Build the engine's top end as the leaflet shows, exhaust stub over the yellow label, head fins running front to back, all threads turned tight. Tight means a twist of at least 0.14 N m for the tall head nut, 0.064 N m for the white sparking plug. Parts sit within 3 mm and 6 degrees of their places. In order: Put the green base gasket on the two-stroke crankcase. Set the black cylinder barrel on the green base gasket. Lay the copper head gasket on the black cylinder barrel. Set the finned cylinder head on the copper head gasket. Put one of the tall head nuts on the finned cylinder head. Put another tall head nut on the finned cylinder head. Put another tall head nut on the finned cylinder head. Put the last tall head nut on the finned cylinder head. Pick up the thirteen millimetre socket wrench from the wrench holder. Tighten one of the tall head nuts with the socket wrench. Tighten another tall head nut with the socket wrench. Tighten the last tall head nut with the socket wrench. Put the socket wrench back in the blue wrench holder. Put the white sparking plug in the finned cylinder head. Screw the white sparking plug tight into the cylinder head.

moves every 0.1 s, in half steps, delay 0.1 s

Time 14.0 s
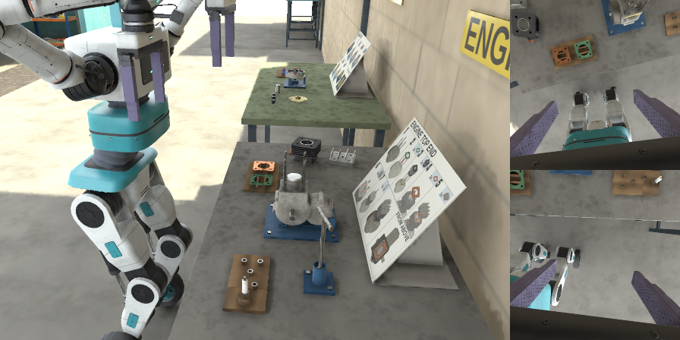C527 R435579483500600500479500402128e365526461 L475566553500600500479500402128e460513625

hold
R500494500 L500494500
R500482500e500482500 L500482500e500482500
R500468500e500466500 L500468500e500464500
R500466500e499464498 L500466500e501462502
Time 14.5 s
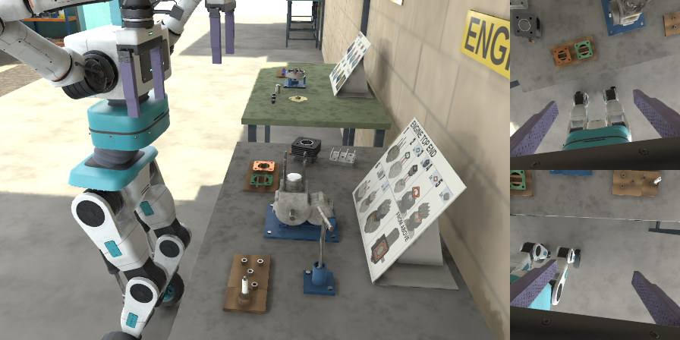C527 R435576483500600500479500402128e365524461 L475563553500600500479500402128e460511625

R500476500e499476498 L500476500e501474502
hold
R500500500
hold
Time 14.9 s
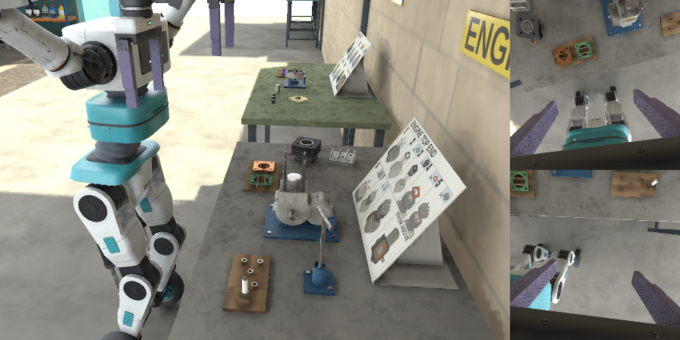C527 R435572483500600500479500402128e365518461 L475559553500600500479500402128e460505625

hold
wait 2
R501500497502502499500
R501500493503506498500
R502502487507510496500
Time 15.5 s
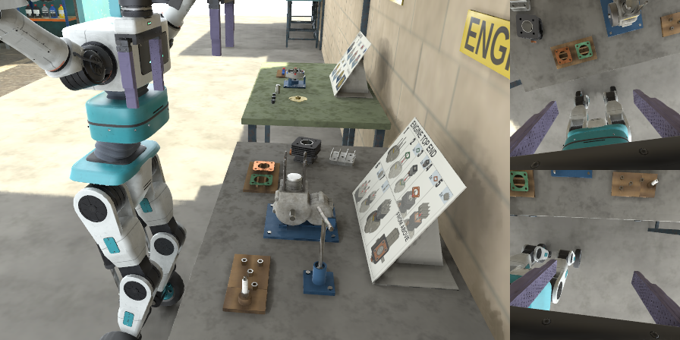C527 R435572483500600501479501402128e364519460 L475558553500600500479500402128e460506625

R503502485509512495500
R504504482510514494500e482524489
R506506478512518493500e480528488
R508508477516520491500e484538484
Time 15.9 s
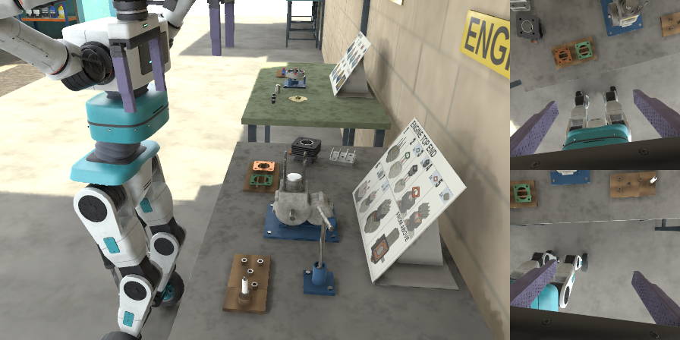C527 R436572479504600507470508405128e362524458 L475558553500600500479500402128e460506625

R510512476518522492500
R511516475519522494500
R516520475522522494500e494554478
R520524478523522496500e500560475
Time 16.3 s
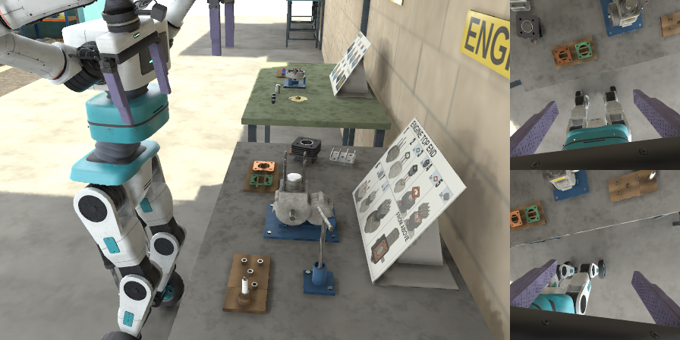C527 R438575474513597520456523413128e358533454 L475558553500600500479500402128e460506625

R521528481523522496500e507564475 L500500500
R527532487524520498500e515560478
R534536495524516502500e524560477
R540540498523514503500e536558478
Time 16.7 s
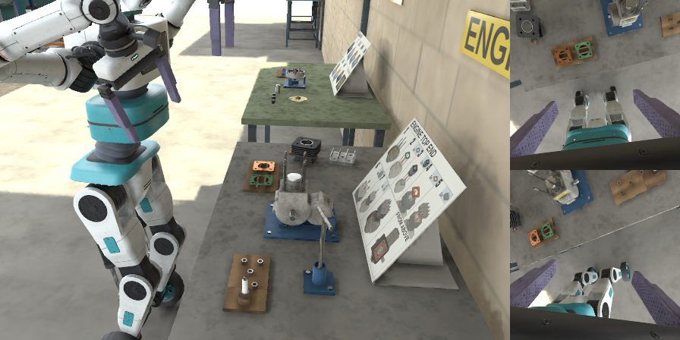C527 R442580470520592534445539426128e360547449 L475558553500600500479500402128e460506625

R547540506522512506500e543558478
R549538514518510508500e553550480
R553536521515508510500
R555534524511506512500e565534489
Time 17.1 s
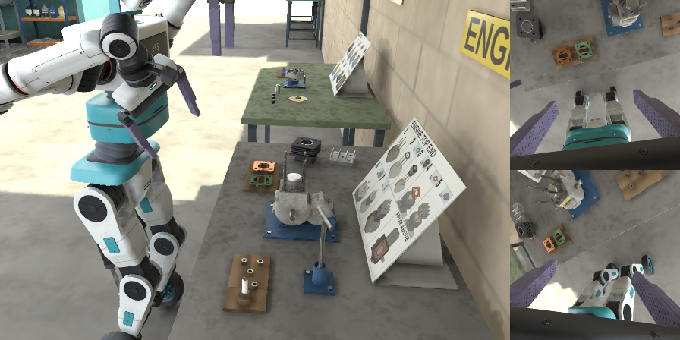C527 R453590471520585549435549441128e369560444 L475558553500600500480500402128e460506625

R555534529507504512500e570520493 Le501498502
R556530530502502512500e570506498 Le500502500
R558524529496502514500e576494501 Le498502497
R554520527493502516500e574484504 Le498500501
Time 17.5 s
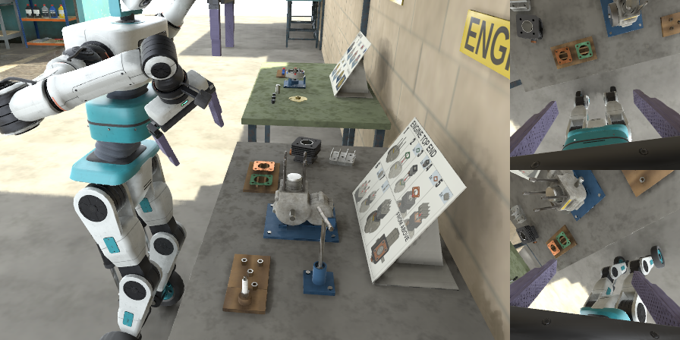C527 R465597477513583554429546447128e385565442 L475559553500600500479500402128e460506625

R548516521487504514500e567478508
R545512514484506512500e561470511
R542508509481506511500e553462514
R537502500478506510500e548456516
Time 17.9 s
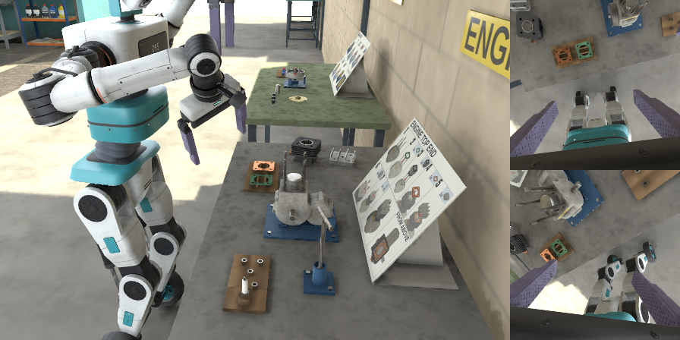C527 R476601482504589546423532445128e401560444 L475558553500600500480500402128e460505625

R533498493475508509500e545454518
R531494485473510506500e539454520
R528488480475510505500e528450521
R523484476476510502500e523452521
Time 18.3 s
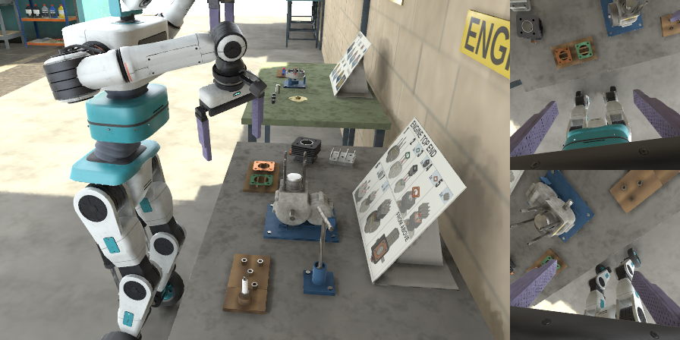C527 R484601480500596529418516445128e411550448 L475558553500600500479500402128e460505625

R520482475476510502500e516454521
R516482475478510501500e515460519
R513480474481510499500e512466516
R510482476484508500500e506470515
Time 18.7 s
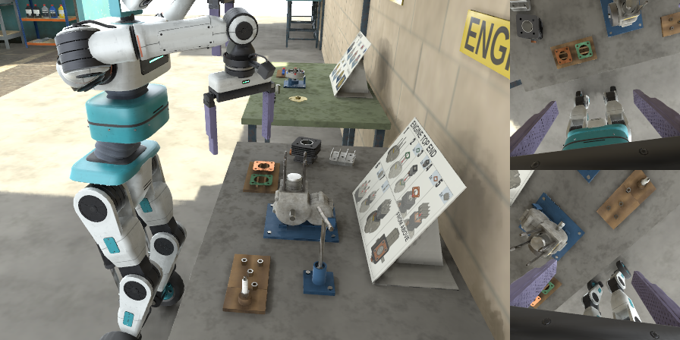C527 R488597475499599512413505450128e416539452 L475558553500600500479500402128e460505625

R507484480487506501500e505476513
R506488485490506499500e503482510
R504492491493504499500
hold
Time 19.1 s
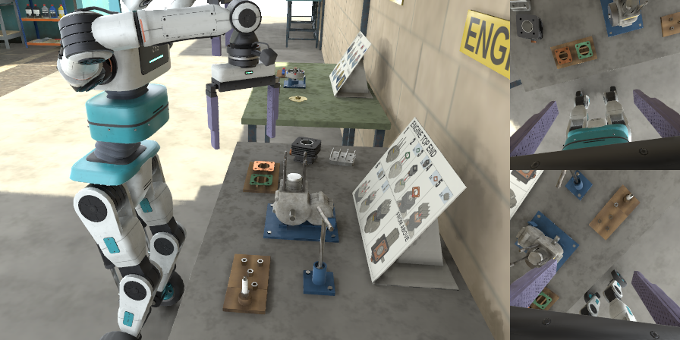C527 R490593470500600501411501455128e417534455 L475559553500600500480500402128e460506625

R499500498
hold
hold
hold
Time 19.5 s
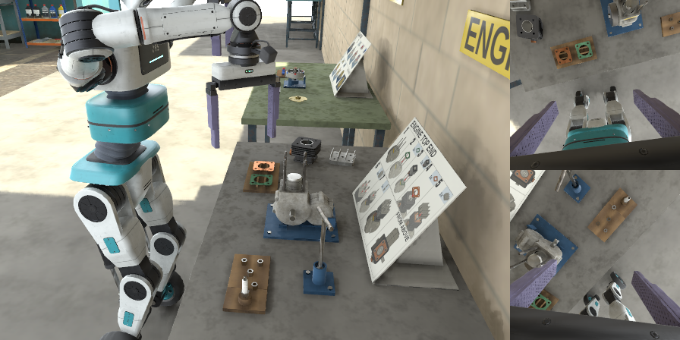C527 R490593470500600500410500455128e417534456 L475558553500600500479500402128e460506625

B500500497
B500500490
B500500480
R499500498 L499500498 B500500469
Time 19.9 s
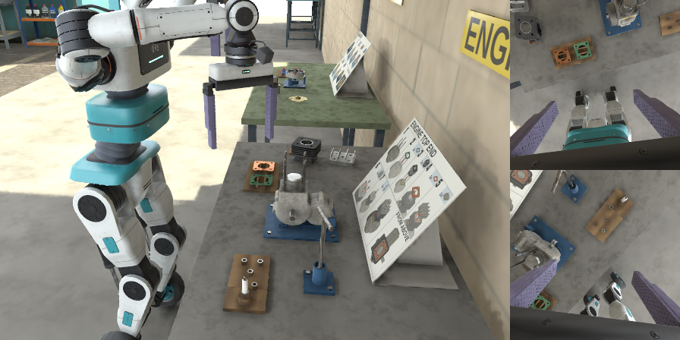C527 R488593468500600500410500457128e415534455 L474558551500600500477500403128e461506624

B500500460
R499500498 L499500498 B500500452
R499500498 B500500444
B500500437
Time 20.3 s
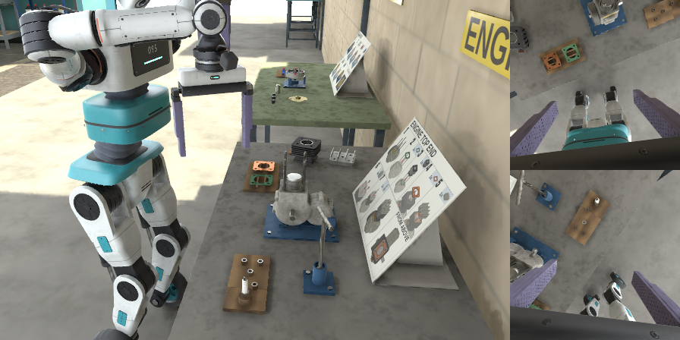C527 R472593455500600500405500470128e400534453 L470558540500600500465500406128e465506615

R497500499 L499500498 B500500432
B500500428
B500500424
B500500422
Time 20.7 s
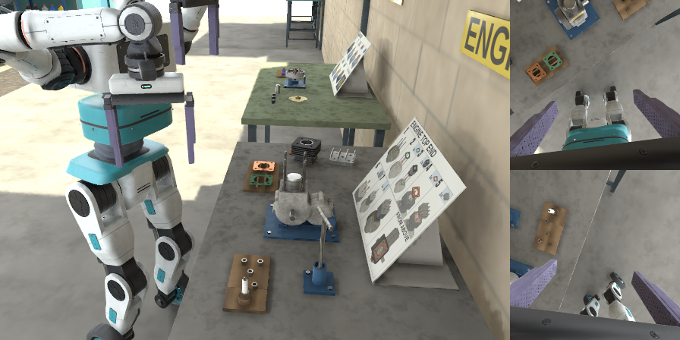C527 R442593439500600500400500491128e373534452 L458559522500600500445500416128e470506598

B500500422
B500500424
B500500426
B500500429
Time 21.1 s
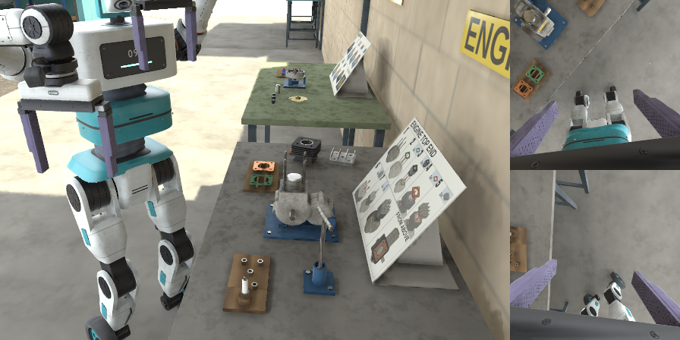C527 R411593431500600500401500512128e342534459 L444559508500600500429500430128e472506577

B500500433
B500500440
B500500447
B500500455
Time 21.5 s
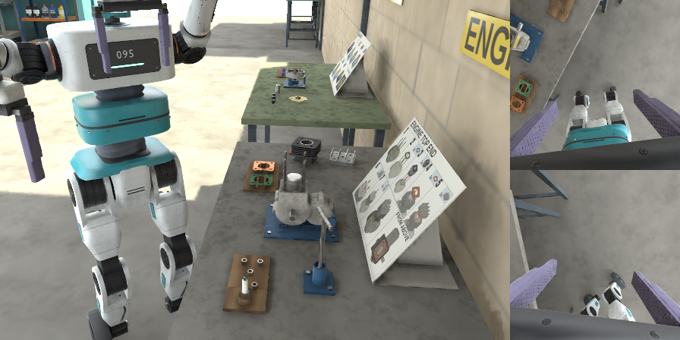C527 R379593429500600500405500532128e318534471 L428559498500600500416500446128e469506559

R502500499 B500500463
B500500473
R503500501 L503500501 B500500483
R504500500 B500500493
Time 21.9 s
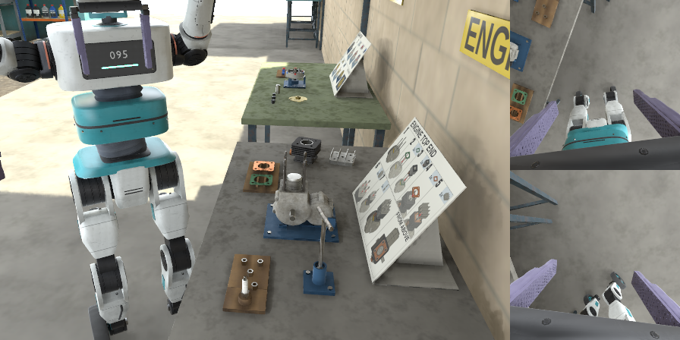C527 R362593430500600500410500543128e306534480 L418558494500600500410500456128e466506550

B506500499
B518500501
R501502497 B532500500
B544500500
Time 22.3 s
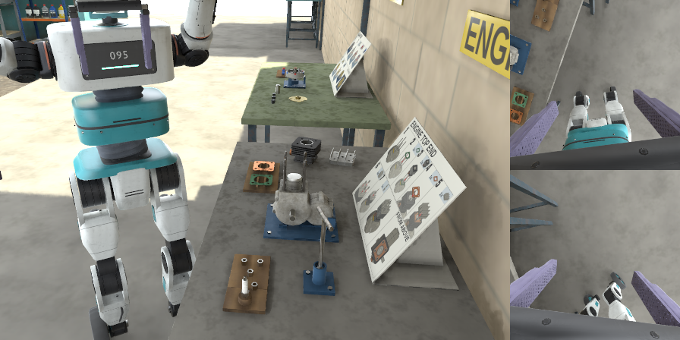C527 R362592428500600500410500544128e306534477 L418558491500600500410500457128e467506546

B552500500
B558500499
B560500499
B558500500
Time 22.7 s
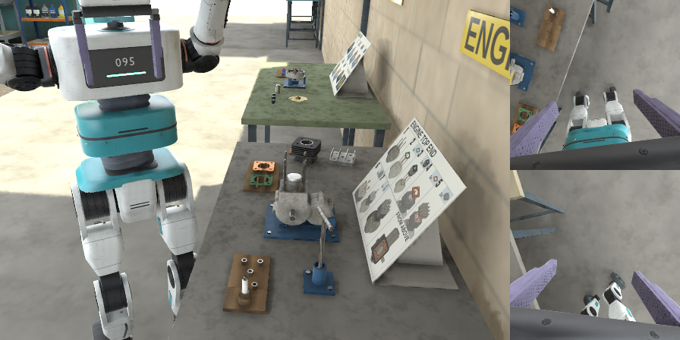C527 R373593405500600500410500544128e316534458 L429558467500600500410500457128e477506526

B553500500
B546500500
B535500500
B522500500
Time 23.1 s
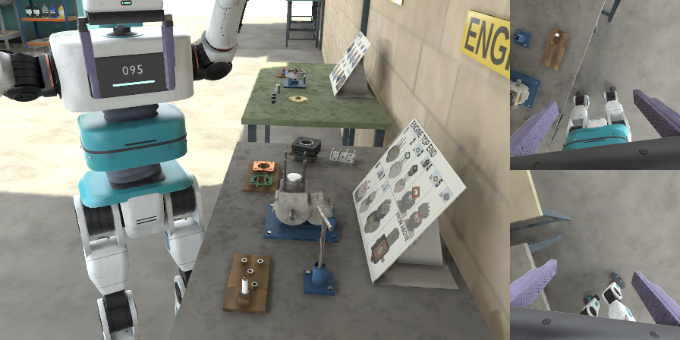C527 R382593384500600500410500544128e326534436 L439559446500600500410500457128e487506504

B509500500
B501500504
B499500512
B501500522
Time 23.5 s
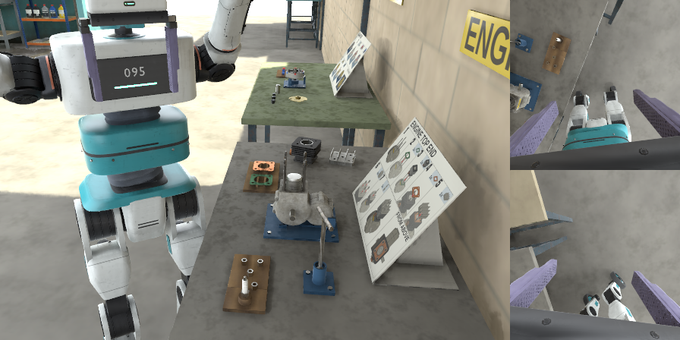C527 R385593381500600500410500544128e329534430 L441558444500600500410500456128e490506499

R503500498 B502500531
R503500498 L504500500 B503500540
B503500548
R503500501 B503500555
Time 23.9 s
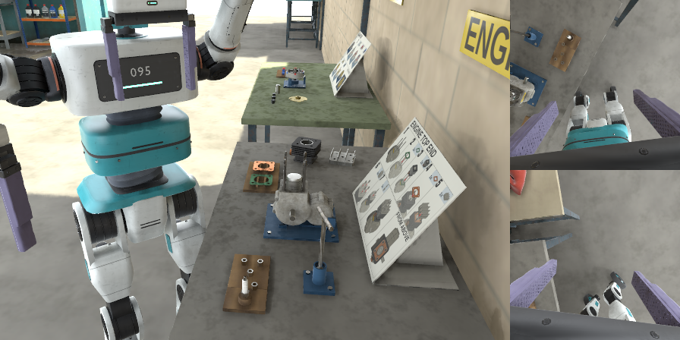C527 R402593378500600500406500534128e339534423 L451558447500600500415500447128e493506506

B504500561
B504500567
B504500571
L501500502 B504500575
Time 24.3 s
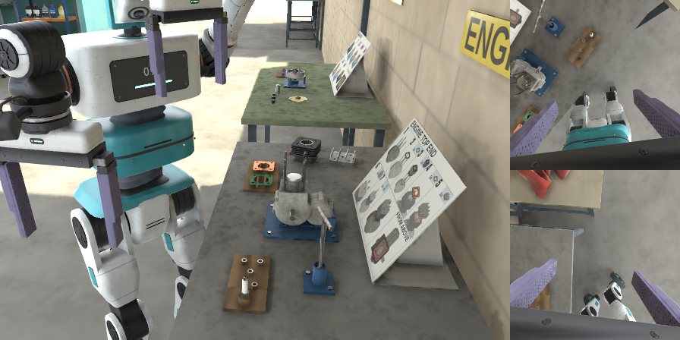C527 R433593378500600500401500515128e361534410 L468558455500600500427500432128e497506521

B504501577
B504501579
R501500502 B504500579
B504500578
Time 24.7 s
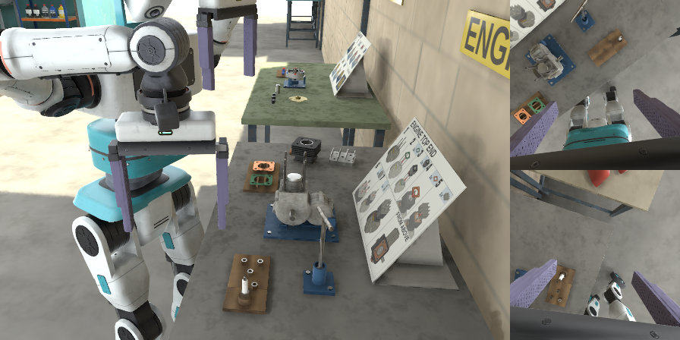C527 R470593387499600500400499491128e393534400 L485558470500600500446500416128e498506540

B503500575
B503500572
B504500568
B504501563
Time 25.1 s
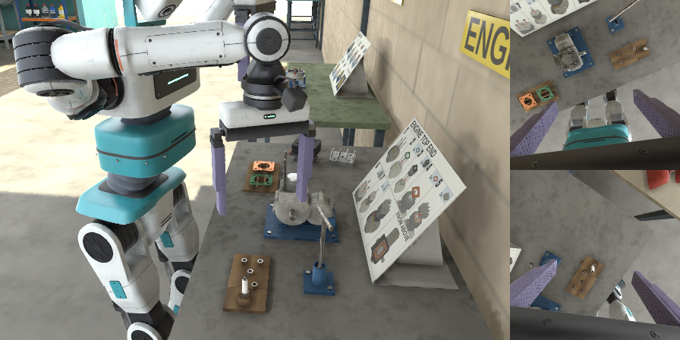C527 R502593403499600500405499468128e424534398 L498558487500600500466500406128e494506559

B503501556
B502500549
R497498499 B502500542
R498500497 L498500497 B502500533
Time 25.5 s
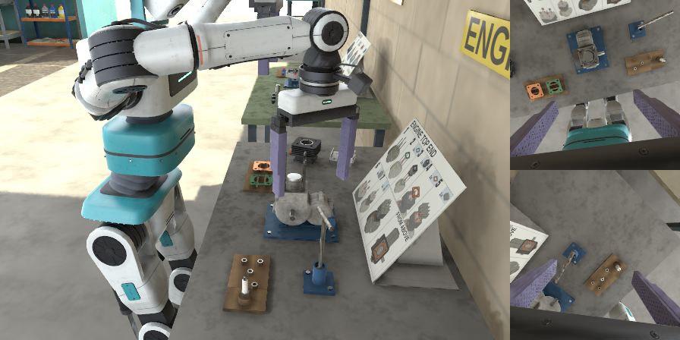C527 R521593418499600500411499454128e449534402 L504558501500600500481500402128e488506573

B501500524
R499500498 B500500515
R496500497
L499500498
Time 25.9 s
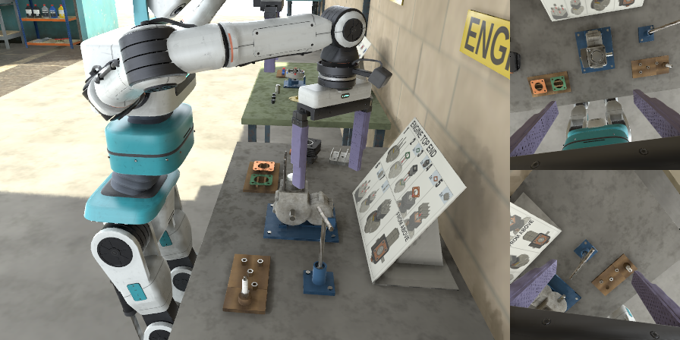C527 R530593426500600500415500447128e459534405 L507558508500600500489500401128e485506578

hold
hold
hold
hold
hold
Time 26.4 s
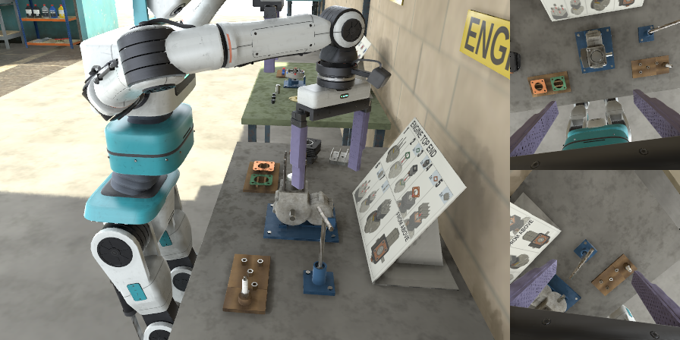C527 R530593426500600500415500447128e458534405 L507558507500600500489500401128e485506578

L499518510500502500460
L497540520500506500500
L499558531500516500500
L497570536500526500500e522518547
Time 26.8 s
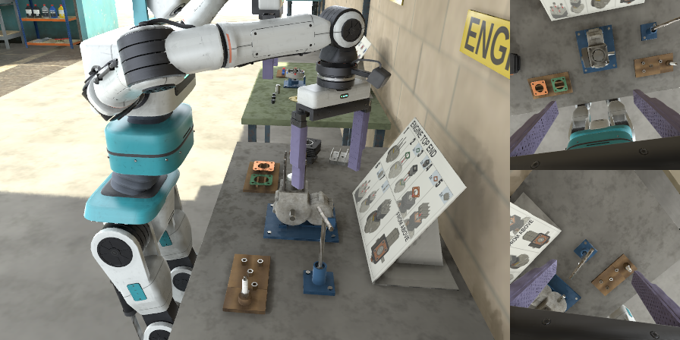C527 R530593426500600500415500447128e458534405 L506564510500600500485500401128e486506581

L497580540500534500500e524524551
L497588543501538502500e526532550
L496590546501544502500e527538549
L496588546500548500500e526542547
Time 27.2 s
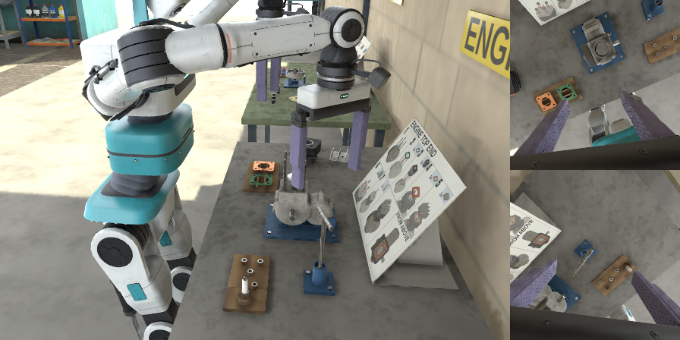C527 R530593426500600500415500447128e458534405 L506583519500600500459500409088e492512592

L496588546500550500500e525544545
L496590546500550500500e524546542
L496590546502552499500e522548538
L496588546502552499500e520550535
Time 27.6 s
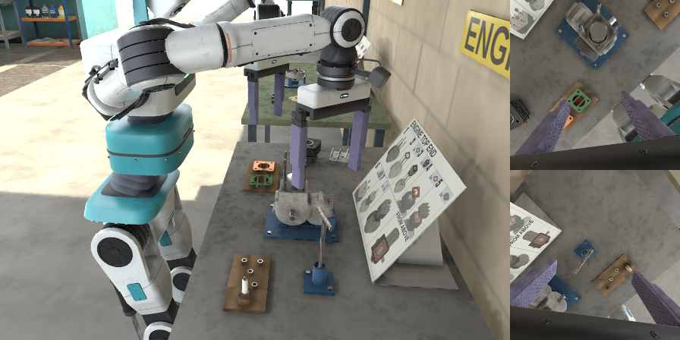C527 R530593426500600500415500447128e458534405 L505601528500600500431500428088e498522602

L497588543501552502500e517550534
L498590545501552502500e512548534
L496590546500550500500
L495588544499548498500
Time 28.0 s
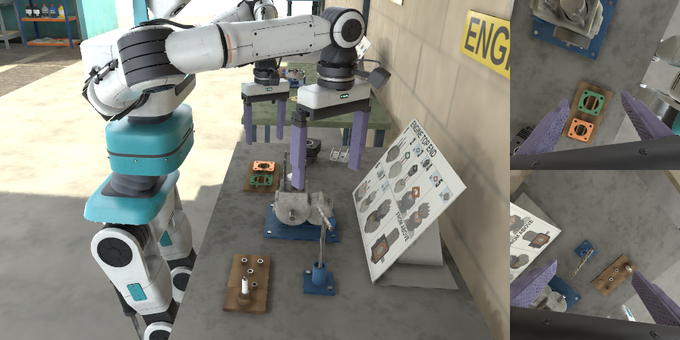C527 R530593426500600500415500447128e458534405 L504624540500600501406500466088e501533610

L495588544501544497500
L496588546502542499500
L497586543500536500500e500542525
L497580540500528500500
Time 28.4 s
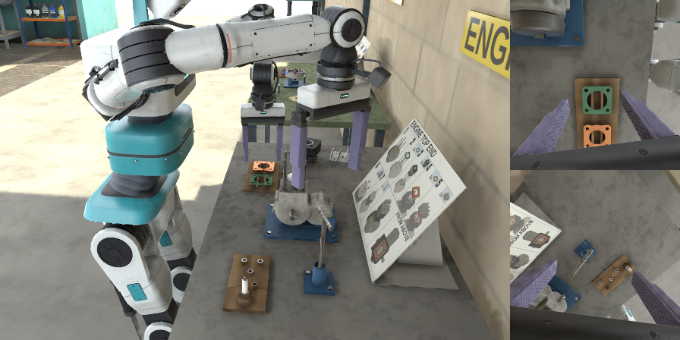C527 R530593426500600500415500447128e458534405 L503643550500600501400500500088e503545617

L496566534500516500500
L498548524500506500500
L501526513
L500508504
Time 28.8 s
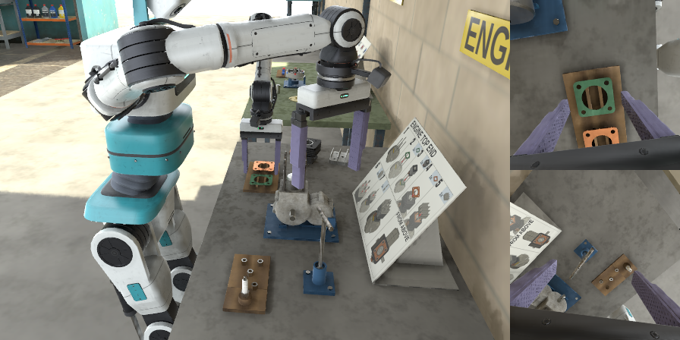C527 R530593426500600500415500447128e458534405 L502657556500600501401500511088e502553622

hold
hold
L502512499
L503526501
L501528502
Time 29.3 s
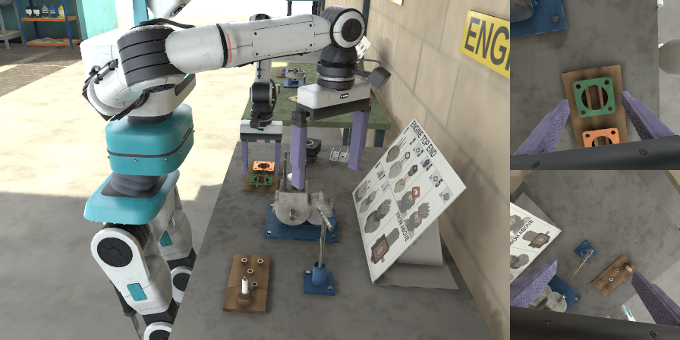C527 R530593426500600500415500447128e458534405 L502658556500600501401500510088e503554622

L500524500
L500514500
hold
L500500500
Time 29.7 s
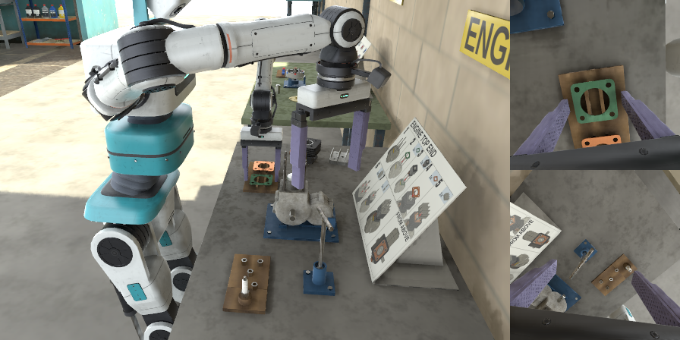C527 R530593426500600500415500447128e458534405 L503663557500600501401500510088e504557621

hold
L500500500498500501478
hold
hold
hold
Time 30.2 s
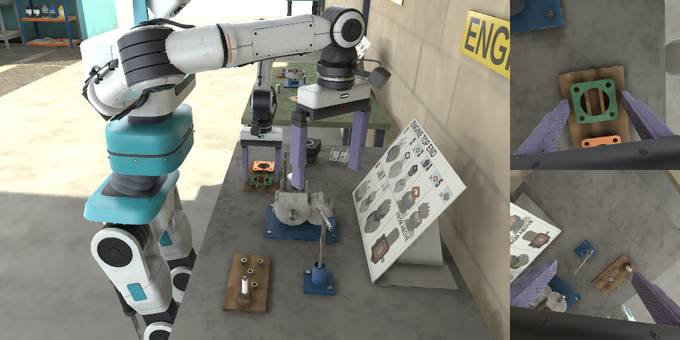C527 R530593426500600500415500447128e458534405 L503663557500600500401500510088e503557621

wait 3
L500500500500500500495
hold
hold
L502482499
L502460499e494472501
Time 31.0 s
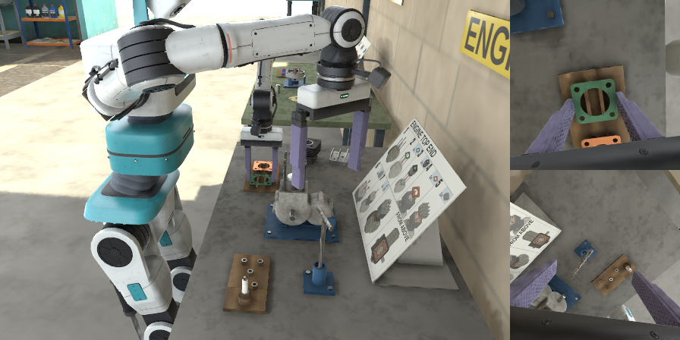C527 R530593426500600500415500447128e458534405 L503663557500600500401500510070e503557621

L502438495e491458508
L503424489e489456501
L508416477
L513414465
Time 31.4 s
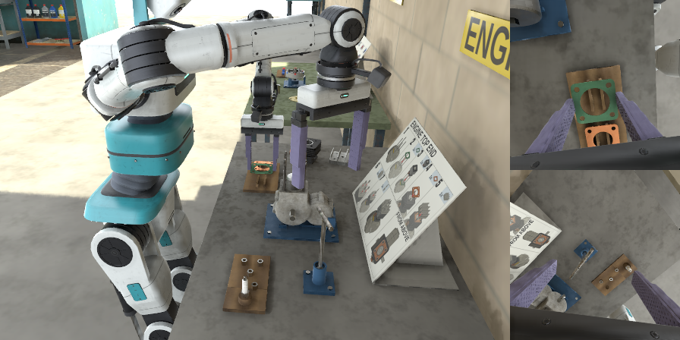C527 R530593426500600500415500447128e458534405 L503650555500600500401500510070e501549623

L517416453
L521420447
L523426439e508458449
L525430433
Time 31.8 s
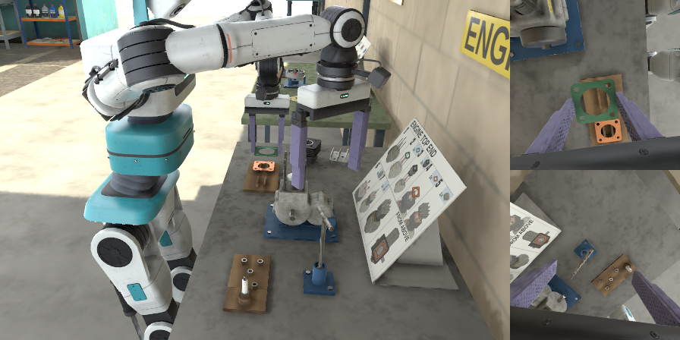C527 R530593426500600500415500447128e458534405 L506634547500600500401500510070e502540617

L526436428
L527442425
L529448422
L532454418
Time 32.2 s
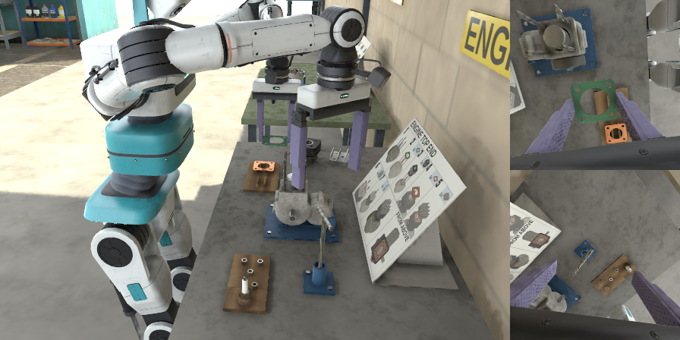C527 R530593426500600500415500447128e458534405 L512618532500600500401500510070e504534603

L533464415e504488417
L533472415
L530488419
L527508430
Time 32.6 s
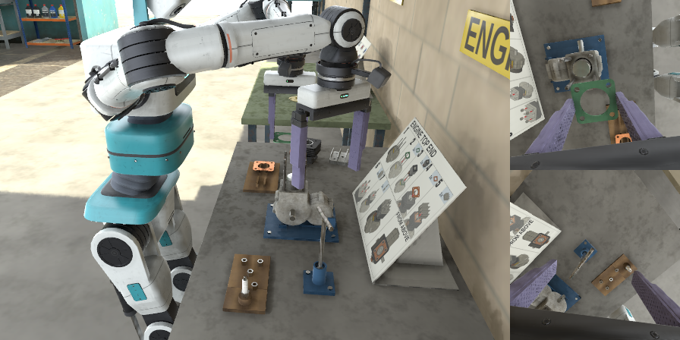C527 R530593426500600500415500447128e458534405 L519608511499600501401499510070e505532584

L518526455
L508532482
L505522497
L503508501499500498500
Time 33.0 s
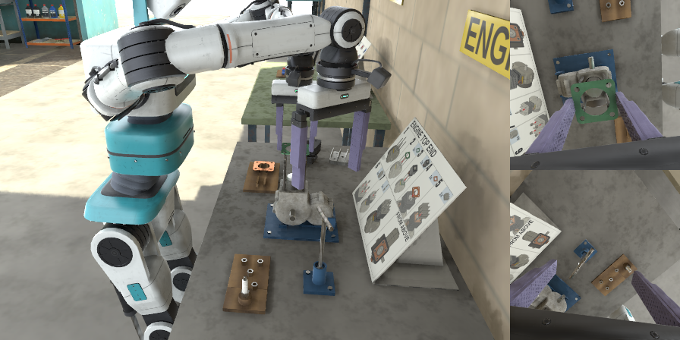C527 R530593426500600500415500447128e458534405 L523611501499600501401499510070e506537573

hold
hold
L498508501
L498516501
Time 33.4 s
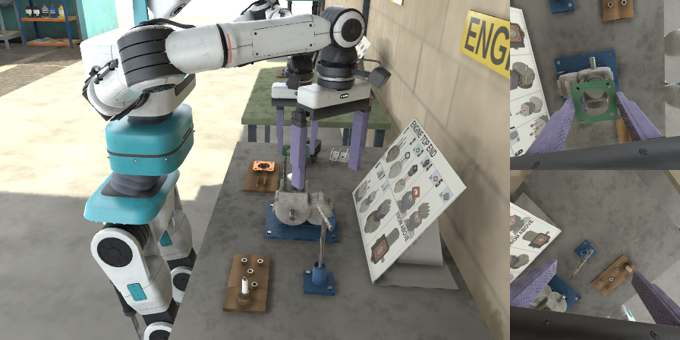C527 R530593426500600500415500447128e458534405 L523613501501600500401501510070e506537573

L500520500e501502497
L500516500
L500516500
L500518500
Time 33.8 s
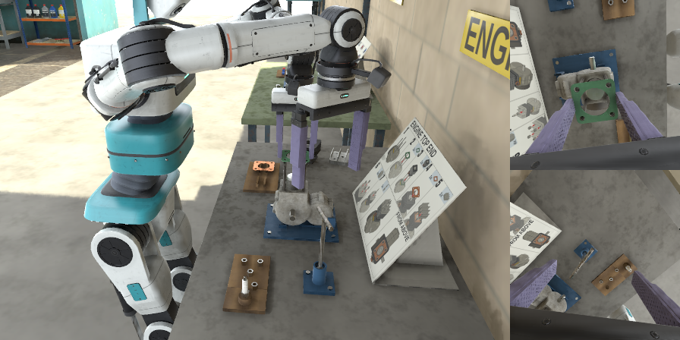C527 R530593426500600500415500447128e458534405 L523617501500600500401500510070e507538573

L500524500
L500532500
L500548500
L500560500
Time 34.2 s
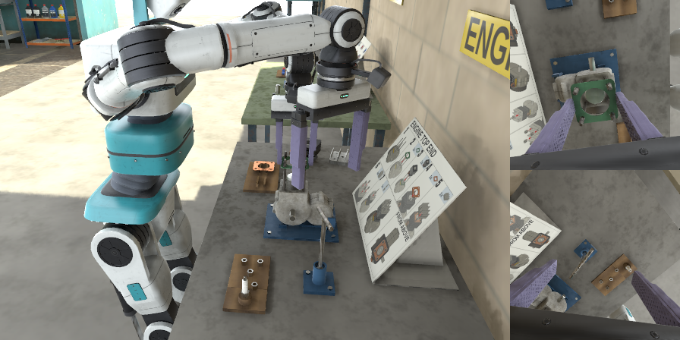C527 R530593426500600500415500447128e458534405 L523622501500600500401500510070e508541573

L500560500e505524493
L500552500
L500538500
L500526500
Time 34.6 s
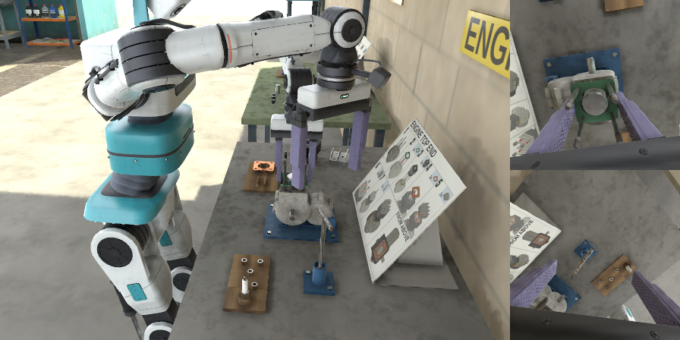C527 R530593426500600500415500447128e458534405 L523635501500600500401500510070e509546571

L500512500
hold
hold
L500502500500500500515
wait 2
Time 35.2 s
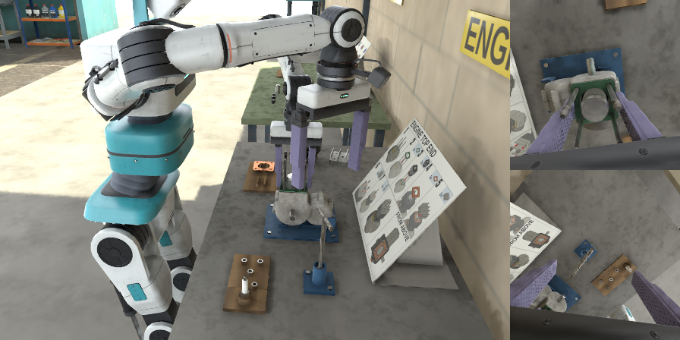C527 R530593426500600500415500447128e458534405 L523638501500600500401500510070e509548571

hold
hold
hold
hold
hold
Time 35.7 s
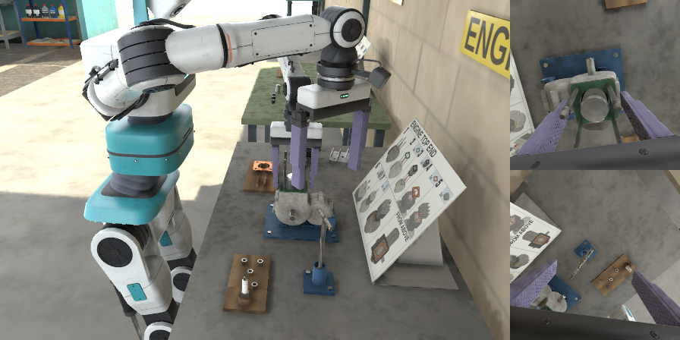C527 R530593426500600500415500447128e458534405 L523639501500600500401500510085e509549571

L501480502502500499528
L502460508
L507456533500492500500
L513462564498484501500e500468564
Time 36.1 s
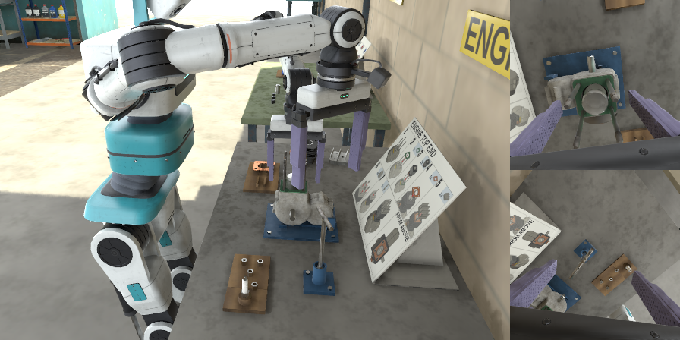C527 R530593426500600500415500447128e458534405 L524633502501600501400501510113e509546572

L519472586498476501500e497468580
L521482598500470500500e494478588
L521490603503466501500e490486588
L520496606501462502500e485490587
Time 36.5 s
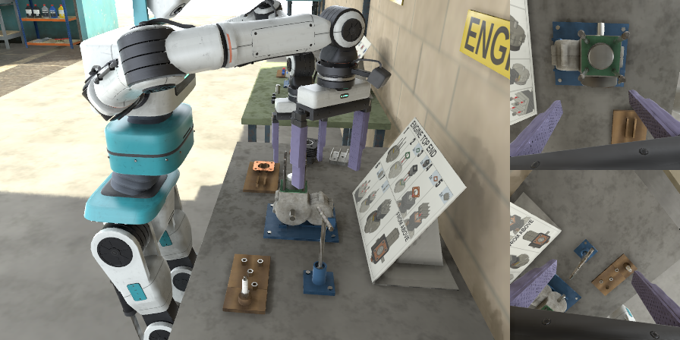C527 R530593426500600500415500447128e458534405 L528627522501600500401501489113e508540589

L519500604501460502500e481494584
L521502603503458501500e478496579
L520506601503456501500e475500574
L522508600500456500500e471502571
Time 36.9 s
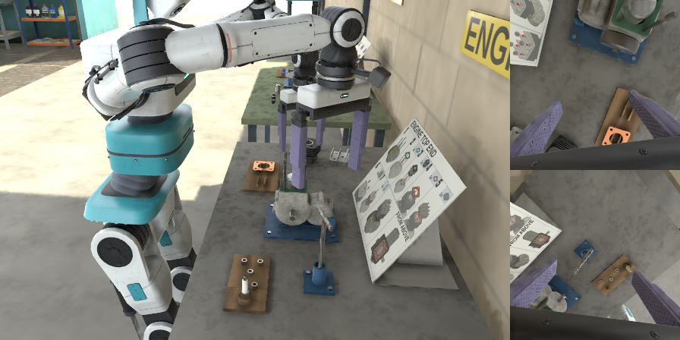C527 R530593426500600500415500447128e458534405 L532628545500600500409501459113e504538609

L522510600500458500500
L520512601501458502500
L521516603503458501500
L521518603502460499500
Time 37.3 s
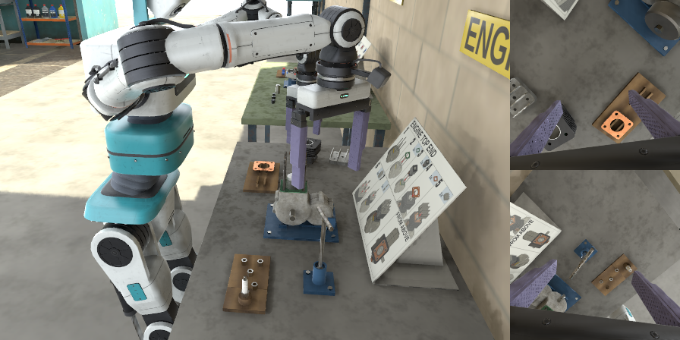C527 R530593426500600500415500447128e458534405 L537630568500600500428500431113e497540625

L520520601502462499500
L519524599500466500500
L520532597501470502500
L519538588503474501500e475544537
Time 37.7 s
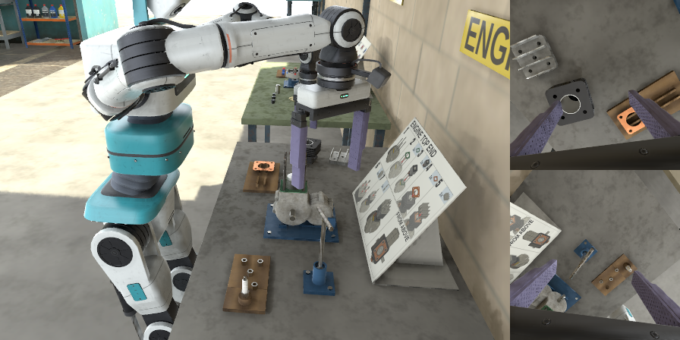C527 R530593426500600500415500447128e458534405 L542635590500600500450500414113e489546638

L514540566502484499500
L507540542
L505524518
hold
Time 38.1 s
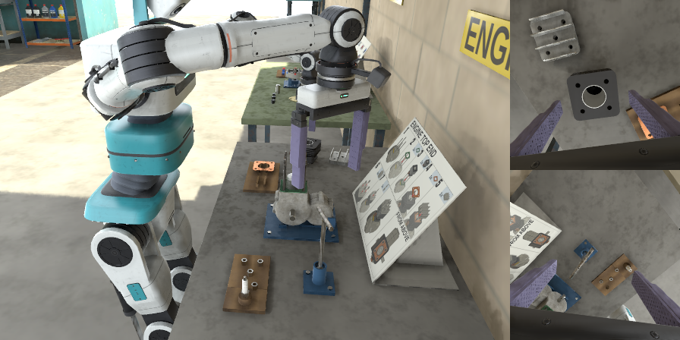C527 R530593426500600500415500447128e458534405 L544644603499600500459500409113e485553643

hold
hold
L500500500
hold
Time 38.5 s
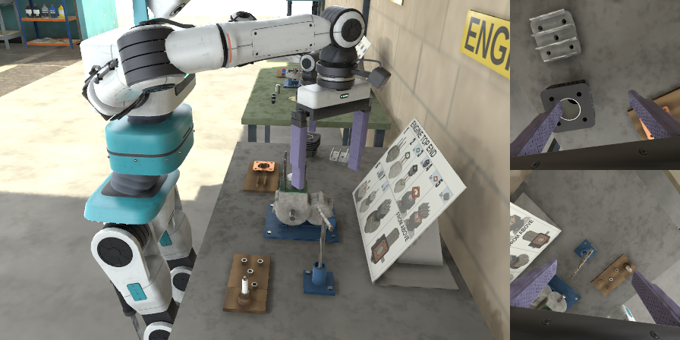C527 R530593426500600500415500447128e458534405 L544644603500600501458501409113e486554643

hold
L502496515500498500500
L504492532
L508492546500498500500
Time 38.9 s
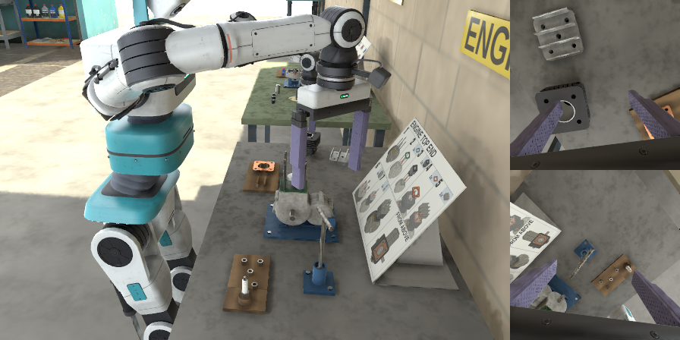C527 R530593426500600500415500447128e458534405 L545643605500600501459501409113e485554644

L508494555500496500500
L505504550
L504512539500498500500
L503510521
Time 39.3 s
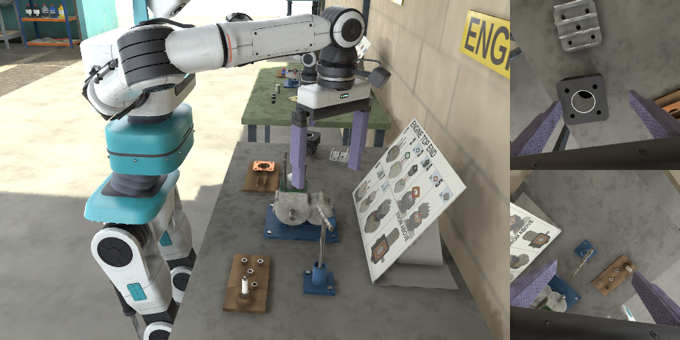C527 R530593426500600500415500447128e458534405 L546643616500600500461500408113e481555647

hold
hold
L501492506
L503488514499500498500
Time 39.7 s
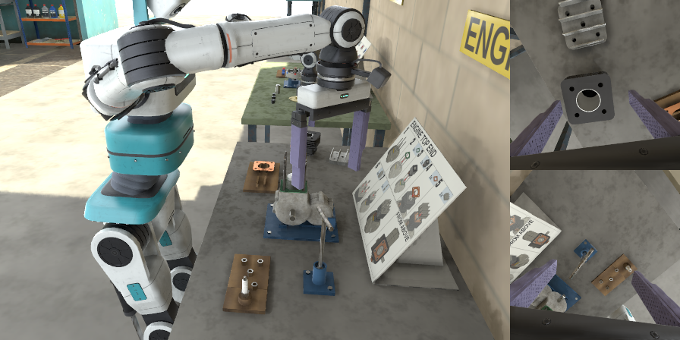C527 R530593426500600500415500447128e458534405 L546644618500600500461500408113e481556647

L503498514
L502510512
hold
hold
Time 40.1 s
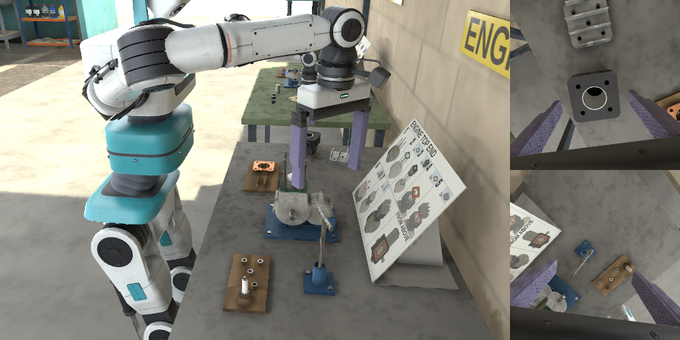C527 R530593426500600500415500447128e458534405 L547644621501600500461500408113e480556648

L500500500
hold
L500502500
L498514501
L498526501501500502500
L498536501e511502491
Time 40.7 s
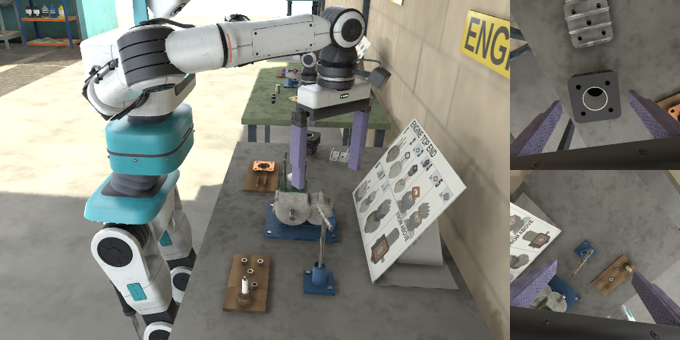C527 R530593426500600500415500447128e458534405 L547644621501600500461500408113e480557648

L500540500
L500534500
L500526500
L500514500
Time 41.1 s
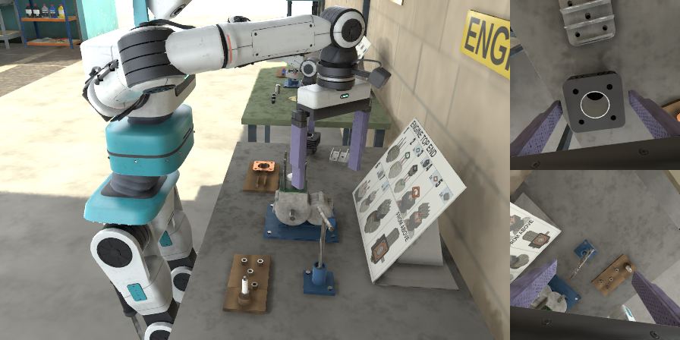C527 R530593426500600500415500447128e458534405 L547653621500600500461500408113e482558647

L500504500
hold
hold
L500500500500500500466
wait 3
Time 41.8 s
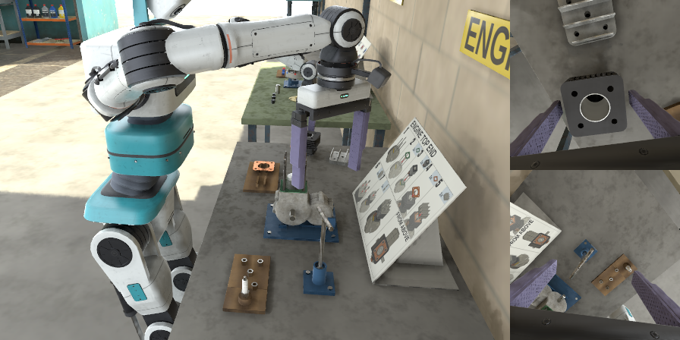C527 R530593426500600500415500447128e458534405 L547655621500600500461500408113e482559646

hold
hold
hold
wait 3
L500480500
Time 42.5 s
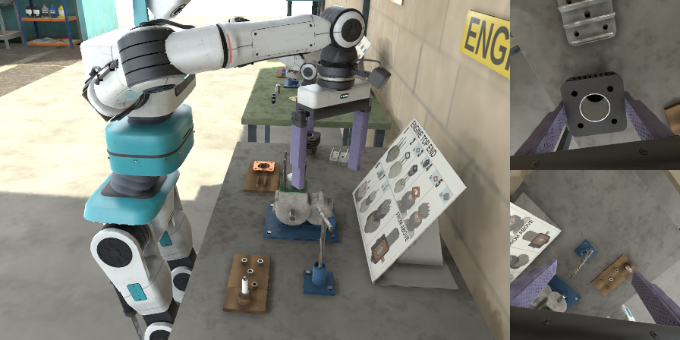C527 R530593426500600500415500447128e458534405 L547655621500600500461500408088e482559646

L499458494
L498436469
L489426444500498500500
L488426426500496500500
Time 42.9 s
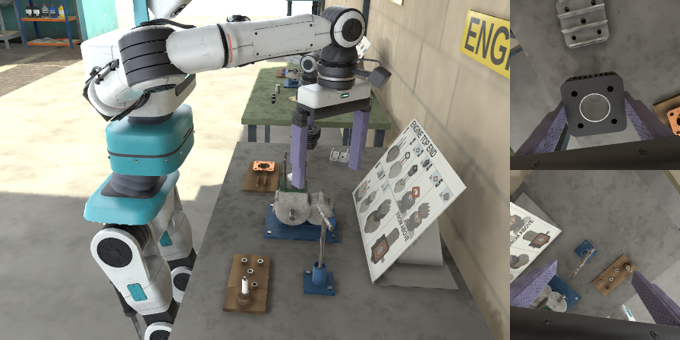C527 R530593426500600500415500447128e458534405 L546648618500600500461500408088e481557647

L485434417500494500500e515466482
L484438410500494500500e520466478
L480442408500494500500e524470473
L482444407498492501500e525470470
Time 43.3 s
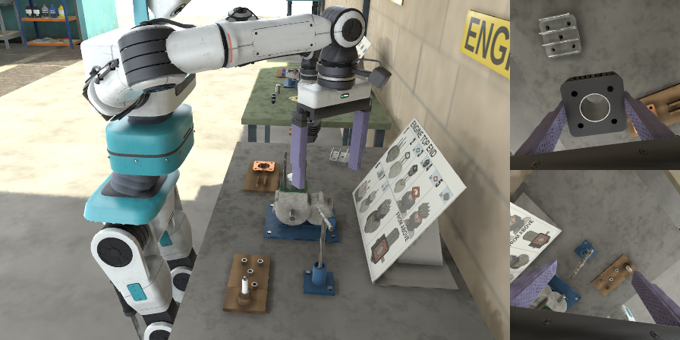C527 R530593426500600500415500447128e458534405 L542632598500600501466501406088e484550644

L482446407498492501500e528468464
L481448405499492498500e529468458
L481450405499492498500e529468454
L481450405498492501500e530466447
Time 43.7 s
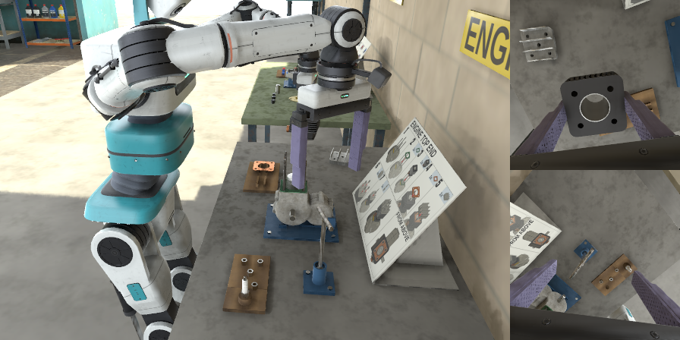C527 R530593426500600500415500447128e458534405 L538621577500600501472501404088e490543636

L481452405498492501500e529466442
L483454404500492500500e527468439
L482454402500492500500e525468433
L480456403500492500500e522470428
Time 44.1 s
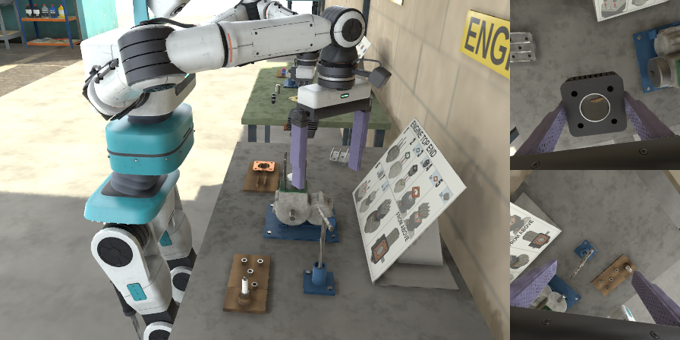C527 R530593426500600500415500447128e458534405 L534612556500600501479501402088e497536622

L480458403499492498500e519472427
L481460401497492499500e516474422
L481460401497494499500e511476418
L481462401500494500500e508480415
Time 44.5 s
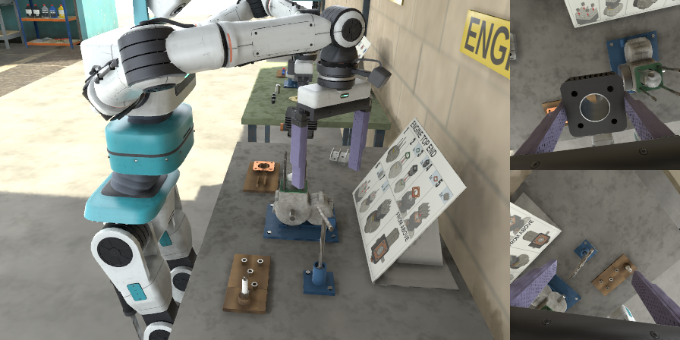C527 R530593426500600500415500447128e458534405 L530603534500600500485500401088e501530605

L479466402500494500500e504482413
L481472401499494498500e499486413
L481478405499496498500e495492413
L483494418e496502427
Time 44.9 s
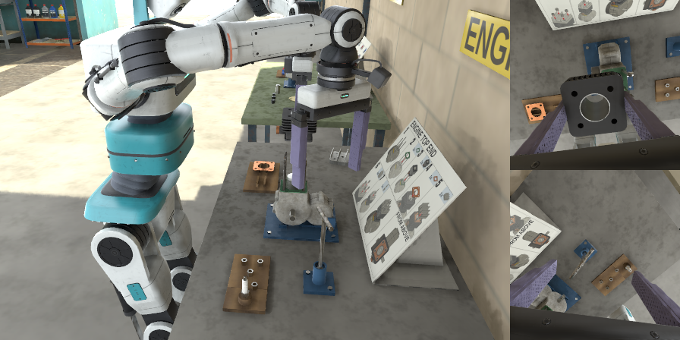C527 R530593426500600500415500447128e458534405 L526597512500600501489501401088e503526585

L489512440e497510446
L494526469e501512474
L498532492e507514496
L501520502e505508504
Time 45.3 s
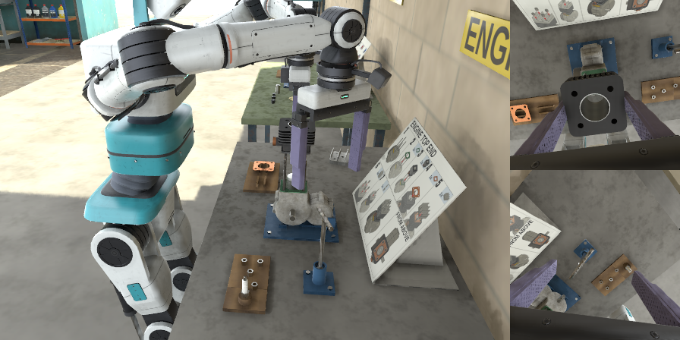C527 R530593426500600500415500447128e458534405 L523600501500600501490501401088e502528572

Le502502503
hold
L498496501500498500500
hold
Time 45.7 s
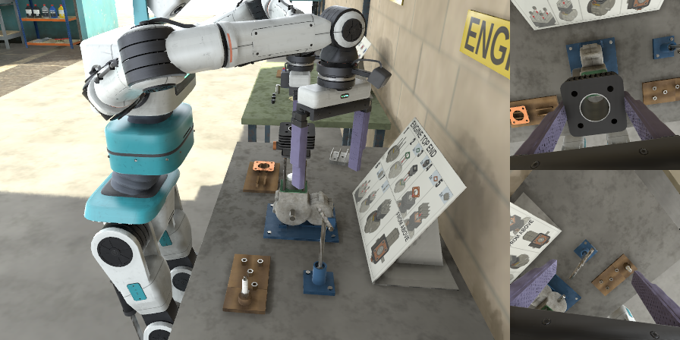C527 R530593426500600500415500447128e458534405 L523603501500600500490500401088e503529573

L500496500
hold
L499500498
L497504499
L498506501
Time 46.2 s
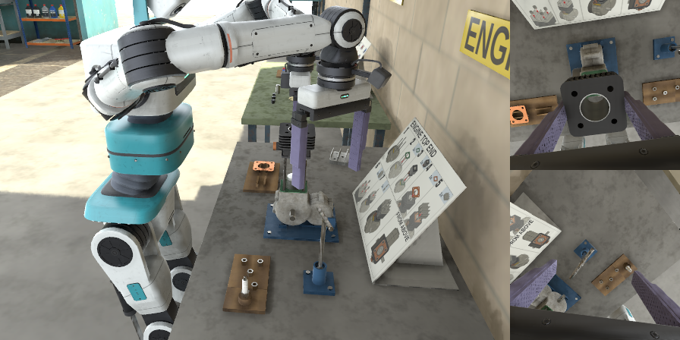C527 R530593426500600500415500447128e458534405 L523604501500600500490500400088e503530573

L500506500
L500506500
L498506501
L498506501
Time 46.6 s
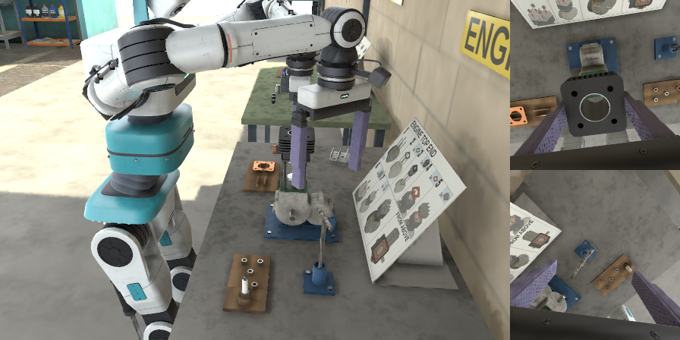C527 R530593426500600500415500447128e458534405 L523606501500600500490500400088e504531573

hold
hold
hold
L499508498
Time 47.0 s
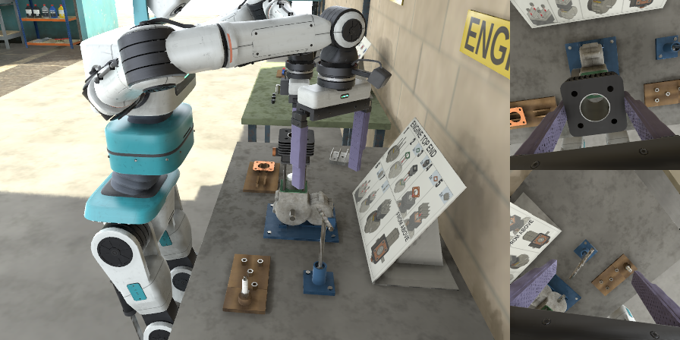C527 R530593426500600500415500447128e458534405 L523608501500600500490500400088e504531573

L499522498500502500500e502506499
L498534501e503510498
L500540500e505516502
L500544500e507520501
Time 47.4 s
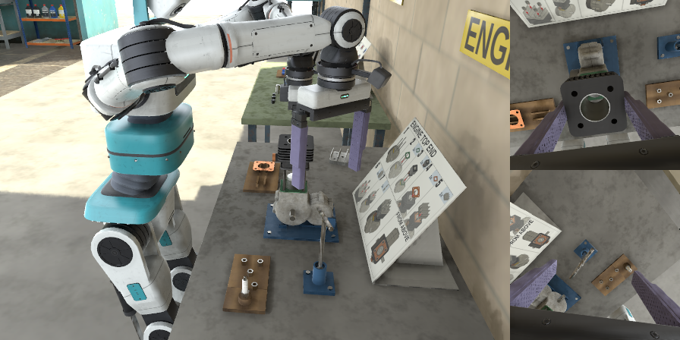C527 R530593426500600500415500447128e458534405 L523612501500600500490500401088e505533572

L498542501e506518499
L500530500e504514500
L500520500e504512500
L500514500e503506501
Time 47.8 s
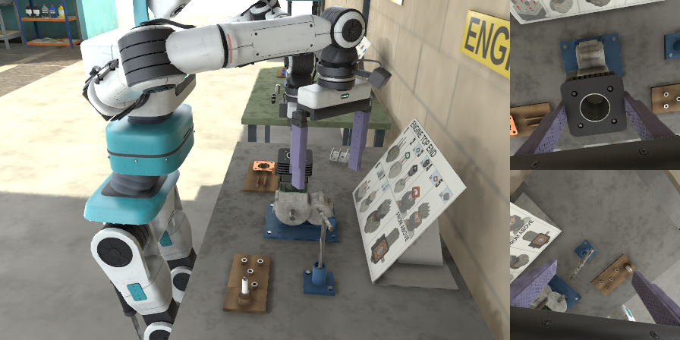C527 R530593426500600500415500447128e458534405 L523623501500600500489500401088e506538572

L500510500e500502500
L500508500e500502500
L500510500e501504502
L500516500498500501500e504508503
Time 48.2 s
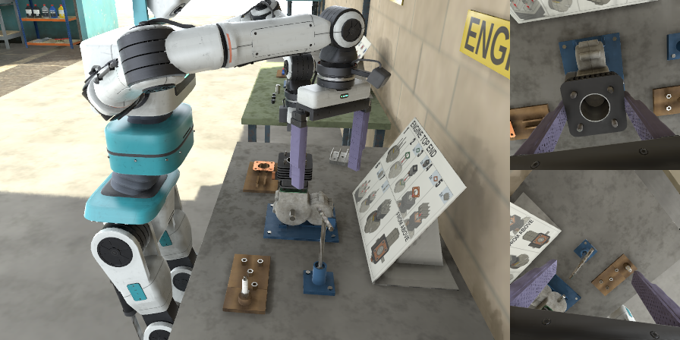C527 R530593426500600500415500447128e458534405 L523625501500600501490501401088e507539571

L500520500e504510503
hold
hold
hold
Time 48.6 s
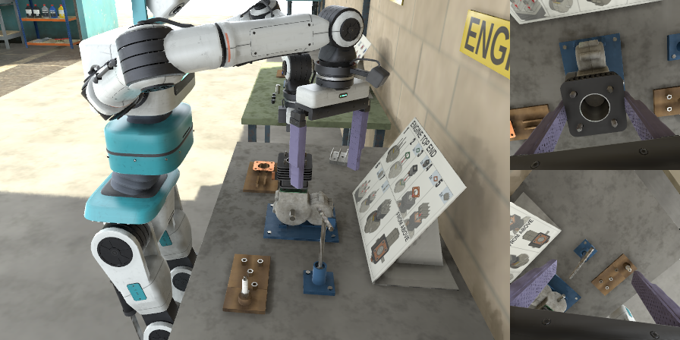C527 R529593426500600500415500447128e458534405 L523625501501600501490501401088e506538571

hold
L500518500
L501512502
L502508499
L502504499
L499504498
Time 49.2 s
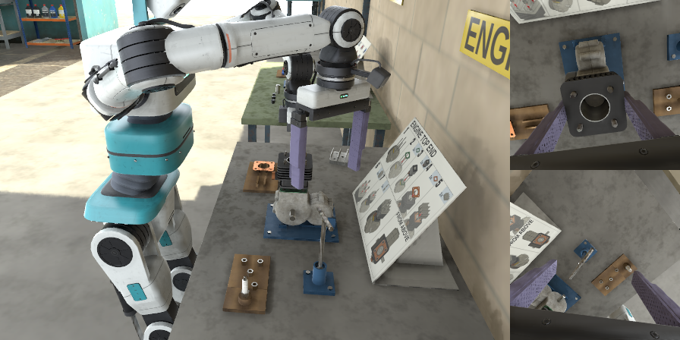C527 R530593426500600500415500447128e458534405 L523625501500600501490501401088e507539571

L497502499
L496502500
hold
L498502501
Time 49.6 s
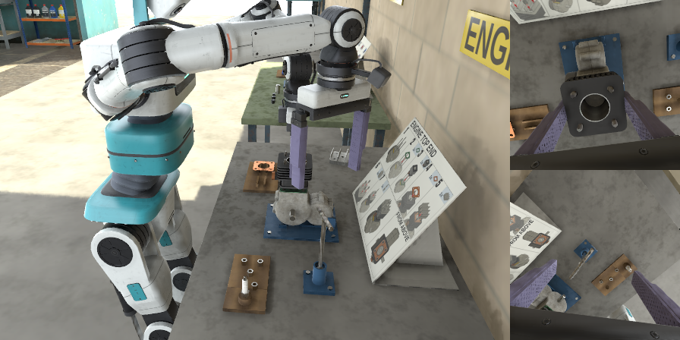C527 R530593426500600500415500447128e458534405 L523625501501600500490501401088e507538571

hold
hold
L500502500
L502500499
hold
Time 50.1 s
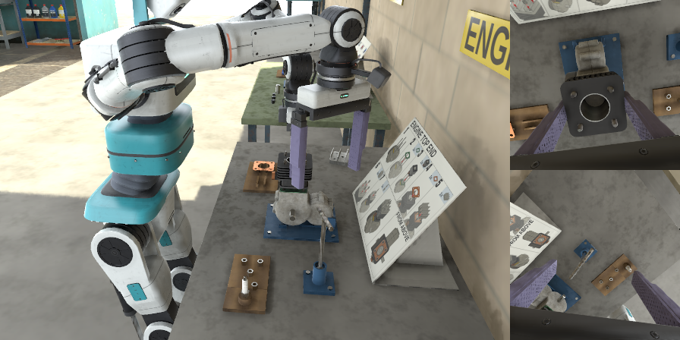C527 R530593426500600500415500447128e458534405 L523625501501600500490500401088e507538572

L500502496
hold
L502500495
L499500494
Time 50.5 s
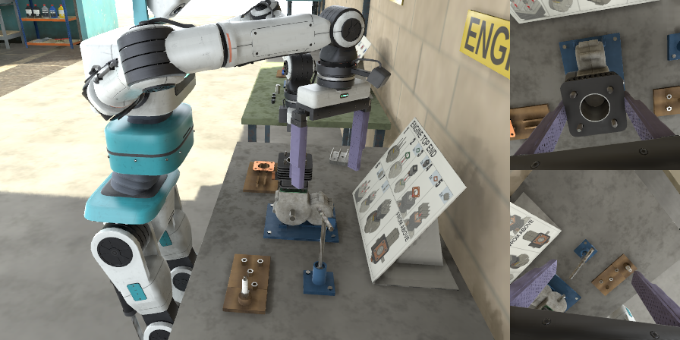C527 R530593426500600500415500447128e458534405 L523625501500600501490501401088e507539571

L496500493
hold
L493500492
hold
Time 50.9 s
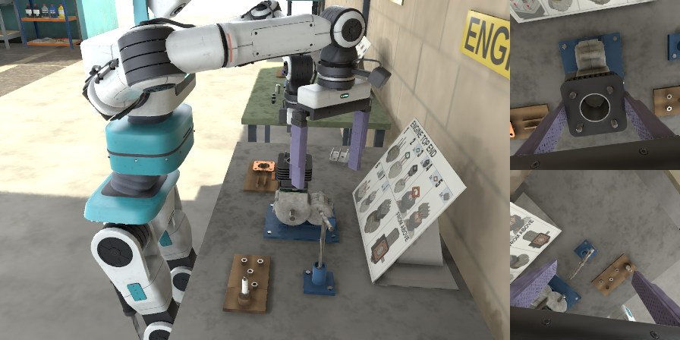C527 R530593426500600500415500447128e458534405 L523626501500600501490501401088e507539571

L497496495
L498498497494500501500
L498500497
L499500494494500501500
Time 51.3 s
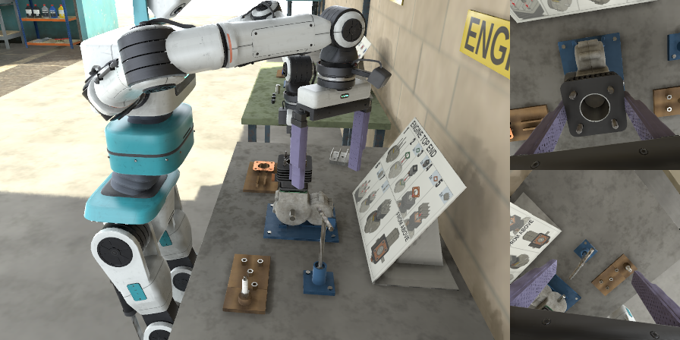C527 R530593426500600500415500447128e458534405 L523627501501600500490500401088e507539572

L499500494494498501500
L499502494492498502500
L499502494
L499504494492500502500
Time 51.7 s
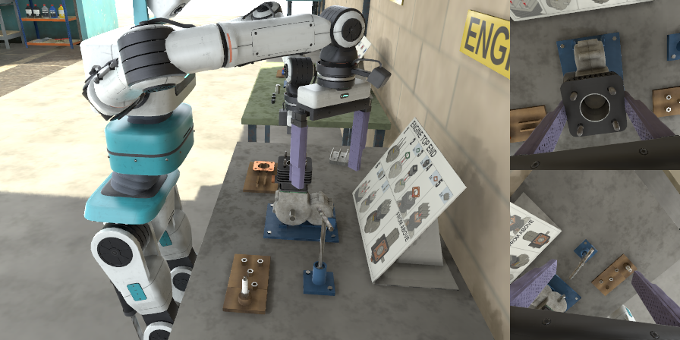C527 R530593426500600500415500447128e458534405 L523628501500600498490498400088e507540573

hold
L498506497495500503500
L498504497497502504500
L499504498
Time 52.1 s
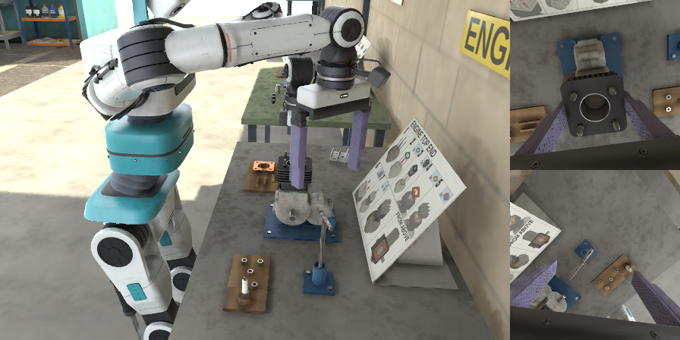C527 R530593426500600500415500447128e458534405 L523628501500600498490498401088e508540573

L499504498499500503500
hold
L500496500498500501500
L501496502498500501500
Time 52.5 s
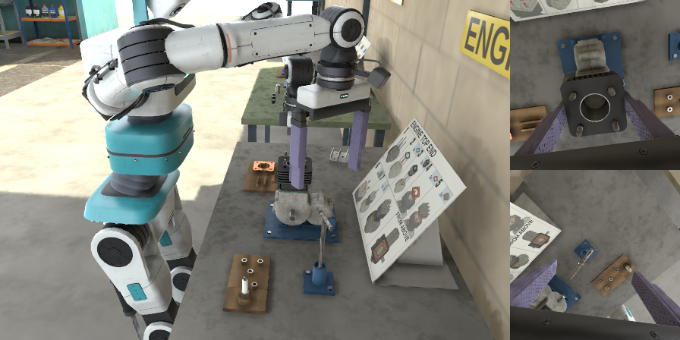C527 R530593426500600500415500447128e458534405 L523628501500600500490500401088e507541572

hold
L500496500
hold
L500500500500500500516
L500498500
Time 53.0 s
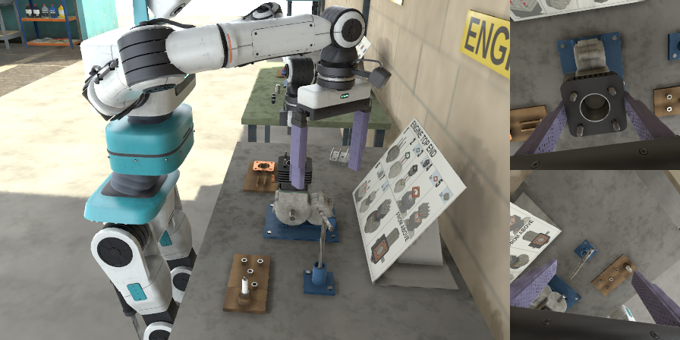C527 R530593426500600500415500447128e458534405 L523628501499600499490499401088e507541572

hold
hold
hold
hold
hold
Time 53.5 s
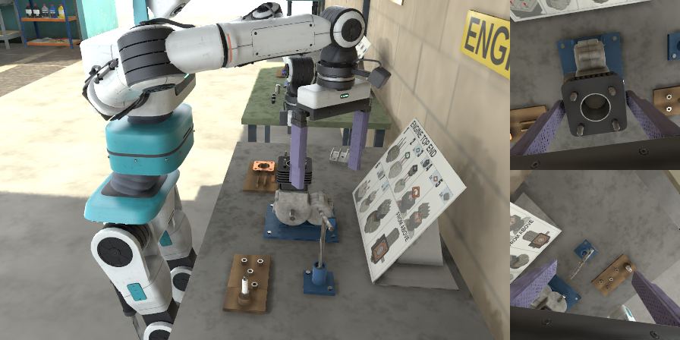C527 R530593426500600500415500447128e458534405 L523628501499600499490499401104e507541572

L500480500
L499456503500500500484
L499434510500494500500
L495424524500484500500e485454527
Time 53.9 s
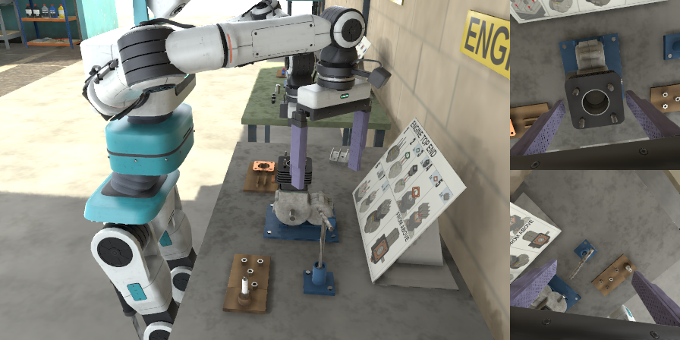C527 R530593426500600500415500447128e458534405 L523621502499600499491499400104e507538573

L488438553500472500500
L483462583500464500500
L480492599500456500500
L479516601501450502500e481478589
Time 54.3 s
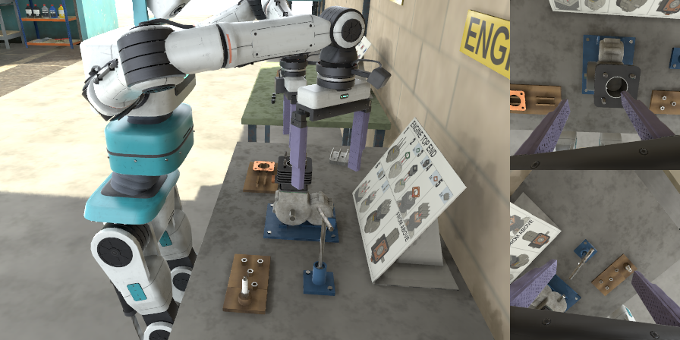C527 R530593426500600500415500447128e458534405 L520609515501600498514498401088e504529586

L478532600503448501500
L478540595503446501500
L480546591501446502500
L481548589501446502500
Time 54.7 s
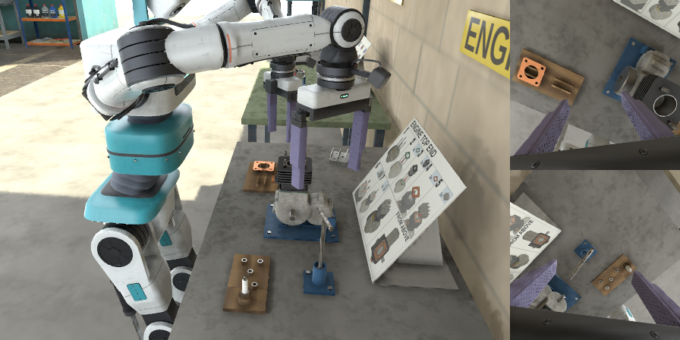C527 R530593426500600500415500447128e458534405 L515617537501600499552499415088e499526605

L482550586503446501500e476504559
L481554584503446501500e478518563
L481558584503446501500e483544572
L483562583502448499500e481566580
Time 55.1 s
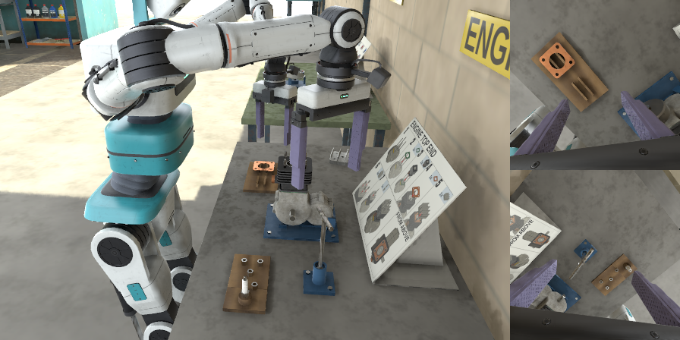C527 R530593426500600500415500447128e458534405 L512627554501600500579499439088e494529620

L483566581502452499500e476582580
L481570577503454501500e469594579
L483572572501460502500e462592567
L485572563500466500500e456582557
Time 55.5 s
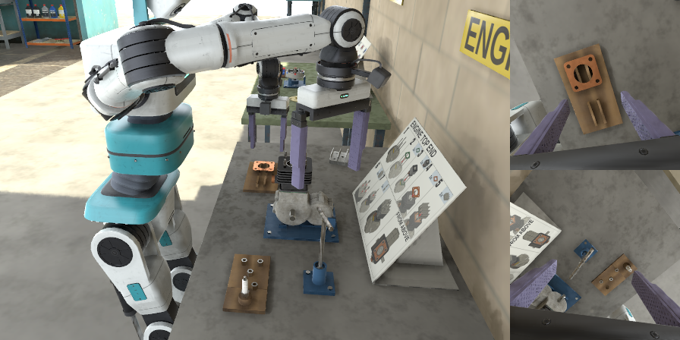C527 R530593426500600500415500447128e458534405 L508642572501600501596500473088e489547638

L490564547502480499500e470558533
L495550528502494499500e486534515
L498528513e494518506
Le498508501
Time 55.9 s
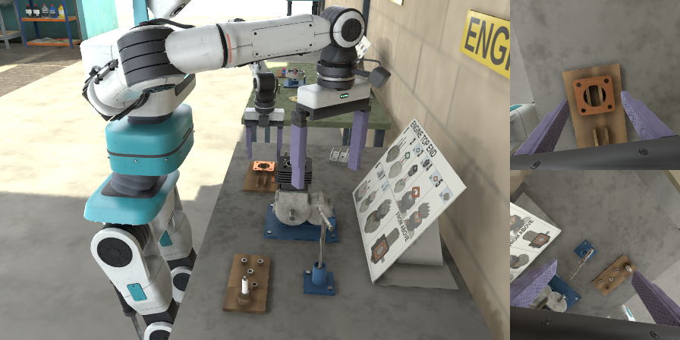C527 R530593426500600500415500447128e458534405 L505656582500600501599500489088e482560647

L500500500
hold
L502502499
L502514499498498501500
L501526497
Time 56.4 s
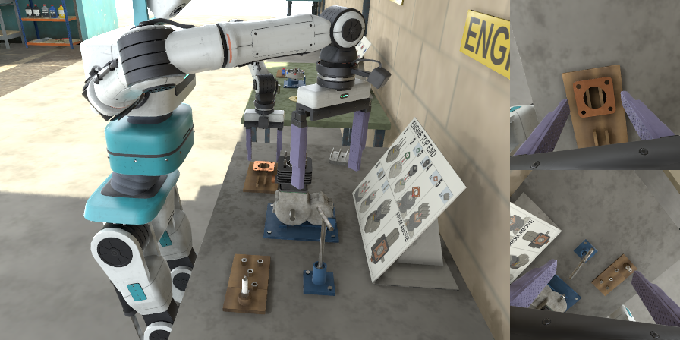C527 R530593426500600500415500447128e458534405 L505658583500600501599500489088e482561647

L499528498
L500524500
L500514500
hold
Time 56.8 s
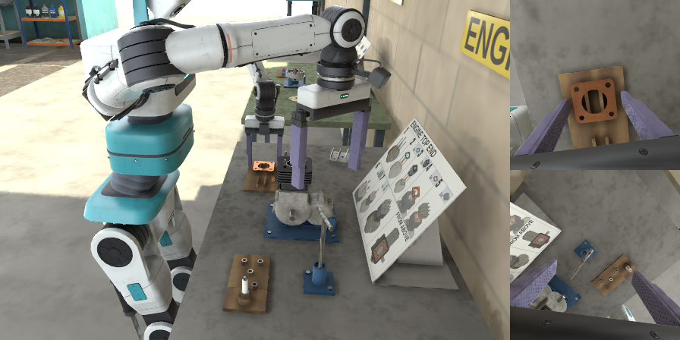C527 R530593426500600500415500447128e458534405 L506663582500600501600500490088e483563646

hold
hold
L500500500500500500478
hold
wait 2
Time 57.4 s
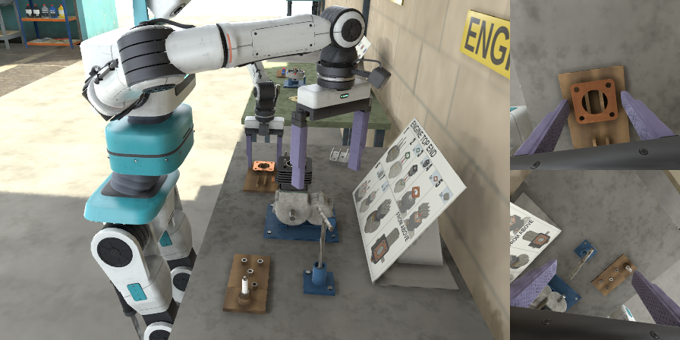C527 R530593426500600500415500447128e458534405 L505663582500600500600500490088e483564646

hold
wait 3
L500480500
L501458497500502500500
L505438484500510500500
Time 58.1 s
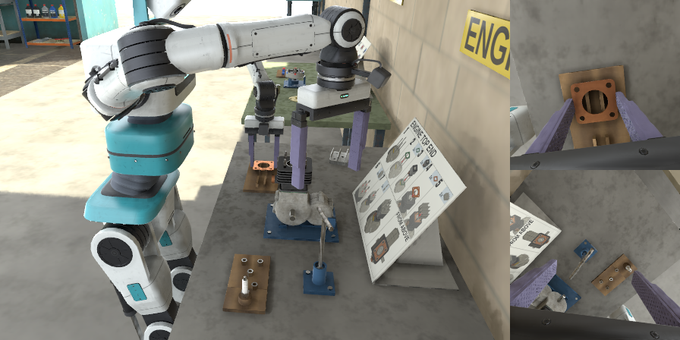C527 R530593426500600500415500447128e458534405 L505663582500600501600500490070e482563647

L507424468500520500500
L509422451500532500500
L513424438501542502500
L516428427501548502500
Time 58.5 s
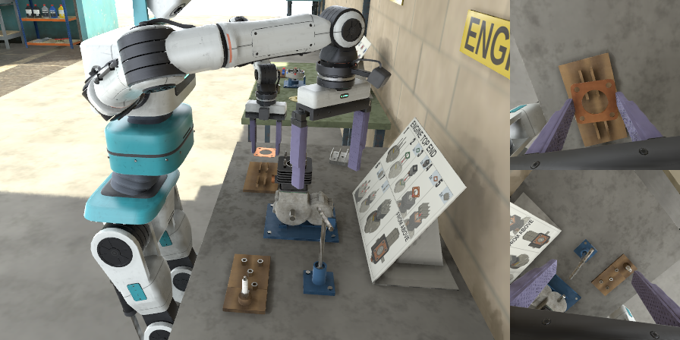C527 R530593426500600500415500447128e458534405 L507646576501600500597499475070e485557644

L518434421500550500500
L518440419498552501500
L518444419498554501500
L519448416500556500500e539466427
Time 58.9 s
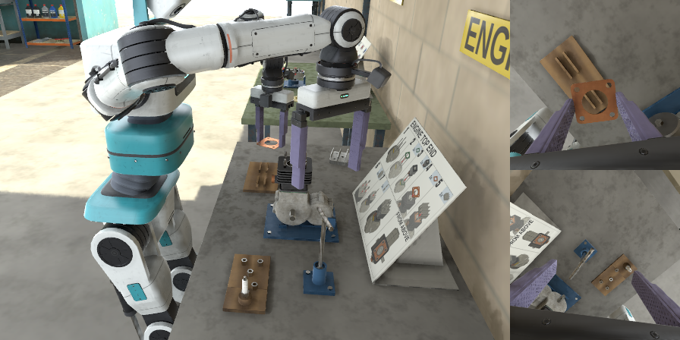C527 R530593426500600500415500447128e458534405 L510633561500600501583500445070e496550631

L519450416499556498500
L520452413499556498500
L521456410500554500500
L521460408498554501500
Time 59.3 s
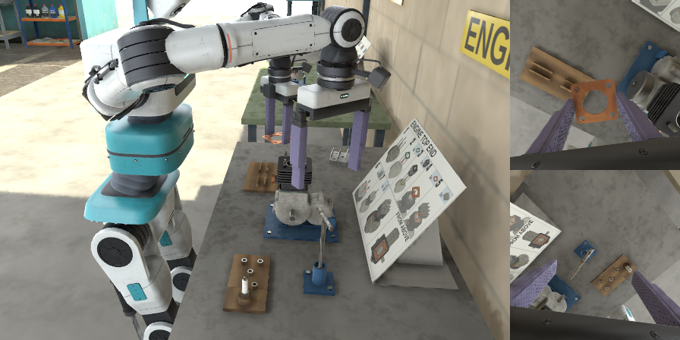C527 R530593426500600500415500447128e458534405 L515620540500600501547501412070e504544613

L520462406497552499500
L520466406499548498500e513490408
L521472403499544498500e506490405
L521484408499534498500e502498409
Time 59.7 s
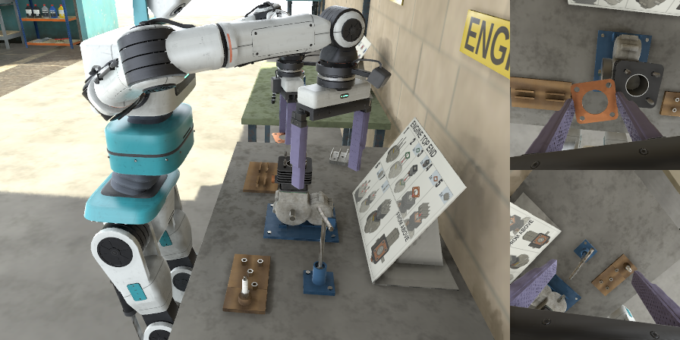C527 R530593426500600500415500447128e458534405 L519611519499600501510501400070e509542593

L519498420499524498500e499508420
L513516449e499514450
L507528475e502516478
L505522493497500499500e503510496
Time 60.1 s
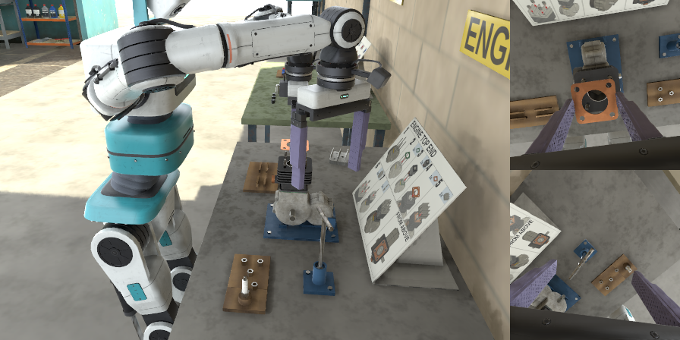C527 R530593426500600500415500447128e458534405 L523610502500600501490501400070e509543575

L502508499
hold
hold
L500508500
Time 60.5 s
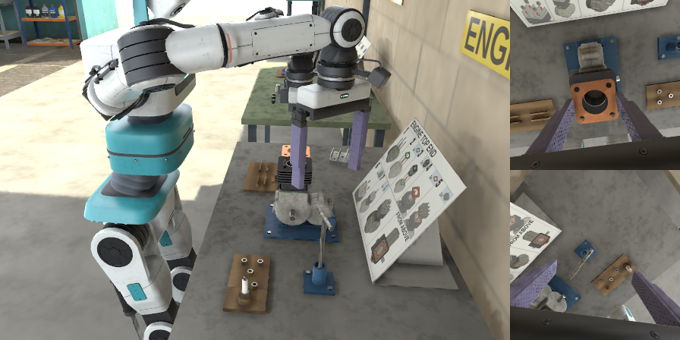C527 R530593426500600500415500447128e458534405 L523613501500600500490500401070e509544575

L498516501
L498520501501500497500
L501516502
L500514500500500500500
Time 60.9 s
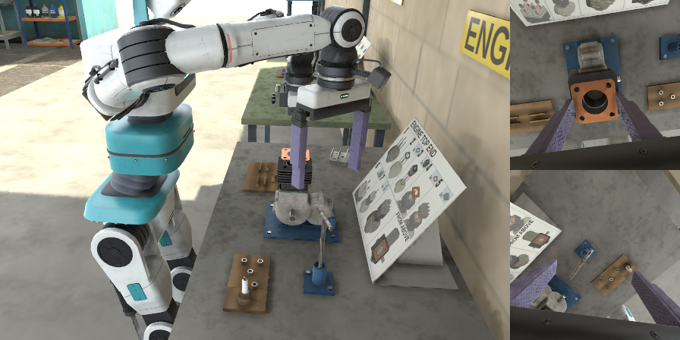C527 R530593426500600500415500447128e458534405 L523615501500600500490500400070e509546575

L500516500
L500520500
L500520500
hold
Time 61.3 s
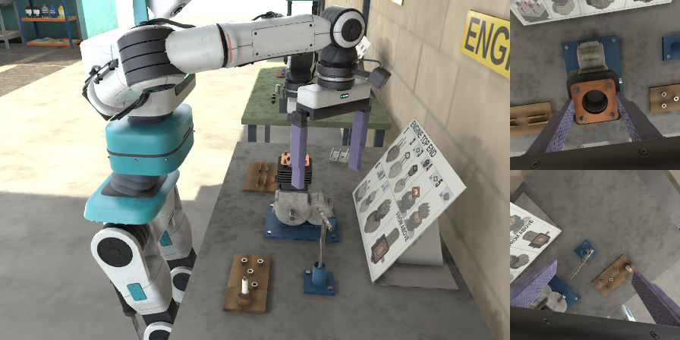C527 R530593426500600500415500447128e458534405 L523620501501600500490500400070e510548575

L500502500
hold
hold
L500500500500500500515
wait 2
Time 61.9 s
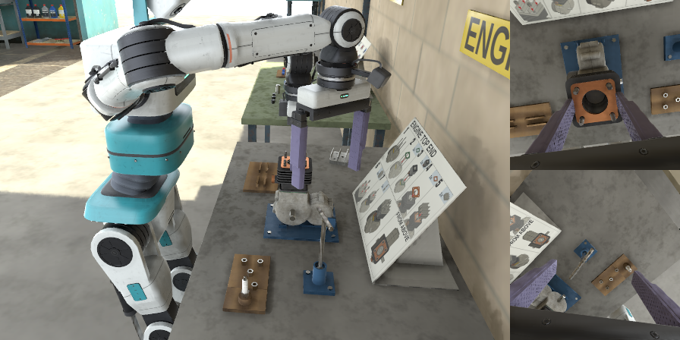C527 R530593426500600500415500447128e458534405 L523621501501600500490500400070e510548575

hold
hold
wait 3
L500480500500500500525
L503458505
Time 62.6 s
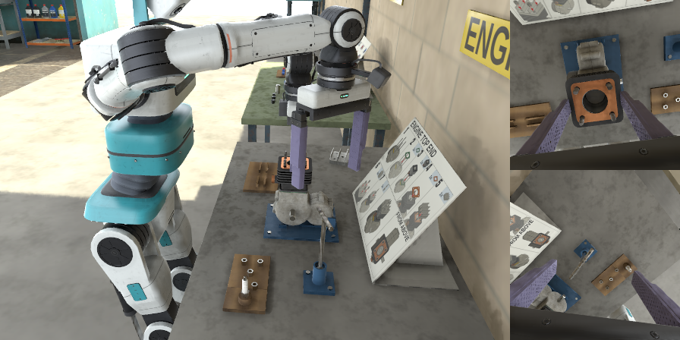C527 R530593426500600500415500447128e458534405 L523621501501600500490500400085e510548575

L516450528
L528452553500502500500
L540468576499504498500e499482567
L547488588501504497500e497492577
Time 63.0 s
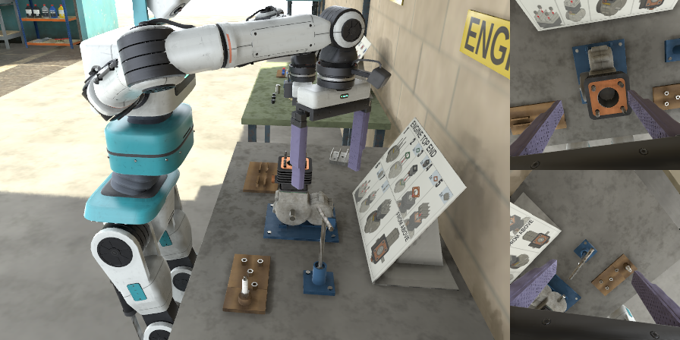C527 R530593426500600500415500447128e458534405 L528610509501600500489500401110e510544580

L550502593501504497500e496502578
L549510596501506497500
L548516594501506497500
L549520592500506496500
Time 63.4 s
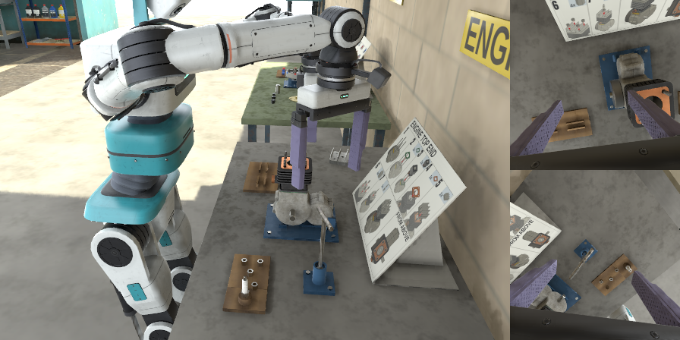C527 R530593426500600500415500447128e458534405 L537611527503600499486500401110e509544598

L549524592500506496500
L549528592501506497500e483516560
L548532590500506496500e482514554
L548532590500506496500
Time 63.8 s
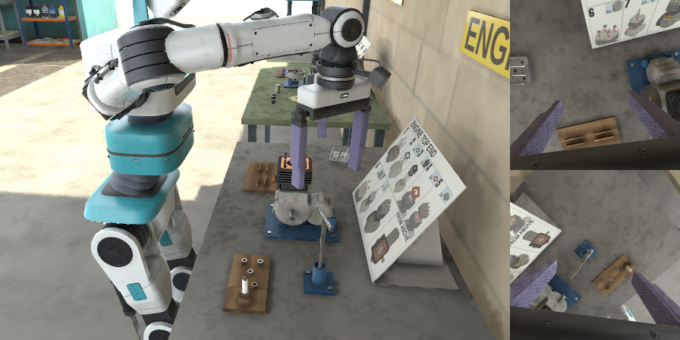C527 R530593426500600500415500447128e458534405 L550617551506600498480500402110e506549613

L548536590500506496500
L549538587500506496500
L546540586500506496500
L545542585500506496500e484520529
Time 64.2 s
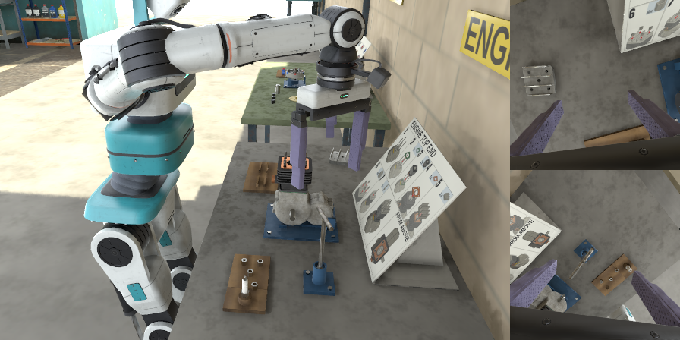C527 R530593426500600500415500447128e458534405 L560625570509600497475499403110e501554624

L545546585500506496500e486516524
L546548582500504496500
L543554581500504496500
L541558578500504496500
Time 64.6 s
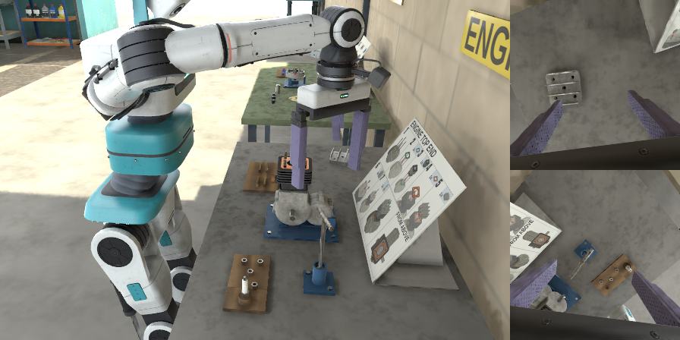C527 R530593426500600500415500447128e458534405 L570636589511599496471499404110e499559629

L539564570500504496500
L533566559500504496500
L522562538
L512552521
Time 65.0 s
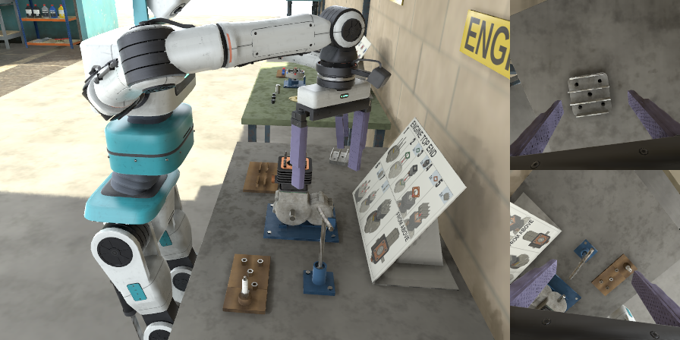C527 R530593426500600500415500447128e458534405 L578648603513599495468499405110e499567629

L507530508
L503510501
hold
hold
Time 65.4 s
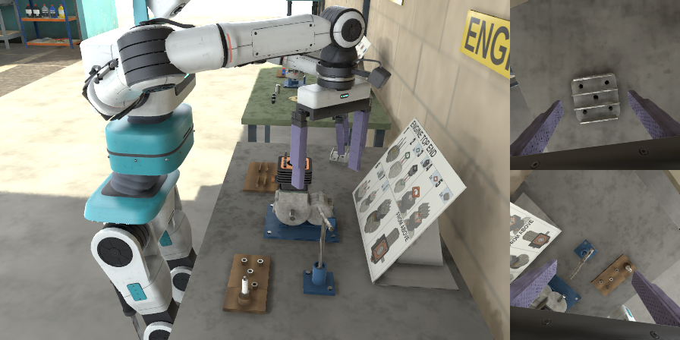C527 R530593426500600500415500447128e458534405 L579656605514599495468500405110e499571628

L499512498
L499526498
L501536497
L502540499e505512488
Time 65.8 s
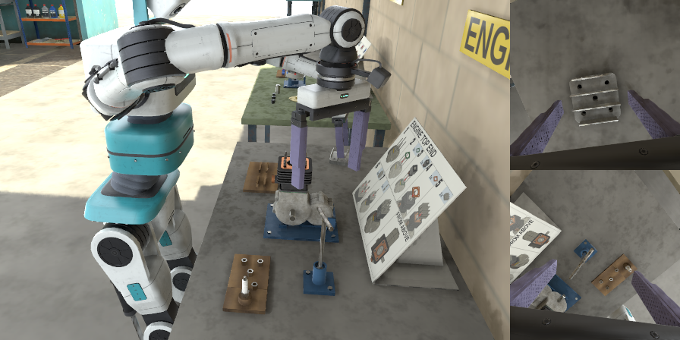C527 R530593426500600500415500447128e458534405 L579659605514599495468500405110e500573627

L500536500
L500526500
hold
L500502500
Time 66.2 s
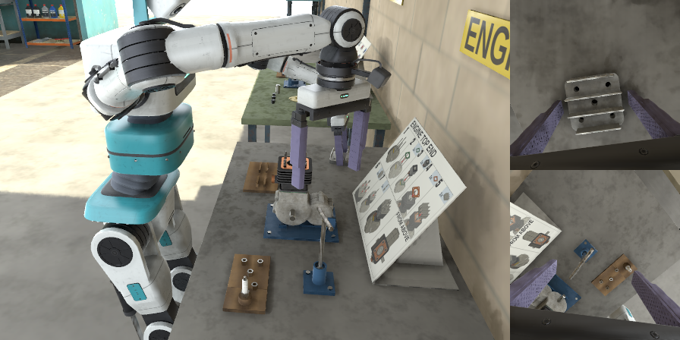C527 R530593426500600500415500447128e458534405 L579666605514599495468500405110e501576625

hold
hold
L501500502500500500467
hold
hold
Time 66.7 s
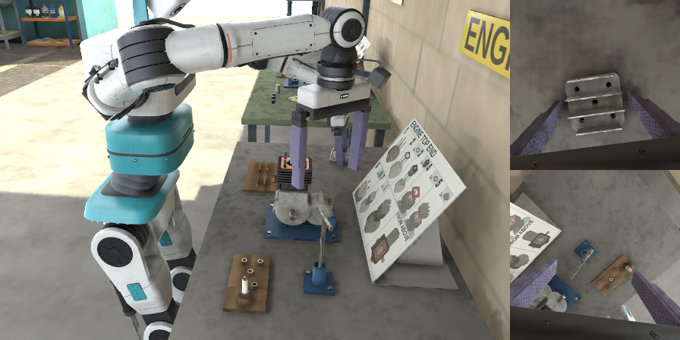C527 R530593426500600500415500447128e458534405 L579666605514599495468500405110e500576625

hold
hold
hold
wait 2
L499482498
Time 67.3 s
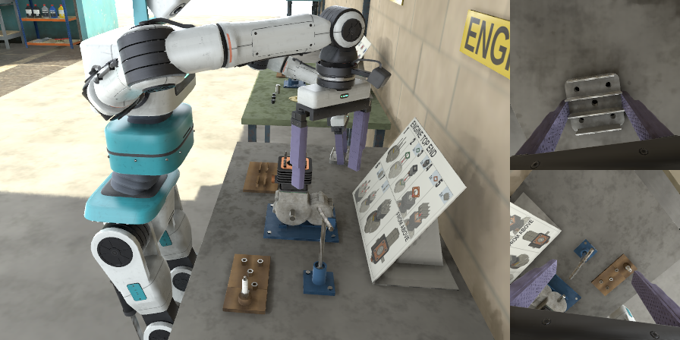C527 R530593426500600500415500447128e458534405 L579666605514599495468500405086e500576625

L498460497
L493436483500506500500
L482426469500512500500
L474424450500518500500
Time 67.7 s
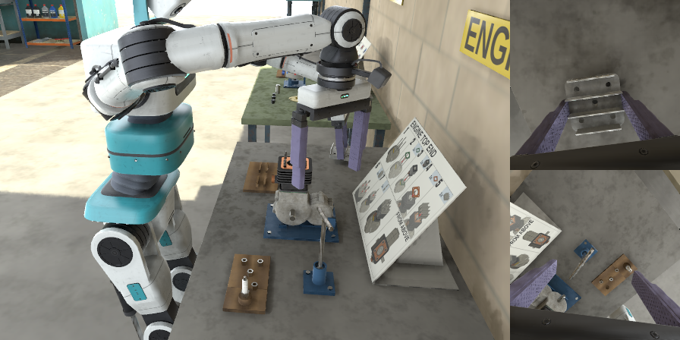C527 R530593426500600500415500447128e458534405 L578659604514599495466500406086e500572627

L466428436500522500500
L464434428500528500500e496464509
L461440423498530501500e498466501
L459444422498532501500e503474496
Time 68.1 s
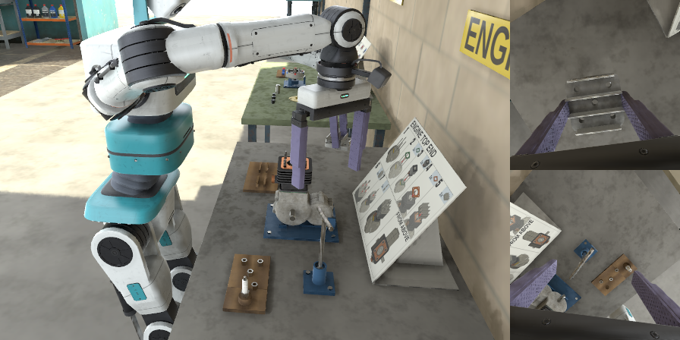C527 R530593426500600500415500447128e458533405 L572643591514599493451501413086e498564631

L458448421501534502500e506480490
L457448419500536500500e508476486
L457452419498536501500
L457456419498536501500
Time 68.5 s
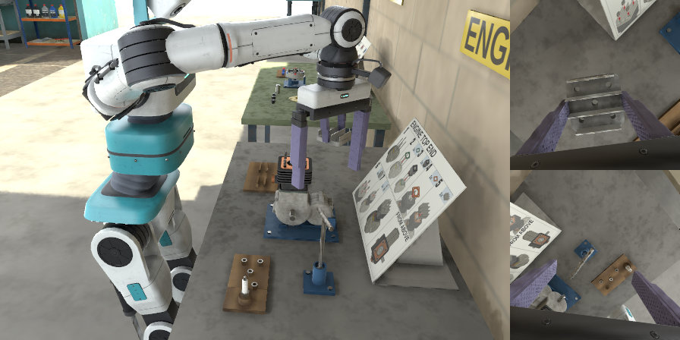C527 R530593426500600500415500447128e458534405 L562632573511599490430501429086e499559629

L458458418500536500500
L457460419500536500500
L457460419498536501500e518478462
L457460419500536500500e518474458
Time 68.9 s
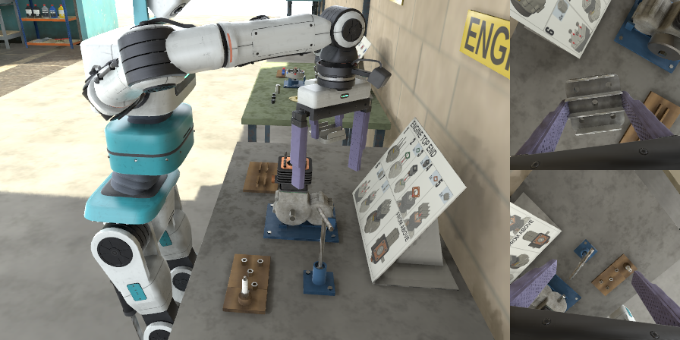C527 R530593426500600500415500447128e458534405 L552623555508599488413501451086e502555623

L455462415500536500500e519480453
L454466414498534501500e521486447
L453468416500534500500e519484444
L452468415500532500500e515480441
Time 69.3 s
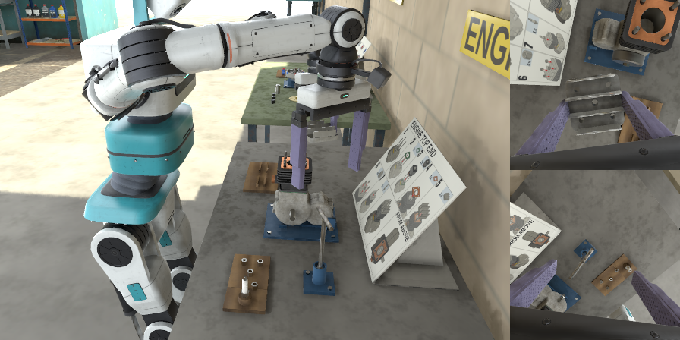C527 R530593426500600500415500447128e458534405 L544615539504599486404500473086e506551613

L454472414498530501500e516486434
L454474411498528501500e512486431
L454480414500524500500
L455490420500518500500
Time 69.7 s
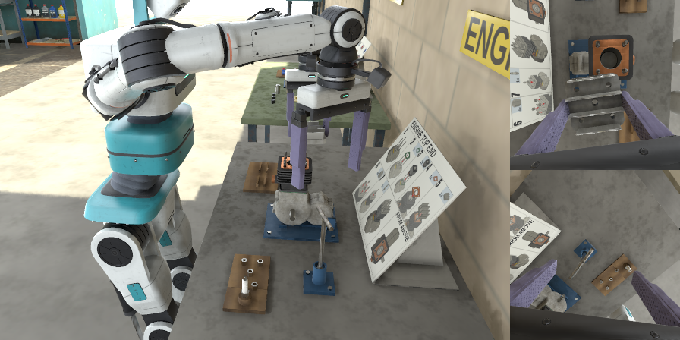C527 R530593426500600500415500447128e458534405 L532609517500599486400500500086e509547598

L462500428497512499500
L475516452497506499500
L488526479
L496518493
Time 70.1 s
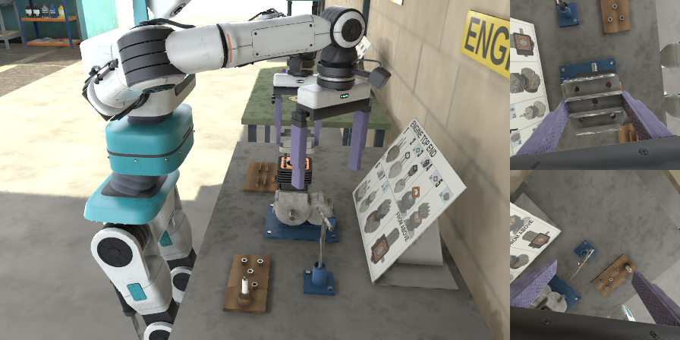C527 R530593426500600500415500447128e458534405 L524609502499599486401500510086e510547585

L499504498
hold
hold
L501500502
L501504502
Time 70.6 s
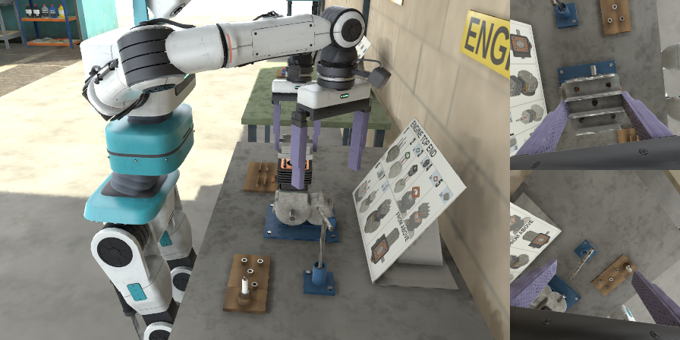C527 R530593426500600500415500447128e458534405 L523612501499599485401500510086e511549585

L501508502
L500510500501500502500
L500510500
L500510500
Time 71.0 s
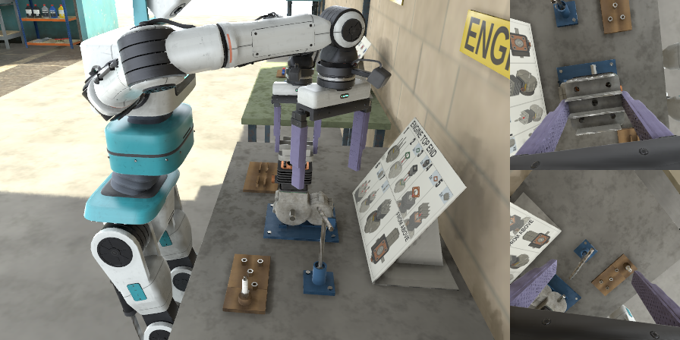C527 R530593426500600500415500447128e458534405 L524614501498599486401500510086e511550585

L500508500e500498500
L500508500e500498500
L500508500e500500500
L498510501
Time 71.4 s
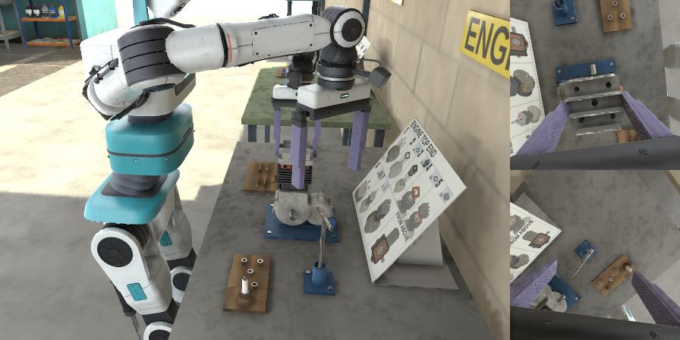C527 R530593426500600500415500447128e458534405 L523616501498599486401499510086e511550584

L500508500
L500508500
L500510500
L500508500
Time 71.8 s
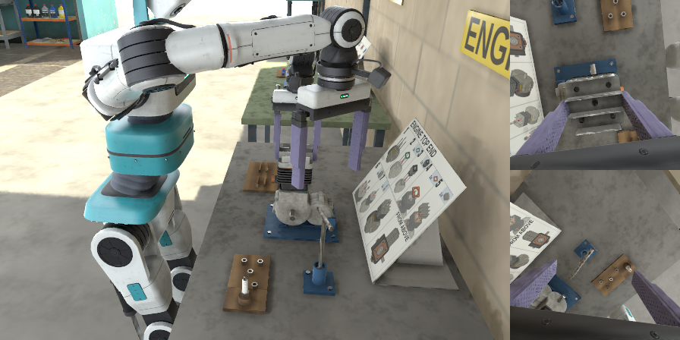C527 R530593426500600500415500447128e458534405 L523619501498599486400499510086e511551585

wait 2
L500502500500500500516
hold
L500500500
hold
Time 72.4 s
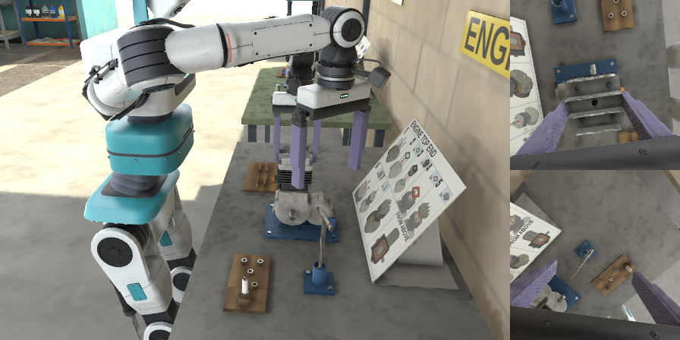C527 R530593426500600500415500447128e458534405 L523620501498599485401500510086e511552585

hold
hold
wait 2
R485514506501502502460 L498480501
R468530513504508503460 L499460503
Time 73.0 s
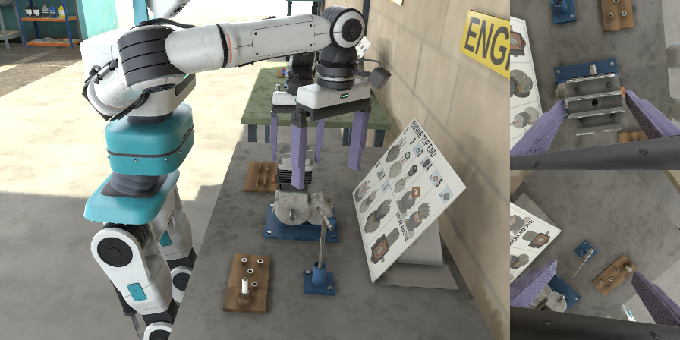C527 R530593426500600500415500447128e458534405 L524620501498599485401500510102e511552585

R451544519506518503460 L503442517502492499500
R442556523512526505500 L507436537503480501500
R438566528517534506500 L512438562503462501500e487458551
R437574531520540507460 L516446581504446500500e483458567
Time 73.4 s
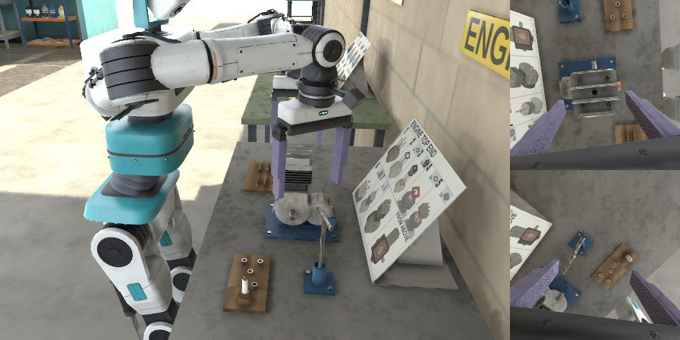C527 R520602430498600505409500458111e452539399 L524608505499599486400500503102e510546588

R439578530522544506460 L515454592505436502500e480468571
R443580530524546505460 L514460595506430503500e476472568
R450582526524546502476 L516466594506428503500e474474563
R455586523523546501500 L515470592505426504500e472478560
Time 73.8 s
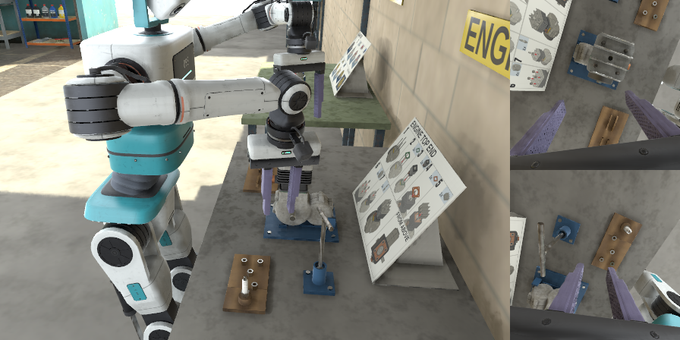C527 R507620437498598521400500490031e439549392 L528597525504599490410500457102e506539604

R462590522522544499500 L515474592505426504500e471482555
R468590520521542497500 L515476592505426504500e472486552
R475590516519538496500 L513480593506426506500e471490551
R479586512513530495500 L513482596504428507500e468494550
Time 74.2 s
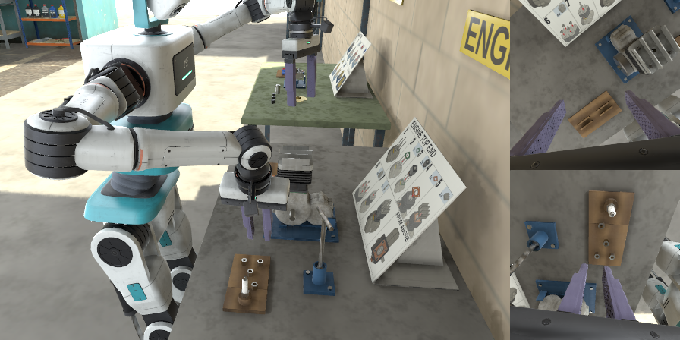C527 R498640442509593537403500525026e424561388 L531591545506600496448499415102e499535617

R485572506509518495500 L515484600503430505500e466500554
R490554503503508498500 L516488601501432506500e466506554
R496530500502504499500 L516496601501438506500e466506549
L514506595502446503500
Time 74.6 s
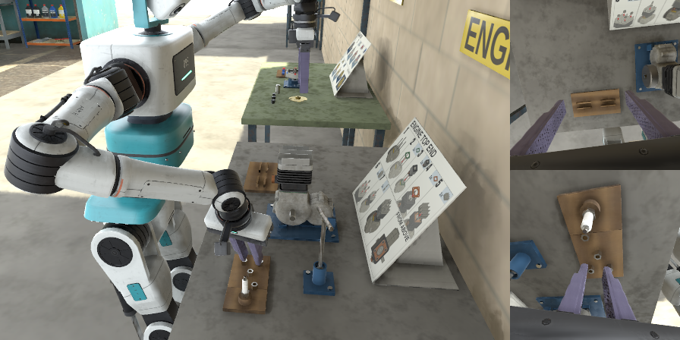C527 R494656444518589542408500539026e420565388 L534588567502600499500499400102e492535629

L510520575501466502500
L508530551501484502500
L505524525
R500500500 L501508506
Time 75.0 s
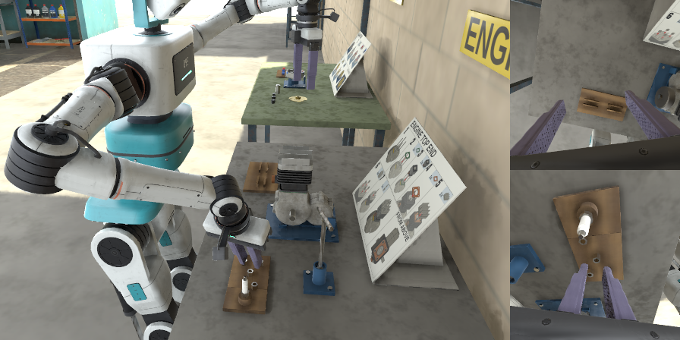C527 R494657444518589542408500540026e419566388 L537592584500600499529499404102e486538638

L500500500
hold
R500502500
R500512500
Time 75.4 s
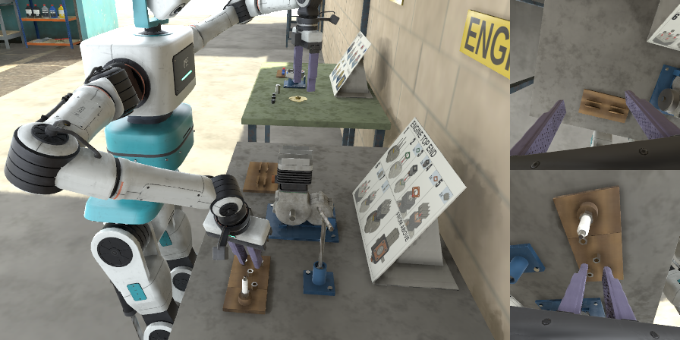C527 R494657444518589542408500540026e419566388 L537593585500600500529500404102e486539638

R498522501498500501500
R498524501
R500520500
R500512500
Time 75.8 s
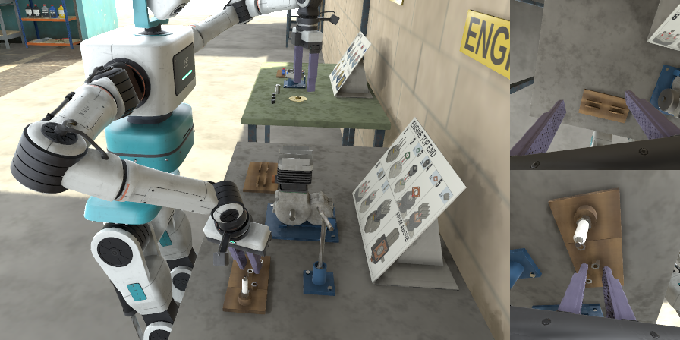C527 R494661444518589541408500540026e422565388 L537593585500600500529500404102e486539638

hold
hold
hold
R502500499500500500484
hold
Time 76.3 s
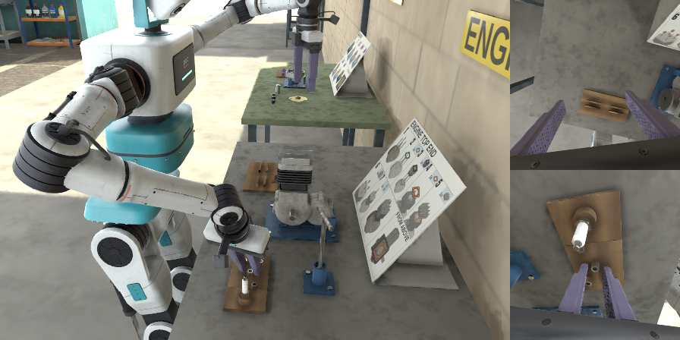C527 R494662444518589541408500540026e423565388 L537593585500600500529500404102e486539638

R500500500
hold
hold
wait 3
R501480502
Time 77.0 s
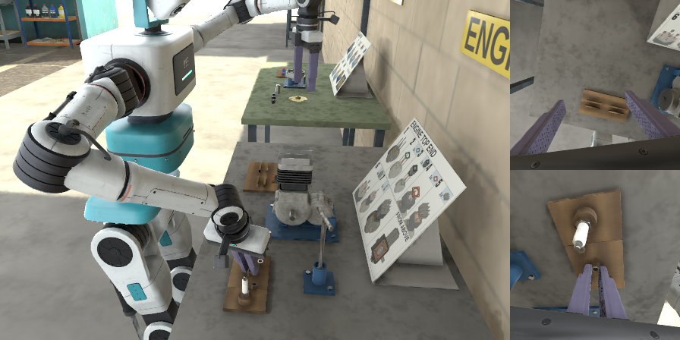C527 R494662444518589541408500540012e423565388 L537593585500600500529500404102e486539638

R502458503
R506438510500498500500
R512426521500494500500
R520420535500492500500
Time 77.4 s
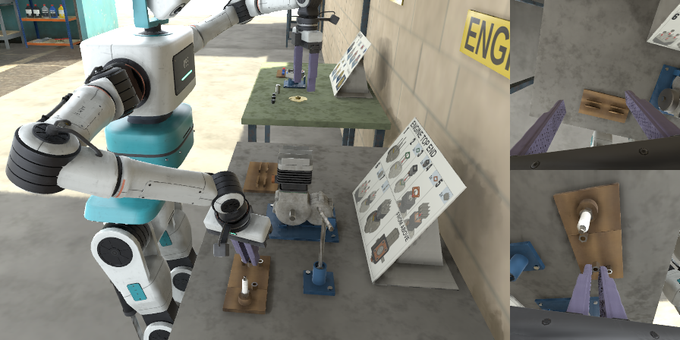C527 R495654445518589541408500540012e419565388 L537593585500600500529500404102e486539638

R526418547500492500500e537488500 L500500500e502500499
R530420557500490500500
R533426562501490502500
R536426565502490499500
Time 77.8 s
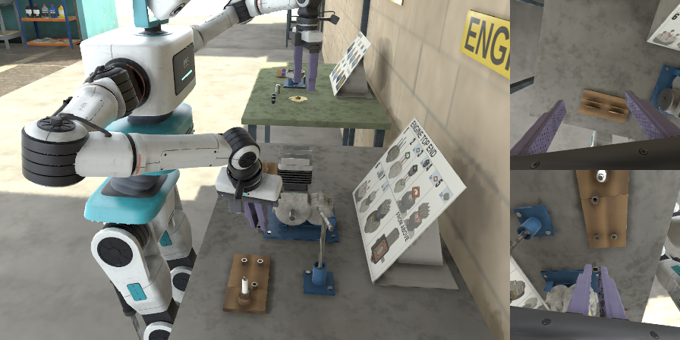C527 R500636454515590542406500534012e426563388 L537593585500600500529500404102e486539638

R537432566502488499500
R538434568500488500500e580458524
R539438570501488502500e578454529
R541442573502488499500e579458538
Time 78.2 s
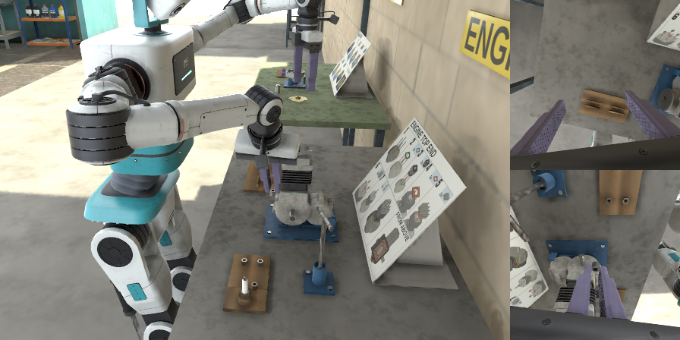C527 R507622467512589543404500526012e443555392 L537593585500600500529500404102e486539638

R542444575502488499500e577462544
R543446577502490499500e573464548
R544452578502490499500e574468557
R545462580500490500500e571474561
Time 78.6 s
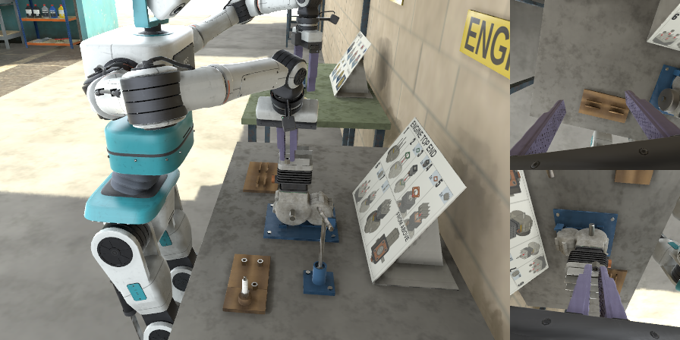C527 R518608486507589544401500517012e461545402 L537593585500600500529500404102e486539638

R546472582502492499500e567478566
R542496575501494497500
R535518563501496497500
R523532537502498499500
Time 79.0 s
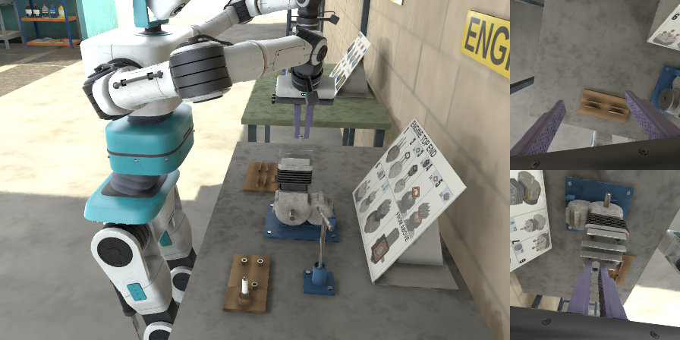C527 R527602503504590544400500510012e476541416 L537593585500600500529500404102e486539638

R510536513
R503524501
hold
hold
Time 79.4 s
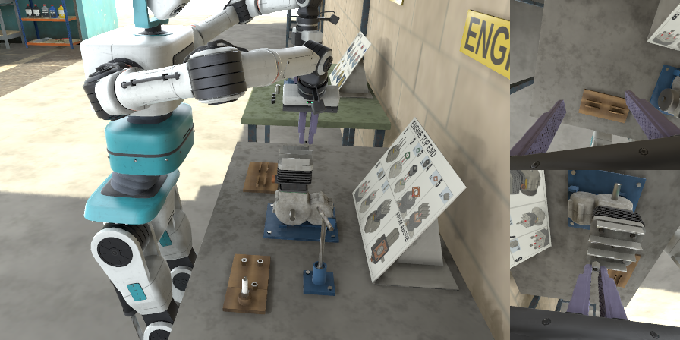C527 R531609508504589545400500509012e481543420 L537593585500600500529500404102e486539638

R499508498499502498500
R499518498
R499518498
R499514498
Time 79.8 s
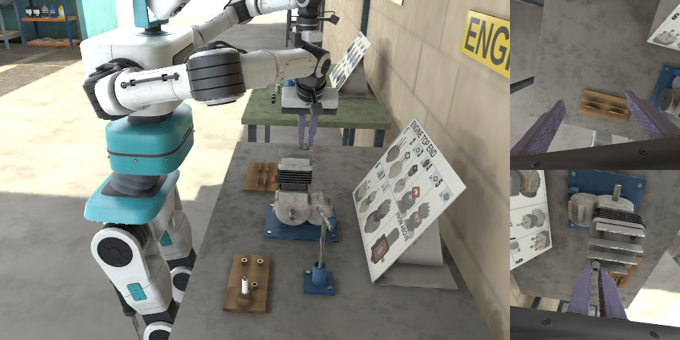C527 R530611508505589545400501510012e480544420 L537593585500600500529500404102e486539638

R500512500
R500510500
hold
hold
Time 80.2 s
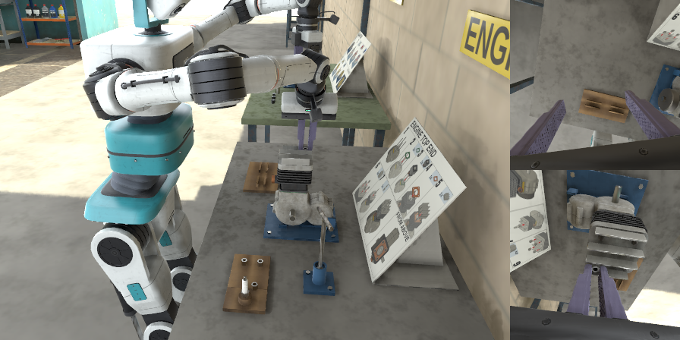C527 R530613508505589545400500510012e481545420 L537593585500600500529500404102e486539638

R500500500500500500510
hold
hold
hold
hold
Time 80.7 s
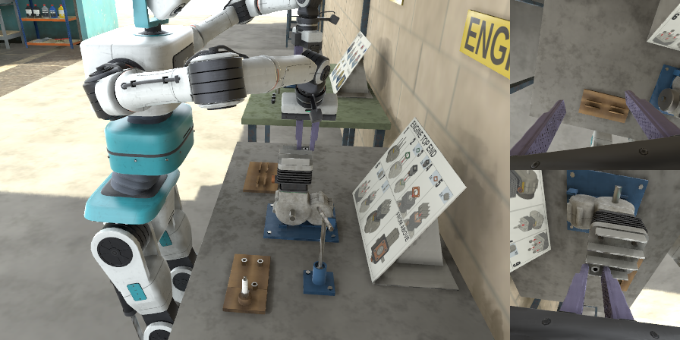C527 R530613508505589545400500510022e481545419 L537593585500600500529500404102e486539638

hold
R500482500500500500504
R499462494
R489458472500502500500
R477468451500506500500
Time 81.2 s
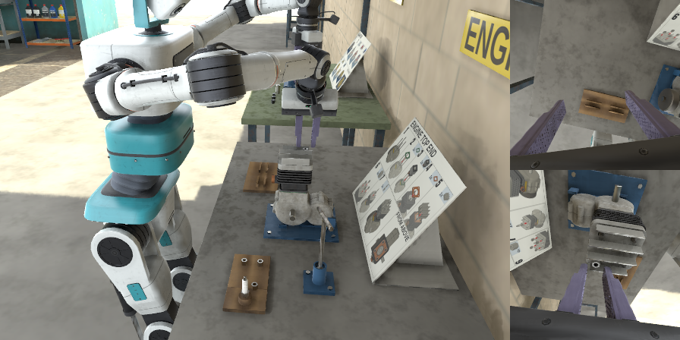C527 R530609508505589545400500510026e480544419 L537593585500600500529500404102e486539638

R467490429500510500500e444494445
R462514416500512500500e432504437
R463528413500512500500
R464538415499512503500
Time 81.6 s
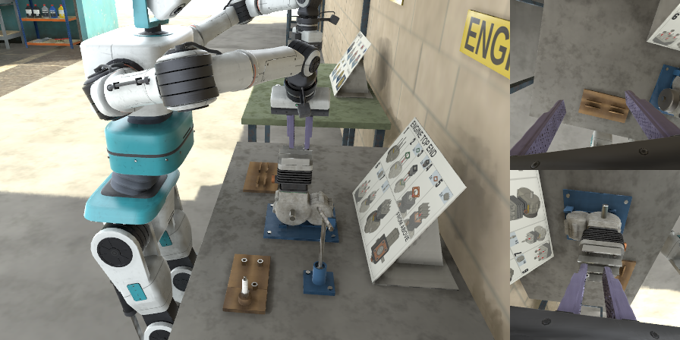C527 R524607493509589544401501517026e468543407 L537593585500600500529500404102e486539638

R464546419499514503500
R465548421498516501500
R465550421498516501500
R465552421500516500500
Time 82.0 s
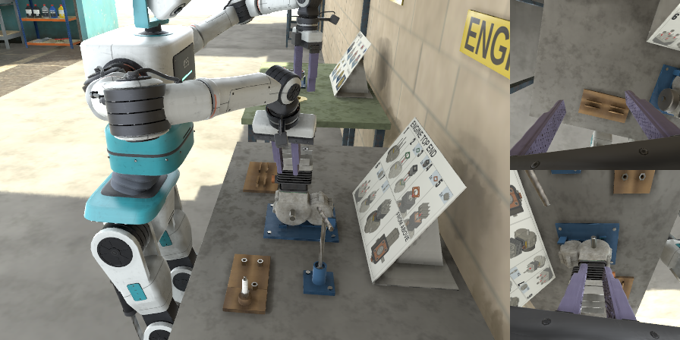C527 R516616475513589543404501528026e451551395 L537593585500600500529500404102e486539638

R468556422500516500500
R469558424498514501500
R468560426499514503500
R469560428498514501500
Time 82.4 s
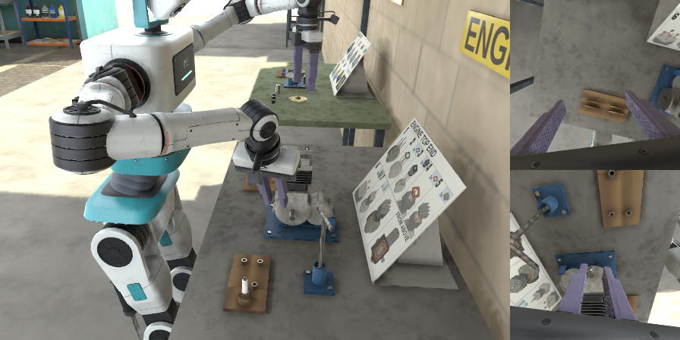C527 R509627459518589542407501538026e433560389 L537593585500600500529500404102e486539638

R470564430498514501500
R471566432500514500500
R474568437500512500500
R476566445500508500500
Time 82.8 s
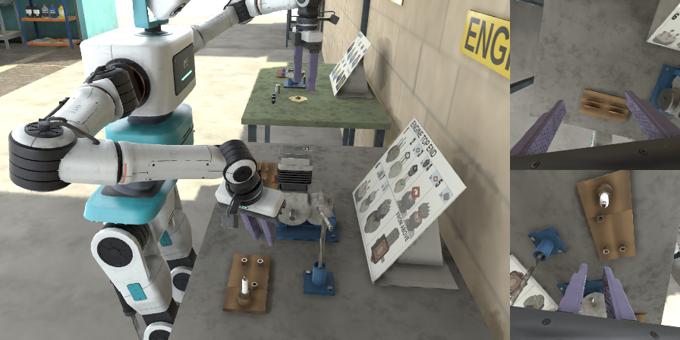C527 R501643442522589539413500549026e418565388 L537593585500600500529500404102e486539638

R483560461498504501500
R489548476
R496528489
R499508498500502500500
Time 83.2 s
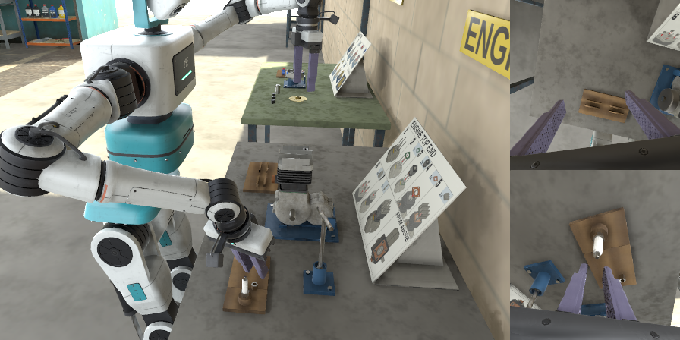C527 R497656433523589538414500552026e414567388 L537593585500600500529500404102e486539638

hold
R500498500
hold
hold
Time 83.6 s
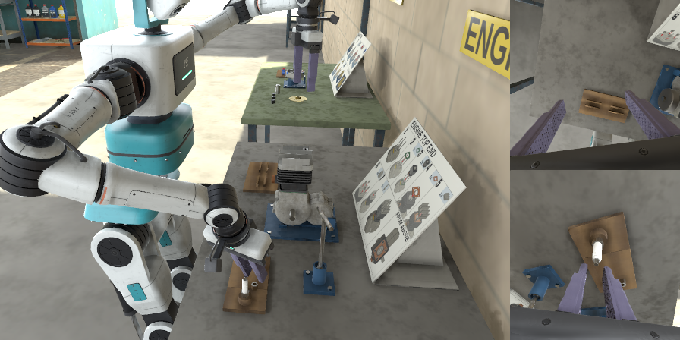C527 R497657432524589538415500552026e414567388 L537593585500600500529500404102e486539638

R500512500
R500522500
R501526502
R500522500
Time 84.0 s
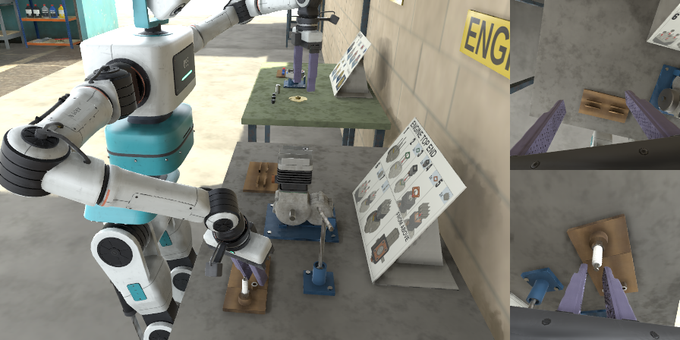C527 R497659432524589538415500552026e416567388 L537593585500600500529500404102e486539638

R500512500
hold
R500500500499502498500
hold
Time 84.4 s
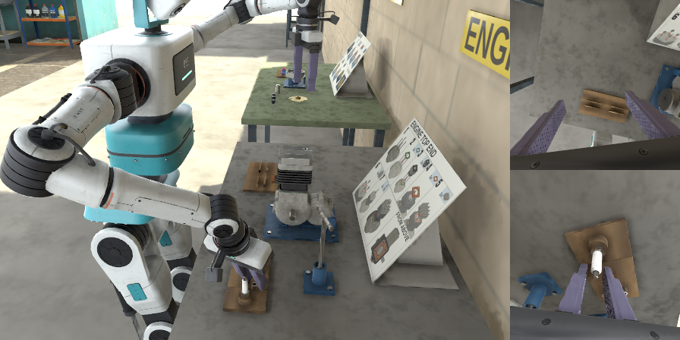C527 R497662432524589538415500552026e417567388 L537593585500600500529500404102e486539638

hold
R500500500500500500483
hold
hold
hold
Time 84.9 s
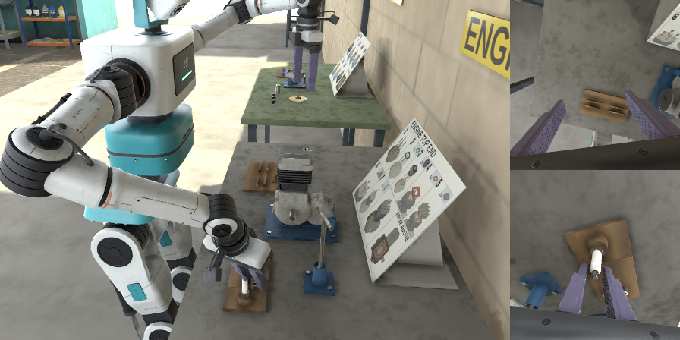C527 R497662432525589538415501553022e417567388 L537593585500600500529500404102e486539638

hold
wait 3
R500480500
R499458503
R497440515500496500500
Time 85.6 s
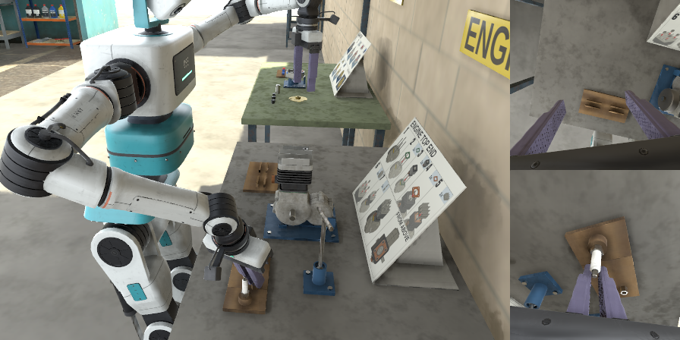C527 R497662432525589538415501553012e416567388 L537593585500600500529500404102e486539638

R493428532500492500500
R492422551501490502500
R493422566501488502500
R496428574500486500500
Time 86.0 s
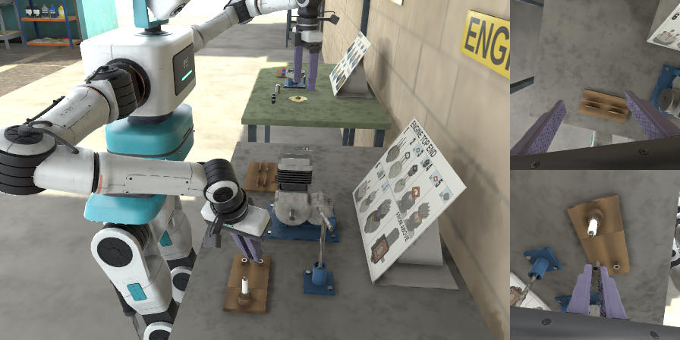C527 R496645439523589539413501549012e412566389 L537593585500600500529500404102e486539638

R498432579502486499500
R502436581503484501500
R506440584501482502500
R511442585500484500500e582466507
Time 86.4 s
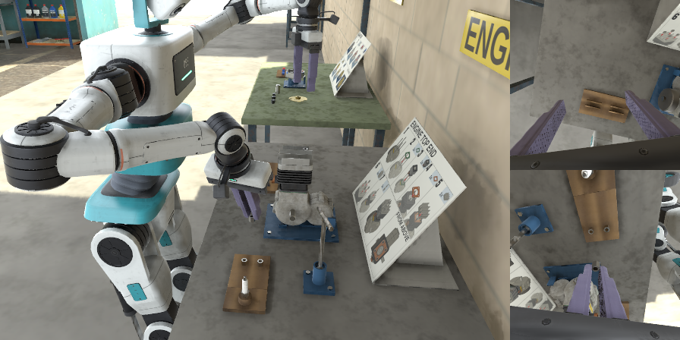C527 R495630456518589541408501539012e420564388 L537593585500600500529500404102e486539638

R515444588502484499500e587460513
R521446587502484499500e592454521
R526450587503484501500
R530454586503484501500
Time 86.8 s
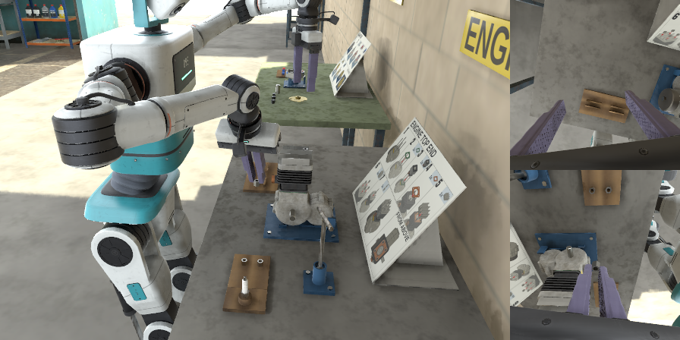C527 R499617475513589543404501527012e440556391 L537593585500600500529500404102e486539638

R535458586502484499500
R542462587502486499500
R548468585502488499500
R550480577502490499500e575474564
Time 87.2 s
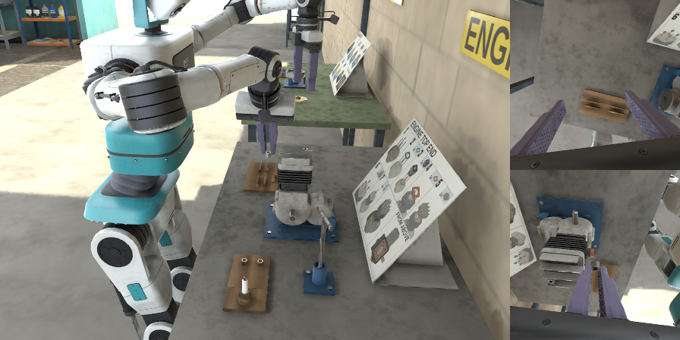C527 R505608492508589544401500517012e461547401 L537593585500600500529500404102e486539638

R550494564502492499500
R537512541
R521526520
R508520507
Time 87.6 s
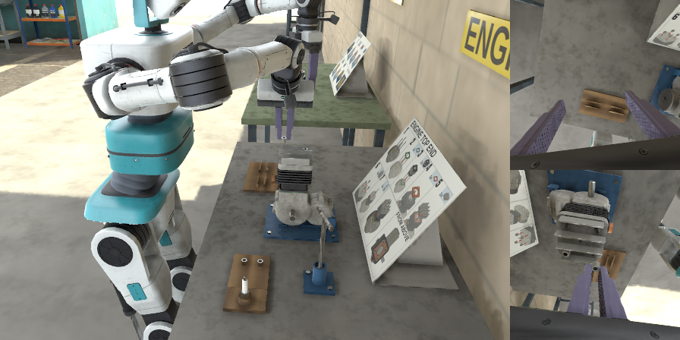C527 R516606509504589545400500509012e475544414 L537593585500600500529500404102e486539638

hold
hold
hold
R501510497499500498500
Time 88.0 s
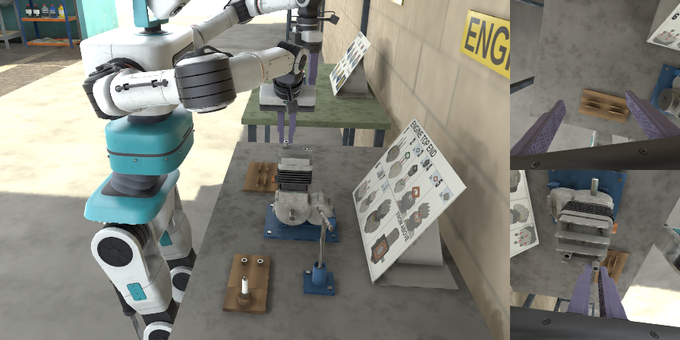C527 R517609510505589545400500510012e476545415 L537593585500600500529500404102e486539638

R500518496
R499518498
R500514500
R500512500
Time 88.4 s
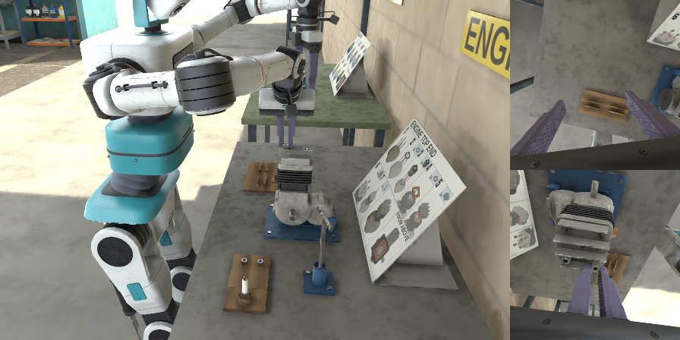C527 R517611509505589545400501510012e476546414 L537593585500600500529500404102e486539638

R500510500
hold
hold
R499502498498500501510
hold
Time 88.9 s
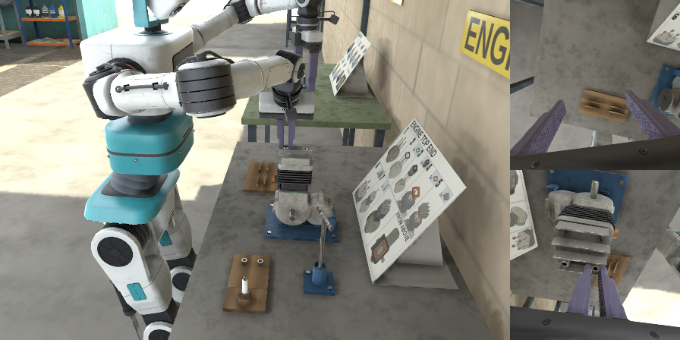C527 R517613510506589545400501510012e477547414 L537593585500600500529500404102e486539638

hold
hold
hold
hold
R500482500500500500504
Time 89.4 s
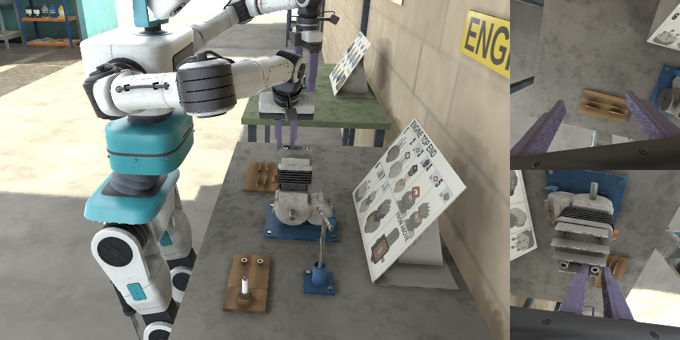C527 R517613509505589544400501510022e477547414 L537593585500600500529500404102e486539638

R496464497
R479458487499496498500
R459466472500492500500
R445492455500488500500
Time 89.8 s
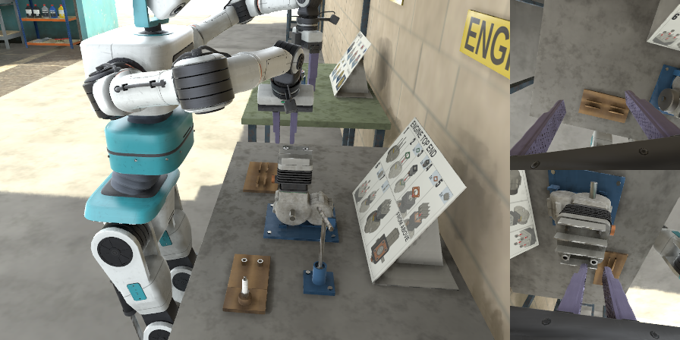C527 R516608509505589544400501509026e475544413 L537593585500600500529500404102e486539638

R436520444500486500500e443518447
R438538439501482502500e437526446
R445548435501480502500
R455556431499480503500
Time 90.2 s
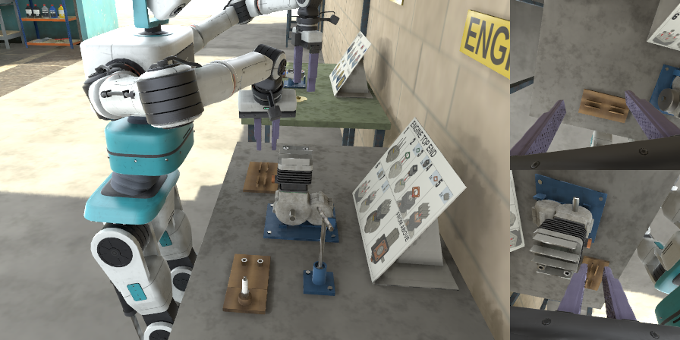C527 R502610497501589545400502498026e462548402 L537593585500600500529500404102e486539638

R461562430498480501500
R466564432500478500500
R472566433498478501500
R480566431498480501500
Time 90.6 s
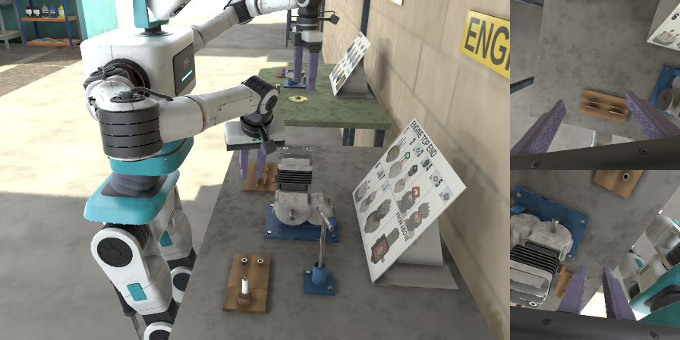C527 R494621483495589545401502484026e449557394 L537593585500600500529500404102e486539638

R484568431498480501500
R488570433498482501500
R493572435500484500500e483514494
R498572439500486500500e495510498
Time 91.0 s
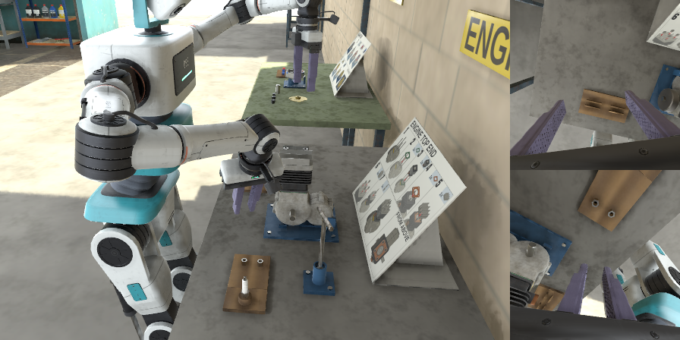C527 R489638466486589543405501468026e441563391 L537593585500600500529500404102e486539638

R503570448498488501500
R504560463497492499500
R503548477
R501526490
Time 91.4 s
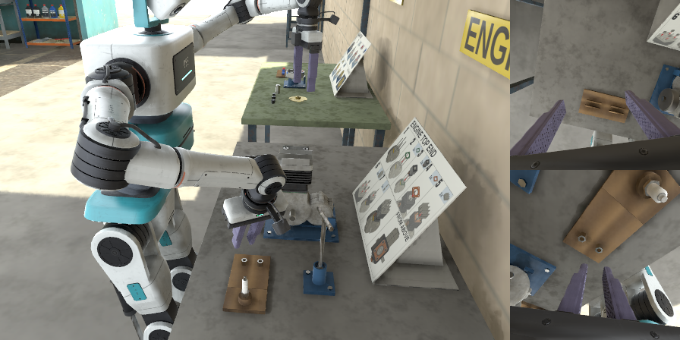C527 R489653455482589542409501459026e441566391 L537593585500600500529500404102e486539638

R501508497
hold
R498498501500500500500
R500500500
R500510500
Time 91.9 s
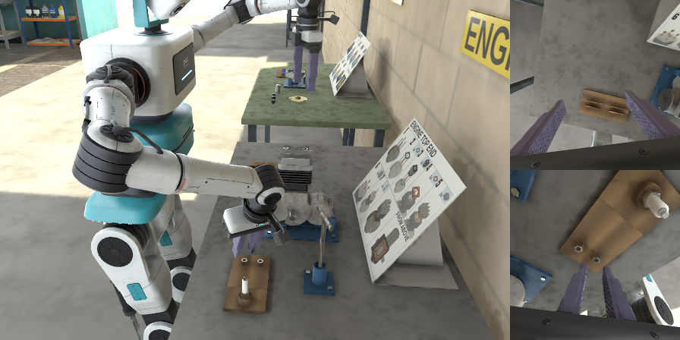C527 R489657454482589542409501459026e442567391 L537593585500600500529500404102e486539638

R500522500
R500524500
R500522500
R500512500498500501500
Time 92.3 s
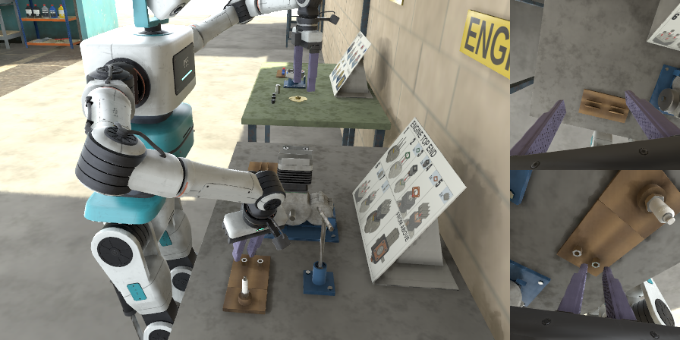C527 R489660454482589542409501459026e443568391 L537593585500600500529500404102e486539638

hold
R500500500500500500500
hold
R500500500500500500483
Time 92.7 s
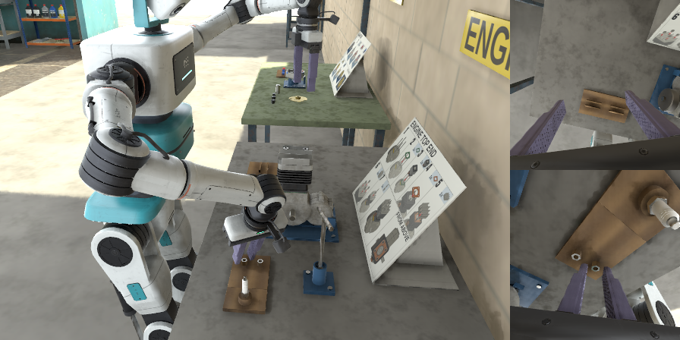C527 R489662454482589541409500459026e444569391 L537593585500600500529500404102e486539638

hold
hold
hold
hold
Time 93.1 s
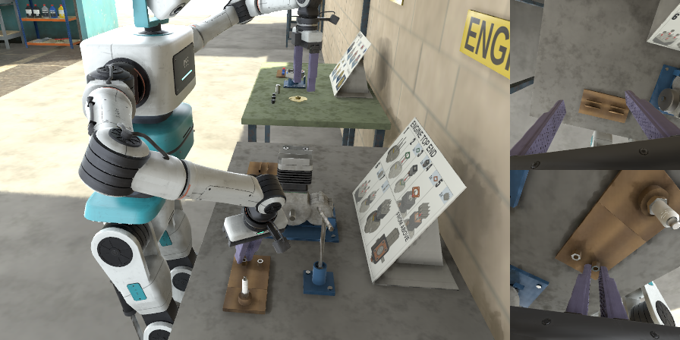C527 R489662454482589541409500459012e444569391 L537593585500600500529500404102e486539638

hold
R500480500
R505456502
R524438505500506500500
R540426510500512500500
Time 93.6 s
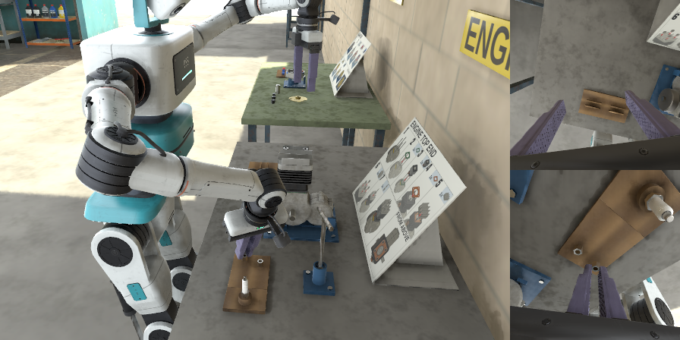C527 R490657454482589541409500459012e443567391 L537593585500600500529500404102e486539638

R554420518500516500500
R563420526501518502500e532474512
R565420534501520502500e537470513
R565422539500522500500e539468517
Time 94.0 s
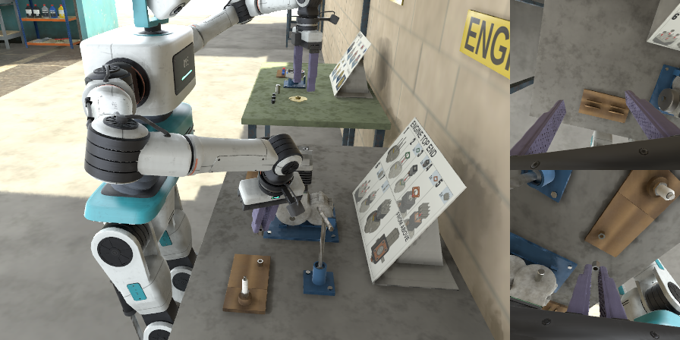C527 R499642457486589543405500468012e447563392 L537593585500600500529500404102e486539638

R562424545500524500500
R561426551500524500500
R557430557502524499500
R552432565502524499500
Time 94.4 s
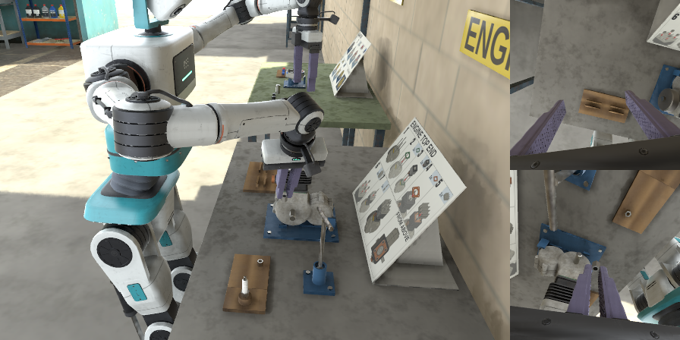C527 R515623467494589545401500487012e456556397 L537593585500600500529500404102e486539638

R547434572500522500500
R541440578499520498500
R532456581501518497500
R523474574502514499500e538472538
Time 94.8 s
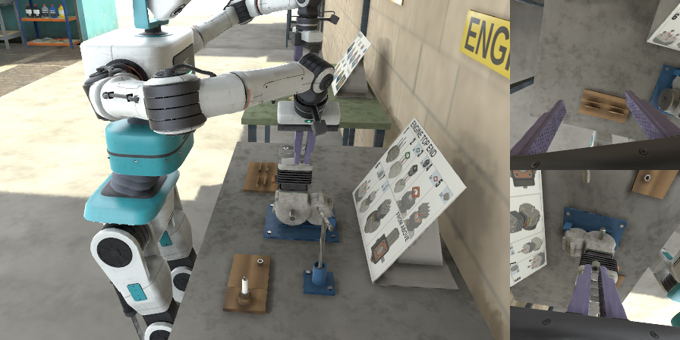C527 R526609483502589545400500504012e467549405 L537593585500600500529500404102e486539638

R513502552
R505522529
R501520511
hold
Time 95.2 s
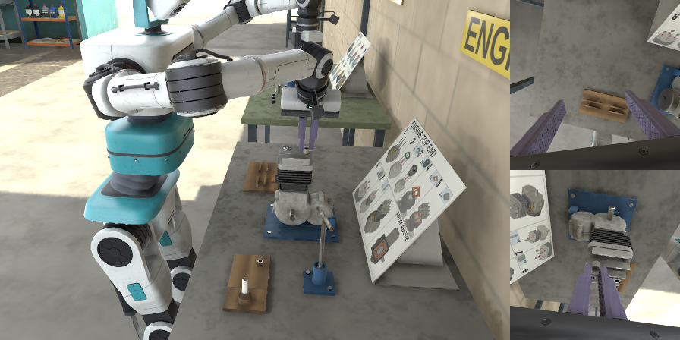C527 R529608495505589545401500510012e474546411 L537593585500600500529500404102e486539638

hold
hold
R497510499
R497518499502498499500
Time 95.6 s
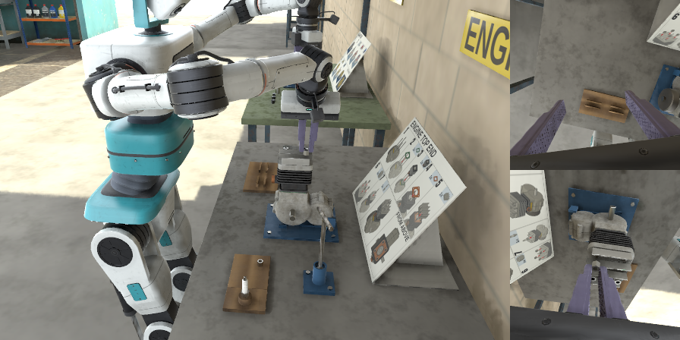C527 R529609496505589545401500510012e474546411 L537593585500600500529500404102e486539638

R499518498
R502514499
R500512500
R500508500
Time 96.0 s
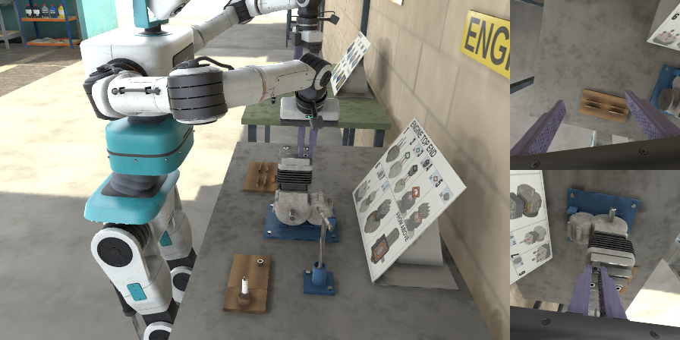C527 R529612495505589546400500510012e473548410 L537593585500600500529500404102e486539638

R500504500
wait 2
R498500501498500501510
hold
R498500501500500500500
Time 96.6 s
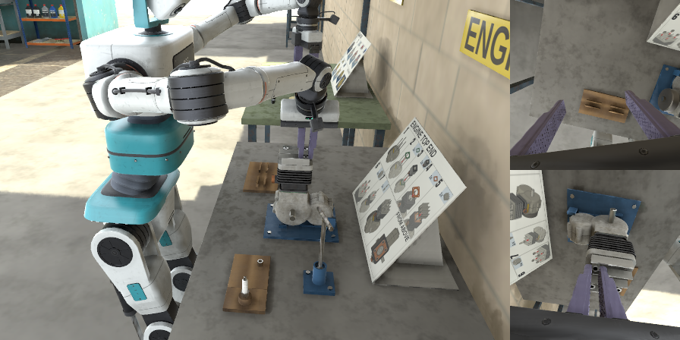C527 R529613495505589545400500510012e474549411 L537593585500600500529500404102e486539638

hold
hold
R502500499
hold
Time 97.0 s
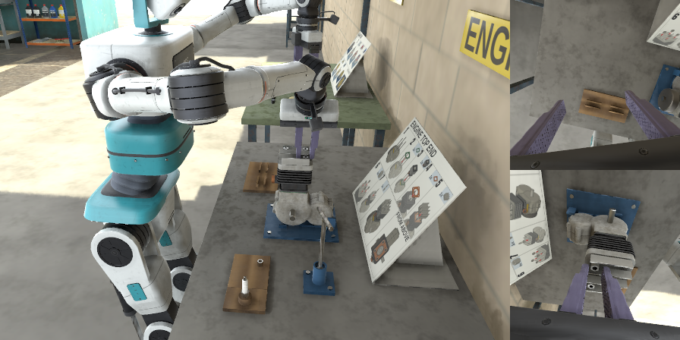C527 R529613496505589545400500510022e474549411 L537593585500600500529500404102e486539638

hold
R499482498500500500504
R496468493
R485474477500502500500
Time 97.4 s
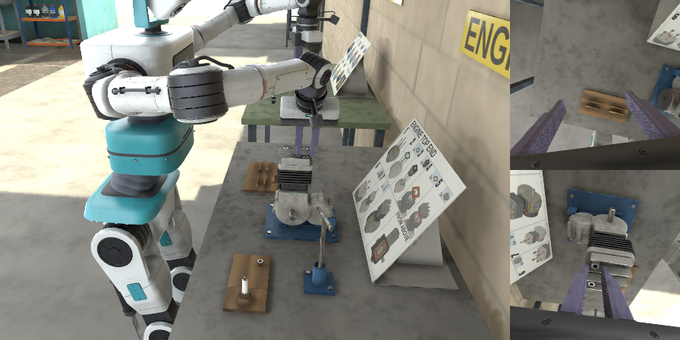C527 R529610495505589545400501510022e474548411 L537593585500600500529500404102e486539638

R469488458500504500500
R460512442500508500500
R456534433500510500500e432516449
R453546432500512500500
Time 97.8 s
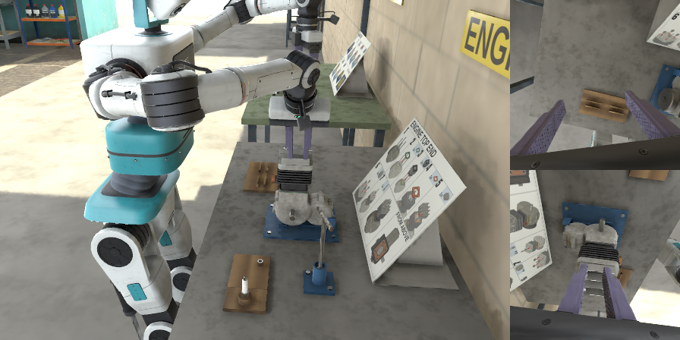C527 R522611485507589545401501514026e465549403 L537593585500600500529500404102e486539638

R454552434500512500500
R458560437499512503500
R461564439499514503500
R462566441498514501500
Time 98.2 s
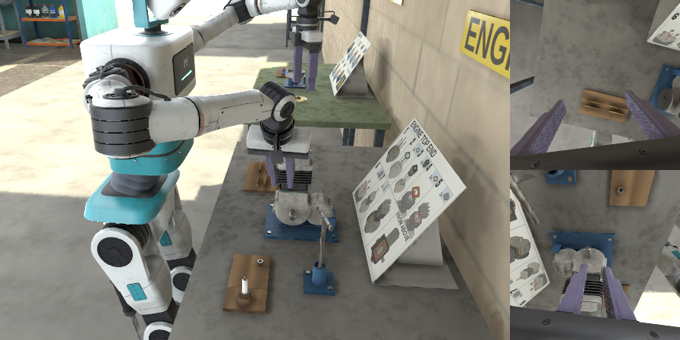C527 R512623470512589544403501524026e448555393 L537593585500600500529500404102e486539638

R462570445498514501500
R465574451500514500500
R469578453500512500500
R475580459498510501500
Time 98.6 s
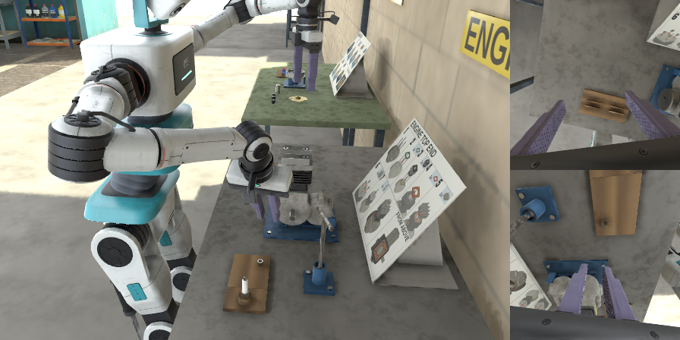C527 R504639459516589543406501535026e433562389 L537593585500600500529500404102e486539638

R481578470498508501500
R487566482500506500500
R494550490
R497528495
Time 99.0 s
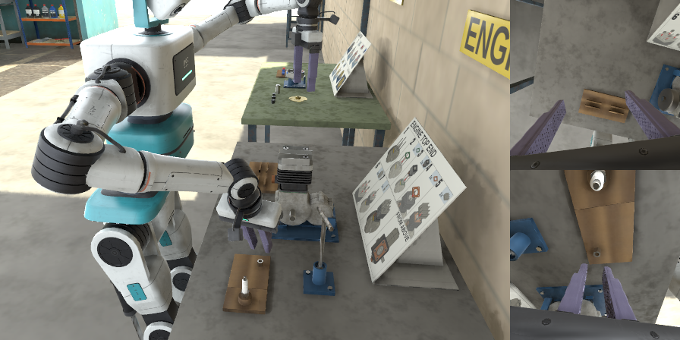C527 R500655453518589542408500539026e428566388 L537593585500600500529500404102e486539638

hold
hold
hold
R501510502
R501522502
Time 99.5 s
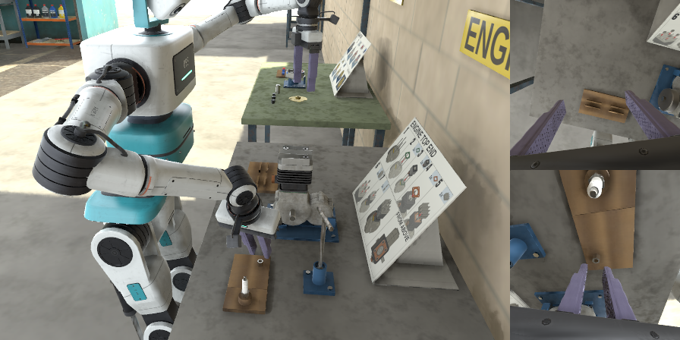C527 R500657452518589542408501539026e429566388 L537593585500600500529500404102e486539638

R501526502e519498501
R502520499
R502510499500500500500
hold
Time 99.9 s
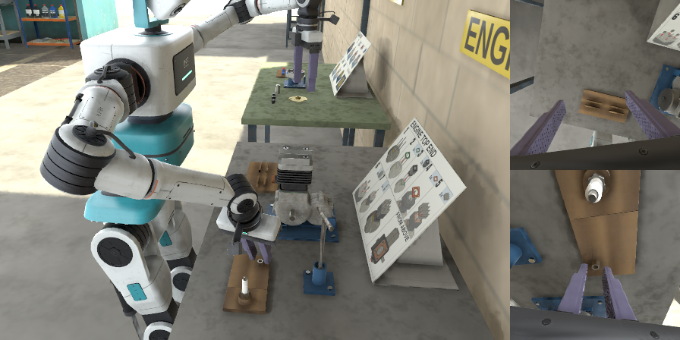C527 R500661453519589542408501539026e432566389 L537593585500600500529500404102e486539638

hold
hold
R500500500500500500484
hold
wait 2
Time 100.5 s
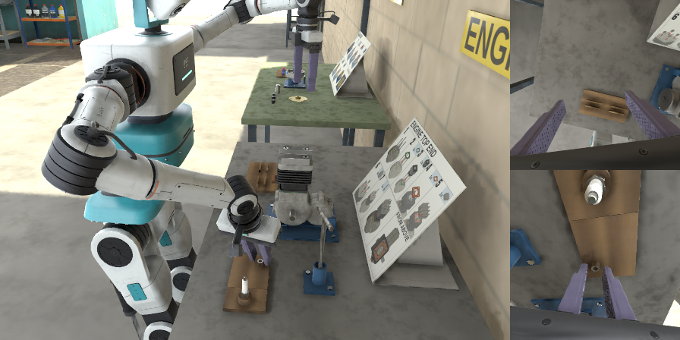C527 R500662453518589542408500539022e432566389 L537593585500600500529500404102e486539638

hold
hold
R500500500500500500497
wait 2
R500480500
R501458502
R503436505500496500500
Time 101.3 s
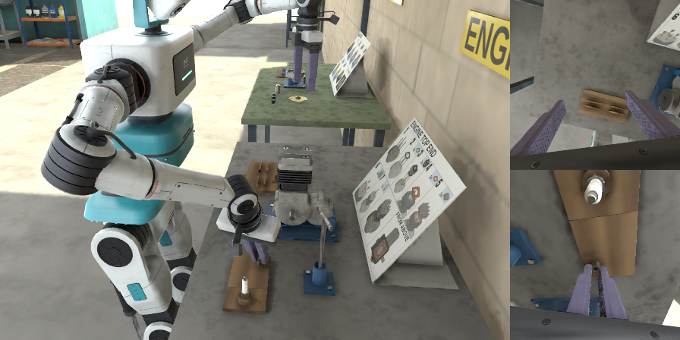C527 R500660453518589542408500539012e431566389 L537593585500600500529500404102e486539638

R504420511500494500500
R507410521500492500500
R509408532501488502500
R512408542501486502500
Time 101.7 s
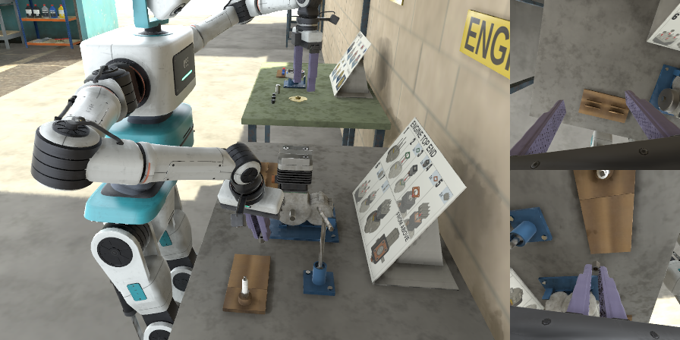C527 R501643455517589542407501536012e428564388 L537593585500600500529500404102e486539638

R518412548500486500500
R520416555500486500500e558466513
R521422562501486502500e565460518
R526426566500486500500e572458526
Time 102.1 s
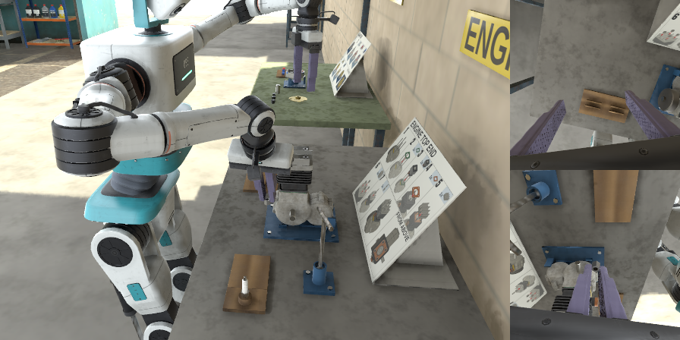C527 R505624466512589543403500526012e438558390 L537593585500600500529500404102e486539638

R526432570500486500500e573458532
R527440577500486500500e574458538
R530450582502488499500e577464546
R531470579502490499500e569474546
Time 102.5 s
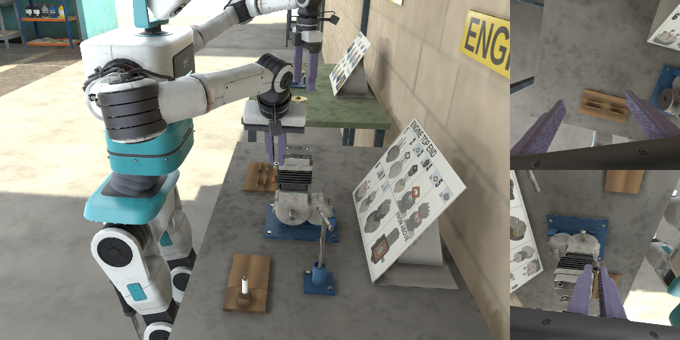C527 R510608481507590544401500515012e454549397 L537593585500600500529500404102e486539638

R526492570502494499500e559482545
R518512548
R509528520
R503522505502500499500
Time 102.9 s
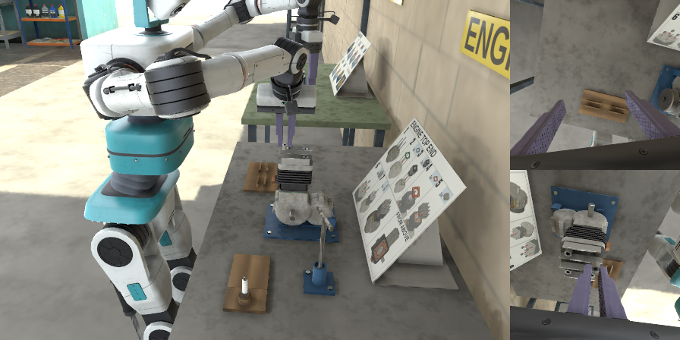C527 R516605495504589544400500510012e467544406 L537593585500600500529500404102e486539638

hold
hold
R499510498
R499520498
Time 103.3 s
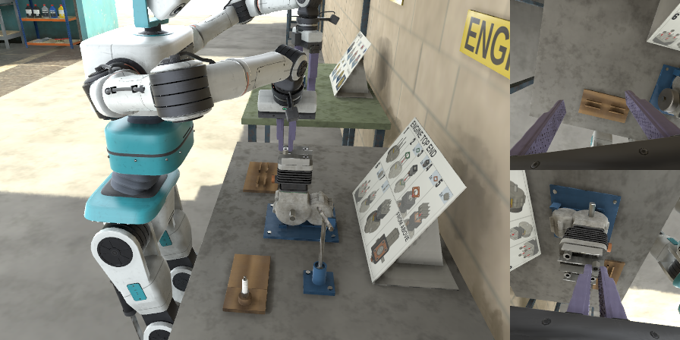C527 R516608497505589545400500510012e468546406 L537593585500600500529500404102e486539638

R500520500
R500514500
R500510500
R500508500
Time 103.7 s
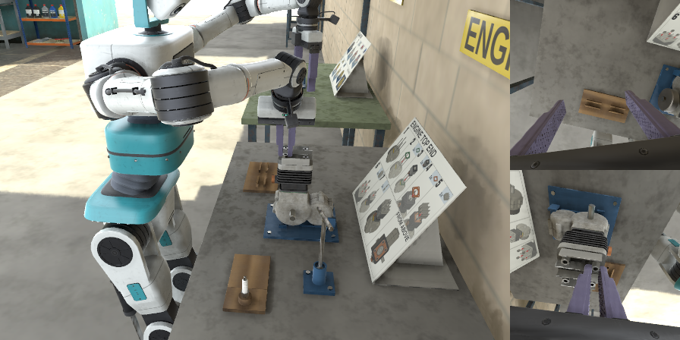C527 R516612497505589545400500510012e468547406 L537593585500600500529500404102e486539638

R500506500
hold
hold
R500502500500500500510
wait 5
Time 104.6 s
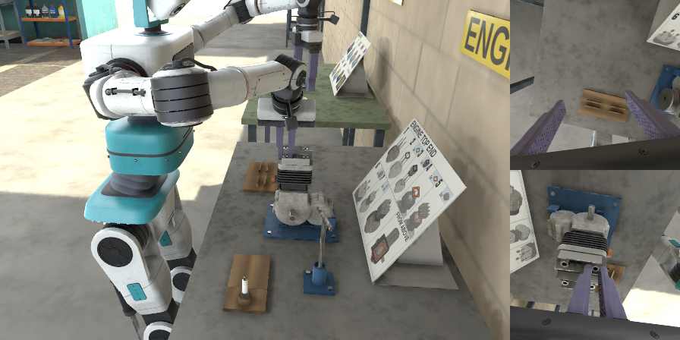C527 R516613497505589545400500510012e468548406 L537593585500600500529500404102e486539638

hold
hold
hold
hold
R502484495500500500514
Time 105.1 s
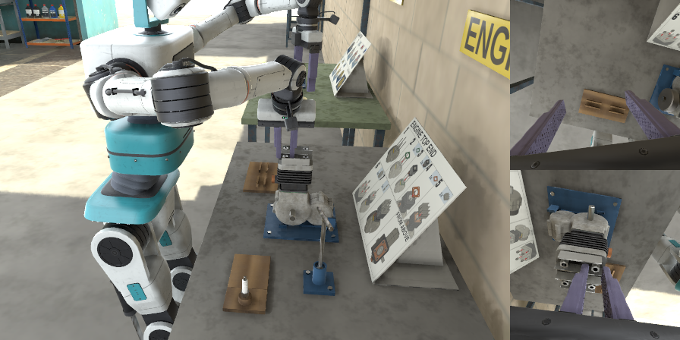C527 R516613497505589545400500510022e468548406 L537593585500600500529500404102e486539638

R504468486498500501500
R511466459494498501500
R519472432487494501500
R525480410480492502500e486480496
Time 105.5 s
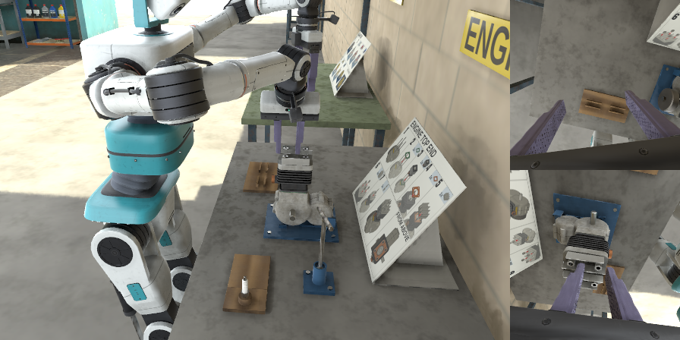C527 R518608490504591542400500509036e467546405 L537593585500600500529500404102e486539638

R530488398476492502500
R530494394473490501500
R531500391470488501500
R531508388469490499500
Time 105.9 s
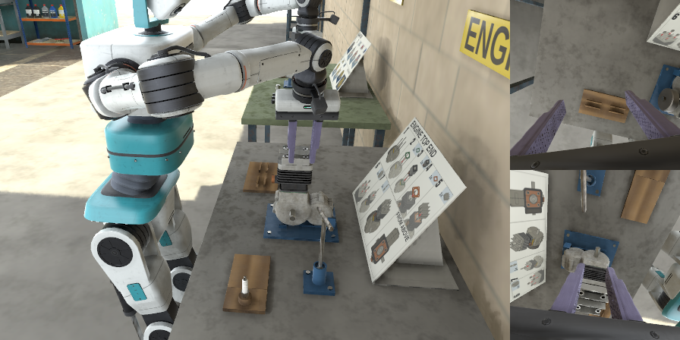C527 R524605468501597525400500501036e464544405 L537593585500600500529500404102e486539638

R531514391469490499500
R529522397474492499500e501496502
R527532409477492499500
R520540434484494500500
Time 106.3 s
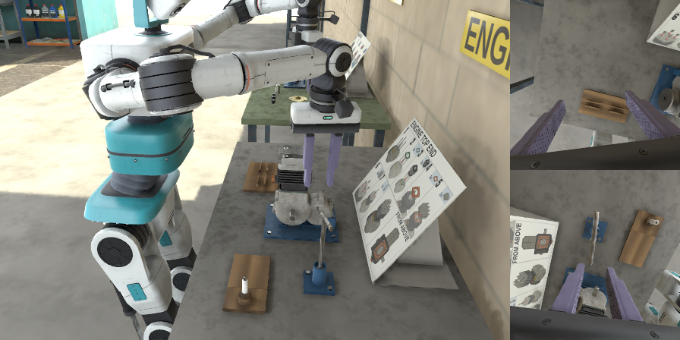C527 R531609445500600506400500494036e465543405 L537593585500600500529500404102e486539638

R512544461492498498500
R506528483496500497500
hold
R500500500
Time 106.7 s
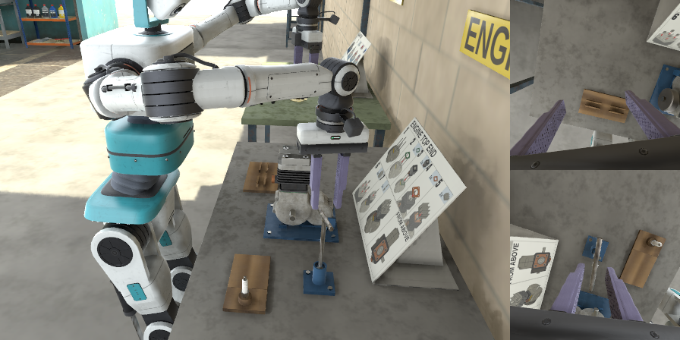C527 R533615437500600501400500492036e465546404 L537593585500600500529500404102e486539638

hold
R500504500
R498522501
R498544501498502501500
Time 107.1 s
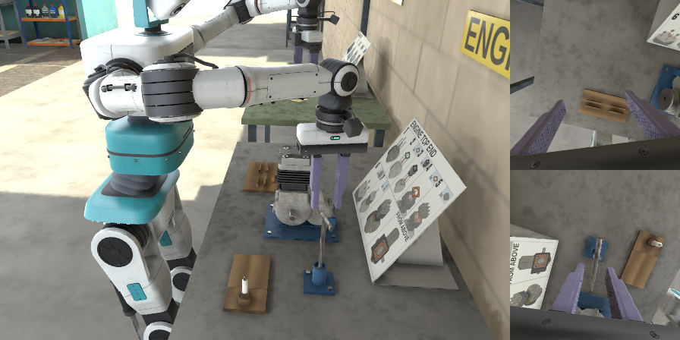C527 R533616437501600500400501492036e465546404 L537593585500600500529500404102e486539638

R500566500
R500582500
R500588500e510528501
R500584500e507528501
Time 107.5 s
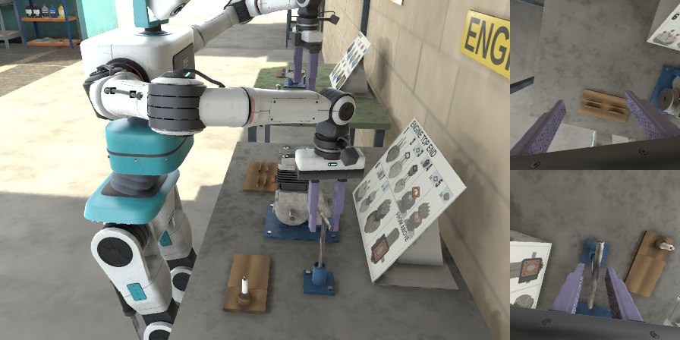C527 R533630437500600499400500493036e466551404 L537593585500600500529500404102e486539638

R500564500e508522502
R500544500
R500522500
hold
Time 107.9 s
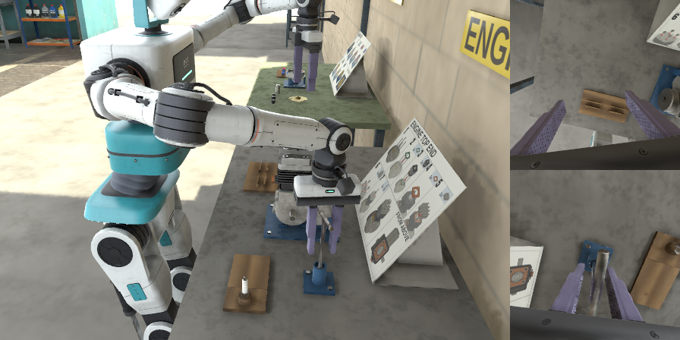C527 R533644437500600500400500493036e468556405 L537593585500600500529500404102e486539638

R500500500
hold
R500500500500500500464
hold
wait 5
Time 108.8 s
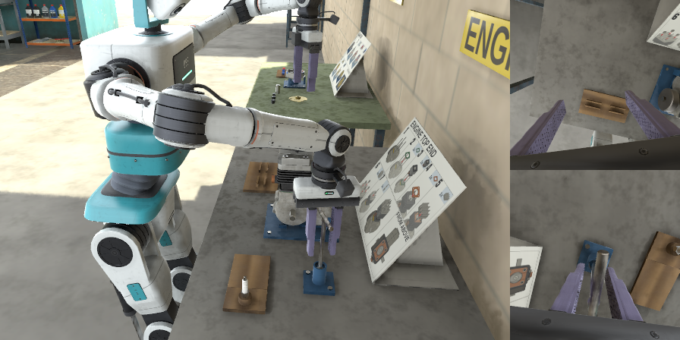C527 R532645437500600499400500493036e468556405 L537593585500600500529500404102e486539638

hold
hold
hold
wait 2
R500480500
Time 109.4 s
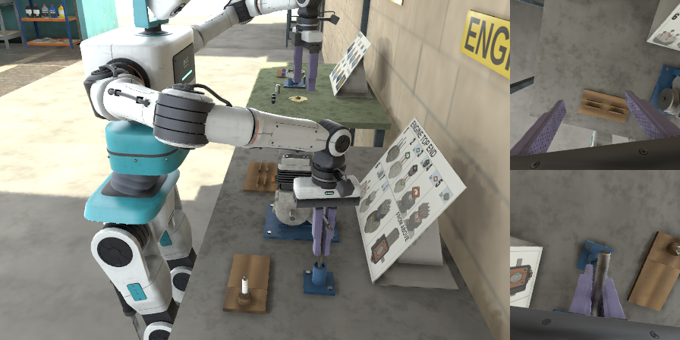C527 R533645437500600499400500493009e468556404 L537593585500600500529500404102e486539638

R500456500
R500432500
R498416505
R496410525497496499500
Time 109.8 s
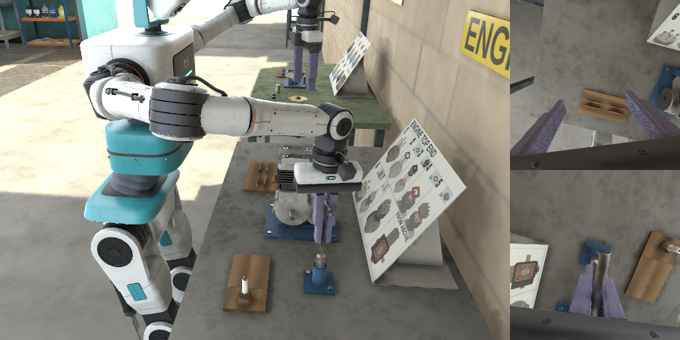C527 R533637437500600500400500493009e467553404 L537593585500600500529500404102e486539638

R496412546496492497500
R494418563494490497500e513456523
R493424573493490495500e517452530
R491430578492488493500e520454535
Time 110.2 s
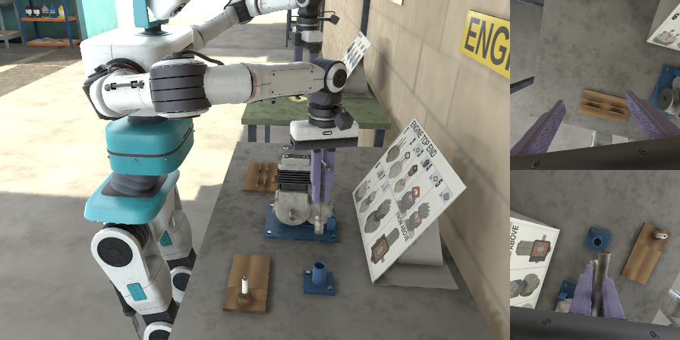C527 R531616448503600496401502487009e468545406 L537593585500600500529500404102e486539638

R491434581492486493500
R491436583492486493500
R492440585493486492500
R492442587493486492500
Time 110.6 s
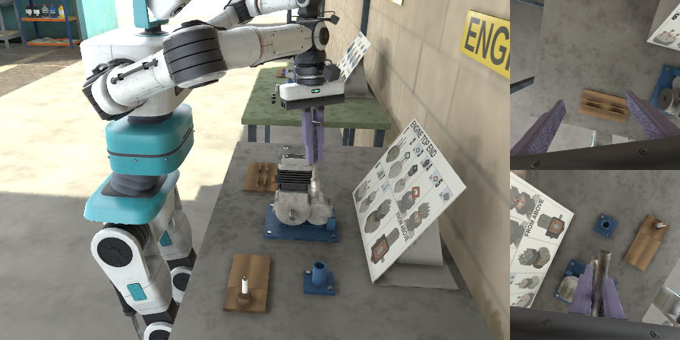C527 R529601466509599490403507477009e473535415 L537593585500600500529500404102e486539638

R490446588492486491500
R491448590492486491500e519456567
R490452593493486492500e518458573
R490460597495486491500e518466577
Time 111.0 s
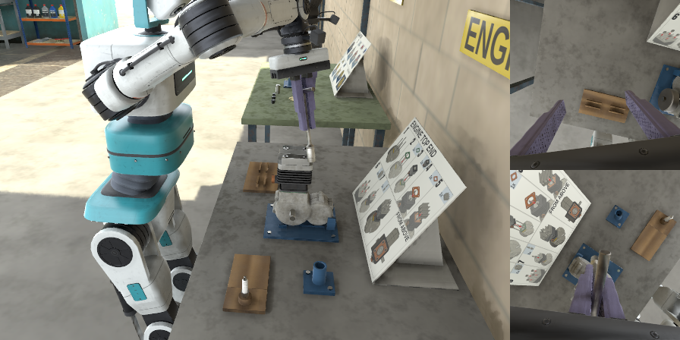C527 R527589486517597485407511466009e478526429 L537593585500600500529500404102e486539638

R490472597496488493500e516472578
R491496590497492495500
R492518576497494495500
R496534546
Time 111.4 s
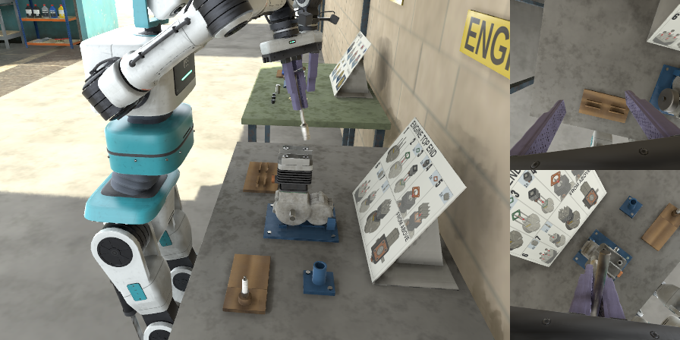C527 R526585505523596483410514459009e482520446 L537593585500600500529500404102e486539638

R498536517502498499500
R499524503
hold
hold
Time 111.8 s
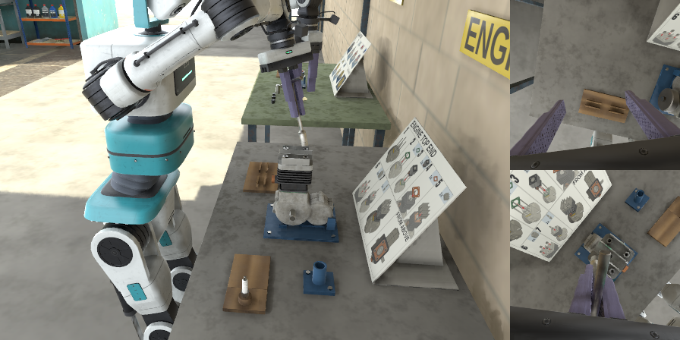C527 R525592511524596483411515457009e485522451 L537593585500600500529500404102e486539638

hold
R499502498499500498500
R498508497496502497500
R499508498
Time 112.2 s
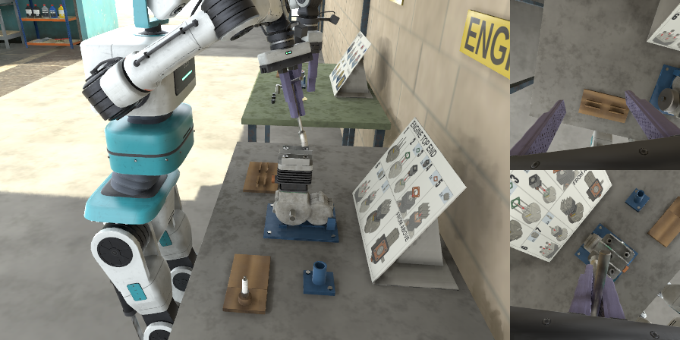C527 R525592511525595483411515457009e485522451 L537593585500600500529500404102e486539638

R500506500500500500500
R502504499
R504502495
R504500495
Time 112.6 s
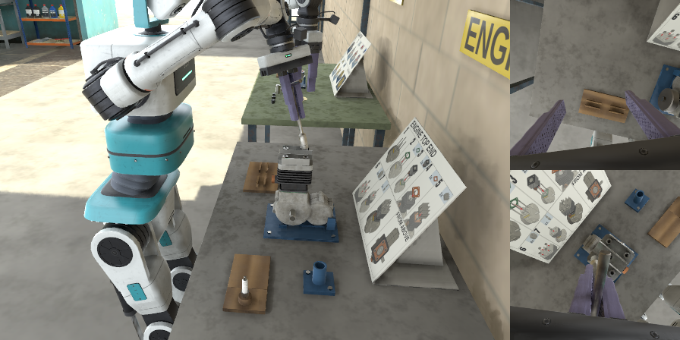C527 R525594510525595482411515458009e485522451 L537593585500600500529500404102e486539638

R504498495
R505498497
R504500500
R503500498
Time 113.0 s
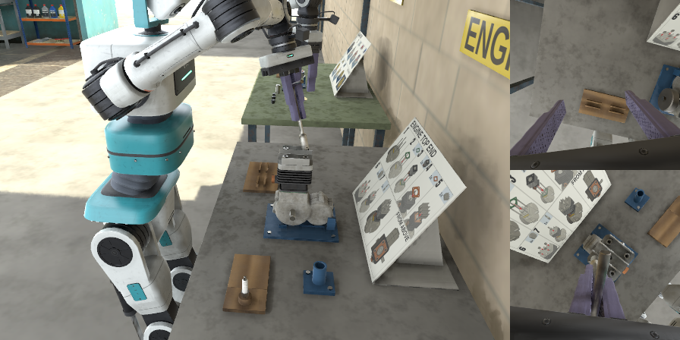C527 R526594510524596483411515458009e485523451 L537593585500600500529500404102e486539638

R503502496
R504500495501500502500
R508500493504500507500
R511500491509500511500
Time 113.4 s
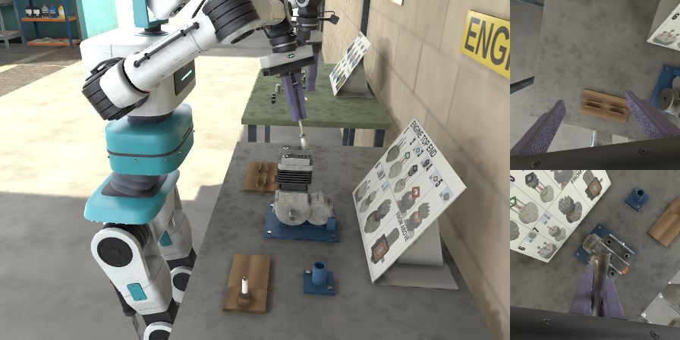C527 R526594510522596484410514458009e485523450 L537593585500600500529500404102e486539638

R513500490511500515500
R513500490512500516500
R513502490512500516500
R511504491512500516500
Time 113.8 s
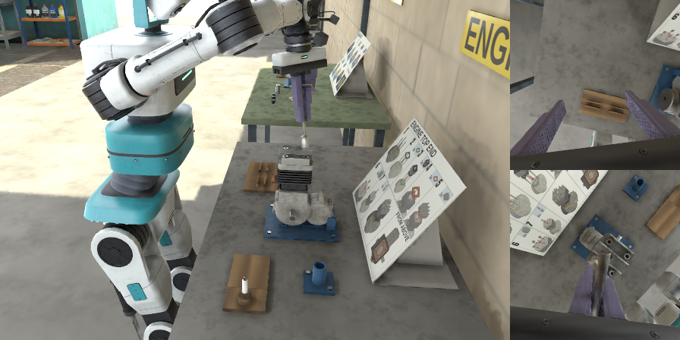C527 R528594508511599492409507458009e487528446 L537593585500600500529500404102e486539638

R510502494510500513500
R505504497504500507500
hold
R500502500
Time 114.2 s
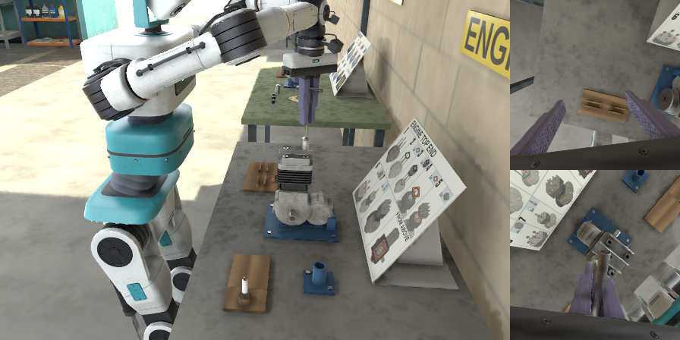C527 R530596507501600499409500459009e489532444 L537593585500600500529500404102e486539638

hold
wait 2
R500500500500500500540
R500500500500500500540
R500498500500500500540
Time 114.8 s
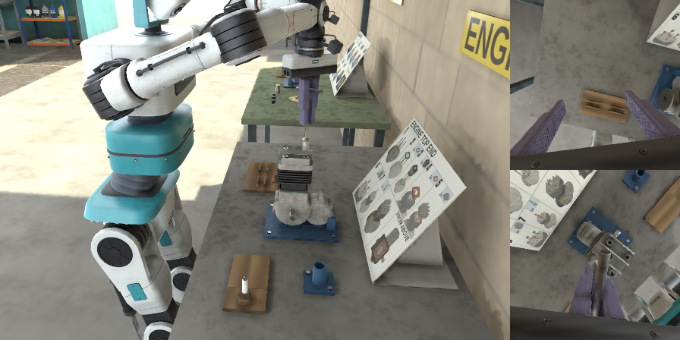C527 R530596507501600499409500459009e489532444 L537593585500600500529500404102e486539638

R500498500500500500540
R500500500500500500540
R500500500500500500540
R500500500500500500540
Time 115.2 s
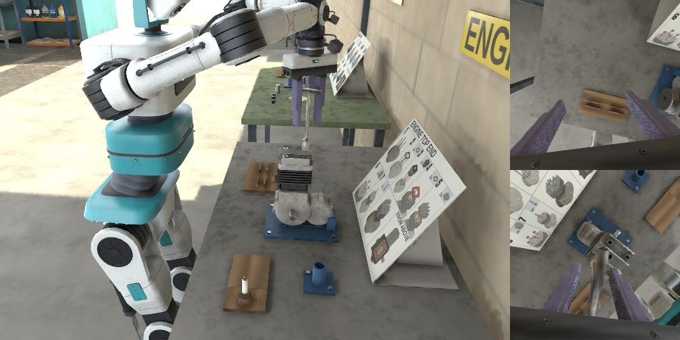C527 R530596507501600499409500459049e489532444 L537593585500600500529500404102e486539638

R500500500500500500540
R500500500500500500540
R500500500500500500540
R500500500500500500522
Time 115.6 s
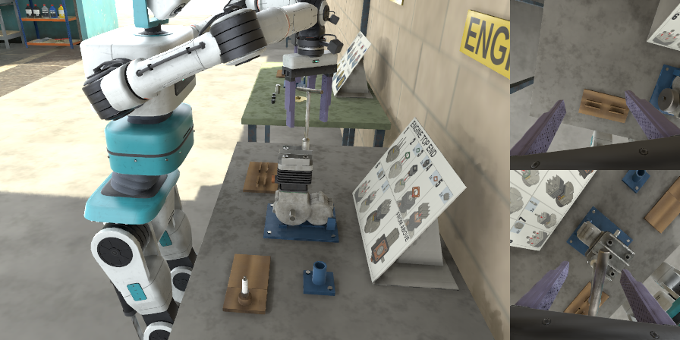C527 R530596507501600499409500459089e489532444 L537593585500600500529500404102e486539638

hold
hold
hold
R491500480
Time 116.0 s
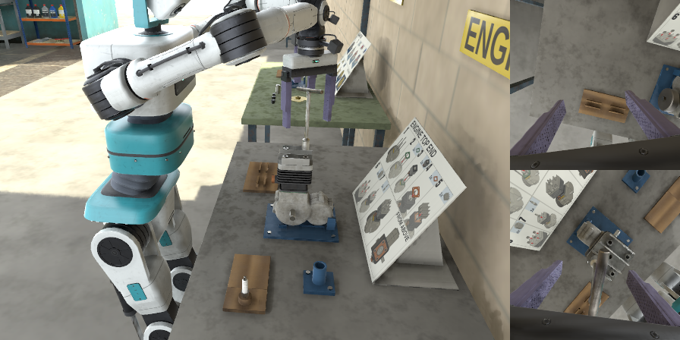C527 R530596507501600499409501459110e489532444 L537593585500600500529500404102e486539638

R474500446503500501500
R455500424503498501500e463496418
R440500421501494502500e453494416
R427500452501492502500
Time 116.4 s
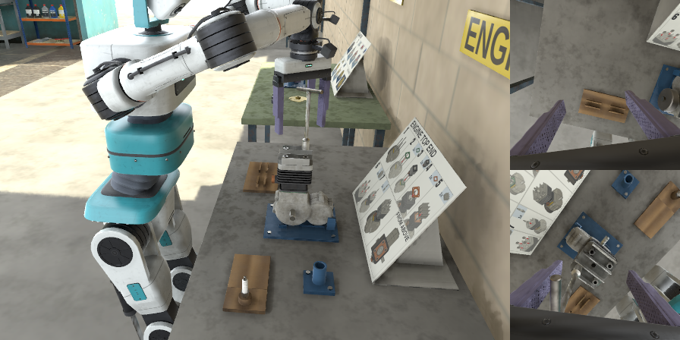C527 R523596494501600501409501458110e484532433 L537593585500600500529500404102e486539638

R416500497499490503500
R430500542498490501500
R465500577498490501500
R514502582499490503500
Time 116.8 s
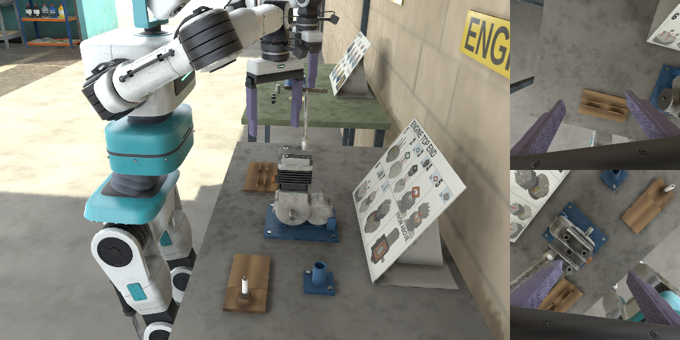C527 R508596497501600500413501451110e478531425 L537593585500600500529500404102e486539638

R560502562501492502500
R583502522500490500500e525510545
R587500472500490500500e510512510
R561500433502490499500
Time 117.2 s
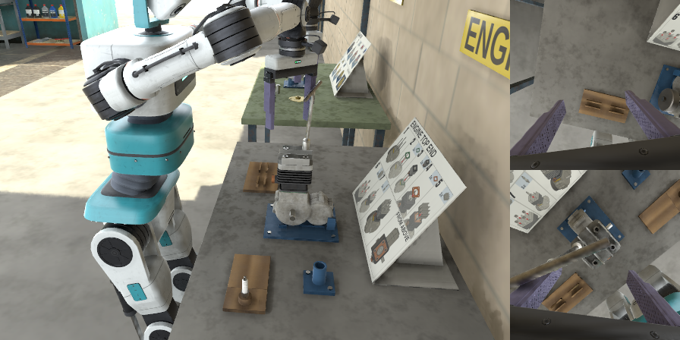C527 R521596506500600500417500445110e486531439 L537593585500600500529500404102e486539638

R520502409502490499500
R473502414499492498500
R432500444499492498500
R417498491500490500500
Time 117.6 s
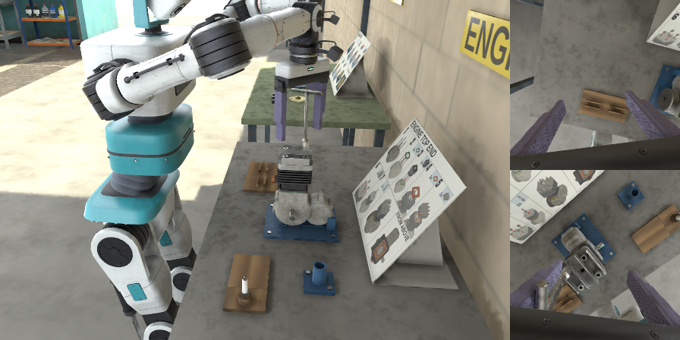C527 R522596489500600501421501439110e482534428 L537593585500600500529500404102e486539638

R426498539500490500500e493482504
R462500572498492501500e520478544
R510500584499490503500e540490571
R553500566501490502500e540502571
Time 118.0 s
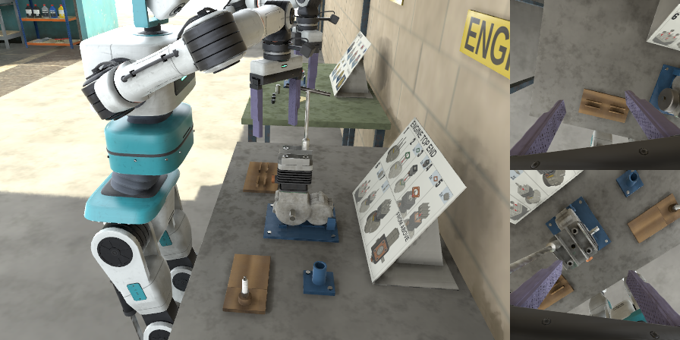C527 R510596498501600500425501433110e480531427 L537592585500600500529500404102e486539638

R585502528500490500500e531512551
R588502481500490500500e517518518
R567502435502490499500
R526500412502492499500
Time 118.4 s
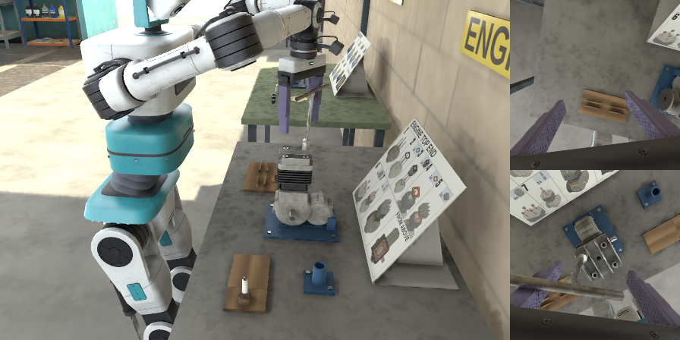C527 R527596501499600500431500428110e487533438 L537593585500600500529500404102e486539638

R478500412501492497500
R439500440499490498500
R417498487498490501500
R426500535498492501500e490484499
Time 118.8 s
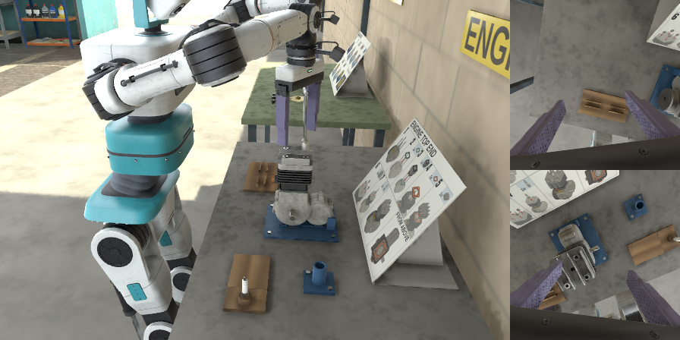C527 R520596485501600501437501423110e480536423 L537593585500600500529500404102e486539638

R458500572500490500500e517480539
R503500583501490502500e537488566
R552500572499490503500
R581502535500490500500
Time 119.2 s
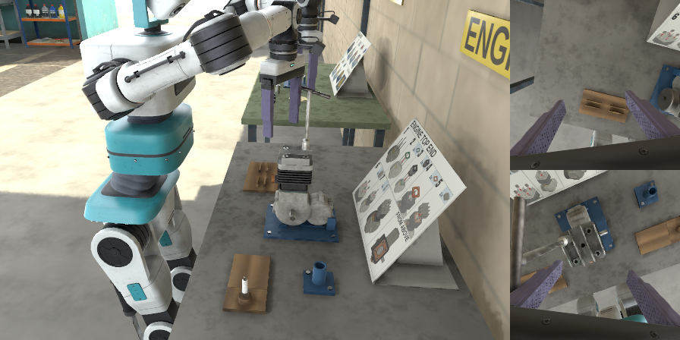C527 R515596500500600500442500418110e482533429 L537593585500600500529500404102e486539638

R591502486500490500500
R570502440502492499500
R532502411502492499500
R485500412501490497500e462500428
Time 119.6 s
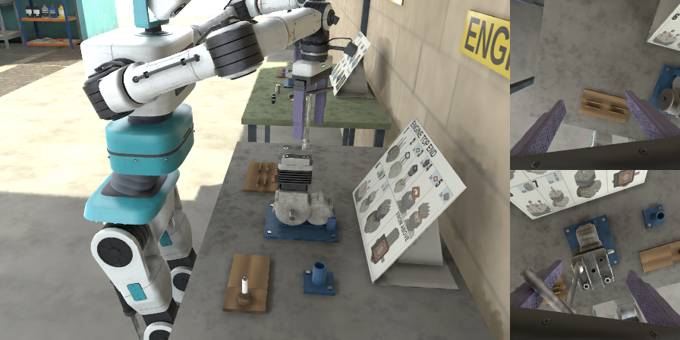C527 R531597494499600501448500414110e487536436 L537593585500600500529500404102e486539638

R440500438499490498500e454496427
R421498482500492500500e465496451
R425500530500492500500
R455500567498490501500
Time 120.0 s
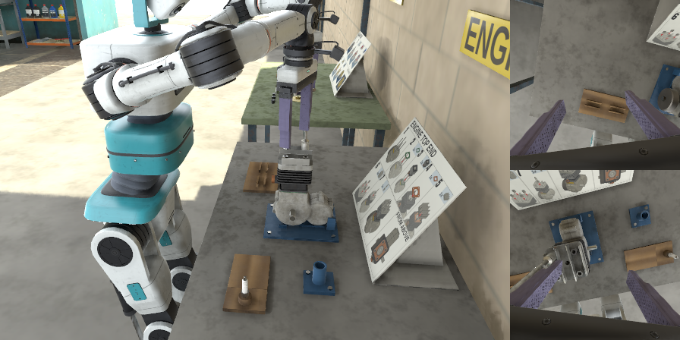C527 R520597484501600501454501411110e479537421 L537592585500600500529500404102e486539638

R498500586499490503500
R544500574501490502500
R581502542500490500500
R590502493500490500500
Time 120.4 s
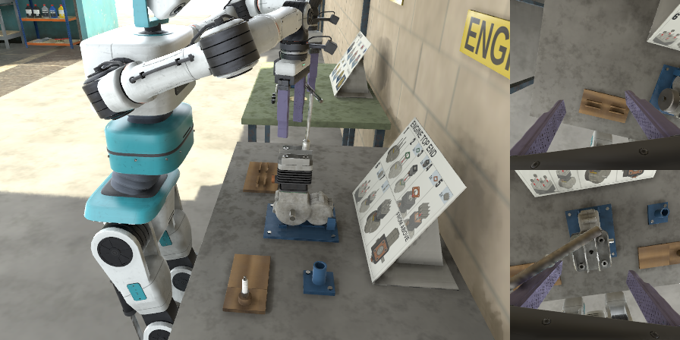C527 R521597501500600500462500408110e485535432 L537593585500600500529500404102e486539638

R577502445500490500500e503512496
R552500437502494499500e492506477
R522498465
R502500492499500498500
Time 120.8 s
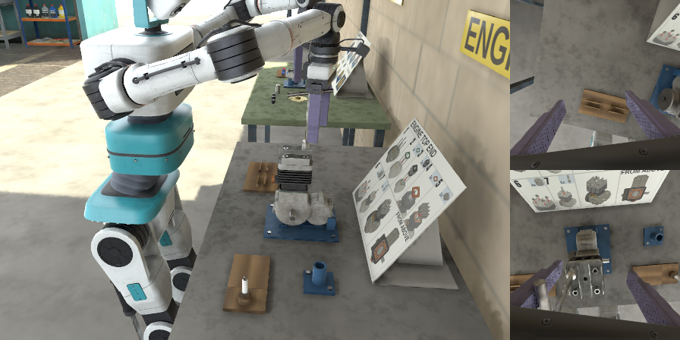C527 R536597492499600501467501406110e487538435 L537593585500600500529500404102e486539638

hold
hold
hold
R488500536500500500460
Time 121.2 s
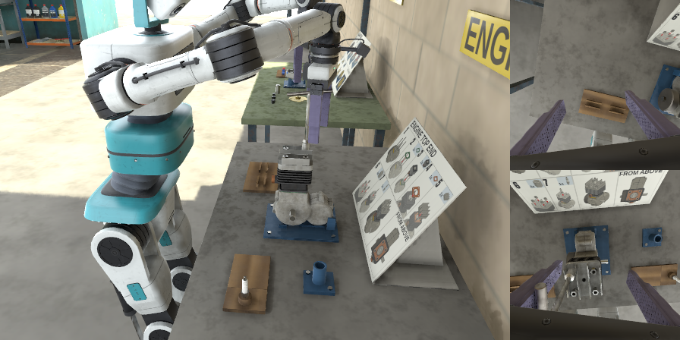C527 R535597492500600501467500406110e487538434 L537593585500600500529500404102e486539638

R477502570500500500460
R475502574500500500460
R480500557500500500460
R489500529500500500460
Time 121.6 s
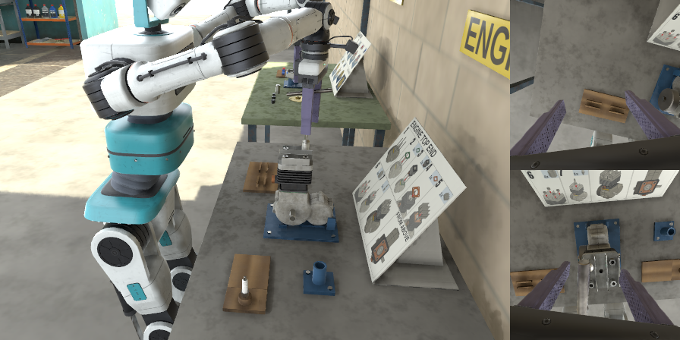C527 R531597505500600500467500406073e490537441 L537593585500600500529500404102e486539638

R498500508502500499460
R500500500502500499475
R500500500500500500469
hold
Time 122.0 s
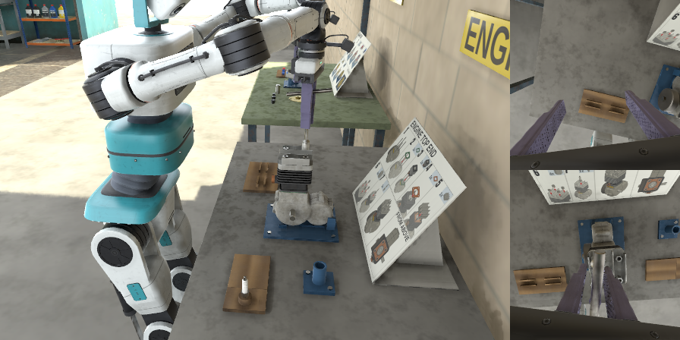C527 R530597507500600501467501406017e490537443 L537593585500600500529500404102e486539638

hold
hold
R500500500500506500500
R500500500502536499500
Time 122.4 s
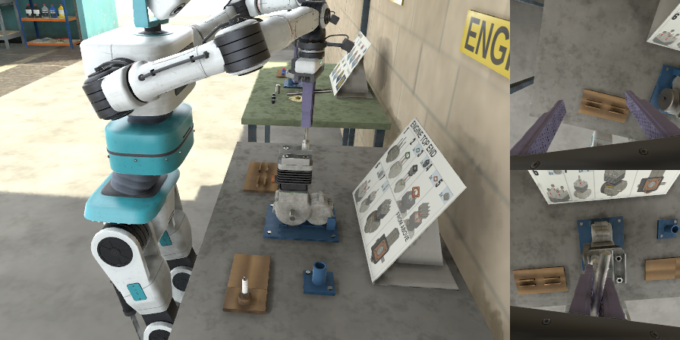C527 R530597507500600500467500406009e490536444 L537593585500600500529500404102e486539638

R501500502502568499500
R501500502500584500500e492482502
R501500502500584500500
R500500500502570499500
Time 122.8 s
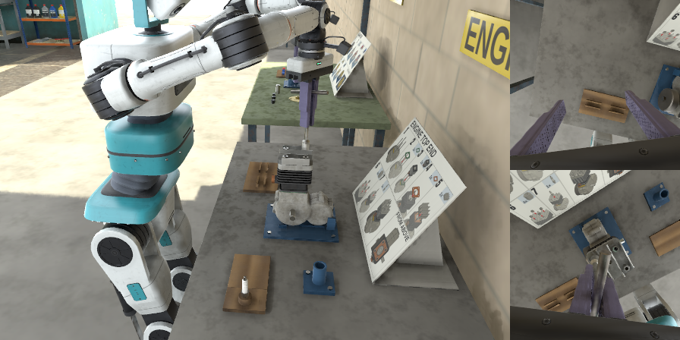C527 R530597507500600500424500435009e489534444 L537593585500600500529500404102e486539638

R500500500502556499500
R500500500502550499500
R501500502500548500500
R501500502500536500500
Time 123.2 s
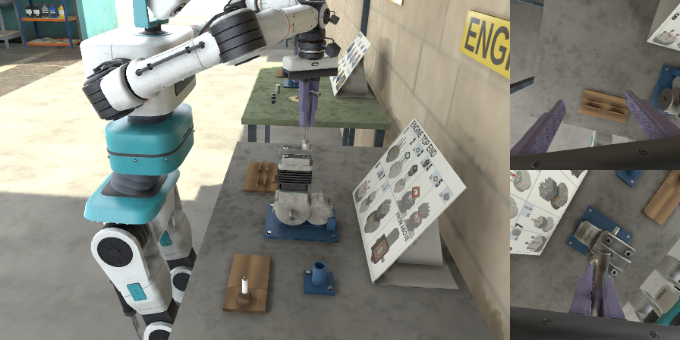C527 R530597507500600500405500468009e489532444 L537593585500600500529500404102e486539638

R500500500502524499500
R500500500502520499500
R500500500500518500500
R500500500500496500500
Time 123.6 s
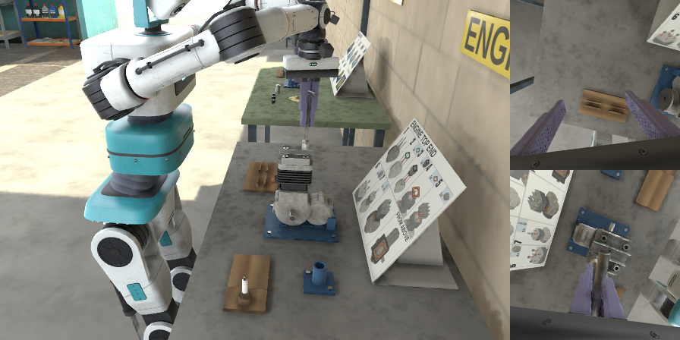C527 R530597507500600500401500488009e488531444 L537593585500600500529500404102e486539638

hold
hold
hold
hold
R500484500
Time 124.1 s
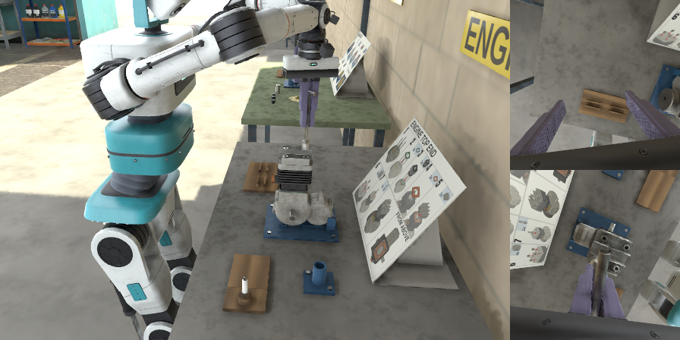C527 R530597507500600500401500487009e488532444 L537593585500600500529500404102e486539638

R499468498500498500500
R493462495501496497500
R482468489502494492500
R469478481502488487500
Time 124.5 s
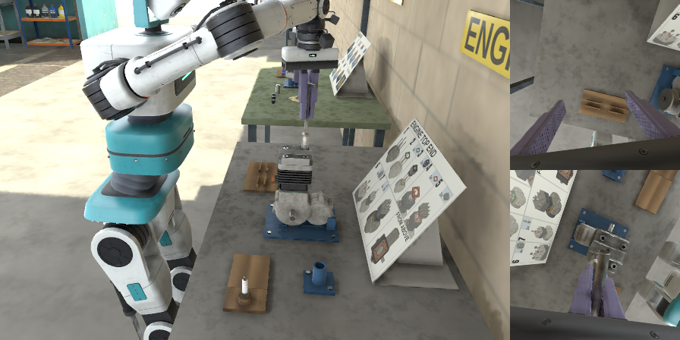C527 R529591506502600501401502485009e487530444 L537593585500600500529500404102e486539638

R459486472505484484500
R452494467506482483500
R447498463505480481500
R450504464505480481500
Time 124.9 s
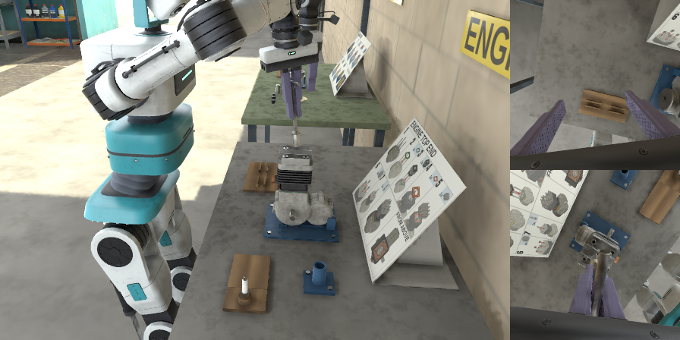C527 R520589500515599506405516473009e480527430 L537593585500600500529500404102e486539638

R455508468505482484500
R465512474503484489500e461510451
R476512481502488492500
R486508492
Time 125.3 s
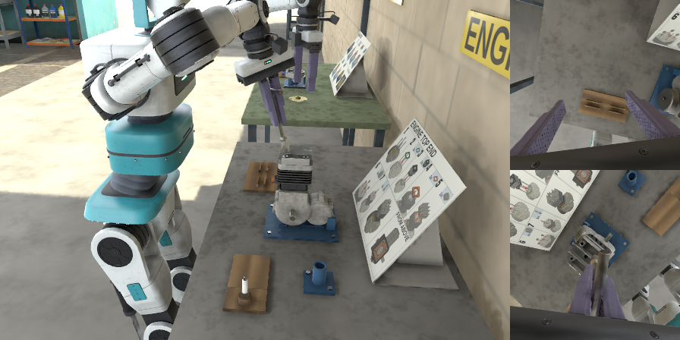C527 R511591494526596511412528462009e469530415 L537593585500600500529500404102e486539638

hold
hold
hold
R500504500502502499500
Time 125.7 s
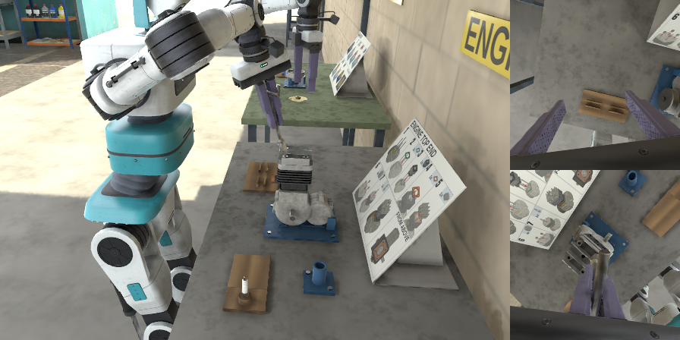C527 R510592493527596512413529460009e468530413 L537593585500600500529500404102e486539638

R502508499
R502510499502502499500
R500508500
R501504502
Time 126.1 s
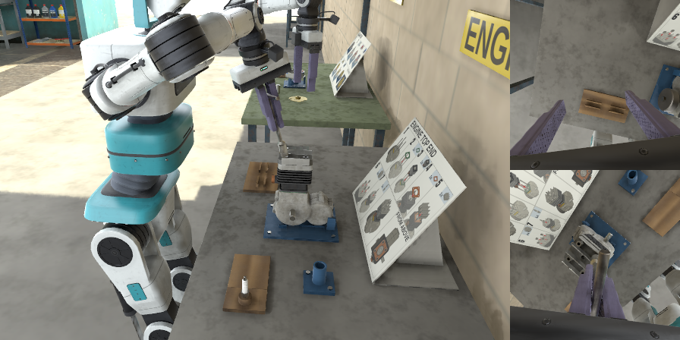C527 R510594493528595513413530462009e467531413 L537593585500600500529500404102e486539638

R504500503
R507500501
R507500501
R506498503
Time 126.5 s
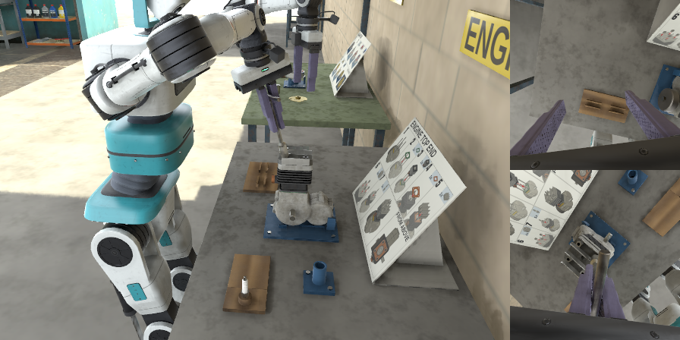C527 R511594493527596513412529462009e468532413 L537593585500600500529500404102e486539638

R503498505
R504500503
R505500502
R508500502501500502500
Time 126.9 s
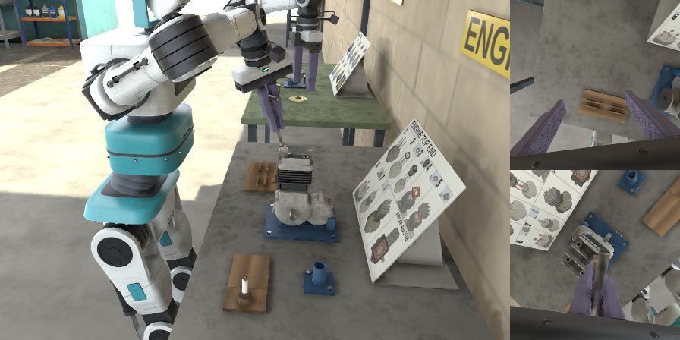C527 R511594493526596512412529462009e469531414 L537593585500600500529500404102e486539638

R510500506497500506500
R513500507495500512500
R516500507493500516500
R516500507492500518500
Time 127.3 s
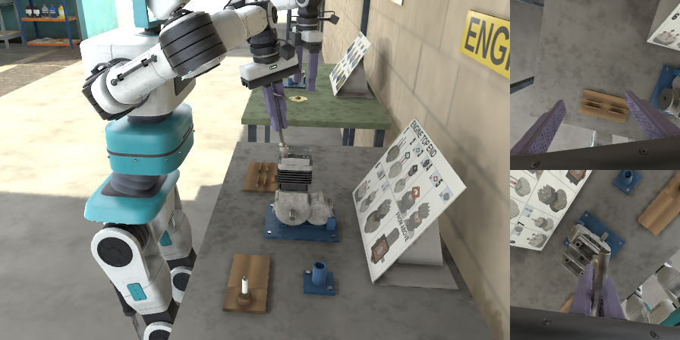C527 R512594493520598509411522461009e472531417 L537593585500600500529500404102e486539638

R514502508492500518500
R513504507493500516500
R510504506493500513500
R506504503497500506500
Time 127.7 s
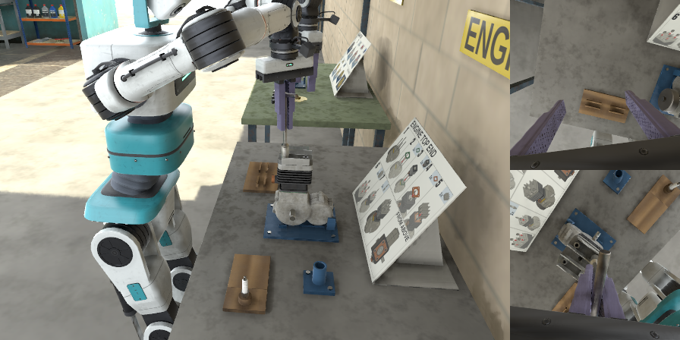C527 R515595495503600501408503460009e479531426 L537593585500600500529500404102e486539638

R503504501
hold
hold
hold
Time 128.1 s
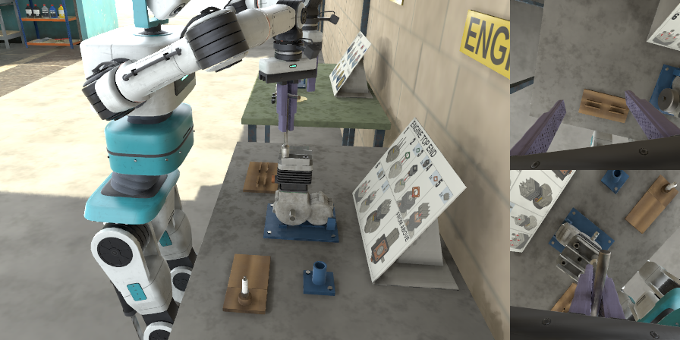C527 R516596495501600501408501460009e481531428 L537593585500600500529500404102e486539638

R501500502500500500540
R501500502500500500540
R500500500500500500540
R500498500502500499540
R500500500502500499540
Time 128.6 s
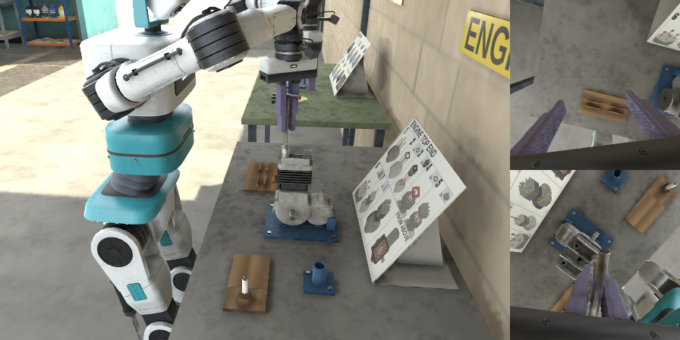C527 R516596495500600500408500460026e481531429 L537593585500600500529500404102e486539638

R500500500500500500540
R500500500500500500540
R500500500500500500540
R500500500500500500540
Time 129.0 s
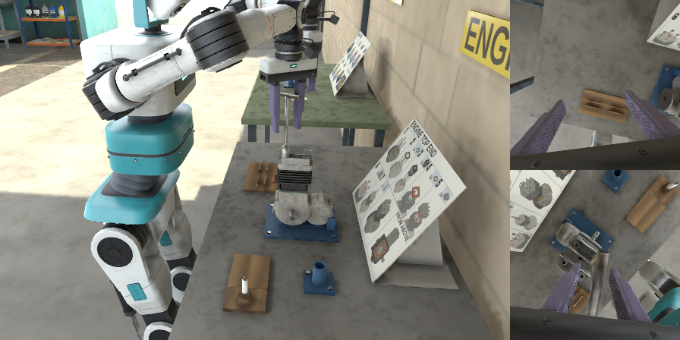C527 R516596495501600501408501460051e481531428 L537593585500600500529500404102e486539638

R500500500500500500537
hold
hold
R491500480
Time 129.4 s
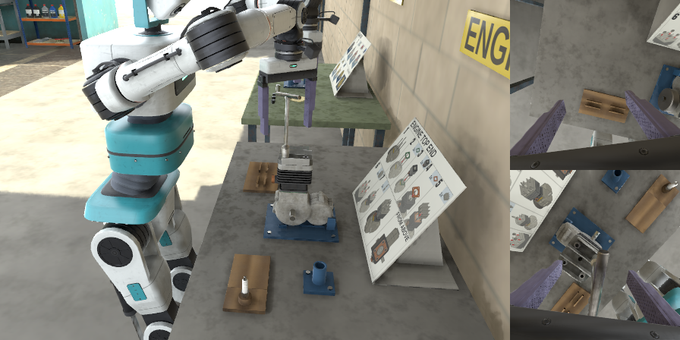C527 R516596495501600501408501460110e481531428 L537593585500600500529500404102e486539638

R476500445498500501500e467500454
R457500423498498501500e451504433
R439500424498494501500e443510427
R425500453500492500500e448506444
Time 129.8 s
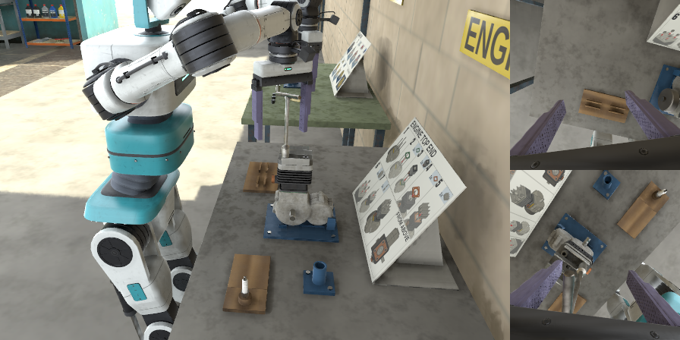C527 R511596485501600500409501459110e474532419 L537593585500600500529500404102e486539638

R414500498498490501500e469496474
R431500541498490501500e503484514
R467500576499490503500e537476550
R514502582499490503500e553478569
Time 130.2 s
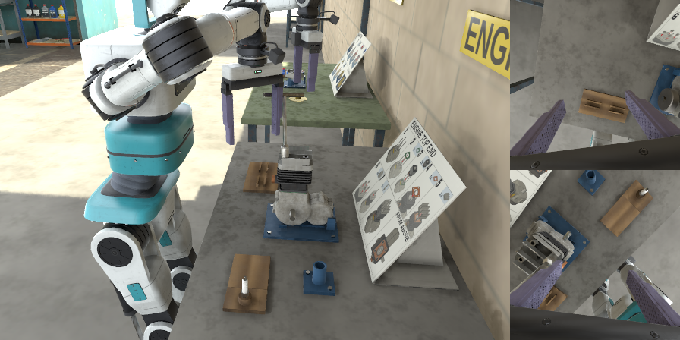C527 R496596481501600500411501454110e468531413 L537593585500600500529500404102e486539638

R561502564501492502500
R583502522503492501500
R587500472502490499500
R562500431501490497500
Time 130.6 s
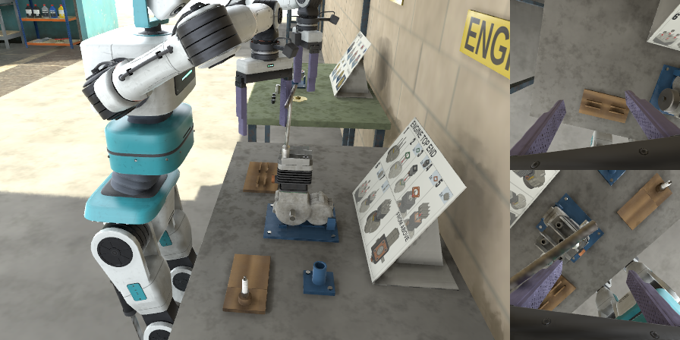C527 R504596496500600500415500447110e478530425 L537593585500600500529500404102e486539638

R517502408500490500500
R471500415500490500500e446514432
R433500446499490498500e442504441
R417500491499492498500e464498468
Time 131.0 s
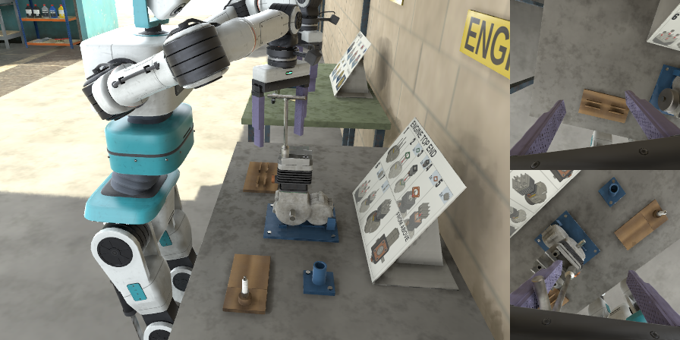C527 R509596479500600501420500440110e471535414 L537593585500600500529500404102e486539638

R426500539498492501500e499484507
R464500571498490501500e533476543
R511502585499490503500e554478568
R554502568501490502500
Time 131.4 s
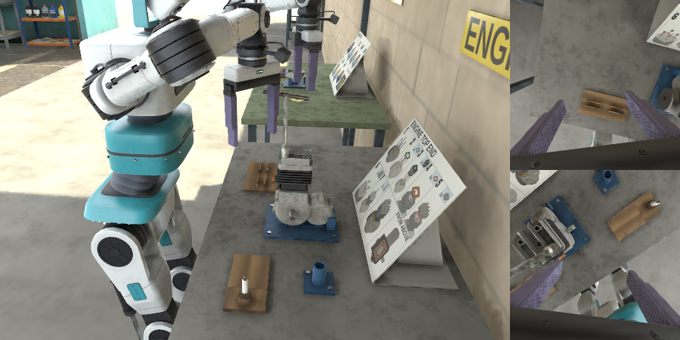C527 R495596485501600500424501435110e470532414 L537593585500600500529500404102e486539638

R585500528500490500500
R587500479502490499500
R567502432502492499500
R525502410500492500500
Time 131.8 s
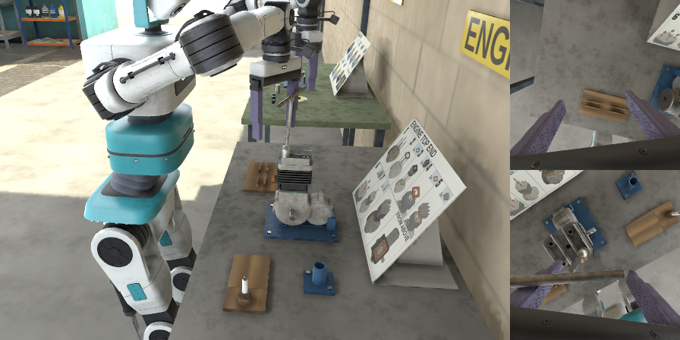C527 R511596491500600500430500429110e478533423 L537593585500600500529500404102e486539638

R476500413500490500500e446514432
R438500443499490498500e441504439
R415500488499492498500e459500463
R426500535500492500500e493490499
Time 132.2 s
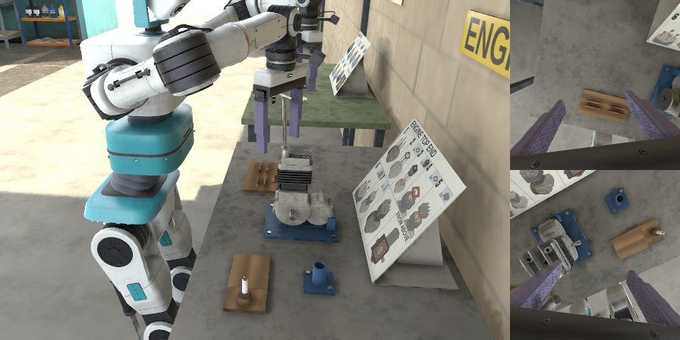C527 R510597475500600500434500425110e468537410 L537593585500600500529500404102e486539638

R461500573498490501500e530476538
R506500584499490503500e554478564
R552500572501490502500e556490567
R580502533501490502500e543504547
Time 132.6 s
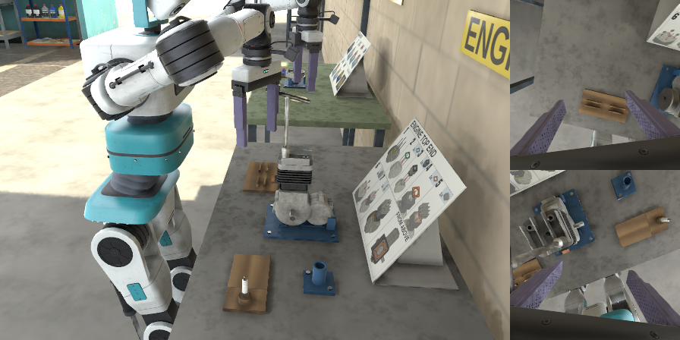C527 R499597487501600500440500420110e473533417 L537593585500600500529500404102e486539638

R591502483500490500500
R571502442502490499500
R531502412501492497500
R483500413499492498500
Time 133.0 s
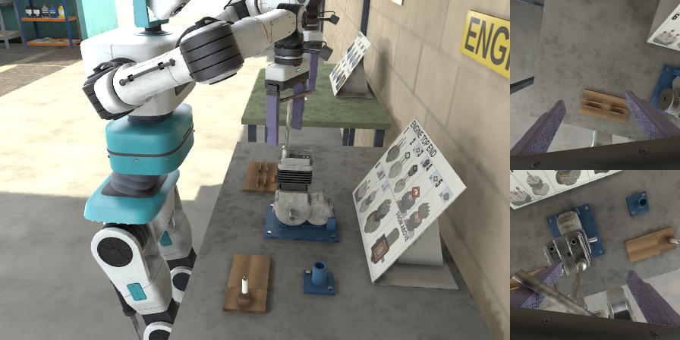C527 R516597486499600500447500415110e478536421 L537593585500600500529500404102e486539638

R440500438500490500500
R421500482500490500500e454498459
R424500531500490500500
R455500567498490501500
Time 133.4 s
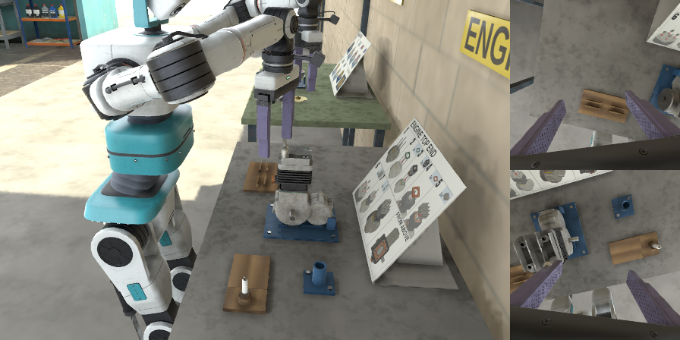C527 R508597472500600501452501412110e467538409 L537593585500600500529500404102e486539638

R501500587498490501500
R547500575501492502500
R583502541501490502500e547502554
R589502491500490500500e523508524
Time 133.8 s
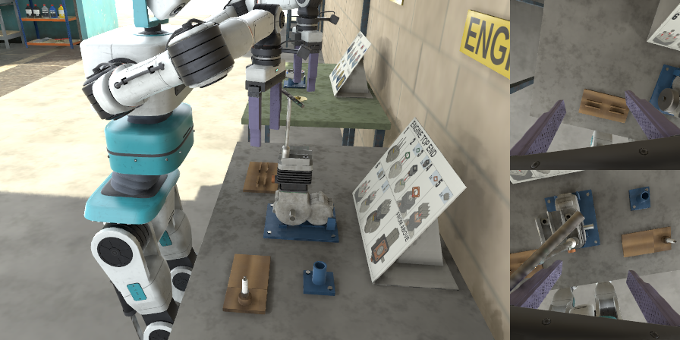C527 R505597489500600500460500408110e476535419 L537593585500600500529500404102e486539638

R574502444502490499500e497514486
R549500436
R522500465501498497500
hold
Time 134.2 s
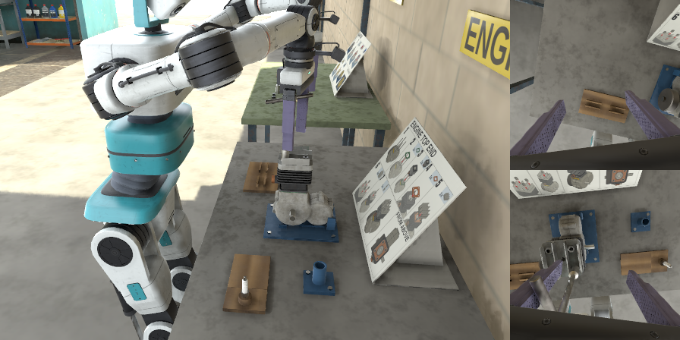C527 R521597481500600501466501406110e478537420 L537593585500600500529500404102e486539638

hold
hold
R487500535500500500460
R475500569500500500460
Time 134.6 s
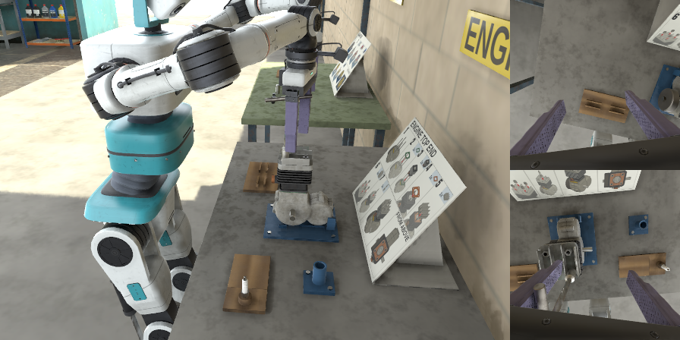C527 R521597480501600500466501406110e477538419 L537593585500600500529500404102e486539638

R474500572498500501460
R480498555
R489498529503500501460
R496500509503500501460
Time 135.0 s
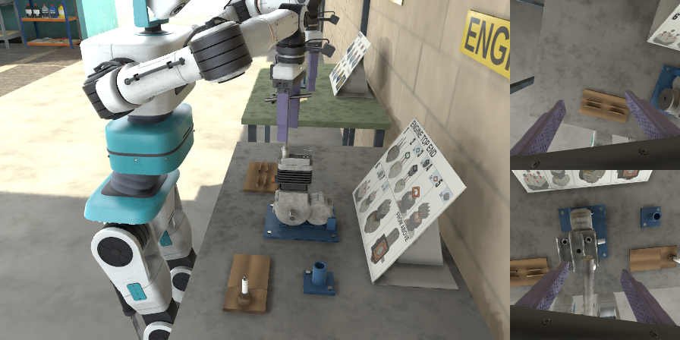C527 R516597494500600499466499406078e482535427 L537593585500600500529500404102e486539638

R498502501500500500469
R500500500500500500462
hold
hold
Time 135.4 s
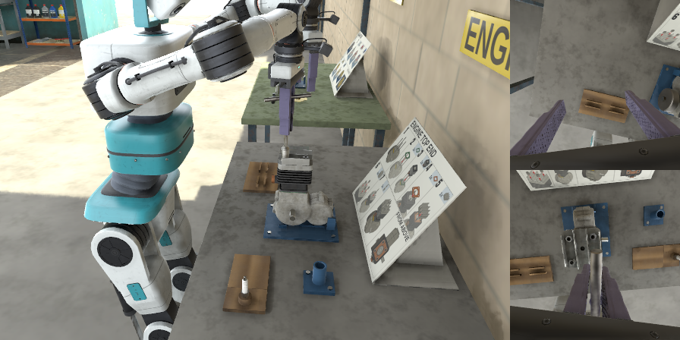C527 R516597495500600500466500406017e483535428 L537593585500600500529500404102e486539638

hold
hold
hold
R501500502500506500500
R501500502500536500500
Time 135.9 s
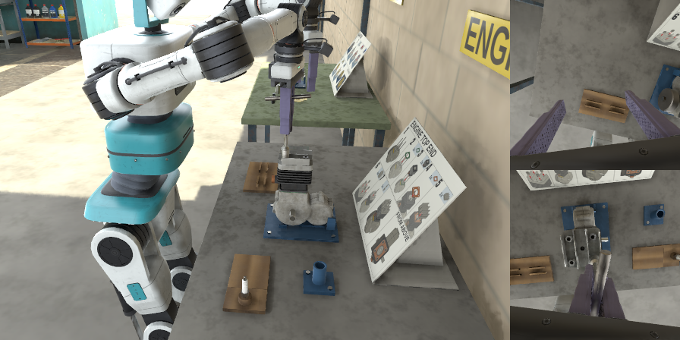C527 R516597495500600500466500406009e483535428 L537593585500600500529500404102e486539638

R500500500500570500500e491482500
R500500500502584499500
R500500500500582500500
R500500500500570500500
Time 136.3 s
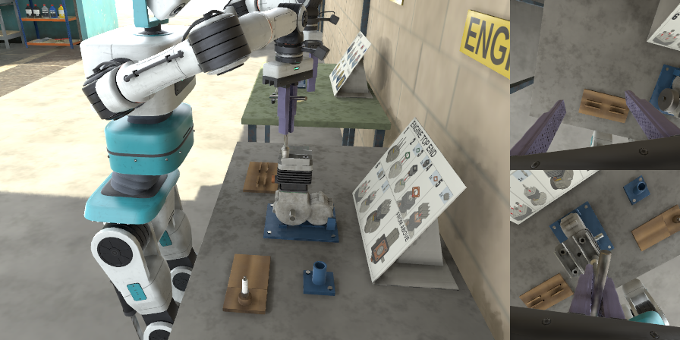C527 R516597495500600500429500430009e481533428 L537593585500600500529500404102e486539638

R500500500500558500500
R500500500500552500500e492484502
R500500500500548500500
R500500500500536500500
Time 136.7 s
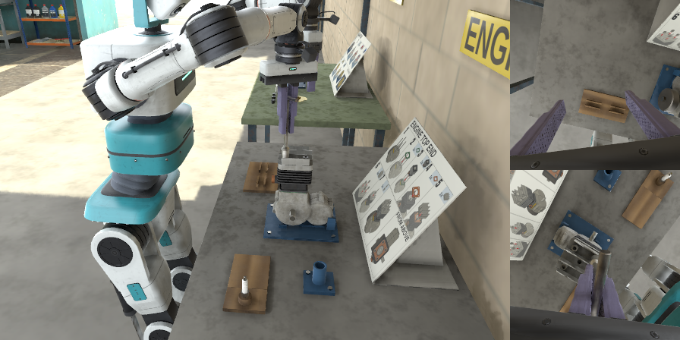C527 R516597495500600500405500470009e480530429 L537593585500600500529500404102e486539638

R500500500500524500500
R500500500500492500500
hold
hold
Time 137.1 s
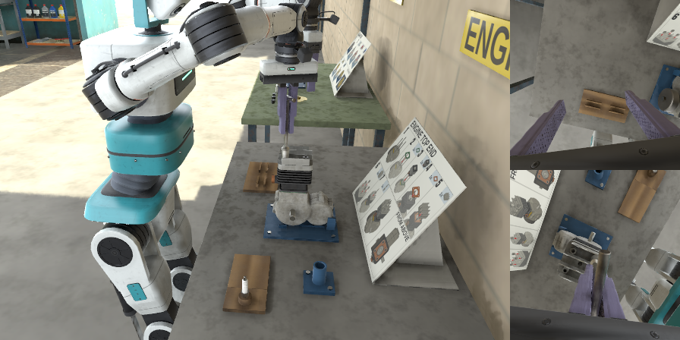C527 R516597495500600500402500480009e480529429 L537593585500600500529500404102e486539638

hold
hold
R500482500
R499464503499498498500
R497460511495494496500
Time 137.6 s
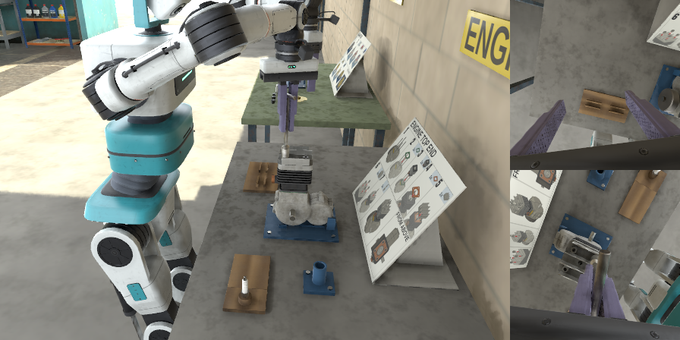C527 R516596495500600500402500480009e480529429 L537593585500600500529500404102e486539638

R495468524492490491500
R492480539488486486500
R488492548483484482500
R487500551484482479500e502466561
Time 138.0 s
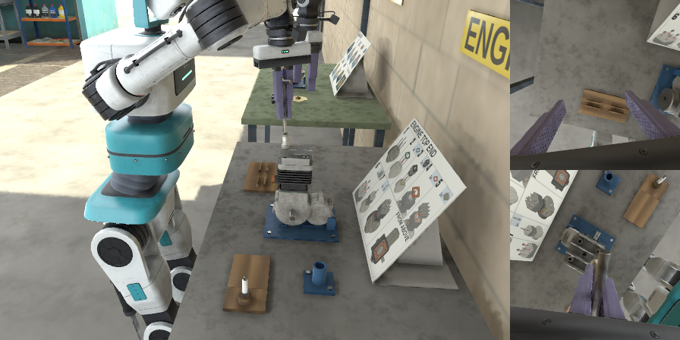C527 R515589502509599493404506471009e480524435 L537593585500600500529500404102e486539638

R488506548485482481500e501470559
R491512537488486486500
R492514527492490491500
R496508514497494495500
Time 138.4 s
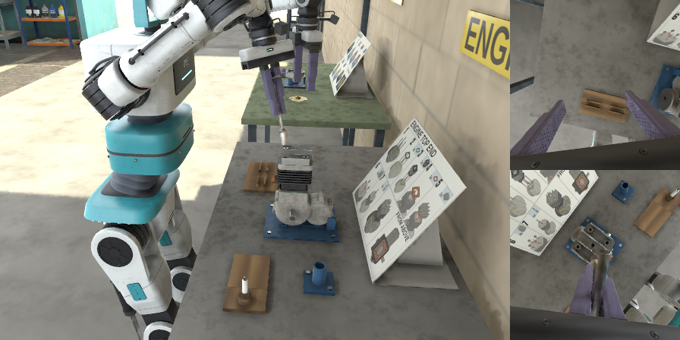C527 R512591511523596483410514459009e481518448 L537593585500600500529500404102e486539638

hold
hold
R499506498
R500510500500502500500
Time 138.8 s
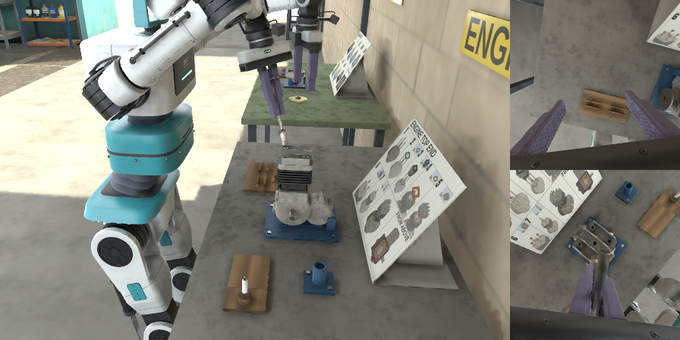C527 R512592512524596483411515457009e481517450 L537593585500600500529500404102e486539638

R502510499
R502508499
R502504499
R503500496
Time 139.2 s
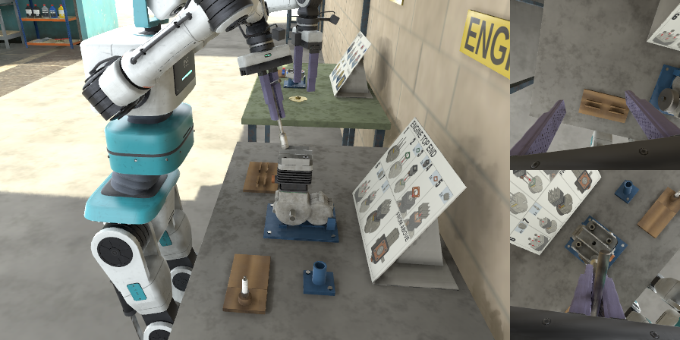C527 R512594512524595483411515458009e482518450 L537593585500600500529500404102e486539638

R504498495
R504498495
hold
R504500500
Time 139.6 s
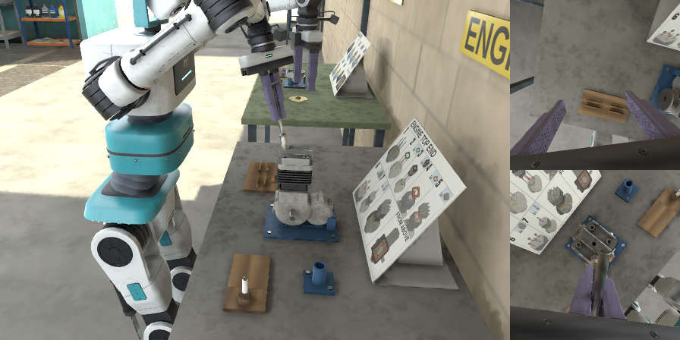C527 R513594511523596484411515458009e482519449 L537593585500600500529500404102e486539638

hold
R503502496
R504502495503500501500
R508500493506500506500
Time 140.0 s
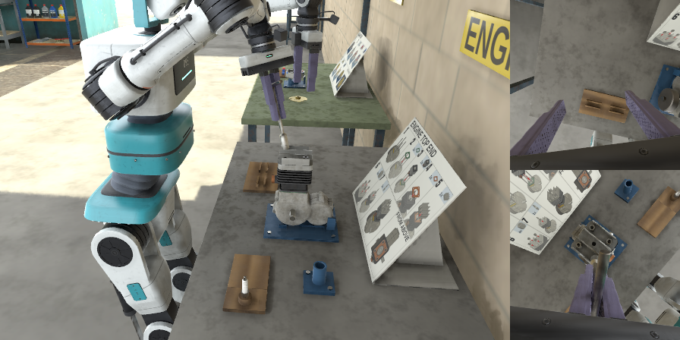C527 R513595511523596484410515458009e482519450 L537593585500600500529500404102e486539638

R512500493507500512500
R514500492511500515500
R515502489512502516500
R513502490512500516500
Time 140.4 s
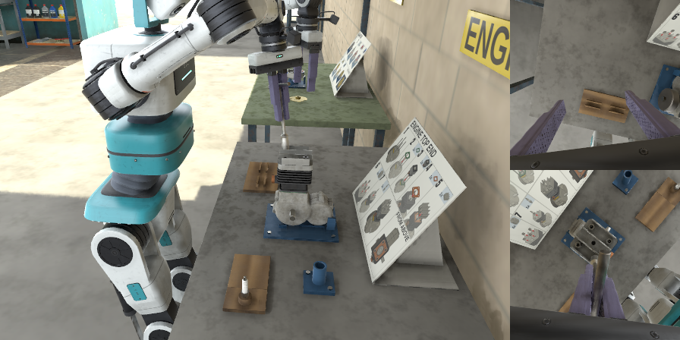C527 R515594510514599490409509459009e484523445 L537593585500600500529500404102e486539638

R511504491511500515500
R509504492510500513500
R505502497507500508500
R502502499501500502500
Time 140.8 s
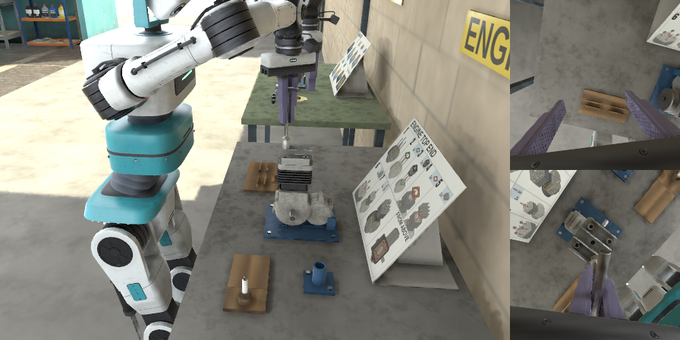C527 R517595508500600500409500460009e485528440 L537593585500600500529500404102e486539638

hold
R500500500
hold
hold
R500500500500500500540
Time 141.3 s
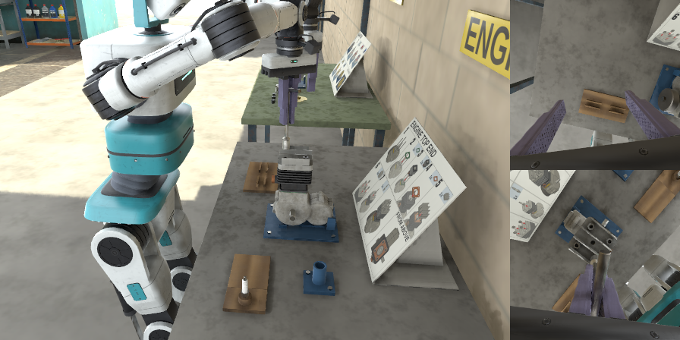C527 R517596508500600500409500460009e485529440 L537593585500600500529500404102e486539638

R500500500500500500540
R500500500500500500540
R500500500500500500540
R500500500500500500540
R500500500500500500540
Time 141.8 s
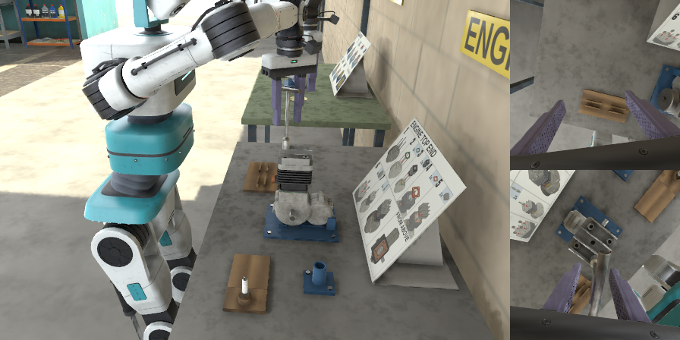C527 R517596508500600500409500460049e486529440 L537593585500600500529500404102e486539638

R500500500500500500540
R500500500500500500539
hold
hold
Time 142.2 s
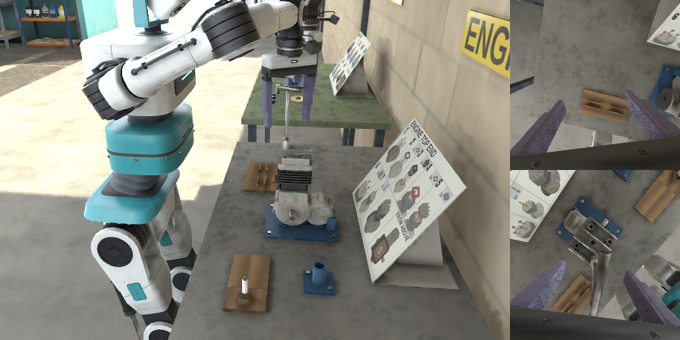C527 R517596508500600500409500460100e486529440 L537593585500600500529500404102e486539638

R491500480
R474500446
R456500426500498500500e458496425
R439500424500494500500
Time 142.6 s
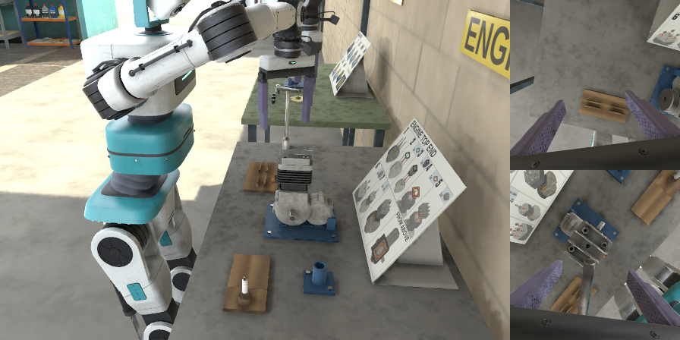C527 R516596505500600500409500460110e483529434 L537593585500600500529500404102e486539638

R424500451500492500500
R415500495498490501500
R431500541498490501500
R467500576498490501500e530476561
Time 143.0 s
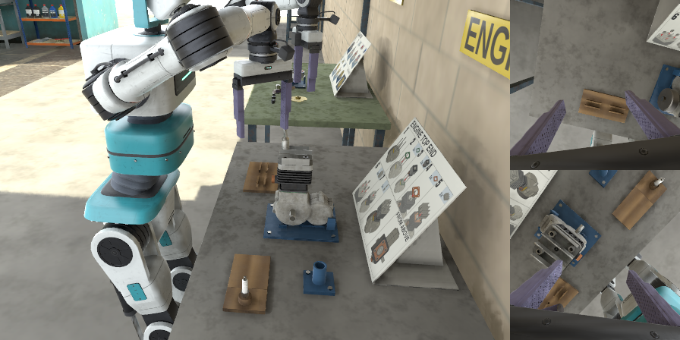C527 R499596493501600501411501454110e474529421 L537593585500600500529500404102e486539638

R514502582499490503500e540484576
R560502562499490503500
R583502522501490502500
R587500472502490499500
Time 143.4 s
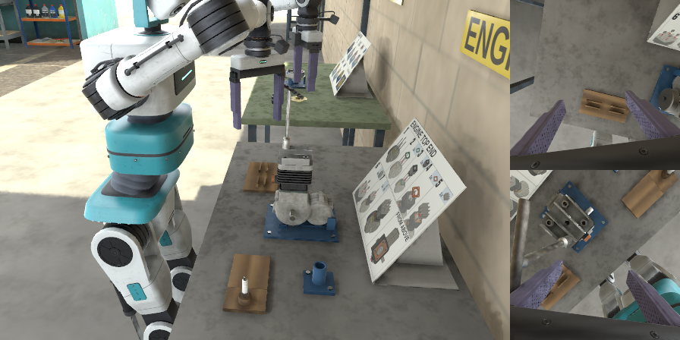C527 R501596508500600499415500448110e482526436 L537593585500600500529500404102e486539638

R560500432502490499500
R517502408502490499500e467514429
R473502414499490498500
R432500444499492498500
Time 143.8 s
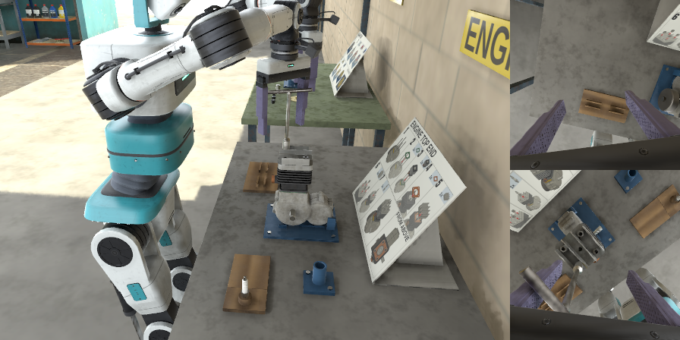C527 R513597496500600501419500441110e480531428 L537593585500600500529500404102e486539638

R417498491500492500500
R429500540498490501500
R463500573498490501500
R510500586498492501500e542482575
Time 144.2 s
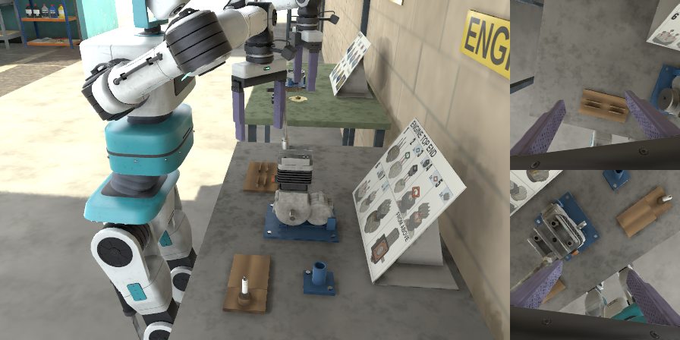C527 R498596493501600500424501436110e475530421 L537592585500600500529500404102e486539638

R552502565501492502500e540496567
R585502525501490502500e530512541
R589502480502490499500
R567502435502490499500
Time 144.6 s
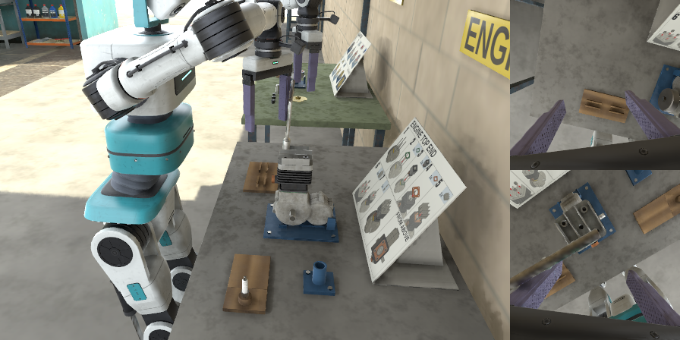C527 R507596506500600500428500430110e483529435 L537593585500600500529500404102e486539638

R526500412502490499500
R476500413500490500500
R438500443499492498500
R417500487499492498500e467490466
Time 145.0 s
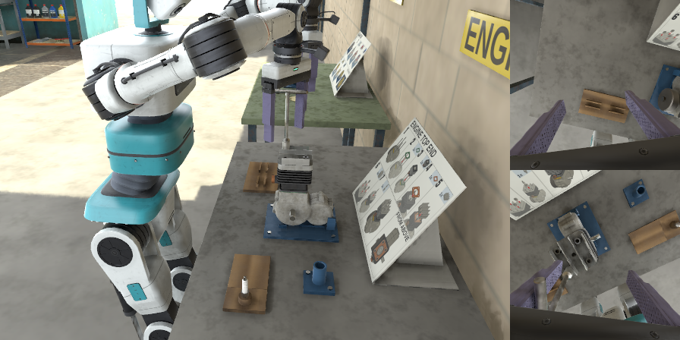C527 R513597490500600501434500425110e478534423 L537593585500600500529500404102e486539638

R427500534498490501500e495480507
R458500572498490501500e526478550
R503502583498490501500e542484570
R552500572501490502500
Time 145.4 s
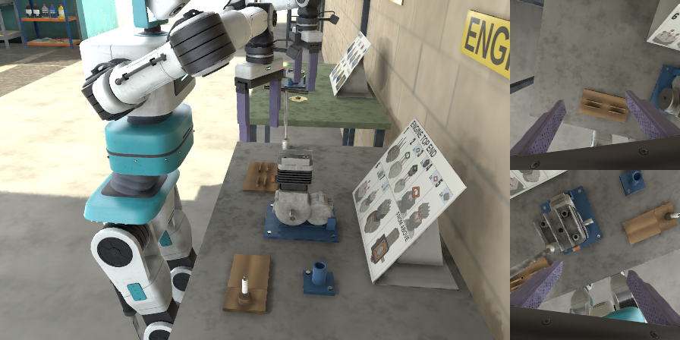C527 R499597495501600500440501420110e477531423 L537593585500600500529500404102e486539638

R580500533501490502500
R590502484500490500500
R571502442502492499500
R532500411502492499500e472514438
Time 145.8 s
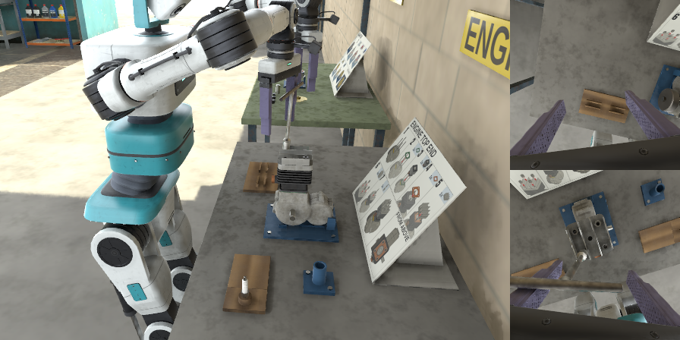C527 R514597502500600499446499416110e484533433 L537593585500600500529500404102e486539638

R485500412499490498500
R441500439499490498500
R419500483500492500500
R424500531500492500500
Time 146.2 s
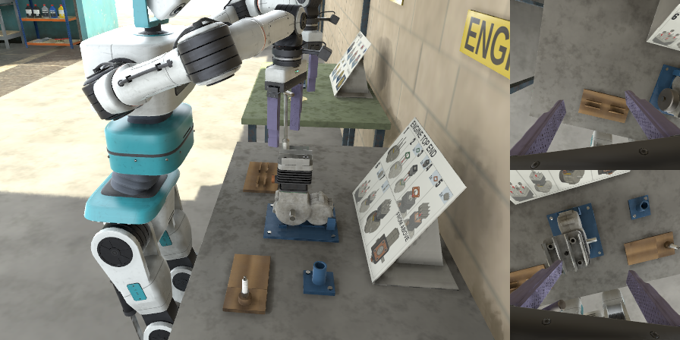C527 R514597487500600500452500412110e476535419 L537593585500600500529500404102e486539638

R453500568500490500500e521478541
R501502587499490503500e542480570
R546502573499490503500
R582502539500490500500
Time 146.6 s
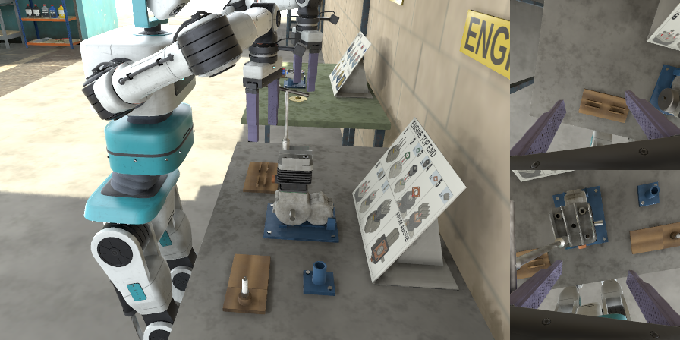C527 R503597498501600500459500409109e480532426 L537593585500600500529500404102e486539638

R589500491502490499500
R574500444502490499500
R550500438
R523502467500498500500
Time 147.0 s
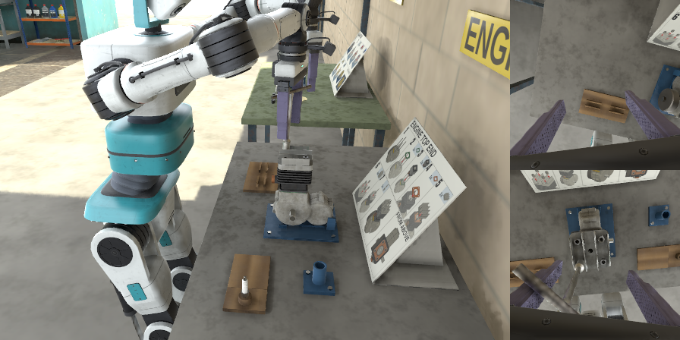C527 R520597497500600500466500406110e484535431 L537593585500600500529500404102e486539638

hold
R500500500499500498500
R500498500
hold
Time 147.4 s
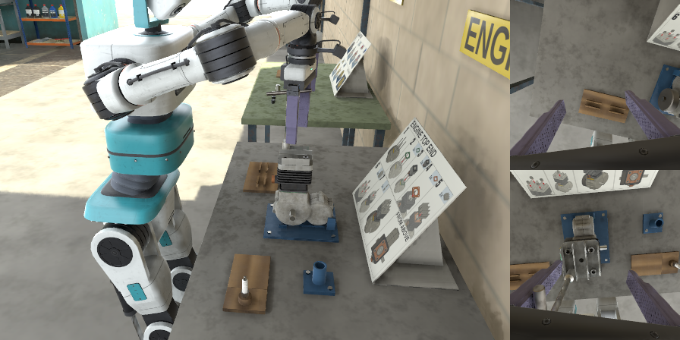C527 R523598493500600500467500406110e484537429 L537593585500600500529500404102e486539638

hold
R488500536500500500460
R475498569500500500460e517482546
R475498574500500500460
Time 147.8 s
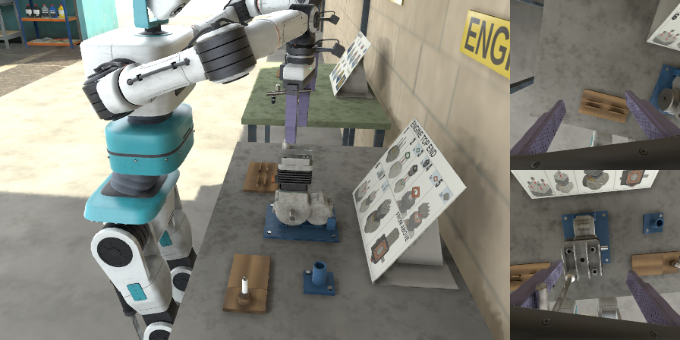C527 R522598496500600501467501406110e484536431 L537593585500600500529500404102e486539638

R480498557
R488500532500500500460
R496500509500500500460
R500500500503500501476
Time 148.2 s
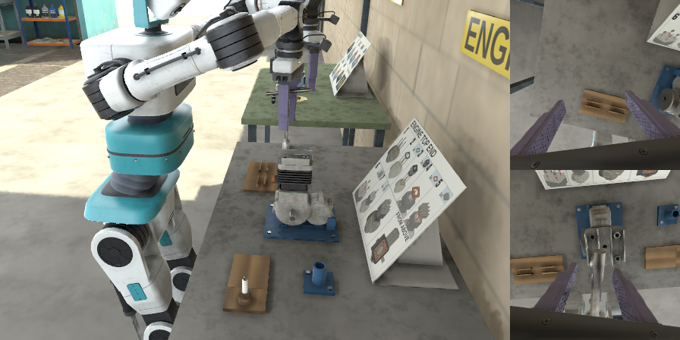C527 R517597508500600500467500406060e487533439 L537593585500600500529500404102e486539638

R502500499503500501469
hold
hold
hold
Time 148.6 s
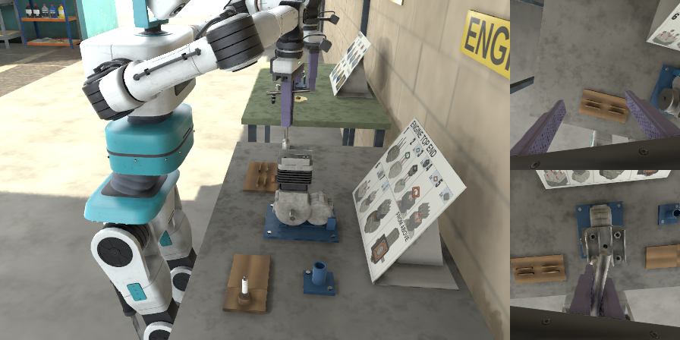C527 R517597508500600500467500406009e487534439 L537593585500600500529500404102e486539638

R501500502500506500500
R501500502500536500500
R500500500502570499500
R500500500501584497500e488478500
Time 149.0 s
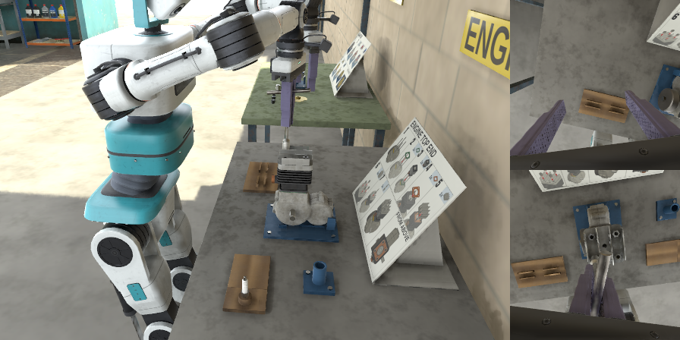C527 R517597508500600500456500410009e487533440 L537593585500600500529500404102e486539638

R500500500500584500500
R501500502500570500500
R501500502500556500500
R500500500502550499500
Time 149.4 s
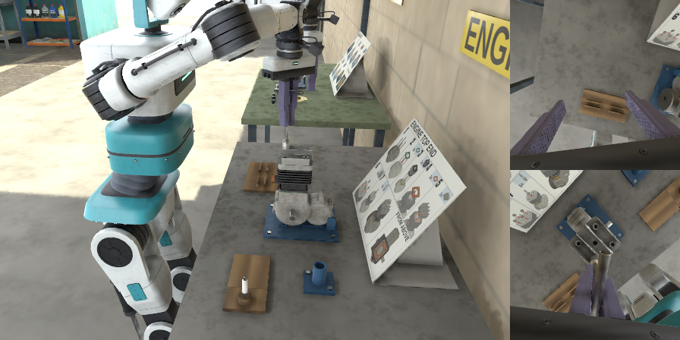C527 R517597508500600500413500451009e486529440 L537593585500600500529500404102e486539638

R500500500502550499500
R500500500500550500500e493484504
R501500502500550500500
R500500500500550500500
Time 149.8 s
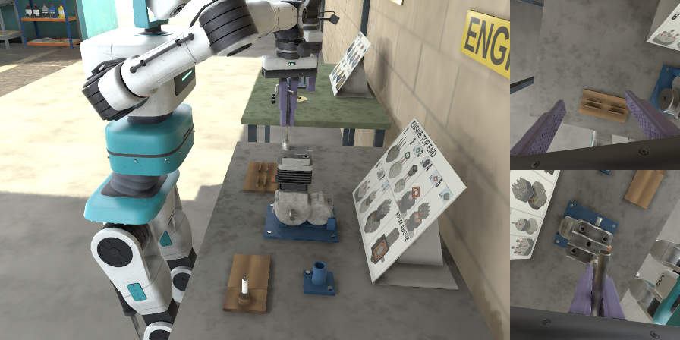C527 R517597508500600500401500487009e484526441 L537593585500600500529500404102e486539638

R500500500500494500500 L500500500
hold
hold
hold
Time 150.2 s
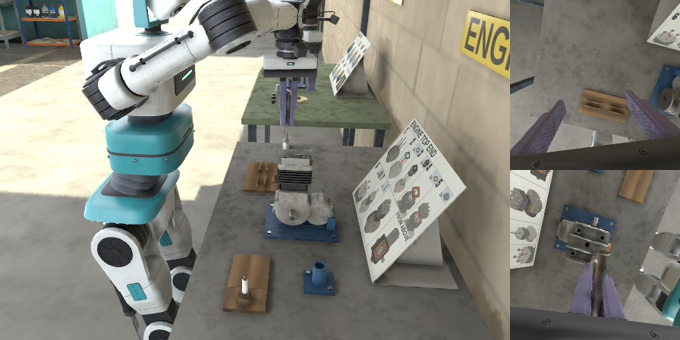C527 R517597508500600500400500494009e484526441 L537593585500600500529500404102e486539638

hold
R500482500
R501466497
R502462492500494496500
R505470484501488490500
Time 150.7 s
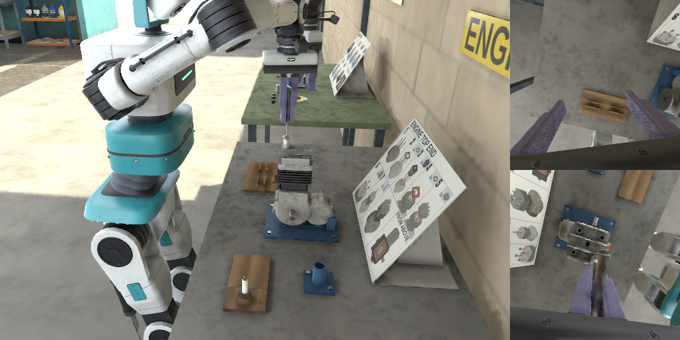C527 R517594508500600500400500494009e484525441 L537593585500600500529500404102e486539638

R508478473504484486500
R511488466505480484500
R512496461505476481500e470502443
R512500461505474481500
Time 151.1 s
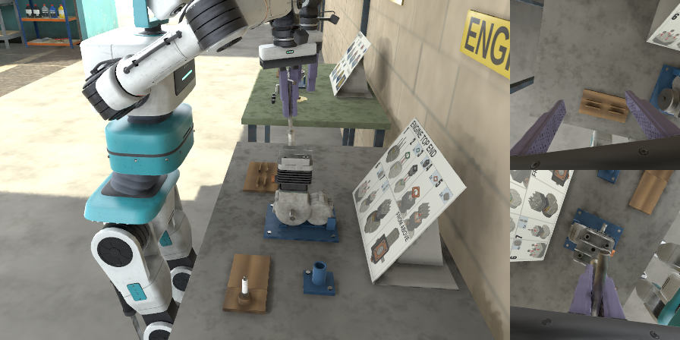C527 R519589502510599503402510482009e479524433 L537593585500600500529500404102e486539638

R512504461504476482500
R512508464505480484500
R509510472504484486500
R507512480501488490500
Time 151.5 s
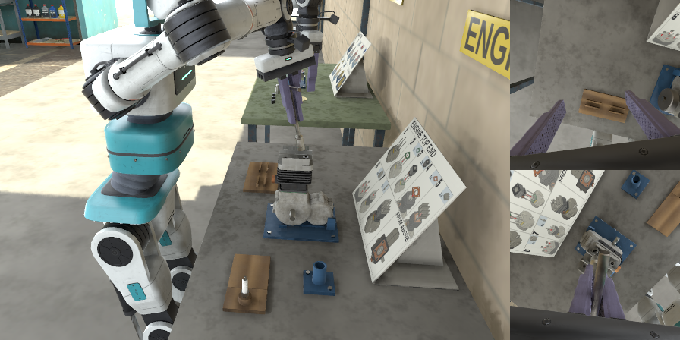C527 R522590494523597510410525465009e473528420 L537593585500600500529500404102e486539638

R503508489500494496500
hold
hold
R498504501
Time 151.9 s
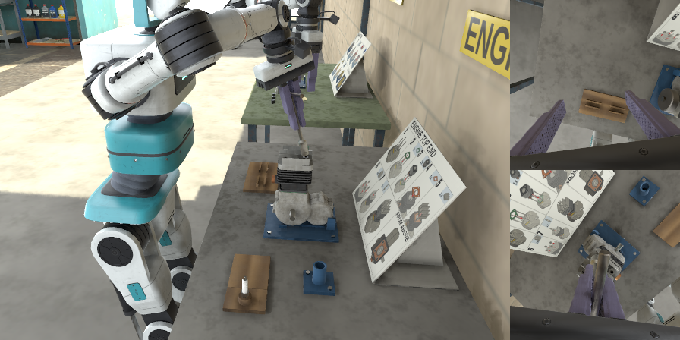C527 R523592491527596512413530460009e470530416 L537593585500600500529500404102e486539638

R498508501502502499500
R500508500
R500506500
R503504501
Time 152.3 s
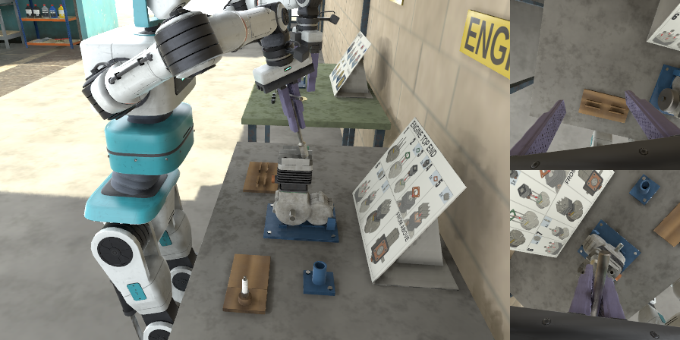C527 R523594491527595512413530461009e470531416 L537593585500600500529500404102e486539638

R505500502
R505498502
R505498502
R504498503
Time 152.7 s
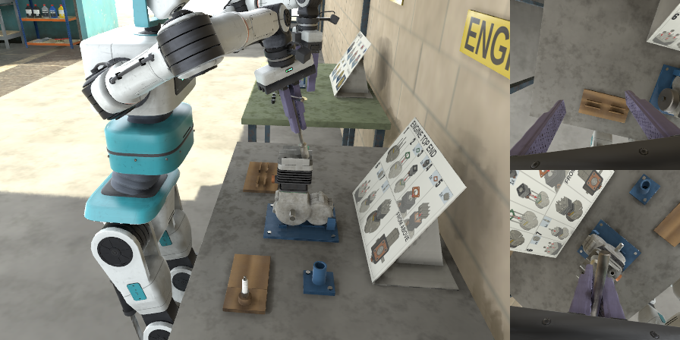C527 R524594491527596512413529461009e471531416 L537593585500600500529500404102e486539638

R503500505
R504500503
R504500500
R507500501501500502500
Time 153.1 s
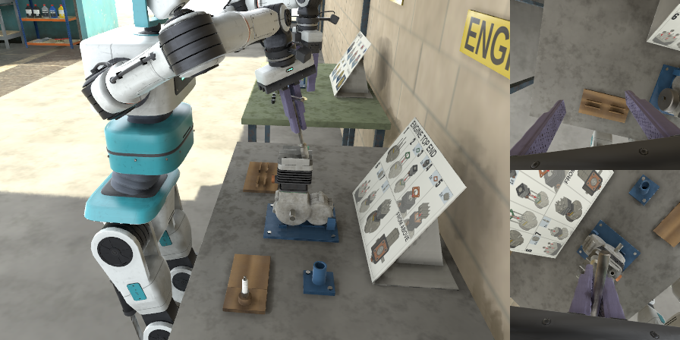C527 R524594491526596512412529461009e472531417 L537593585500600500529500404102e486539638

R509500504497500506500
R513500507493500513500
R514500508493500516500
R516500507491500517500
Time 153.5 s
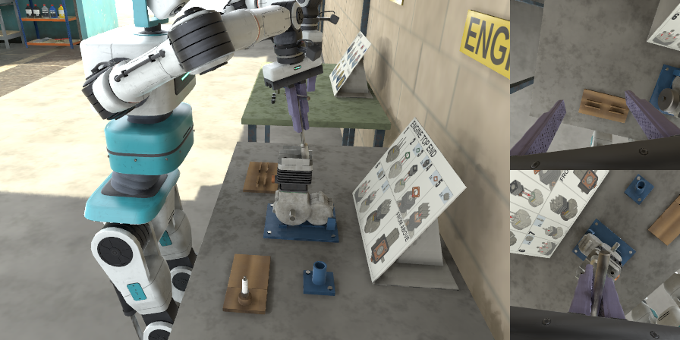C527 R525594492519598509411521460009e475531421 L537593585500600500529500404102e486539638

R514502508491500517500
R513502507493500516500
R510504506494500515500
R506504503498500508500
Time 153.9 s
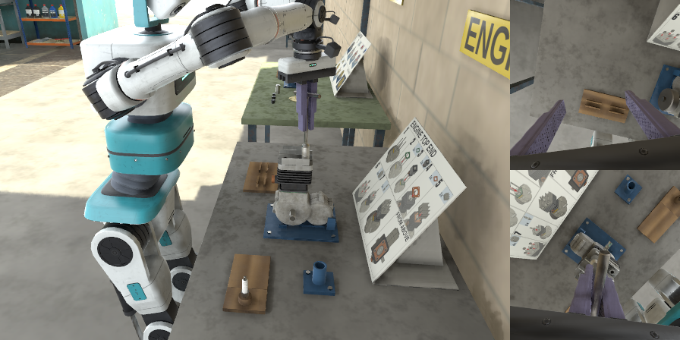C527 R528595494504600502409505459009e482530431 L537593585500600500529500404102e486539638

R501504502
R500502500
hold
hold
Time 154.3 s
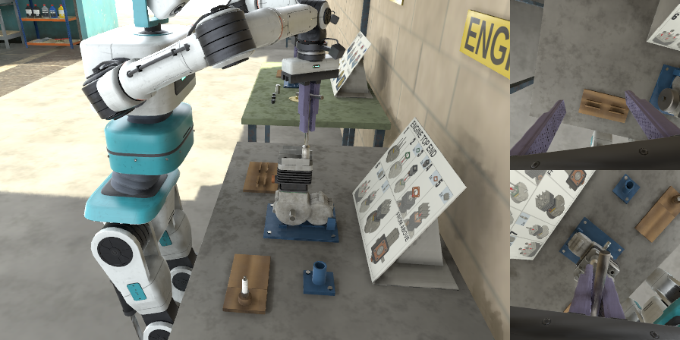C527 R529596494501600500409501459009e484531433 L537593585500600500529500404102e486539638

hold
R501500502500500500540
R501500502500500500540
R500500500500500500540
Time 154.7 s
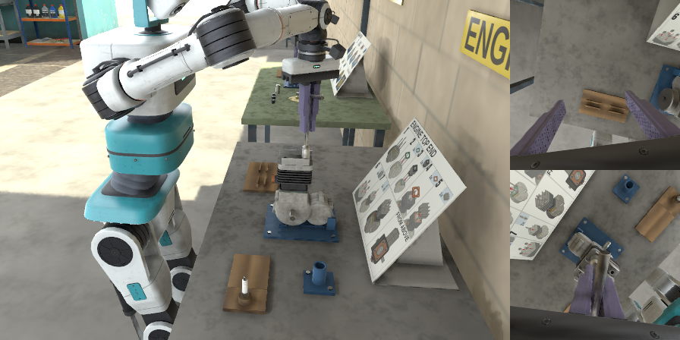C527 R529596494500600500409500459009e484531433 L537593585500600500529500404102e486539638

R500498500500500500540
R500500500502500499540
R500500500502500499540
R500500500500500500540
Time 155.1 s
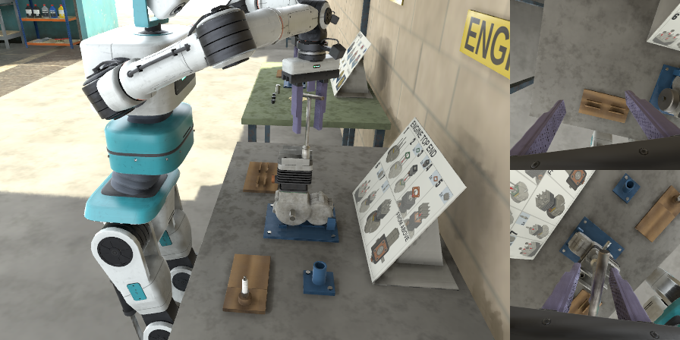C527 R529596494501600501409501459050e484531433 L537593585500600500529500404102e486539638

R500500500500500500540
R500500500500500500529
hold
hold
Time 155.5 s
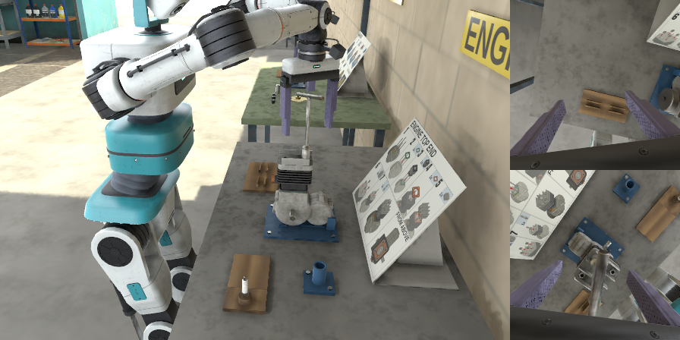C527 R529596494501600501409501459110e484531433 L537593585500600500529500404102e486539638

hold
R491500480
R476500445498500501500e470496455
R457500423498498501500e454496434
R439500424500494500500
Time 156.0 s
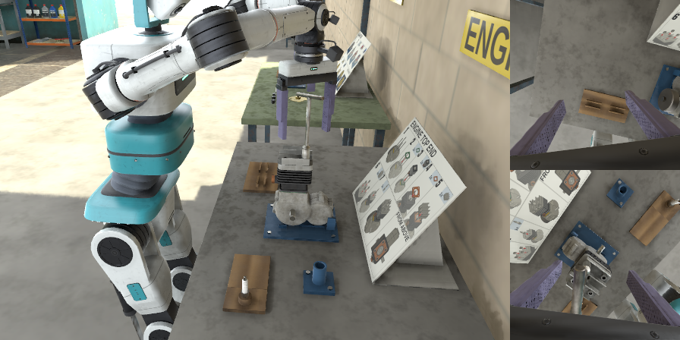C527 R527596488500600500409500459110e481531428 L537593585500600500529500404102e486539638

R425500453500490500500
R414500498498490501500
R430500542499492503500
R467500576499490503500e527478544
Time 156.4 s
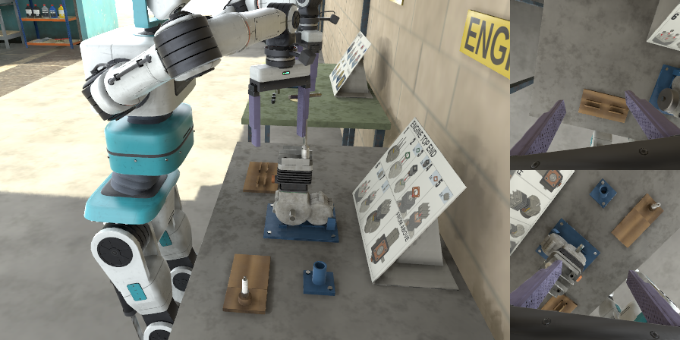C527 R508596480501600500412501453110e470531415 L537592585500600500529500404102e486539638

R516502581499490503500
R561502564500490500500
R583502522500490500500
R586500473500490500500
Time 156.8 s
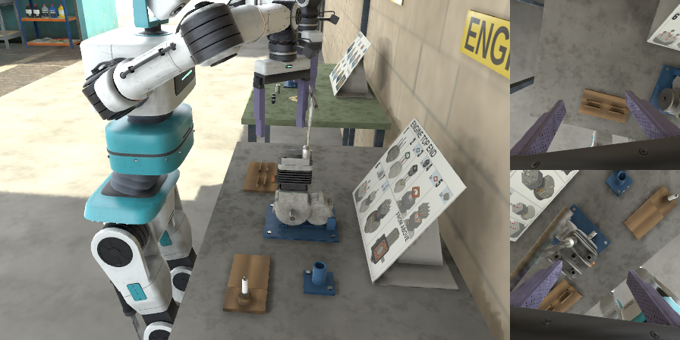C527 R513596494500600499415500447110e479529427 L537593585500600500529500404102e486539638

R562500431502490499500
R519500407502492499500e467512441
R473500414501492497500
R431500447499490498500
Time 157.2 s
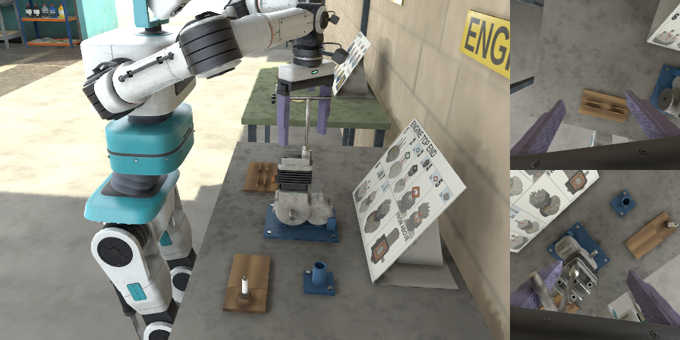C527 R524596479500600500419500441110e478533423 L537593585500600500529500404102e486539638

R417500491498490501500
R428500538498490501500
R462500572500490500500e522480536
R510500586501490502500e545480564
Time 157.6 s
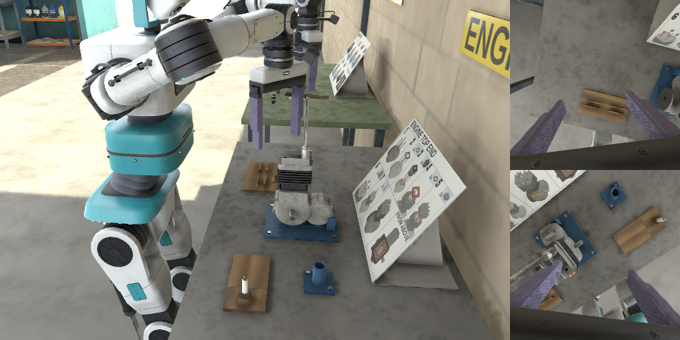C527 R508596481501600500425501434110e471533414 L537592585500600500529500404102e486539638

R553502566501492502500e550494568
R586504527501492502500e543510552
R588502478500490500500e522516520
R566502433500490500500
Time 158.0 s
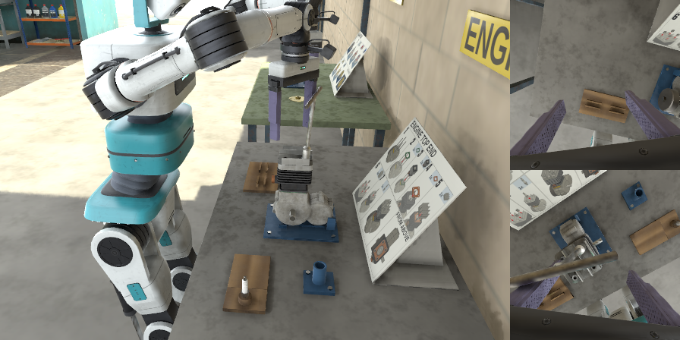C527 R519596492500600500428500430110e480531428 L537593585500600500529500404102e486539638

R524500413501490497500
R476500413501490497500
R440500442499492498500
R417498487500492500500
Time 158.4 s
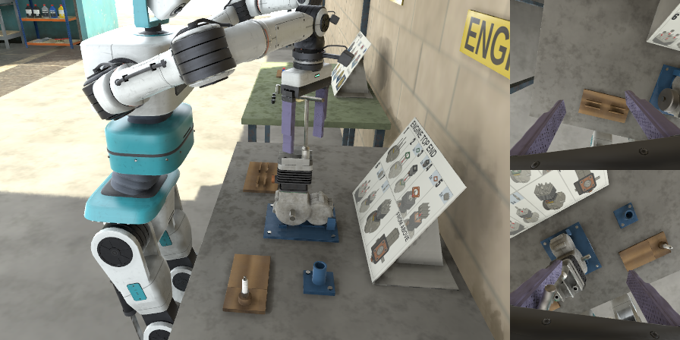C527 R523597474501600500435501424111e476535418 L537593585500600500529500404102e486539638

R427500534498490501500e484486493
R460500571498490501500e519476533
R503500583499490503500
R552502572501490502500
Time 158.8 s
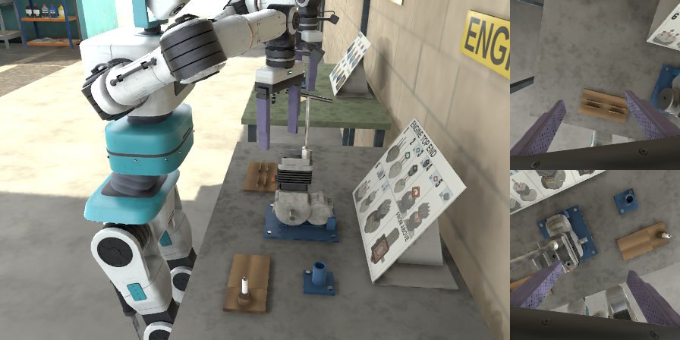C527 R511597481501600500440500420110e472533416 L537592585500600500529500404102e486539638

R581502535501492502500
R591502486500490500500
R570502440502490499500
R531500412502492499500e474512453
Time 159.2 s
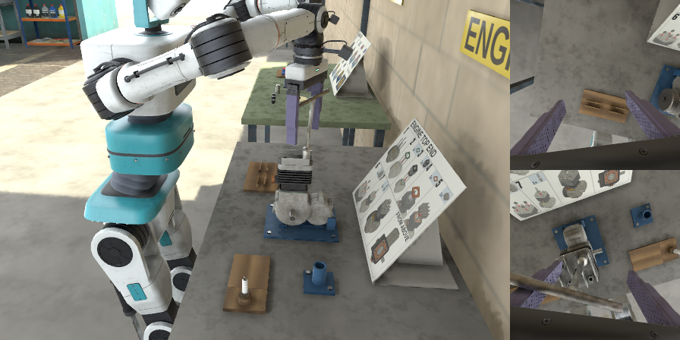C527 R526597488500600499446499416110e482534428 L537593585500600500529500404102e486539638

R483500413501492497500e455504436
R440500438499490498500
R420500481500490500500
R425500530500490500500
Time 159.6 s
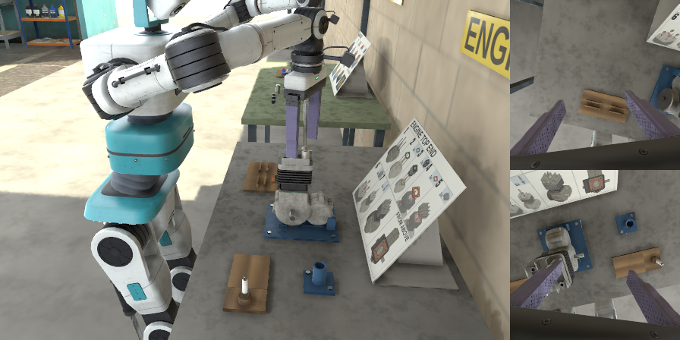C527 R521597471501600500453501412111e473536415 L537593585500600500529500404102e486539638

R455500567498490501500
R501500587498490501500e545482560
R547502575499492503500e551486570
R581502542501490502500
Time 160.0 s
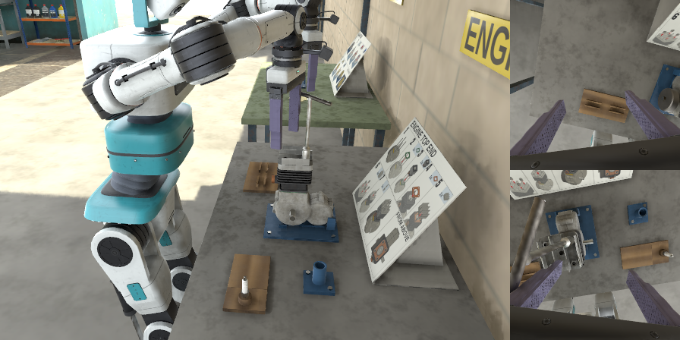C527 R515597483501600500459500409110e476534419 L537593585500600500529500404102e486539638

R590502493502490499500
R576500443502490499500
R549500436
R520500466499498498500
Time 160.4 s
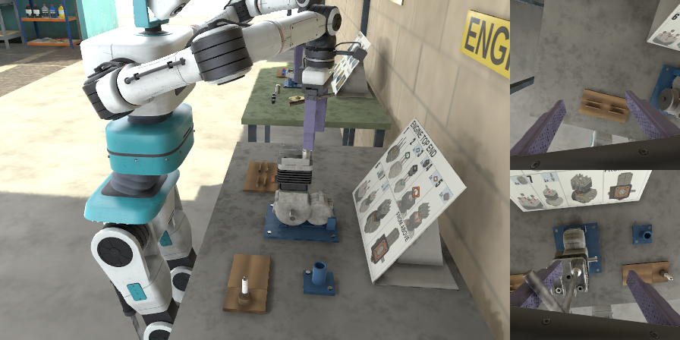C527 R533597481500600500467500406110e482536427 L537593585500600500529500404102e486539638

R505500493
hold
hold
hold
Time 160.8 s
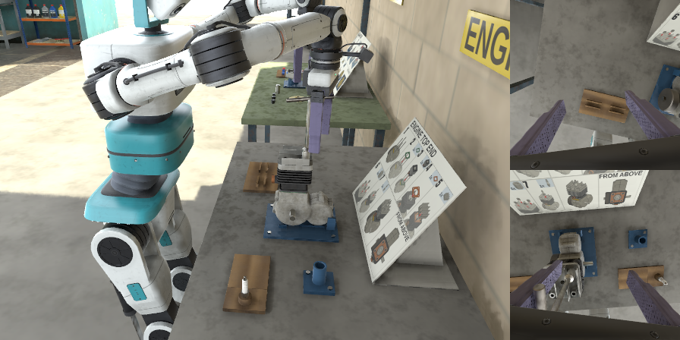C527 R534597479500600500467500405110e482537425 L537593585500600500529500404102e486539638

R488500536500500500460
R477500570500500500460
R474500572500500500460
R479498556500500500460e509486529
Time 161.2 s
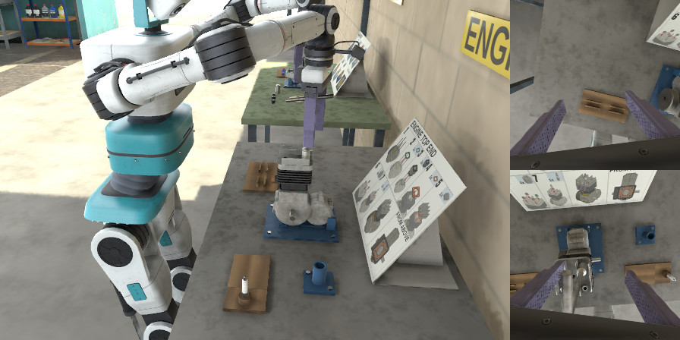C527 R531597488500600500467500405093e484536429 L537593585500600500529500404102e486539638

R489500529502500499460
R496500509503500501464
R500500500501500502500
R500500500500500500472
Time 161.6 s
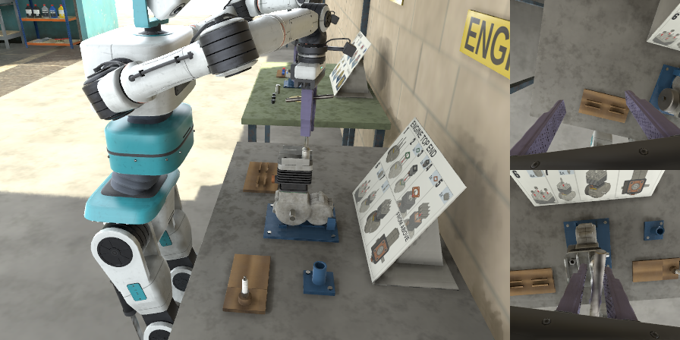C527 R529597494500600500467500406028e485535433 L537593585500600500529500404102e486539638

hold
hold
hold
R500500500500506500500
R502500499500536500500
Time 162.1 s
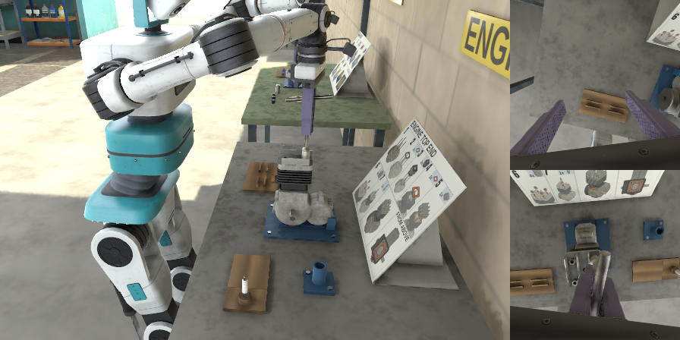C527 R529597494500600500467500406009e485535433 L537593585500600500529500404102e486539638

R500500500500570500500
R500500500500584500500
R500500500500584500500e493482504
R500500500500572500500
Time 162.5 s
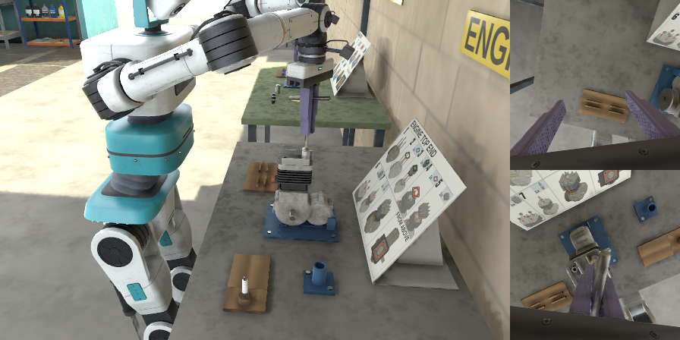C527 R529597494500600500436500423009e485533433 L537593585500600500529500404102e486539638

R500500500500556500500
R500500500500550500500
R500500500500550500500
R500500500500550500500
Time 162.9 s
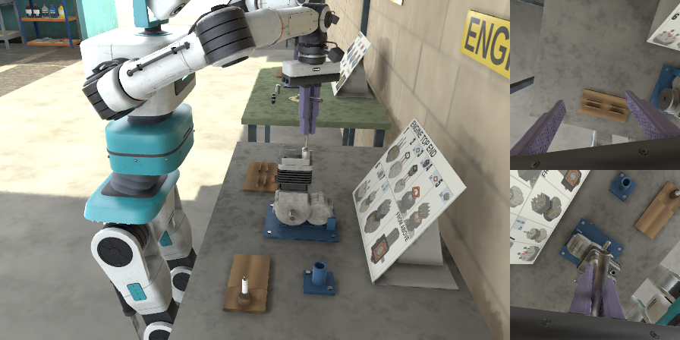C527 R529597494500600500405500469009e484530434 L537593585500600500529500404102e486539638

R500500500500548500500
R500500500500536500500e496488505
R500500500500482500500
hold
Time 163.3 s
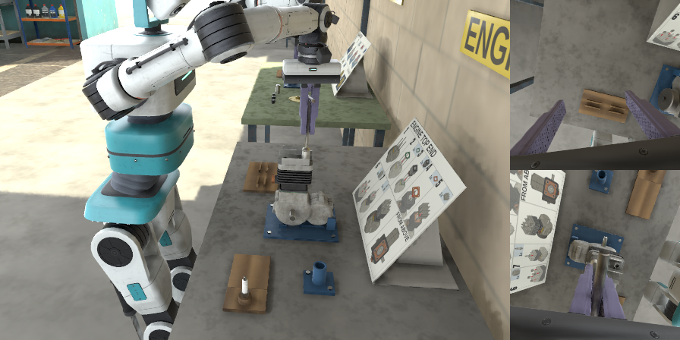C527 R529597494500600500400500501009e483529434 L537593585500600500529500404102e486539638

hold
hold
hold
R500480500
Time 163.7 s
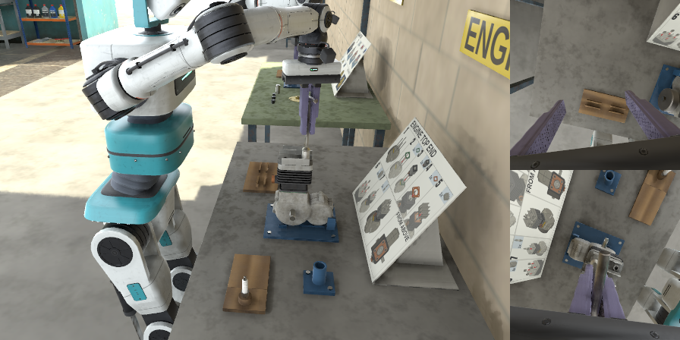C527 R529597494500600500401500488009e483529434 L537593585500600500529500404102e486539638

R501462497
R500456484
R501462465
R504488438500502500500
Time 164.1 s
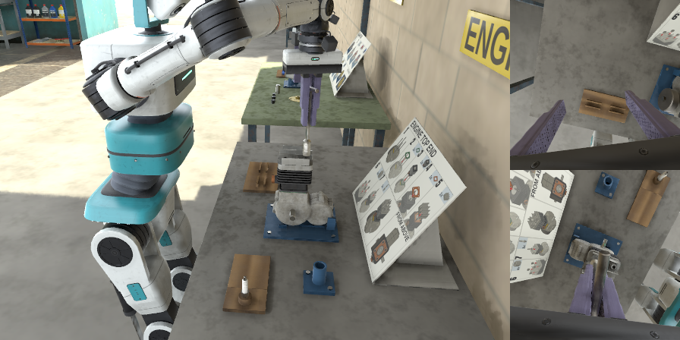C527 R529591492500600500401500488009e482527434 L537593585500600500529500404102e486539638

R506516416
R506538409500502500500
R506546409
R506552412498502501500
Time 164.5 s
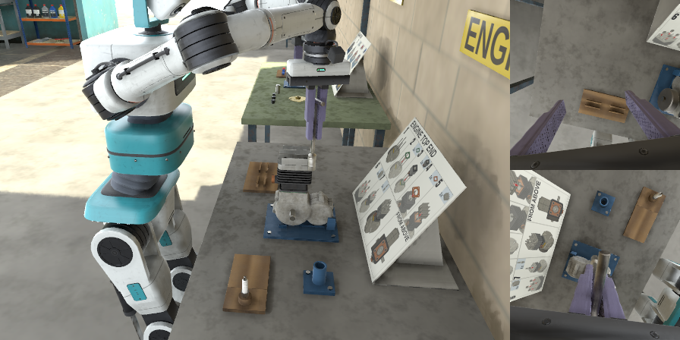C527 R530595473500600500401500489009e477531423 L537593585500600500529500404102e486539638

R507556414e474530453
R506560416500502500500e474530457
R505562419e473532460
R505566424499502498500
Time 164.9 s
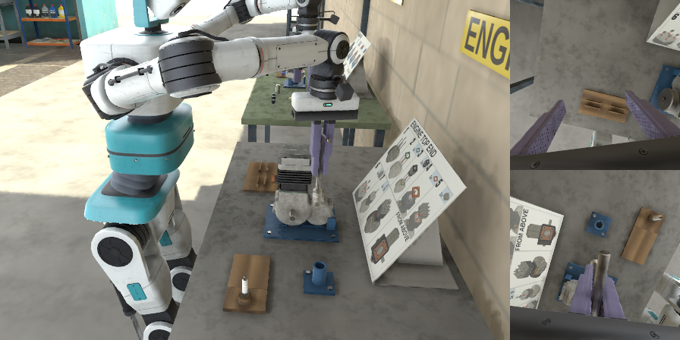C527 R531608454500600501400500491009e471538412 L537593585500600500529500404102e486539638

R505570428
R504572438497502499500
R503570452
R503556473
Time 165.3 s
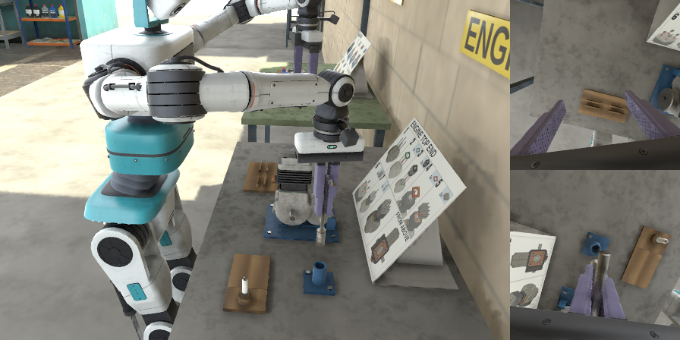C527 R532622441500600500400500492009e466546405 L537593585500600500529500404102e486539638

R501542490
R499522498
hold
hold
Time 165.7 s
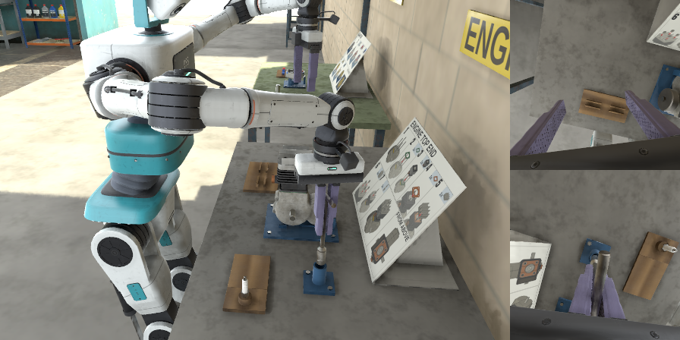C527 R533632437500600499400500492009e466551404 L537593585500600500529500404102e486539638

hold
R500506500503502501500
R500512500
R498514501
R500514500
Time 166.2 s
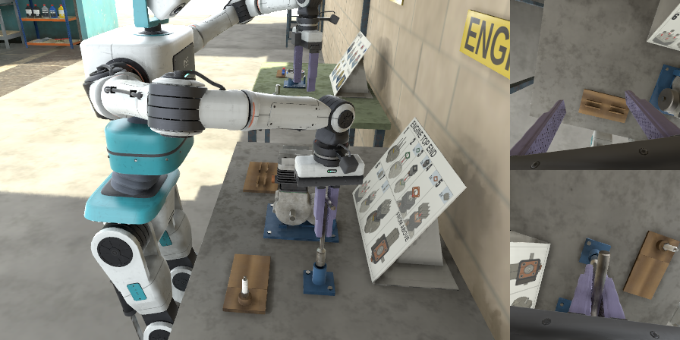C527 R533633437500600501400500493009e466551404 L537593585500600500529500404102e486539638

R500518500
R500524500500502500500
R500532500
R500536500e506510503
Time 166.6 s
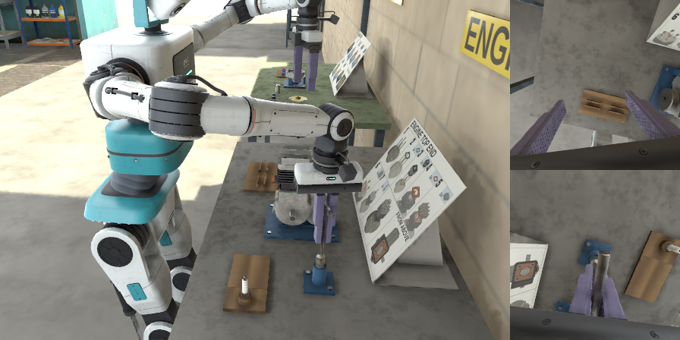C527 R533638437500600500400500493009e467553404 L537593585500600500529500404102e486539638

R500532500e507504505
R500522500
R500510500
hold
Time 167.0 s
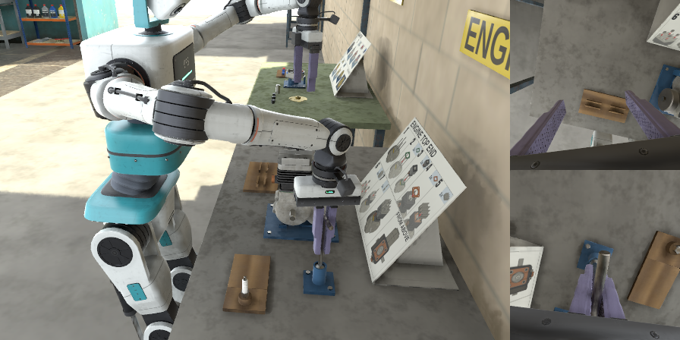C527 R533645437500600501400500494009e468555405 L537593585500600500529500404102e486539638

hold
R498500501500500500525
hold
hold
hold
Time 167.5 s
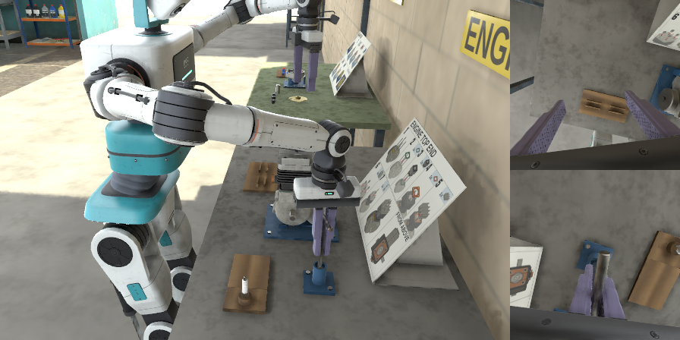C527 R533645437500600501400500494009e468555405 L537593585500600500529500404102e486539638

hold
hold
hold
hold
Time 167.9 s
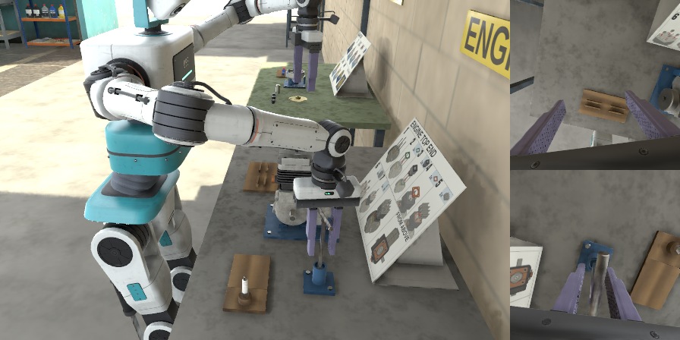C527 R532645437500600501400500494034e468555405 L537593585500600500529500404102e486539638

R500478500
R500456500
R500432500
R500414500500498500494
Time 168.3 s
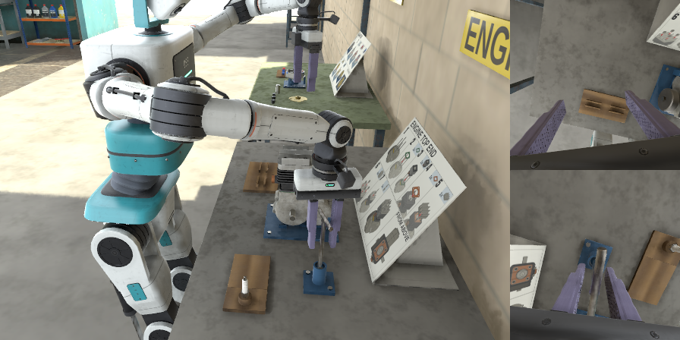C527 R532639437500600501400500494034e467553404 L537593585500600500529500404102e486539638

R499402498
R492400498500496500500
R474412490500492500500
R453436483499488503500e459480480
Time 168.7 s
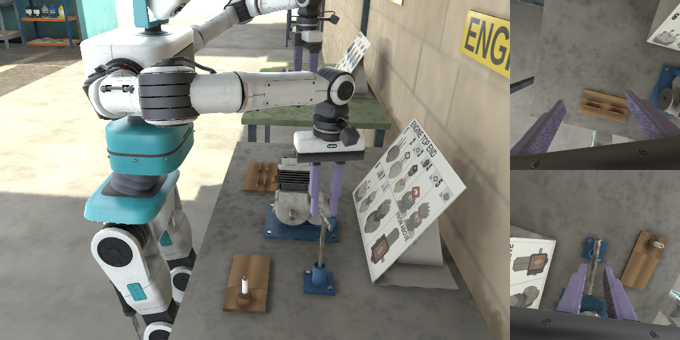C527 R531617436501600501400501491028e464547403 L537593585500600500529500404102e486539638

R432480474499484503500e440496467
R418520468500482500500
R417548466500482500500
R422564468499480503500
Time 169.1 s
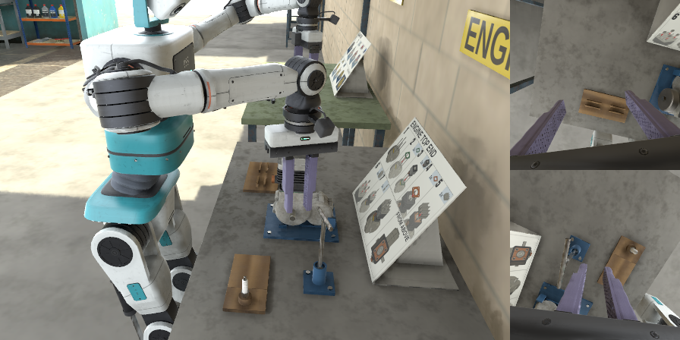C527 R515615430502600501402502479028e450547396 L537593585500600500529500404102e486539638

R427574472499480503500
R431578475499482503500
R436578476500484500500
R443576477500486500500
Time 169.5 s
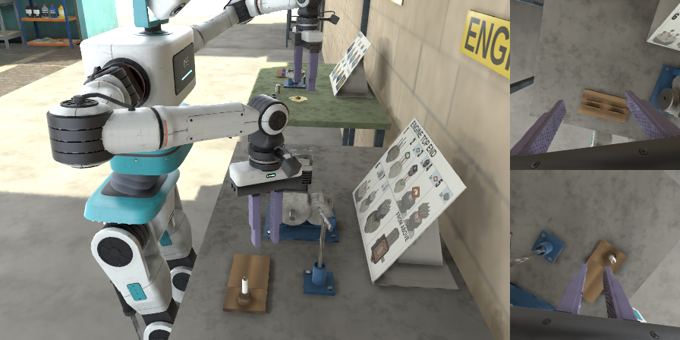C527 R501629425500600500406500466028e435556390 L537593585500600500529500404102e486539638

R459566484500490500500
R474554490
R486530496
hold
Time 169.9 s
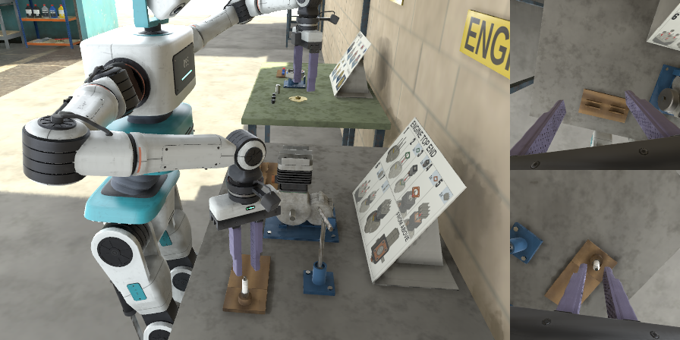C527 R492644421501600500409501459028e425563388 L537593585500600500529500404102e486539638

hold
hold
hold
R500512500499498503500
R500526500
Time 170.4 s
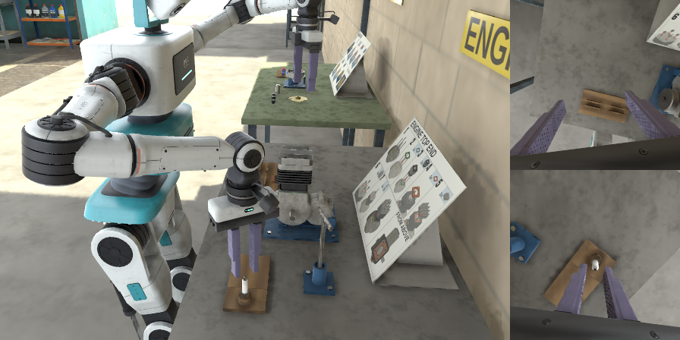C527 R491645421501600500409501459028e425563388 L537593585500600500529500404102e486539638

R500536500
R500538500
R500534500
R500524500
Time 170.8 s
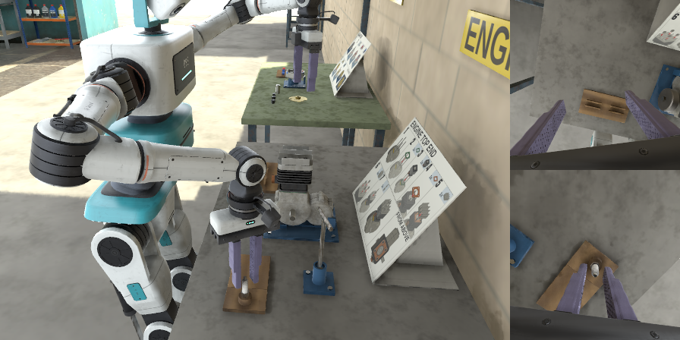C527 R491652421499600500409499458028e428563388 L537593585500600500529500404102e486539638

R500512500
R500504500
hold
hold
R500500500500500500472
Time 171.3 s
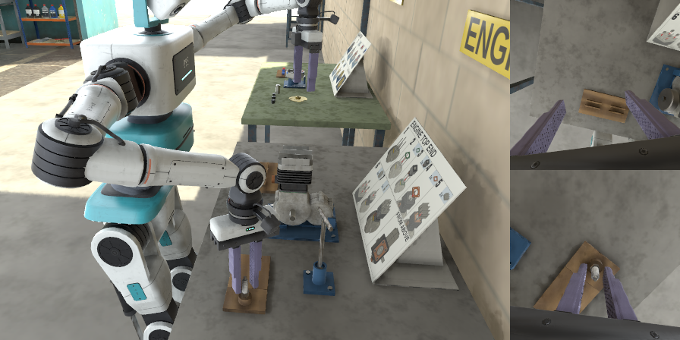C527 R491656421500600500409500458028e429563388 L537593585500600500529500404102e486539638

hold
hold
hold
hold
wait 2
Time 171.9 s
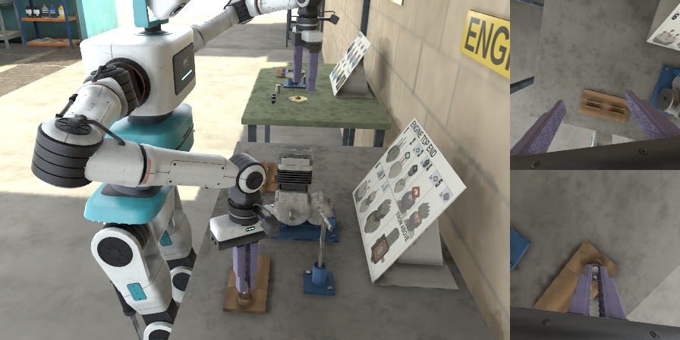C527 R491656421500600500409500458011e429563388 L537593585500600500529500404102e486539638

hold
R500480500
R501460502
R506442515500498500500
R513430532500494500500
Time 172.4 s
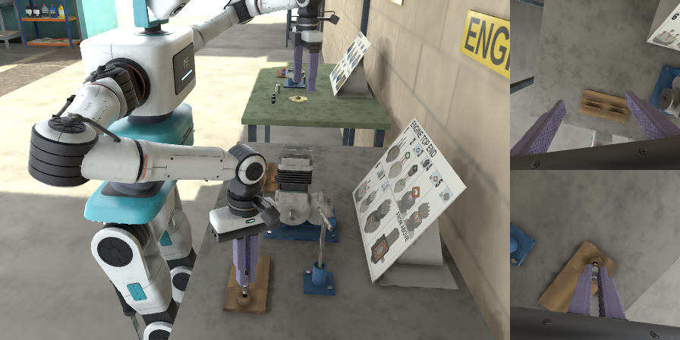C527 R491652421500600500409500458011e427563388 L537593585500600500529500404102e486539638

R520426548500490500500
R524428562500486500500
R528432569500482500500
R529434571500480500500e569460521
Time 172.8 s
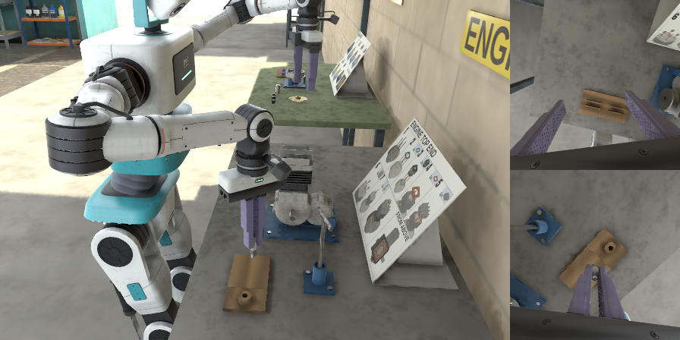C527 R496634433501600500413500450011e434559389 L537593585500600500529500404102e486539638

R530438573501480502500e569454525
R530440575501480502500
R530440577500478500500
R532442578502478499500
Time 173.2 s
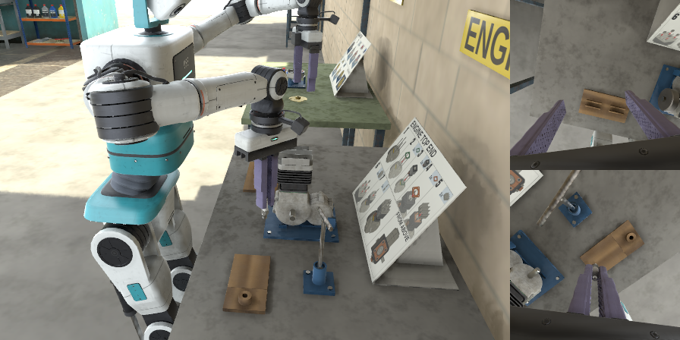C527 R503620450500600499422499437011e449550395 L537593585500600500529500404102e486539638

R533446580502478499500
R532448581502478499500e563458554
R533450583502478499500
R535452583502478499500
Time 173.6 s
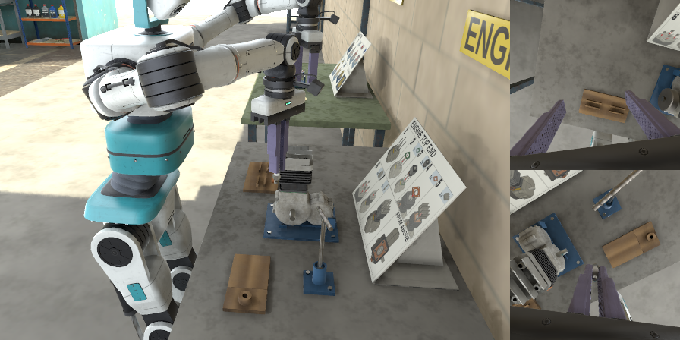C527 R510607468500600500434500425011e464541405 L537592585500600500529500404102e486539638

R535458583500480500500
R535462586500482500500
R535472591501484497500e548476576
R535486586501486497500e542484575
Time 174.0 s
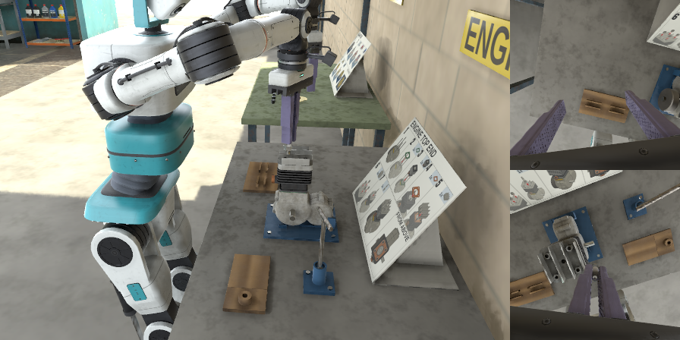C527 R518598487500600499446499416011e477535421 L537593585500600500529500404102e486539638

R528512569502490499500e536500560
R520538548502494499500
R511546524
R503540505
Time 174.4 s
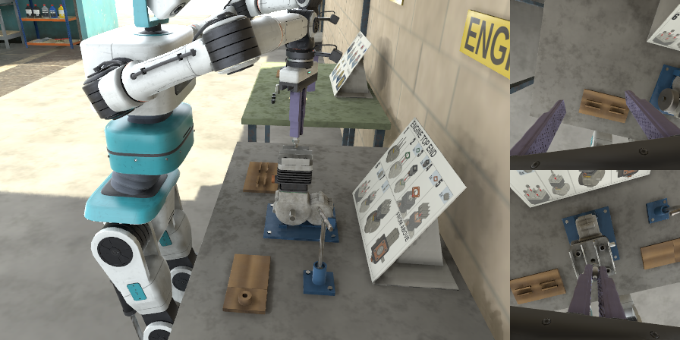C527 R523603501500600499452500412011e486534435 L537593585500600500529500404102e486539638

R500522500
R502506499
R500500500
hold
hold
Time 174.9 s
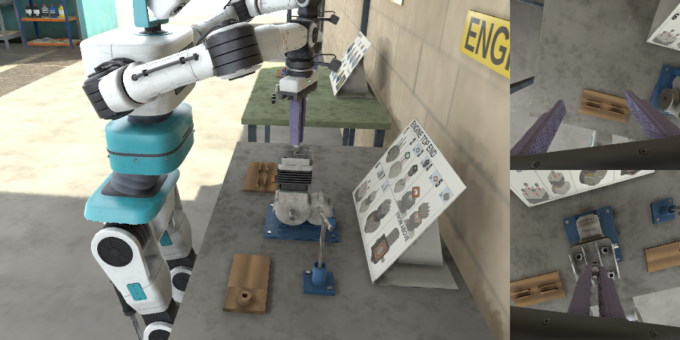C527 R523607501501600500452500412011e487537435 L537593585500600500529500404102e486539638

R500504500
R502510499
R501512497
R499510498
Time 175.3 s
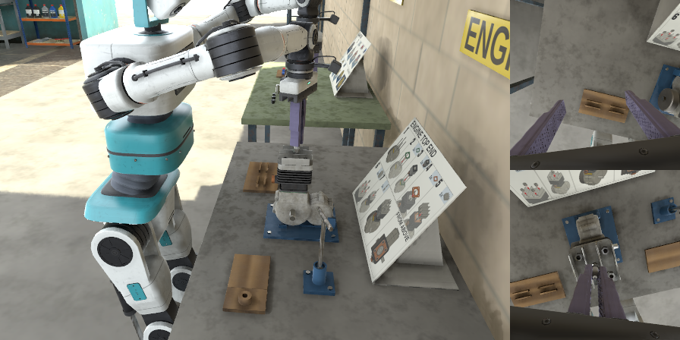C527 R524608501501600500452500412011e487537435 L537593585500600500529500404102e486539638

R498510501
R500510500
R500512500
R500510500
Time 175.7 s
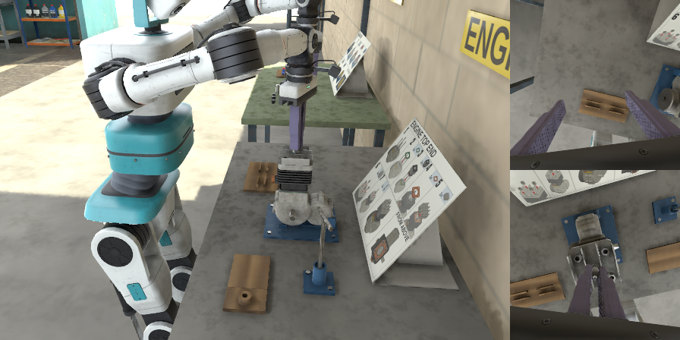C527 R523610501501600500452500412011e488538435 L537593585500600500529500404102e486539638

R500506500
hold
hold
hold
R499502498498544501500
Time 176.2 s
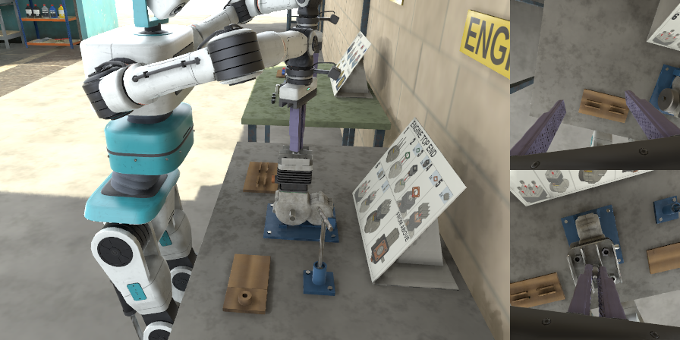C527 R523611501500600500452500412011e488539435 L537593585500600500529500404102e486539638

R499502498498588501500e495482507
R499502498500602500500
R499502498500604500500
R500502500498604501500
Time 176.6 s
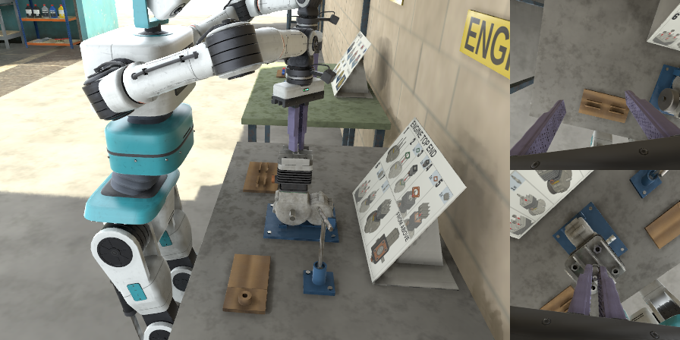C527 R523611501500600500414500449011e487536435 L537593585500600500529500404102e486539638

R500502500498604501500e494478510
R500502500500604500500
R500502500500598500510
R500502500500560500504
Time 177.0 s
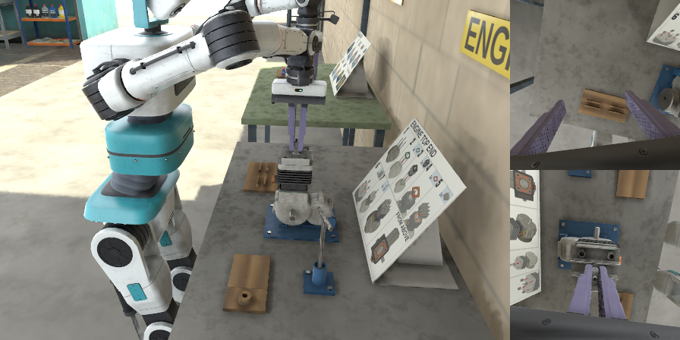C527 R523611501500600500401500516011e486532437 L537592585500600500529500404102e486539638

R500502500500520500500
hold
hold
hold
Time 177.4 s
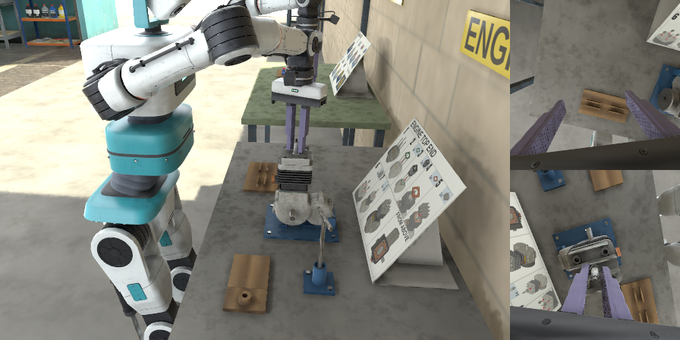C527 R523612501500600500414500551021e485531438 L537593585500600500529500404102e486539638

hold
hold
R507500508
R510500517
R505500520
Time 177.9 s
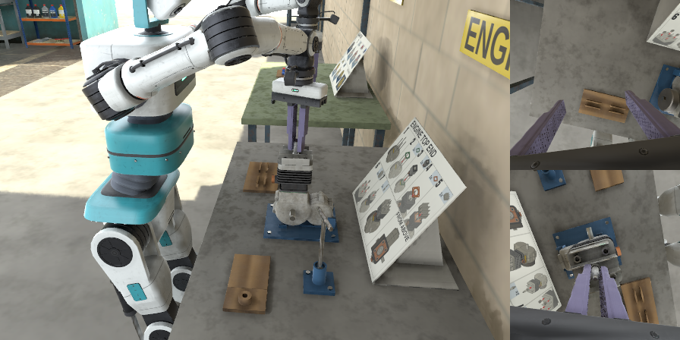C527 R524612501500600500414500551015e486531438 L537592585500600500529500404102e486539638

R495500512
R481500483e487490482
R471500461e477488460
R481500462
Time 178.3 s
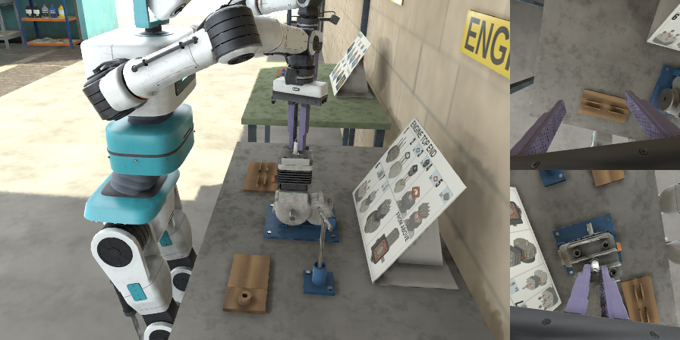C527 R524612502500600500414500551015e486530439 L537593585500600500529500404102e486539638

R504500482
R525500516
R531500542
R520500539
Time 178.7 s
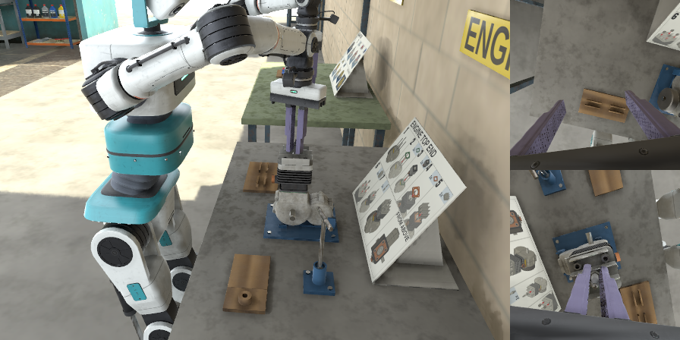C527 R522611498499600500414499551015e485530437 L536592585500600500529500404102e486539638

R498500517
R476500481
R469498458
R481500462
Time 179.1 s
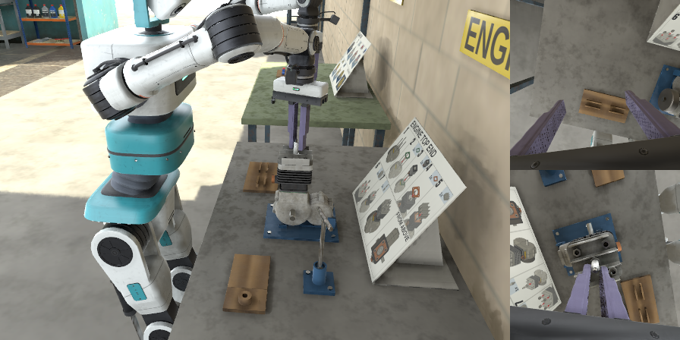C527 R524612502500600500414500551015e486530439 L537593585500600500529500404102e486539638

R505500484
R525500516
R531500542
R522500538
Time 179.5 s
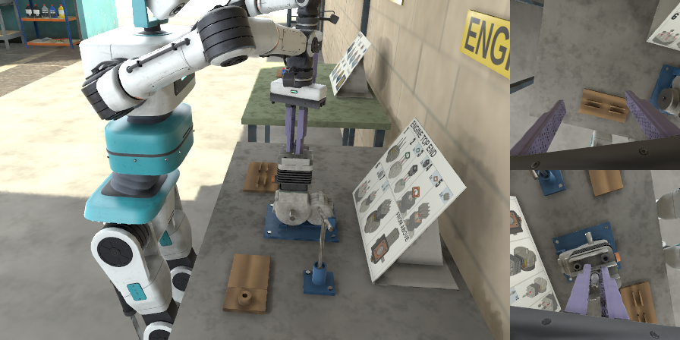C527 R522611498499600500414499551015e485531436 L536592585500600500529500404102e486539638

R498500517
R477500483e486488478
R469500458e476488458
R481500462
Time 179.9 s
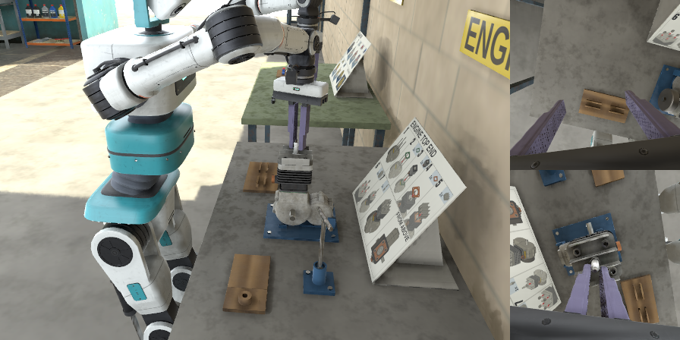C527 R524612503500600500414500551015e486530439 L537593585500600500529500404102e486539638

R505500484
R525500516
R531500542
R520500539
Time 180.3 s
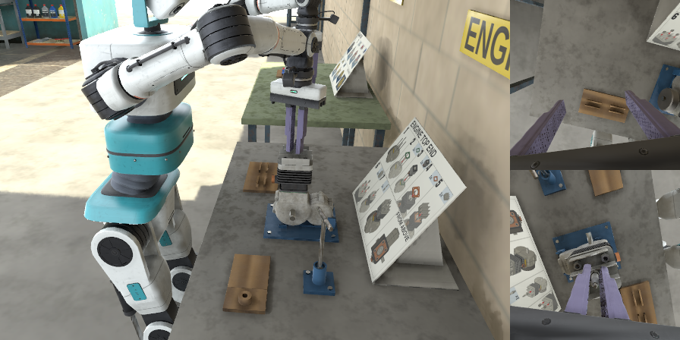C527 R523611499499600500414499550015e485530437 L536592585500600500529500404102e486539638

R498500517
R476500481
R469500458
R483500461
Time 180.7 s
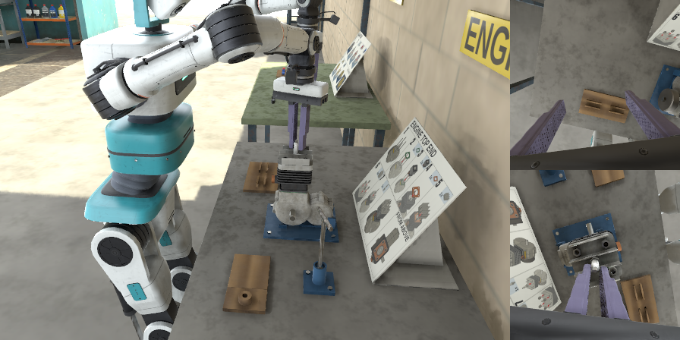C527 R524612503500600500414500551015e486530439 L537593585500600500529500404102e486539638

R504500482
R523500517
R531500542
R522500538
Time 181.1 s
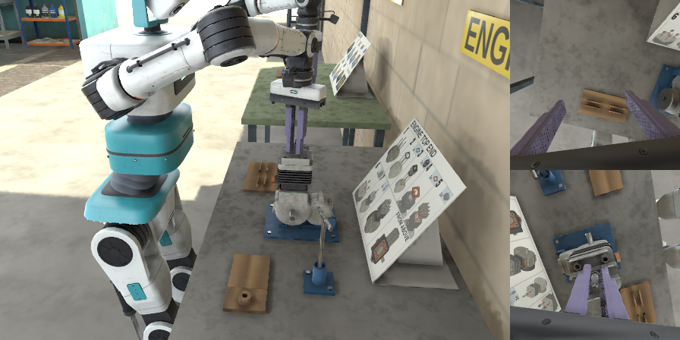C527 R523612499499600500414499550015e485531436 L536592585500600500529500404102e486539638

R498500517
R477500483e485488481
R470498459
R481498462
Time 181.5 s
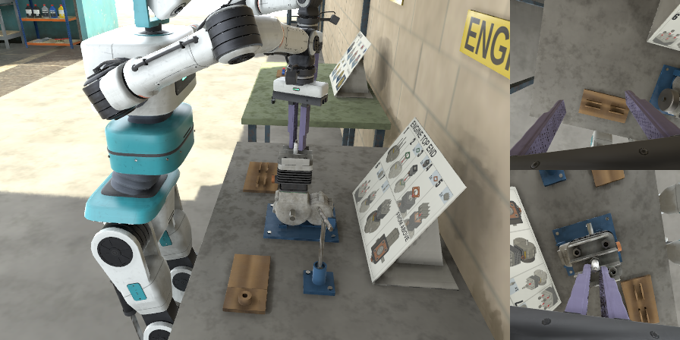C527 R524612502500600500414500551015e486530439 L537593585500600500529500404102e486539638

R504500482
R525500516
R531502542
R520502539
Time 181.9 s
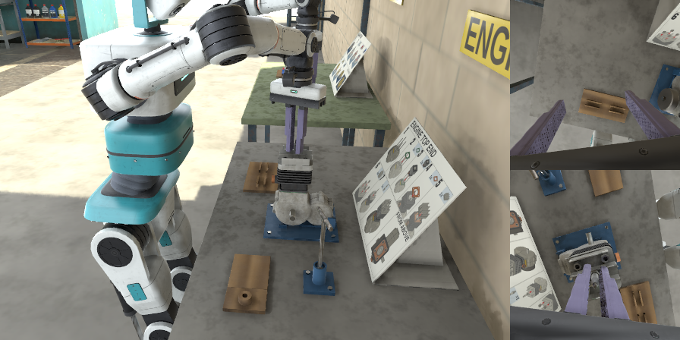C527 R522611498499600500414499551015e485530436 L537592585500600500529500404102e486539638

R499500519
R477500483
R471498461
R485498477
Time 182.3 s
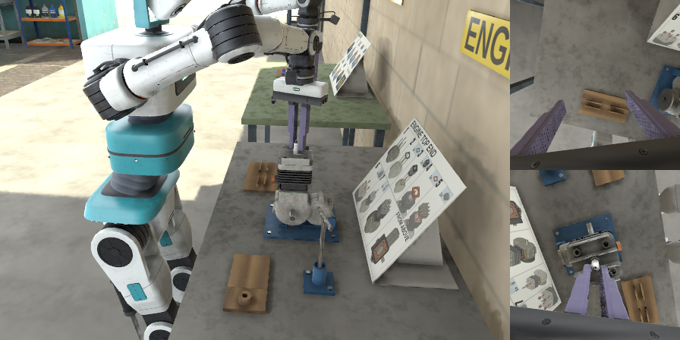C527 R524612503501600500414501551015e486530439 L537593585500600500529500404102e486539638

R505500504
R511502512
hold
hold
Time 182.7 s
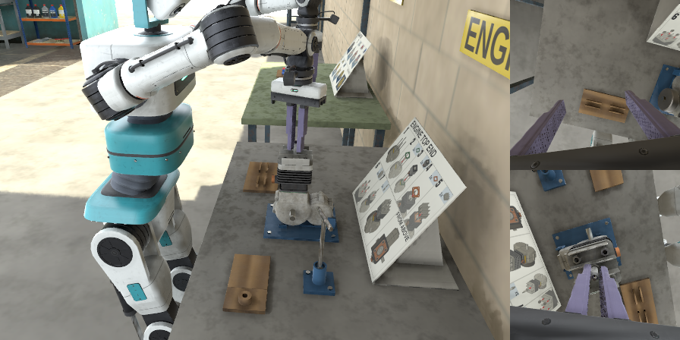C527 R523612501500600500414500551015e485531438 L537593585500600500529500404102e486539638

hold
R500498500500500500485
hold
hold
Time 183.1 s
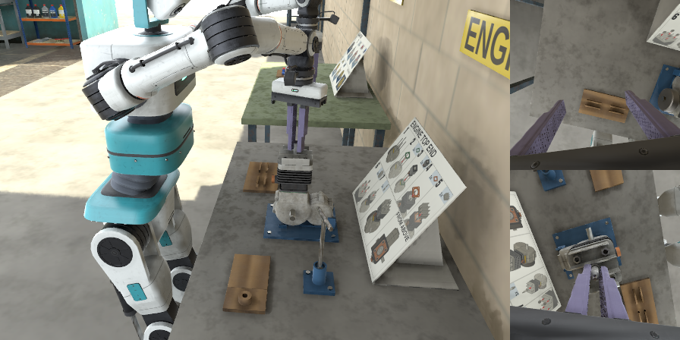C527 R523612501500600500414500551015e485531438 L537593585500600500529500404102e486539638

hold
hold
hold
R500500500500506500500
R502500499500530500500
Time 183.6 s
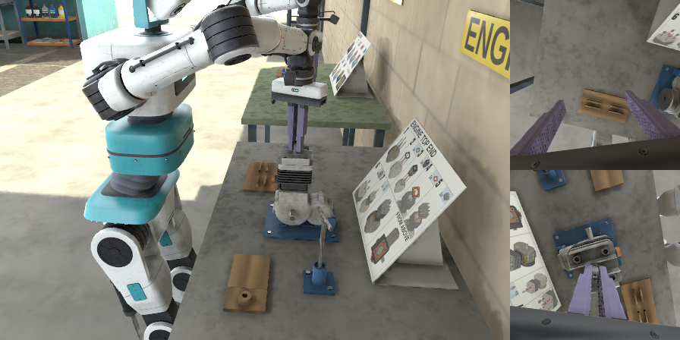C527 R523611501500600500414500551011e485531438 L537593585500600500529500404102e486539638

R502500499500554500500e495482507
R502500499500566500500
R502500499500564500517
R502500499500542500500
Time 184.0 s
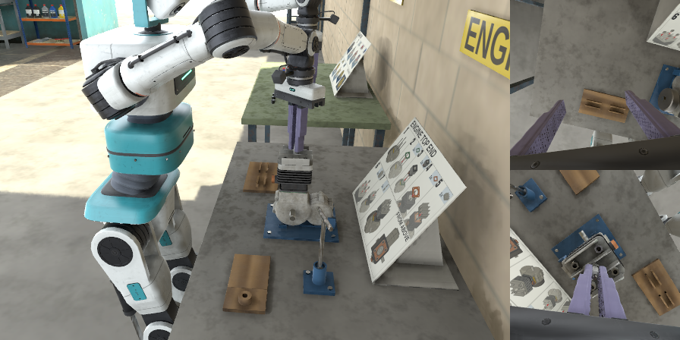C527 R523611501500600500436500577011e484528439 L537592585500600500529500404102e486539638

hold
hold
hold
hold
R498480501
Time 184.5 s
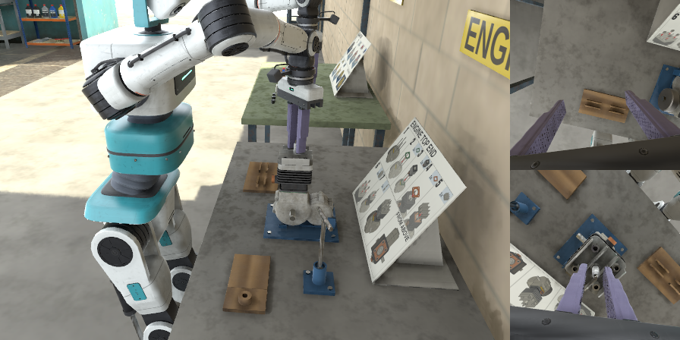C527 R524611501500600500451500587028e484527439 L537593585500600500529500404102e486539638

R499458498500500500540
R497438490500500500540
R493428479500500500540
R482430452500500500540
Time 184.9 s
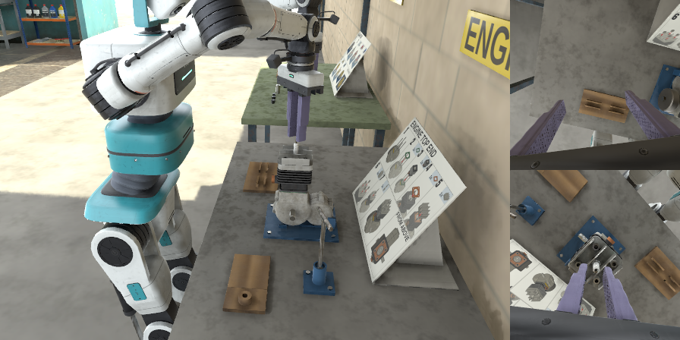C527 R523601499500600500451500587028e482524438 L537593585500600500529500404102e486539638

R472442426498500501540e450478443
R466456411498500501524e441486432
R463468406
R464476403
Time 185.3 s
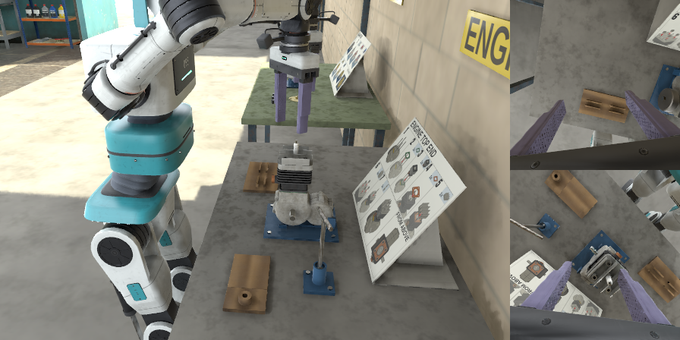C527 R517589483500600500451500587080e471519426 L537593585500600500529500404102e486539638

R466484402
R465492405
R467500408e440526442
R473512428498500501500e449524455
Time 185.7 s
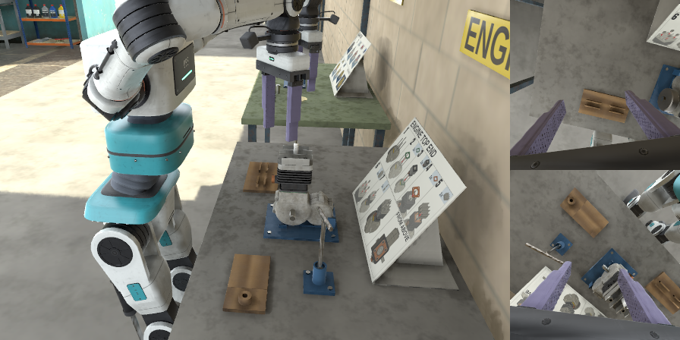C527 R510586464500600500451500587080e458524410 L537593585500600500529500404102e486539638

R481520451
R491516475
hold
hold
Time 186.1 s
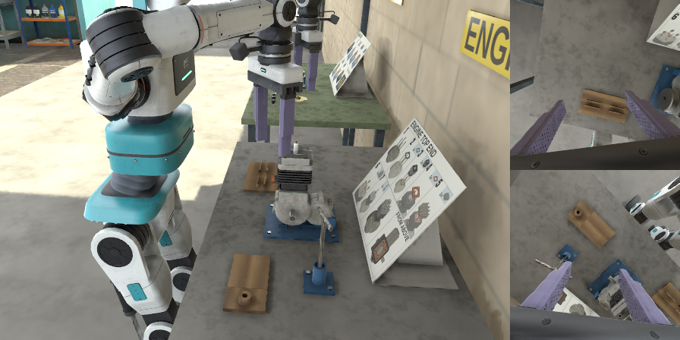C527 R505589453500600500451500587080e450529403 L537593585500600500529500404102e486539638

hold
R502500499
hold
R500500500
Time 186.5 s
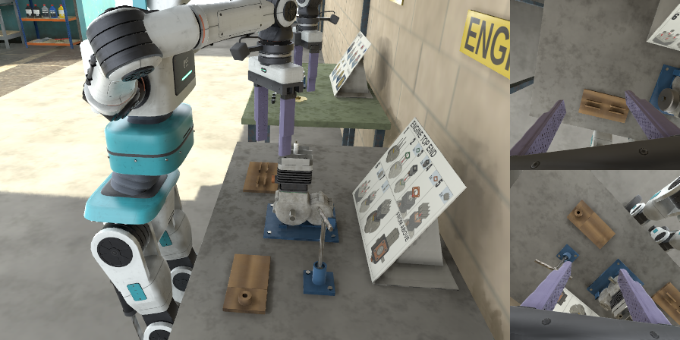C527 R505589453500600500451500587080e450529403 L537593585500600500529500404102e486539638

hold
hold
hold
hold
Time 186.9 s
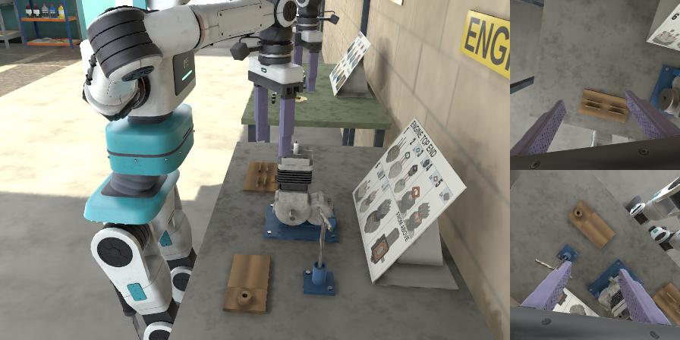C527 R505589453500600500451500587080e450529403 L537593585500600500529500404102e486539638

hold
hold
hold
hold
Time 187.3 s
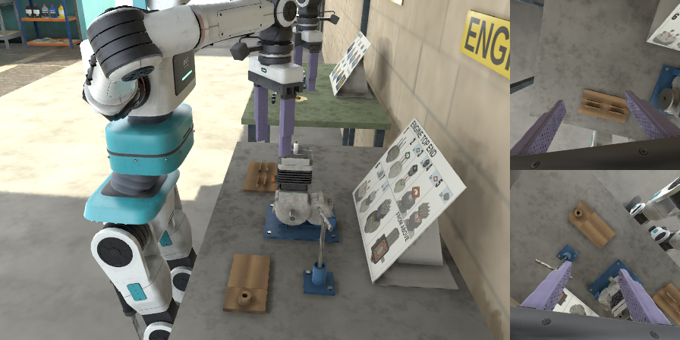C527 R505589453500600500451500587080e450529403 L537593585500600500529500404102e486539638

done
